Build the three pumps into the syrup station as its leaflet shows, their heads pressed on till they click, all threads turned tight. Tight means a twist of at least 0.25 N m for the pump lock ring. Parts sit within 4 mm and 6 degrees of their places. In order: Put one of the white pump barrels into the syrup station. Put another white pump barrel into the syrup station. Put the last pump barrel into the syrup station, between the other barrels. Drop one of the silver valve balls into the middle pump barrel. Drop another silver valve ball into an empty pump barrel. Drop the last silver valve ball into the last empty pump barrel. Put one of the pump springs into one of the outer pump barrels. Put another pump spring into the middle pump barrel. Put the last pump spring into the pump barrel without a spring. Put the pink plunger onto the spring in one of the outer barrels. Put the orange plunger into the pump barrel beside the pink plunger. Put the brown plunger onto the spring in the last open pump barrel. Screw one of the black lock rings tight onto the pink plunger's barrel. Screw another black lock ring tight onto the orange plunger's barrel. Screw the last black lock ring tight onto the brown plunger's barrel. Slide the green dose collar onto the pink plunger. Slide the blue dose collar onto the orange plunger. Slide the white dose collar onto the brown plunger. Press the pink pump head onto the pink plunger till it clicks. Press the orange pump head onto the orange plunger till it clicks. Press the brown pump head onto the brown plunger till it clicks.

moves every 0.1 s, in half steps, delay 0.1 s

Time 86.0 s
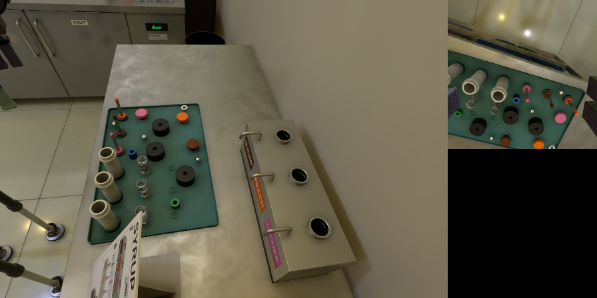C552 R405582343500600500454500589120e364565410

hold
R500494500
R500480500e500482500
R500466500e500464500
R500458500e500456502
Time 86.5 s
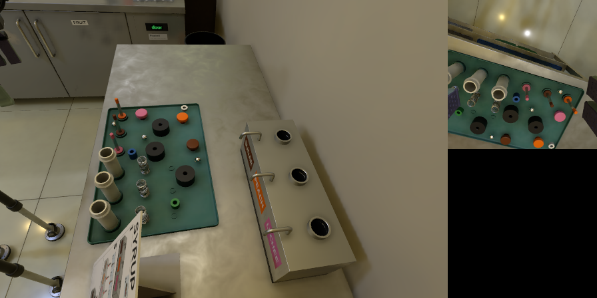C552 R405577343500600500454500589120e364561409

R500464500e500462502
R500478500e500476502
hold
hold
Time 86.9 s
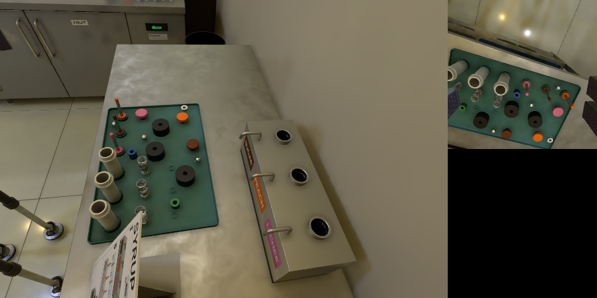C552 R405572343500600500454500589120e364555410

hold
hold
B501500499
B507500494
B519500485
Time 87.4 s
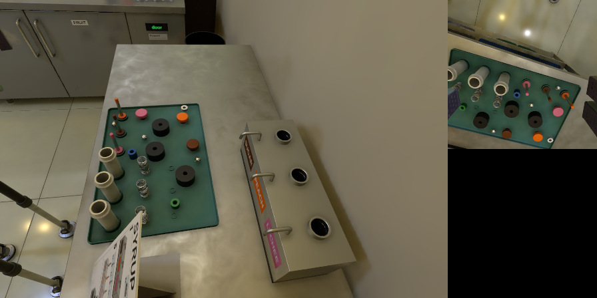C552 R406572342500600500455500589120e365555410

B533499474
B545498465
B554497457
B560497453
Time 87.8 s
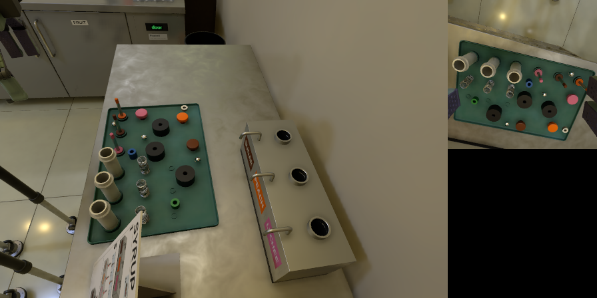C552 R424572337500600500464500593120e390555408

B563497450
B562497451
B558497454
B551498459
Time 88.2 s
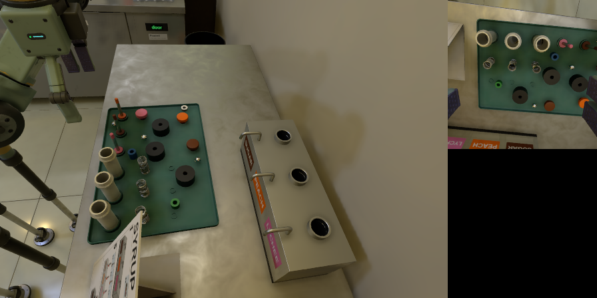C552 R450572327500600500478500597120e427555402

B539499468
B528499477
B514499489
hold
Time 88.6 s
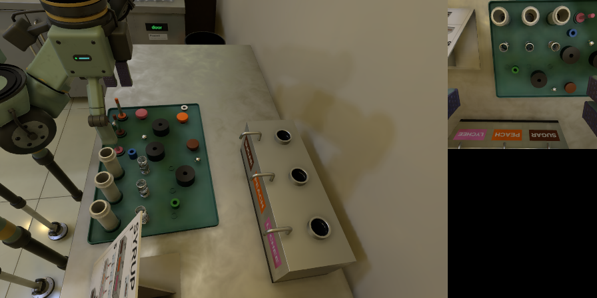C552 R463573320500600500485500599120e444555397

hold
hold
hold
hold
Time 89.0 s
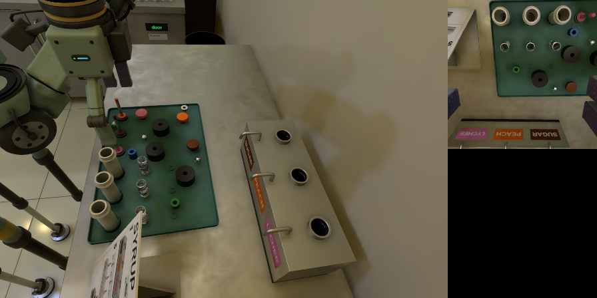C552 R462572320500600500485500599120e444555397

hold
R498502498500500500460
R491512493
R482524484
R468542472
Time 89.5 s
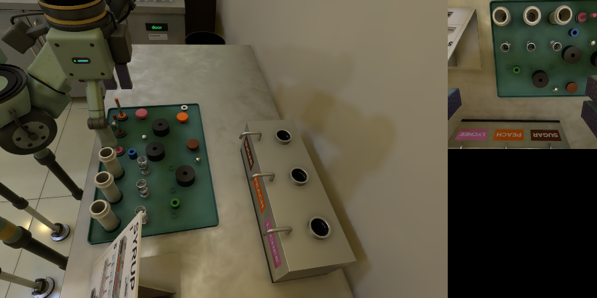C552 R461574319500600500485500599112e444556397

R454562460
R443578451e527516488
R434590446e545524478
R441600449e561538470
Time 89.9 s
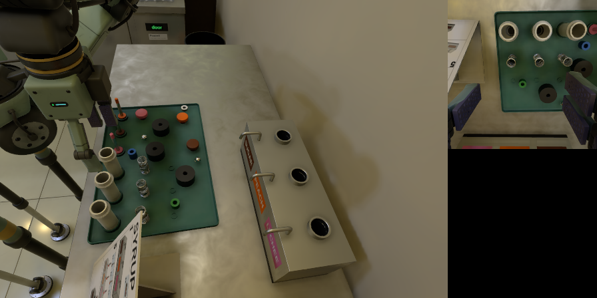C552 R450589310500600500485500599080e449558394

R454600462e564548469
R473594477e558558478
R489582491e537550493
R500558498
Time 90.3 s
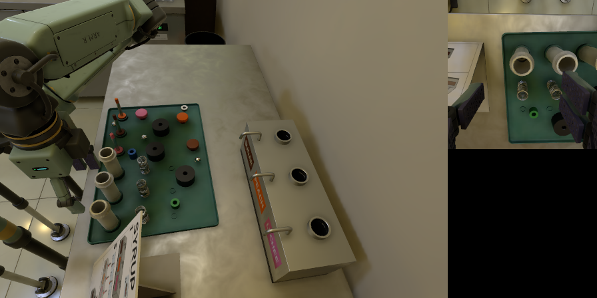C552 R442609303500600501485500599080e460568390

R500538500
R500518500
hold
hold
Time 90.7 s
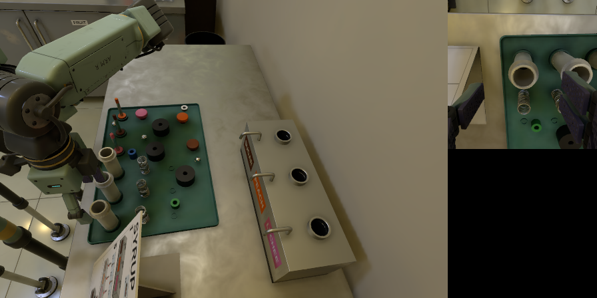C552 R442616303500600500485500599080e461570390

R500512502500500500474
R500526502
R500538502
R498544500
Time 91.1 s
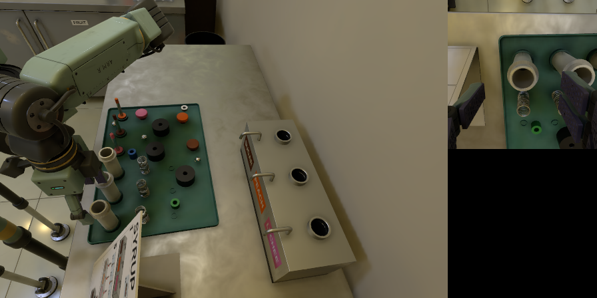C552 R442620304500600500485500599073e462572391

R500540500
R500528500500500500466
R500514500
hold
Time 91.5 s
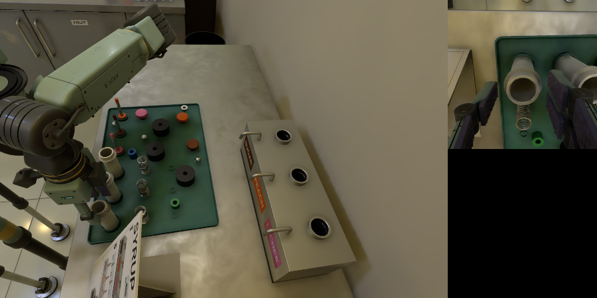C552 R442627304500600500485500599047e463575391

hold
hold
hold
R500496500
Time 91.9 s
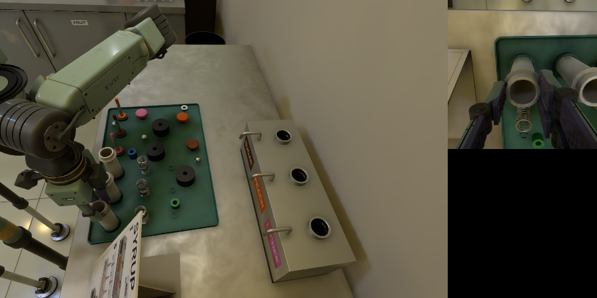C552 R442627304500600500485500599033e463575391

R500484500
R500470500
R502446502
R508426503
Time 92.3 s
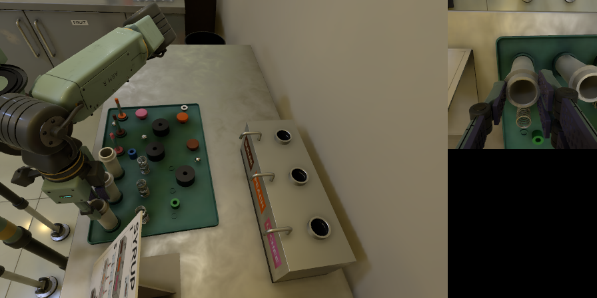C552 R442623304500600500485500599033e462573391

R531422508
R561428516
R590440524500500500500e492506515
R611448528e496510513
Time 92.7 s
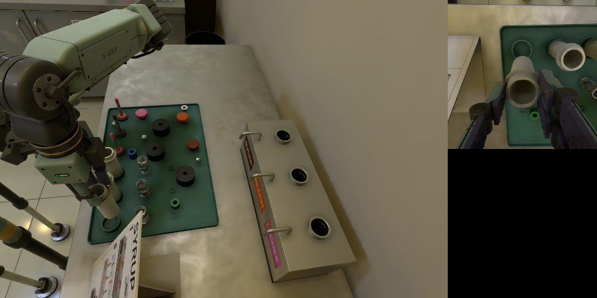C552 R451607306499600500485500599033e460572393

R615456529e491498509
R617456531e483478506
R621454532e490476497
R617454531
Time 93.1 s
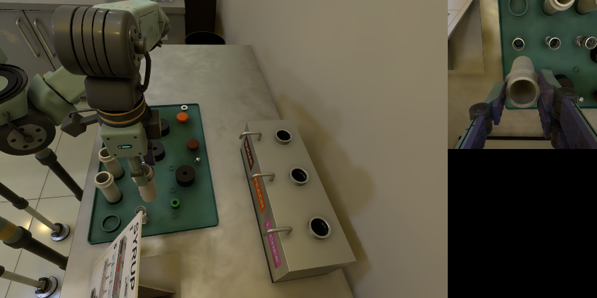C552 R476597312499600500485500599033e458570394

R619454530
R619454530e514486468
R617458533e505470465
R618462537e503462461
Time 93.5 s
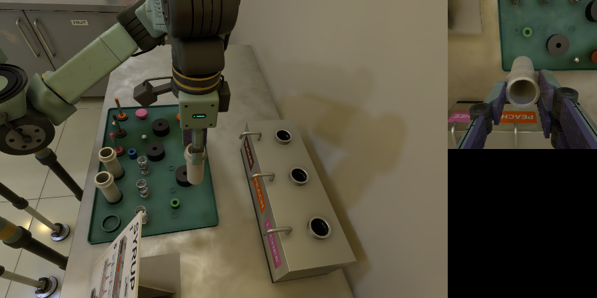C552 R501587319498600499485500599033e461566387

R617470545e505466459
R614482555e507476461
R610494568e511488464
R603506579e518500467
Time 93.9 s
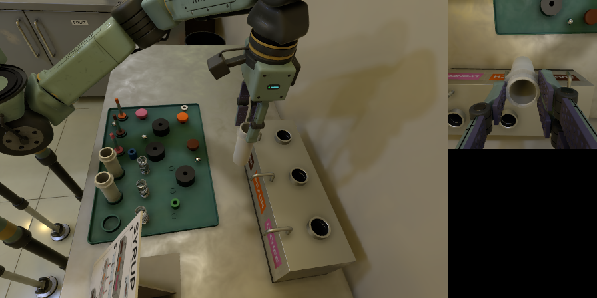C552 R525581329499600499485500599033e463561378

R590518581e519510475
R581524580
R568524568
R552522554
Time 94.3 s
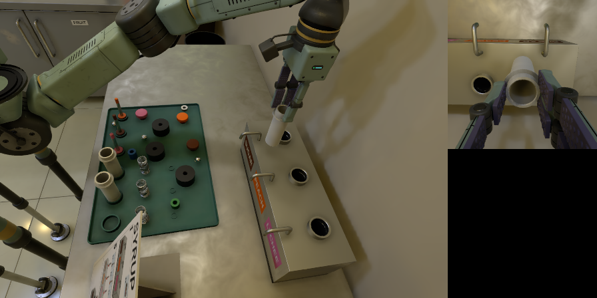C552 R543584346499600499485501599033e468564372

R538514539
R526510527
R514506512
R505502505
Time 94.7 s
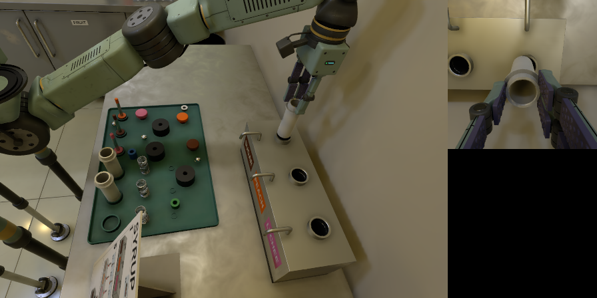C552 R550587353500600499485501599033e471566368

R500500502
hold
R500502500
R502510500
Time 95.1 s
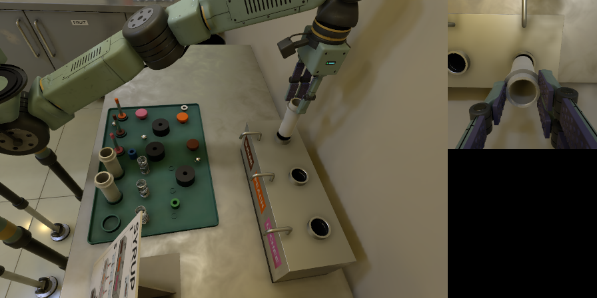C552 R550587354500600500485500599033e470566368

R504520499
R502530502
R500536500
R500552500
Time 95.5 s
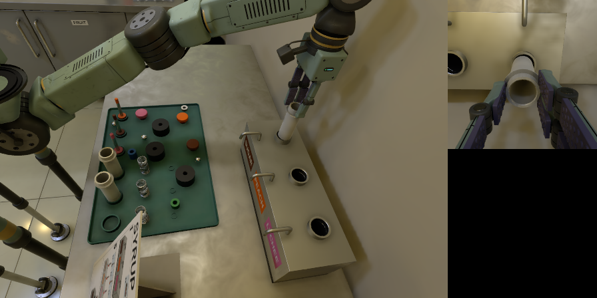C552 R551592354500600500485500599033e470569372

R502570500
R502574500
R500566500
R500548500
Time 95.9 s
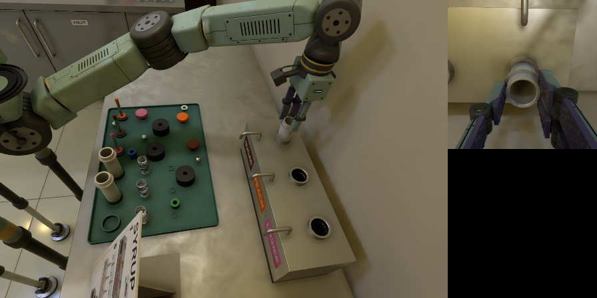C552 R551606354500600500485500599033e470575381

R500534500
R500516500
hold
hold
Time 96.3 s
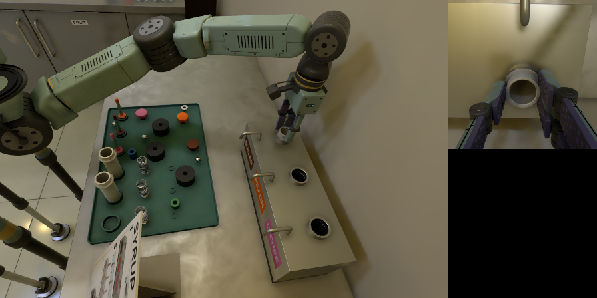C552 R551612354500600500485500599033e469577383

R500500498500500500514
hold
hold
hold
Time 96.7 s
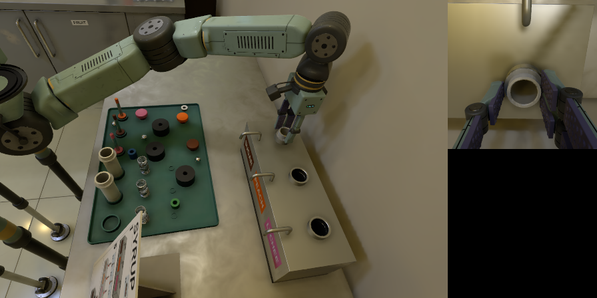C552 R551612353500600500485500599047e470577383

R500496502
R500484502
R496470501500500500507
R478460505
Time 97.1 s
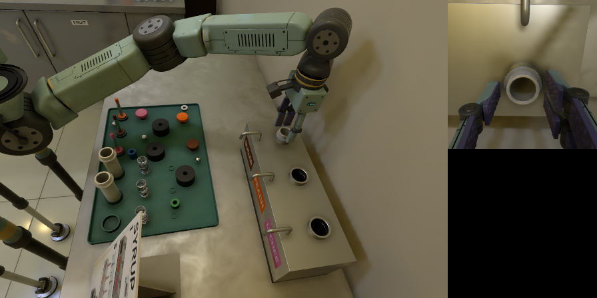C552 R551609354500600500485500599047e469576382

R457460514
R425474524
R397492532
R380504538
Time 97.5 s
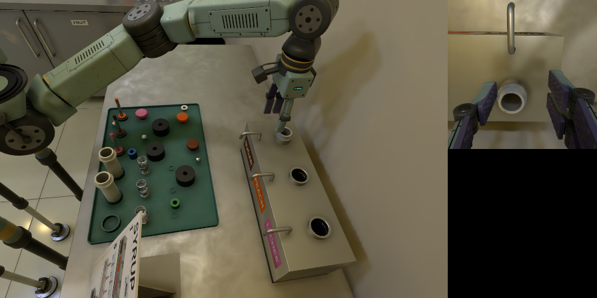C552 R536604358501600500485500599054e459573395

R374508539
R370514540
R372516539
R372520539499498504500
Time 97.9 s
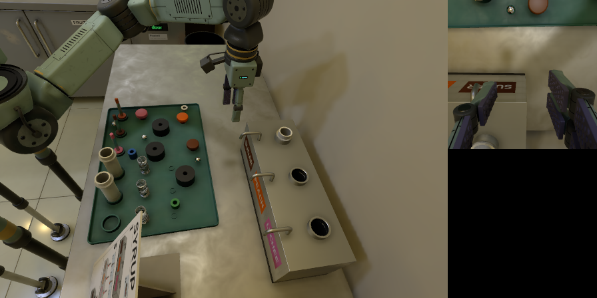C552 R509606367502600501485500599054e437574415

R372522539e389520561
R370524540e369498548
R370524540e362496537
R370524538e365512530
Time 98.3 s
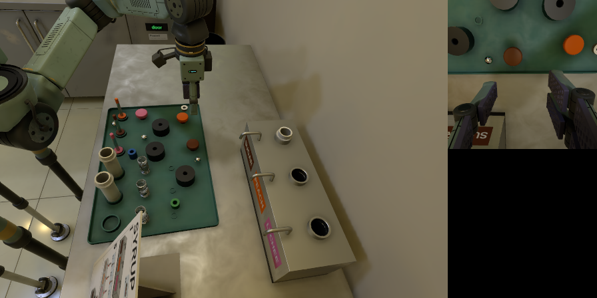C552 R481611375501600501484500599054e410576425

R374524539498500502500e355508515
R370526540e343512503
R368524540e336508484
R378522537e349524476
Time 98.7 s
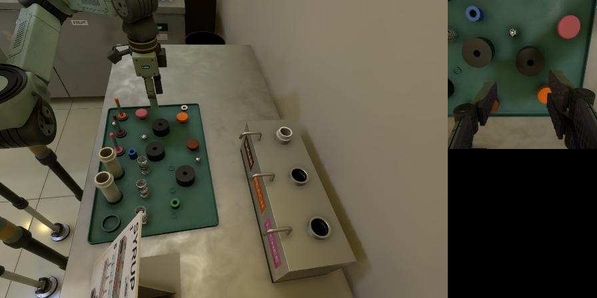C552 R454616383501600500483500599054e377579426

R387520533e358526465
R403518529e377520454
R423514525e404522458
R444510518e440532476
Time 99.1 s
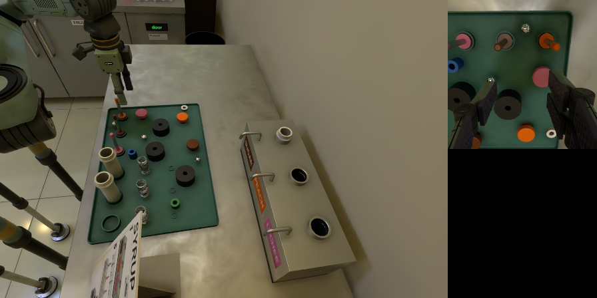C552 R433620390501600500483500599054e350585418

R465506511e473534494
R483504506e492524501
R494502503e503512504
Re502500502
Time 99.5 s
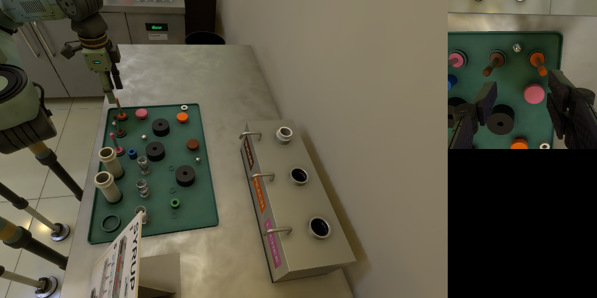C552 R428621391500600500484500599054e347590417

hold
hold
Re512518511
Re519530518
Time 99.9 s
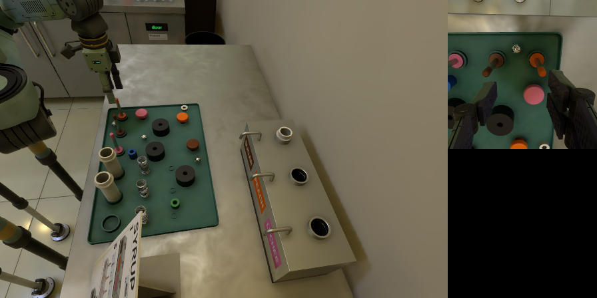C552 R428621391500600500484500599054e347591418

hold
hold
hold
B499499500
B499496500
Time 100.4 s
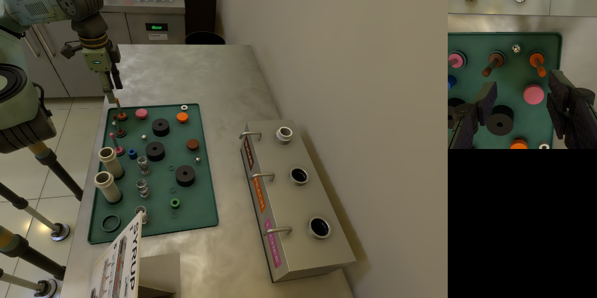C552 R428621391500600500484500599054e349594419

B500491500
B501485500
B500480500
B500474500
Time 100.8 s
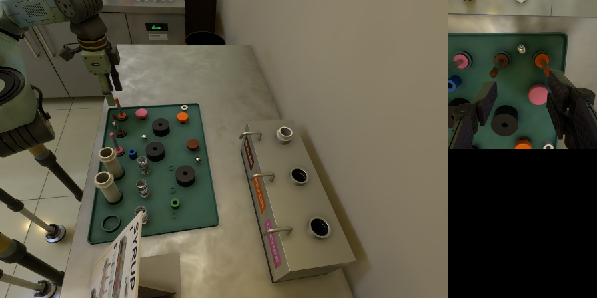C552 R429621387500600500484500599054e350594413

B500470500
B500467500
B500463499
B500460499
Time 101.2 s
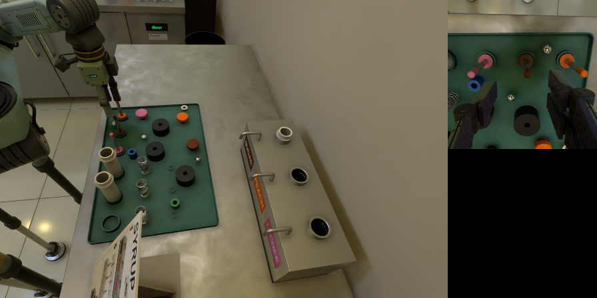C552 R431621374500600500484500599054e352594400

B500458500
B500458500
B500458500
B500458500
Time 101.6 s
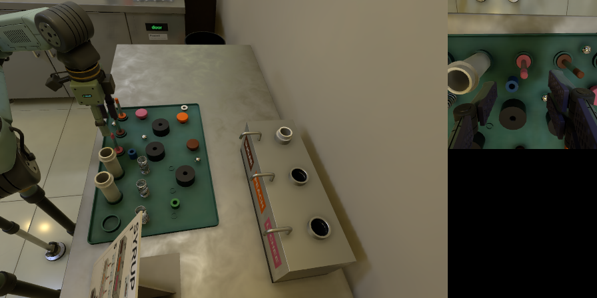C552 R433621356500600500484500599054e355594382

B500458500
B500460499
B500462499
B500466500
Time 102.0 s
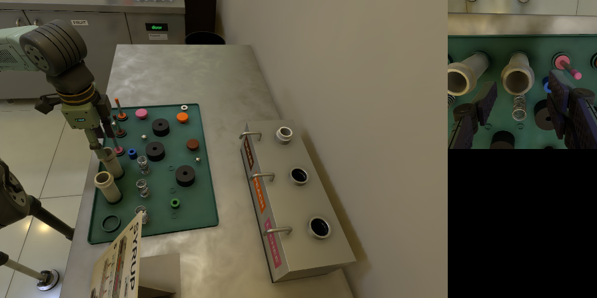C552 R436621338500600500484500599054e358594365

B500469500
B500474500
B500479500
B500484500
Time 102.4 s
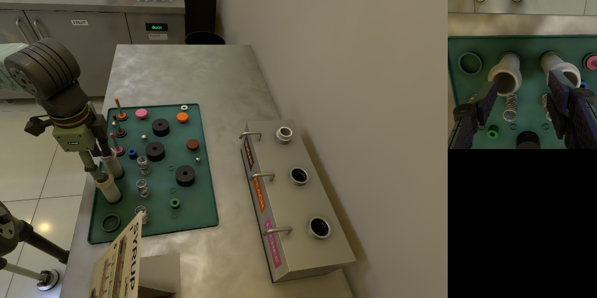C552 R438621325500600500484500599054e359593353

B500489500
B500494500
hold
hold
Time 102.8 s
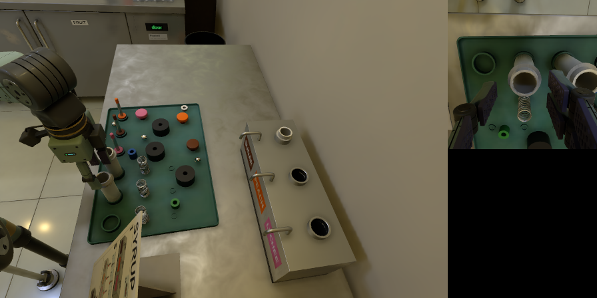C552 R439621321500600500484500599054e360593350

hold
hold
R500502500
R500514502e491492491
R501526504e477484483
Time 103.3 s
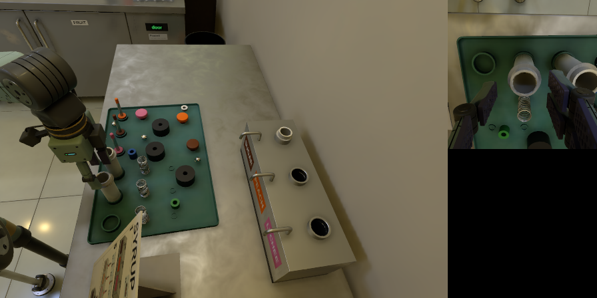C552 R439622322500600500484500599054e359593350

R500530502e480492487
R500526500500500500473e491504495
R500516500
hold
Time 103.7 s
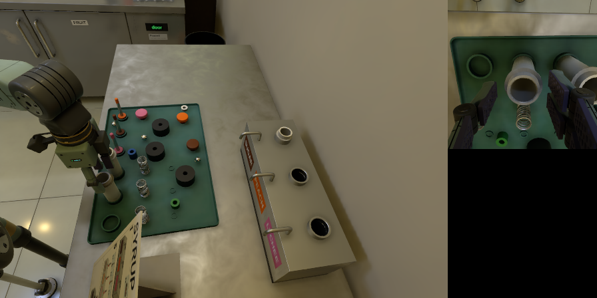C552 R439627322500600499484500599051e356593348

hold
hold
hold
hold
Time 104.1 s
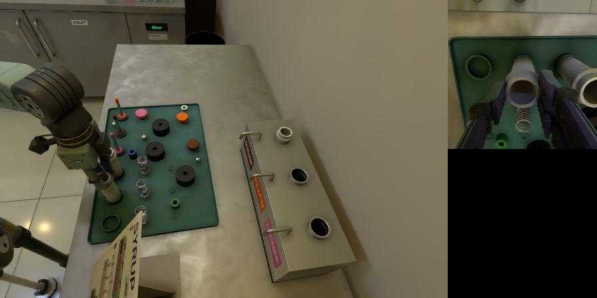C552 R439628322500600500484500599033e356593348

hold
R500498500
R500486500
R500468500
R502442500e507456493
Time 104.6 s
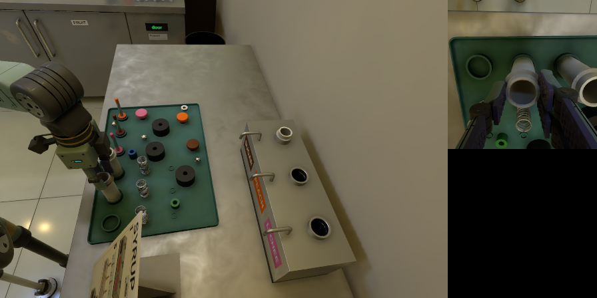C552 R439626322500600500484500599033e357591348

R512422498e509432489
R540420497e540422501
R570430494e575424514
R600442492e606432526
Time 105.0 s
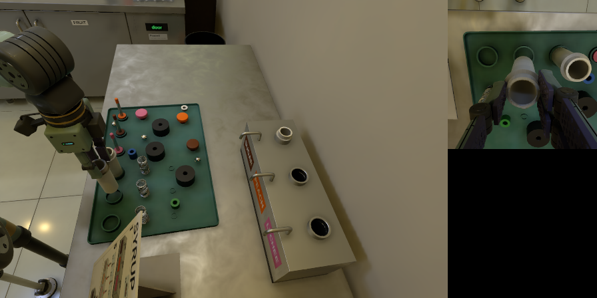C552 R444610322500600500484500599033e366576348

R616450490e630456533
R626452489e648476534
R626456491e653494527
R628454491e654498515
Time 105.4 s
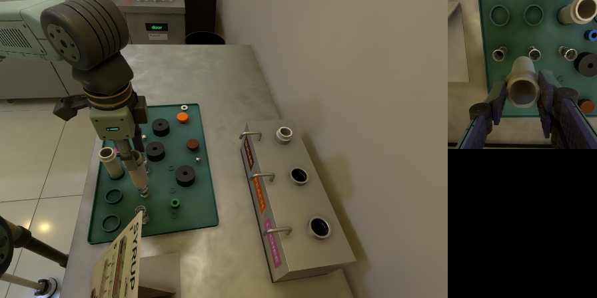C552 R469599320499600499484501599033e396569354

R626454489e641486495
R626454489502498498500e624470475
R624456489e616470464
R628456489e621480455
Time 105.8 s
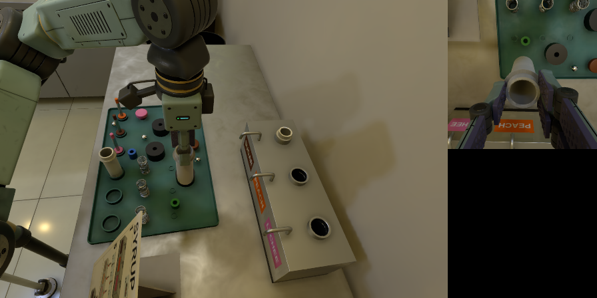C552 R496589317499600499483501599033e424564350

R627460485
R628470474
R628480464
R623498453
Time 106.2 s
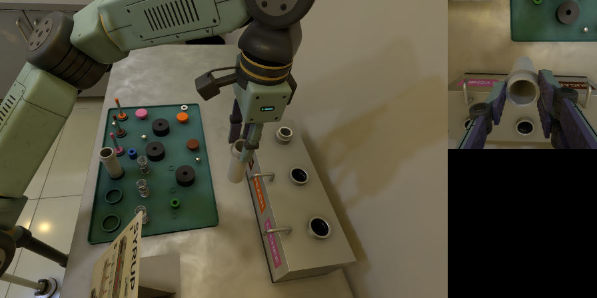C552 R522581313499600499483501599033e450561336

R619510443
R610520434
R596526436
R581528442
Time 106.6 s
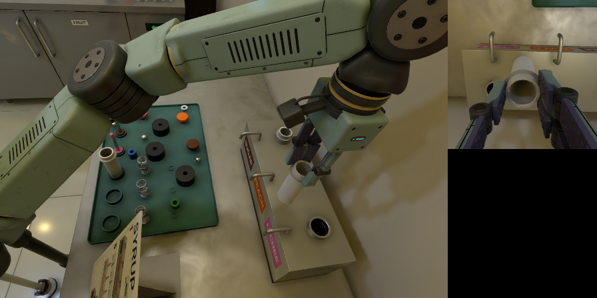C552 R546583300499600499483501599033e470563316

R564524455
R546518469
R530512480
R515508490
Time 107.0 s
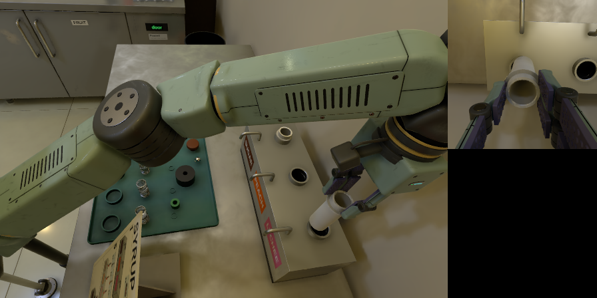C552 R559587292500600499483501599033e479565303

hold
hold
hold
R500502502
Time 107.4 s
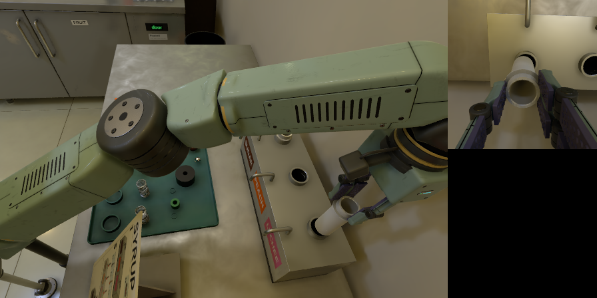C552 R560587291500600500483500599033e479565303

R499506504
R499508506
R499512506
R500520502
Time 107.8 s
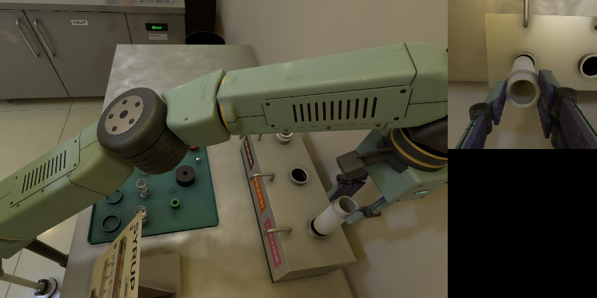C552 R560589292500600500483500599033e479566305

R500532500
R500552500
R500568500
R500576502
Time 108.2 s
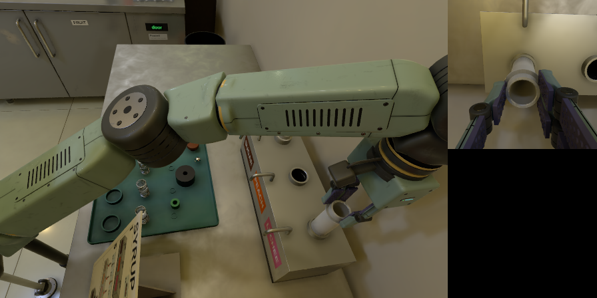C552 R560598292500600500483500599033e478571312

R500570500
R498556500
R500534500
R500516502
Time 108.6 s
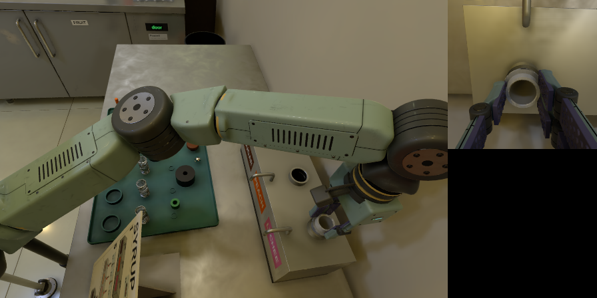C552 R560611292500600500483500599033e477576318

hold
hold
hold
R500500498500500500514
hold
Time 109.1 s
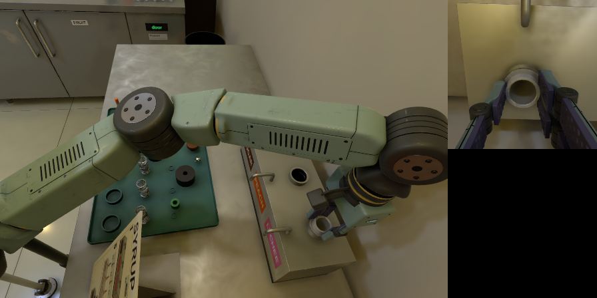C552 R560612292500600500483500599033e477576318

R500500500
hold
hold
hold
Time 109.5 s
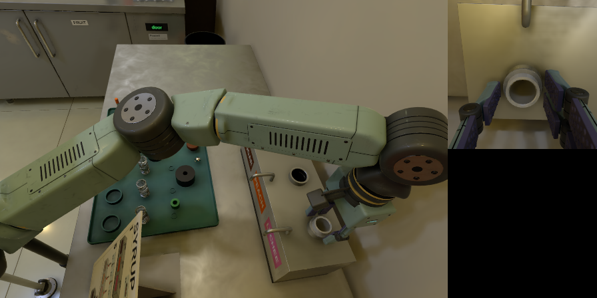C552 R560612292500600500483500599047e477576318

R500492500
R500478500500498500500
R490464503500498500507
R475458509500496500500
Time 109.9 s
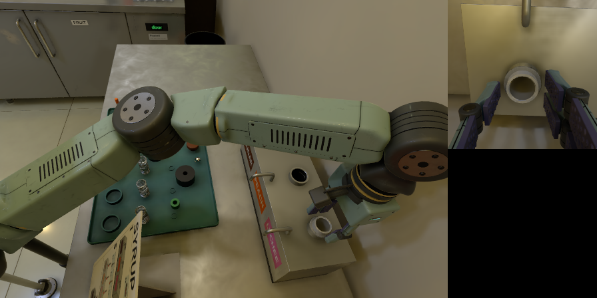C552 R559608292500600500482500598049e477574317

R450464521500496500500
R423482531500496500500
R402496540500494500500
R387502546500494502500e403488590
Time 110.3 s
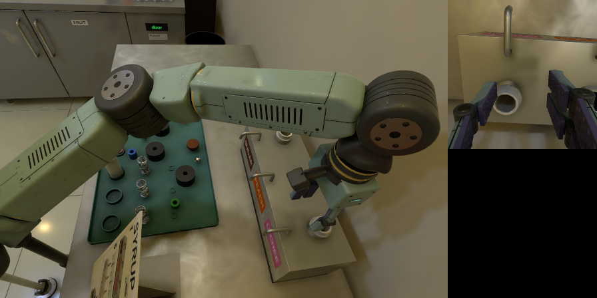C552 R544604298501600500479500598054e464571331

R380502549498494502500
R378502549498494502500
R380506549498494502500
R379508547498494502500
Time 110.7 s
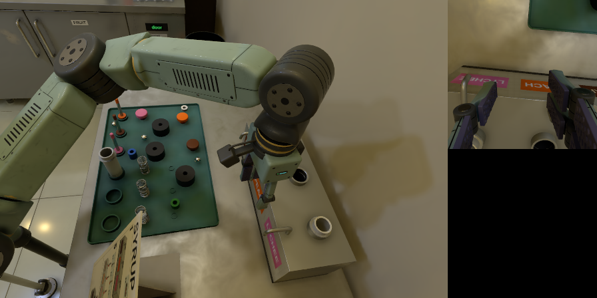C552 R519604308501600500474500597054e441571347

R381510547499494504500
R380516549499494504500
R380520549500494502500e377522533
R381522547500494502500e367510518
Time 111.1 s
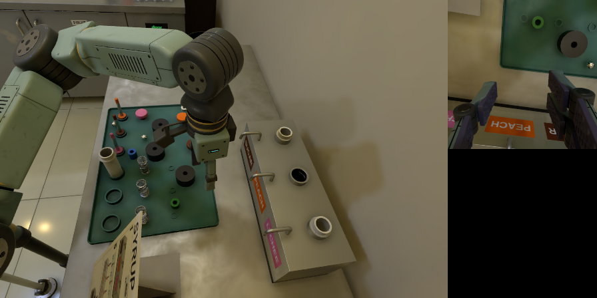C552 R493607319502600500470500595054e416575357

R383526546499494504500e361502505
R383528546499494504500e365518498
R381528547498494502500e377550499
R379530547498492502500e380570494
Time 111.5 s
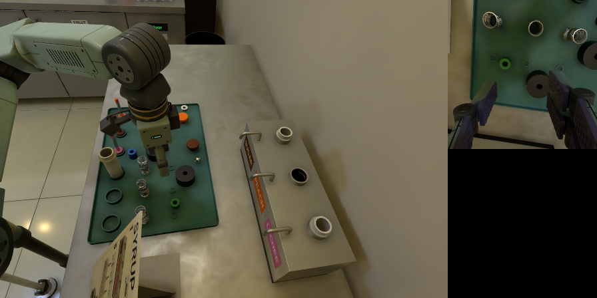C552 R468613328501600500466500594054e387580357

R385530546500492502500e383566484
R391528543500494502500e389558471
R406522537500496502500
R421520531500496502500e420536464
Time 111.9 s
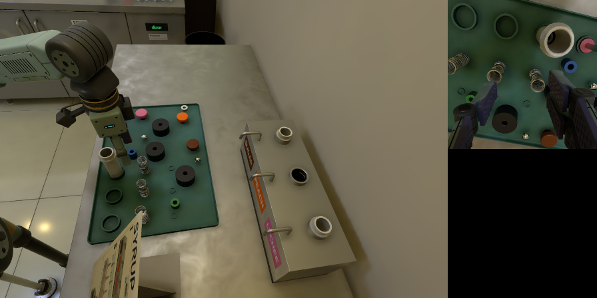C552 R445619337501600500461500592054e363594352

R443514524
R460510516e472536488
R475506509500498502500e494534499
Re503520504
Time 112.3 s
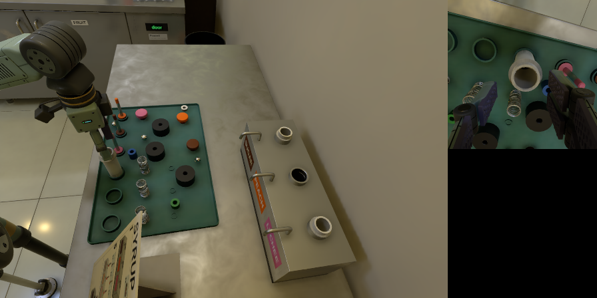C552 R436621341501600500460500592054e355601348

R498500502
hold
hold
hold
R500514498
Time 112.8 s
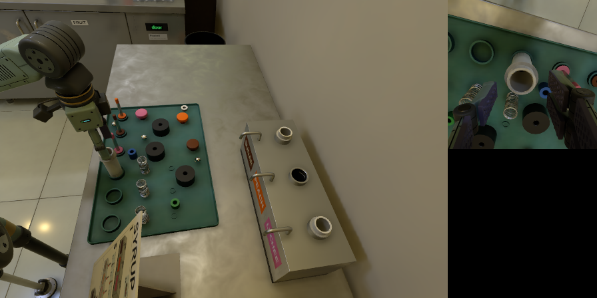C552 R436621341500600500460500591054e356601349

R500526498
R500532498
R500526498500500500473e500530502
R500516498
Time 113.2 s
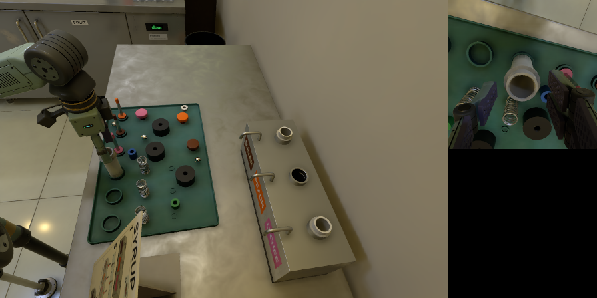C552 R436626341500600500460500591054e355606349

R500506500
hold
hold
hold
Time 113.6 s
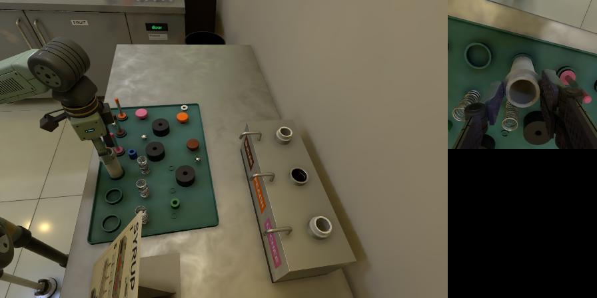C552 R436628341500600500460500591033e356607349

hold
hold
R500498500
R500486500
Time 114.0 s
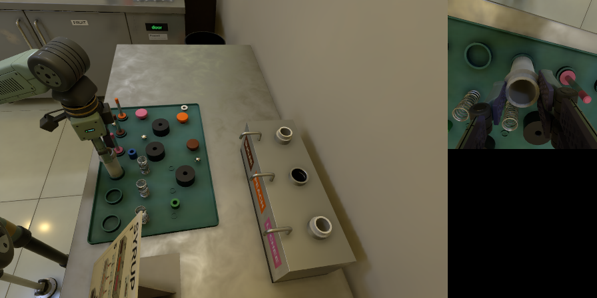C552 R436627341500600500460500591033e356607349

R500468500e504472501
R502444500e504446499
R510426501e510424499
R535422501e515390492
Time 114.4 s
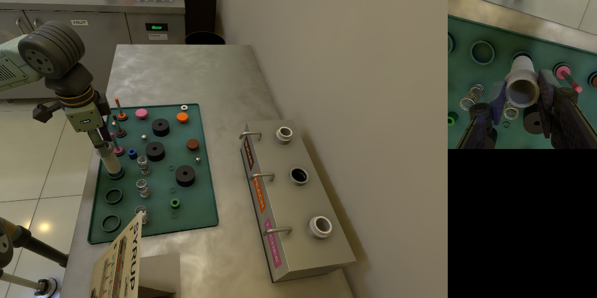C552 R436617341500600500459500591033e357597349

R563428501e535366487
R595440503e569384503
R616450504e600420521
R620456504e617452528
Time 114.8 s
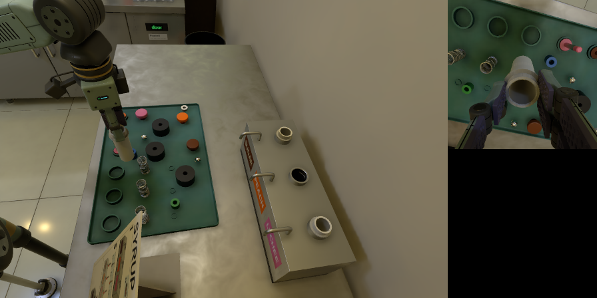C552 R455603341499600500460500591033e371573350

R620456504e628478533
R622454503e637494530
R624456503e640496517
R624458503e633486500
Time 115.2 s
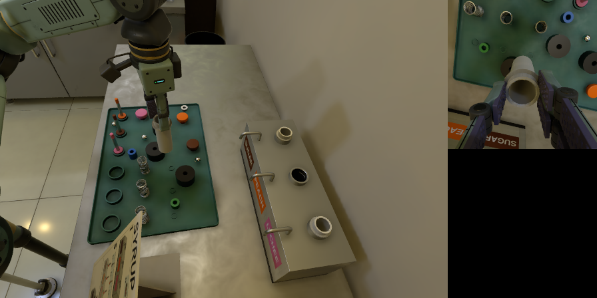C552 R481593342499600499460500591033e400569355

R622456503e625474483
R623456501e625470471
R623464497e620474461
R624474489e620478451
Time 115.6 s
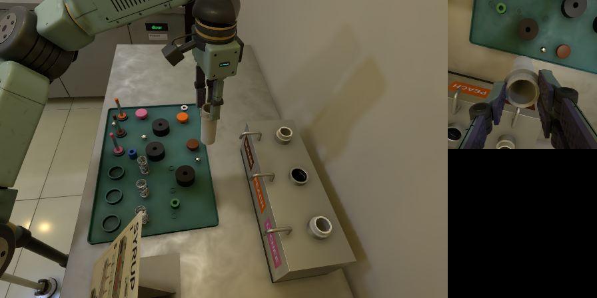C552 R507584342499600499460500591033e427563349

R628482478e621482439
R624496465
R621508455
R610520449
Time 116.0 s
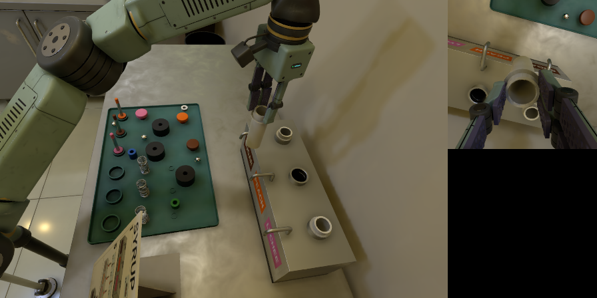C552 R533581335499600499460500591033e453561334

R600526446
R582526452
R564524463
R545518474
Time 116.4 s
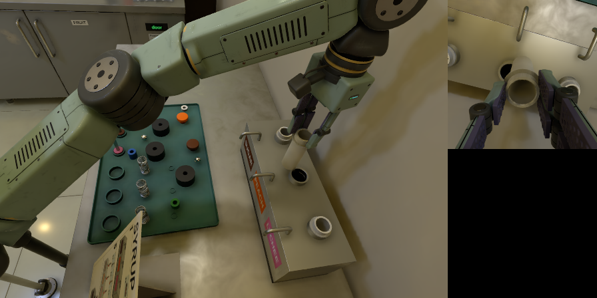C552 R551586325500600500460500591033e470564319

R532512482
R517506492
hold
hold
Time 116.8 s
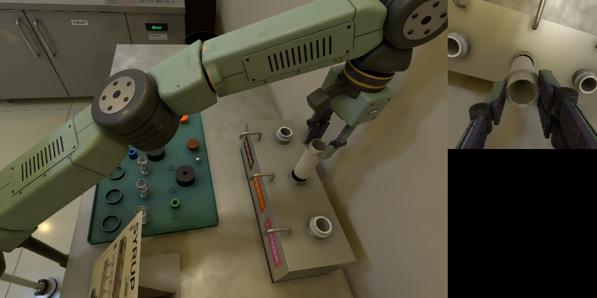C552 R555587323500600500459500591033e474565314

hold
R500512500
R500522502
R500530502
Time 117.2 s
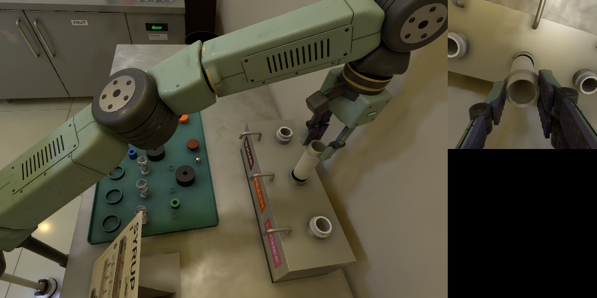C552 R555590323500600500460500591033e473566316

R500536500
R500554500
R500570500
R500572500498500500500
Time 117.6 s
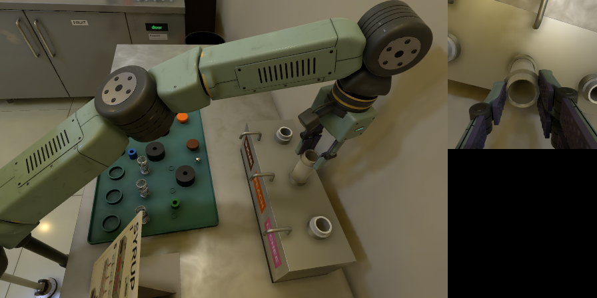C552 R555601323500600501460499591033e470571324

R500564500
R500548500
R500532500
R498516500
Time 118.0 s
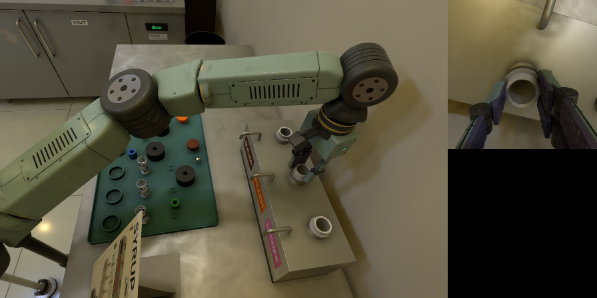C552 R555612323500600500460500591033e469576329

hold
hold
hold
R500500500500500500514
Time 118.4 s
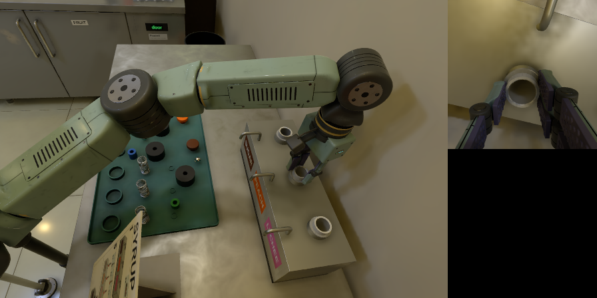C552 R555613323500600500460500591033e468577330

hold
hold
hold
hold
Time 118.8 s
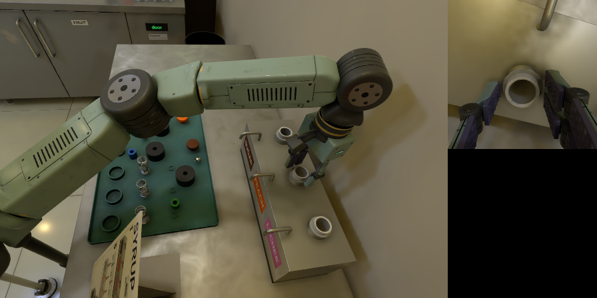C552 R555613323500600500460500591047e468577330

hold
R500492500
R500478500
R490464499500502500491
R472454500
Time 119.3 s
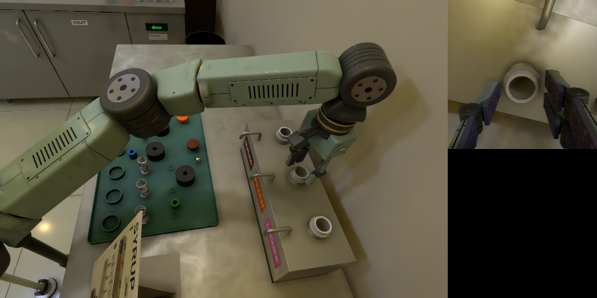C552 R554608323500600500460500592047e468575329

R444458504500502500500
R412474508500502500500
R389492513
R376504521500502502500
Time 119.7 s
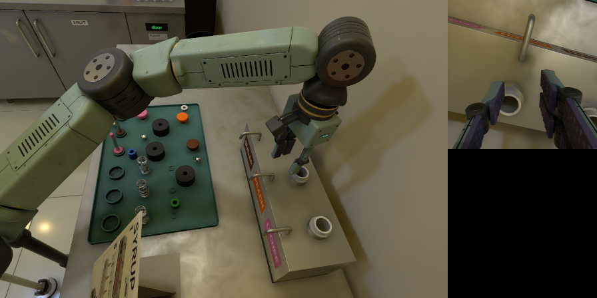C552 R538603324501600500461500592038e453571340

R375518533498504502500e382502569
R383534544
R397548557498502502500
R412564569498502502500
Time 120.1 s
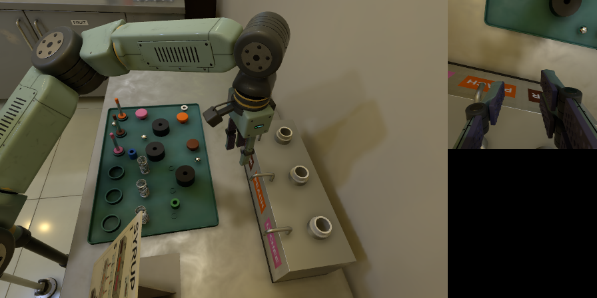C552 R513609333501600501463500593038e428574354

R425572573498504502500
R435574573
R446564564
R457552552500502502500
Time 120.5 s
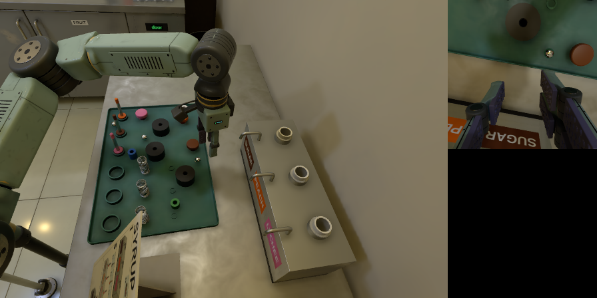C552 R499624348501600500465501594038e411584360

R465542541
R478528527
R488516516
R495506507
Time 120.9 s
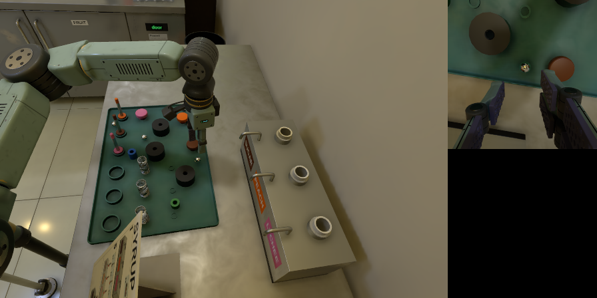C552 R494630355500600500466500594038e405588361

hold
hold
hold
R500512498500500500494
R500528498
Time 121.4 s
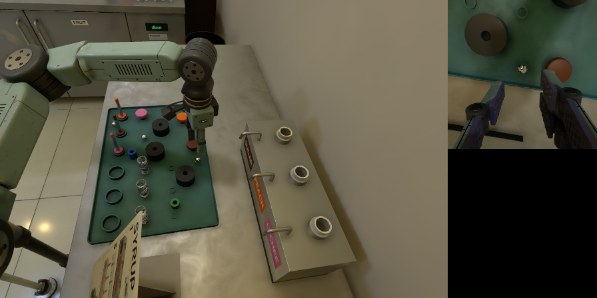C552 R493631355500600500466500594038e405589362

R500548500
R500560500
R500564500
R500556500
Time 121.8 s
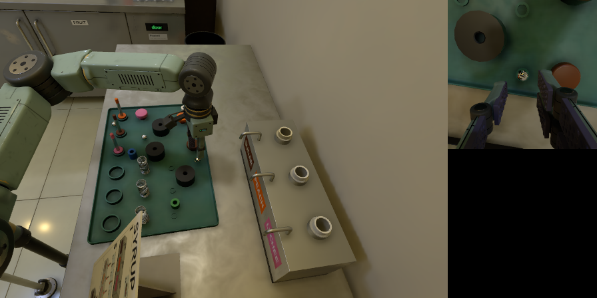C552 R493642355500600500466500594032e404595363

R500542500
R500530500500500500480
R500516500
hold
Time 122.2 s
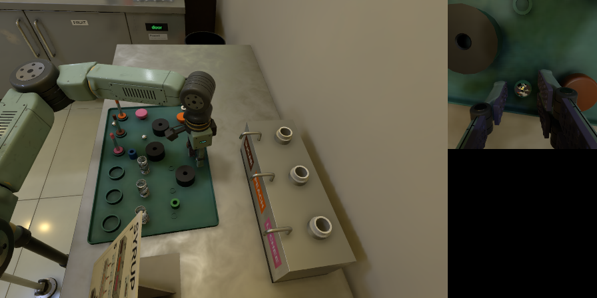C552 R493650355500600500466500594031e404598363

hold
hold
hold
R500496500
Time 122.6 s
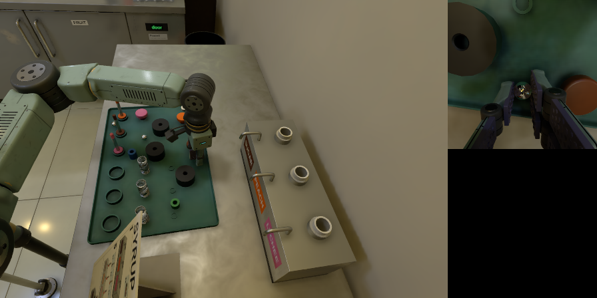C552 R493650355500600500466500594017e404598363

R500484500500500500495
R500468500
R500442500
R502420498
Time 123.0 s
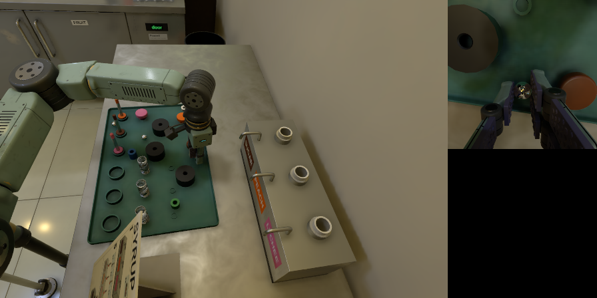C552 R493645355500600500466500594017e404595363

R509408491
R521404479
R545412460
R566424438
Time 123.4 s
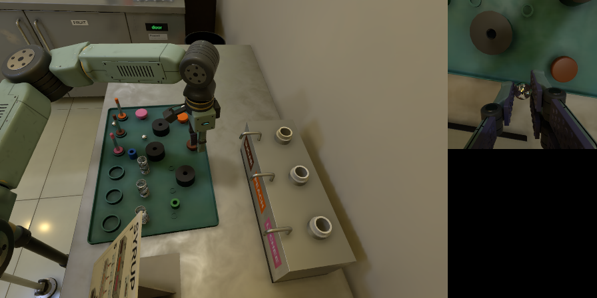C552 R496626352500600500465500594017e411584360

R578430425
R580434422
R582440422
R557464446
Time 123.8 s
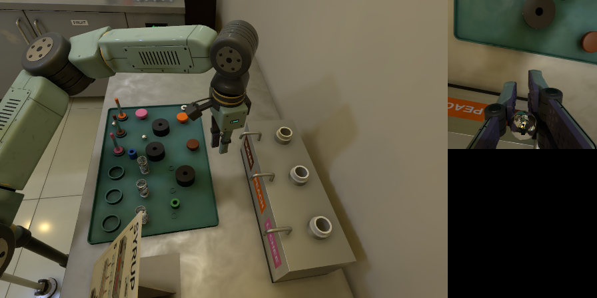C552 R513611336500600500466500594012e431575353

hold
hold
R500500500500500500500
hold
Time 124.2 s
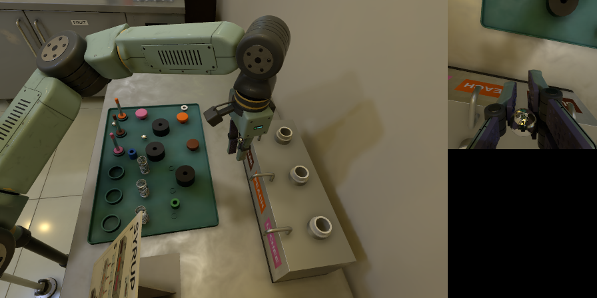C552 R518608331500600500465500594012e435574352

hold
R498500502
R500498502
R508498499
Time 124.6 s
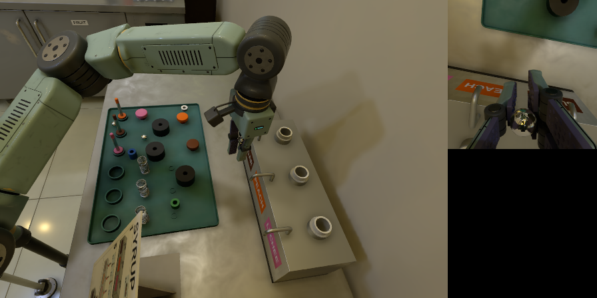C552 R518608331499600500466500594012e435574352

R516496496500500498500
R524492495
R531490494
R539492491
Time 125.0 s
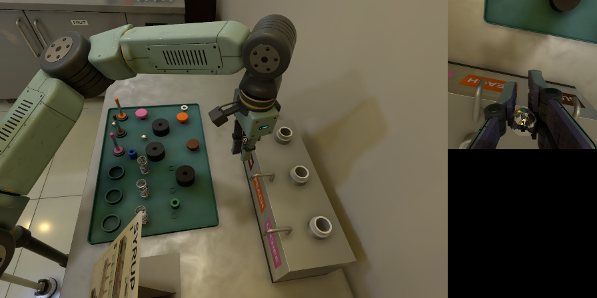C552 R522606330500600500466500594012e439573349

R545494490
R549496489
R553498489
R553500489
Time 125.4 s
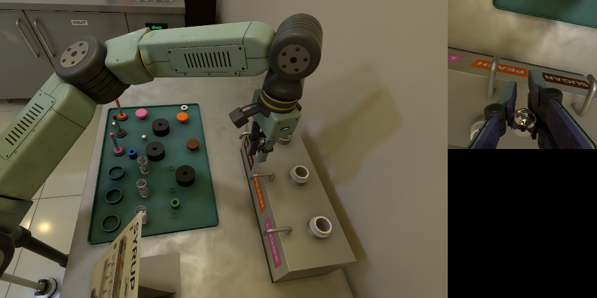C552 R532605328500600500466500594012e449573344

R551500489
R551500489
R549502489
R547502490
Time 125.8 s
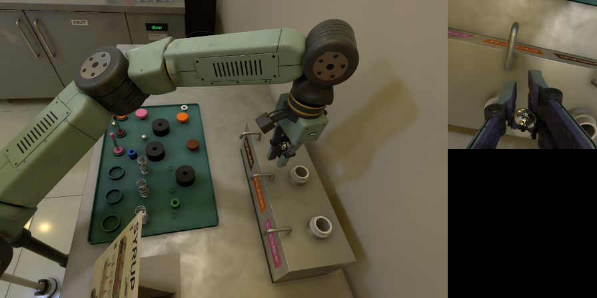C552 R543605326500600500466500594012e460573337

R547502491
R539502493
R531504494
R522510495
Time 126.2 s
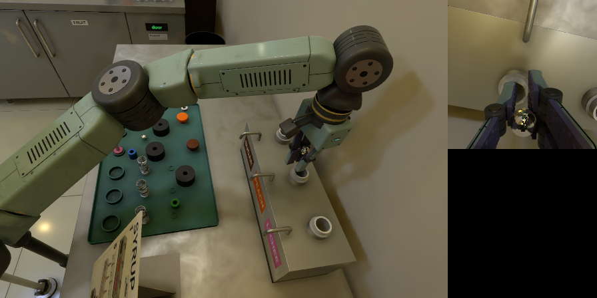C552 R552606324500600500466500594012e468574329

R514514496
R506516499
R502514500
R500510500
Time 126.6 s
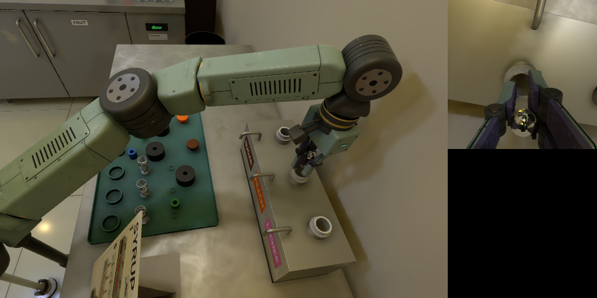C552 R555609323500600500466500594012e469575329

hold
hold
R500498500500500500508
hold
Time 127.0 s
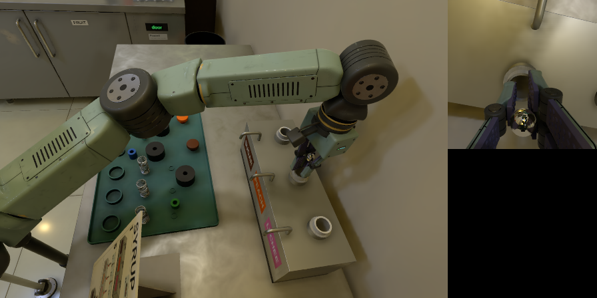C552 R555609323500600500466500594012e469576329

R502500500
hold
hold
hold
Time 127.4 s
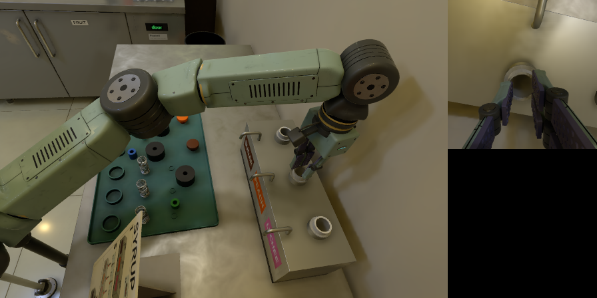C552 R555609323500600500466500594020e469576329

hold
hold
R496486501
R491474505500500500518
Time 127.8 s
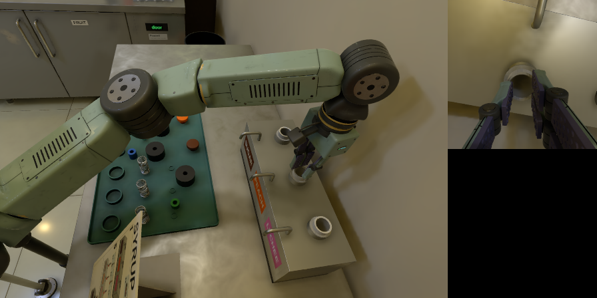C552 R555609323500600500466500594020e469575329

R470470514500498500500
R447476525500496500500
R419486541500494500500
R400496550500494500500
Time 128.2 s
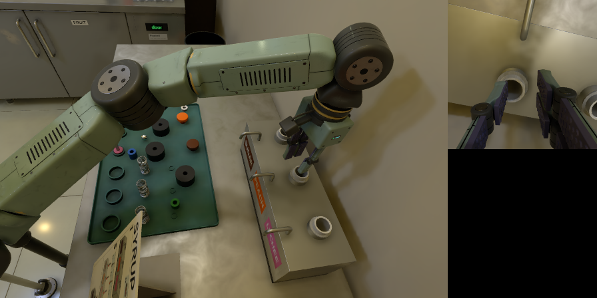C552 R547604327501600500464500593038e459572337

R388502554498492500500
R385504556498492502500
R383510556498492502500
R385516556498492502500
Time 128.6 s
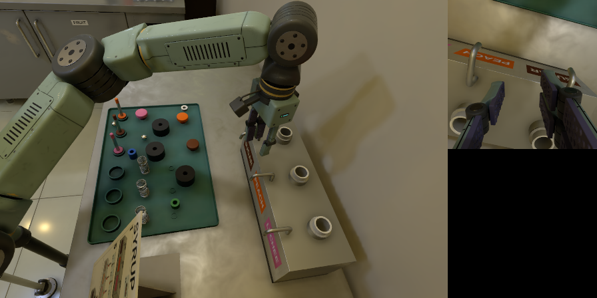C552 R524604339501600501459500591038e435573351

R383526556498492502500
R388534554498492502500e385520530
R392544553498492502500
R392552553498492502500e387528515
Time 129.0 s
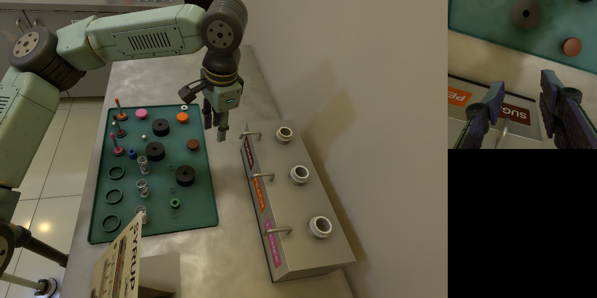C552 R499610350501600500453500588038e410578358

R396556551498492502500e383508500
R398560548500492502500e388512493
R398560548500492502500e396526490
R398562550498492500500
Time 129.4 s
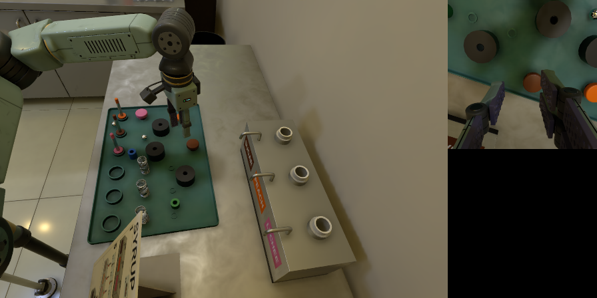C552 R477622361501600501448500586038e386582358

R404558548498494500500
R413552542500494502500
R426544534500494502500
R443534526500496502500
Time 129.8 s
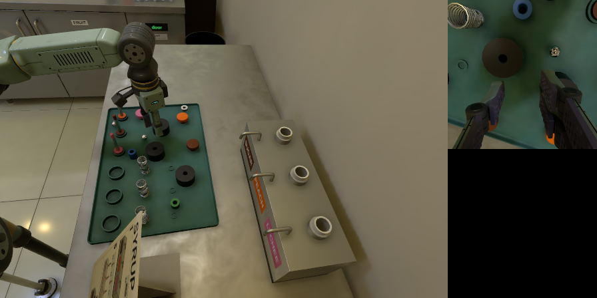C552 R457634371501600500444501583038e368590354

R458526520500496502500
R474516514
R487508508
hold
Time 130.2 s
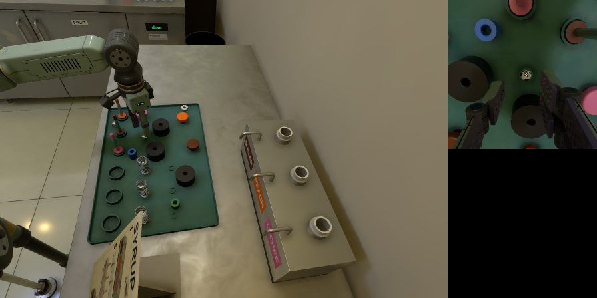C552 R449639375500600500442500582038e363593352

hold
hold
R500512498
R498524498
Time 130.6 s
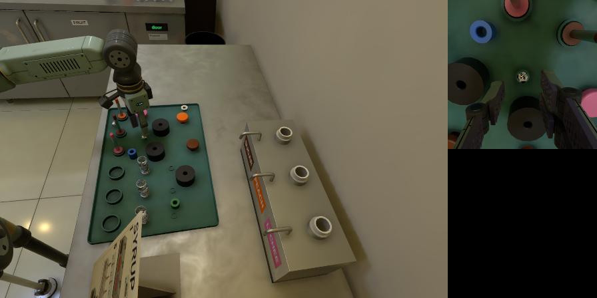C552 R449640375500600500442500582038e363594352

R498536500
R500540500
R500536500
R500526500500500500476
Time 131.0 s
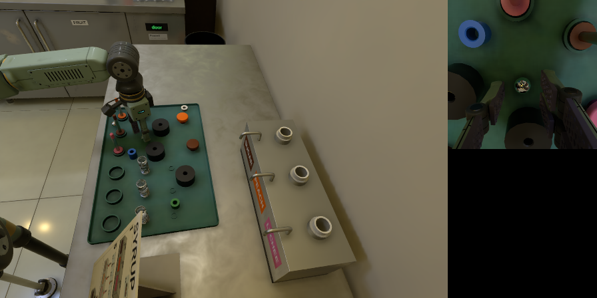C552 R449648374500600500442500582038e362598352

R500514500
hold
hold
hold
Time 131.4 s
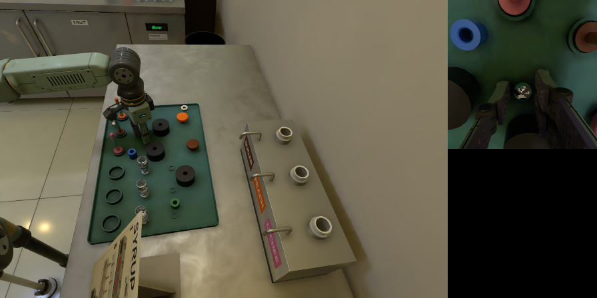C552 R449650374500600500442500582018e362598352

hold
R500498500
R500486500500500500496
R502470500
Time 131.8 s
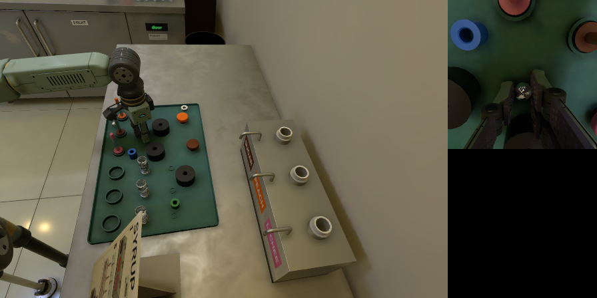C552 R449649374500600500442500582017e362598352

R504446497
R507426495
R527426478
R553434460
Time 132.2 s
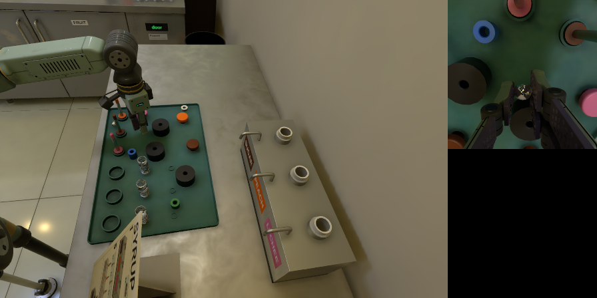C552 R451635372500600500442500581017e365591352

R577446445500502500500
R592452433500504500500
R599456426
R599458426500502498500e595458513
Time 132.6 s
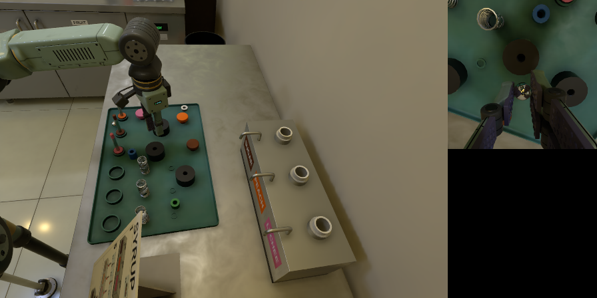C552 R470624359499600500444500583017e382582357

R597458428500502498500e596456505
R595458428
R597458428500504498500
R599458428
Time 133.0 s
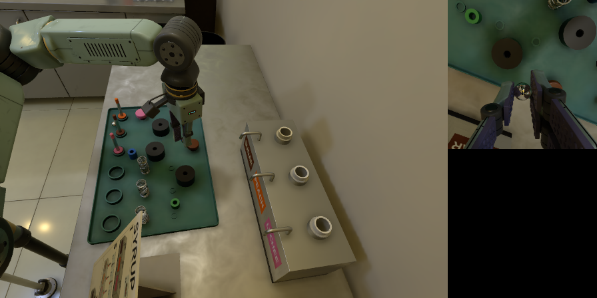C552 R491615343500600500445500584017e403573357

R597458428
R597458428500502500500
R601462426500504498500
R601472426500504498500
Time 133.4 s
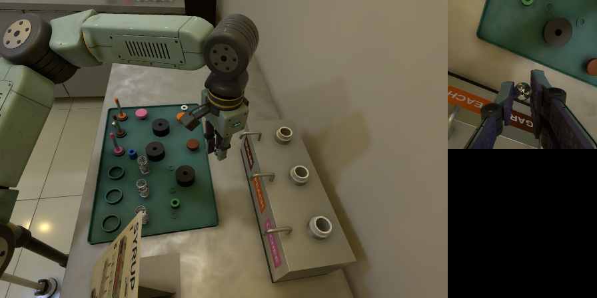C552 R512607328499600500447500585017e427567351

R603480423
R605488423500502498500e607488441
R603496425
R603502423502502498500
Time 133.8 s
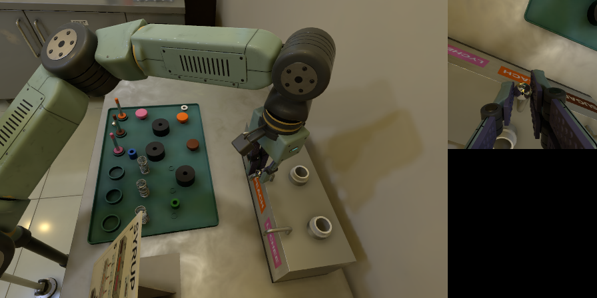C552 R534603311499600499448500585017e451565338

R597508428502504498500
R590510435
R576510447
R561508457
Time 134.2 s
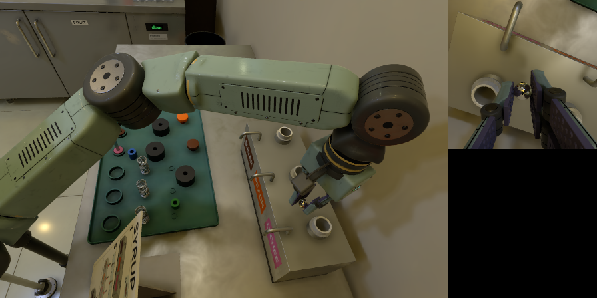C552 R553605297499600500450500586017e470568322

R543506472500502498500
R530506482
R515504492
hold
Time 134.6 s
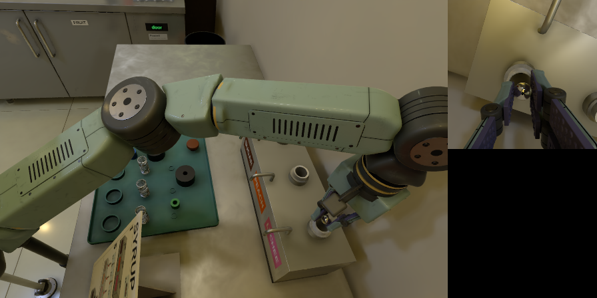C552 R560606292500600500450500587017e476570315

hold
hold
R500508502
R500516502
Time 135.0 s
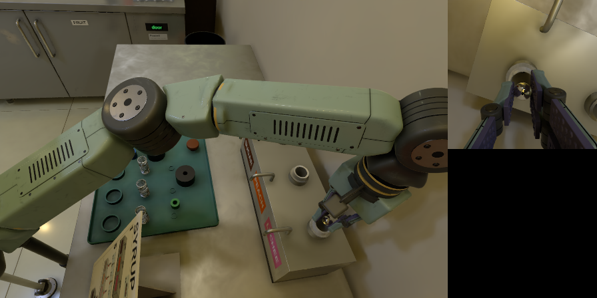C552 R560606292500600500450500587017e476570315

R500520502
R500518500500500500510
hold
hold
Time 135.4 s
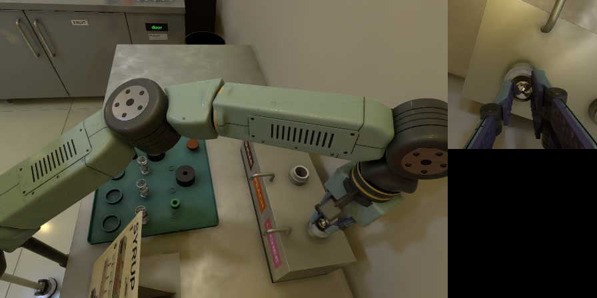C552 R560610292500600500450500587024e476571317

R500500500
R500498500
R498486502500496500500
R491472505500492500500
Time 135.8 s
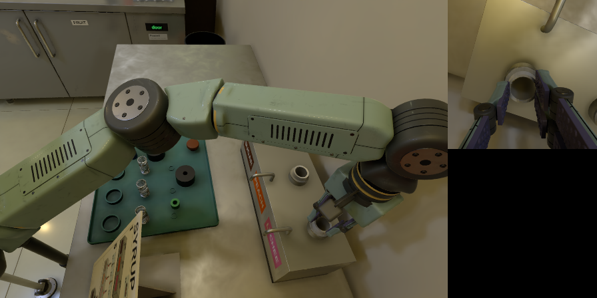C552 R559609292500600500449500586027e475571316

R470470520500488500500
R447478538500482500500
R423488555500478500500
R404496568500476500500
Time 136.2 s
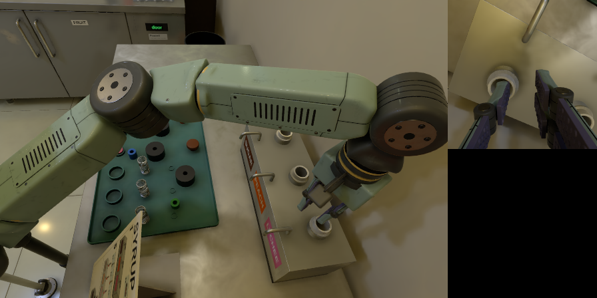C552 R549604299501600500439500579027e466567326

R391502575500474502500
R389502576498474502500e398506583
R390502578498472502500
R390504580498472502500
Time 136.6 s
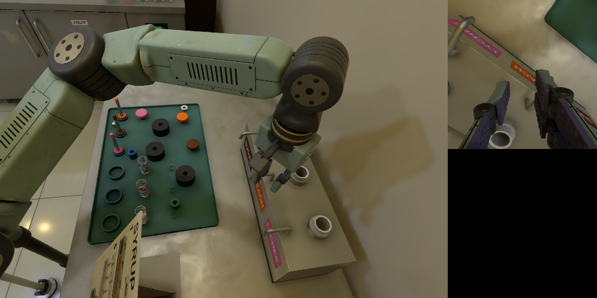C552 R526604315501600500425501566027e443566344

R390508578500474502500
R391514575500474502500
R390520578498472502500
R390524578498472502500e383528530
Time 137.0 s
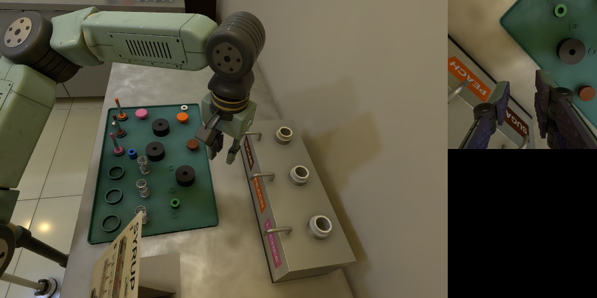C552 R503607332501600500413501550027e417568353

R391528575498472502500e386536524
R393532575498474502500
R391534575500474502500
R393534575500472502500
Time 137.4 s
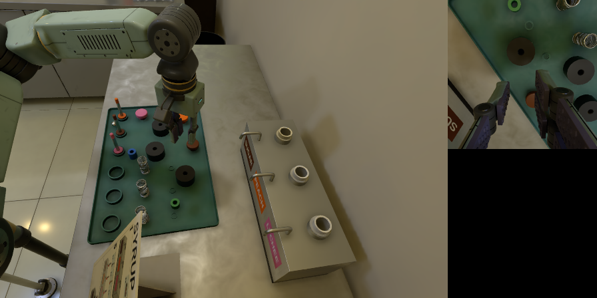C552 R480613348501600500405501532027e392575357

R393536575500472502500
R395536573500474502500
R401532570500474502500e407512468
R408530563498476502500e418488459
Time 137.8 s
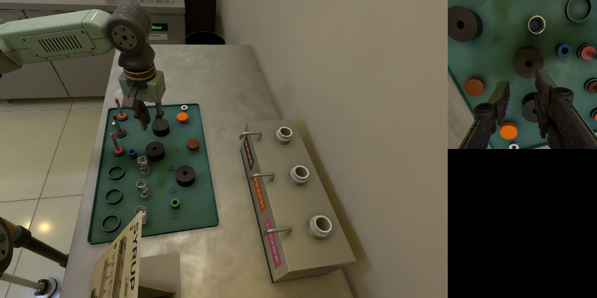C552 R457621363501600500401501512027e370581352

R421524555500480502500e434488463
R435520543500484502500
R454516531500490502500
R472510520500494502500e481522497
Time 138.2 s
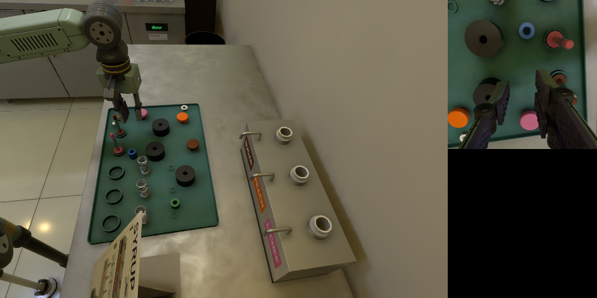C552 R443625373500600499400500500027e359581346

R486504512502496500500e494520503
hold
hold
hold
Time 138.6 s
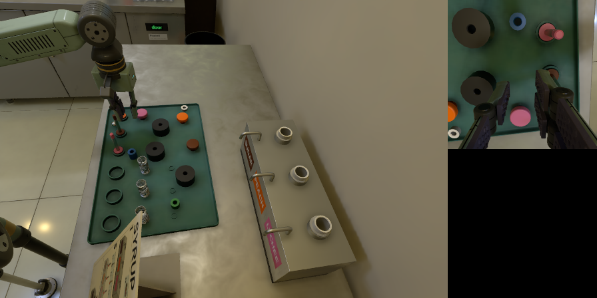C552 R441626375501600500400501498027e357584346

Re503508504
Re506530511
Re508546517
Re508542515
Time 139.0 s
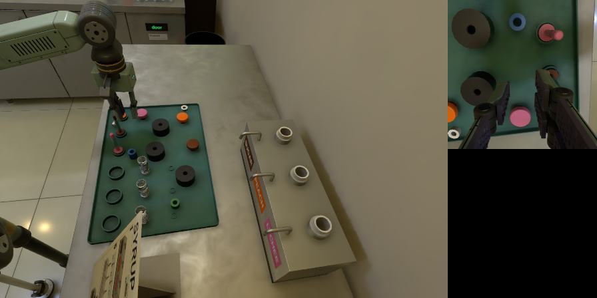C552 R441626375501600500400501498027e358589348

hold
hold
hold
B500500504
B500500517
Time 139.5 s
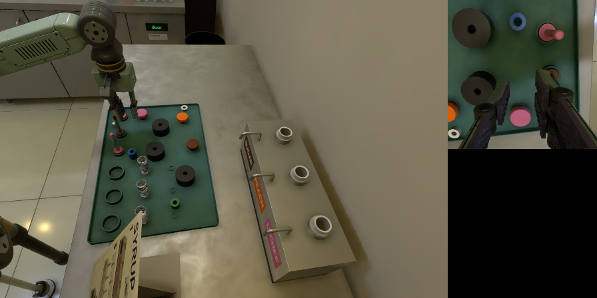C552 R441626375501600500400501498027e358592349

B500500534
B500500547
B500500548
B500500539
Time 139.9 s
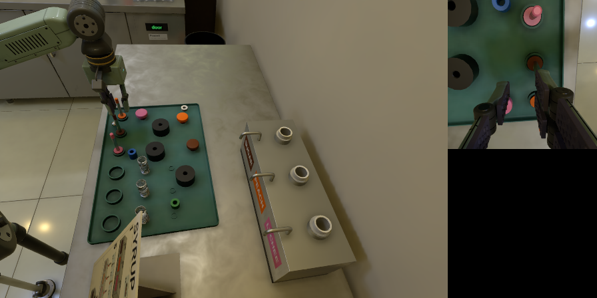C552 R429626384500600500401500488027e348592350

B500500522
hold
hold
hold
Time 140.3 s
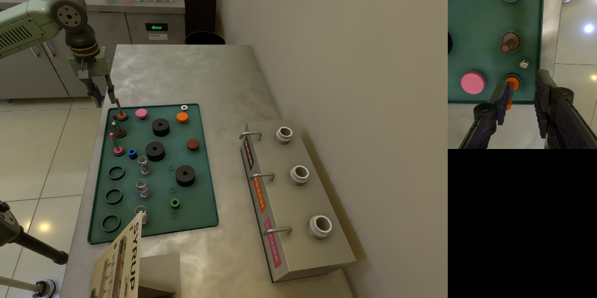C552 R422626388501600500402501482027e345592350

hold
R500516498e496490494
R500534496e488484486
R500556496e486514492
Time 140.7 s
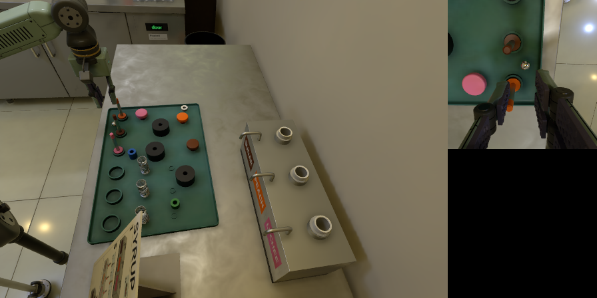C552 R423628388500600500402500482027e344590348

R500574500e490548502
R502582500e494564506
R500572500e496562504
R500556500e498546502
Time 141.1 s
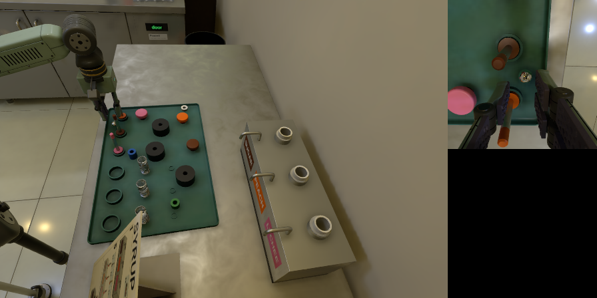C552 R423643387500600500402500482027e343602349

R500536500e500538502
R500518500e500526500
hold
hold
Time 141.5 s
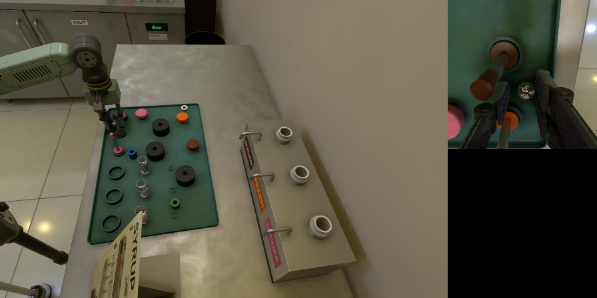C552 R423650387501600500402501482027e342607349

R500498500500500500486
hold
hold
hold
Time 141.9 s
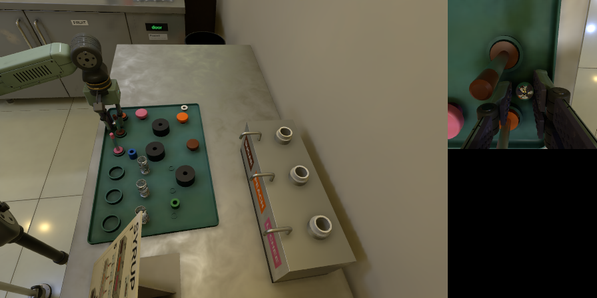C552 R423650388501600500402501482018e342607349

hold
hold
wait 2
R500486500e498480498
R500466500e502464500
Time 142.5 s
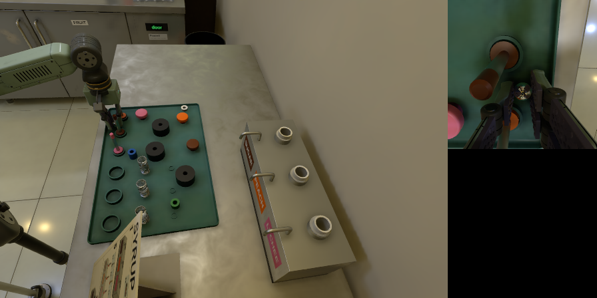C552 R423649387501600500402501482017e342605349

R498438500e500444496
R500416500e504426494
R500392500e510406490
R506384498e516408490
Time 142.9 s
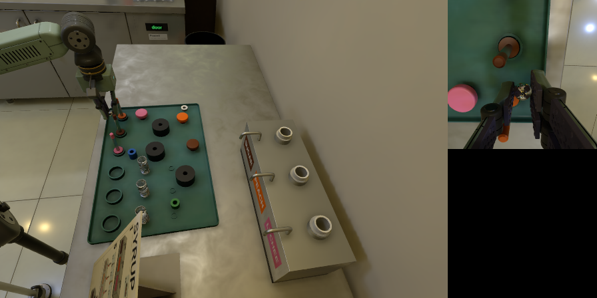C552 R423632387501600500402501482017e343590348

R526400493500504500500e530430503
R554420485500510500500e546448519
R587454476500514500500
R613474471500518500500
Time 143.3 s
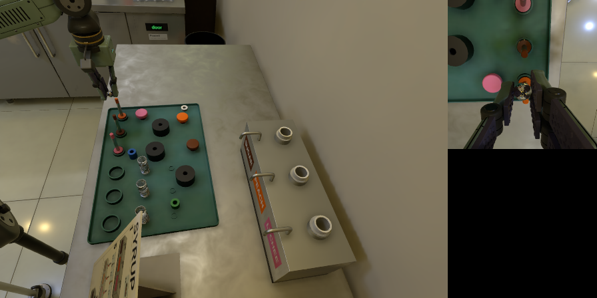C552 R433614384501600500401501488017e353578351

R629486467500520500500
R633486465500520500500
R633484465500520498500
R629484467500520498500
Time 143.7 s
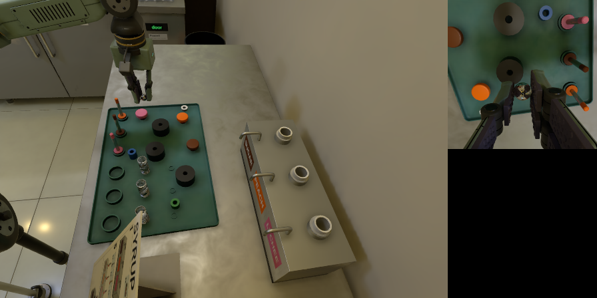C552 R461611377500600500400500503017e375573361

R629486467500522498500
R631486465502522498500e626498519
R631486465502520498500e626498509
R631486467500520498500e626494497
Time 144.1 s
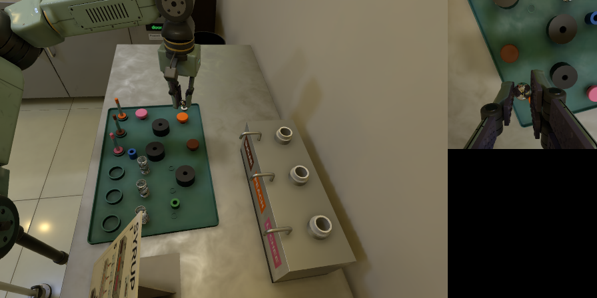C552 R489607370500600500402500519017e403571365

R629486467500520498500
R629488467502520498500
R633488467502520498500
R629492469502520498500
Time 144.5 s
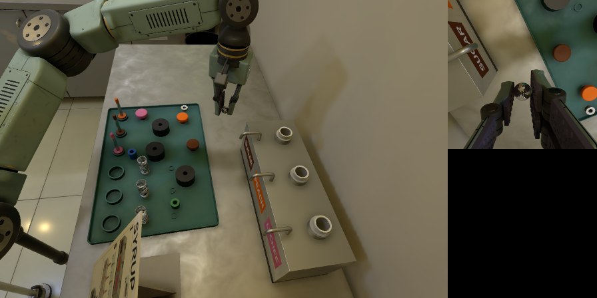C552 R517604362500600500406500533017e431570360

R627498467502520498500
R619504471502518498500e616504431
R603508475502516498500e600504428
R578508482502514496500
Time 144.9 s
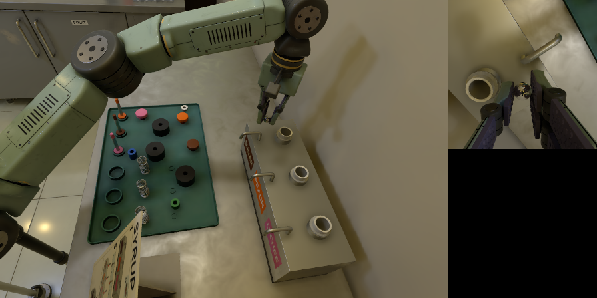C552 R542604356499600499411500546017e457571345

R558508489502510496500
R536506495502506498500
R518504498
hold
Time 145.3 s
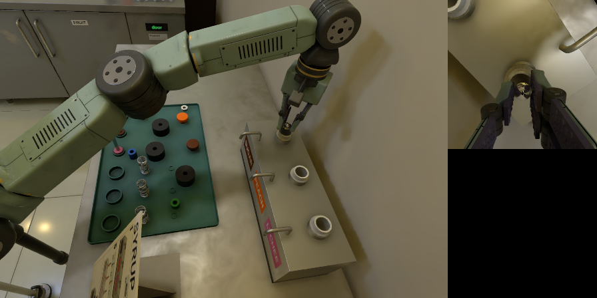C552 R551605353501600500414500550017e466573337

hold
hold
hold
R500508502
R500516502
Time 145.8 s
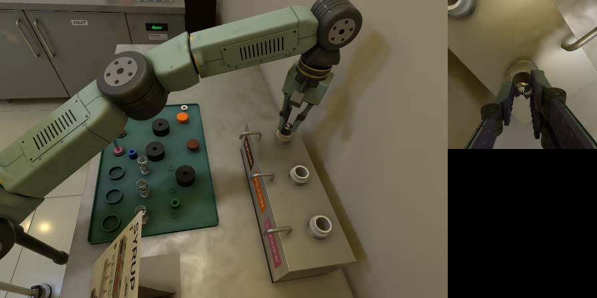C552 R551606354501600500414501550017e466573337

R500520502
R500518500500500502510
R500510500
R500504500
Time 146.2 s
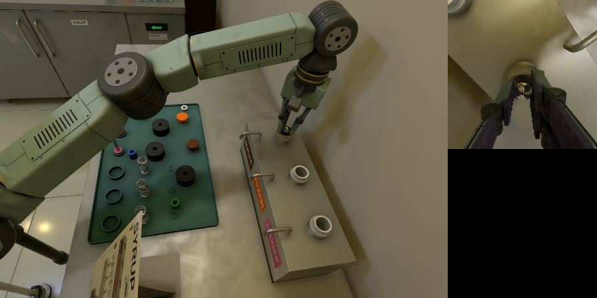C552 R551609354500600500414500550021e466575338

hold
R500498500500500500517
R498486498500504500500
R490474494500508500500
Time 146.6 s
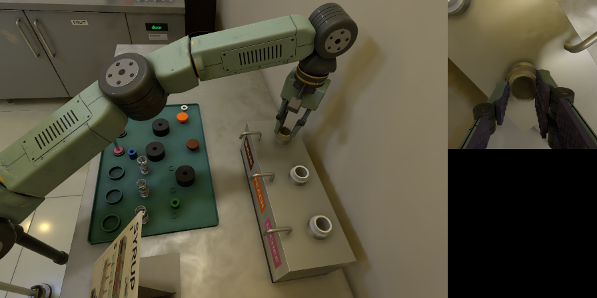C552 R551609354500600500414500551034e466574338

R466464483500514500500
R441462471500520500500
R415466458498526500500
R397478447498530500500
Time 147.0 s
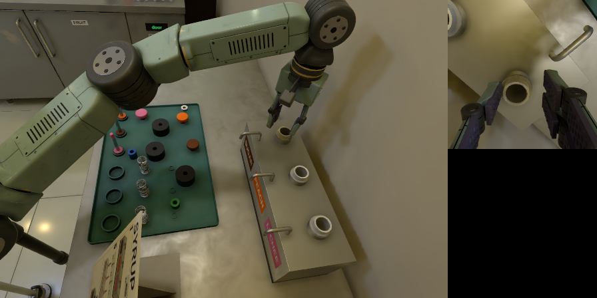C552 R542602349500600501420500561044e453569346

R387492441498532500500
R383504439498532502500
R385512441498532502500
R383514439498534502500
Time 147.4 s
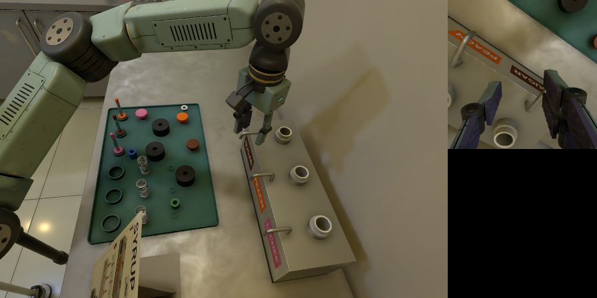C552 R518601337501600501436500577044e431567358

R383512439498532504500
R383512439498532504500e423508522
R383514439498532504500e426512518
R385514441498532504500e434518516
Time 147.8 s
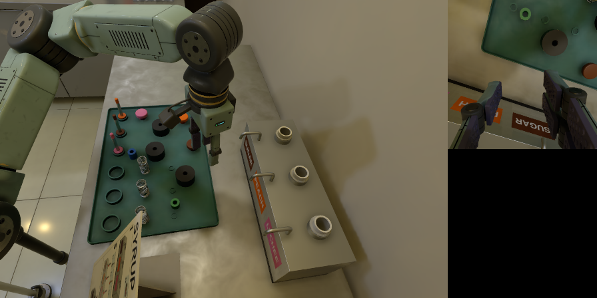C552 R493604324502600501457500590044e414569363

R393512443498530504500e444522515
R399512448498528502500e450522513
R415510456498524502500e460518509
R431508464498520504500
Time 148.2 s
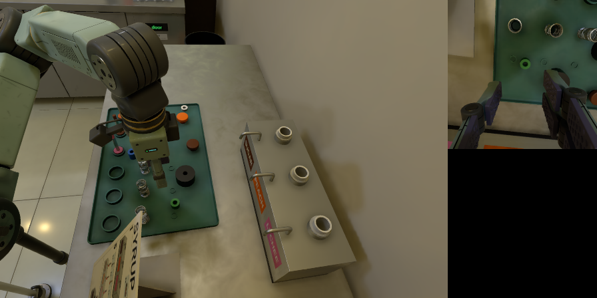C552 R471606312502600501477499597044e402573366

R451506475498514504500
R468504483498508502500
R484502490498504502500
R494500496
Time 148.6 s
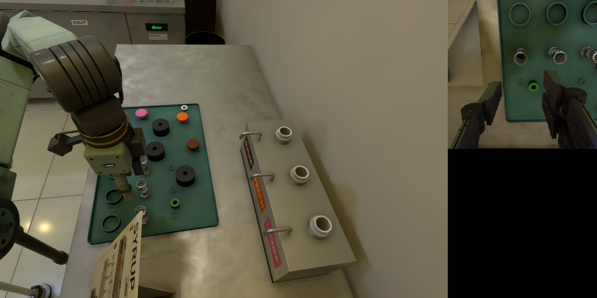C552 R462607308501600501485500599044e399575366

hold
hold
R500514500
R500532500
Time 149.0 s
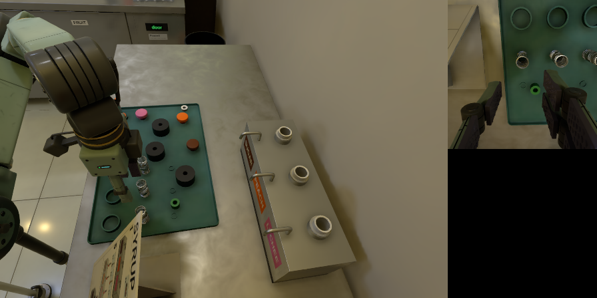C552 R462608307500600500486500599044e400576367

R500554500e494524508
R500570500e492530510
R500582500e494538512
R500584500e496542512
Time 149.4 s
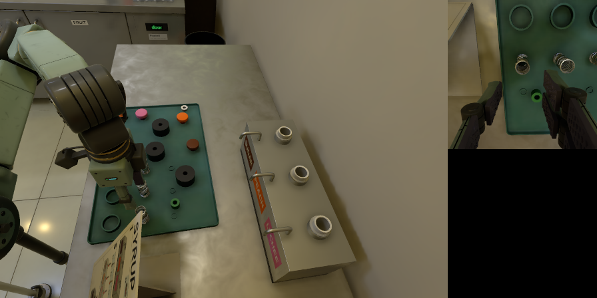C552 R462620307500600500486500599044e399582369

R500576500e498536508
R500566500e498530506
R500548500
R500530500500502498474
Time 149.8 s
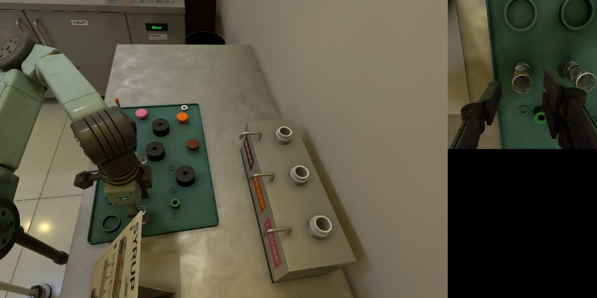C552 R462636307500600500486500599044e398589370

R500516500
R500504500500500500500
hold
hold
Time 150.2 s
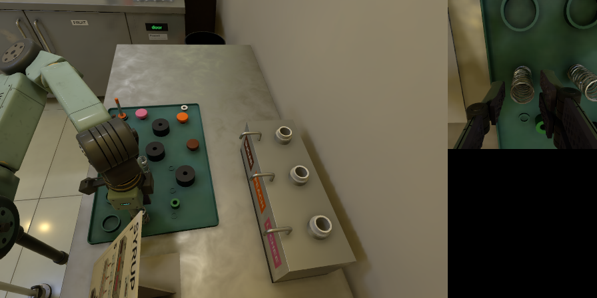C552 R462639307500600500486500599029e398590371

R500500500
hold
hold
R500498500
R500486500
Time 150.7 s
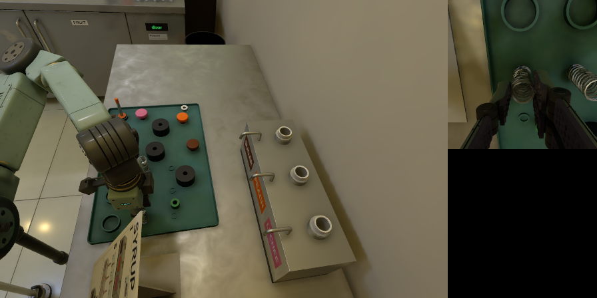C552 R462639307500600500486500599024e398590371

R500468500
R500444500
R500422500
R500396500e504448486
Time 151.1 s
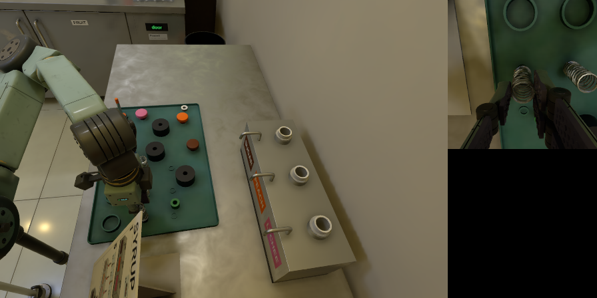C552 R462630308501600500486500599024e398585369

R500382500e504438482
R500386498e508442480
R506396498e514446480
R526422497
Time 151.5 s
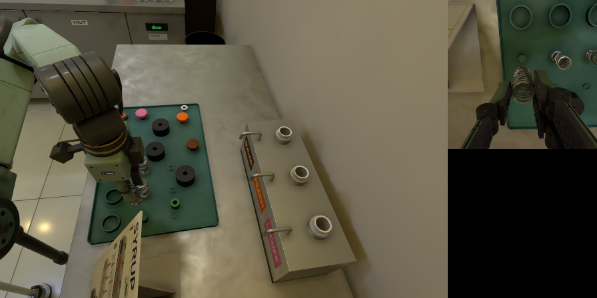C552 R462606307501600500486500599024e400573365

R552448493
R584470486
R608484483e589462472
R623490481e595466466
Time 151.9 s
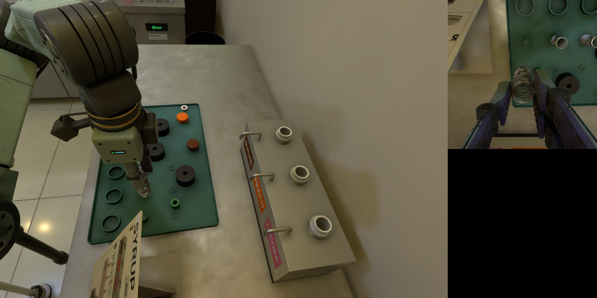C552 R475596305499600500486500599024e415565361

R631490479e601472460
R631490479e601480454
R633490479
R631492479
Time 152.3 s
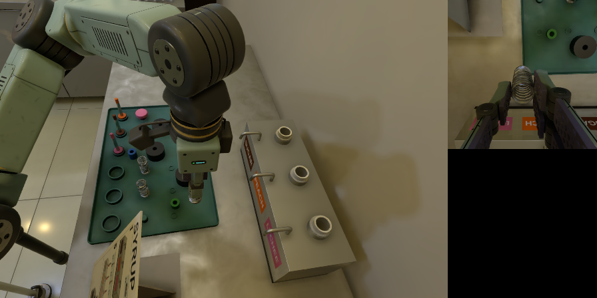C552 R503594301499600500486500599024e437560351

R631494479
R631496479
R631500479
R627506481
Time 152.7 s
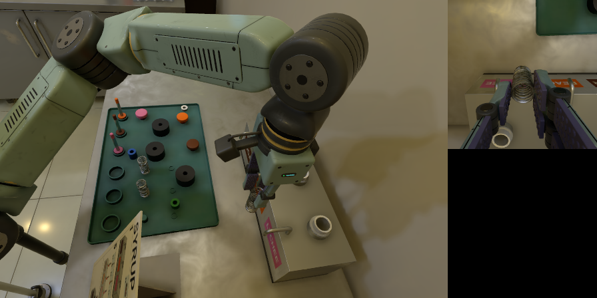C552 R530592297499600499486500599024e459562336

R618510483
R596512486
R578510488
R556508491
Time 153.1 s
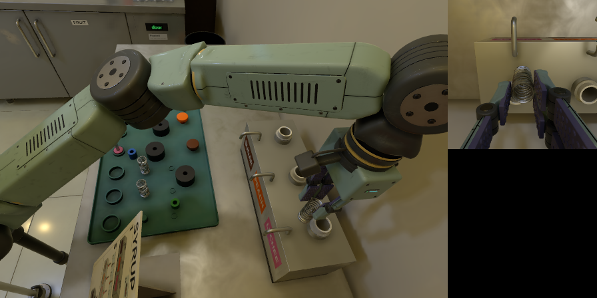C552 R553594293499600499486501599024e475566318

R538508495
R520506498
hold
hold
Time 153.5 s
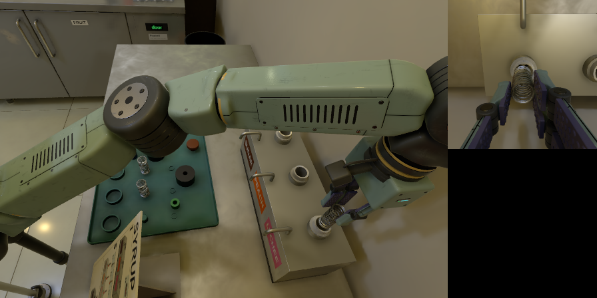C552 R560595292500600500486500599024e478567312

hold
R502502500
R506504500
R506508502
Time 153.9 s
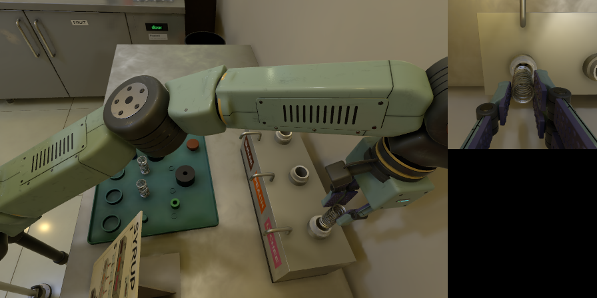C552 R560595292500600500486500599024e478567312

R504510502
R502518500
R502528500
R502544500
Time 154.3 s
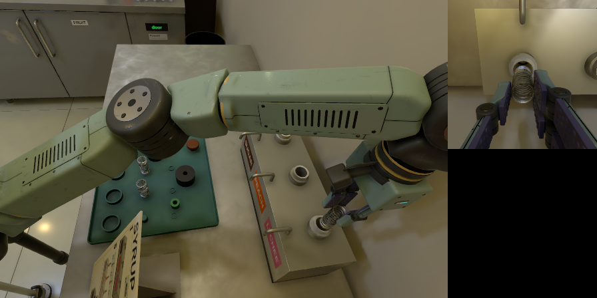C552 R561598292500600500486500599024e478568313

R502562500
R504562500500500502504
R504504500500500500500
hold
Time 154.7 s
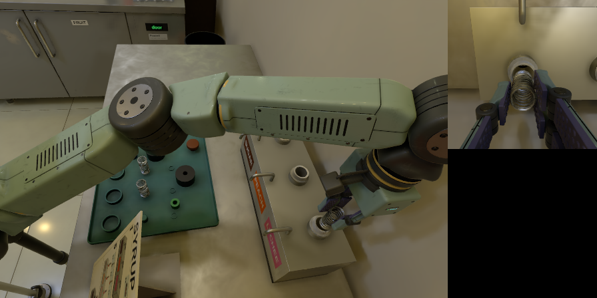C552 R561602292500600500486500599024e478570315

R500498500
hold
hold
R500496500
R500494500
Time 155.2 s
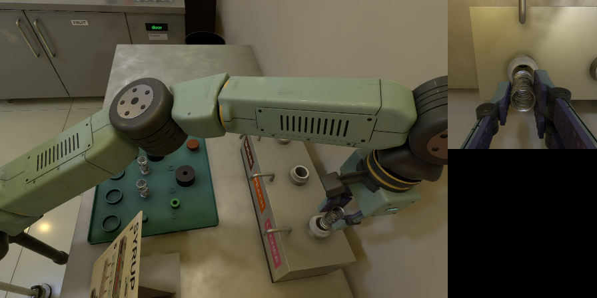C552 R561601292500600500486500599024e478570315

hold
hold
hold
R498500500498500506500
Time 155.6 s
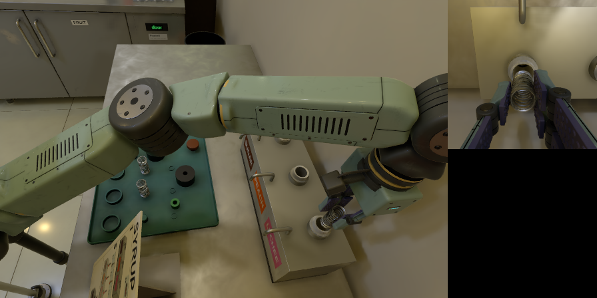C552 R561601292500600500486500599024e478569315

R494500498498500510500
R496500496498500508500
hold
hold
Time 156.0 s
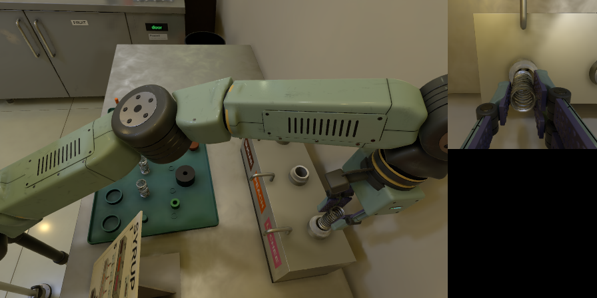C552 R560601292495600499486501599024e480570312

hold
R500502502
R500506500
R500510500
R500510500
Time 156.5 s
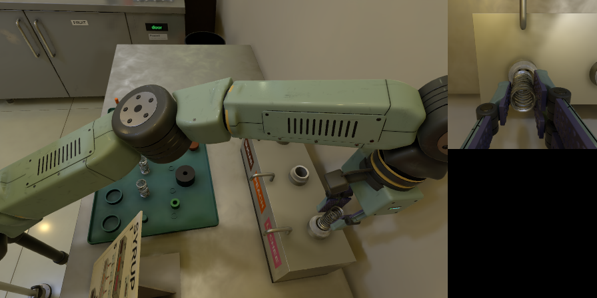C552 R560602292495600499486500599024e480571312

R500510500
R500510500
R500508500
hold
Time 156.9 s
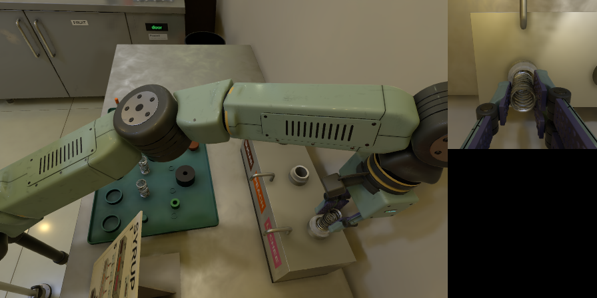C552 R560604292495600499486500599024e480571314

hold
hold
R500506500
R500514500
R500518500
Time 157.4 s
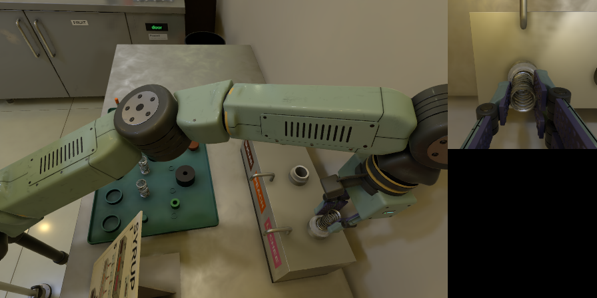C552 R560605292495600499486500599024e480572314

R500516500
R500516500
R500514500
R500508500
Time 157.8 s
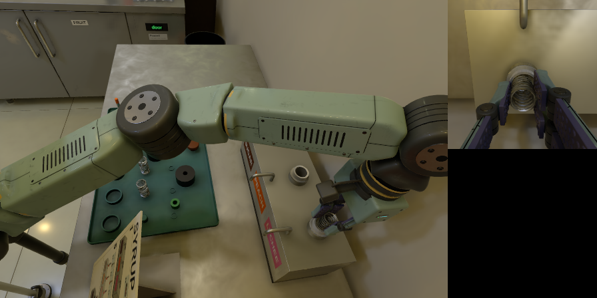C552 R560609292495600499486500599024e479574316

hold
hold
R500502500500500500517
hold
R500500500
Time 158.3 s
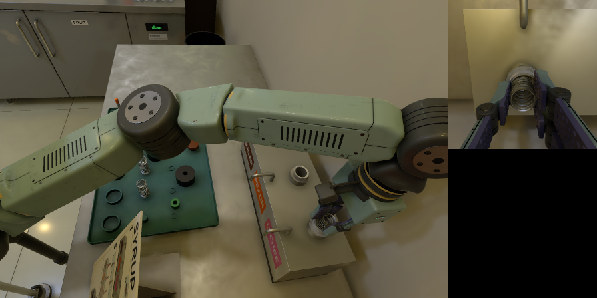C552 R560609292495600499486500599026e479574317

hold
hold
hold
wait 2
R496486502500500494500
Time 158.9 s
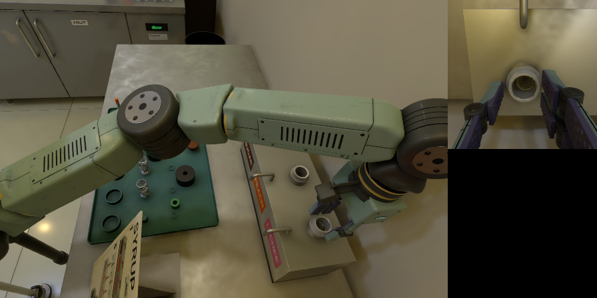C552 R560609292495600499486500599041e479574317

R490474504502500490503
R468470511502498492500
R444478519500496498500
R417490530498496500500
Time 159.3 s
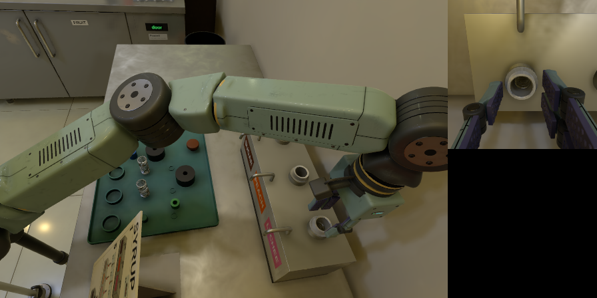C552 R555604293501600500485500599044e473570326

R397498535498494500500
R381504541500494502500
R377506541500494502500
R377514541498494504500
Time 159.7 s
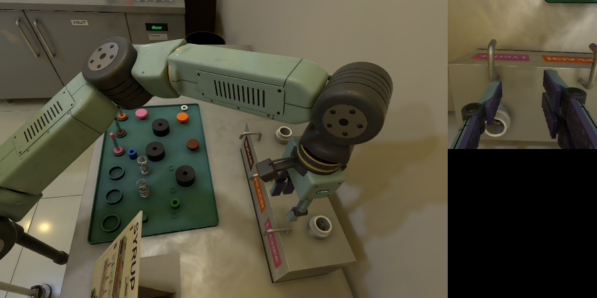C552 R533604301501600500481500598044e453567346

R377520541498492504500e394500567
R381528541500492504500
R381536539500494502500
R385546537498494502500
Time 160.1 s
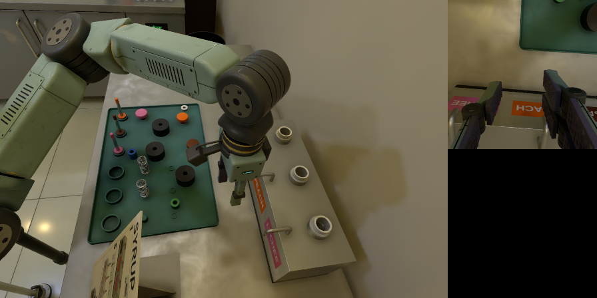C552 R507609310501600500476500597044e430569359

R385552539498494504500
R385554539500494504500
R389554535500494502500e383538525
R393554533498492502500
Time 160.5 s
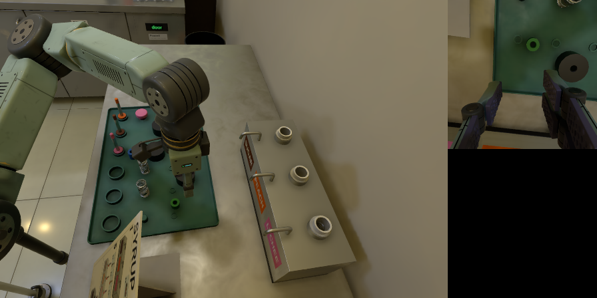C552 R483620318501600500472500596044e405577367

R403550534498494504500
R419542528500496504500
R435532522500496502500
R454522515
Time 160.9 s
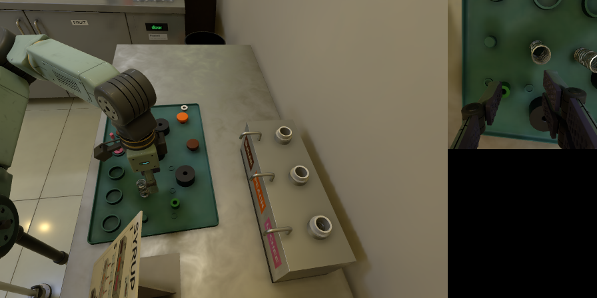C552 R464630324501600500468500595044e385587368

R470516511500498502500
R486508506
hold
hold
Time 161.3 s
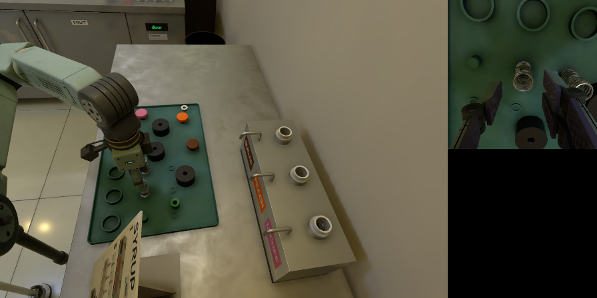C552 R459633326500600500466500594044e380589367

hold
R500514500
R500526500
R500530500e498508500
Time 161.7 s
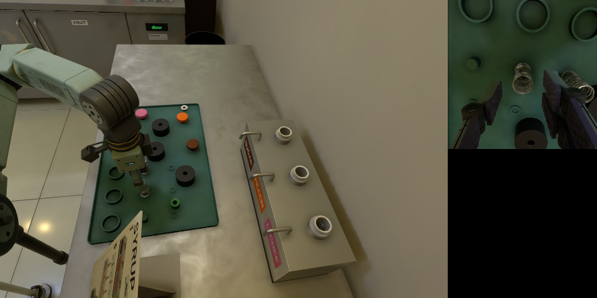C552 R458635326500600500467500594044e380590368

R500526500500500500475
R500516500
hold
hold
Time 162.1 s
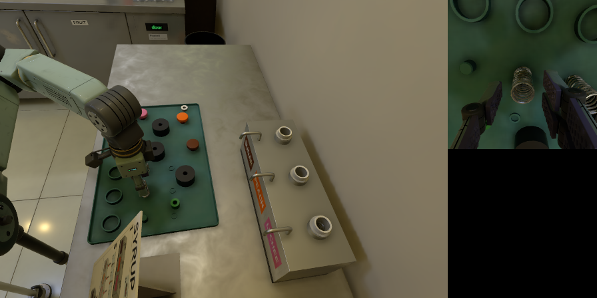C552 R459639326500600500467500594044e380591368

hold
hold
hold
hold
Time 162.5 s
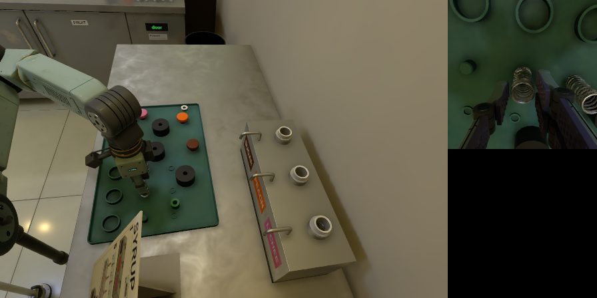C552 R459639326500600500467500594024e380591368

hold
hold
R500498500500500500494
R500486500
R500470500
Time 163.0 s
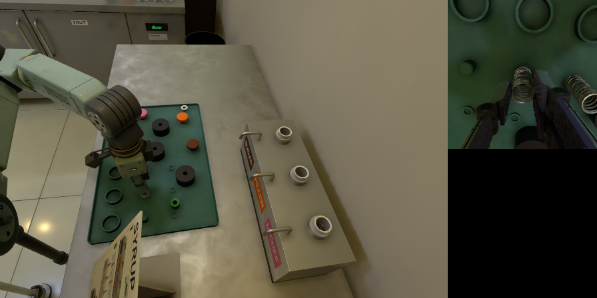C552 R459638326500600500467500594024e380591368

R504446500
R516430500
R544426499
R574430498e578444500
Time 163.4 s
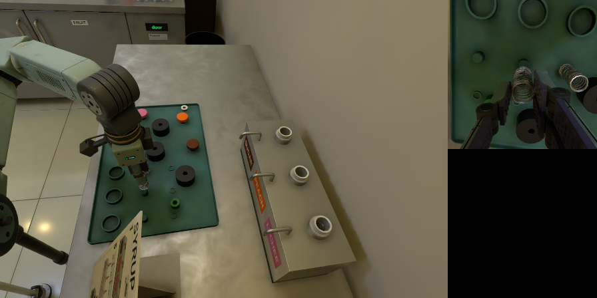C552 R463624326500600500467500594024e385584367

R598434496e598440494
R608436497e604446489
R614436497
R614436497
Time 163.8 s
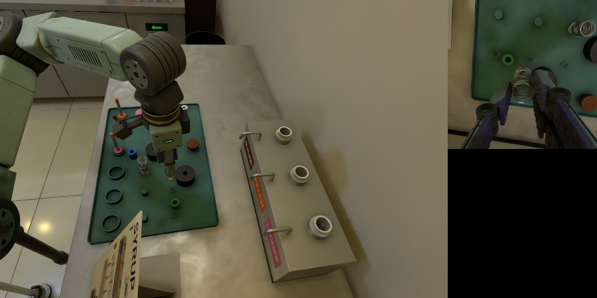C552 R485610325499600499467500594024e407572365

R616436497
R614440497
R618446497
R624454497e605474445
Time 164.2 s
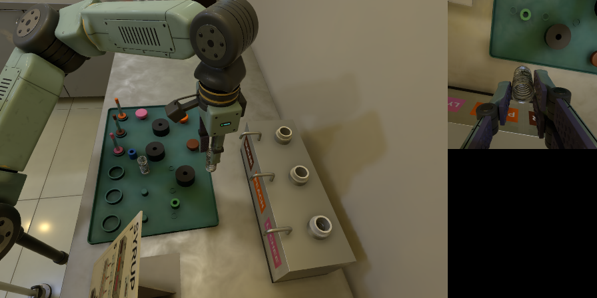C552 R509597324499600499467501594024e431565357

R624470497
R626480497
R622496497
R614506497
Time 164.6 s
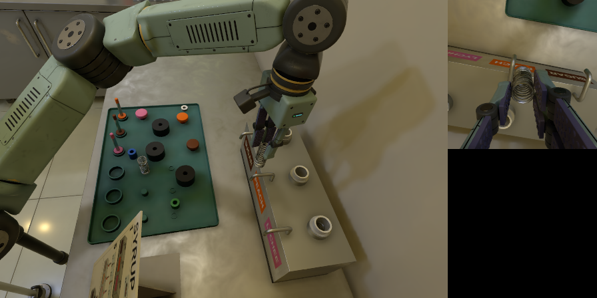C552 R536592323498600499467501594024e454564342

R596512498
R578512500
R556512501
R536508501
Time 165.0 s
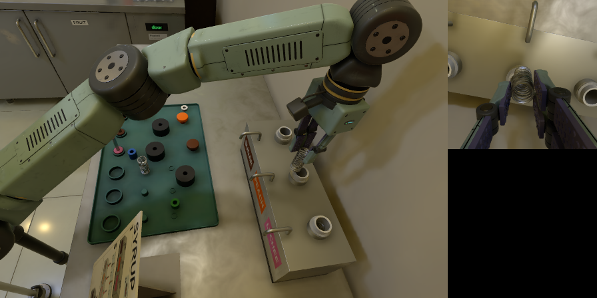C552 R552594323499600499467501594024e469567328

R518506502
hold
R502502502
hold
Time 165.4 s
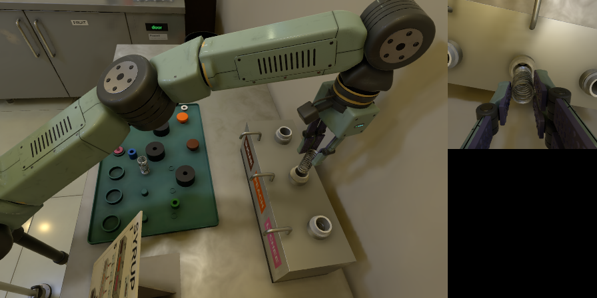C552 R555595323500600500467500594024e471568326

R500500500
R500502500
R500510500
R500520500
R500528502
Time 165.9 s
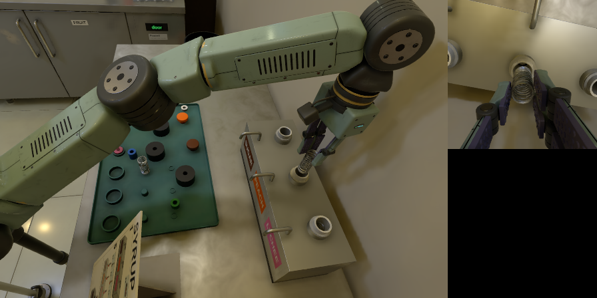C552 R555596323500600500467500594024e471568327

R500532500
R500542500
R500546500
R500542500
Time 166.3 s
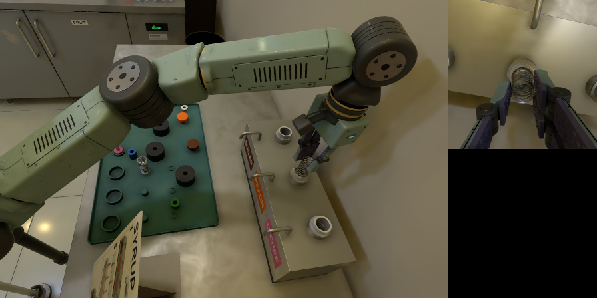C552 R555604323500600500467500594024e469572332

R500530500
R500514500
hold
hold
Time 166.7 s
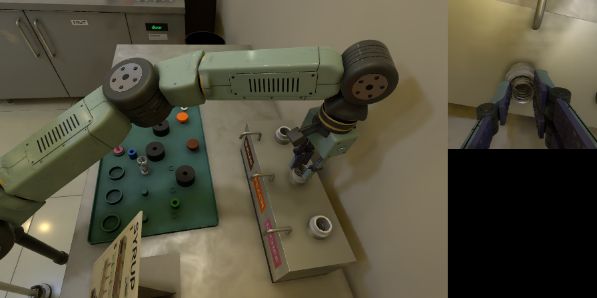C552 R555610323500600500467500594024e469574334

hold
R500500500500500500513
hold
hold
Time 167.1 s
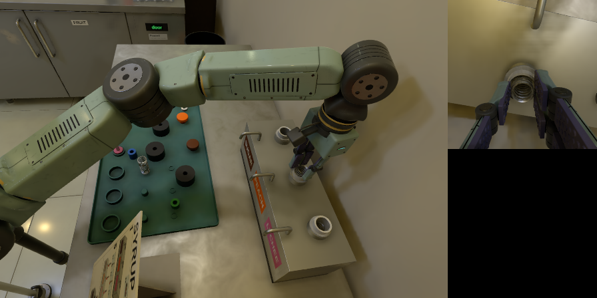C552 R555610323500600500467500594031e469574334

hold
hold
hold
R498492500
R494478500
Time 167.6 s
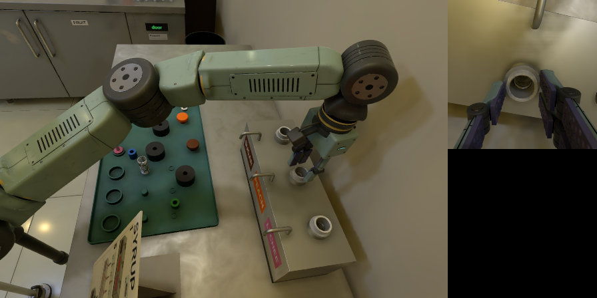C552 R555609323500600500467500594037e469574334

R478470499500498500507
R450474501
R420484504500496500500
R392494505
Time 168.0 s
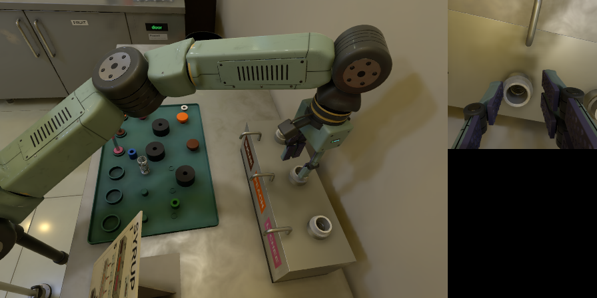C552 R545604323500600500465500594044e461570341

R374502505498496500500e388482579
R368508505498496502500
R364518505498496502500
R370528505498496502500
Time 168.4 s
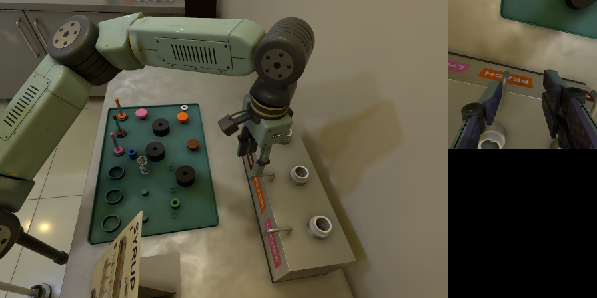C552 R517606324502600500462500593044e435568357

R374536505498496504500
R372546503498496504500
R374554503498496502500e387526529
R380558505498496502500e385530521
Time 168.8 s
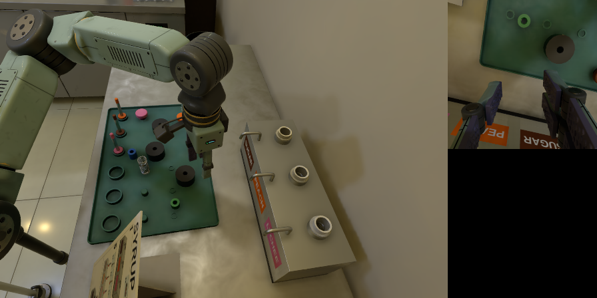C552 R491615325502600500459501591044e411572365

R382560505498496504500
R388558503498496504500
R402550502500496502500
R418544502
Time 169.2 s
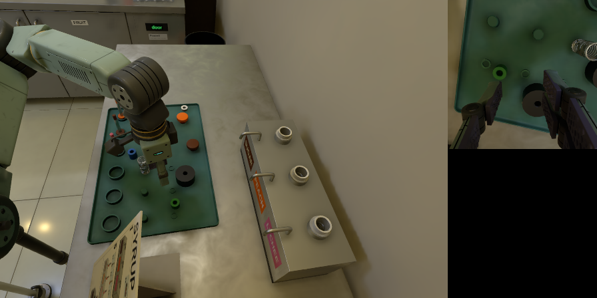C552 R468627326501600500457500590044e388581367

R438534502
R458524501e454514493
R474514499498498502500e472506493
hold
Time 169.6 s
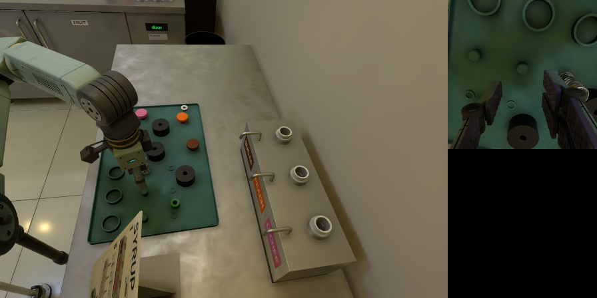C552 R458632326501600500456501590044e377585366

hold
hold
B500503500
B502510500
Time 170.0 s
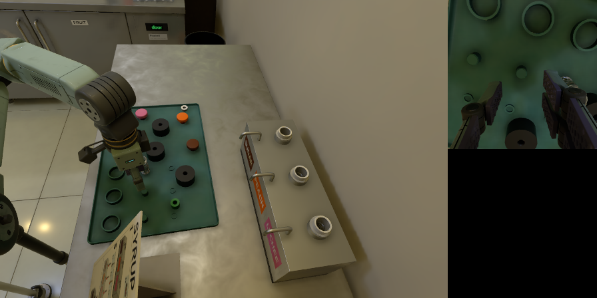C552 R457632326500600499456501590044e377585366

B504520500
B505528500
B506532500
B506531500
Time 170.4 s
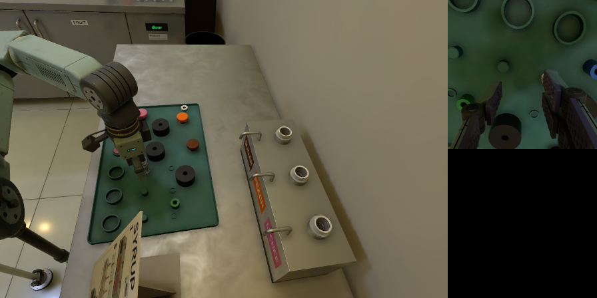C552 R456632337500600499456501590044e376585377

B505524500
R500500500 B503515500
hold
hold
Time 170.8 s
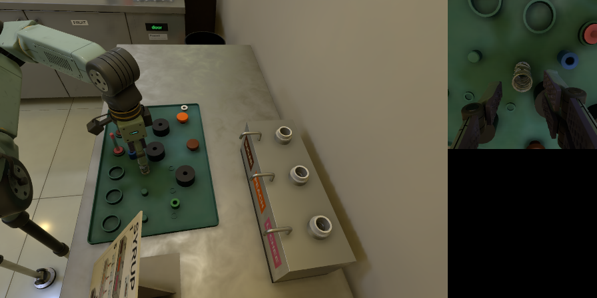C552 R455633345500600499456501590044e375585384

hold
hold
hold
hold
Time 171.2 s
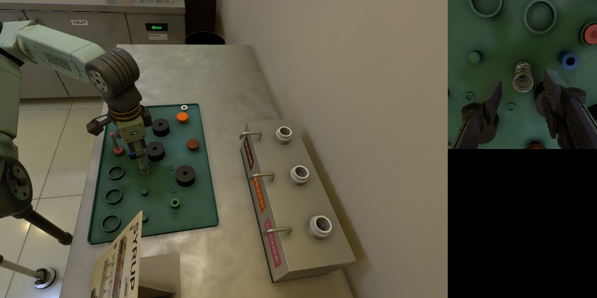C552 R455632344500600499456501590044e375585384

R500514500
R500526500
R500530500
R500526500500500500474
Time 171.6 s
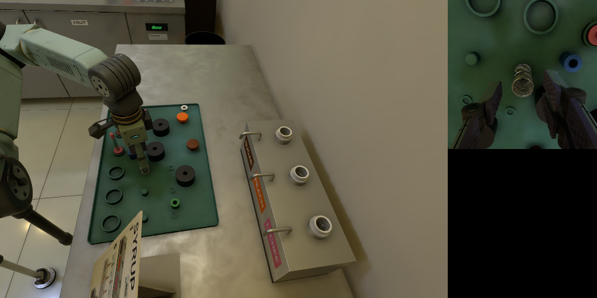C552 R455637344500600499455501590044e375587384

R500516500
R500506500
hold
hold
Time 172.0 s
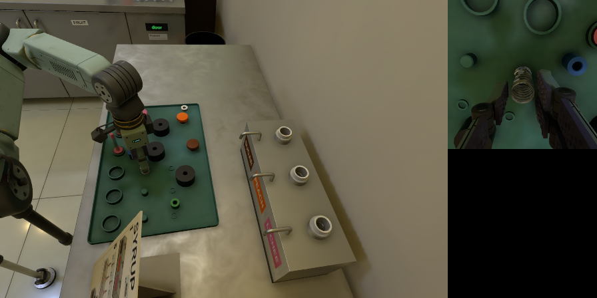C552 R455639344500600499456501590024e375589385

hold
R500496500
R500484500
R502470500
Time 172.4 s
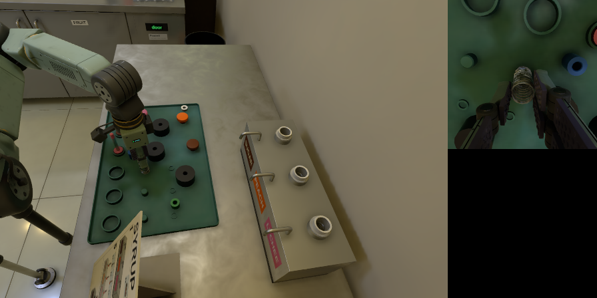C552 R455638344500600499456501590023e375588384

R504448502
R514430502
R542426505e546450497
R574430508
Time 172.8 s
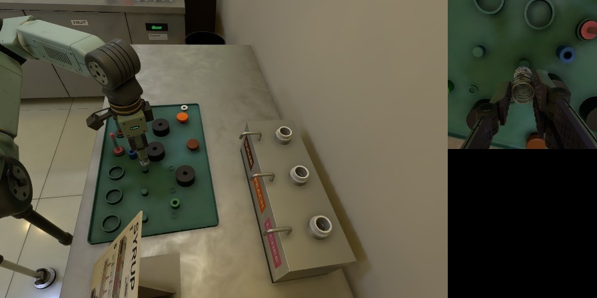C552 R459624345500600499456501590023e379581384

R598434508
R606436511
R612436511
R612438511e599456478
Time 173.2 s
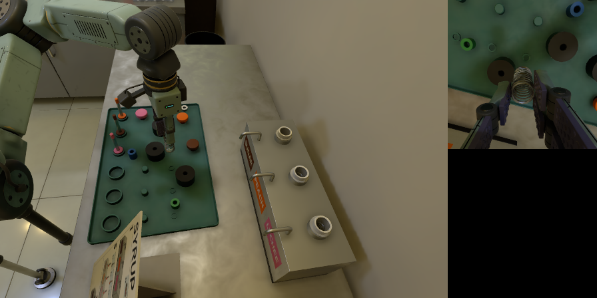C552 R481610347499600499456501590023e401571383

R614436513
R612438513
R614448513
R620456513
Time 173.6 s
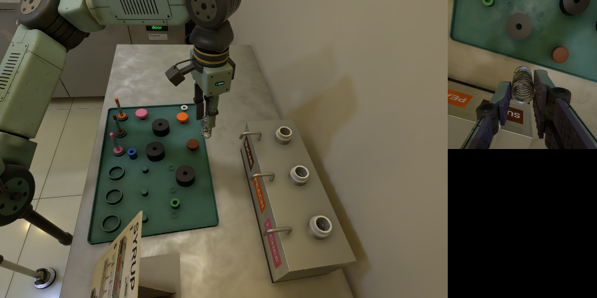C552 R505597350499600498456501590023e424564376

R626468513
R626482513
R620496513
R610508513
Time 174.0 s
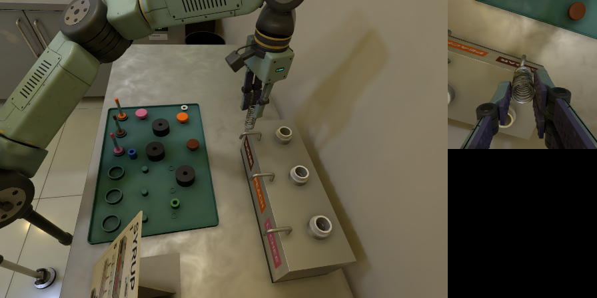C552 R532592352499600498456501590023e449564363

R594512512
R576512510
R556510507
R536508505
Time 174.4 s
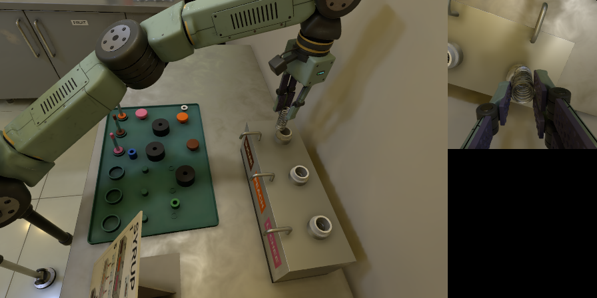C552 R548594354500600498456501590023e465567349

R518506504
hold
hold
hold
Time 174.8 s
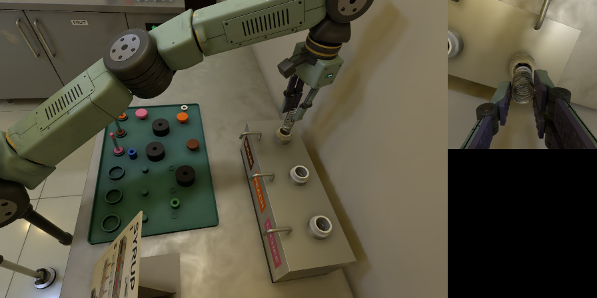C552 R550595354500600499456501590023e467568347

R500510500
R502520498
R502528498
R500534500
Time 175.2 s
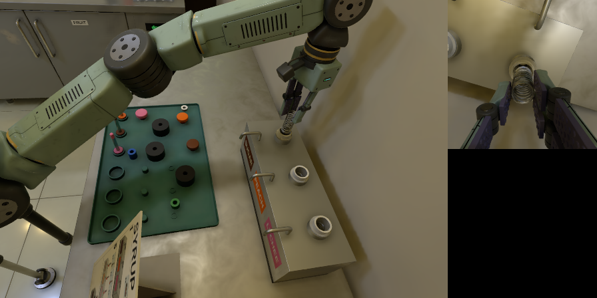C552 R551598354500600499456501590023e466570349

R500542500
R500548500
R500540500
R500528500
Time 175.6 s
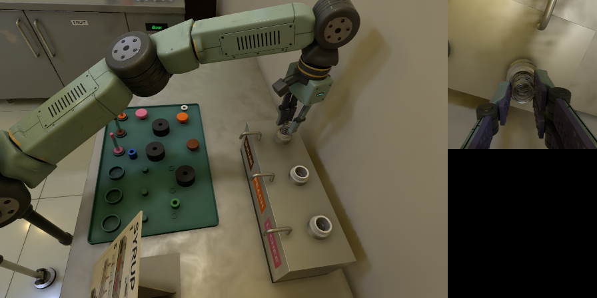C552 R551608354500600499456501590023e464573354

R500514500
hold
hold
hold
R500500500500500500513
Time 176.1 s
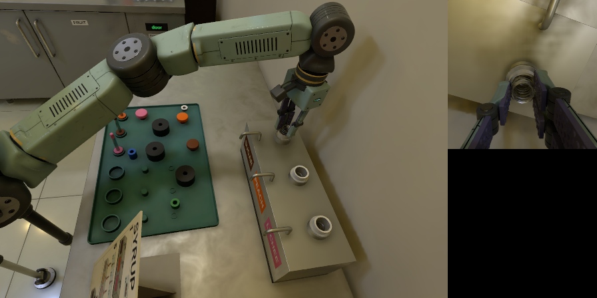C552 R551609354500600499455501590023e464574355

hold
hold
hold
hold
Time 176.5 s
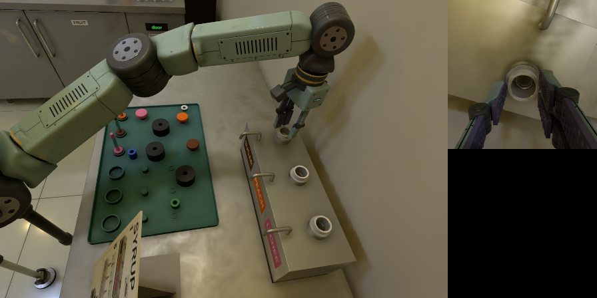C552 R551609354500600499455501590037e464574355

hold
R498492500
R494478500
R476470501500502500493
R446474503
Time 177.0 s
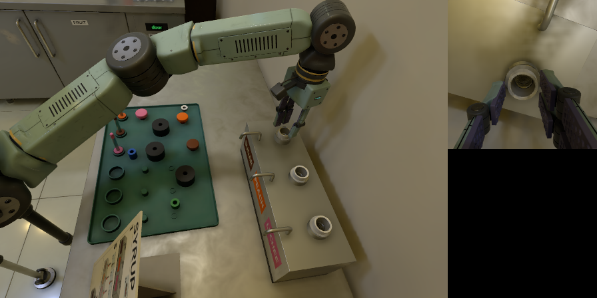C552 R550606354500600499456501590036e462572356

R416484506500504500500e416474564
R390494507500504500500
R372502507500504500500
R364508507498504502500
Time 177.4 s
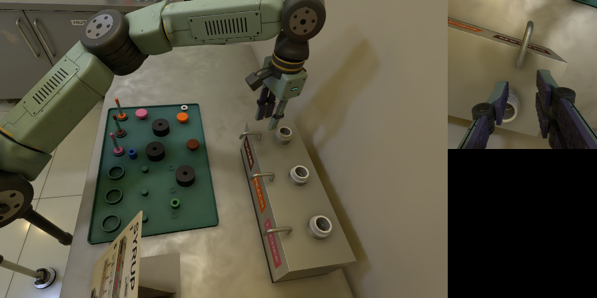C552 R530604355501600500458500591030e441568371

R362514509498506502500
R366518509
R362524507498504504500
R366528507498504504500
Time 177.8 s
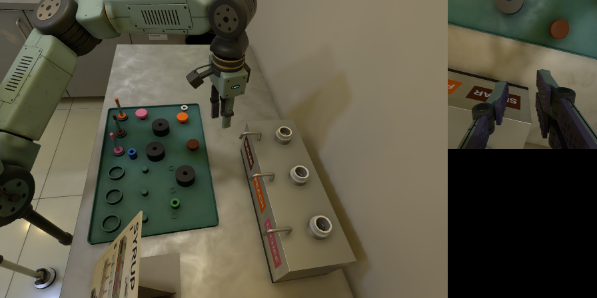C552 R501607357502600501461500592030e413570381

R368534507498506504500e374526517
R368536507498506502500e372532509
R368536507498504502500e372540501
R370536507498504502500e370542489
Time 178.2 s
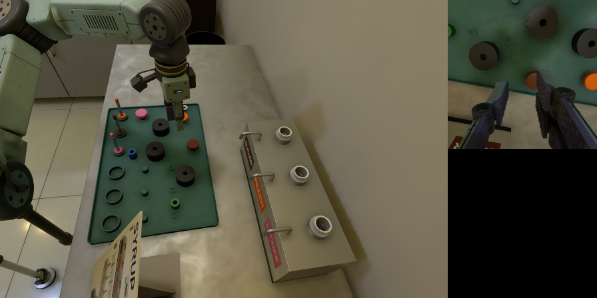C552 R473614358501600500465500594030e385577384

R370536507498504502500e359522465
R376534507500504502500e365520453
R388532505500504504500e381534455
R408526504498504502500
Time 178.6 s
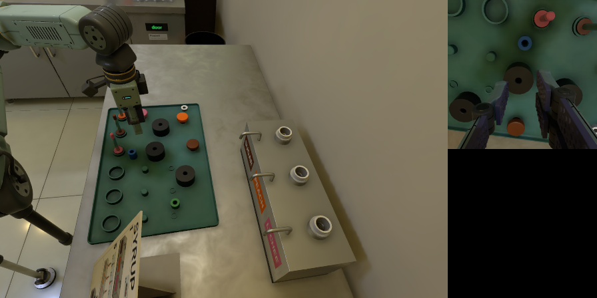C552 R446622359501600501467500595030e357584375

R430520504
R452512503500502502500e451516471
R472508501e471492475
hold
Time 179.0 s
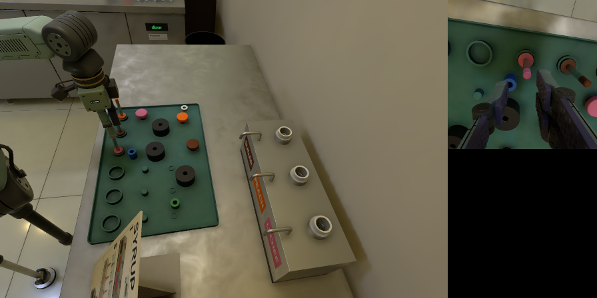C552 R433625360501600500469500595030e345588369

hold
hold
R498510502
R498522504
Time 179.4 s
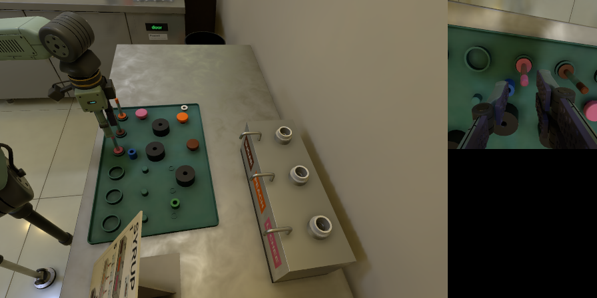C552 R432626360500600500469500595030e345588369

R500532502
R500536500
R500532500
R500524500500500500470
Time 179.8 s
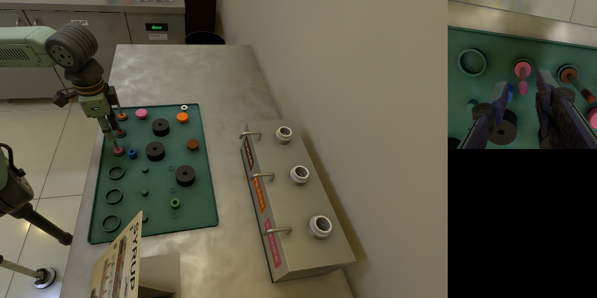C552 R432633360500600500469500595030e344593369

R500514500
hold
hold
hold
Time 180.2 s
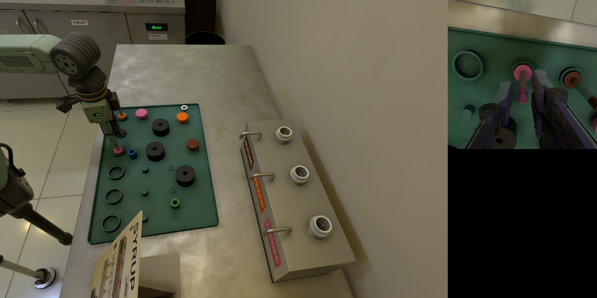C552 R432635360500600500469500595012e344594369

hold
hold
hold
R500496500
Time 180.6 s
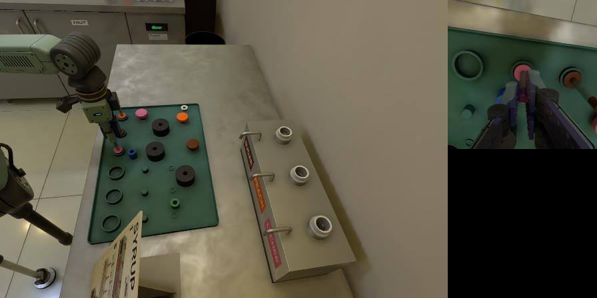C552 R432635360500600500469500595007e344594369

R500484500
R502470500e504478498
R510460494e514466502
R522454489e526462511
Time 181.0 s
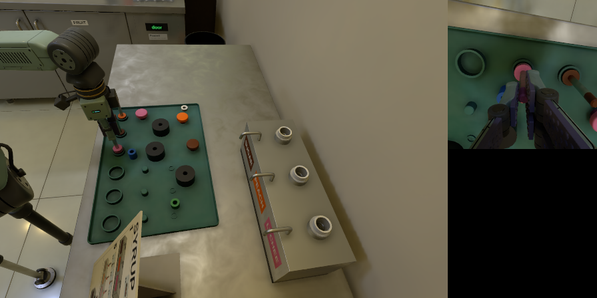C552 R432631360500600500469500595007e345589369

R547454477e551450523
R569456464e577440532
R589454452e601430535
R601452446e615426527
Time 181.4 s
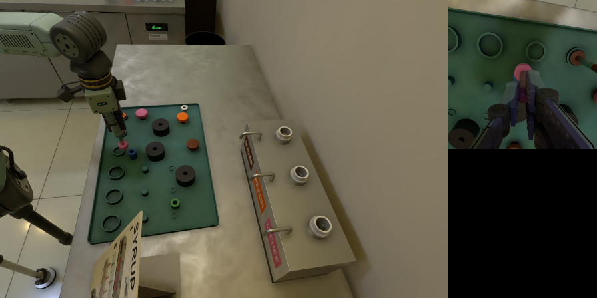C552 R444621354499600500469500595007e361577375

R609448443e635446531
R611448441e649482538
R611448441e651488526
R607452445
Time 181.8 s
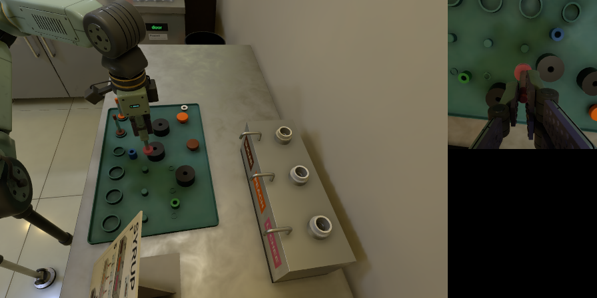C552 R467610342500600500469500595007e392568381

R605450443e634474487
R607450443e633480477
R609452445e625476463
R609452445e627488457
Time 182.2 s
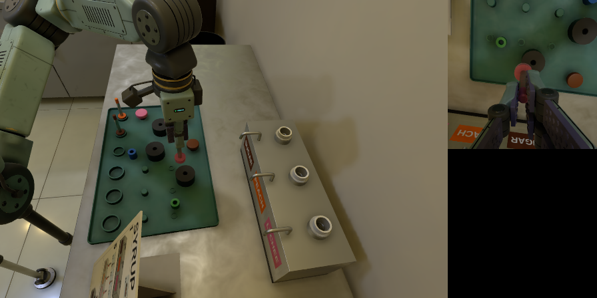C552 R490599329499600500469500595007e421562376

R611456443e625494447
R616466439
R615476441
R618482439
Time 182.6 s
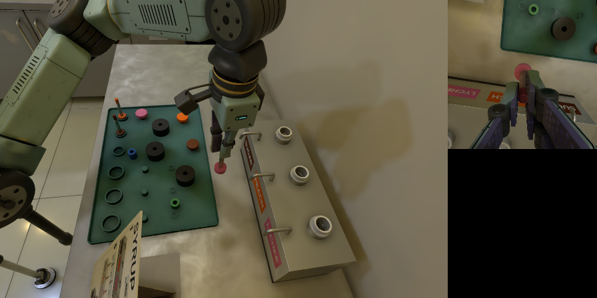C552 R514590316499600499469500595007e447560361

R617494441
R617504443
R613510445
R603512449
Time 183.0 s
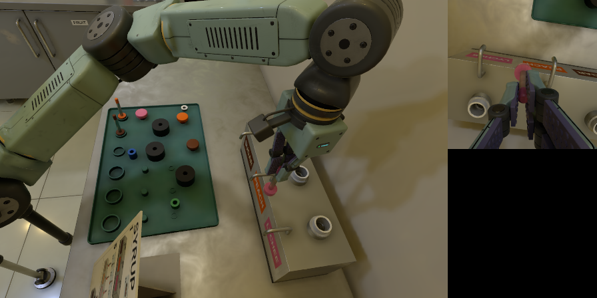C552 R539589303499600499469500595007e468562340

R589510456
R573508466
R551506479
R534504487
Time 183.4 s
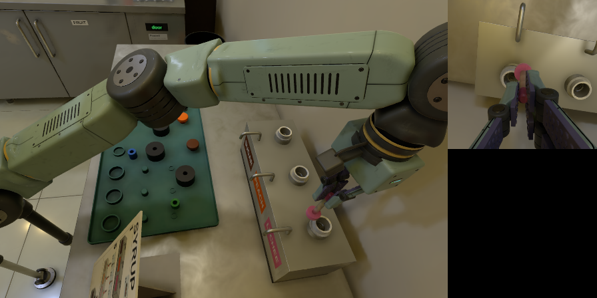C552 R556590294499600499469500595007e479565318

R518502496
hold
hold
hold
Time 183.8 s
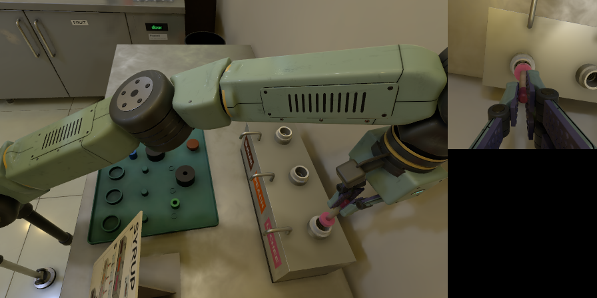C552 R560591292500600500469500595007e480566315

R502512500
R502522498
R502526498
R500526500
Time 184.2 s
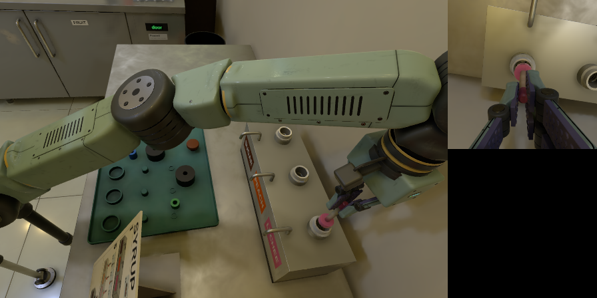C552 R560594292500600500469500595007e480567317

R498526500
R500524500
R500514500
hold
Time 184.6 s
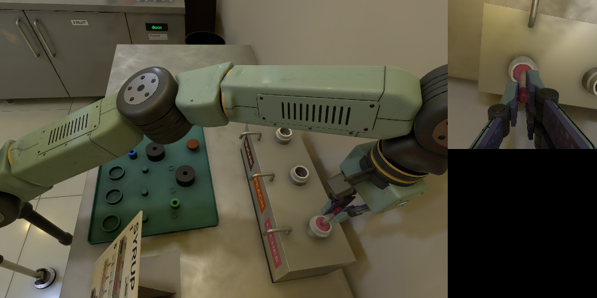C552 R560599292500600500469500595007e480569321

hold
R500500500500500500519
hold
hold
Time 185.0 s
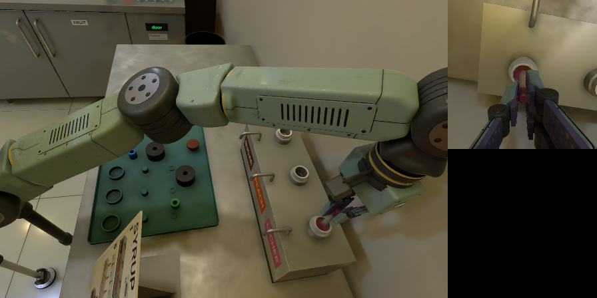C552 R560599292500600500469500595008e480569321

hold
hold
hold
R500498500
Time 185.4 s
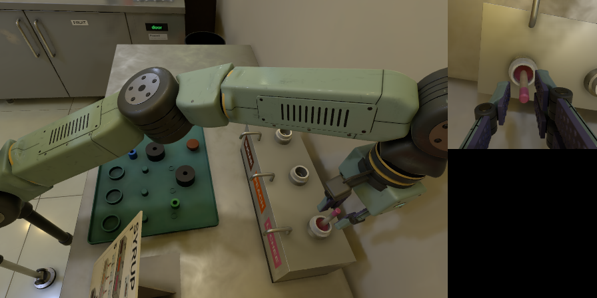C552 R560599292500600500469500595026e480569321

R500484500500498500500
R500470502500498500503
R494454506500496500500
R486448512500496500500
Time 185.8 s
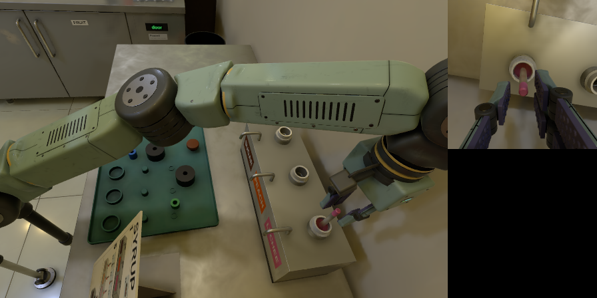C552 R559593293500600500468500595029e480567317

R465464527500494500500
R443492545500494500500
R422512564500492500500
R406520574498492500500e421486638
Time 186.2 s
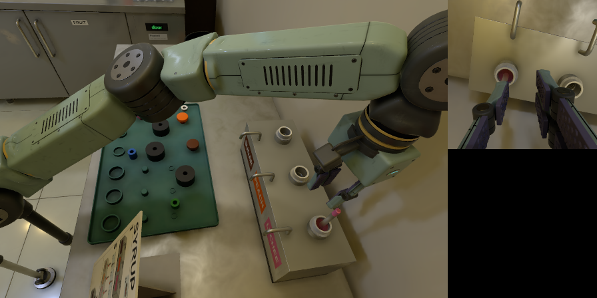C552 R548590302501600500463500593029e471563335

R400522578498492502500
R396524579500492502500
R398524580500492502500
R398524580498492504500
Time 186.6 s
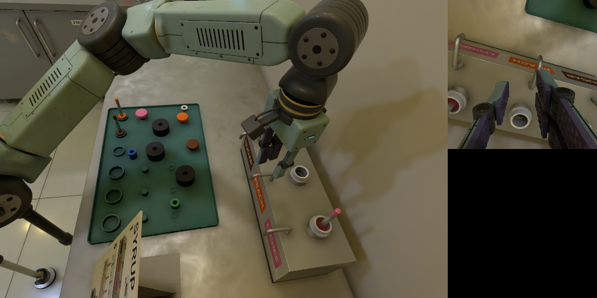C552 R527595318502600500458500591029e451561360

R396524579498492504500
R396526581500492502500
R396528581500490502500e384518561
R396530579498490504500e385522551
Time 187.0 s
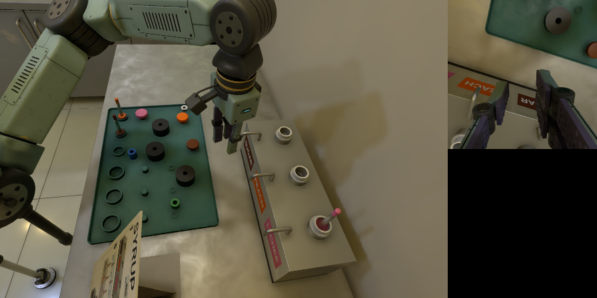C552 R505600335502600500452501588029e428565375

R396530581498492504500
R398530580500492502500
R398532580500492502500
R396534579500492502500
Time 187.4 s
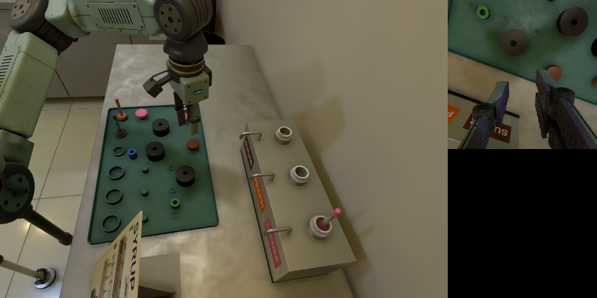C552 R483607352501600499447501585029e402573383

R398534580500492502500e376530503
R398536580500492502500e368508483
R398534578500492502500e377516477
R398534578500490502500e381510465
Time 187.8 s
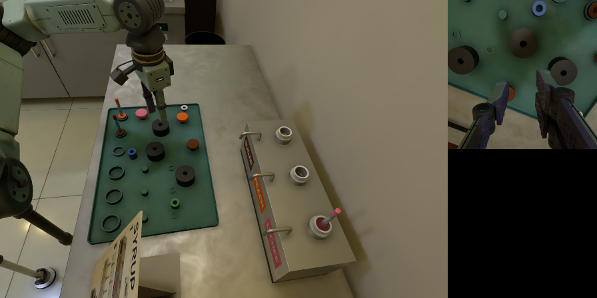C552 R461614369501600499442501581029e375578382

R400534580500490502500e389512459
R402532576502492502500e403520460
R404532576502492502500e411508452
R412530568500492500500e427502452
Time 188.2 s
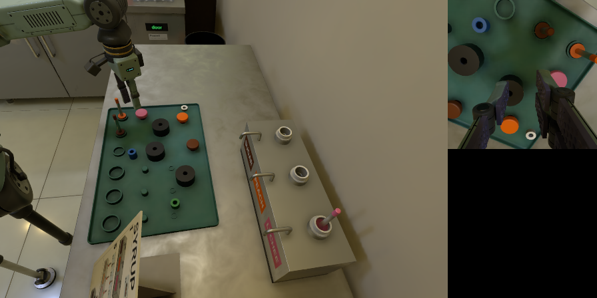C552 R441621385500600499437501578029e354581372

R425524558500494500500
R439520547502496502500
R459514533502496502500
R473508521
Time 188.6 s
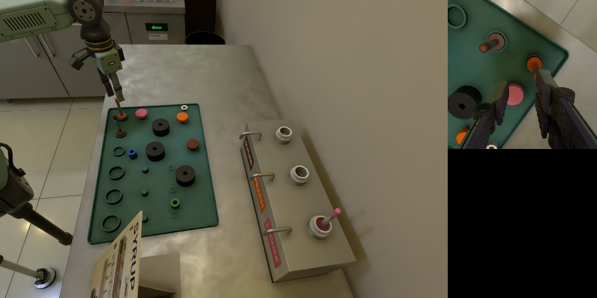C552 R427626396500600499434501575029e344584366

R486504512
hold
hold
hold
hold
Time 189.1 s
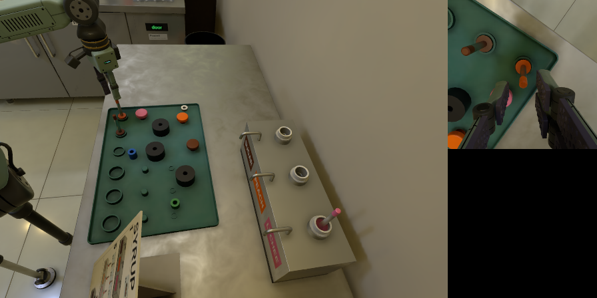C552 R425626397500600500434500575029e343585366

R502510500
R502522502
R500532502
R500536500
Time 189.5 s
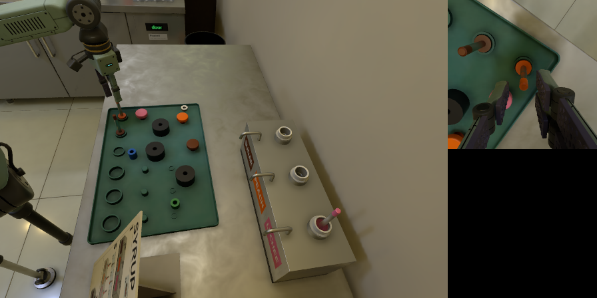C552 R426630397500600500434500575029e343587366

R500532500
R500524500500500500471
hold
hold
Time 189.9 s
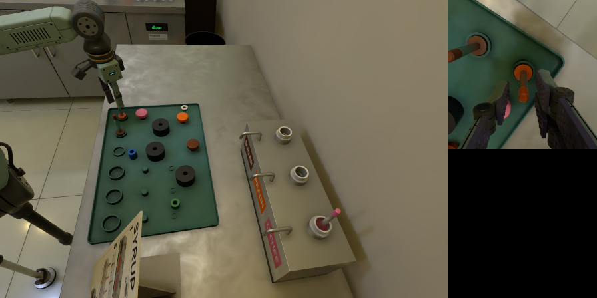C552 R426635397500600499434500575022e342590367

R500500500
hold
hold
hold
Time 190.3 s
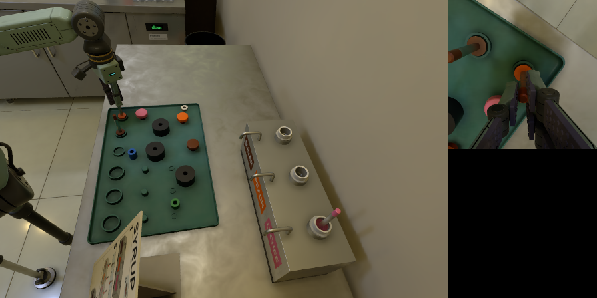C552 R426635397500600500434500575007e342590367

hold
R500498500
R500486500
R502470500
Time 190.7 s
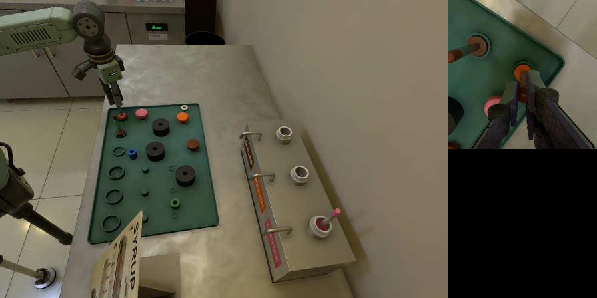C552 R426634397500600500434500575007e342589367

R510456494
R524450487
R549452473500502500500
R573456458e553456525
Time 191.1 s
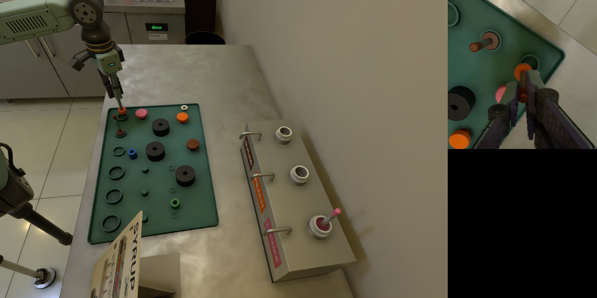C552 R431624394500600500434500575007e347584369

R595454446500504500500e571446530
R605450441500504500500
R610448437500504498500
R612448437498504498500e607480541
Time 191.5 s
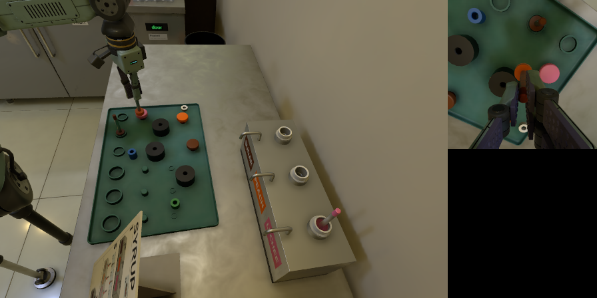C552 R453614382500600500436500577007e365572375

R608448439498506498500e615488537
R610448439e623490529
R610448437500504500500e628484517
R612450437500504500500
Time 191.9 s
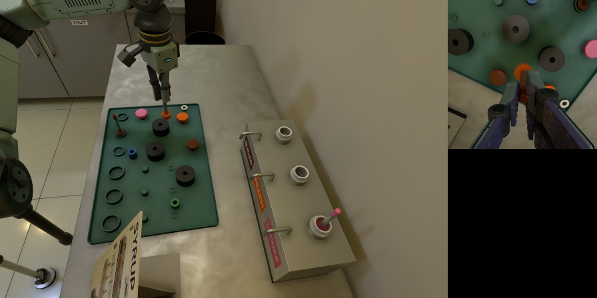C552 R476603368500600499439500579007e391569381

R610450439500506498500
R608452437
R614456435502504498500
R614466437502504498500
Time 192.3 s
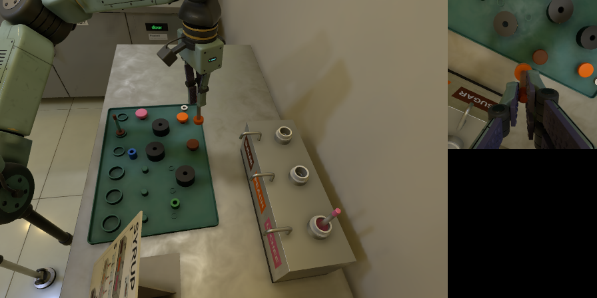C552 R500592355499600499441500581007e417561376

R618474435500506498500
R618484435
R620496433500504498500
R618504435502504496500
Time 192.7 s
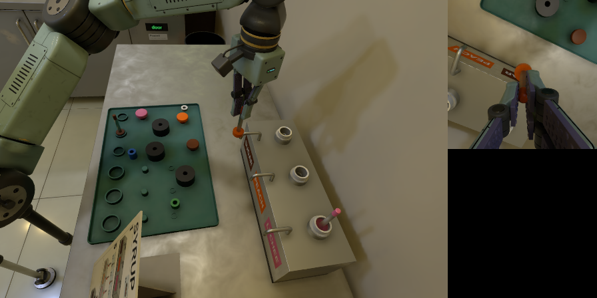C552 R524588340499600499444500583007e444559363

R616510437502504496500
R607510441500504498500
R593510450500504498500
R575510460
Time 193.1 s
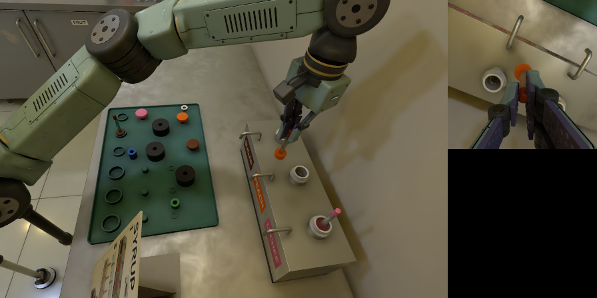C552 R547590327499600499447500584007e466563345

R553508475502502496500
R534506487
R518504496
hold
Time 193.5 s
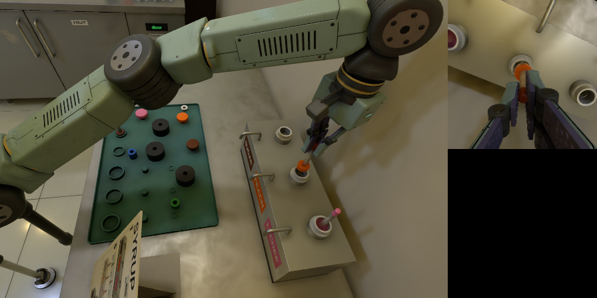C552 R555591323500600499447501585007e472565335

R500500502
hold
hold
R500510498
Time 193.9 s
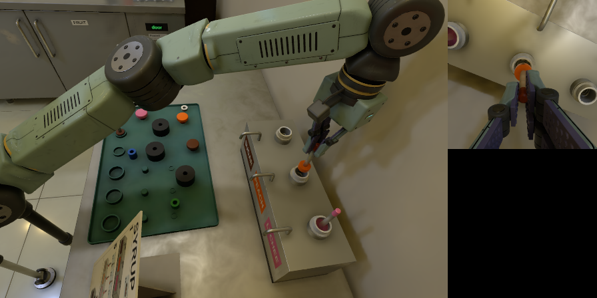C552 R555591323500600500447501585007e472565335

R498520498
R500524498
R500526500
R500526500
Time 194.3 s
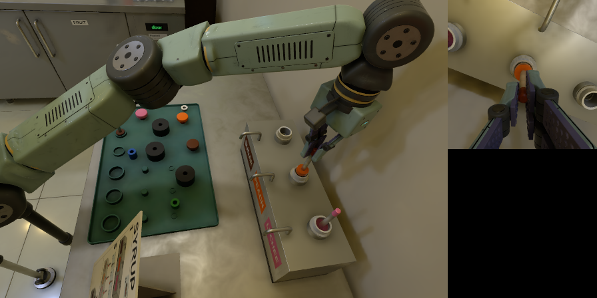C552 R555596323500600500447500585007e472566338

R500522500
R500512500
hold
hold
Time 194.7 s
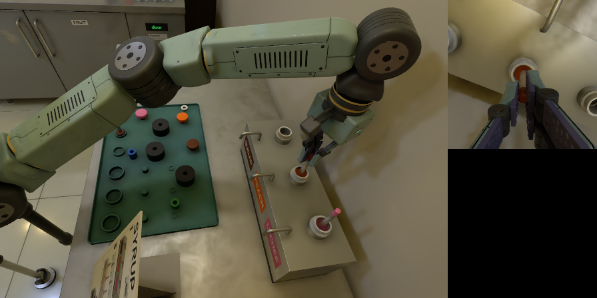C552 R555599323500600499447501585007e471568340

R500500500500500500519
hold
hold
hold
hold
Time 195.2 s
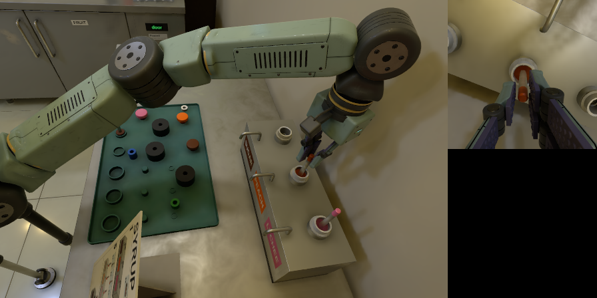C552 R555599323500600500447501585022e471568340

hold
R500498500
R500486500
R498470500500500500503
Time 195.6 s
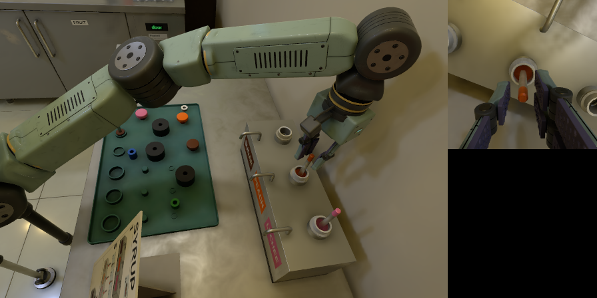C552 R555598323500600499447501585026e471567340

R494454502
R486448508
R464466517
R437492528e442478571
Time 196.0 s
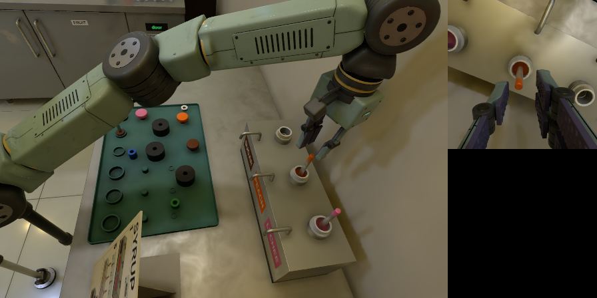C552 R551589324501600500447501585029e469563339

R413514540500502502500e414484598
R397522547
R387526549
R383528551
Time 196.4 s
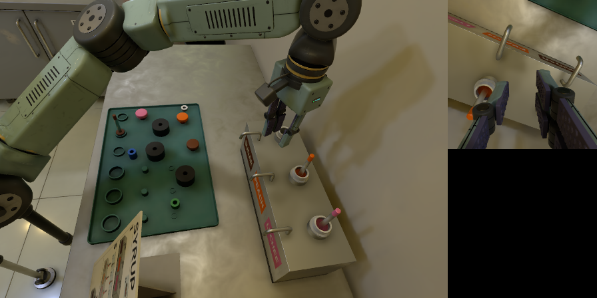C552 R530592334501600500448500585029e449560360

R383528553
R383528553
R383530551
R383534551e381520547
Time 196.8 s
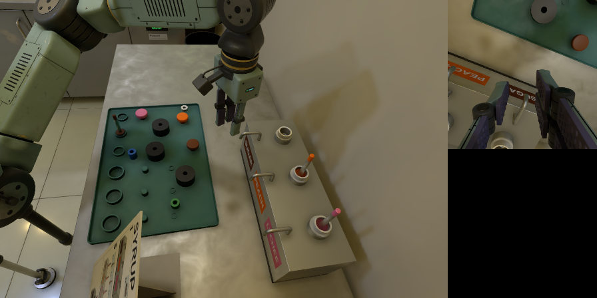C552 R506598345501600500448500585029e424563375

R383536551e377524539
R385536549
R383540551
R385542551500502502500
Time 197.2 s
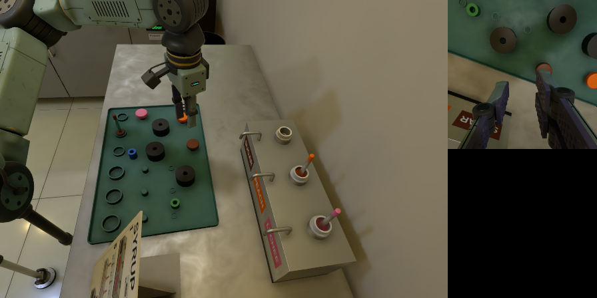C552 R481606355501600500448501585029e398569382

R385544551
R387542549e376544491
R387542551e367522469
R389542549e373518457
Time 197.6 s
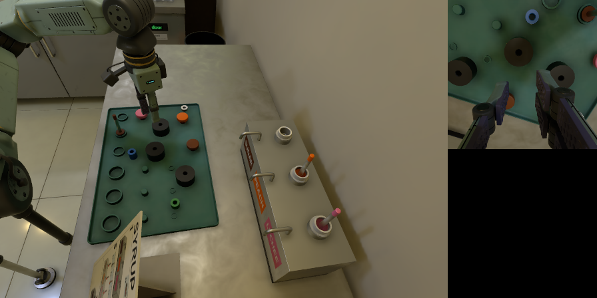C552 R457615366501600500449500586029e371578380

R391540547e379510445
R401536544e395516445
R415532536e419526454
R433526528e441532467
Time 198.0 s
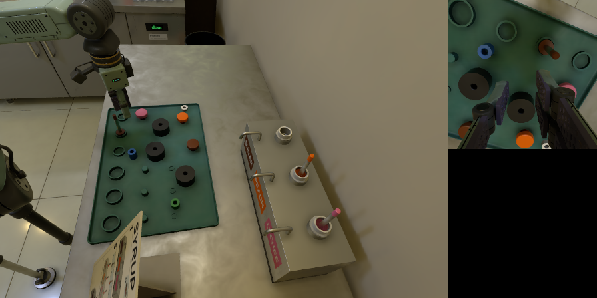C552 R436623375501600500449501586029e348583369

R453516521
R470512513
R484506508
hold
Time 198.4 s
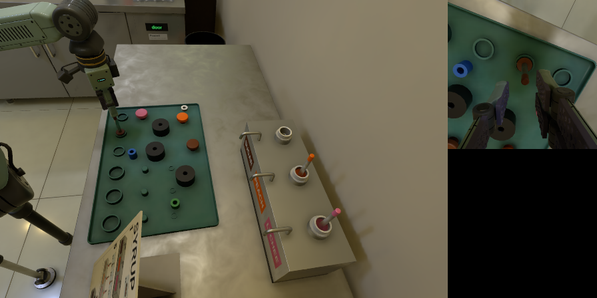C552 R429626379500600500449500586029e342587366

R500500500
hold
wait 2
R500510500
R500522500
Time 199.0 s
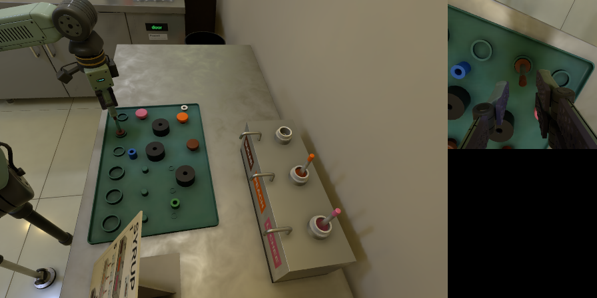C552 R429626379500600500449500586029e342587366

R500534500
R500536500
R500532500
R500524500500500500471
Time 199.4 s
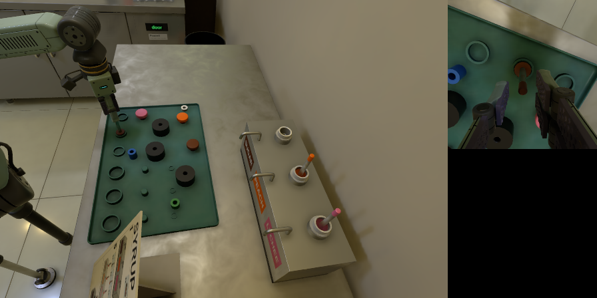C552 R429633379500600500449500586029e341591366

hold
R500504500
hold
hold
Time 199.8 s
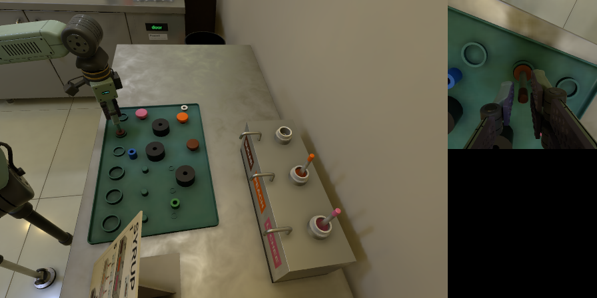C552 R429635379500600500449500586009e341592366

hold
hold
hold
R500498500
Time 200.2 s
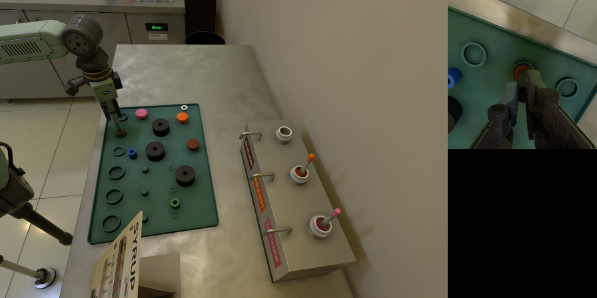C552 R429635379500600500449500586007e341592366

R500486500
R502472500
R510460498
R522454497
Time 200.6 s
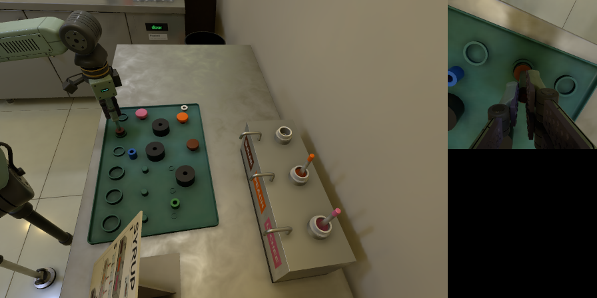C552 R429631379500600500449500586007e342590367

R546456491e543458523
R572460486e565450534
R597460480e589448542
R611458479e603450543
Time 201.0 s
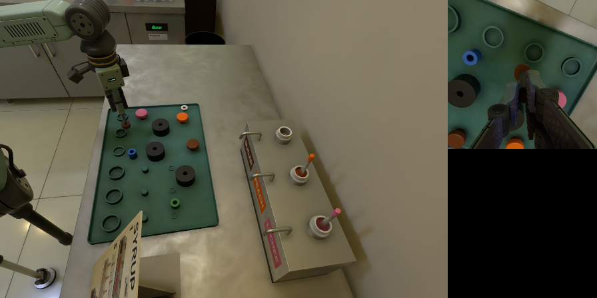C552 R441622376499600500449500586007e356580374

R617456477e611450535
R619456475e615452527
R617456477e621480529
R617456477e627492525
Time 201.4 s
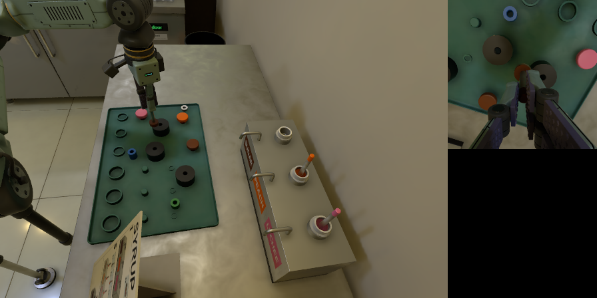C552 R466612371499600500449500586007e382570381

R615458477
R617456475
R617456475
R619456477
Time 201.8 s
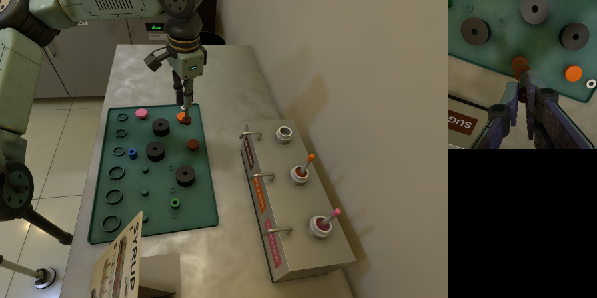C552 R491603366499600499449500586007e409566380

R619456479
R619456477
R619462477
R621468477
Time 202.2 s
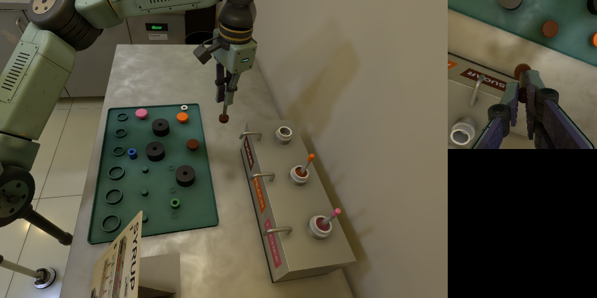C552 R516593361499600499449500586007e436562370

R617482479
R609494481
R590502484
R574506488
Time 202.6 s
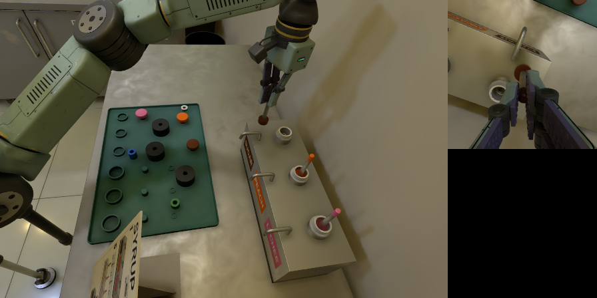C552 R540589356499600499449501586007e460564353

R554508493
R534508497
R516504500
hold
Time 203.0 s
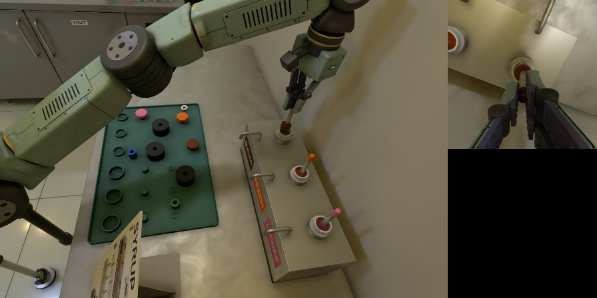C552 R550591354500600499449500586007e469566343

hold
R500502502
hold
hold
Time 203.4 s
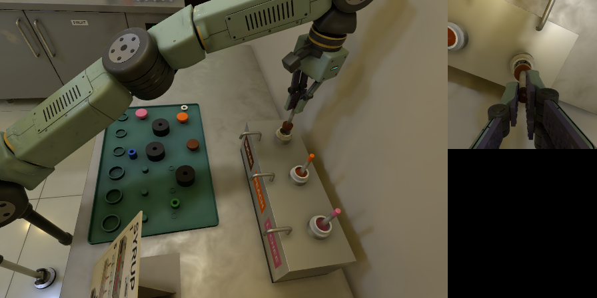C552 R551591354500600500449500586007e468566343

R500510500
R500520498
R500526498
R500526500
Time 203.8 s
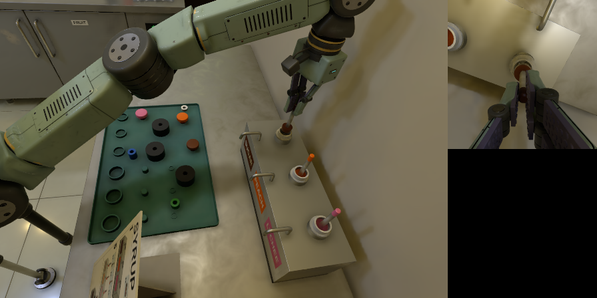C552 R551594354500600500449500586007e467567347

R500524500
R498520500
R498514500
hold
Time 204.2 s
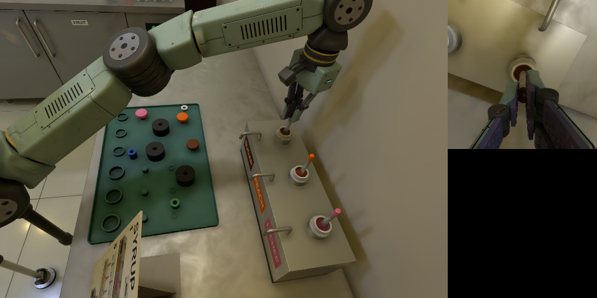C552 R550599354500600500449500586007e466569350

hold
hold
hold
R500500500500500500519
hold
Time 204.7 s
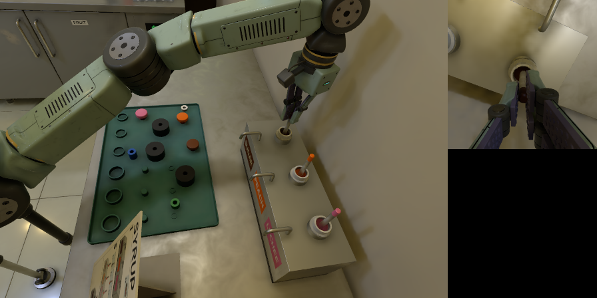C552 R550599354500600500449500586007e466569350

hold
hold
hold
hold
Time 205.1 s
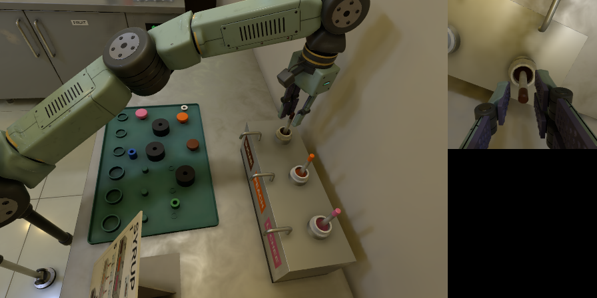C552 R550599354500600500449500586026e466569350

R500498500500498500500
R500490500500490500500
R500480500500476500500
R498470498500458500500
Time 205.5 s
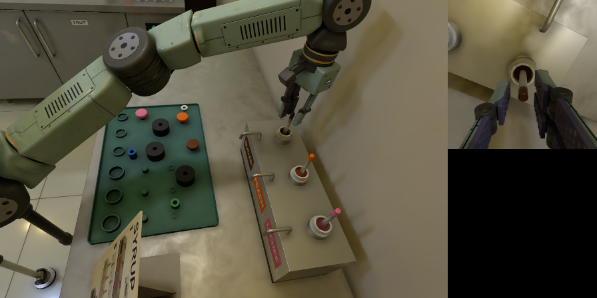C552 R551597354500600500441500581026e466568348

R492462498500440500540
R478460495500422500540
R464468493500410500540
R448482491500402500540e441466543
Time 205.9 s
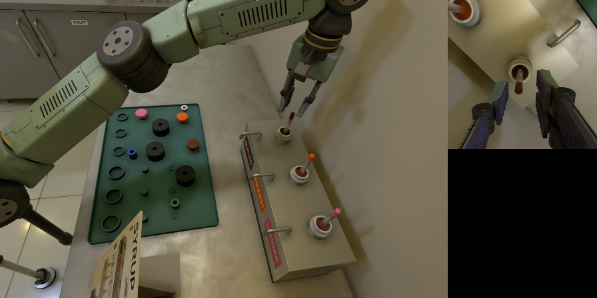C552 R546589353500600500408500540037e463564349

R434494486500400500538
R426506484498400502500e423482558
R422510482498398502500e428500560
R424514484498400502500e433506554
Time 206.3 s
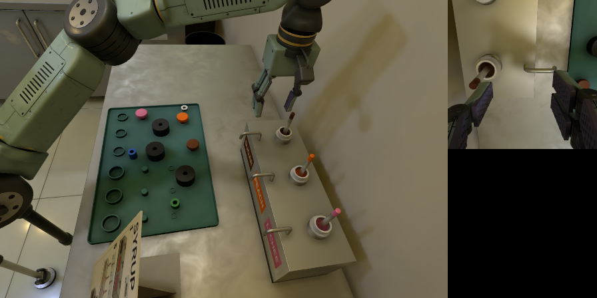C552 R531590349500600500406500466072e447559361

R426516484498402500500e437512550
R428522484498402500500e441510543
R434526486498402502500e445514537
R438532486498402502500e453522535
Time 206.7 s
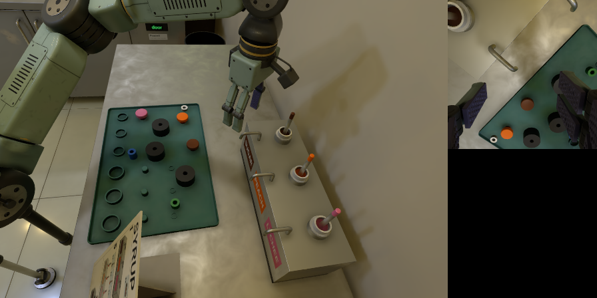C552 R516594346501600501452501412075e433561370

R442540487498400502500e451520533
R446546487498400502500e455520529
R448550489498398502500e455518525
R454556491498400500500e459524525
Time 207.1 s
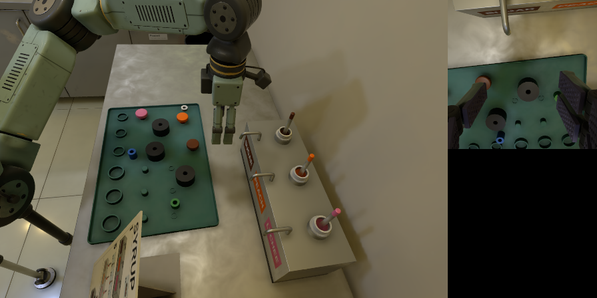C552 R504604343500600500525500403075e423565377

R458560491498402500500e461522521
R460566491498400502500e467528521
R464568491498402502500e472526517
R466570491500402500500e474530517
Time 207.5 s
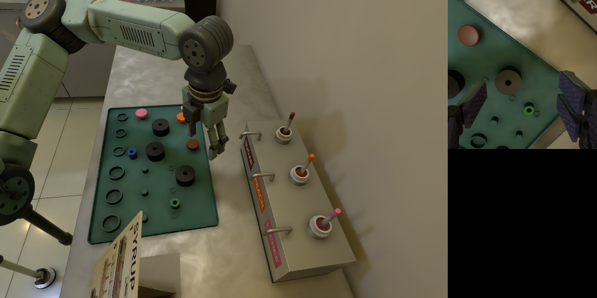C552 R496617342500600500583500444075e416570381

R464572493500400500500e472530517
R466568493498404500500e476526513
R470560493498412500500e480530514
R474554493498424500500e482522510
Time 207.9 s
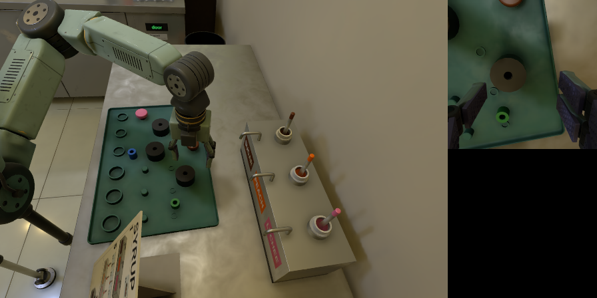C552 R489632340501600500599499510075e410576384

R478544495500440502500e484506504
R484530496500458502500
R490518498500472500500
R496508500500484500500
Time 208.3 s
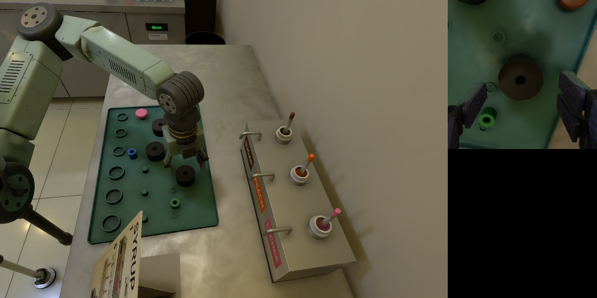C552 R485639339500600500590500543075e407577385

hold
hold
R500500500
R500502500
R500510500
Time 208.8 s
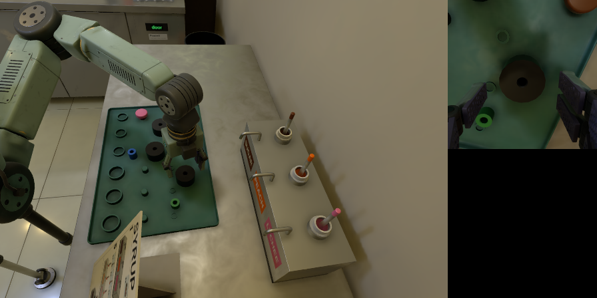C552 R485640339500600500589500546075e407576385

R498518500
R498528500
R500532500
R500530500
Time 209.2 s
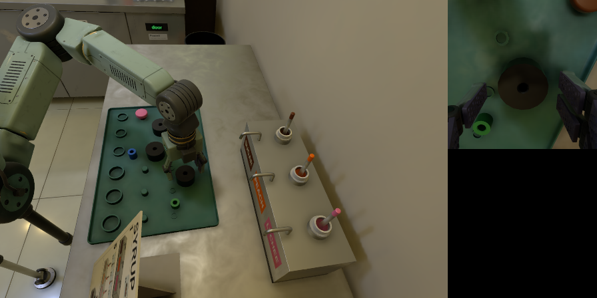C552 R485645339500600500589500545075e408578385

R500522500500500500472
R500512500
hold
hold
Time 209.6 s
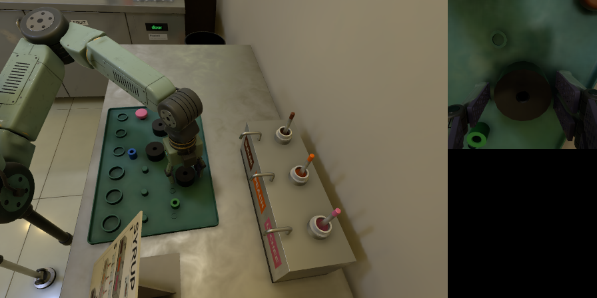C552 R485648339500600500589500545061e408580386

hold
hold
hold
R500500500500500500491
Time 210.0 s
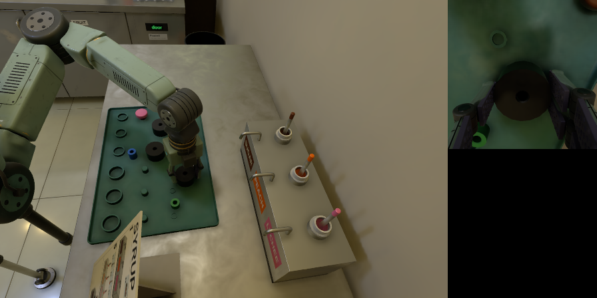C552 R485648339500600500589500545054e408580386

R500496500
R500484500
R502470500
R506448498
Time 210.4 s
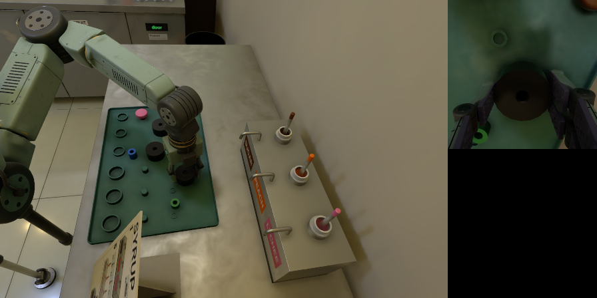C552 R485645339500600500589500545054e408578385

R514428490e510474490
R537416477500498500500
R561414463500496500500
R575408454500494500500e587464468
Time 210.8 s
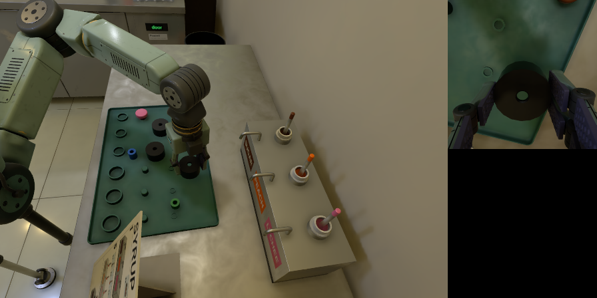C552 R493628335500600500588500547054e415570381

R573408452500494500500e593486470
R575406452500494500500e591480460
R575410454500494500500e581464448
R577408452e578456436
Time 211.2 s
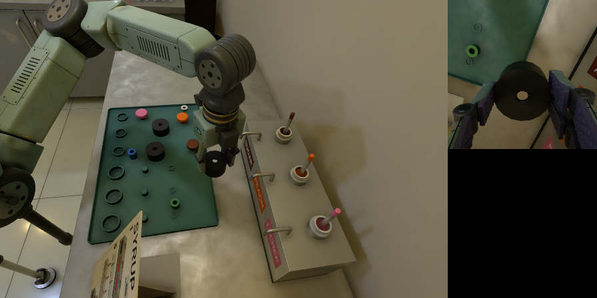C552 R509608325499600499586501551054e434565372

R579412450500496498500e578460430
R585424446500494498500e582468422
R593438442502492498500e586476412
R602454436502494498500
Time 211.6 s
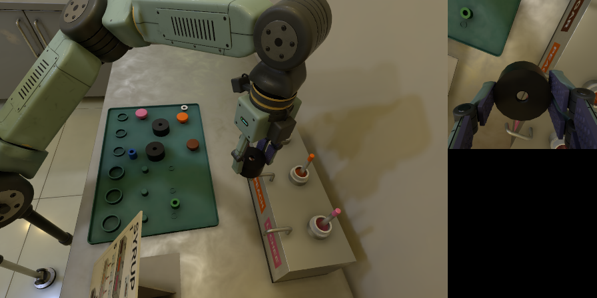C552 R527591313499600499584501554054e452558355

R606470433502494498500
R602488438500494498500
R595498442500496496500
R581504452502496496500
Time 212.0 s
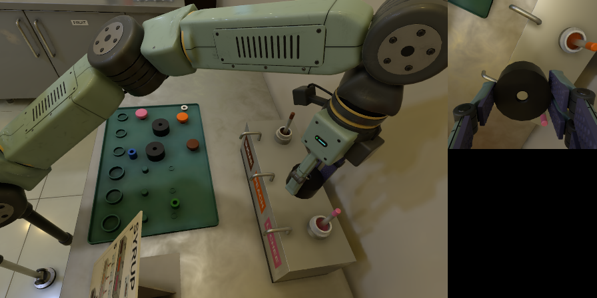C552 R548586299499600499582502557054e471560331

R565506462
R549504473502498498500
R532504483502498498500
R518504492
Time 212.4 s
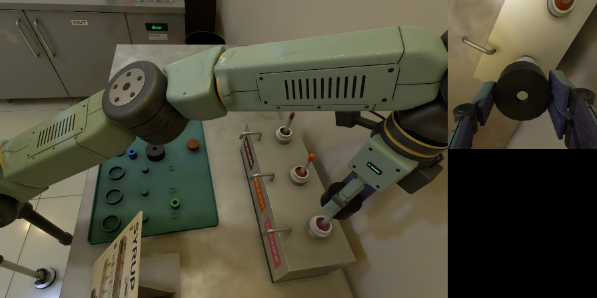C552 R559587293500600499581501559054e479563312

hold
hold
hold
R500512500
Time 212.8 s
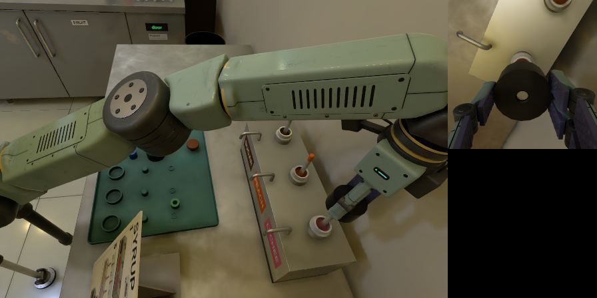C552 R560587292500600500581500559054e479564310

R500526500
R500540500
R500544500
R500540500
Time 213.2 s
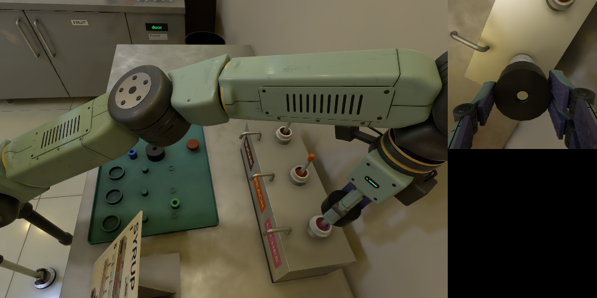C552 R560595292500600501581500559054e479566318

R500532500
R500538500498500500500
R500548500
R500548500
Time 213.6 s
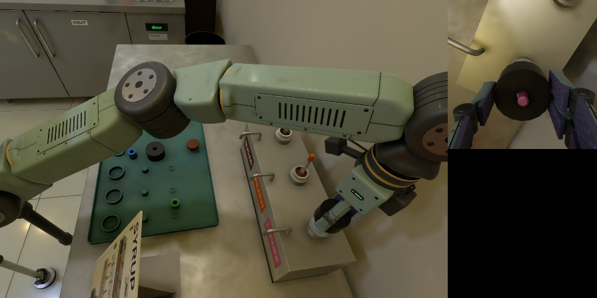C552 R560603292500600500581500559054e479568324

R500542500
R500532500
R500524500
R500512500
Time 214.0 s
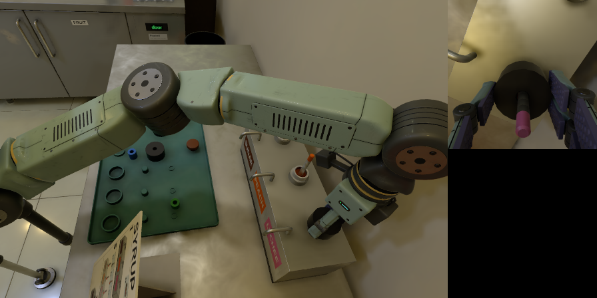C552 R560611292500600500581500559054e479571328

hold
hold
R500502500500542500500
R500502500500586500500
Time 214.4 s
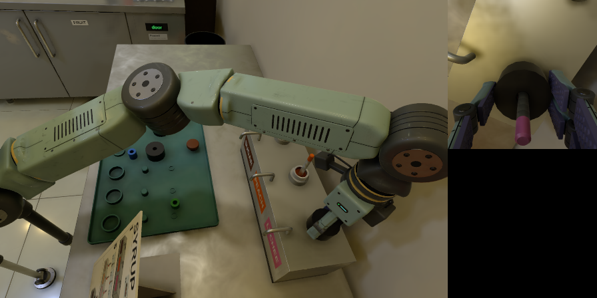C552 R560611292500600500587500549054e479572328

R500502500500604500500
R500502500500606500500
R500502500500604500500
R500502500500606498500
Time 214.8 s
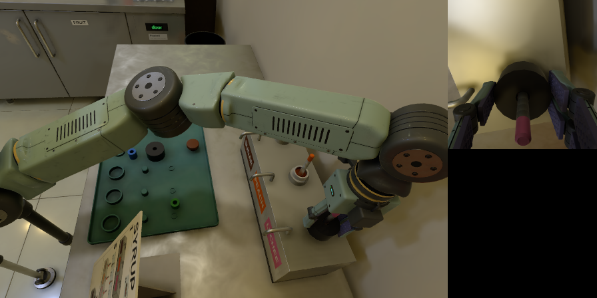C552 R560611292500600500597500475054e480573328

R500502500500606498500
R502502500500604498500
R502502500500604498500
R500502500500606498500
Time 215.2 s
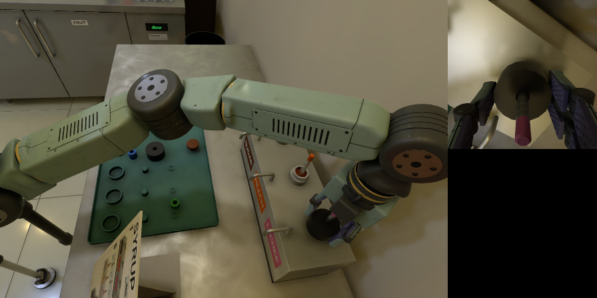C552 R560611292500600500550500414054e480575328

R500502500500604500500
R500502500500606500500
R500502500498606500500
R500502500500604500500
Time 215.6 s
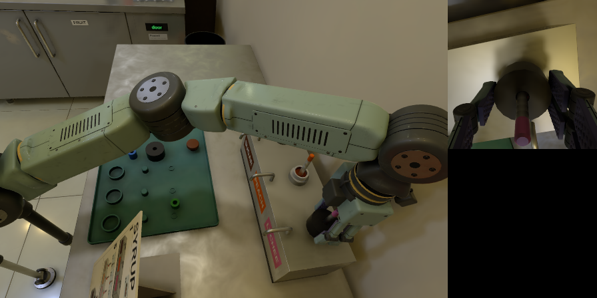C552 R560611292500600500476500403054e481576328

R500502500500606500500
R500502500500606500500
R500502500500604500500
R500502500500606500500
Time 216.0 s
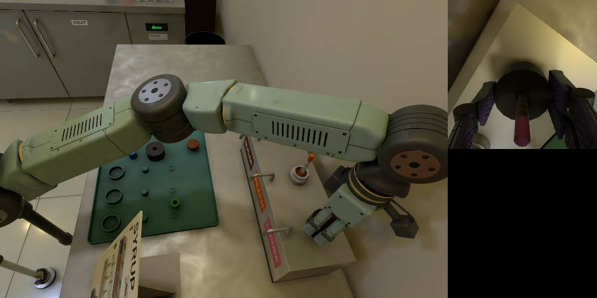C552 R560612292500600500414500449054e481577328

R500502500500604500500
R500502500500604500500
R500502500500604500500
R500502500500604500500
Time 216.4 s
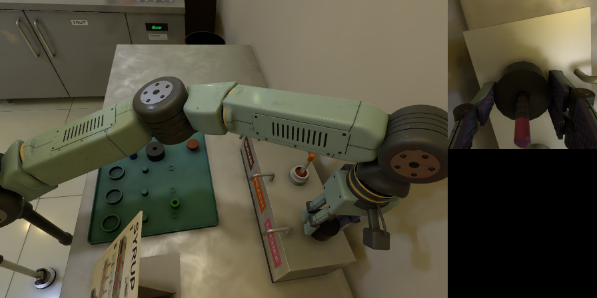C552 R560612292500600500403500523054e482578328

R500502500500606500500
R500502500500606500500
R500502500500604500500
R500502500500606500500
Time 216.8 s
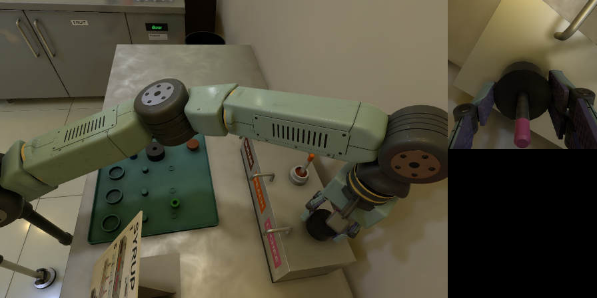C552 R560612292500600500447500585054e482579328

R500502500500606500500
R500502500500598500500
R500502502500564500500
hold
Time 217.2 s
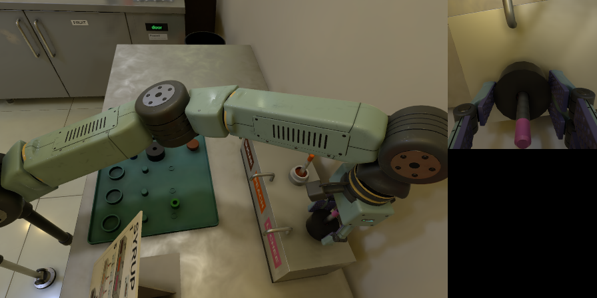C552 R560612292500600500509500600054e482580328

hold
R500502500500500500500
R500502500500500500511
hold
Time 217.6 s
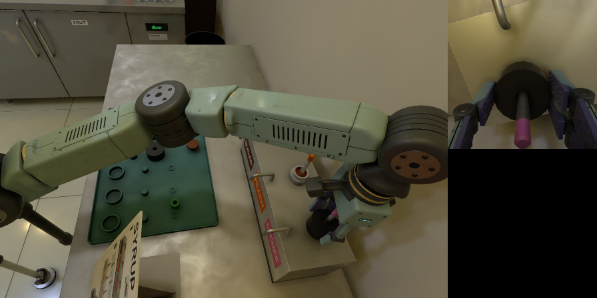C552 R560612292500600500511500599055e482580328

hold
hold
R500498500500492500500
R500500500500450500500
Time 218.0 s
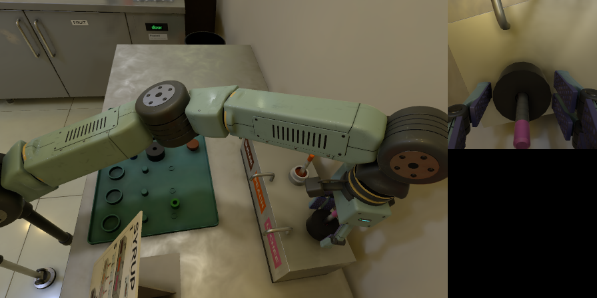C552 R560612292500600500508500600065e482580328

R500500500500406500500
R500500500500384500500
R500498500500380500500
R500500500500380500500
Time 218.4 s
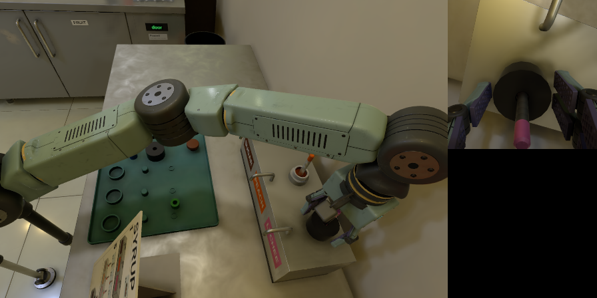C552 R560612292500600500437500577065e482579328

R500500500500378500500
R500500500500382500500
R500500500500380500500
R500500500500380500500e498502502
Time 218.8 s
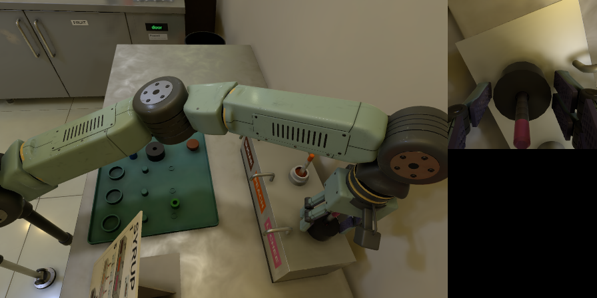C552 R560612292500600500400500500065e481578328

R500500500500378500500
R500500500500380500500
R500500500500380500500
R500500500500382500500
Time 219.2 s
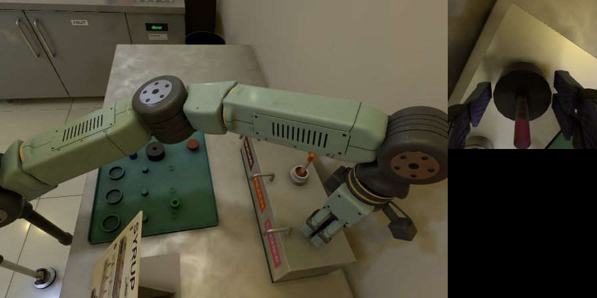C552 R560612292500600500437500422065e481577328

R500500500500378500500
R500500500500380500500
R500500500500380500500
R500500500500382500500
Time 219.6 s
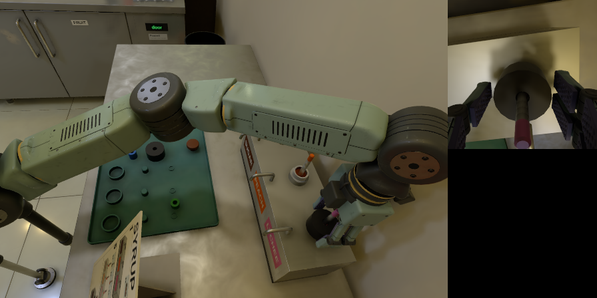C552 R560612292500600500522500402065e481576328

R500500500500380500500
R500500500500380500500
R500500500500380500500
R500498500500382500500
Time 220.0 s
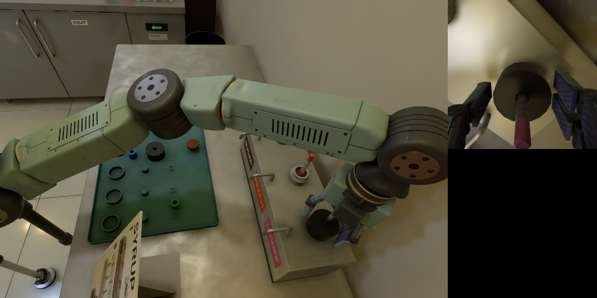C552 R560612292500600500590500456065e480574328

R500500500498390500481
R500500500500428500500
R500500500500472500500
hold
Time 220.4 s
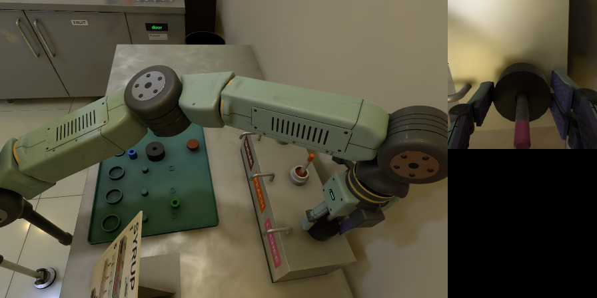C552 R560612292500600500600500509055e479573328

hold
hold
R500500500500510500500
R502500500500550500500
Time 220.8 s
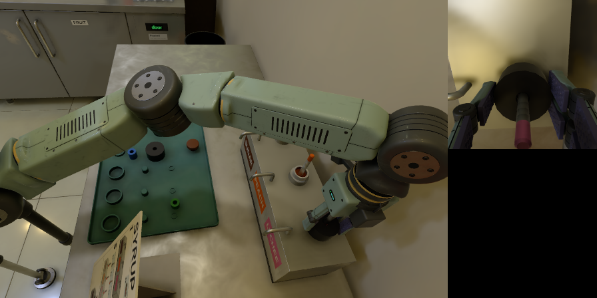C552 R560612292500600500600500506054e479573328

R502500500500594500500
R500500498500616500500
R500500498500620500500
R500500500500622500500
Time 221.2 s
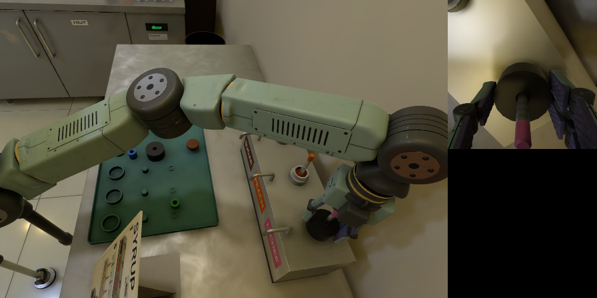C552 R560612292500600500576500435054e480574328

R500500500500622500500
R500500500500620500500
R500500500500620500500
R500500500500620500500
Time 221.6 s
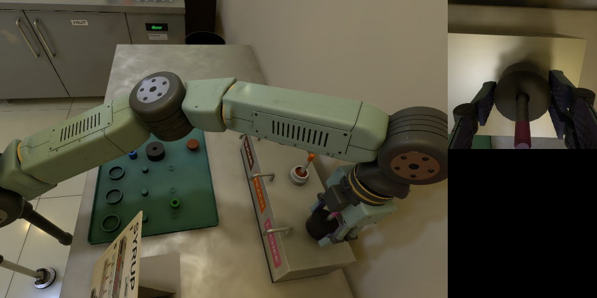C552 R560612292500600500496500400054e481576328

R500500500500618500500
R498500500500622500500
R498500500500622500500
R500500500500620500500
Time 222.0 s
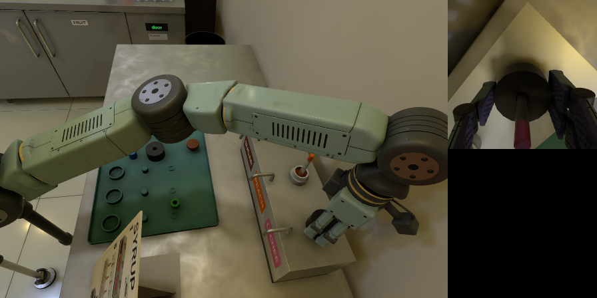C552 R560612292500600500420500440054e481577328

R500500502500620500500
R500500502500620500500
R500500502500620500500
R500500502500620500500
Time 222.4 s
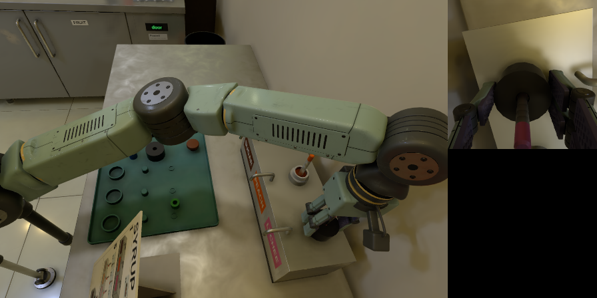C552 R560612292500600500403500524054e482579329

R500500502500620500500
R500500502500620500500
R500500502500620500500
R502500502500620498500
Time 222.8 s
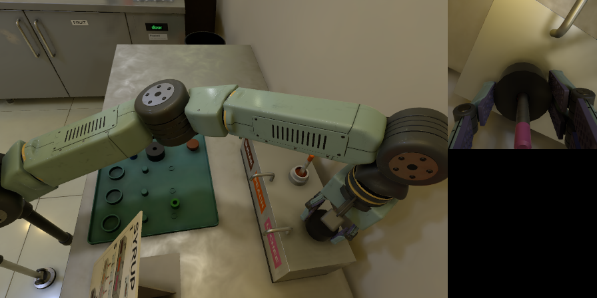C552 R560613292500600500458500591054e482580329

R502500502500612498500
R502500502500570500500
R502500502500528500500
hold
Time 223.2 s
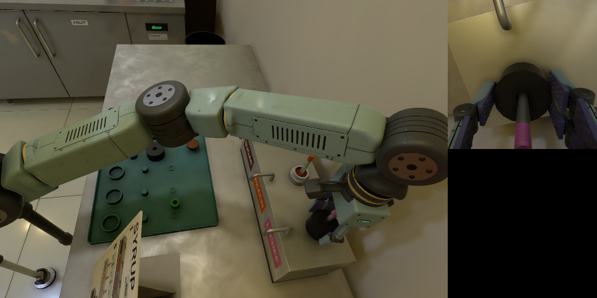C552 R559613292500600500511500599054e482580329

hold
R502500500500498498511
hold
hold
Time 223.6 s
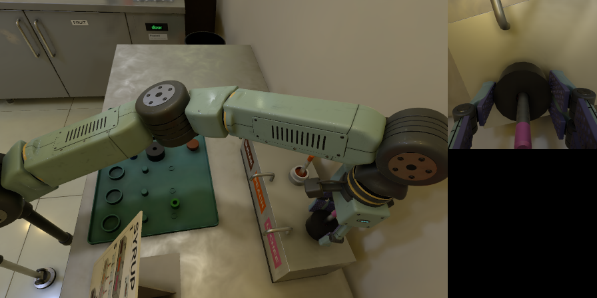C552 R560613292500600500511500599060e482580329

R500500500
R500500500500492500500
R500500500500450500500
R500500500500406502500
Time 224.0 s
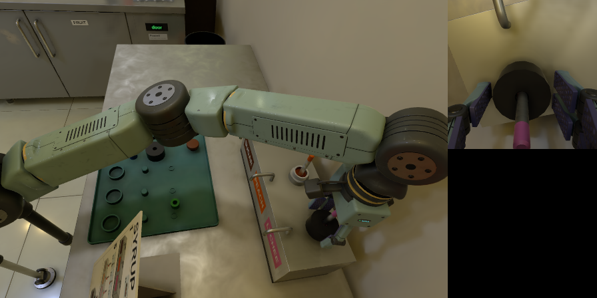C552 R560613292501600500496500600065e482580329

R500500500498384500500
R500500500500382500500
R500500500500380500500
R500498498500378500500
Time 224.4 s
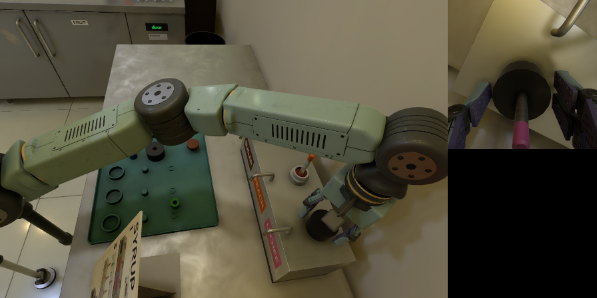C552 R560613292500600500421500561065e482579329

R500500500500380500500e498502502
R500500500498380500500
R500502500498382500500
R500500502500380500500
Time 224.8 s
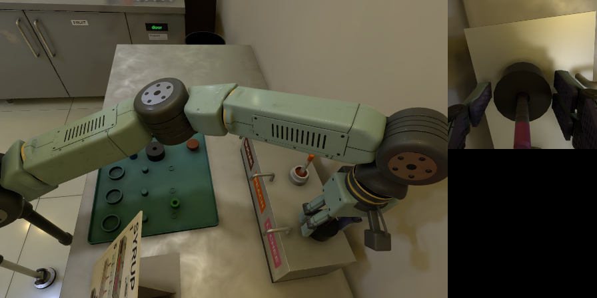C552 R560613292500600499403500477065e481579329

R500500500500380500500
R500500500500380500500
R500500500500380502500
R500498500500378502500
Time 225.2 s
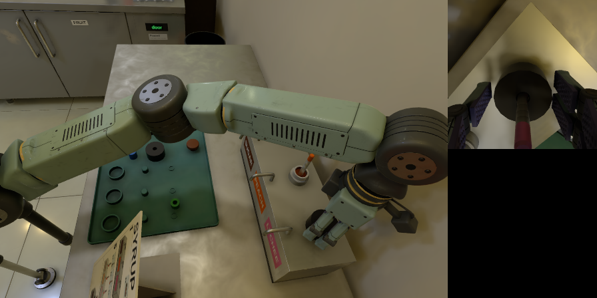C552 R560613292500600500456500410065e481577329

R500498500500380500500
R500500500500382500500
R500500500500378500500
R500500500500380500500
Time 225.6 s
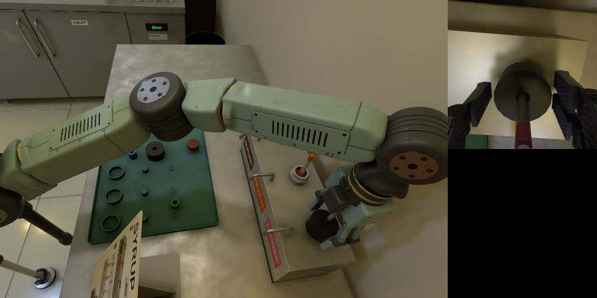C552 R560613292500600500544500410065e481576328

R498500500500382500500
R500500500500380500500
R500500500500380500500
R500500500500388500481
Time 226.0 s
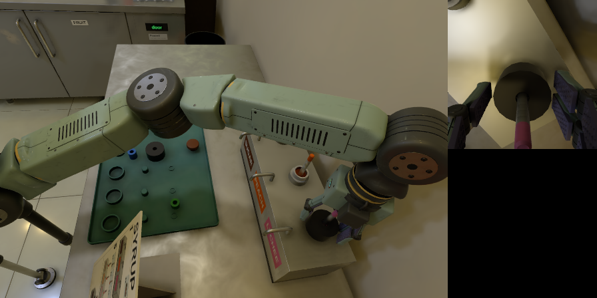C552 R560613292500600500597500478065e480574328

R500500500500432500500
R500500500500474500500
hold
hold
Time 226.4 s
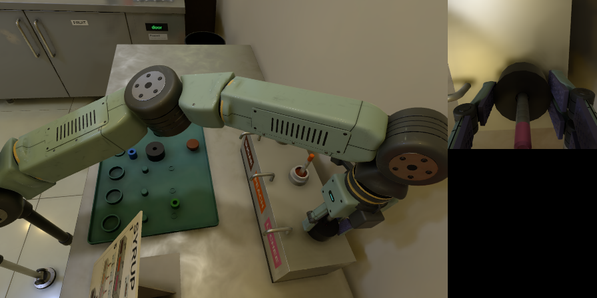C552 R560613292500600500600500508054e479573328

hold
R500500500500508500500
R500500500500550500500
R500500500500594500500
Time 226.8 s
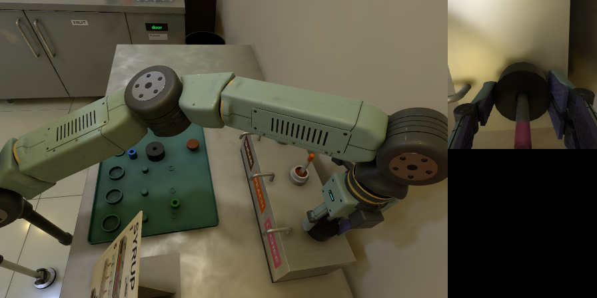C552 R560613292500600500600500494053e480573328

R500500500500618500500
R500500500500620500500
R500500500500622500500
R500500500500618500500
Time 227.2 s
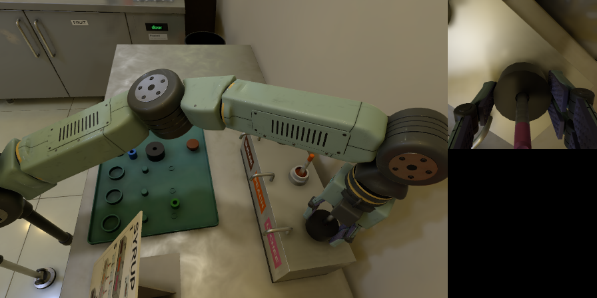C552 R560613292500600500559500419053e480575329

R500500500500620500500
R500500500500622500500
R500500500500622500500
R500500500500622500500
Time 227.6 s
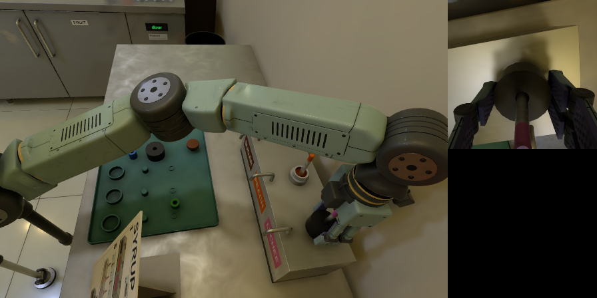C552 R560613292500600500475500403053e481577329

R500500500500622500500
R500500500500622500500
R500500502500620500500
R500500502500618500500
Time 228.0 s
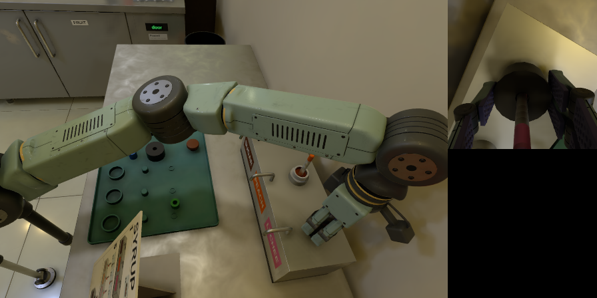C552 R560613292500600500409500459053e481578329

R500500502500622500500
R500500502500622500500
R500500502500618500500
R500500502500622500500
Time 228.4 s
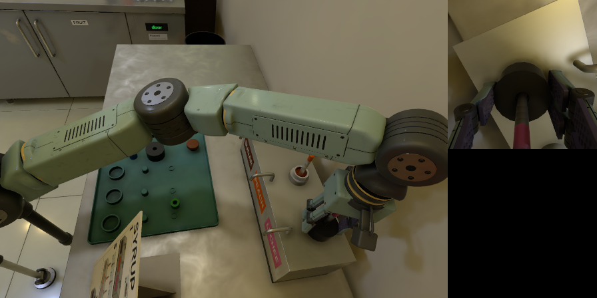C552 R560613292500600500411500546053e482579329

R500500502500620500500
R502500500500622500500
R502500500500622500500
R502500500500610500500
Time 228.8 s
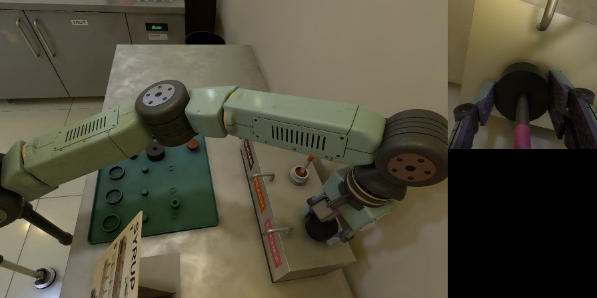C552 R560613292500600500479500598053e482580329

R502500502500570500500
R502500500500526500500
hold
hold
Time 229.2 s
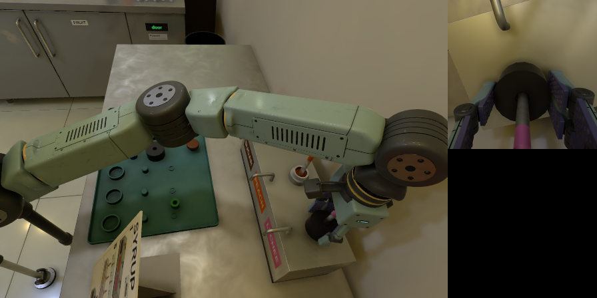C552 R560613292500600500511500599053e482581329

R500500500500500500500
hold
hold
hold
R500500500500500500512
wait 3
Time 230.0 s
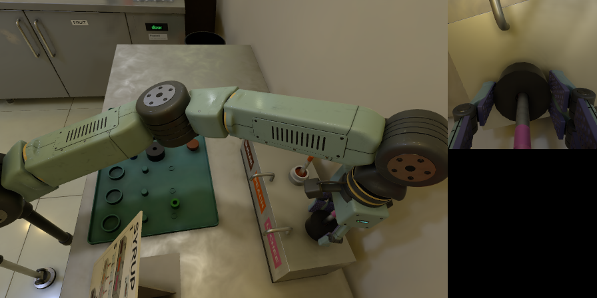C552 R560613292500600500511500599061e482580329

R500500500500496500500
R500500500500458500500
R502500500500412500500
R502500500500388500500
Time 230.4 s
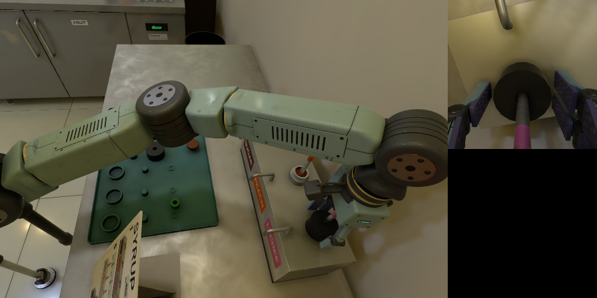C552 R560613292500600500490500600066e482580329

R500500498500380500500
R500498500500380500500
R500498500500378500500
R500500500500380500500
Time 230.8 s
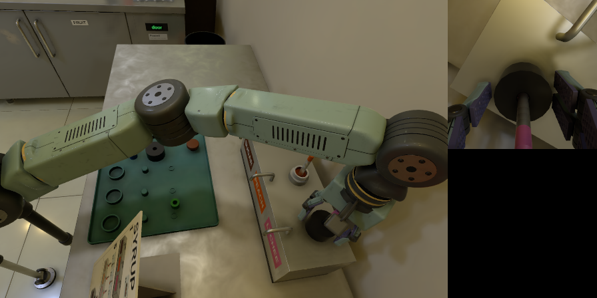C552 R560613292500600500417500556066e482579328

R500500500500378500500
R500500500500378500500
R500500500500382500500
R500500500500378500500
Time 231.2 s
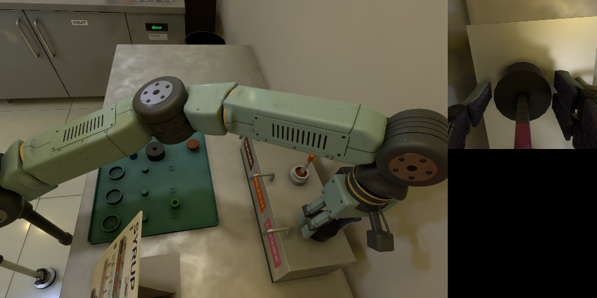C552 R560613292500600500404500471066e481578329

R500500500500378500500
R500500500500380500500
R500500500500380500500
R500500500500378500500
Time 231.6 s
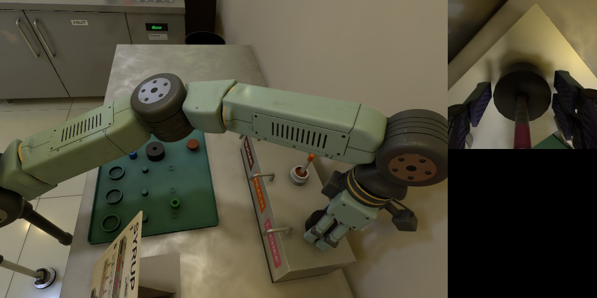C552 R560613292500600500464500407066e481576329

R500500500500382500500
R500500500500380500500
R500500500500382500481
R500500500500420500500
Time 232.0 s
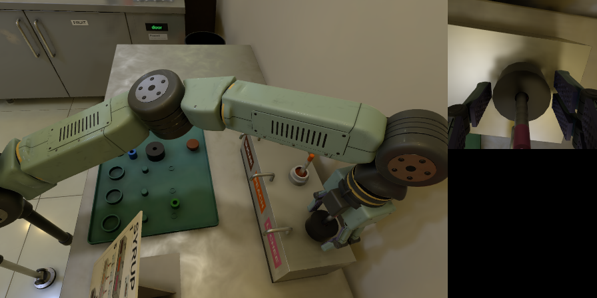C552 R560613292500600500549500413066e480574328

R500500500500466500500
hold
hold
hold
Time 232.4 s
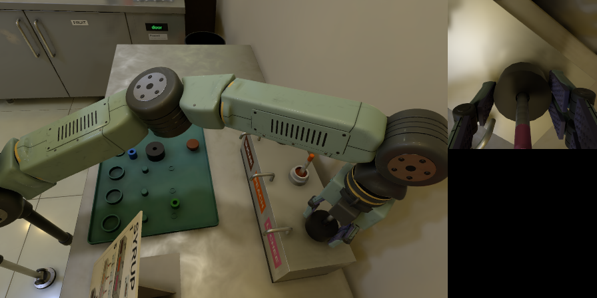C552 R560613292500600500570500428055e480574328

R500500498500504500500
R500500498500538500500
R500500498500582500500
R500500498500606500500
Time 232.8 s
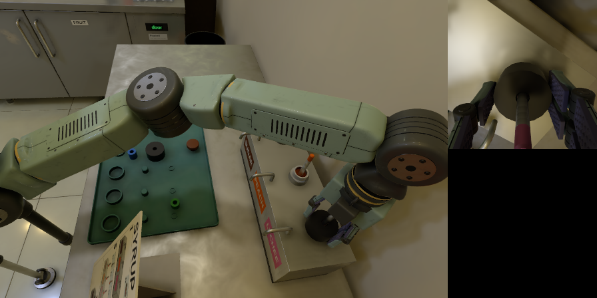C552 R560613292500600500555500417054e480575329

R500500498500614500500
R500500500500614500500
R500500500500612500500
R500500500500612500500
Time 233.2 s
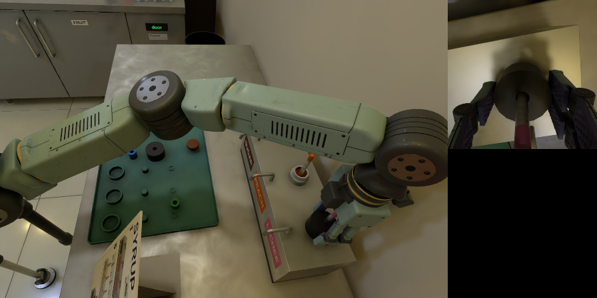C552 R560613292500600500476500403054e481576329

R500500500500612500500
R500500500500610500500
R500500500500612500500
R500500500500614500500
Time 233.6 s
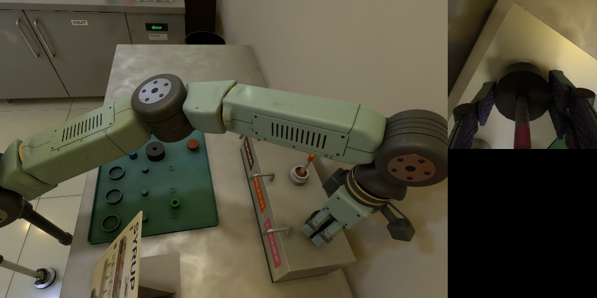C552 R560613292500600500412500452054e481578329

R500500500500612500500
R500500500500610500500
R500500500500612500500
R500500500500612500500
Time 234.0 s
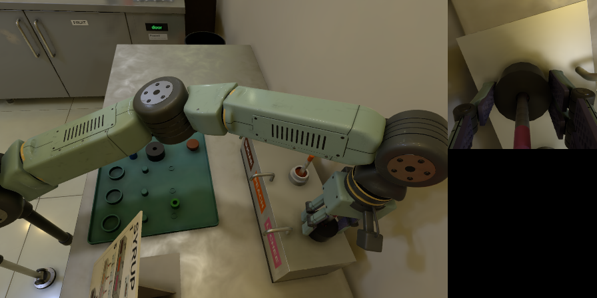C552 R560613292500600500405500533054e482579329

R500500500500612500500
R500500500500604498500
R502500500500588498500
R502500500500570500500
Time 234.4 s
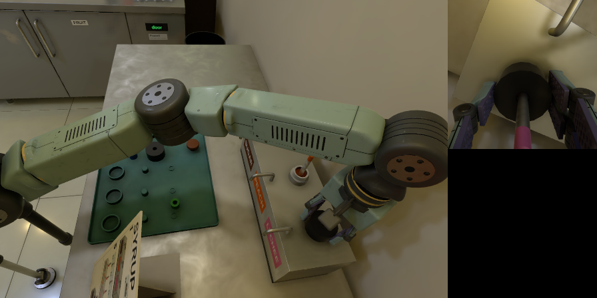C552 R560614292500600500456500590054e482580329

R502500500500556500500
R502500500500544500500
R500500500500534500500
R500500500500526500500
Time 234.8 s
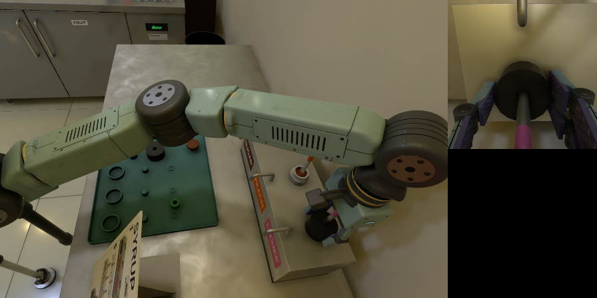C552 R560614292500600500492500600054e482580329

R500500500500520500500
R500500500500514500500
hold
hold
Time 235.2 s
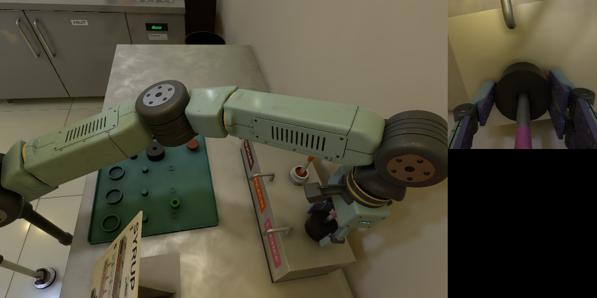C552 R560614292500600500503500600054e482580329

R502500500500502498518
hold
hold
R500500500500502500500
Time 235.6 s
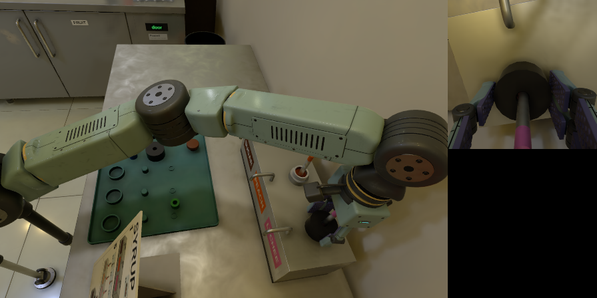C552 R560614292500600500504500600061e482580329

hold
hold
hold
R500492500500490500500
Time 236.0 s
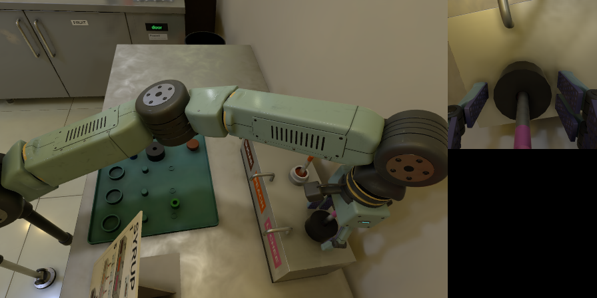C552 R560614292500600500504500600072e482580329

R500480500500478500500
R500458500500460500500
R500440500500442500500
R496426502500422500500
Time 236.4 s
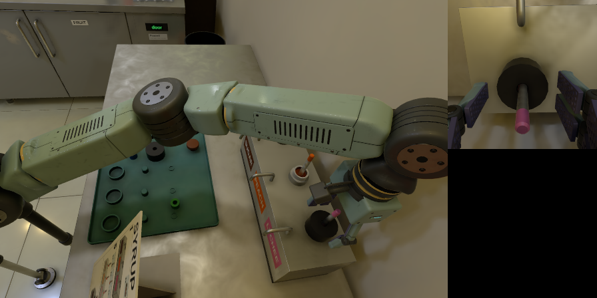C552 R560606292500600500477500597072e482576325

R492416506500406500503
R476428517500400500500
R457450529500400500500
R441472545500398500500
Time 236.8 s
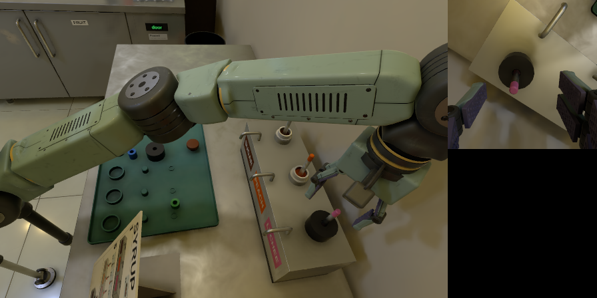C552 R555591295501600500418501558075e478568325

R427490552500398502500
R417502556498398502500
R415506558498398502500e435498602
R417510556498400502500
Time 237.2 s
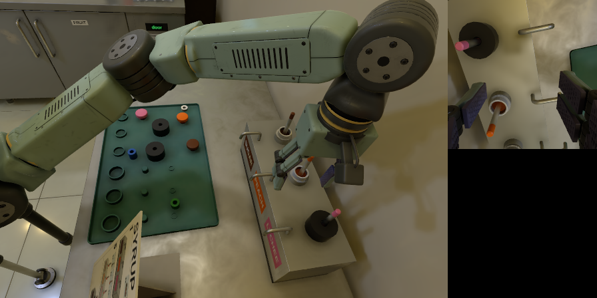C552 R538590307501600500401501487075e466566347

R419516556500398502500
R421524554500400502500
R423530552498400502500
R425538552498400502500
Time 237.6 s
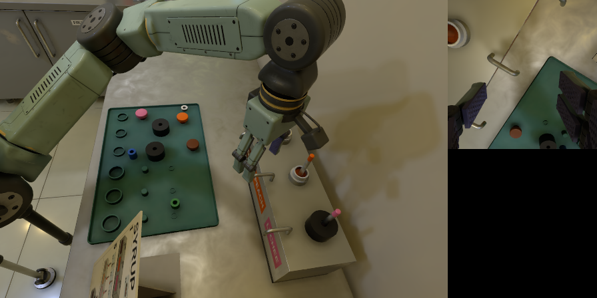C552 R521594318501600500437501422075e448563363

R425544552498398502500e417506556
R425548550498398502500e419516554
R429552548498400502500e421518548
R429556548498398502500e421524544
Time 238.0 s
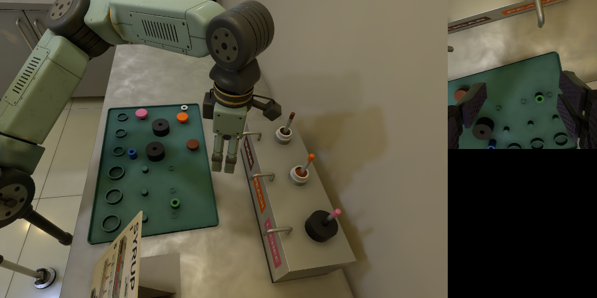C552 R506605329501600500508500400075e430565374

R429556548498398502500e415518536
R429554548498400502500e417524532
R427554548500398502500e413524528
R431554546500398502500e410514518
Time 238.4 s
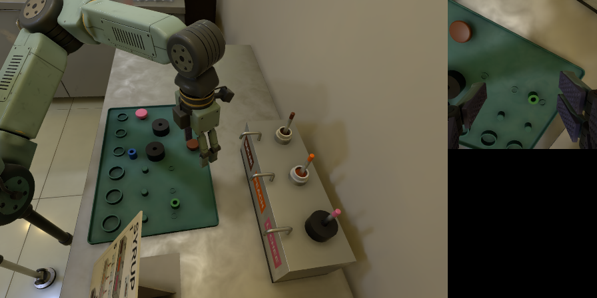C552 R490616339501600500574499432075e412570382

R431554548500398502500e414526516
R429554548500400502500e412526512
R431554546498400502500e406510500
R431552546500400500500e406506492
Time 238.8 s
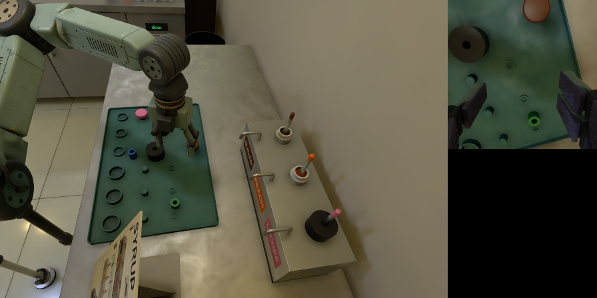C552 R475628350500600500600500502075e391574384

R437548542500408500500e420528496
R447542537500422502500e434528496
R455534531500436502500
R467524521500454502500
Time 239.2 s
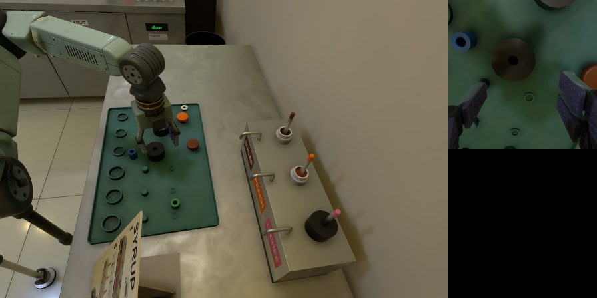C552 R463638358500600500582500558075e376578382

R478516513500470500500
R488510508500484500500
hold
hold
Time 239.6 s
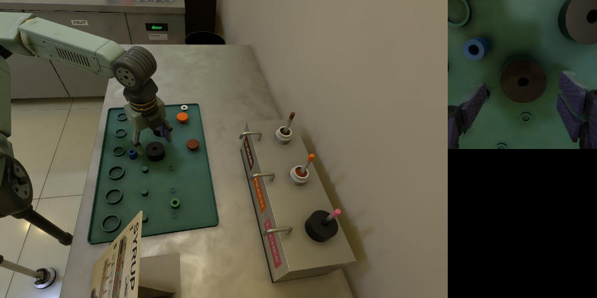C552 R460640360500600500572500569075e372578380

R502508500
R502518502
R500528502
R500532500
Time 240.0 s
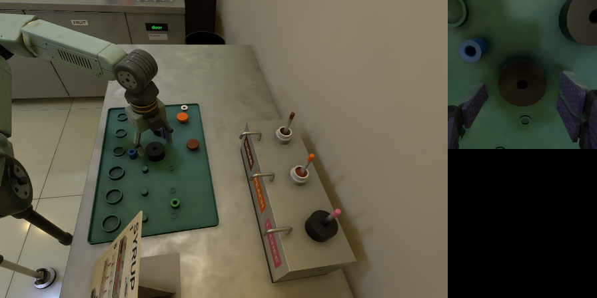C552 R460643360500600500572500569075e372579381

R500528500
R500520500500500500472
R500510500
hold
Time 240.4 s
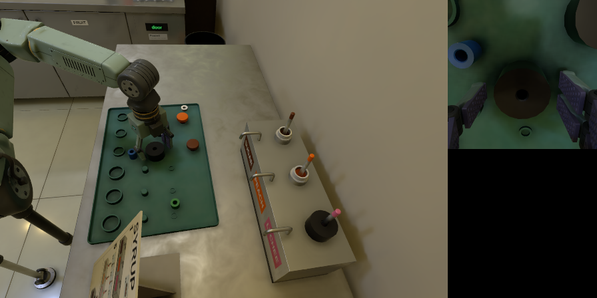C552 R460648360500600500572500569071e373581382

hold
hold
hold
hold
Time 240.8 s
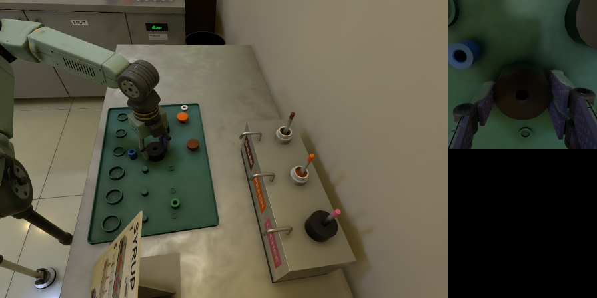C552 R460648360500600500572500569054e373581382

hold
R500498500
R500486500
R504472498
R512460494
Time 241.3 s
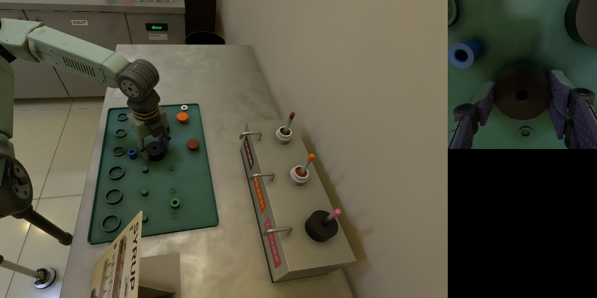C552 R460646360500600500572500569054e373580381

R524452491
R544446485e550474505
R565442476e574470508
R583434468e594462504
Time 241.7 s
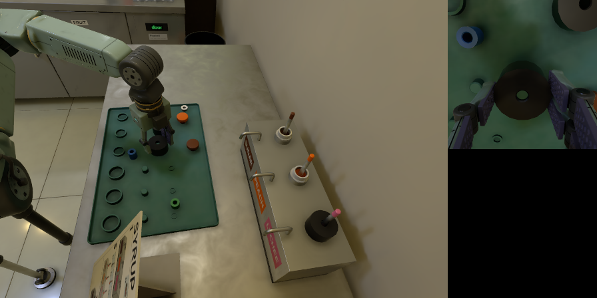C552 R468635357500600500572500569054e383574382

R591432464e600458496
R595428462e610482499
R595430462e612494495
R597430462e608482483
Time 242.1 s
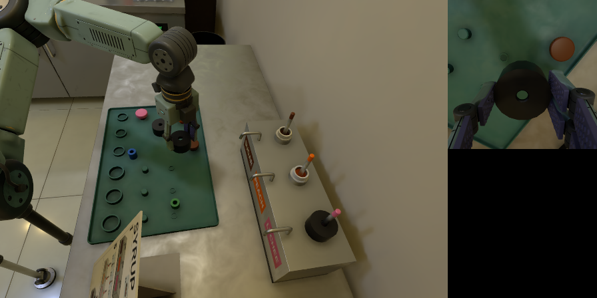C552 R487620349500600499572501569054e406568381

R597428462e603466469
R595428462e599464458
R595430464502498498500e597468450
R597434464
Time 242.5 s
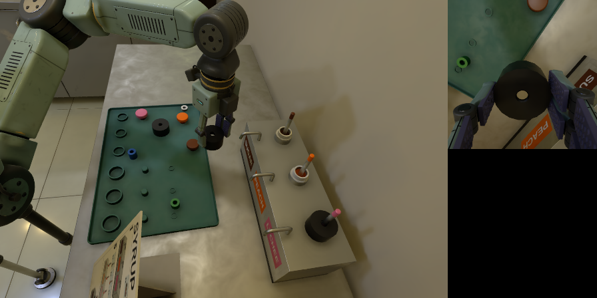C552 R508605341499600499572501569054e428561373

R601434460
R605442459500500498500
R609454459
R607468461
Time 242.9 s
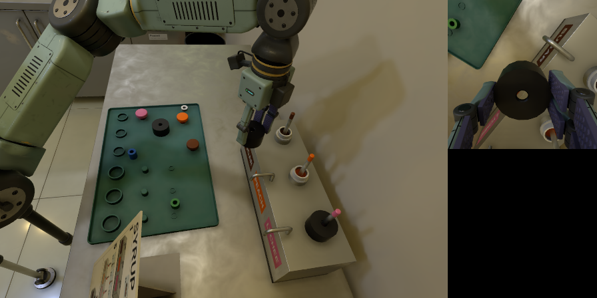C552 R529591333499600499572501570054e451558357

R601480462
R585490468
R571496476
R550500485
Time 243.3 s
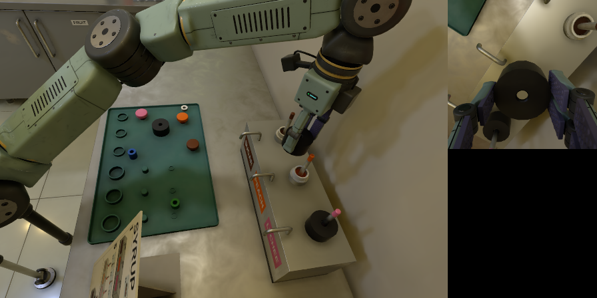C552 R549587325499600499572501570054e469561337

R532502491
R516502498
hold
hold
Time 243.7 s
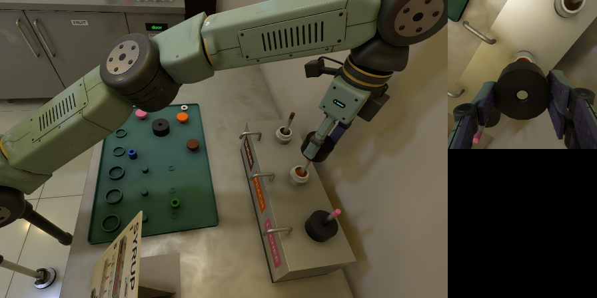C552 R555587323500600500572500570054e473562331

hold
R500514498
R500528498
R500540500
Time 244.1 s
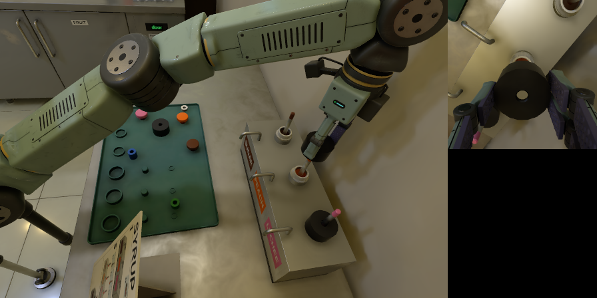C552 R555589323500600500572500570054e472563334

R500542500
R500538500
R500534500
R500540500
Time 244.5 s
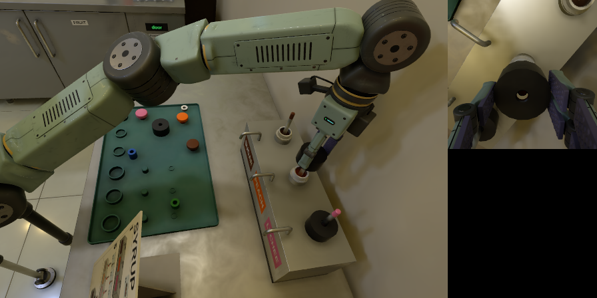C552 R555597323500600500572500570054e471566339

R500548500
R500548500
R500542500
R500532500
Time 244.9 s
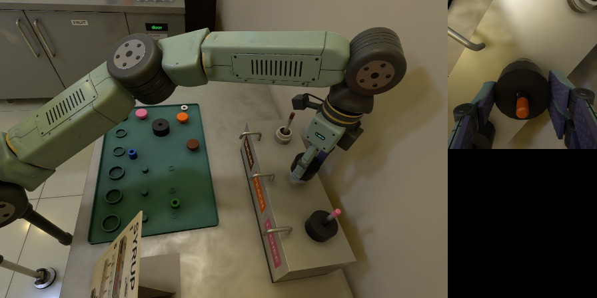C552 R555607323500600500572500570054e470569344

R500524500
R500512500
hold
hold
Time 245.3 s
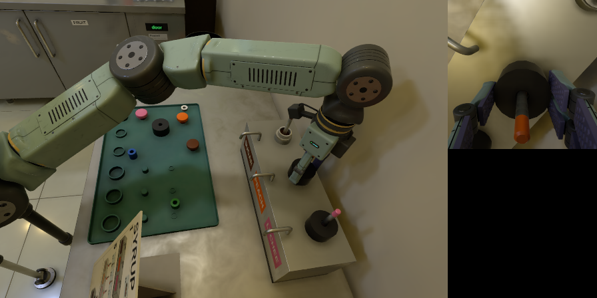C552 R555611323501600500572500570054e470570345

R498504498500544500500
R498504498500586500500
R500504498500604500500
R500504498500606500500
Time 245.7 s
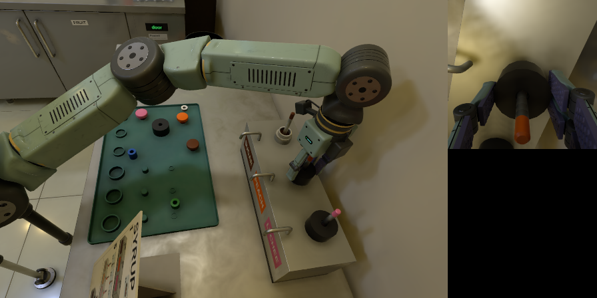C552 R555611323500600500596500528054e470571346

R500504498500608500504
R500504498500606500500
R500504498500606500500
R500504498500608500500
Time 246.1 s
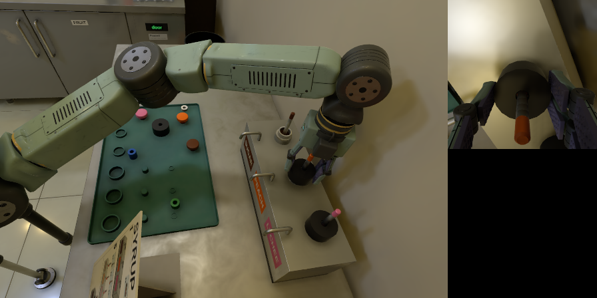C552 R555611323500600500587500451054e471574346

R500504498500606500500
R500504498500606500500
R500504498500606500500
R500504498500606500500
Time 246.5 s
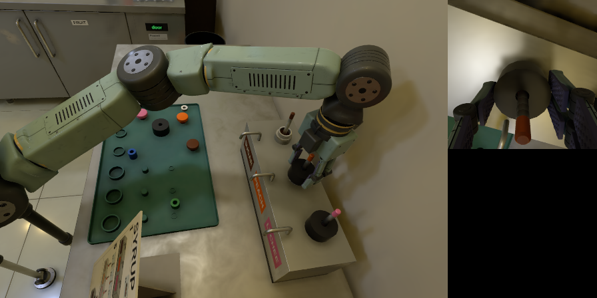C552 R555611323500600500528500404054e471575346

R500504498500606500500
R502504498500608500500
R502504498500608500500
R502504498500608500500
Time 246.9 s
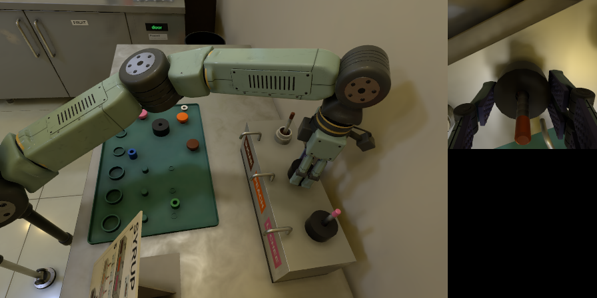C552 R555611323500600500454500411054e472577347

R500504498500608500500
R500504496500606500500
R500504496500606500500
R500504496500608500500
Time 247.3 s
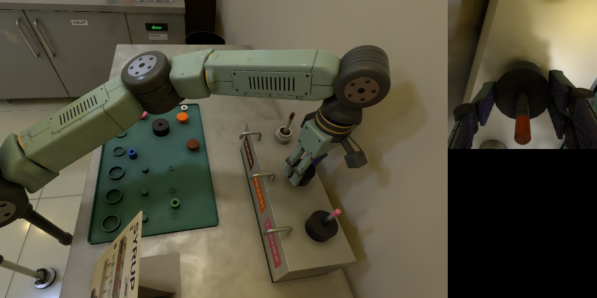C552 R555611323500600500405500470054e472578347

R500504496500608500500
R500504496500608500500
R500504496500608500500
R500504496500608500500
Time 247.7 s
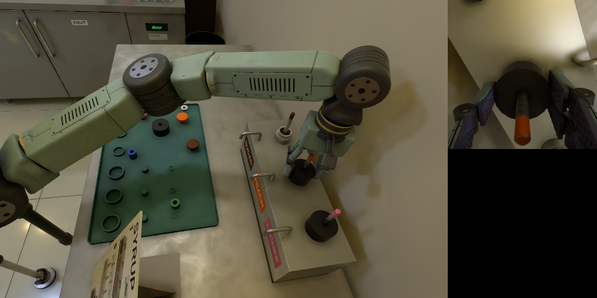C552 R555611323500600500411500546054e473579347

R500504496500608500500
R500504498500608500500
R500504498498608500500
R500504498500600500500
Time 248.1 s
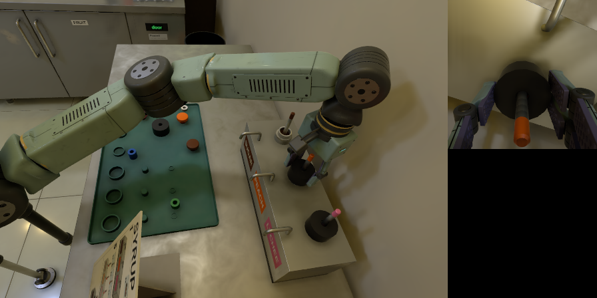C552 R555612323500600500468500595054e473580347

R500504498500566500500
hold
hold
hold
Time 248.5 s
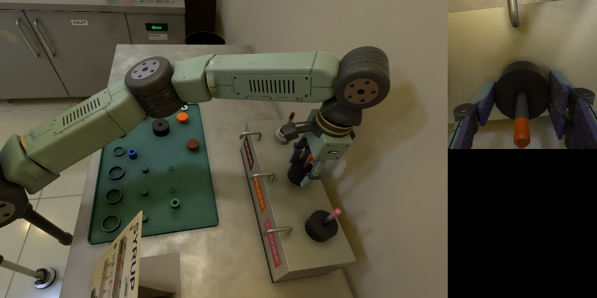C552 R555612323501600500496500600054e473581347

R500500500500500500500
hold
hold
hold
R500500500500500500511
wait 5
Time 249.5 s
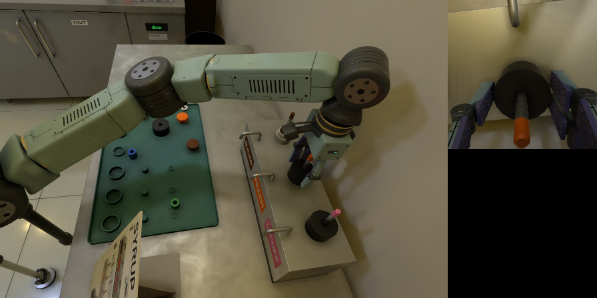C552 R555612323501600500496500600064e473581347

hold
hold
R500502500500482500500
R500502498498438500500
R500502498498398500500
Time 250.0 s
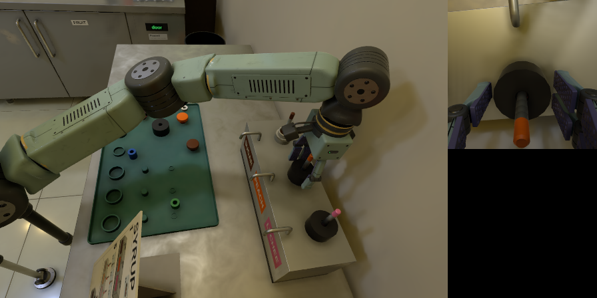C552 R555612323501600500485500599065e473580347

R500500500500382502500
R498500500500380502500
R500500500500378500500
R500500500500380500500
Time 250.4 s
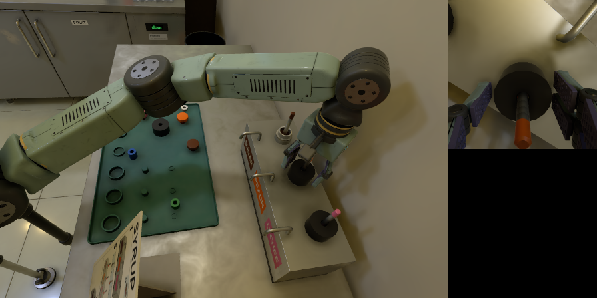C552 R555612323500600500416500554065e473579347

R500500500500380500500
R500500500500380500500
R500500500500380500500
R500500500500380500500
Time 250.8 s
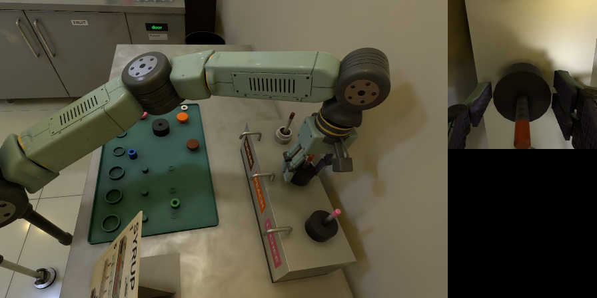C552 R555612323500600500405500468065e472578347

R500500500500378500500
R500500500500378500500
R500500500500378500500
R500500500500380500500
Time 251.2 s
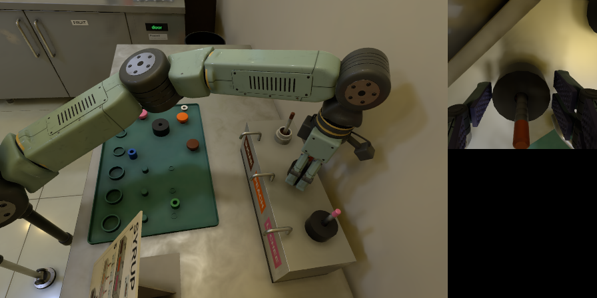C552 R555612323500600500466500406065e471576346

R500500500500382500500
R500500500500380500500
R500498500500380500500
R500500500500380500500
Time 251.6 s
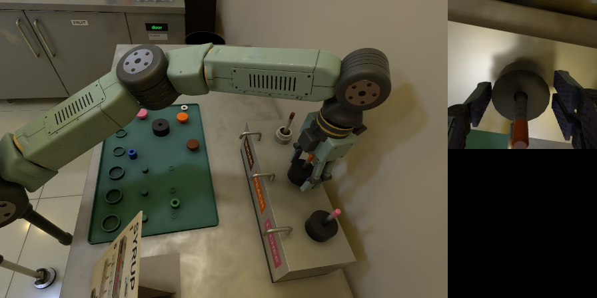C552 R555612323500600500551500414065e471573346

R500500500500378500500
R500500500500382500500
R500500500500380500500
R500500500500396500482
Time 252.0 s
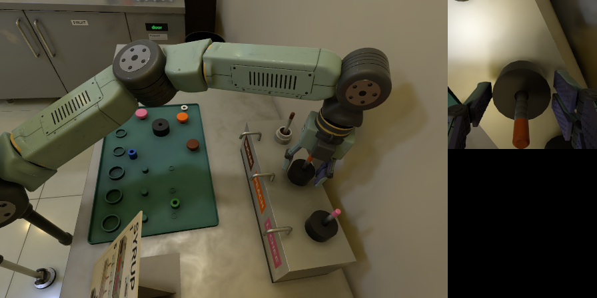C552 R555612323500600500599500486065e470571345

R500500500500444500500
hold
hold
hold
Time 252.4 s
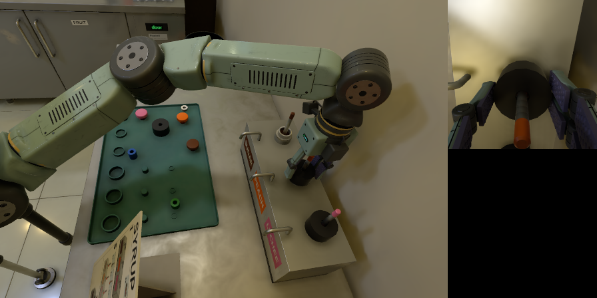C552 R555612323500600500598500522055e470570345

hold
R500500500500518500500
R500500500500564500500
R500500500500602500500
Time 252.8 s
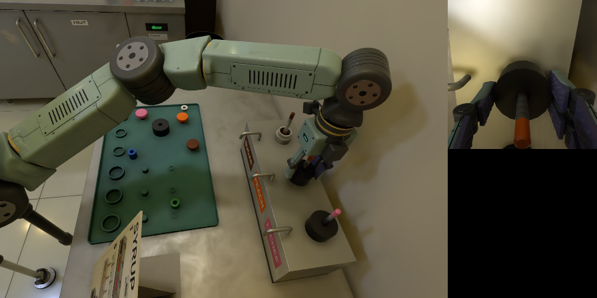C552 R555612323500600500599500511054e470571345

R500500500500618500500
R500500500498620500500
R502500500498620500500
R502500500500620498500
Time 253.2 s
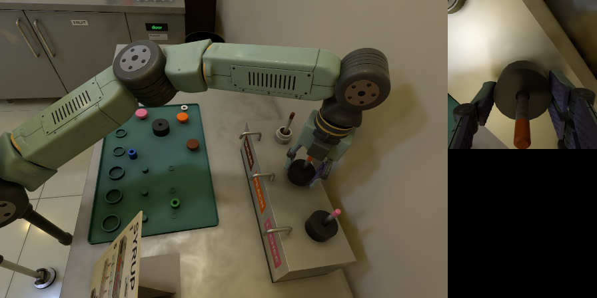C552 R555612323500600500573500432054e471573346

R502500500500622498500
R502500498500622498500
R502500498500622500500
R502500498500620500500
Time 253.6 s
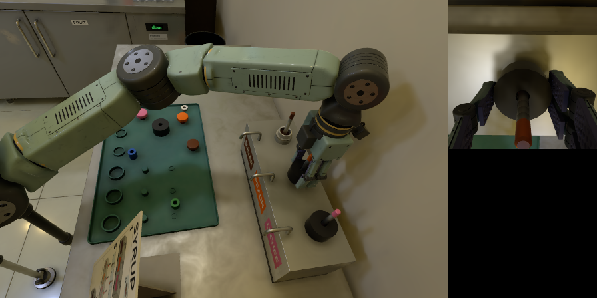C552 R555612323500600500492500400054e471576347

R502500498498618500500
R502500496498622500500
R502500496498624500500
R500500496498620500500
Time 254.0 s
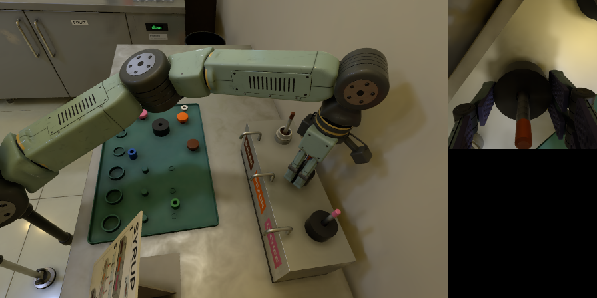C552 R555612323500600500418500443054e472577347

R500500496498622500500
R500500496498620500500
R500500496500622500500
R498500496500622500500
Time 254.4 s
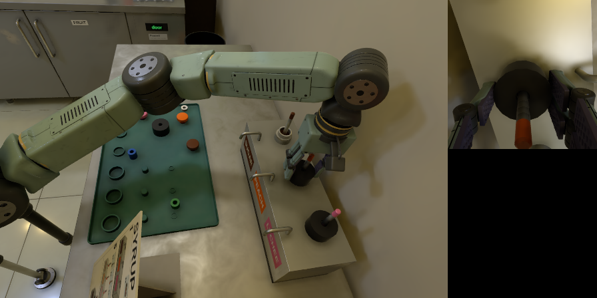C552 R555612323500600500404500527054e472579347

R498500496500622500500
R498500496500620500500
R498500496500622500500
R498500498500602502500
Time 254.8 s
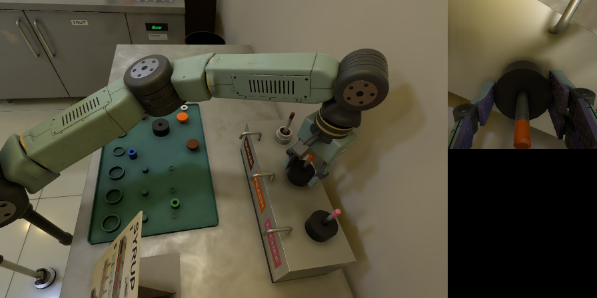C552 R555613323501600500461500592054e473580347

R498500498500556502500
R498500498500518500500
hold
hold
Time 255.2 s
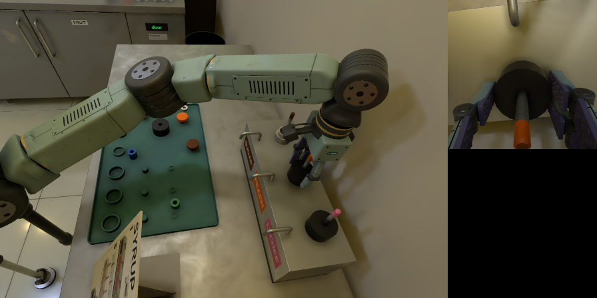C552 R555613323501600500497500600054e473581347

R498500498500500502511
hold
hold
hold
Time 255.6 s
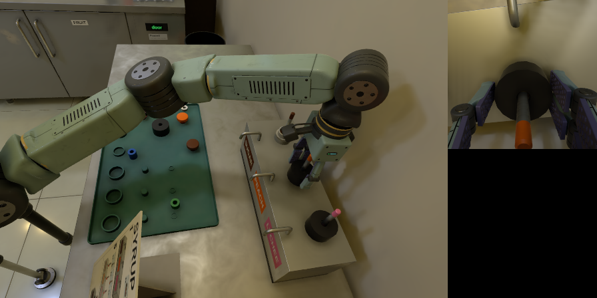C552 R555613323500600500497500600064e473581347

R500500500500480500500
R500500500500436500500
R500500500500398500500
R500500500500382500500
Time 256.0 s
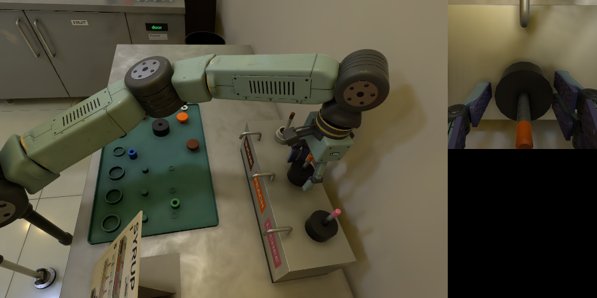C552 R555613323500600500467500594065e473580347

R500500502500378500500
R500500502500380500500
R500500500500382500500e500500500
R500500500500378500500
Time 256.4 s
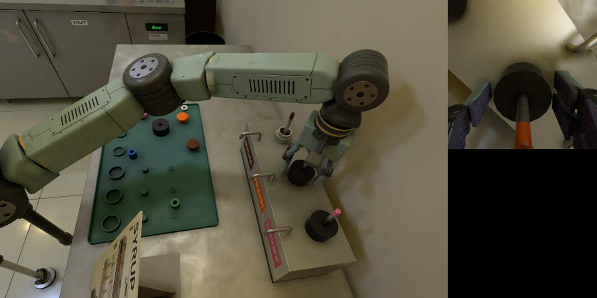C552 R555613323500600500406500533065e472579347

R500500500500380500500
R500498500500382500500
R500500500500380500500
R500500500500380500500
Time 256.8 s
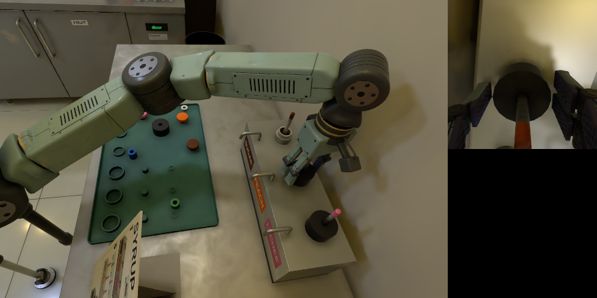C552 R555612323500600500415500448065e472578347

R500500500500380500500
R500500500500380500500
R500500500500382500500
R500500500500380500500
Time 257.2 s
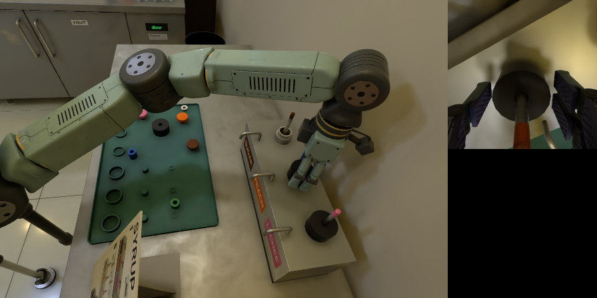C552 R555613323500600500488500401065e471576347

R500500500500380500500
R500500500500380500500
R500500500500382500500
R500500500500380500500
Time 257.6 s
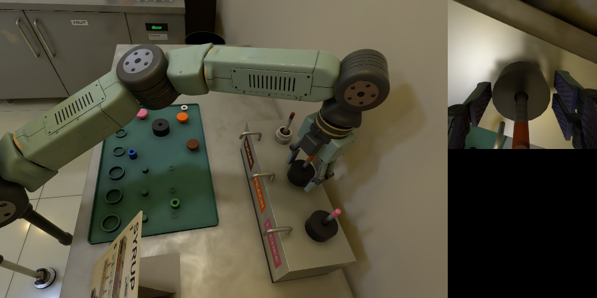C552 R555613323500600500569500428065e471574346

R500500500500380500500
R500500500500380500500
R500498500500396500482
R500500500500442500500
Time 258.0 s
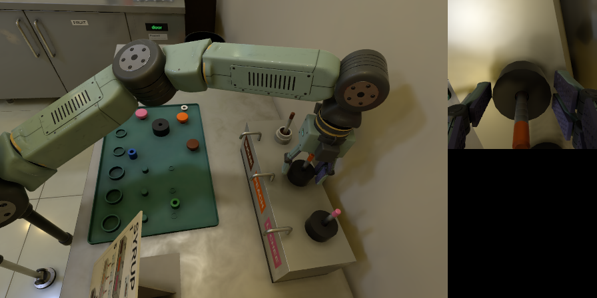C552 R555613323500600500600500506065e470571346

R500500500
hold
hold
hold
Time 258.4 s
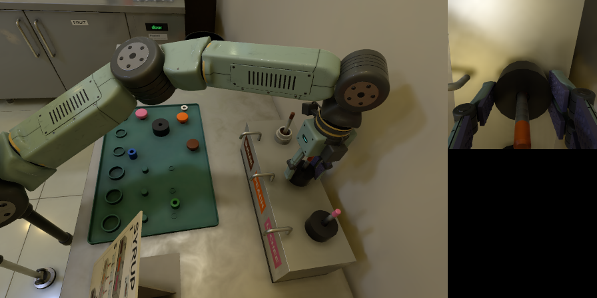C552 R555613323500600500598500522054e470571346

R500500500500518500493
R500500500500564500500
R500500500500604500504
R500500500500620500500
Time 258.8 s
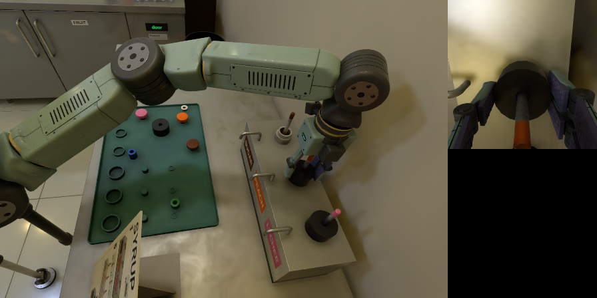C552 R555613323500600500600500491054e470572346

R500500500500620500500
R500500500500618500500
R502500500500618500500
R502500498500622500500
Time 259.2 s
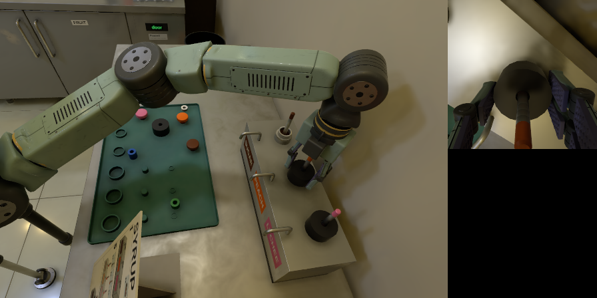C552 R555613323500600500556500417054e471575347

R502500498500620500500
R502500498500622500500
R502500498500622500500
R502500498500618500500
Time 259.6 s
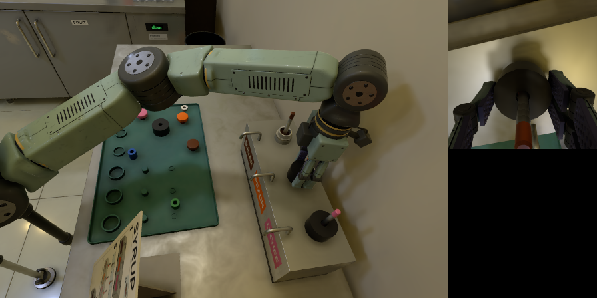C552 R555613323500600500470500405054e471577347

R502500496500618500500
R500500496500622500500
R500500496498620500500
R500500496498620500500
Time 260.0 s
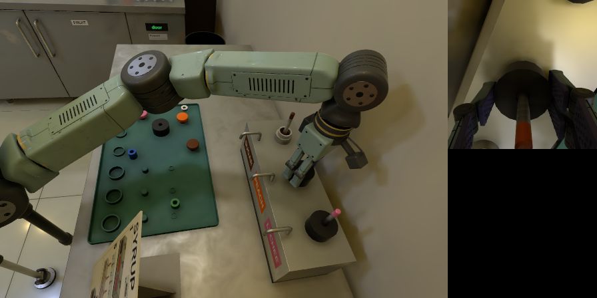C552 R555613323500600500408500462054e472578347

R500500496500624500500
R500500496500622500500
R498500496500618500500
R498500496500622500500
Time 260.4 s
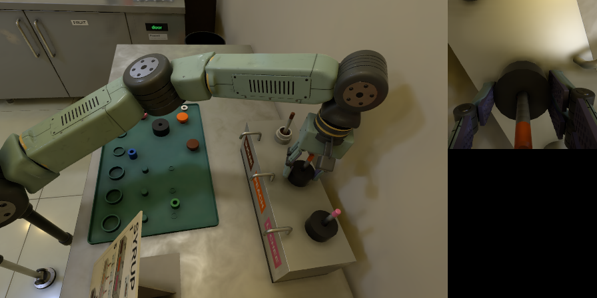C552 R555613323500600500412500548054e473580347

R498500496498622500500
R498500498500620500500
R498500498500604500500
R498500498500558500500
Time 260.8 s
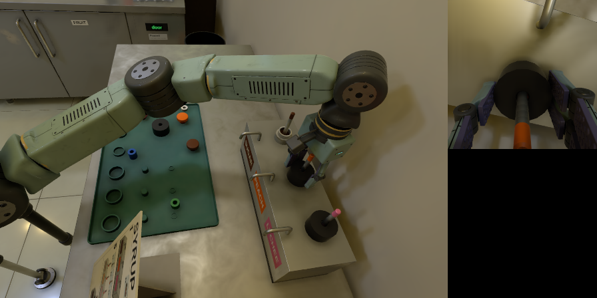C552 R555613323501600500481500598054e473581348

hold
R498500498500502502500
hold
hold
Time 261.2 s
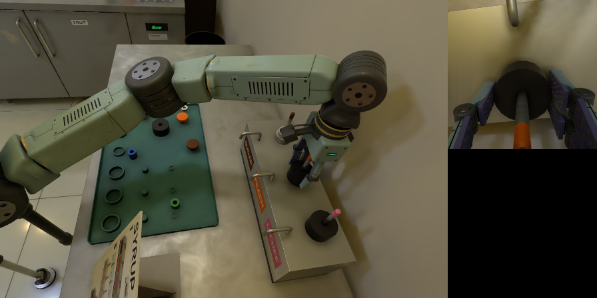C552 R555613323500600500497500600054e473581347

R498500498500500500511
hold
hold
hold
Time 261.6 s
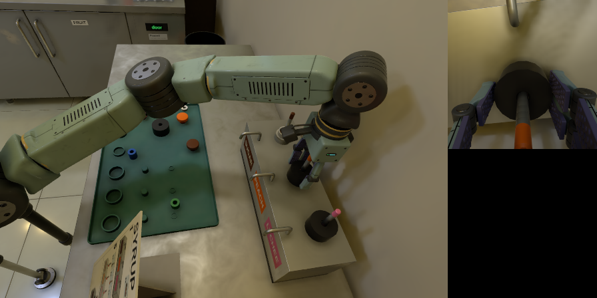C552 R555613323501600500497500600062e473581348

hold
hold
R500500500500480500500
R500500500500436500500
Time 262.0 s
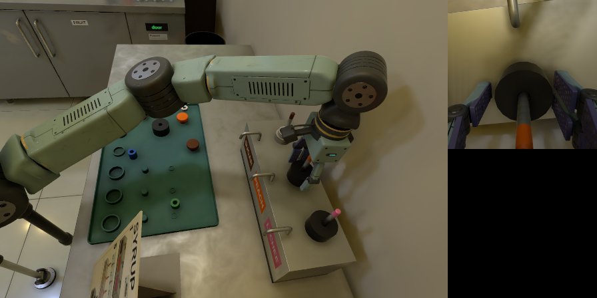C552 R555613323500600500492500600065e473581348

R500500500500396500500
R500500500498382500500
R500500500498380500500
R500500502500380500500
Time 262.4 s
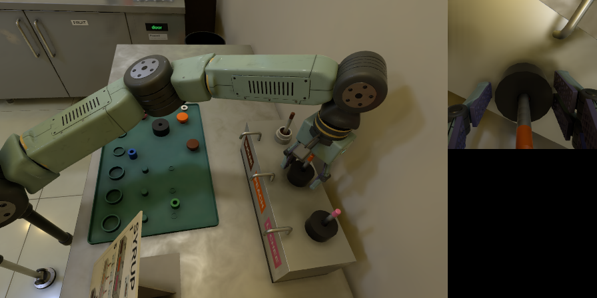C552 R555613323500600500421500562065e472580348

R500498500500380500500e500500500
R500498500500380500500
R500500500500380500500
R500500500500378500500
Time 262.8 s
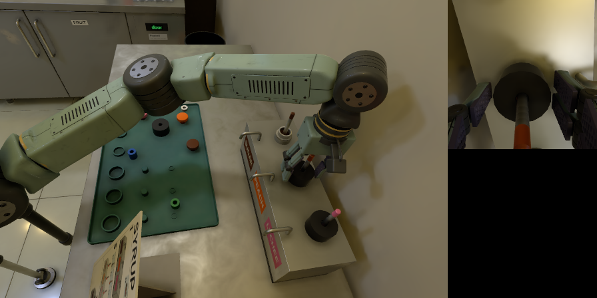C552 R555613323500600500402500479065e472579347

R500500500498378500500
R500500500500378500500
R500500500500378500500
R500500500500380500500
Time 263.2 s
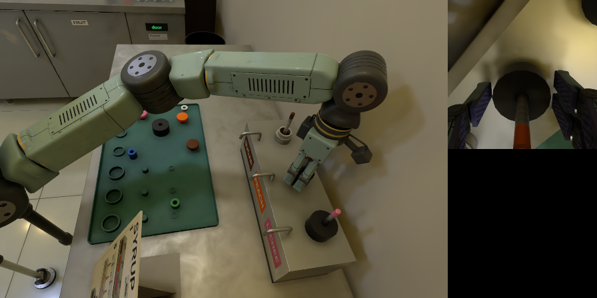C552 R555613323500600500456500410065e472577347

R500500502500380500500
R500500500500378500500
R500500500500378500500
R500500500498378500500
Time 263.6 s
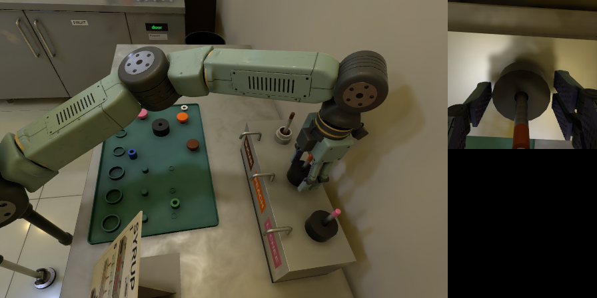C552 R555613323500600500542500409065e471575347

R500500500498400500482
R500500500500444500500
hold
hold
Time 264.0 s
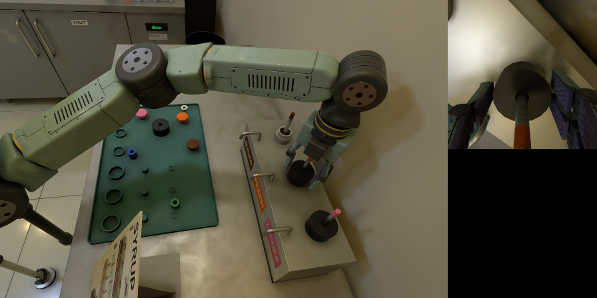C552 R555613323500600500579500439055e470574347

hold
hold
R500500498500518500500
R500500498500560500500
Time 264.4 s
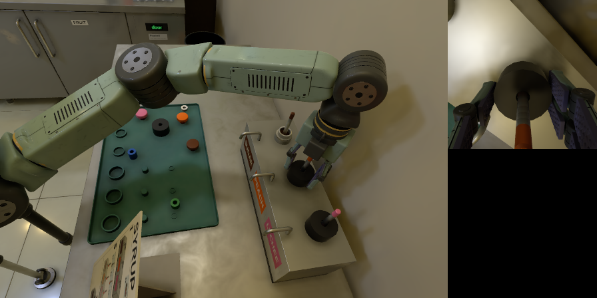C552 R555613323500600500576500435054e471574347

R500500498500596500500
R500500498500612500500
R500500498500614500500
R500500498500616500500
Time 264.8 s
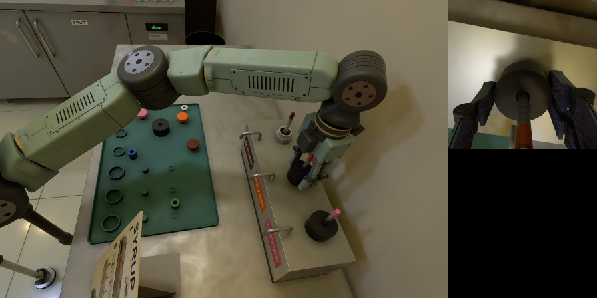C552 R555613323500600500511500401054e471576347

R500500498500616500500
R500500496500612500500
R500500496500612500500
R500500496500614500500
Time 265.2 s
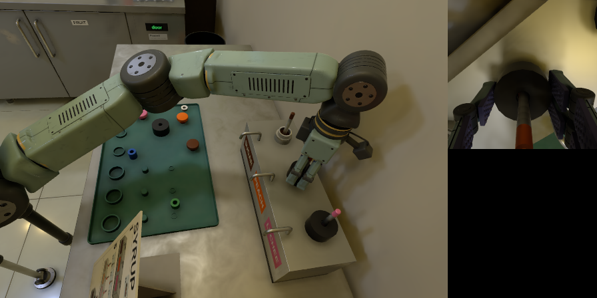C552 R555613323500600500434500425054e472578347

R500500498500614500500
R500500498500616500500
R500500496500616500500
R498500496500614500500
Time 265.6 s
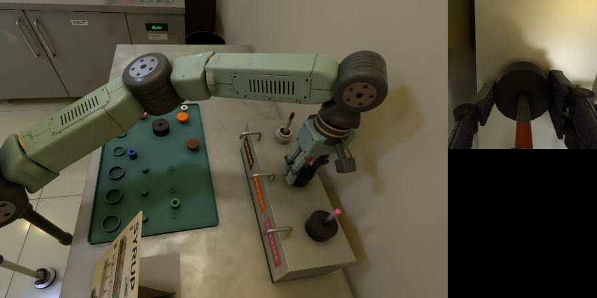C552 R555613323500600500400500499054e472579347

R498500498500612500500
R498500498498614500500
R498500498498608500500
R498500498500596500500
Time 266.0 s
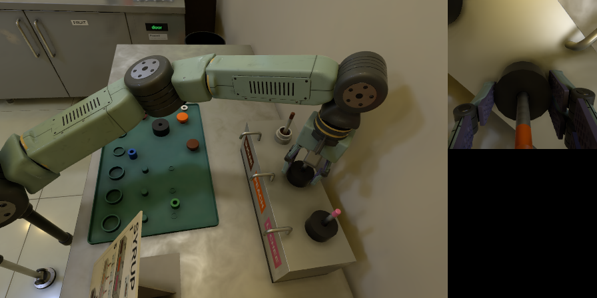C552 R555614323500600500430500571054e473580347

R498500498500584500500
R498500498500568500500
R498500498498554500500
R498500498498540500500
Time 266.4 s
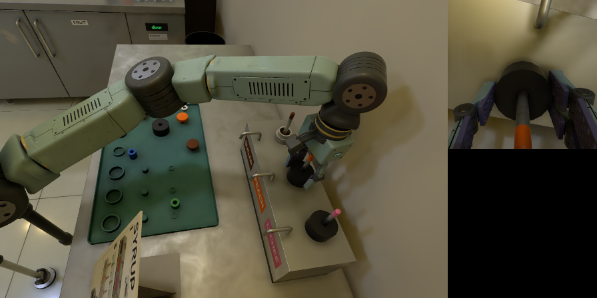C552 R555614323500600500473500596054e473581348

R500500500500530500500
R502500500500524500500
R502500500500516500500
hold
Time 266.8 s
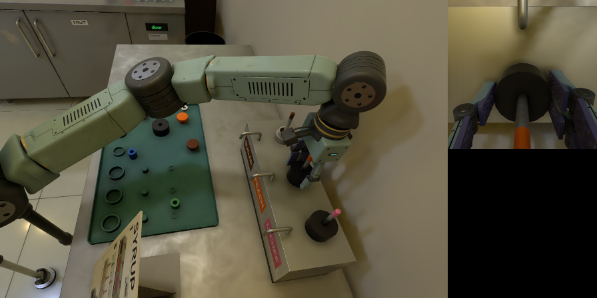C552 R555614323500600499488501599054e473581348

R504500500500506498504
hold
hold
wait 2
R500500500500500500500
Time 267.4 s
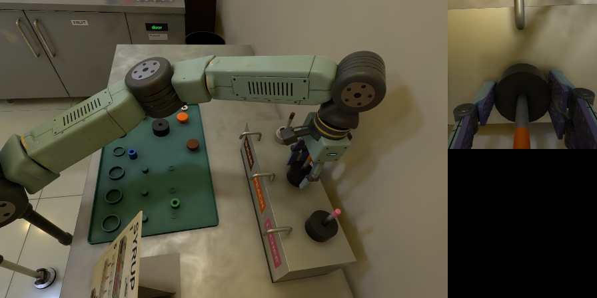C552 R555614323500600499489500599054e473581348

hold
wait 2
R502500500500500500518
hold
hold
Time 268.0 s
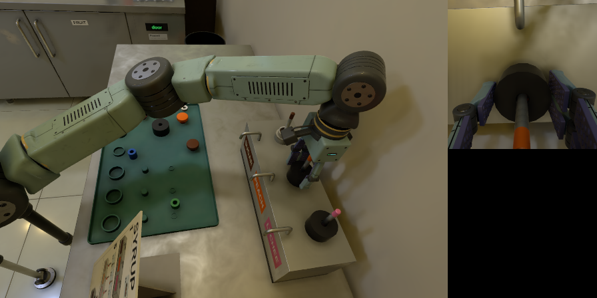C552 R555614323500600499489501599060e473581348

hold
hold
hold
R500498500500498500500
R500488500500488500500
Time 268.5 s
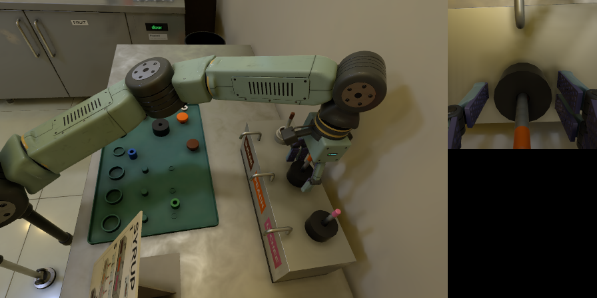C552 R555614323500600499489500599072e473581348

R502474498500474500500
R502454498500454500500
R500440500500434500500
R496424502502416500500
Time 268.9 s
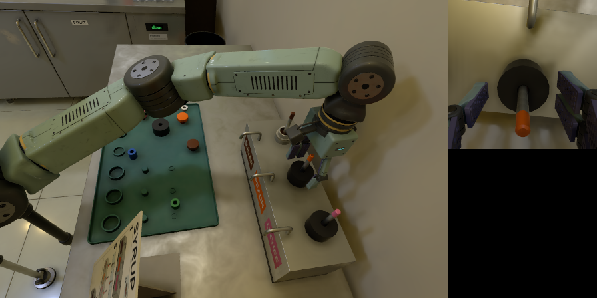C552 R555606323500600499464501593072e473576344

R490422508502404500503
R474436515500400500500
R457454529500396500500
R441476543500398500500
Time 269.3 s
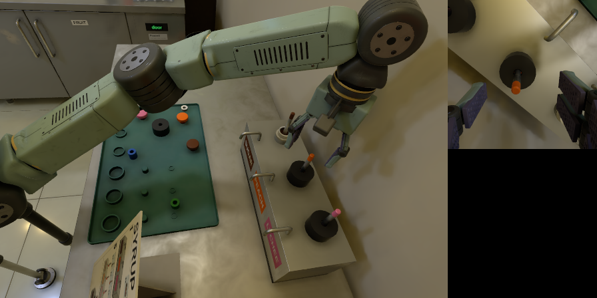C552 R551591325500600500412500547075e470568343

R427492548500396500500
R419502552498396500500
R419508554498396502500
R421512554498396502500
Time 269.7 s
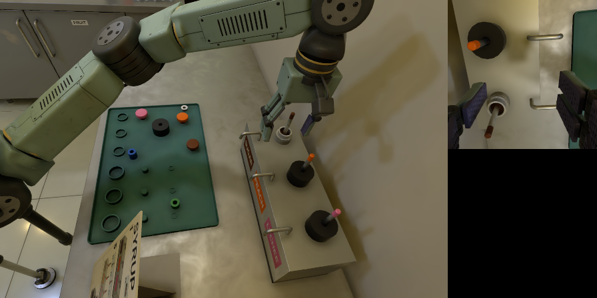C552 R536590336501600500404501473075e454566360

R423518552498396502500
R425524548498398502500
R427532548498394502500
R427538548500394502500
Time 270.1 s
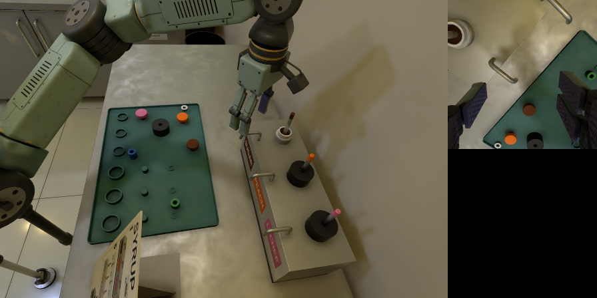C552 R519594346501600500450500413075e435564372

R429544546500398502500
R431550544498398502500e421518536
R433552544498396500500e421522532
R433554544498396500500e421518526
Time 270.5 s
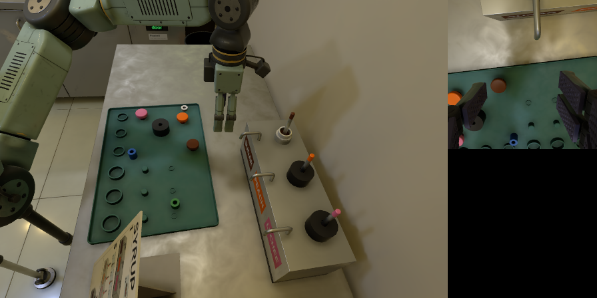C552 R504604356501600500524500403075e417566379

R433554544500396502500e423522522
R433554544498396502500e424520516
R433554544498396502500e426526514
R433554544500396502500e426528512
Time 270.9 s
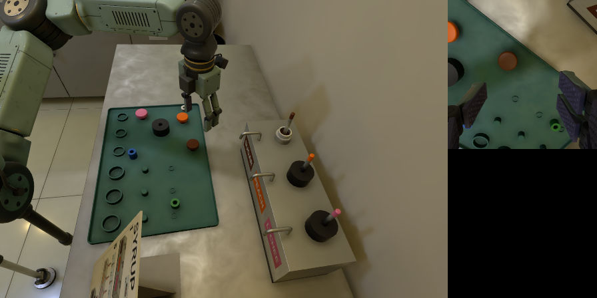C552 R490616366501600500585499448075e400571383

R435554542500398500500e426512500
R433556544500396500500e424522500
R433552542500398502500e430530500
R435552542500400502500e432522494
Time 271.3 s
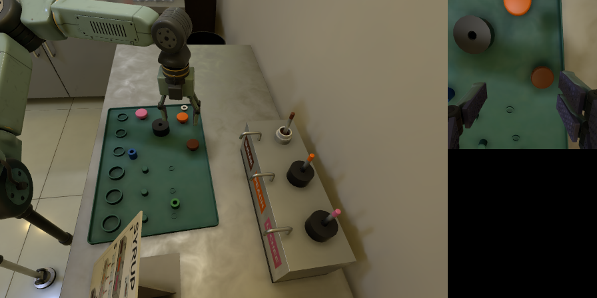C552 R476628375501600500598499521075e384576383

R443546539500410500500e438502484
R451538531500424500500e450494483
R459532525500438500500e462494485
R474522519500458500500e474500491
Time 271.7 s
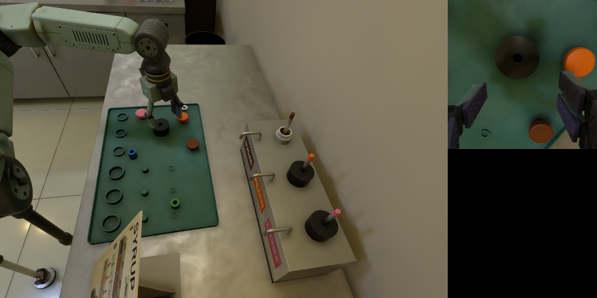C552 R464637383501600500566500575075e372576380

R482514512500472502500
R492506506
R498502502500496500500
R500500500
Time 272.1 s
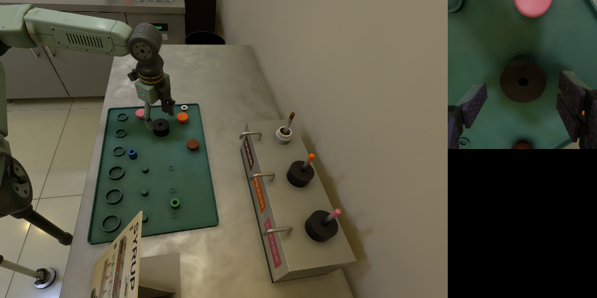C552 R461640385500600500552500586075e370576379

hold
R500502500
R500510500
R500520500
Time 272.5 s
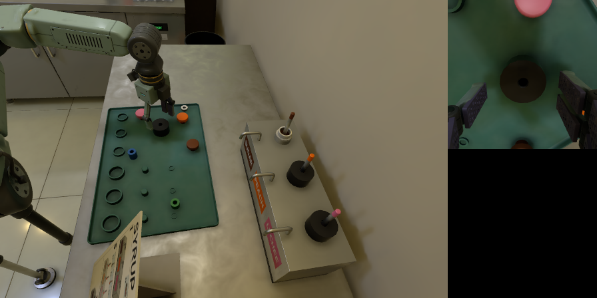C552 R461640385500600500552500586075e370576379

R500528502
R500532502
R500528500
R500520498500500500472
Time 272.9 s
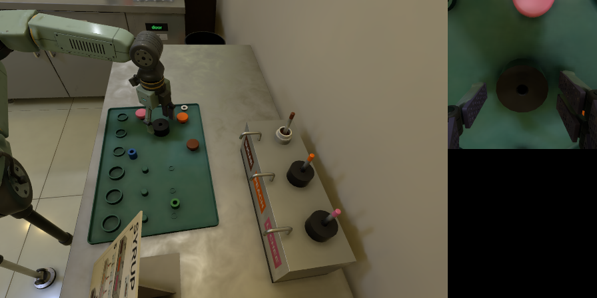C552 R460646385500600500552500586075e370579380

R500510498
hold
hold
hold
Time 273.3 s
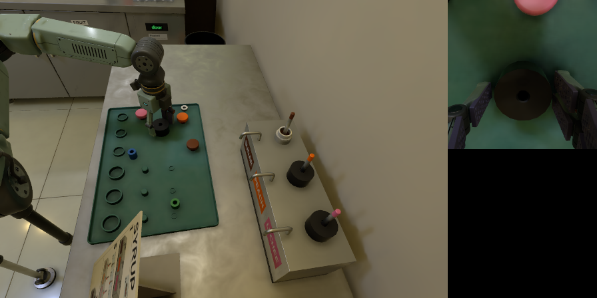C552 R461648385500600500552500586057e370579380

hold
hold
hold
R500498500500500500504
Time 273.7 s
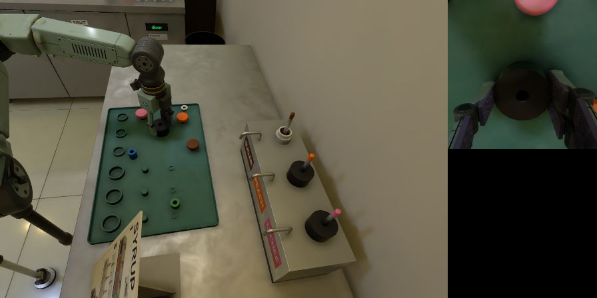C552 R461648385500600500552500586054e370579380

R500484500
R504470498
R514458496
R530448491
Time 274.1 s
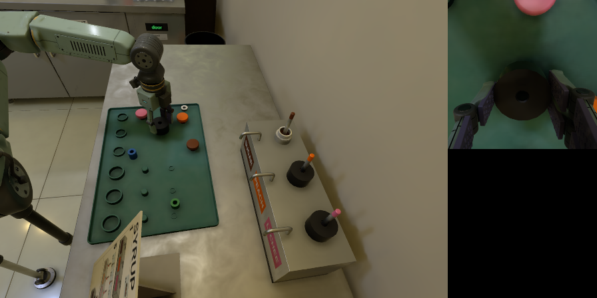C552 R461644385500600500552500586054e371577380

R554442481
R577438474
R593434468e596498520
R601430466e606502517
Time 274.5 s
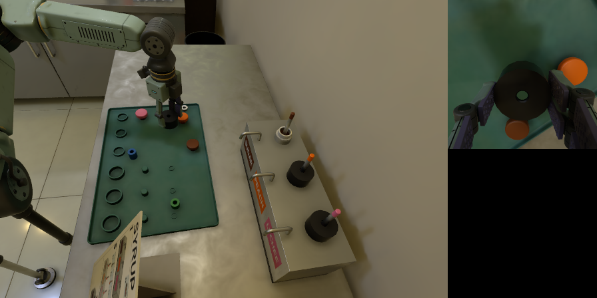C552 R474631380500600500552500586054e387572382

R603430465e608480501
R605428463e610466487
R607426463e611468479
R607428465
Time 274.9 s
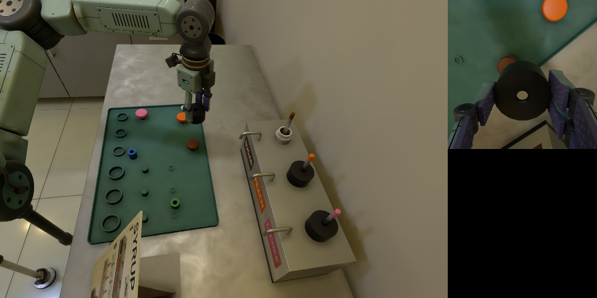C552 R496616373499600499552501586054e410567380

R605428465
R605428463
R605428465
R605432465
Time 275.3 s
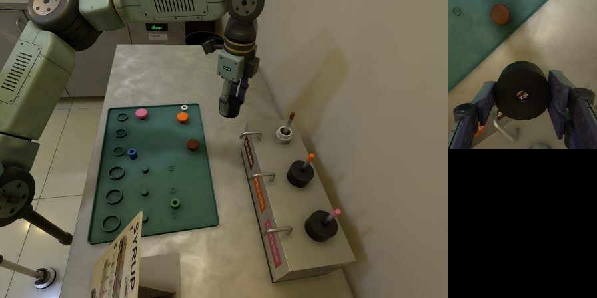C552 R519600365499600499552501586054e435561370

R605442465
R601458466
R589476472
R571488478
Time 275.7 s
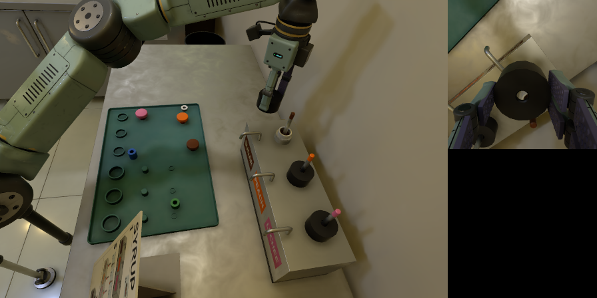C552 R540588357499600499552502586054e459561351

R552496485
R534500491
hold
R506500500
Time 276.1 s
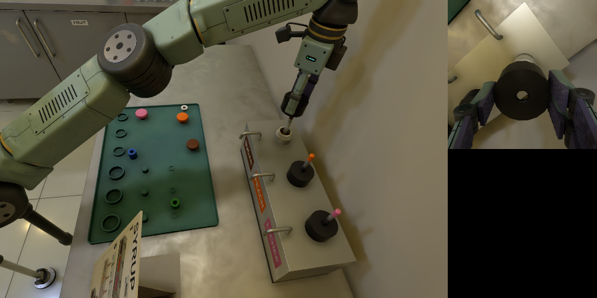C552 R550587354500600499552501586054e469564340

hold
hold
R500514502
R500526502
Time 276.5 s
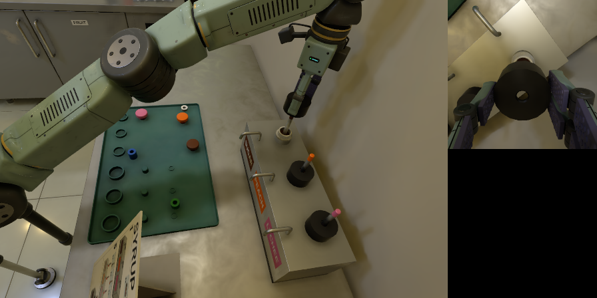C552 R551588354500600500552500586054e469564340

R500538500
R500544500
R500540500
R500532500
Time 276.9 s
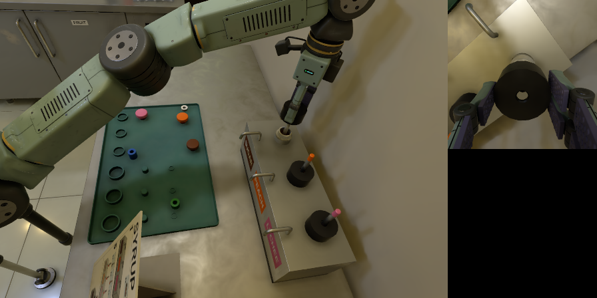C552 R551596354500600500552500586054e466566348

R500538500
R500548500
R500548500
R500542500
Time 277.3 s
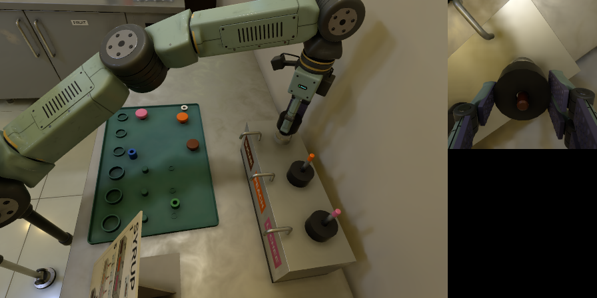C552 R551605354500600500552500586054e463569353

R500532500
R500522500
R500512500
hold
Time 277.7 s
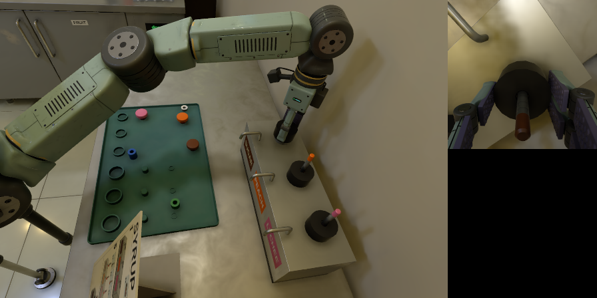C552 R551611354500600500552500586054e463571355

hold
R500504500500544500500
R500504500500586500500
R500504500500604500500
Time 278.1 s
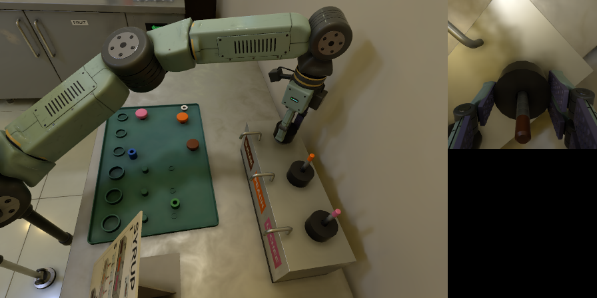C552 R551611354500600500575500566054e463572355

R500504500500604500500
R500504502500606500500
R500504502500606500500
R500504502500608500500
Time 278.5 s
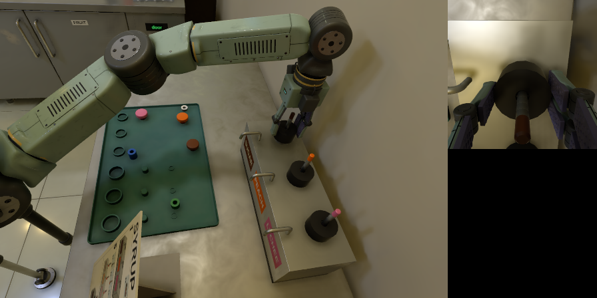C552 R551611354500600500600500495054e463574356

R500504500500608498500
R500504500500606498500
R500504500500606500500
R500504500500606500500
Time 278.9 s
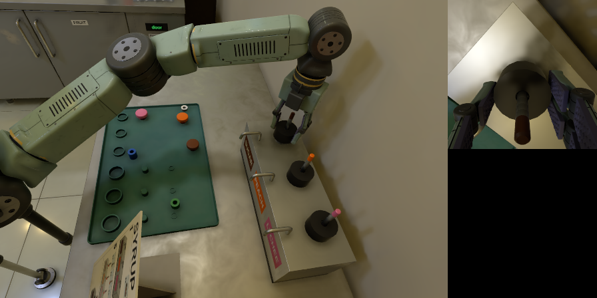C552 R550611354500600500567500426054e464575356

R502504500500606500500
R502504500500608500500
R502504500500606500500
R500504500500608500500
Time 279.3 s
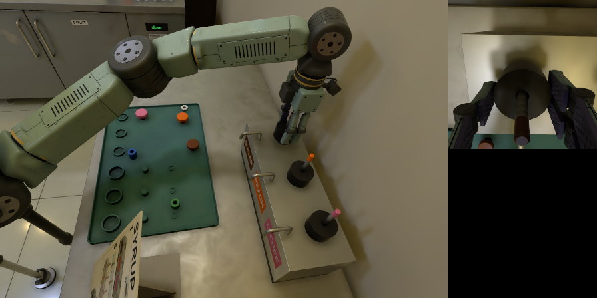C552 R550611354500600500496500400054e464576357

R500504500500606500500
R502504500500608500500
R502504500500608500500
R502504500500608500500
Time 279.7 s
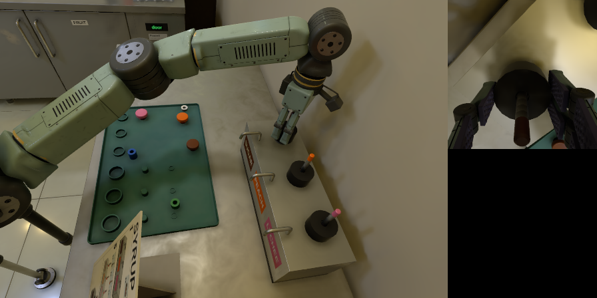C552 R550611354500600500427500432054e464578357

R500504500500606500500
R500504500500606500500
R500504500500606500500
R500504500500606500500
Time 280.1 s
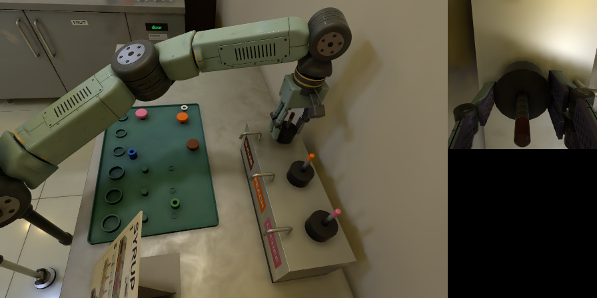C552 R551612354500600500400500502054e465579357

R500504500500608500500
R500504500500608500500
R500504500500608500500
R500504500500606500500
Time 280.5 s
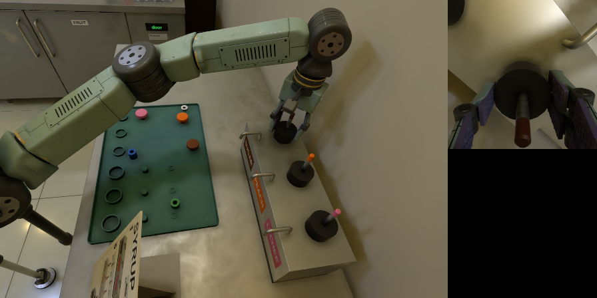C552 R551612354500600500431500572054e465579357

R500504500500598500500
R500504500500564500500
R500504500500526500500
hold
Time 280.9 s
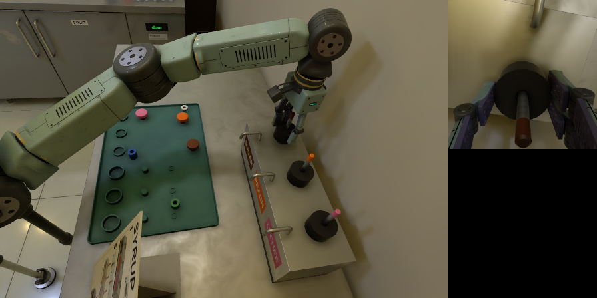C552 R551612354500600500471500596054e465580357

hold
R500500500
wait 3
R500500500500500500511
hold
hold
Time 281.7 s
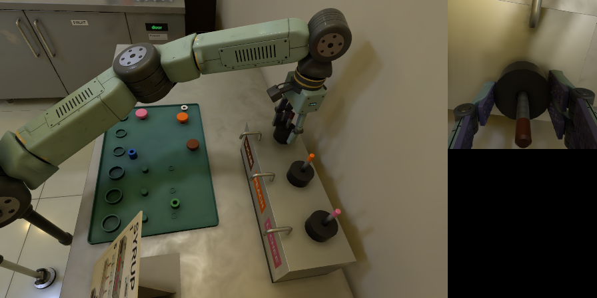C552 R551612354500600500472500596056e465580357

hold
R500500500500496500500
R500502500500460500500
R500502500500414500500
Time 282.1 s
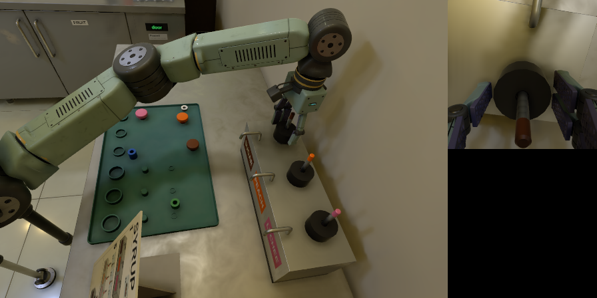C552 R551612354500600500468500595065e465580357

R500502500500386500500
R500500500498378500500
R500500500498380500500
R500500500500378500500
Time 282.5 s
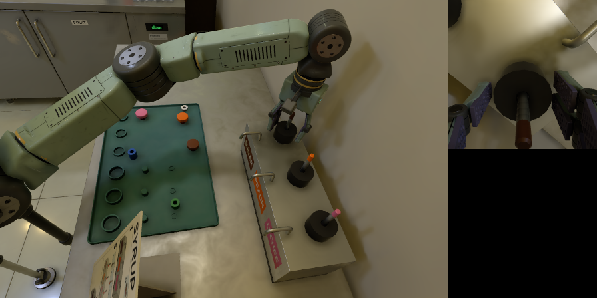C552 R551612354500600499408500540065e465579357

R500500500500382500500
R500500500500380500500
R500500500500378500500
R500500500500382500500
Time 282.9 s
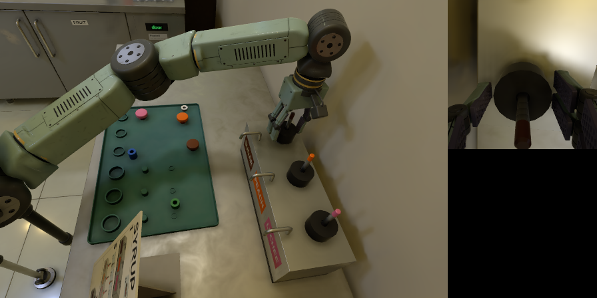C552 R551612354500600500411500454065e464578357

R498500500500380500500
R498500500500380500500
R500500500500378500500
R502500502500380500500
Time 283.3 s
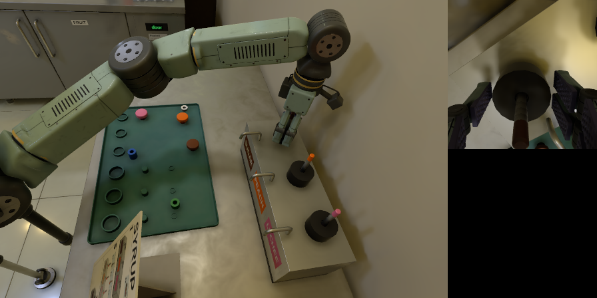C552 R550612354500600500480500402065e464576357

R500500500498380500500
R500500500500380500500
R500500500500382500500
R500500500500378500500
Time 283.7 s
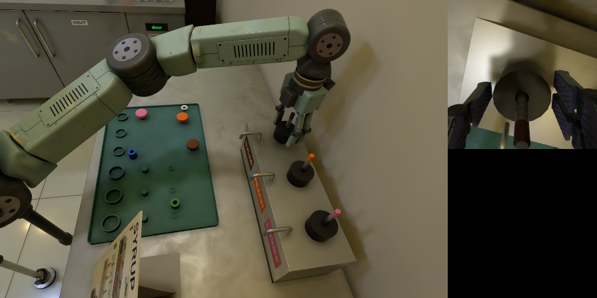C552 R551612354500600500563500422065e463575356

R500500500500378500500
R500500500498380500500
R500500500498382500500
R498500502500382500482
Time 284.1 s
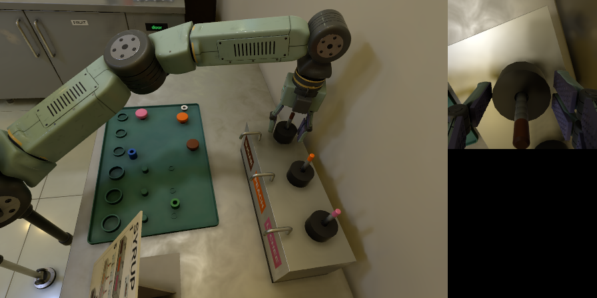C552 R551612354500600500600500500065e463573356

R500498500500418500500
hold
R500500500500494500500
R502502500500500500500
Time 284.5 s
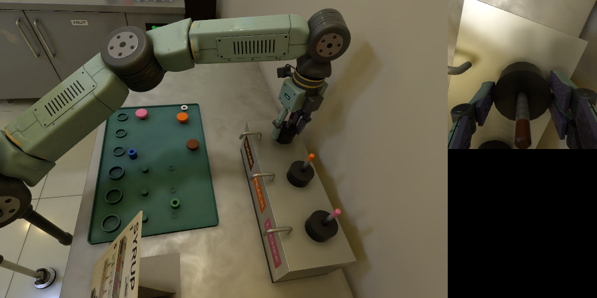C552 R550612354500600500589500546055e462572356

hold
R502502500500504500500
R502502500500540500500
R502502500500588500500
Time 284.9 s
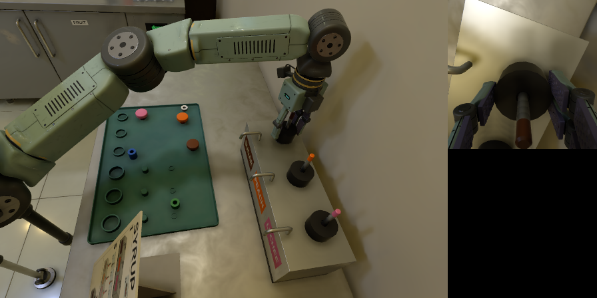C552 R550612354500600500591500542054e463572356

R502502500500614500500
R502502500500622500500
R502502500500622500500
R502502500500622500500
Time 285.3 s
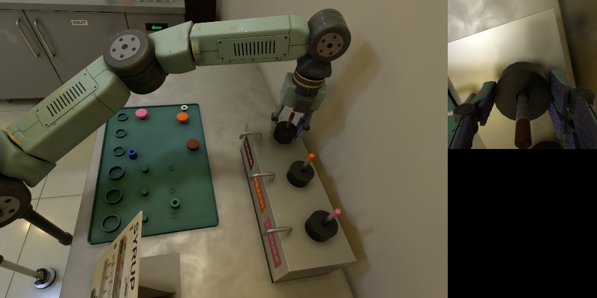C552 R550612354500600500593500462054e463574356

R502502500500620500500
R500502500500622500500
R500502500500622498500
R500502500500622500500
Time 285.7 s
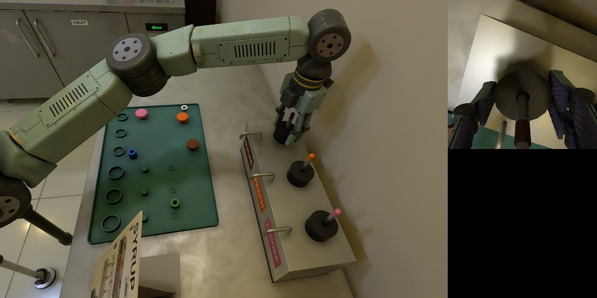C552 R550612354500600500529500404054e463576357

R500502498500620500500
R500502498500620500500
R500502500500620500500
R500502500500620500500
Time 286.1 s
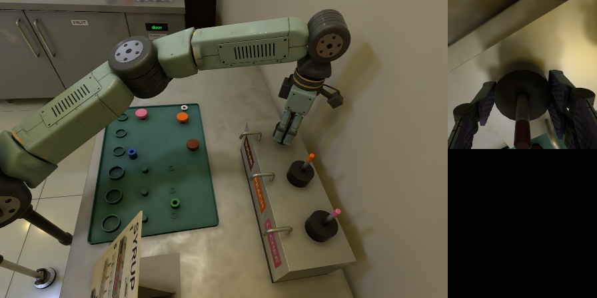C552 R551612354500600500444500417054e464577357

R500502500500622500500
R500502500500620500500
R500502500500620500500
R500502500500618500500
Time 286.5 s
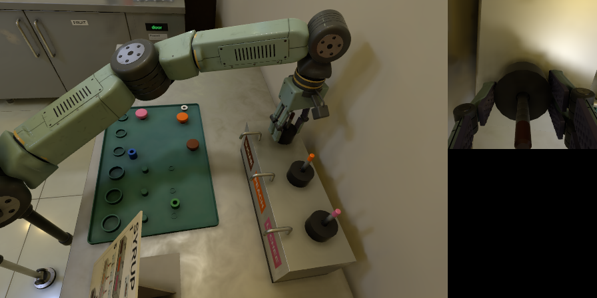C552 R551612354500600500400500492054e465578357

R500502500500622500500
R500502500500622500500
R500502500500622500500
R500502500500616500500
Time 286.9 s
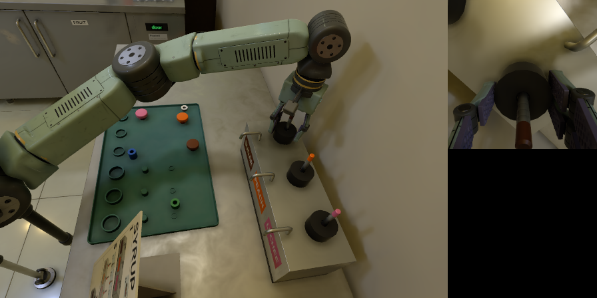C552 R551612354500600500430500572054e465579357

R500502500500582500500
R500502500500536500500
hold
hold
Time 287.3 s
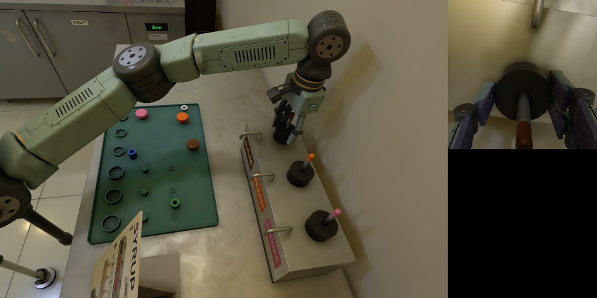C552 R551613354500600500472500596054e465580357

R500502502500500500511
hold
hold
hold
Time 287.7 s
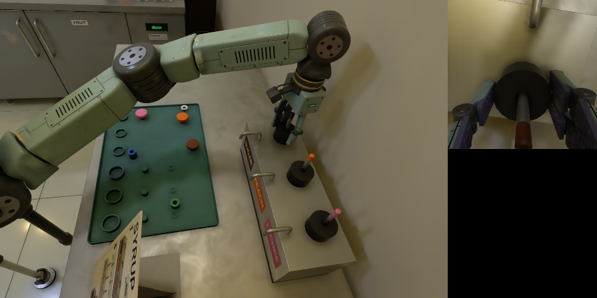C552 R551613354500600500472500596061e465580357

R500498498500496500500
R500498498500460500500
R500500500500412500500
R500500500500384500500
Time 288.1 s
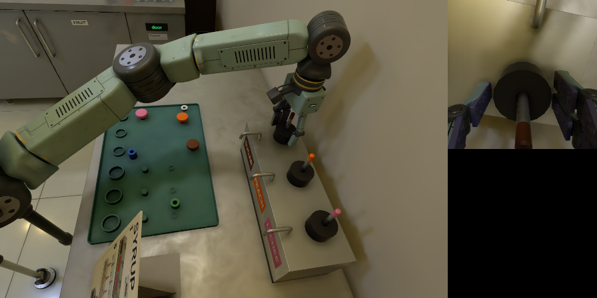C552 R551613354500600500452500588065e465580357

R500500500500382500500
R500500500500380500500
R500500500500382500500
R500500500500380500500
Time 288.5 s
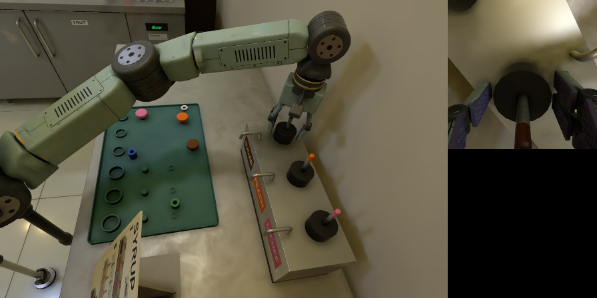C552 R550613354500600500402500519065e464578357

R500500500500380500500
R500500502500378500500
R500500500500378500500
R500500500500380500500
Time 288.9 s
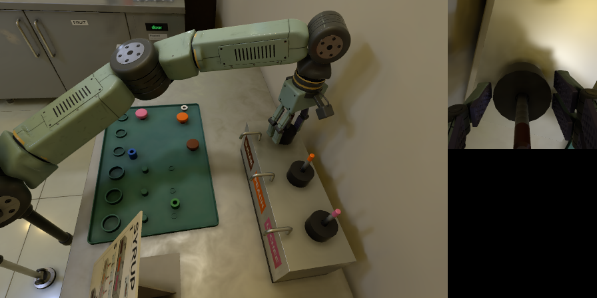C552 R551613354500600500423500437065e464577357

R500500500500378500500
R500500500500380500500
R500500500500378500500e498500502
R500500500500380500500
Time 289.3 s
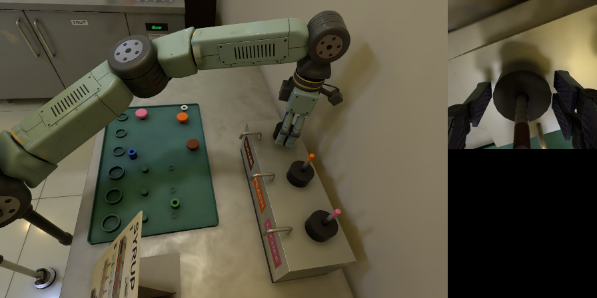C552 R551613354500600500502500400065e464576357

R500500500500380500500
R500500500500380500500
R500500502500380500500
R500500500500382500500
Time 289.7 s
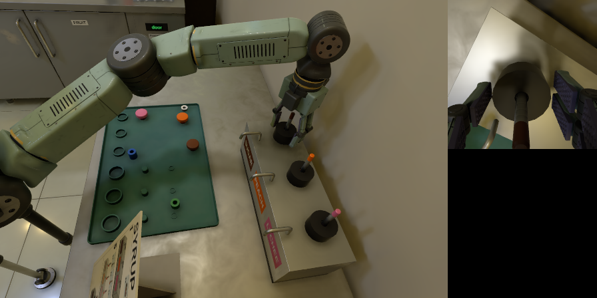C552 R551613354500600500579500439065e463575357

R500498500500382500500
R500500500500380500500
R500500500498380500482
R500500500498418500500
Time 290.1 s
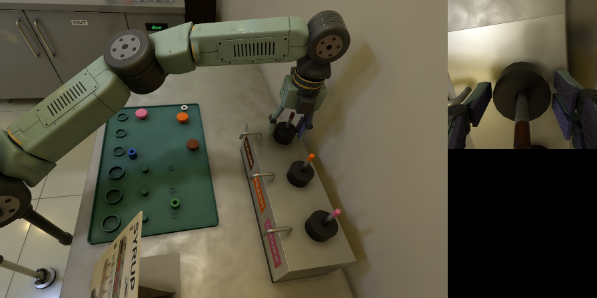C552 R551613354500600500598500521065e463573356

R500498500500466500500
R500500500
R500500500500500500500
hold
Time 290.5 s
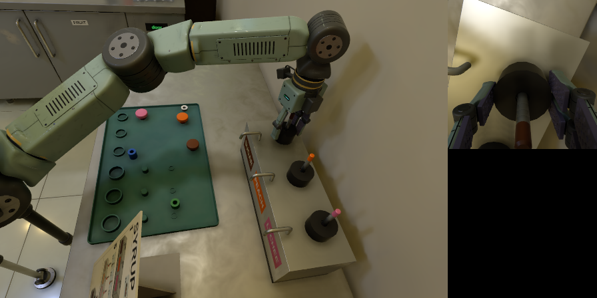C552 R550613354500600500589500546055e462572356

R500500500500504500500
R500500500500540500500
R500500500500586500500
R500500500500614500500
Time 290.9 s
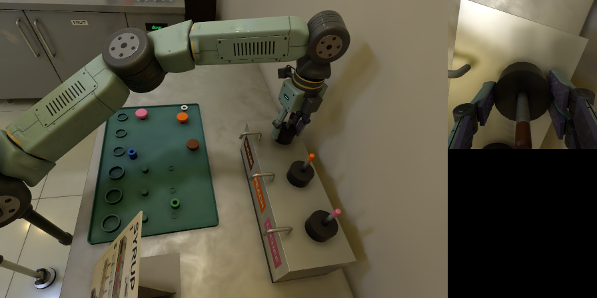C552 R550613354500600500596500527054e463573356

R500500500500622500500
R500500500500622500500
R500500500500620500500
R500500500500620500500
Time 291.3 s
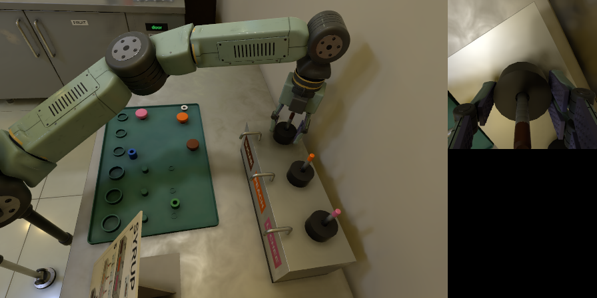C552 R551613354500600500582500443054e463575357

R500500500500620500500
R500500500500622500500
R500500500500622500500
R500500500500620500500
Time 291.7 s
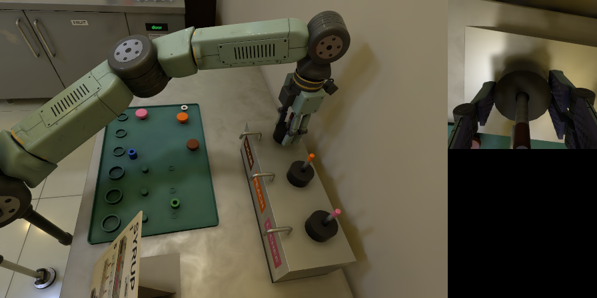C552 R551613354500600500506500400054e464577357

R500500500500618500500
R500500500500620498500
R500500500500622498500
R500500500500622500500
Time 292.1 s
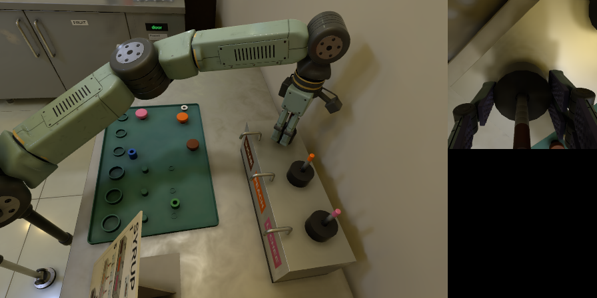C552 R551613354500600500427500432054e464578358

R500500500500622500500
R500500500500620500500
R500500500500622500500
R500500500500622498500
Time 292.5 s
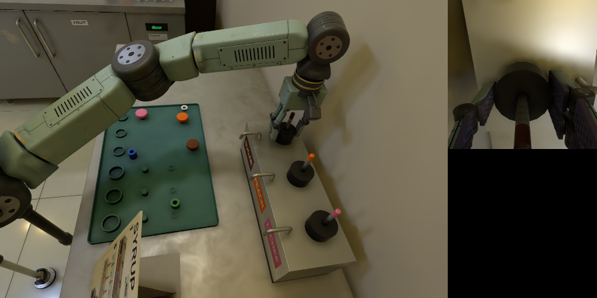C552 R551613354500600500401500513054e465579358

R500500500500622498500
R500500500500618498500
R500500500500616500500
R500500500500582500500
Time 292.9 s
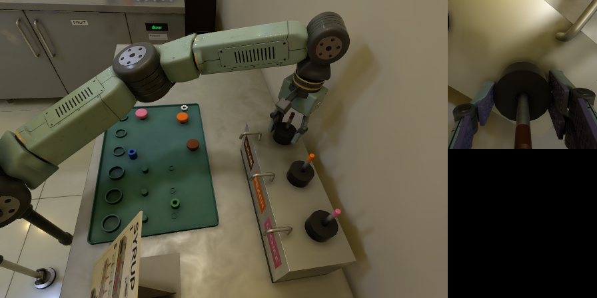C552 R551613354500600500448500586054e465580358

R500500500500534500500
hold
hold
R500500500500498500511
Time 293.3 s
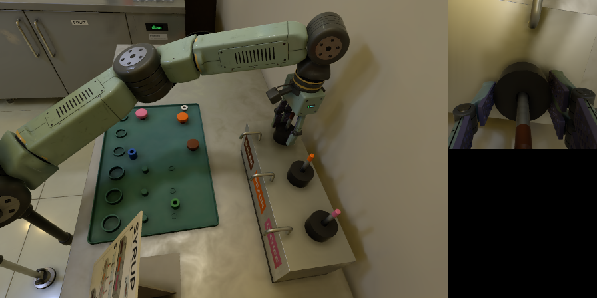C552 R551613354500600500472500596054e465580358

hold
hold
hold
R500500500500498500500
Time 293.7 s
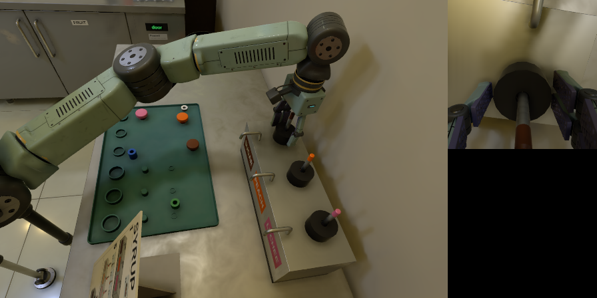C552 R551613354500600500471500596065e465580358

R500500500500460500500
R500500500500414500500
R500500500500388500500
R500500500500380500500
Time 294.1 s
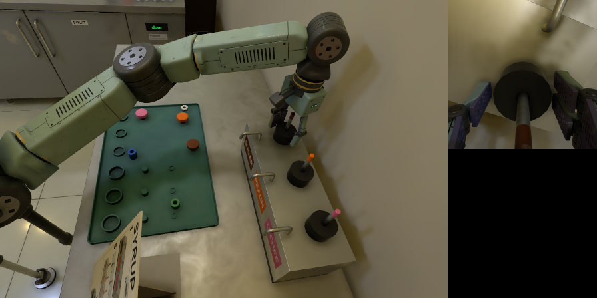C552 R551613354500600500436500577065e465580358

R500500500500378500500
R500500500500380500500
R500500500500378500500
R500500500500378500500
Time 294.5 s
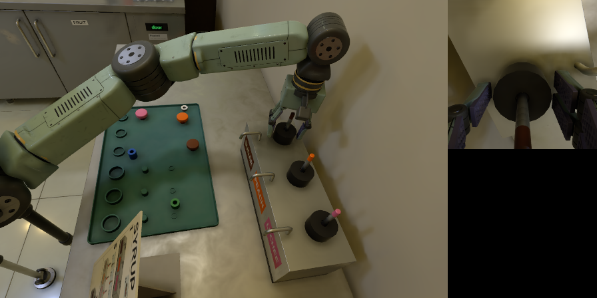C552 R550613354500600500400500497065e464579357

R500500502500382500500
R500500502500380500500
R500500500500382500500
R500498498500378500500
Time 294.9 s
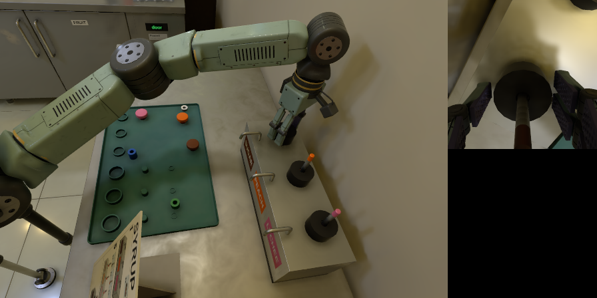C552 R551613354500600500440500420065e464577357

R500498500500380500500
R500500500500380500500
R500500500500378500500
R500500500500380500500
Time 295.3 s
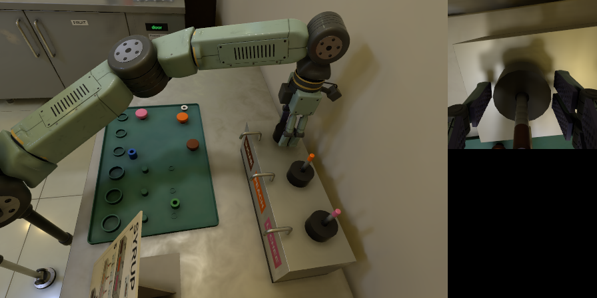C552 R551613354500600500524500403065e463576357

R500500500500378500500e498500500
R500500500500382500482
R500500500500420500500
R500500500500466500500
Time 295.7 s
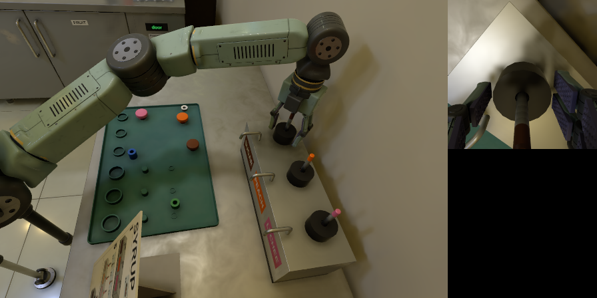C552 R551613354500600500589500454063e463575357

R500500500500494500500
hold
hold
R502502500500504500493
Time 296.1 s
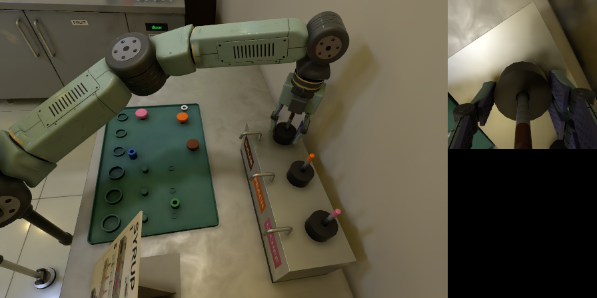C552 R550613354500600500592500461054e463575357

R502502500500538500500
R502502500500582500500
R502502500500608500500
R502502500500614500500
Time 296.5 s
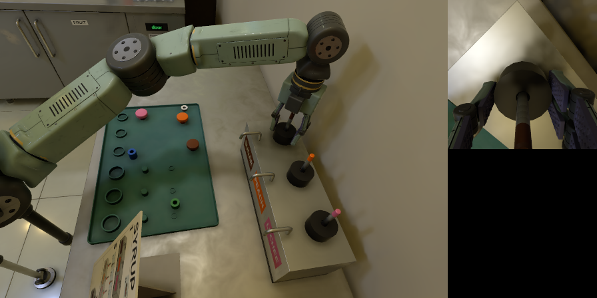C552 R550613354500600500570500429054e463576357

R502502500500612500500
R500502500500614500500
R500502500500616500500
R500502498500614500500
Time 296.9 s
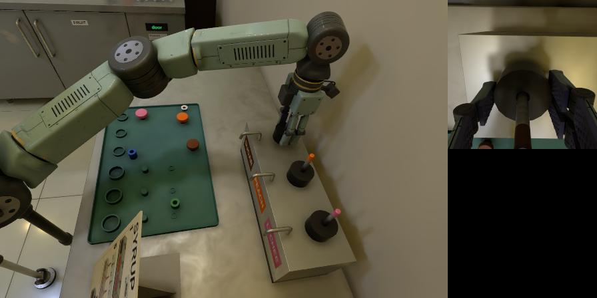C552 R550613354500600500495500400054e464577357

R500502498500614500500
R500502498500612500500
R500502500500612500500
R500502500500614500500
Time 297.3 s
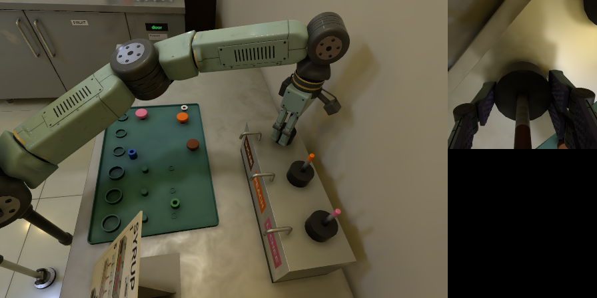C552 R551613354500600500422500437054e464579357

R500502500500612500500
R500502500500614500500
R500502500500612500500
R500502500500610500500
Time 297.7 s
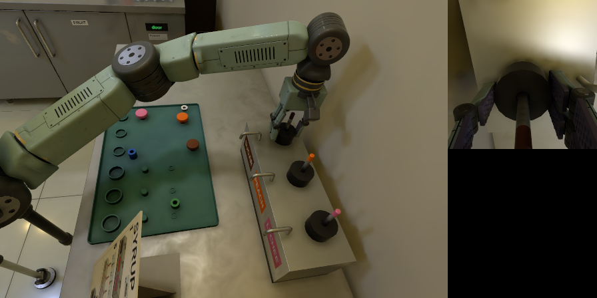C552 R551613354500600500401500515054e465580357

R500502500500602500500
R500502500498588500500
R500502500498572500500
R500502500500556500500
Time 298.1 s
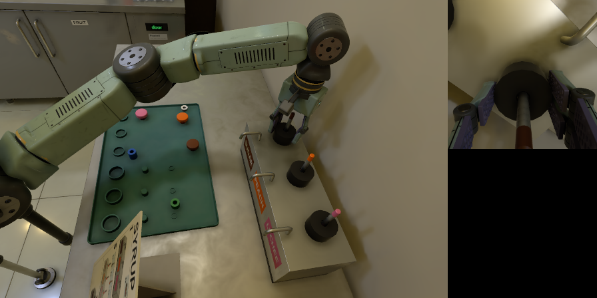C552 R551614354500600500435500576054e465580357

R500502500500544498500
R500502500500534498500
R500502502500526500500
R502502502500520500500
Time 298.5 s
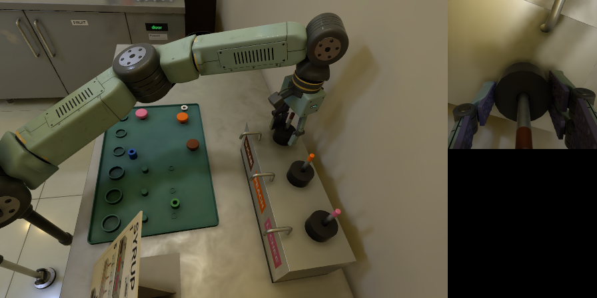C552 R550614354500600500459500591054e465581358

R502502502500512500500
R504502502
hold
hold
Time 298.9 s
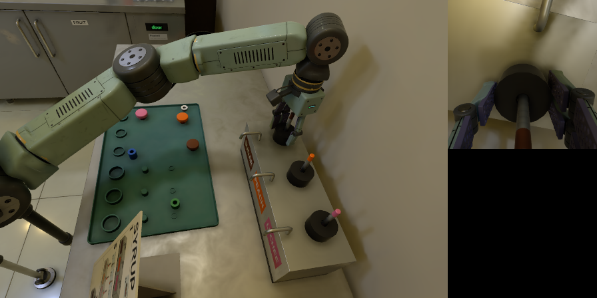C552 R550614354499600499465500594054e465581358

R500502500500500500500
hold
hold
hold
R500500500
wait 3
R500500500500500500518
hold
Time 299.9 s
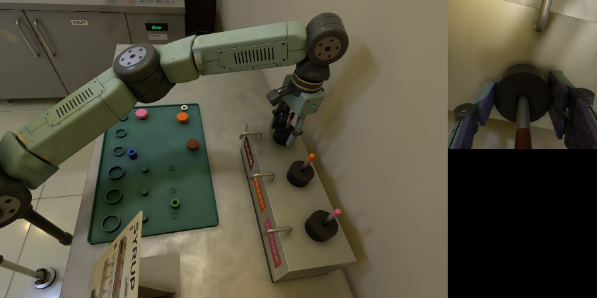C552 R550614354499600499465500594054e465581358

hold
hold
hold
hold
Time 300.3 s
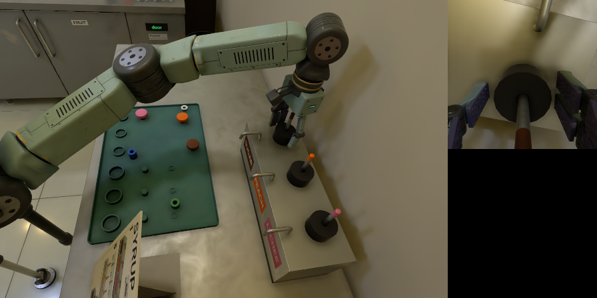C552 R550614354499600499465500594072e465581358

R500498500
R502486500500502498500
R504470502500504498500
R502442502
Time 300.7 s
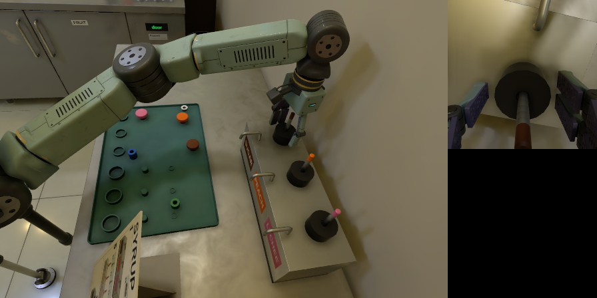C552 R550611354500600499466501594072e465579357

R500420498502504500471
R486412492502506500500
R470418483500506500500
R445446473500504500500
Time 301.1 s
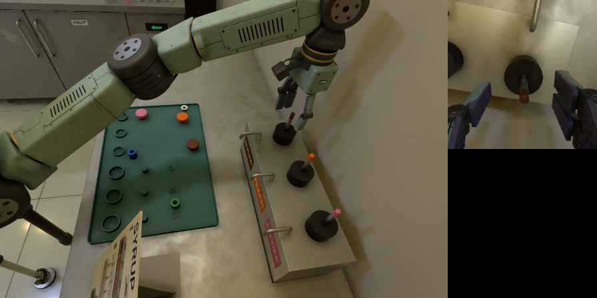C552 R548593352500600500469501595058e465570351

R419474460500506500500
R401508452500506500500
R389530445500506502500
R393554447498506502500e420520568
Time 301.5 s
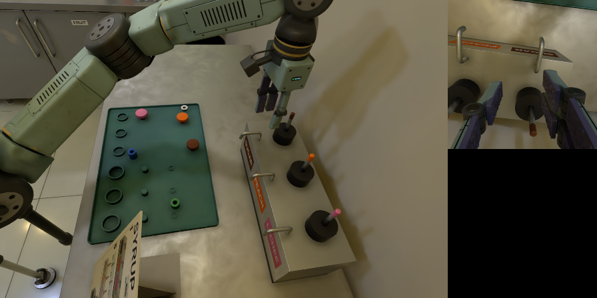C552 R528593342501600501473499596043e449570367

R399576449498506502500e419516558
R409590454496506504500e431524548
R411600454496508504500
R415600456
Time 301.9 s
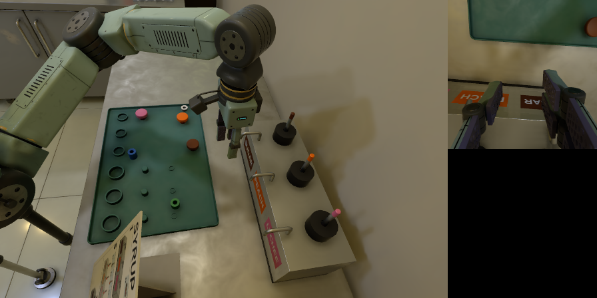C552 R508611332501600501478499598043e434576378

R417598456498506502500
R419594456498506502500
R421594458498506502500
R433580464498506502500
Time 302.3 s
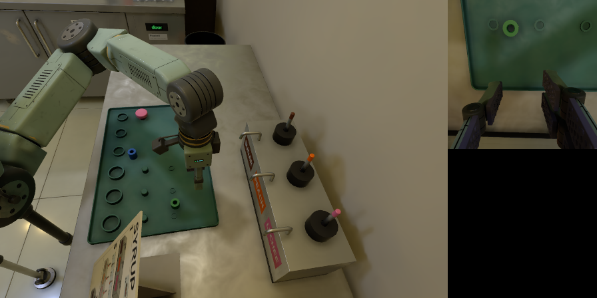C552 R490631323501600501482499598043e425585384

R445566471
R459546479498504502500
R470532485
R484518492
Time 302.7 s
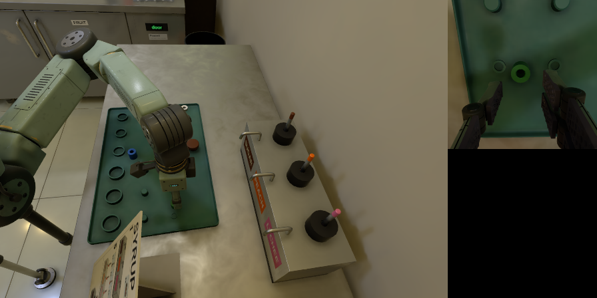C552 R481642318500600500485500599043e422590386

hold
hold
R500514500
R500530500
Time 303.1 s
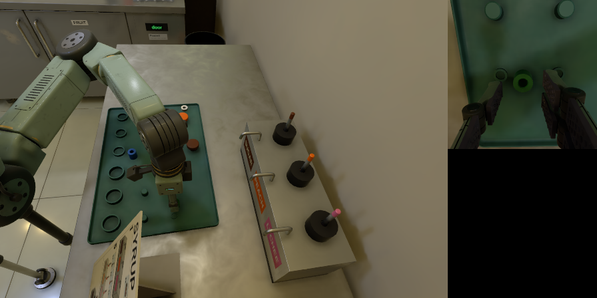C552 R480644318500600500485500599043e422591386

R500536500
R500530500500500498475
R500518500
R500506500500500500500
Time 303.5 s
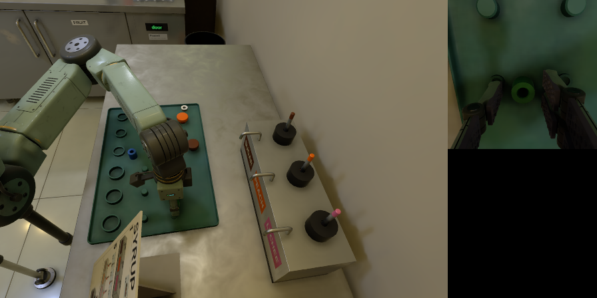C552 R480650318500600500485500599038e421594387

hold
hold
hold
R500496500
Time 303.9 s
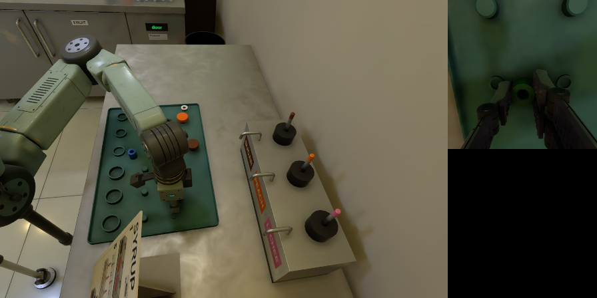C552 R480650318500600500485500599022e422594387

R500484500
R500468500
R504442498
R514422496e512452486
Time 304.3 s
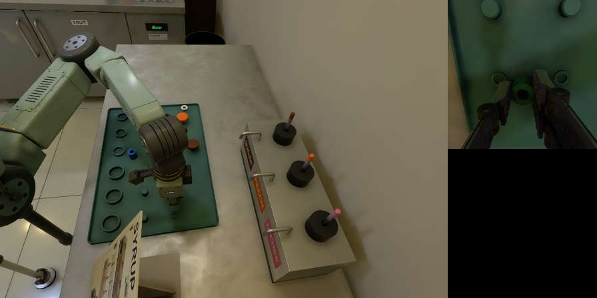C552 R481643318500600500485500599022e422591386

R544416487
R575420476
R597424468
R605426465
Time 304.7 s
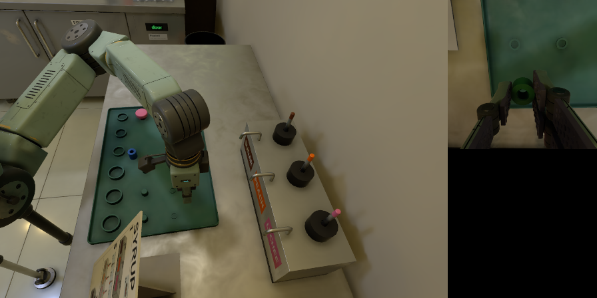C552 R495625314499600499485500599022e435580379

R609428465
R609428465
R609430465
R611428465
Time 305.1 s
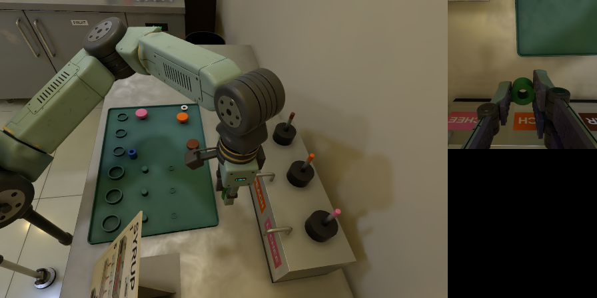C552 R518610306499600499485501599022e453572365

R611428465
R609430465
R609436465
R603450467
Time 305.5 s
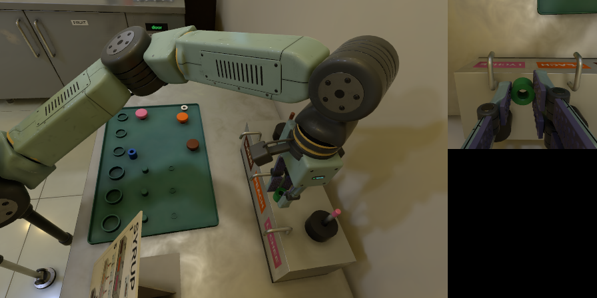C552 R540595298499600499485501599022e469567343

R595466470
R579482476
R556494483
R538498489
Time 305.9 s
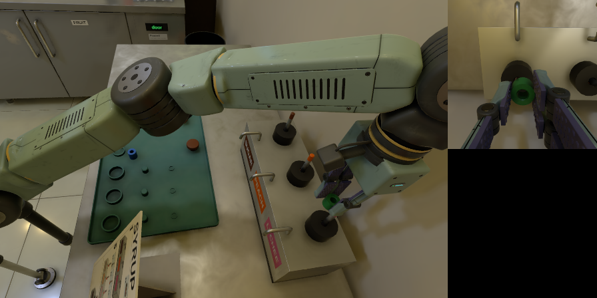C552 R557589293499600499485501599022e479566318

R520502496
R508502500
hold
hold
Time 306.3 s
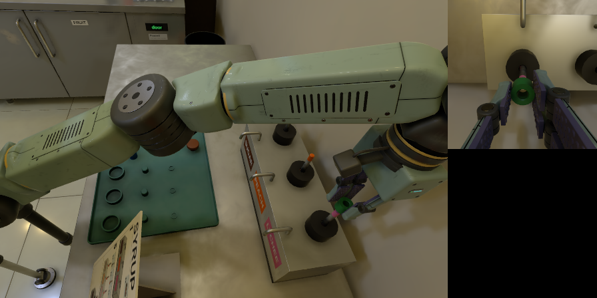C552 R560589292500600500485500599022e480566313

R502512500
R502524500
R500534500
R498540500
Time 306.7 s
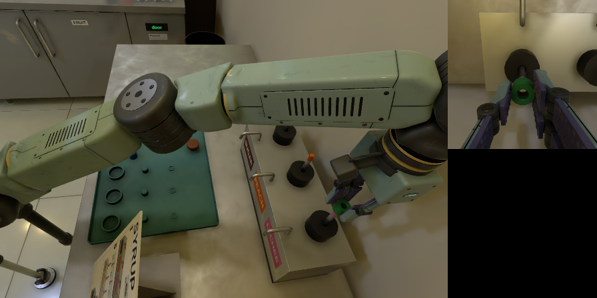C552 R560594292500600500485500599022e480568317

R500552500
R500562500
R500552500
R500534500
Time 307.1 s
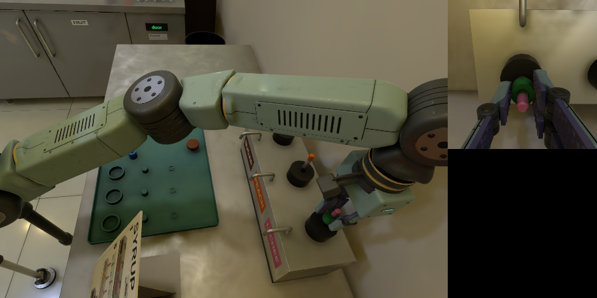C552 R560605292500600500485500599022e481573325

R500516500
R500506500
hold
hold
R500498500500500500514
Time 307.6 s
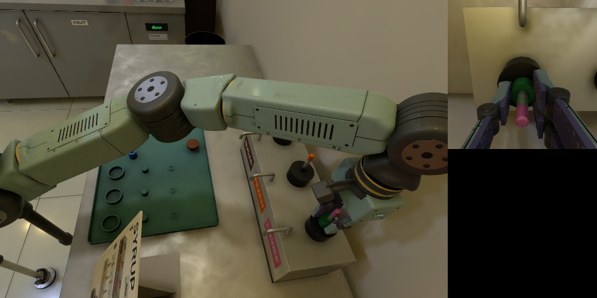C552 R560607292500600500485500599022e481574326

R500500500
hold
hold
hold
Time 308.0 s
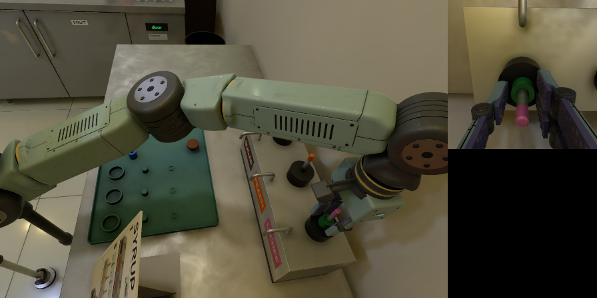C552 R560607292500600500485500599036e481574326

hold
R500498500
R500484500
R500466500
R498442500
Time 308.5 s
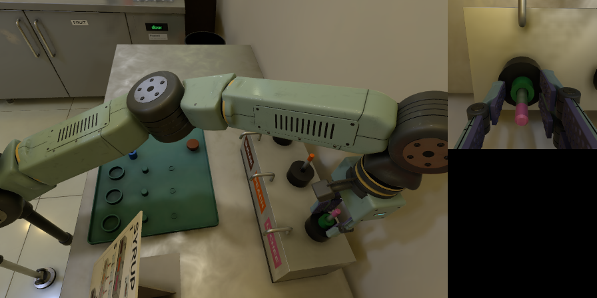C552 R560605292500600499485501599036e480573324

R494426502500500500507
R478426511
R459446523502498500500
R435478540
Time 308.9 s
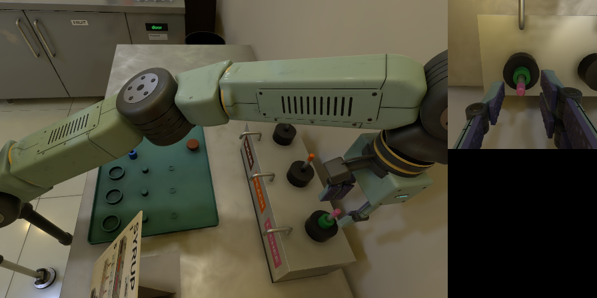C552 R556591294500600500485501599043e478566323

R417506548
R399524558
R390532561498498502500e415504630
R386540563
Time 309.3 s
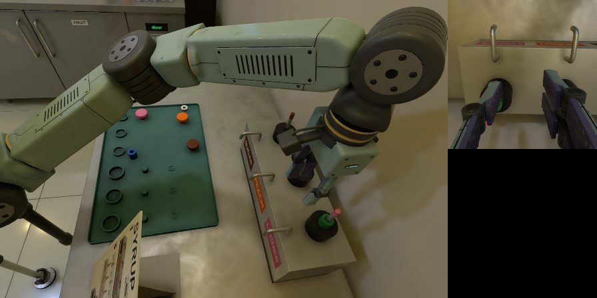C552 R538592304501600501484499599043e463565350

R388546561
R390552561
R393554559498498504500
R393558559
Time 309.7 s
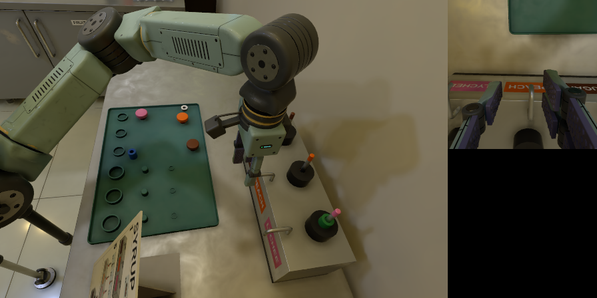C552 R514602318501600500483500599043e442571371

R395558557500498502500
R395558557
R392560561e371520543
R395558559e361512531
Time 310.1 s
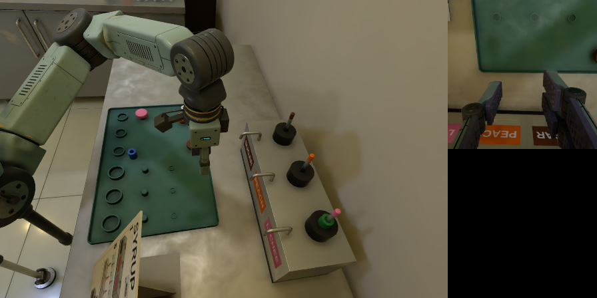C552 R492615330502600500482500598043e418578384

R391558559498498504500e363532525
R393558559e360534513
R395560559500498502500e354526496
R399556556e360538489
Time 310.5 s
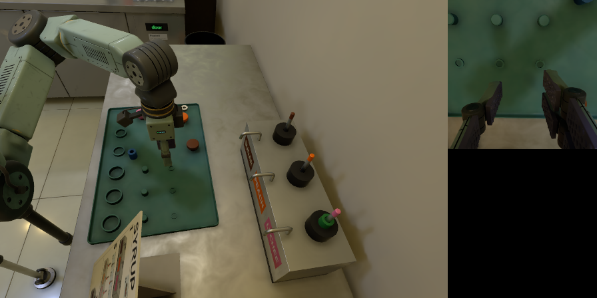C552 R469627343501600500481501598043e387584386

R407550550e376554483
R417546546e393550475
R431538538
R451526527
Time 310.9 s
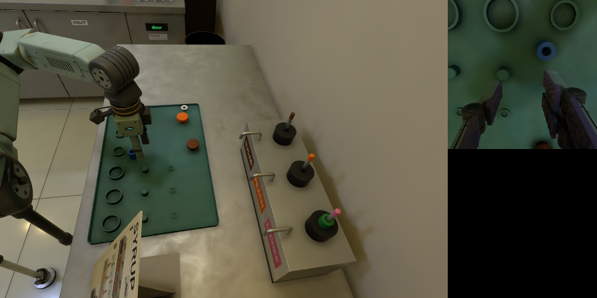C552 R450638353501600500480501598043e363595381

R468518519500498502500
R484508510
hold
R500500500
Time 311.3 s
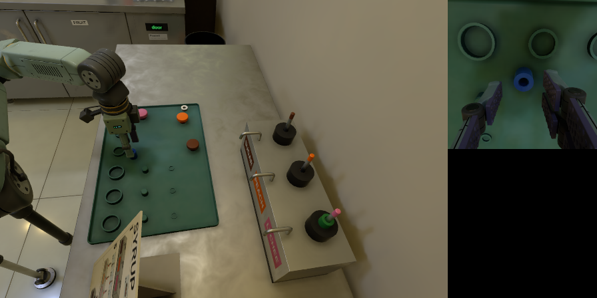C552 R444641357500600499480501598043e358598379

hold
hold
R500506500
R500516500
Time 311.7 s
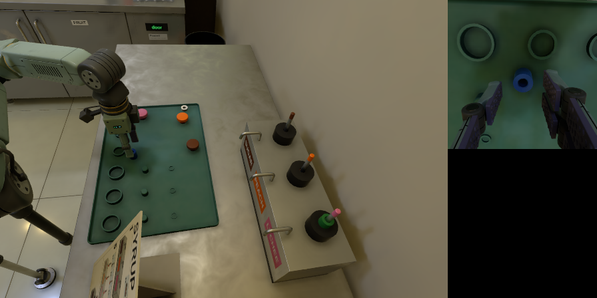C552 R444641357500600500480500598043e358598379

R500526500
R500530500
R500528500
R500520500500500500474
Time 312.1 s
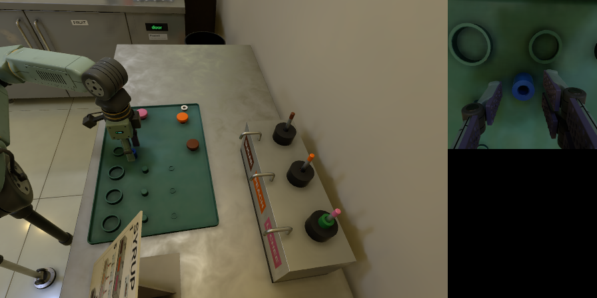C552 R444647357500600500480500598043e358601379

R500512500
hold
hold
hold
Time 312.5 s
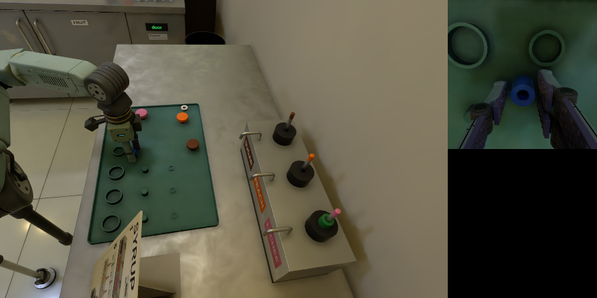C552 R444649357500600499480501598024e357602379

hold
hold
R502488500
R506474498
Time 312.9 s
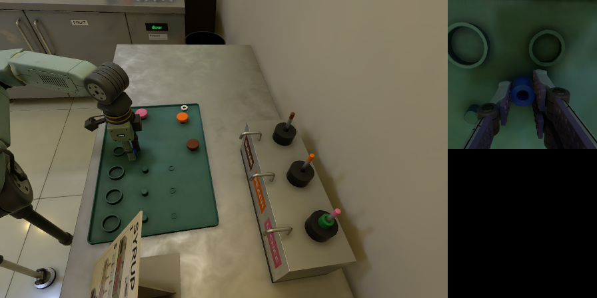C552 R444648357500600499480501598022e358602379

R522462493
R542456487
R571448480
R591444474
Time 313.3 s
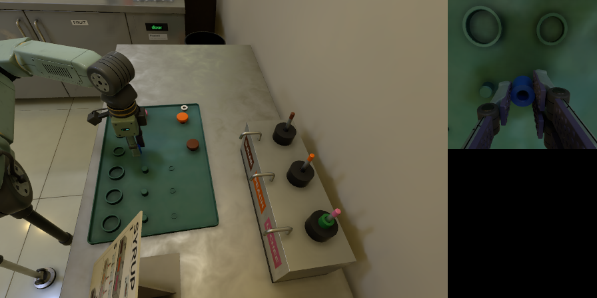C552 R453639354500600499480500598022e369594384

R603438469
R607438467e624438509
R613434465e622438499
R609436467e616446489
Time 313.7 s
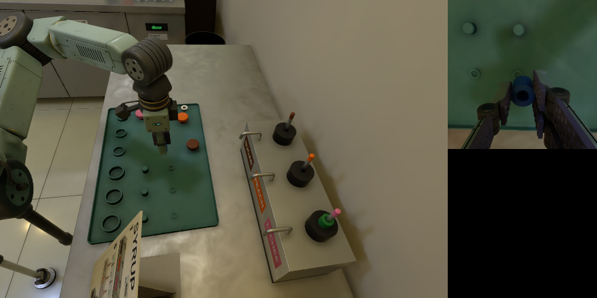C552 R475625347499600499480500598022e396581386

R611436467e617450479
R609438469
R609438469
R611436467
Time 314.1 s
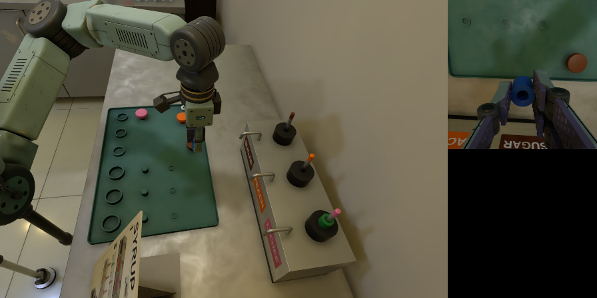C552 R499611340499600499480501598022e421571380

R613436467
R611436469
R613438469
R613442467
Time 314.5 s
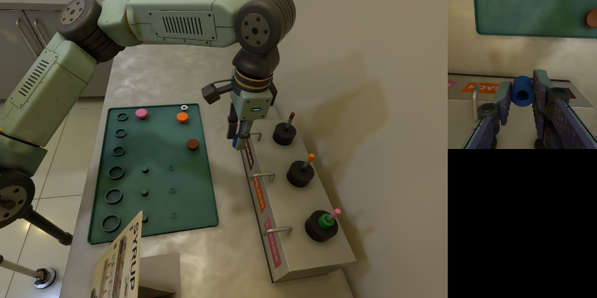C552 R523597333499600499480501598022e445565367

R613454469
R607468471
R595480476
R581488480
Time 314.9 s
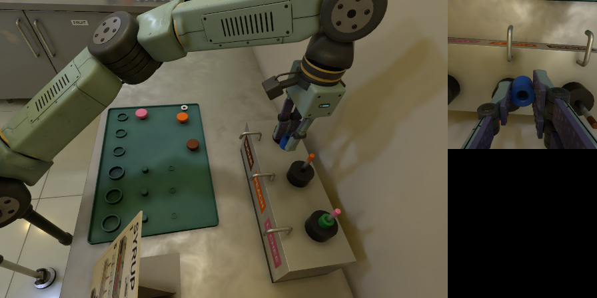C552 R545589325499600498480501598022e465563345

R558496487
R540500491
R522504499
R508504502502500498500
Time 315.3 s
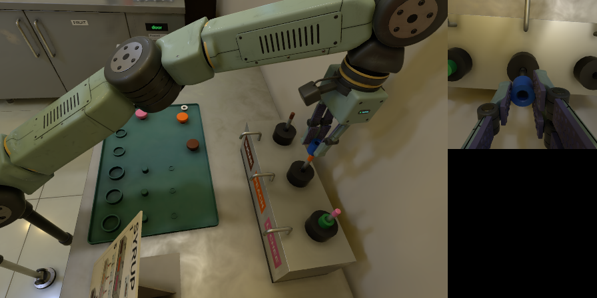C552 R555588323500600499480501598022e473564333

hold
hold
R500512502
R502524500
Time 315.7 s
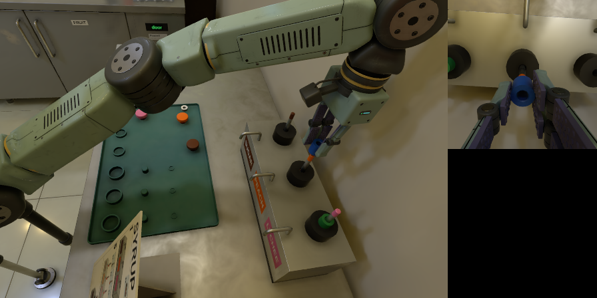C552 R555589323500600500480500598022e473565334

R502534500
R500540500
R500554500
R500560502
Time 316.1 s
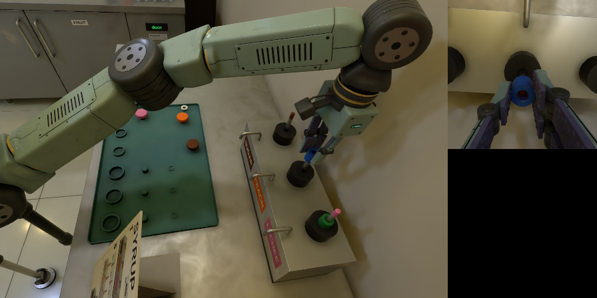C552 R555598323500600500480500598022e472568340

R500550500
R500536500
R500518500
hold
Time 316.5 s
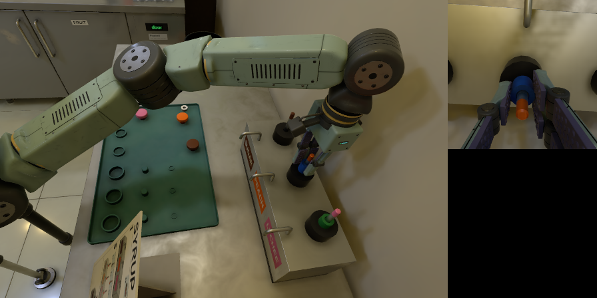C552 R555606323500600500480500598022e471572344

hold
hold
R500500500500500500514
hold
hold
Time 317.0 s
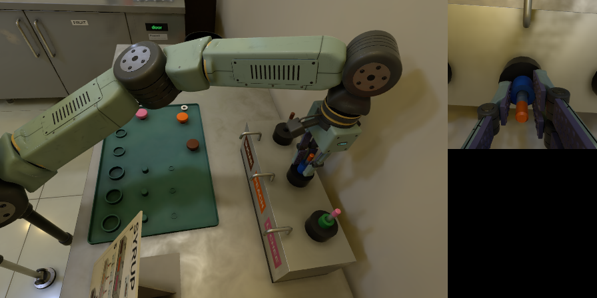C552 R555606323500600500480500598026e471572344

hold
hold
hold
R500492500500498500500
R500478500500494500500
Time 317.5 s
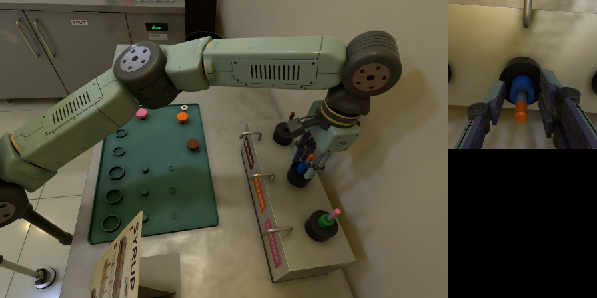C552 R555606323500600500480500598036e471572344

R500458500500486500500
R500438500500478500500
R496430504500474500507
R488436512500472500500
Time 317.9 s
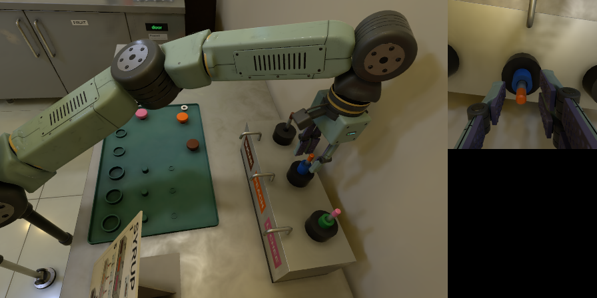C552 R555596323500600499468501595036e472567338

R475458529500470500500
R459488551500468500500
R440510571500466500500e434486584
R428520584500462502500e420490592
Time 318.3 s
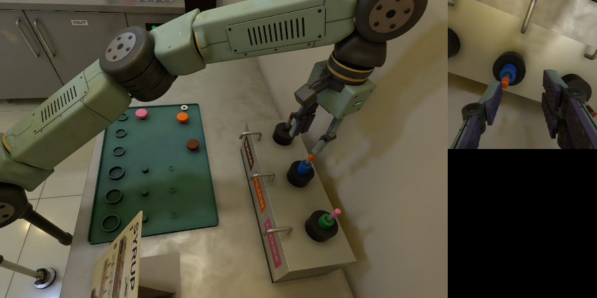C552 R548589331501600500447501585043e464563347

R418526594500456502500
R418532594500454500500
R420540590498456502500
R422546588498458502500
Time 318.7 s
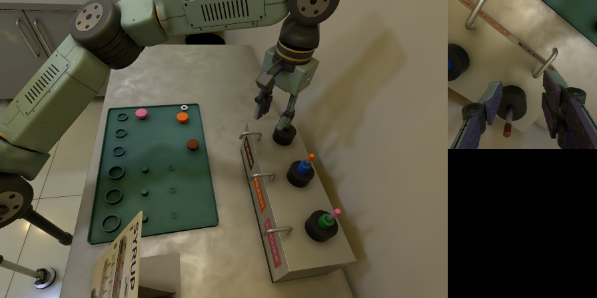C552 R531595350501600500423501564043e443563366

R424552588498458502500
R426558586500456502500
R428562582500456502500
R428566582500456502500e421542544
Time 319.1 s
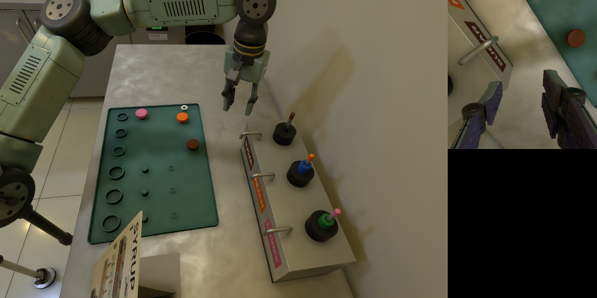C552 R515607369500600500407500536043e425567377

R428566584500458500500
R428568584500458500500
R428566582500456502500
R428566580500456502500
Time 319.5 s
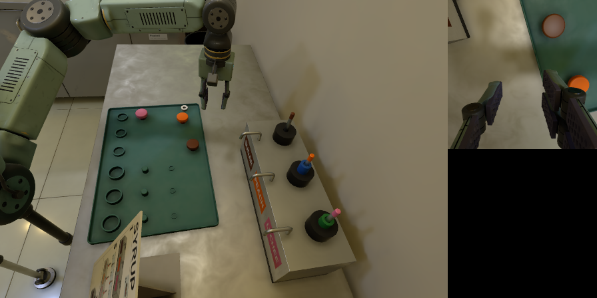C552 R499621387501600500400501505043e408575384

R430564578500458500500
R434560576500460500500
R444552565500466500500
R455544553500472500500
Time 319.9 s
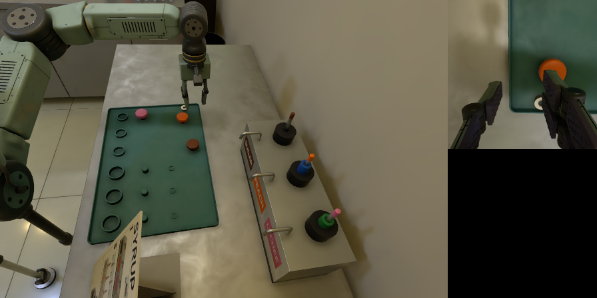C552 R485634403500600499403500474043e395581386

R463532541500478500500
R473522527500486500500
R486512516502492500500
hold
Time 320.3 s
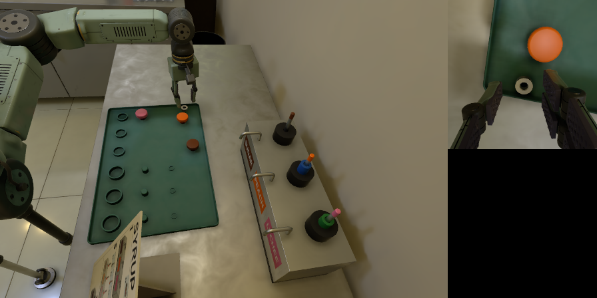C552 R478641411501600499408500461043e391583386

R500500502
hold
hold
R500510500
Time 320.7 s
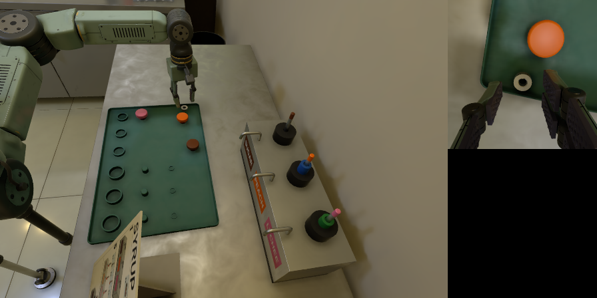C552 R478641412501600500408501460043e391583386

R500522500
R500532500
R500536500
R500532500
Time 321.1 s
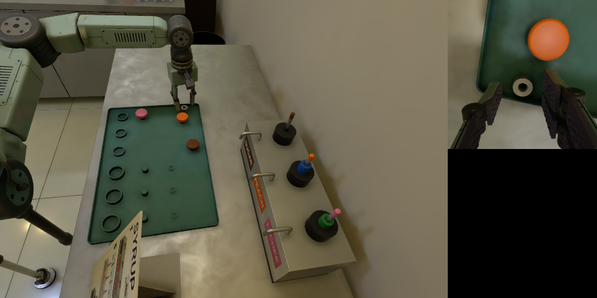C552 R478647412500600500408500460043e390586387

R500524500500500500474
R500512500
hold
hold
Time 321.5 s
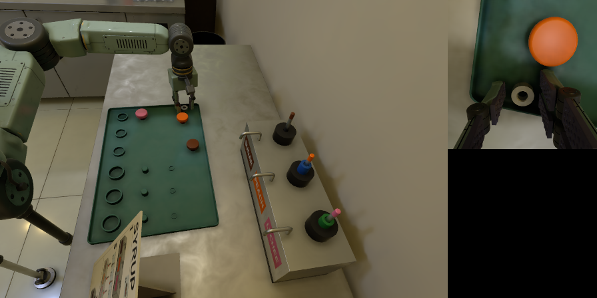C552 R478650412500600500408500460029e390587387

hold
hold
R500498500
R500486500
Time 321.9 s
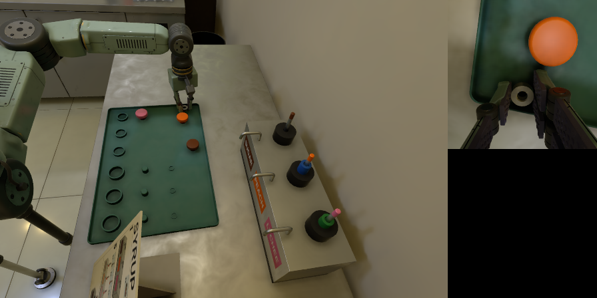C552 R478650412500600500408500460023e390587387

R500468500
R502444498
R508426492500502502500
R533420475500514502500
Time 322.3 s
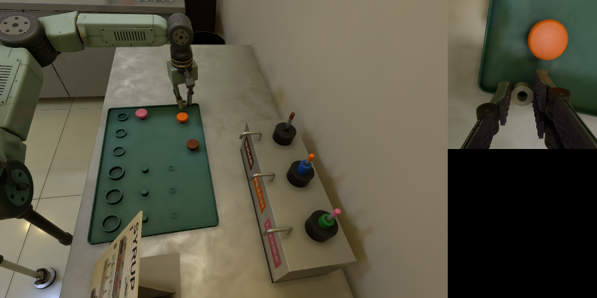C552 R478640411500600500408500460023e391582386

R557422455500528500500
R576430440500538500500
R582434432500540500500
R588434428500542500500
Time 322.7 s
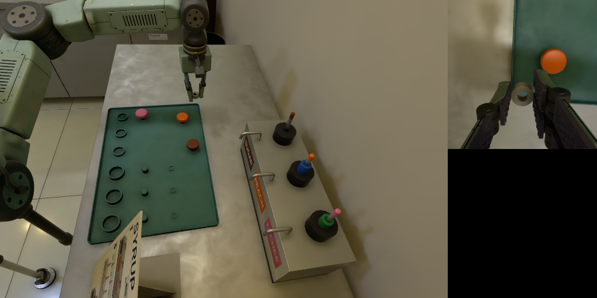C552 R493624400500600500401500484023e404576385

R590434428500542500500
R588438430500542500500
R590436428500542500500
R586436430500540500500
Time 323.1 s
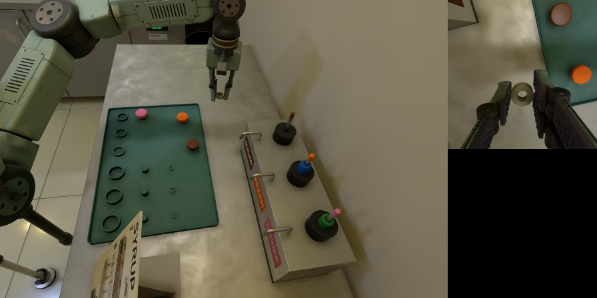C552 R512610384499600500401500515023e424571379

R588434426500542498500
R588436428500542498500
R588440430500542498500
R586450432500540498500
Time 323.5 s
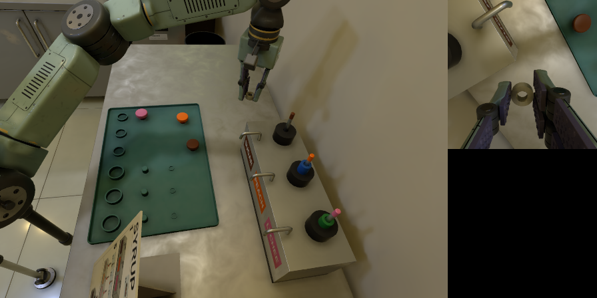C552 R530596369500600499411500545023e446567367

R582460432502536498500
R571474442502530498500
R559486453502526500500
R543496467502518500500
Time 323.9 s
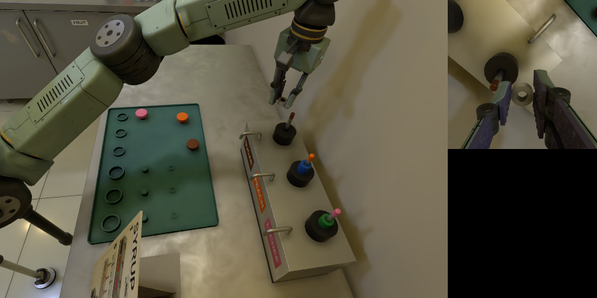C552 R546590356500600499424500565023e464566349

R529500479502512498500
R514500490
hold
hold
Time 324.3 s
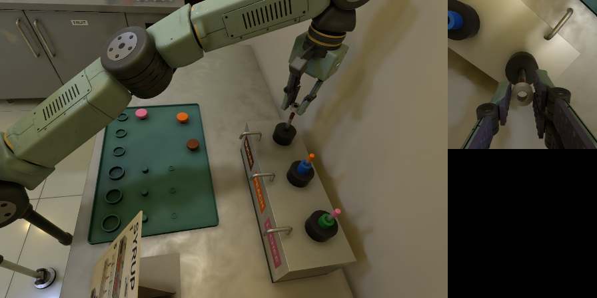C552 R550590353500600500427500569023e468566345

hold
R500512500
R500524498
R500534498
R500540500
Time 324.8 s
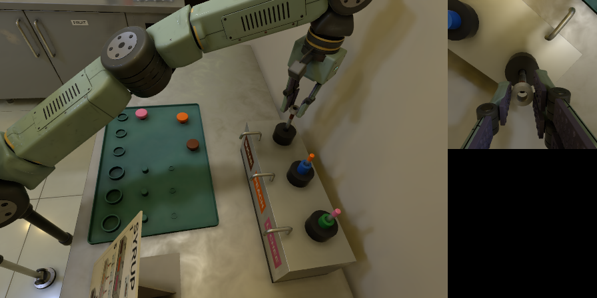C552 R550593353500600500427500569023e466568348

R500552500
R500560500
R500552500
R500534500
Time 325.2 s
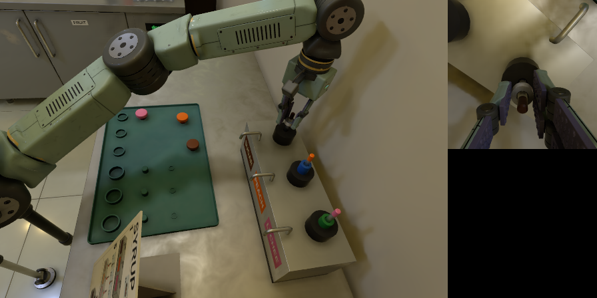C552 R550605353500600500427500569023e463573355

R500516500
hold
hold
hold
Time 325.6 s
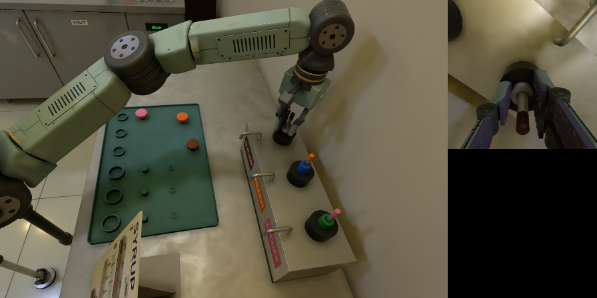C552 R550608353501600500427500569023e463574356

R500500500500500500513
hold
hold
hold
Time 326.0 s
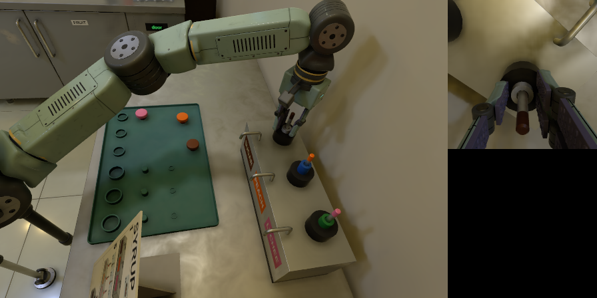C552 R550608353501600500427500569036e463574356

hold
hold
R500492500
R500478500500502500500
R500458498
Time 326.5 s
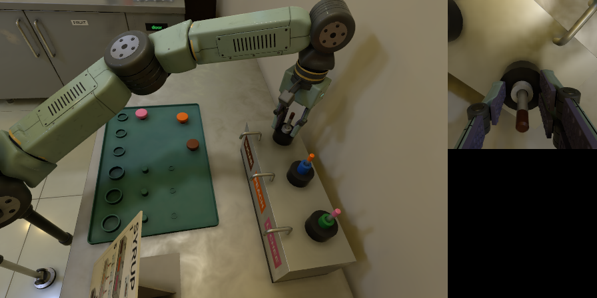C552 R550606353500600500428500569036e463573355

R500434498500502500500
R494422502500504500523
R486422506500504500500
R470448513500504500500
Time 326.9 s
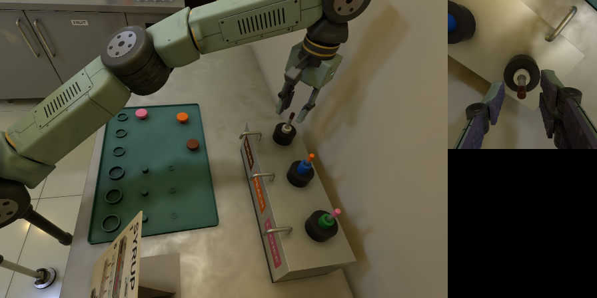C552 R548590353501600499429501571044e466566348

R449480525
R425512536500504502500
R405532542500504502500e394500597
R393542545500504500500
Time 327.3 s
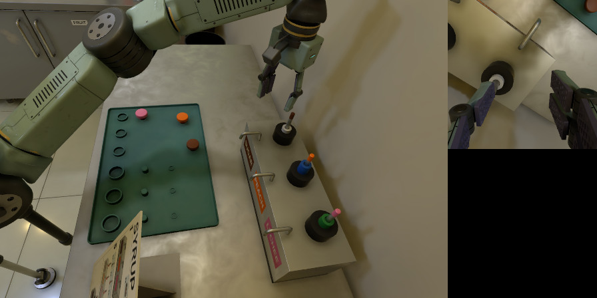C552 R534591360500600500431500573059e450565363

R389546547498504500500
R389546547498506502500
R387550549498506502500
R389550547498504502500
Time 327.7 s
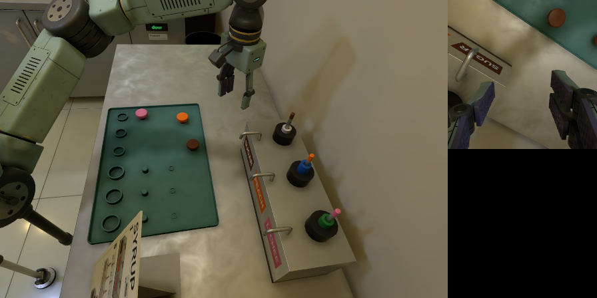C552 R510601370501600500434500575059e424568378

R389552547498504502500
R393554545498506502500
R391560547
R393562545500504502500
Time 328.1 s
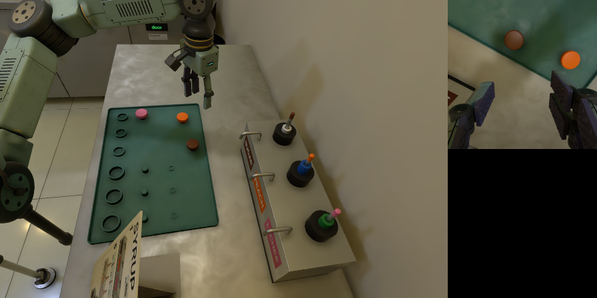C552 R487612380501600500437501577059e399577385

R397562543500506502500e394540503
R397566543e390516487
R397568545498504502500e390514479
R401566544500506502500e401526478
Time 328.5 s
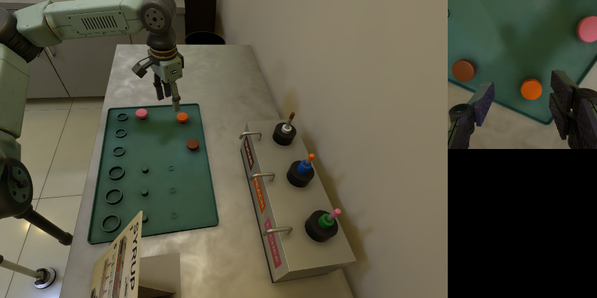C552 R465626389500600500439500580059e376582383

R409562540
R419554534500504500500
R433544526
R449532521500502502500
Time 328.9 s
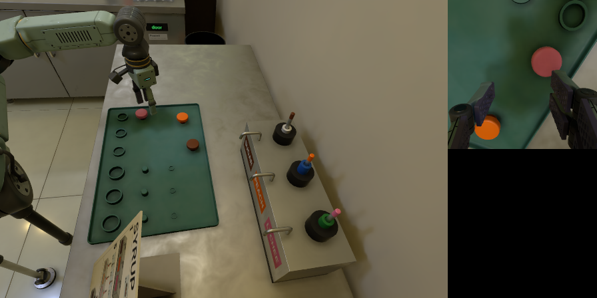C552 R447638397501600500442501581059e359591379

R466522515500502502500
R480514508
R492506504
hold
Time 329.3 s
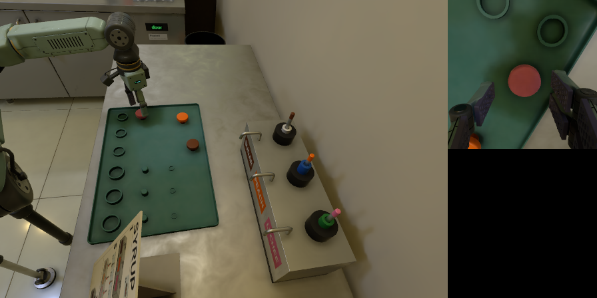C552 R442641399500600499443501582059e355593377

hold
R500500500
R500508500
R498522500
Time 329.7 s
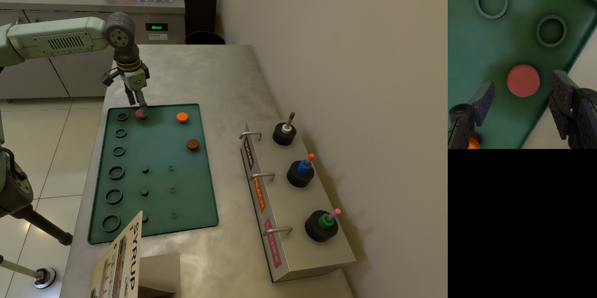C552 R442642399500600500443500582059e355593377

R498530500
R500530500
R502524500500500500467
hold
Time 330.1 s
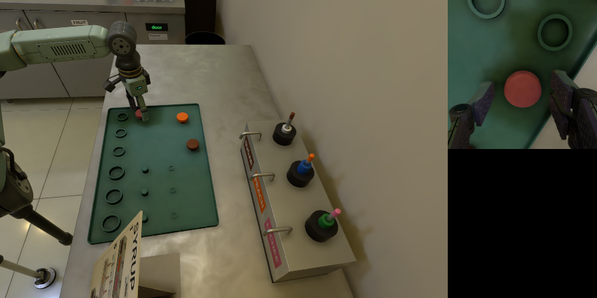C552 R442648399500600500443500582059e355596377

R500502500
hold
hold
hold
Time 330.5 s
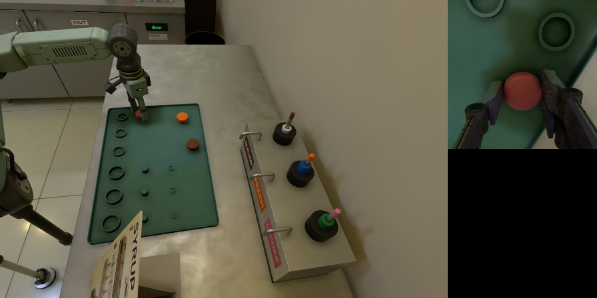C552 R442648399500600500443500582039e355596377

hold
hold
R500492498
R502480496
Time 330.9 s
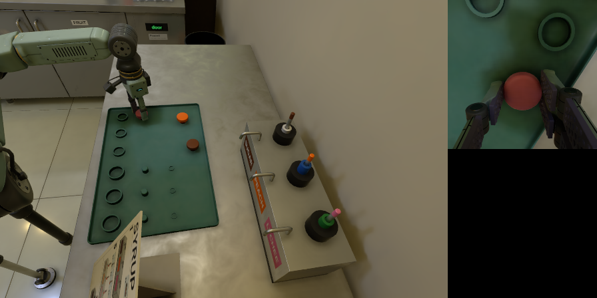C552 R442648399500600500443500582038e355596377

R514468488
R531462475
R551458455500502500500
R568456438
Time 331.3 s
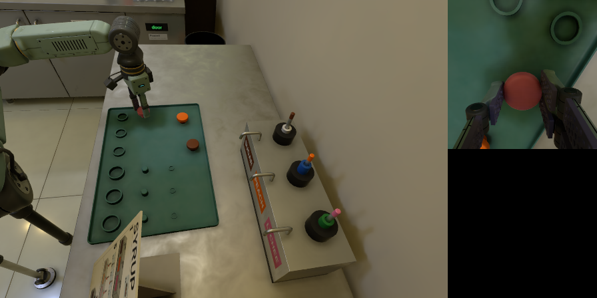C552 R448640394500600500443500582038e360591379

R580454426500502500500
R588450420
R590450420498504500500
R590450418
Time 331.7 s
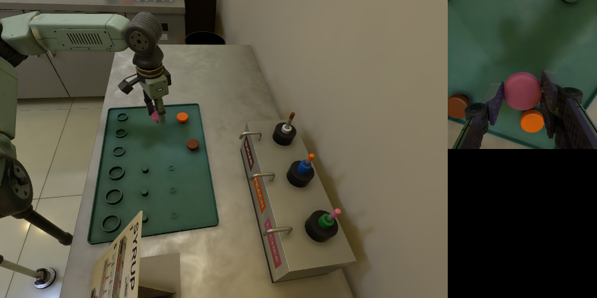C552 R466629377499600500444500583039e378583384

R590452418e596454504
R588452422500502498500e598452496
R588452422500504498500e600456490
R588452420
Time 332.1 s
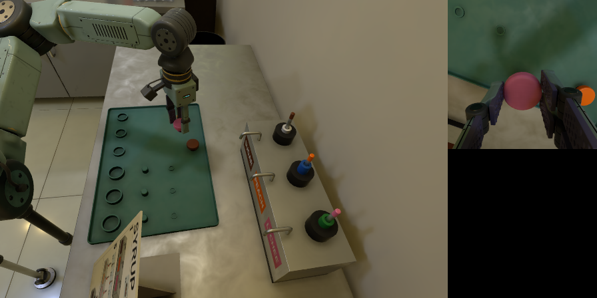C552 R485619360499600500446500584038e400573383

R590450418
R590450418500502498500e611478473
R590450420500504498500e617494471
R590450420
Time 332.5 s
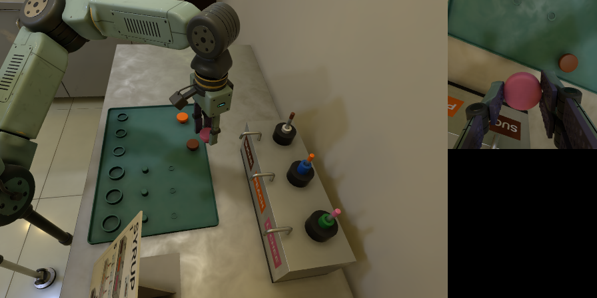C552 R505608342500600500448500585038e424567378

R590452420500502500500
R586452420500502498500
R588452418500504498500
R590452418
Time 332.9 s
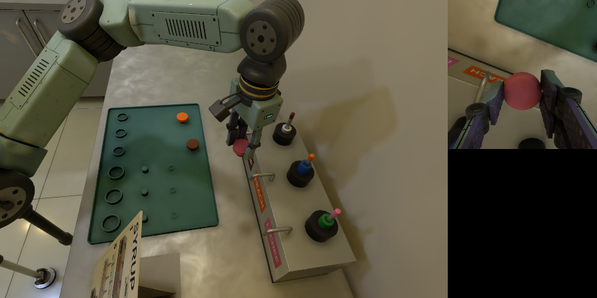C552 R524597325499600500449500586038e447563364

R592458420500502498500
R594462418
R592470418500504496500
R586480424
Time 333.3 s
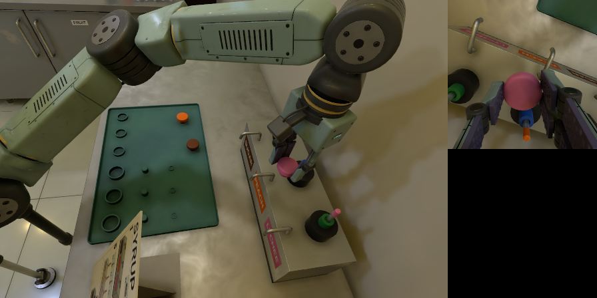C552 R543589307499600499451500587038e467561341

R578488432
R565494444502502498500
R551496457
R535500473
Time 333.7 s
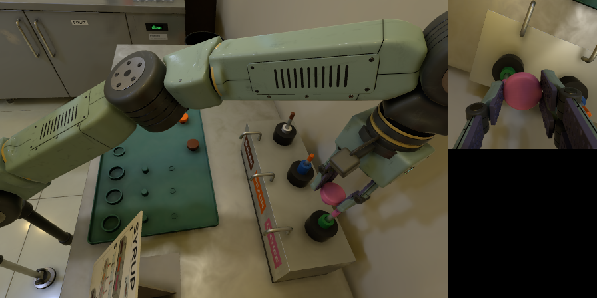C552 R557587294499600499452500588038e478563316

R520502486
R510502496
hold
hold
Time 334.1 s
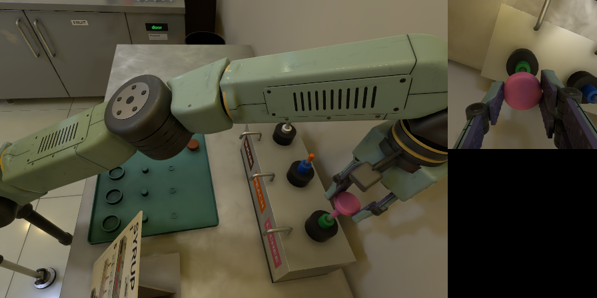C552 R560587292500600500452500588038e480564310

hold
hold
R500508502
R502518502
R502524502
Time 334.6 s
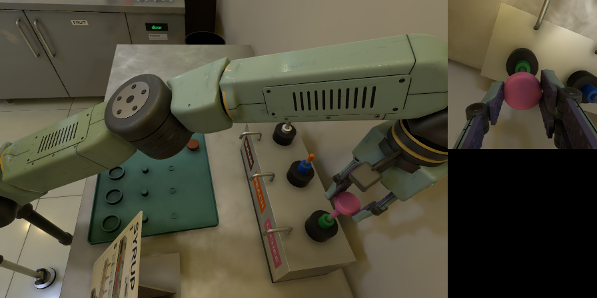C552 R560588292500600500452500588038e480565312

R500524500
R498520500
R500520500
R500518500
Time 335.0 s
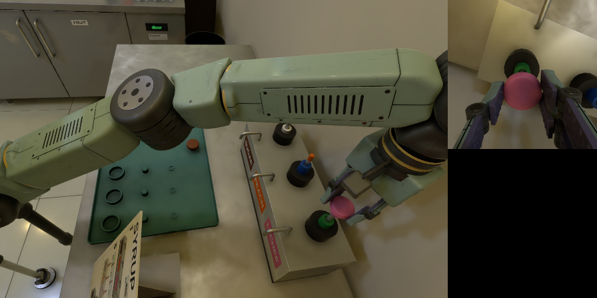C552 R560593293500600500452500588038e480566317

R500518500
hold
hold
hold
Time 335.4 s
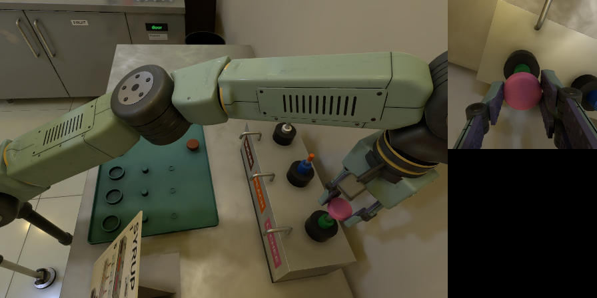C552 R559593292501600500452500588038e479566318

R504504500
R504492500
R502484500
R498478500
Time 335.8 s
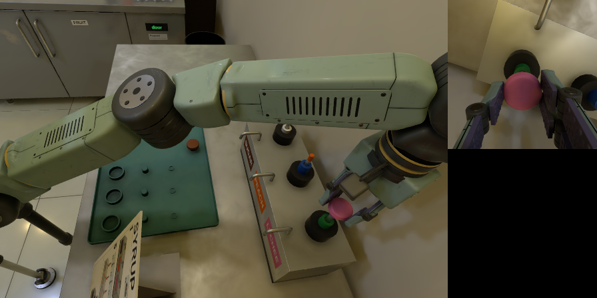C552 R560593292499600500452500588038e480566315

hold
R500494500
hold
hold
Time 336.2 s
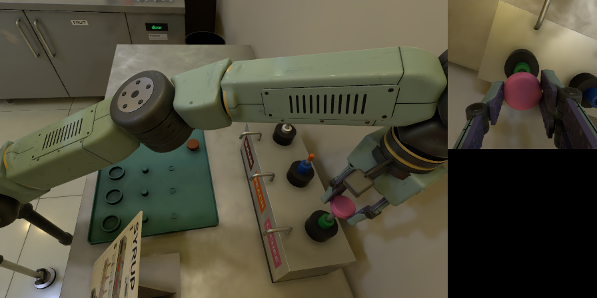C552 R560591293500600500452500588038e480566314

R500500500
R500506500
R500512500
R500512500500500500514
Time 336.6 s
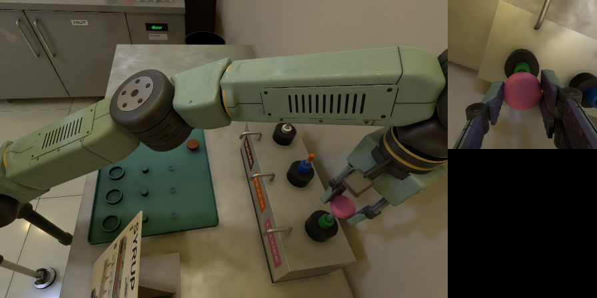C552 R560592292500600500452500588038e480566316

hold
R500502500
hold
hold
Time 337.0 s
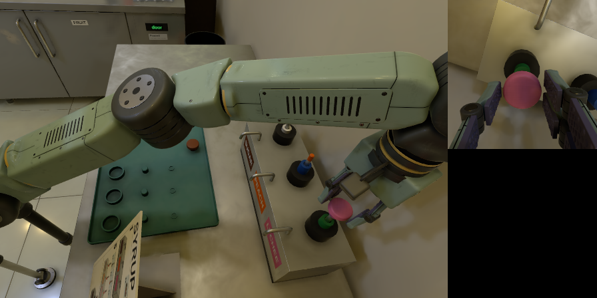C552 R560593292500600500452500588052e480566316

hold
R500498500
R500488500
R500476500500500500507
R498468502
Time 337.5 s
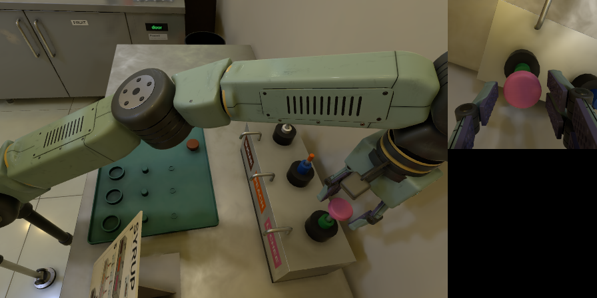C552 R560591293500600500452500588052e480566314

R496466504
R488478518
R475492533
R457500559
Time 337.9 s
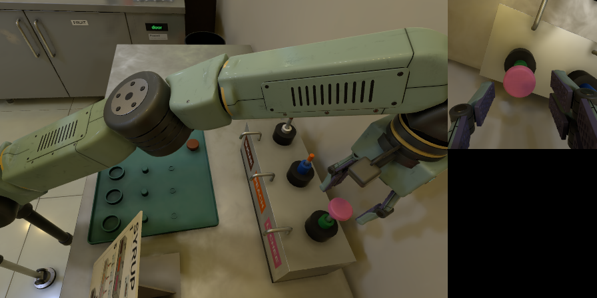C552 R558586295500600500452500588059e478563317

R440500575
R430498588498502500500
R424498596e423484614
R419502602e415486604
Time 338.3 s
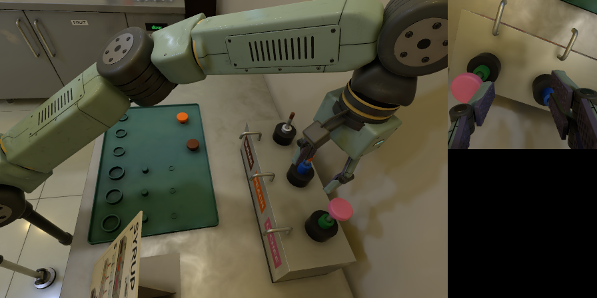C552 R545586311501600500453501588059e464560344

R419504602
R419512602
R419522602500502502500
R424536598
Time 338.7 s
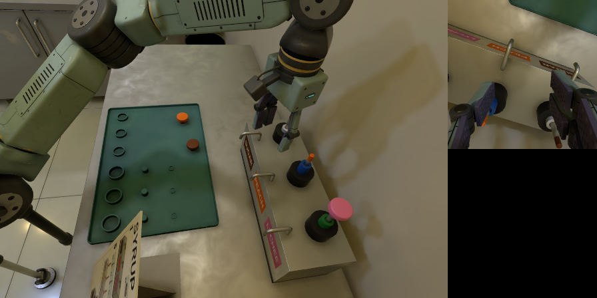C552 R528588333501600500453501588059e445560363

R426548594
R428562590
R432570586e417536554
R434574582
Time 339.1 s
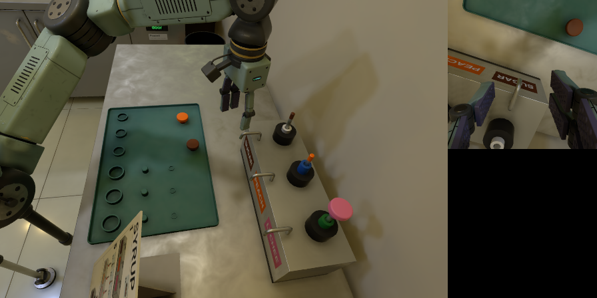C552 R512599353501600500454501589059e427567377

R434578582500502502500
R436578582
R438576580
R434578582
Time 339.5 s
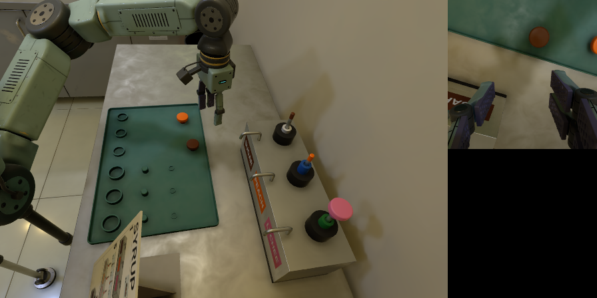C552 R498615370501600500455501589059e409578385

R438576578
R440574577
R444568573500502502500
R455554559
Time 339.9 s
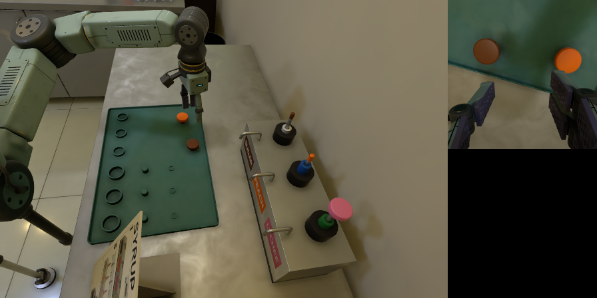C552 R485632387500600499455501589059e395588388

R461546549e460522501
R473532533e472512499
R481520522
R492508510
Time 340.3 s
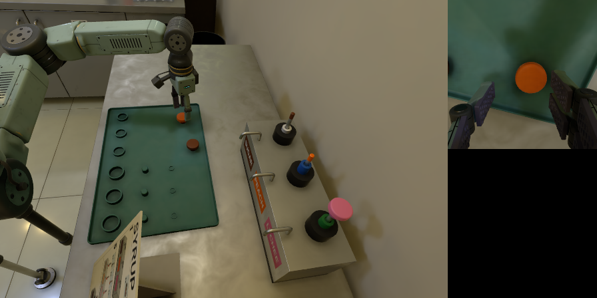C552 R478640396500600499455501590059e389592388

hold
R500500500
hold
R500502500
R500514500
R500528500
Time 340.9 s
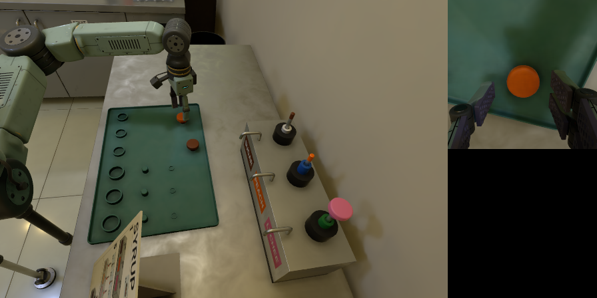C552 R477641397500600500455500590059e388592388

R500534502
R500528500500500498468
R500516500
hold
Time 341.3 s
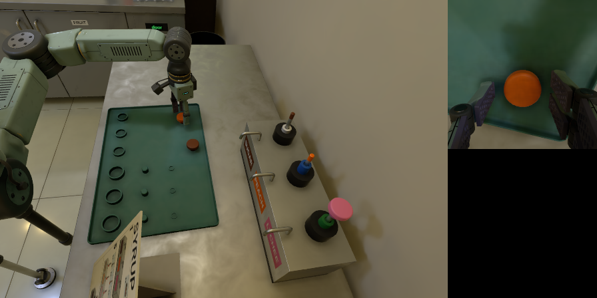C552 R477648397500600500455501590058e387596389

hold
hold
hold
hold
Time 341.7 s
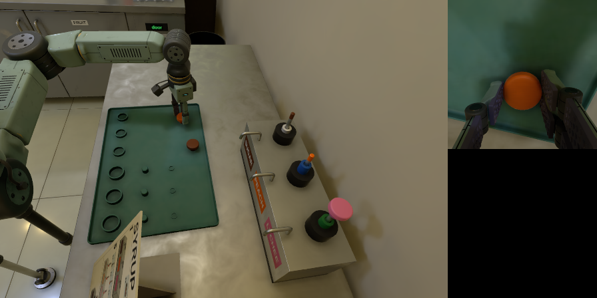C552 R477648397501600500455501590039e387596389

hold
R500498500
R500486498
R504472494
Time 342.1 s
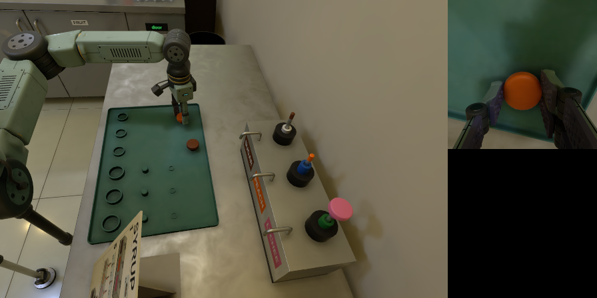C552 R477648397501600500455501590038e387595388

R516460484
R531448473
R547438455
R559430443
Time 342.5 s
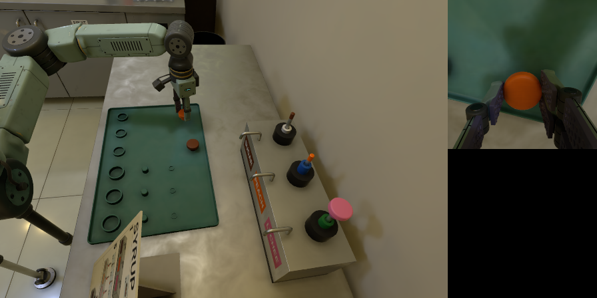C552 R482638393501600500455501589038e394589388

R570424434
R574420430
R572422432
R572420430500500500500
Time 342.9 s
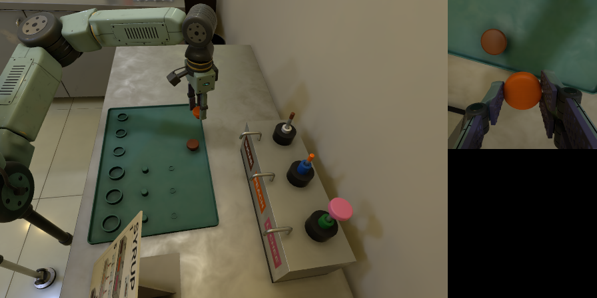C552 R497621379500600500455500589038e411579385

R572422432
R576420430
R574422430
R576424428
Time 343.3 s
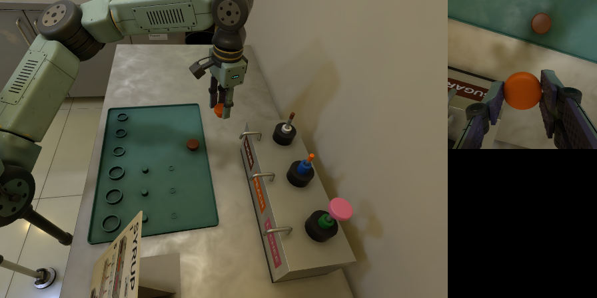C552 R512604364500600500455500590038e430570377

R578434426
R582444422
R586458418
R590470414
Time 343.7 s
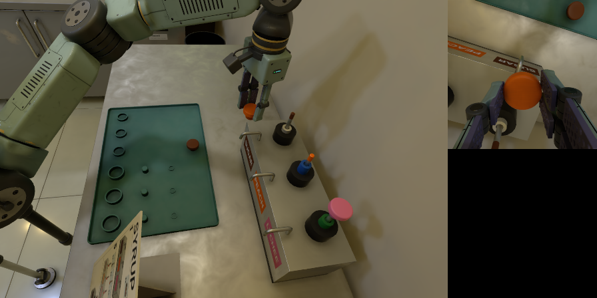C552 R529591348499600499455500590038e450563361

R588484418
R580494426
R570498436
R555502449
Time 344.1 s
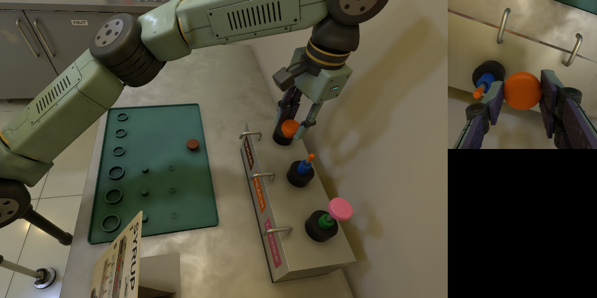C552 R547587330499600499455500590038e468563342

R541502463
R527504479
R512502490
hold
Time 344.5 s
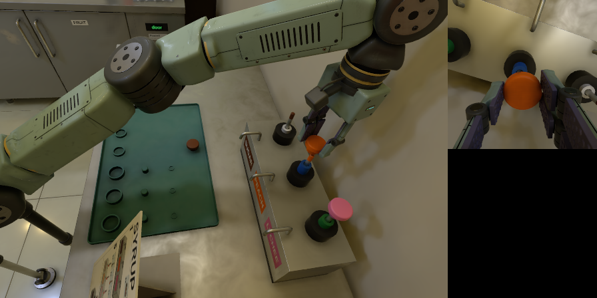C552 R555587323500600500455500590038e473564332

hold
hold
R502510500
R502518500
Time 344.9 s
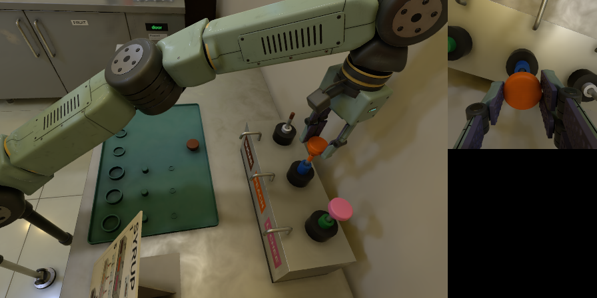C552 R555587323500600500455500590038e473565333

R502524502
R500524500
R500522500
R500518500
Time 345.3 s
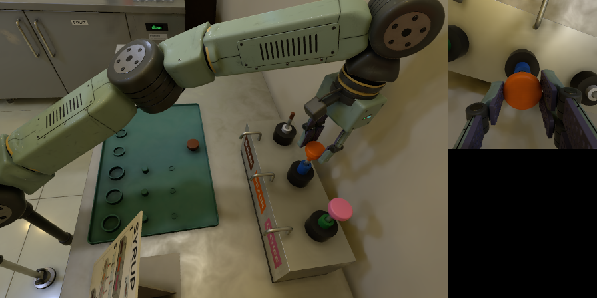C552 R555592323500600500455500590038e473567337

R500516500
R500520500
hold
R502520502
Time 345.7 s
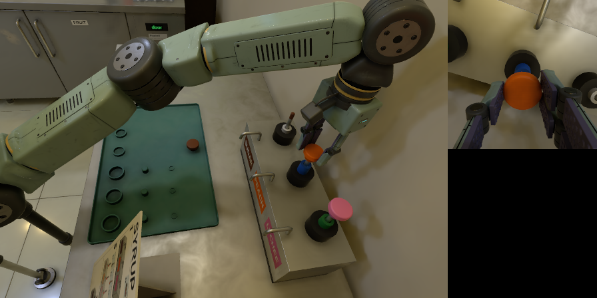C552 R555593323501600500455501589038e472567338

R502520502
hold
R502518502
R502506502
R502494502
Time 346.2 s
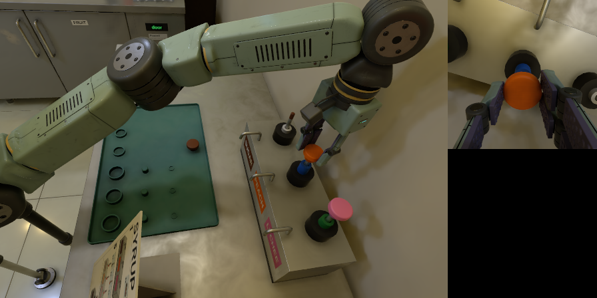C552 R555593323501600500455501589038e472567337

R500484500
R498480500
R500486500
hold
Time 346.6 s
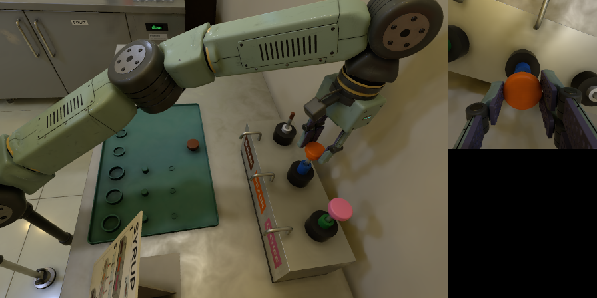C552 R555591323500600500455500590038e473566335

hold
hold
R498502500
R498508500
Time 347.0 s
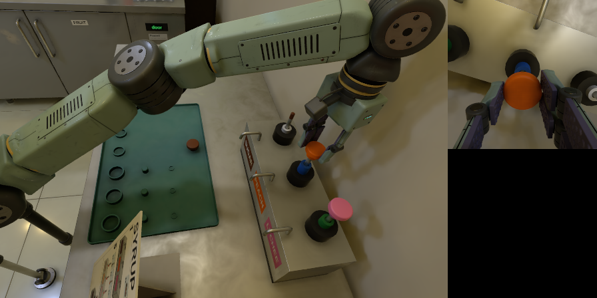C552 R555591323500600500455500589038e473566335

R500512500
R500512500500500502514
R500508500
R500502500
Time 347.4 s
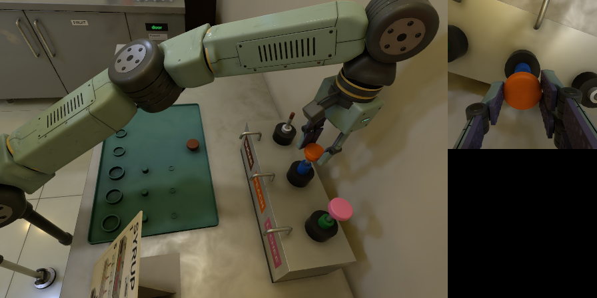C552 R555593323500600500455500589040e473567336

hold
hold
hold
R500498500
R500484500
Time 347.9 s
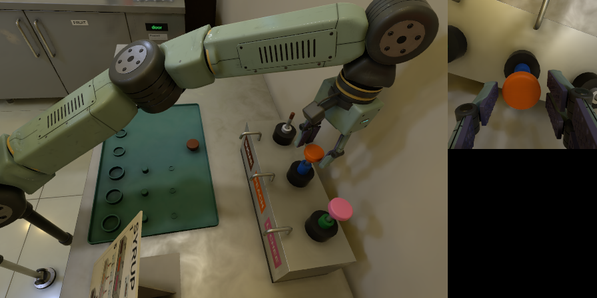C552 R555593323500600500455500590052e473567336

R498468500500500500507
R494452504
R486446510
R465464523
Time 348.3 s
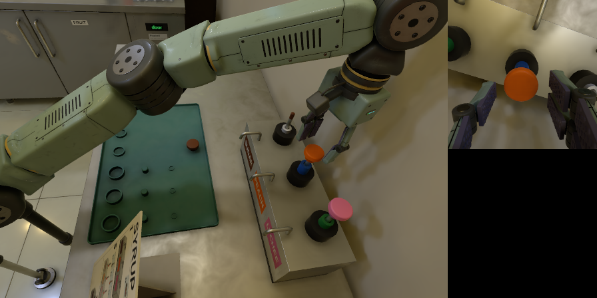C552 R554585324500600500455500590059e473563331

R443494539e440482587
R419518560
R400528568
R392534571
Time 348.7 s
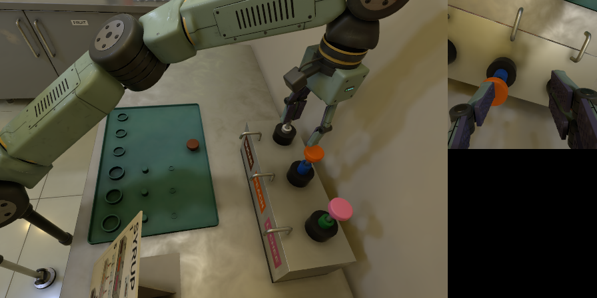C552 R541585333500600501455500589059e457560353

R392538571
R394550571
R398564568
R409580560
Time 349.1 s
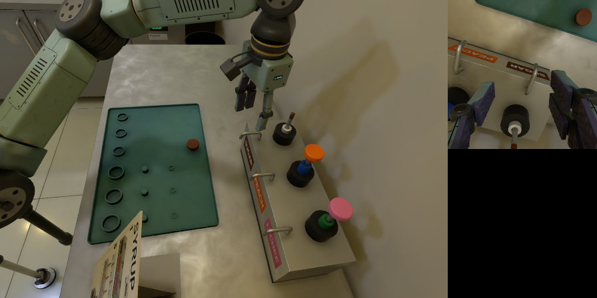C552 R518594348501600500455500589059e433564373

R417592554e405544556
R427606548e411550548
R437612542e423556540
R443612539e431558534
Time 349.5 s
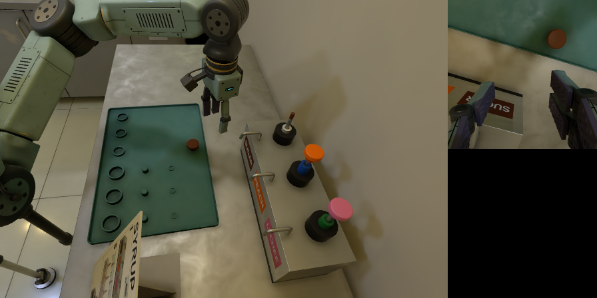C552 R502615359501600500455500590059e414575383

R449602533e435554526
R455586527
R465568521
R476548517
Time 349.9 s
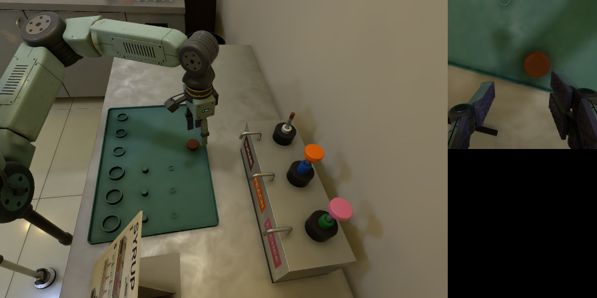C552 R491635366500600500455500590059e403585388

R484534512
R492516504
hold
hold
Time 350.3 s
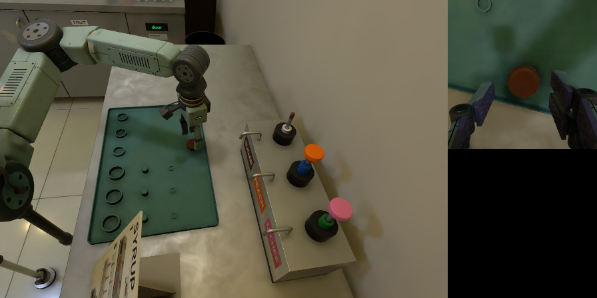C552 R488641368500600500455500590059e401588388

hold
R500514502
R500528502
R500532502
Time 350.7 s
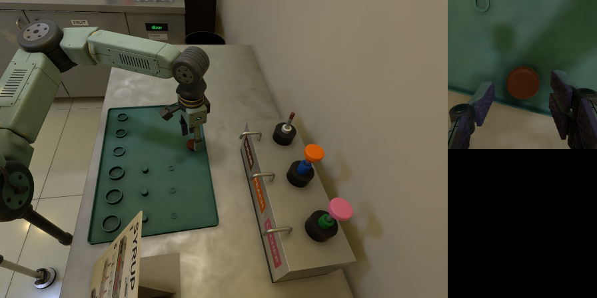C552 R488644368500600500455500590059e401589388

R500528500500500500468
R500516498
R500506498
hold
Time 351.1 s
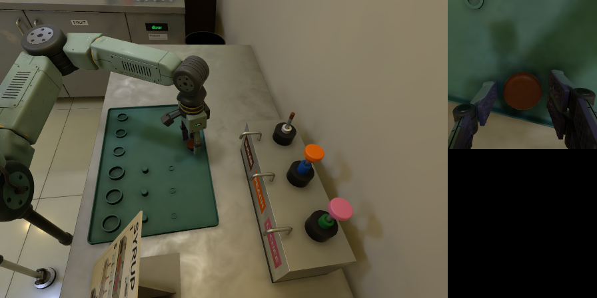C552 R488648368500600500455500589047e401591389

hold
hold
hold
hold
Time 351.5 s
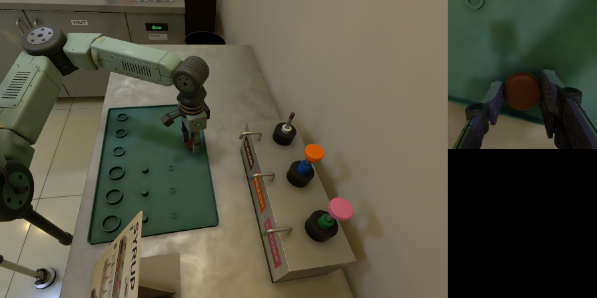C552 R488648368500600500455500590038e401591389

R500498500
R502486500
R504472500
R508460498
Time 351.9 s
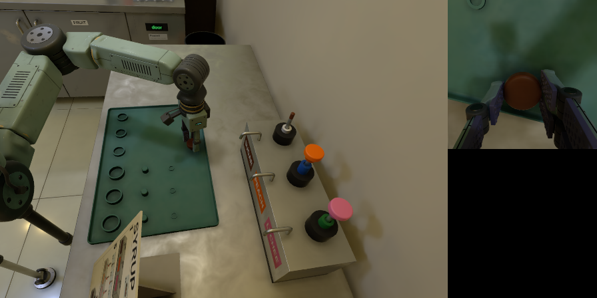C552 R489645368500600500455500590038e401589389

R514452498
R528440495
R544428491
R560416485
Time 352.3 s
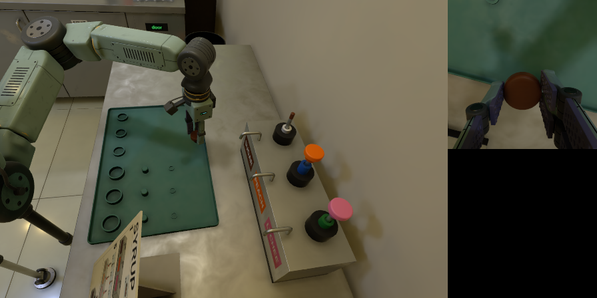C552 R494632367500600500455500590038e407583387

R572406484
R576402484
R574404484
R576404482
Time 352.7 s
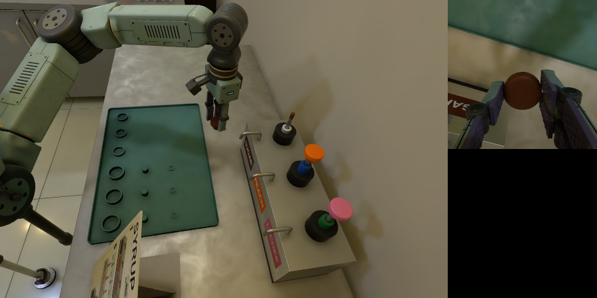C552 R510612363499600499456500590038e425573380

R576408482
R587414480
R595428480
R599448480502500498500
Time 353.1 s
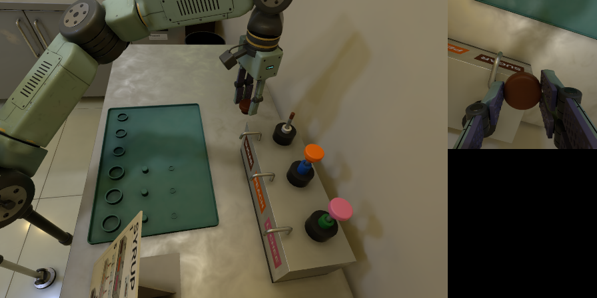C552 R528593359499600499456501590038e445566367

R597462480
R584478482
R570490486
R550498491
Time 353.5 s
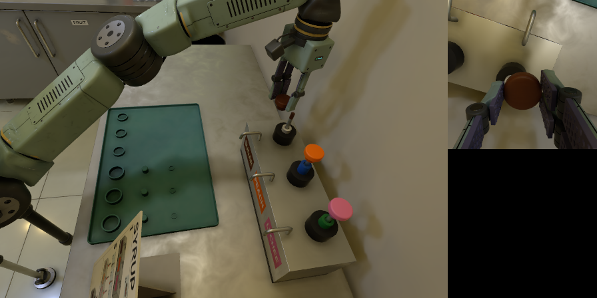C552 R546587355499600499456501590038e465565347

R534500495
hold
R506502502
hold
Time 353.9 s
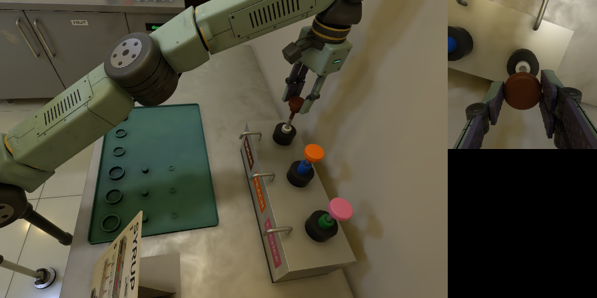C552 R550587354500600500456500590038e471565339

hold
R500510500
R500518500
R500524502
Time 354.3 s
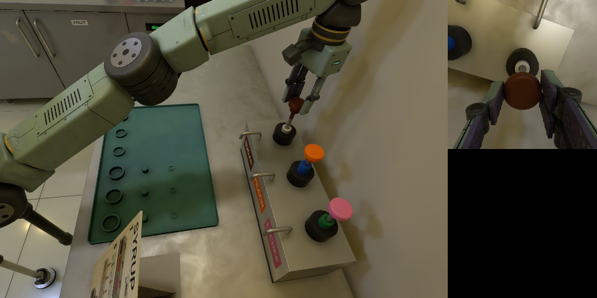C552 R551589354500600500456500590038e470566341

R500524500
R500522500
R500518500
R500516500
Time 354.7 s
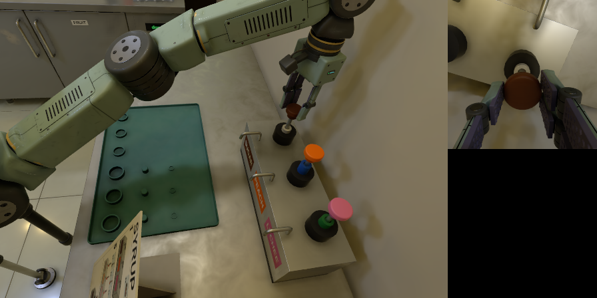C552 R550593354500600500455500590038e468568346

R500522500
hold
hold
hold
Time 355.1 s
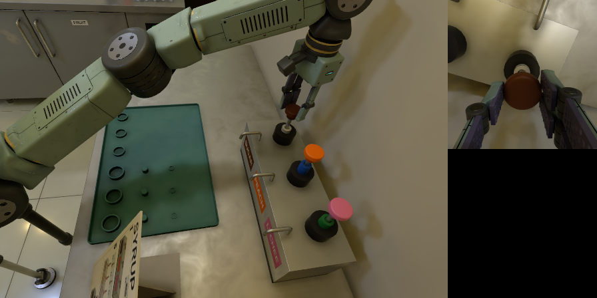C552 R550593354501600501455500590038e467568347

R504506502
R504494502
R502486500
R498480498
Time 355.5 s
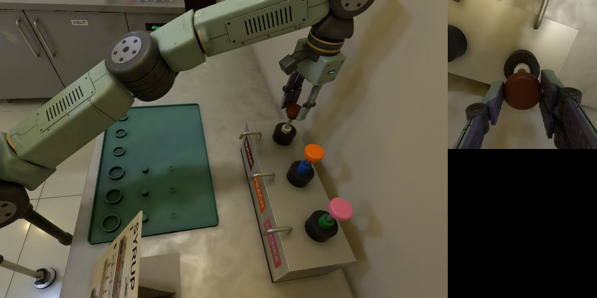C552 R551592354500600500456500590038e469568344

R498486500
hold
R500496500
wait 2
R500502500
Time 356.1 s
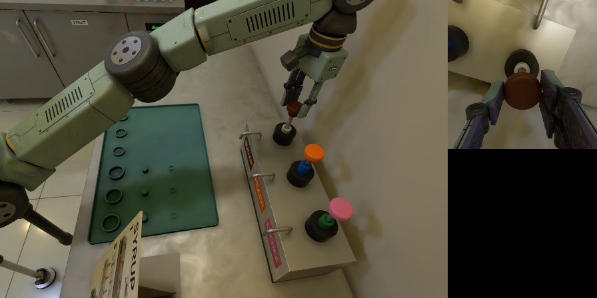C552 R551591354500600500456500590038e469567343

R500508500
R500512500
R500512500500500500514
hold
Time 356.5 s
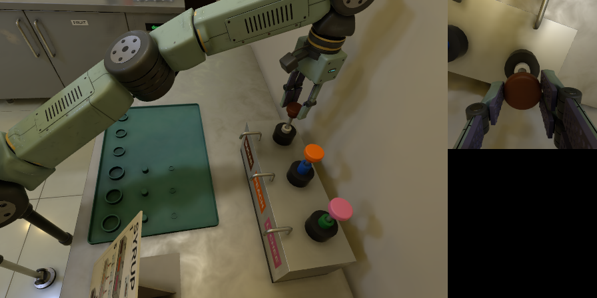C552 R551593354500600500455500590038e468568345

R500502500
hold
hold
hold
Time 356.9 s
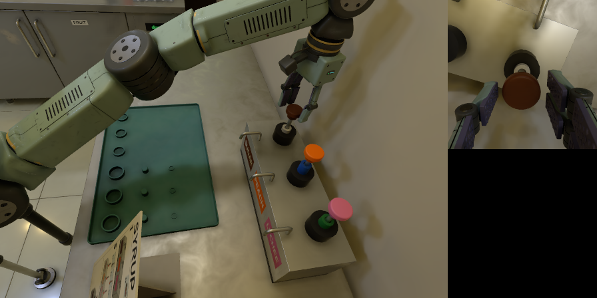C552 R551593354500600500456500590052e468568345

R500498500
R500486500
R498472498500500500538
R486464492
R474466483
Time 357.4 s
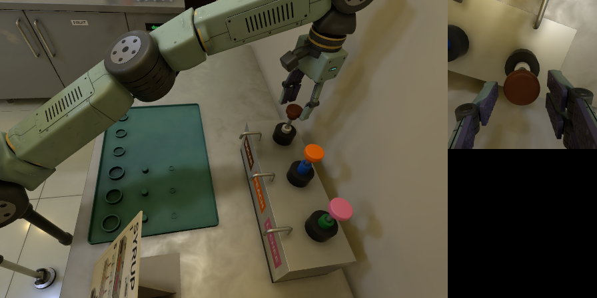C552 R550589354500600500455500590054e468566343

R455480471
R437492458
R421500448e422482572
R413500442e422482560
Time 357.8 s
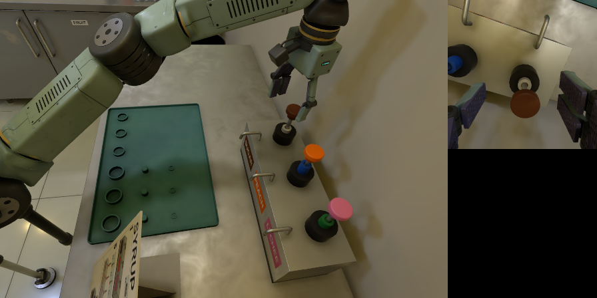C552 R539585347501600501455500590085e455562356

R419500446e435486544
R435500456
R453500467
R467500477
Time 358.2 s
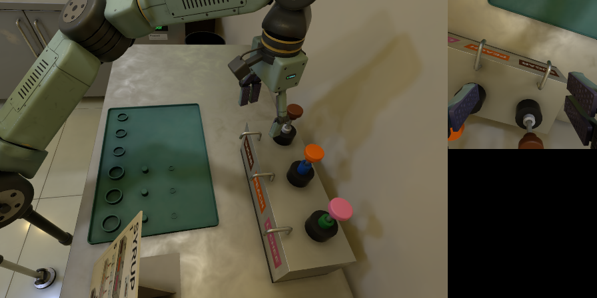C552 R524586336501600501456500590090e444559363

R482500488
hold
hold
hold
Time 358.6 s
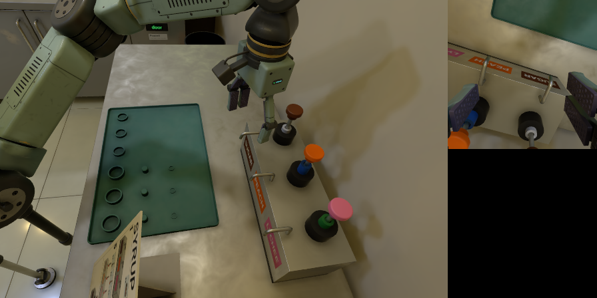C552 R520586334500600500455500590090e443559364

hold
hold
hold
hold
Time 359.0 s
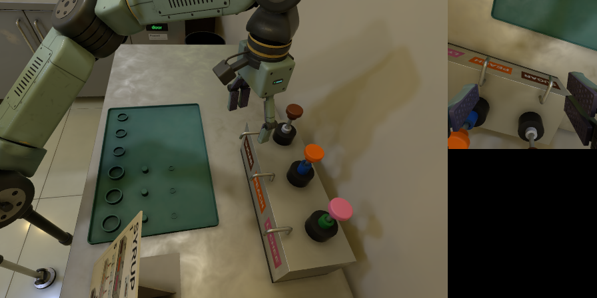C552 R521586334500600500455500590090e443559364

hold
hold
hold
hold
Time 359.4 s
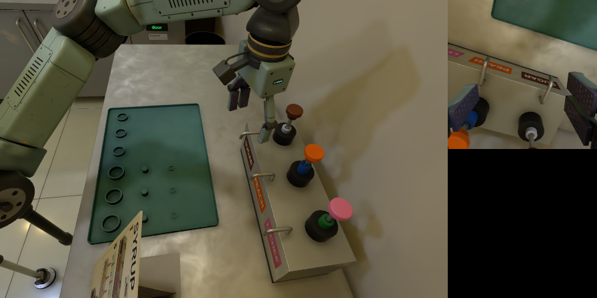C552 R521586334500600500455500590090e443559364

done
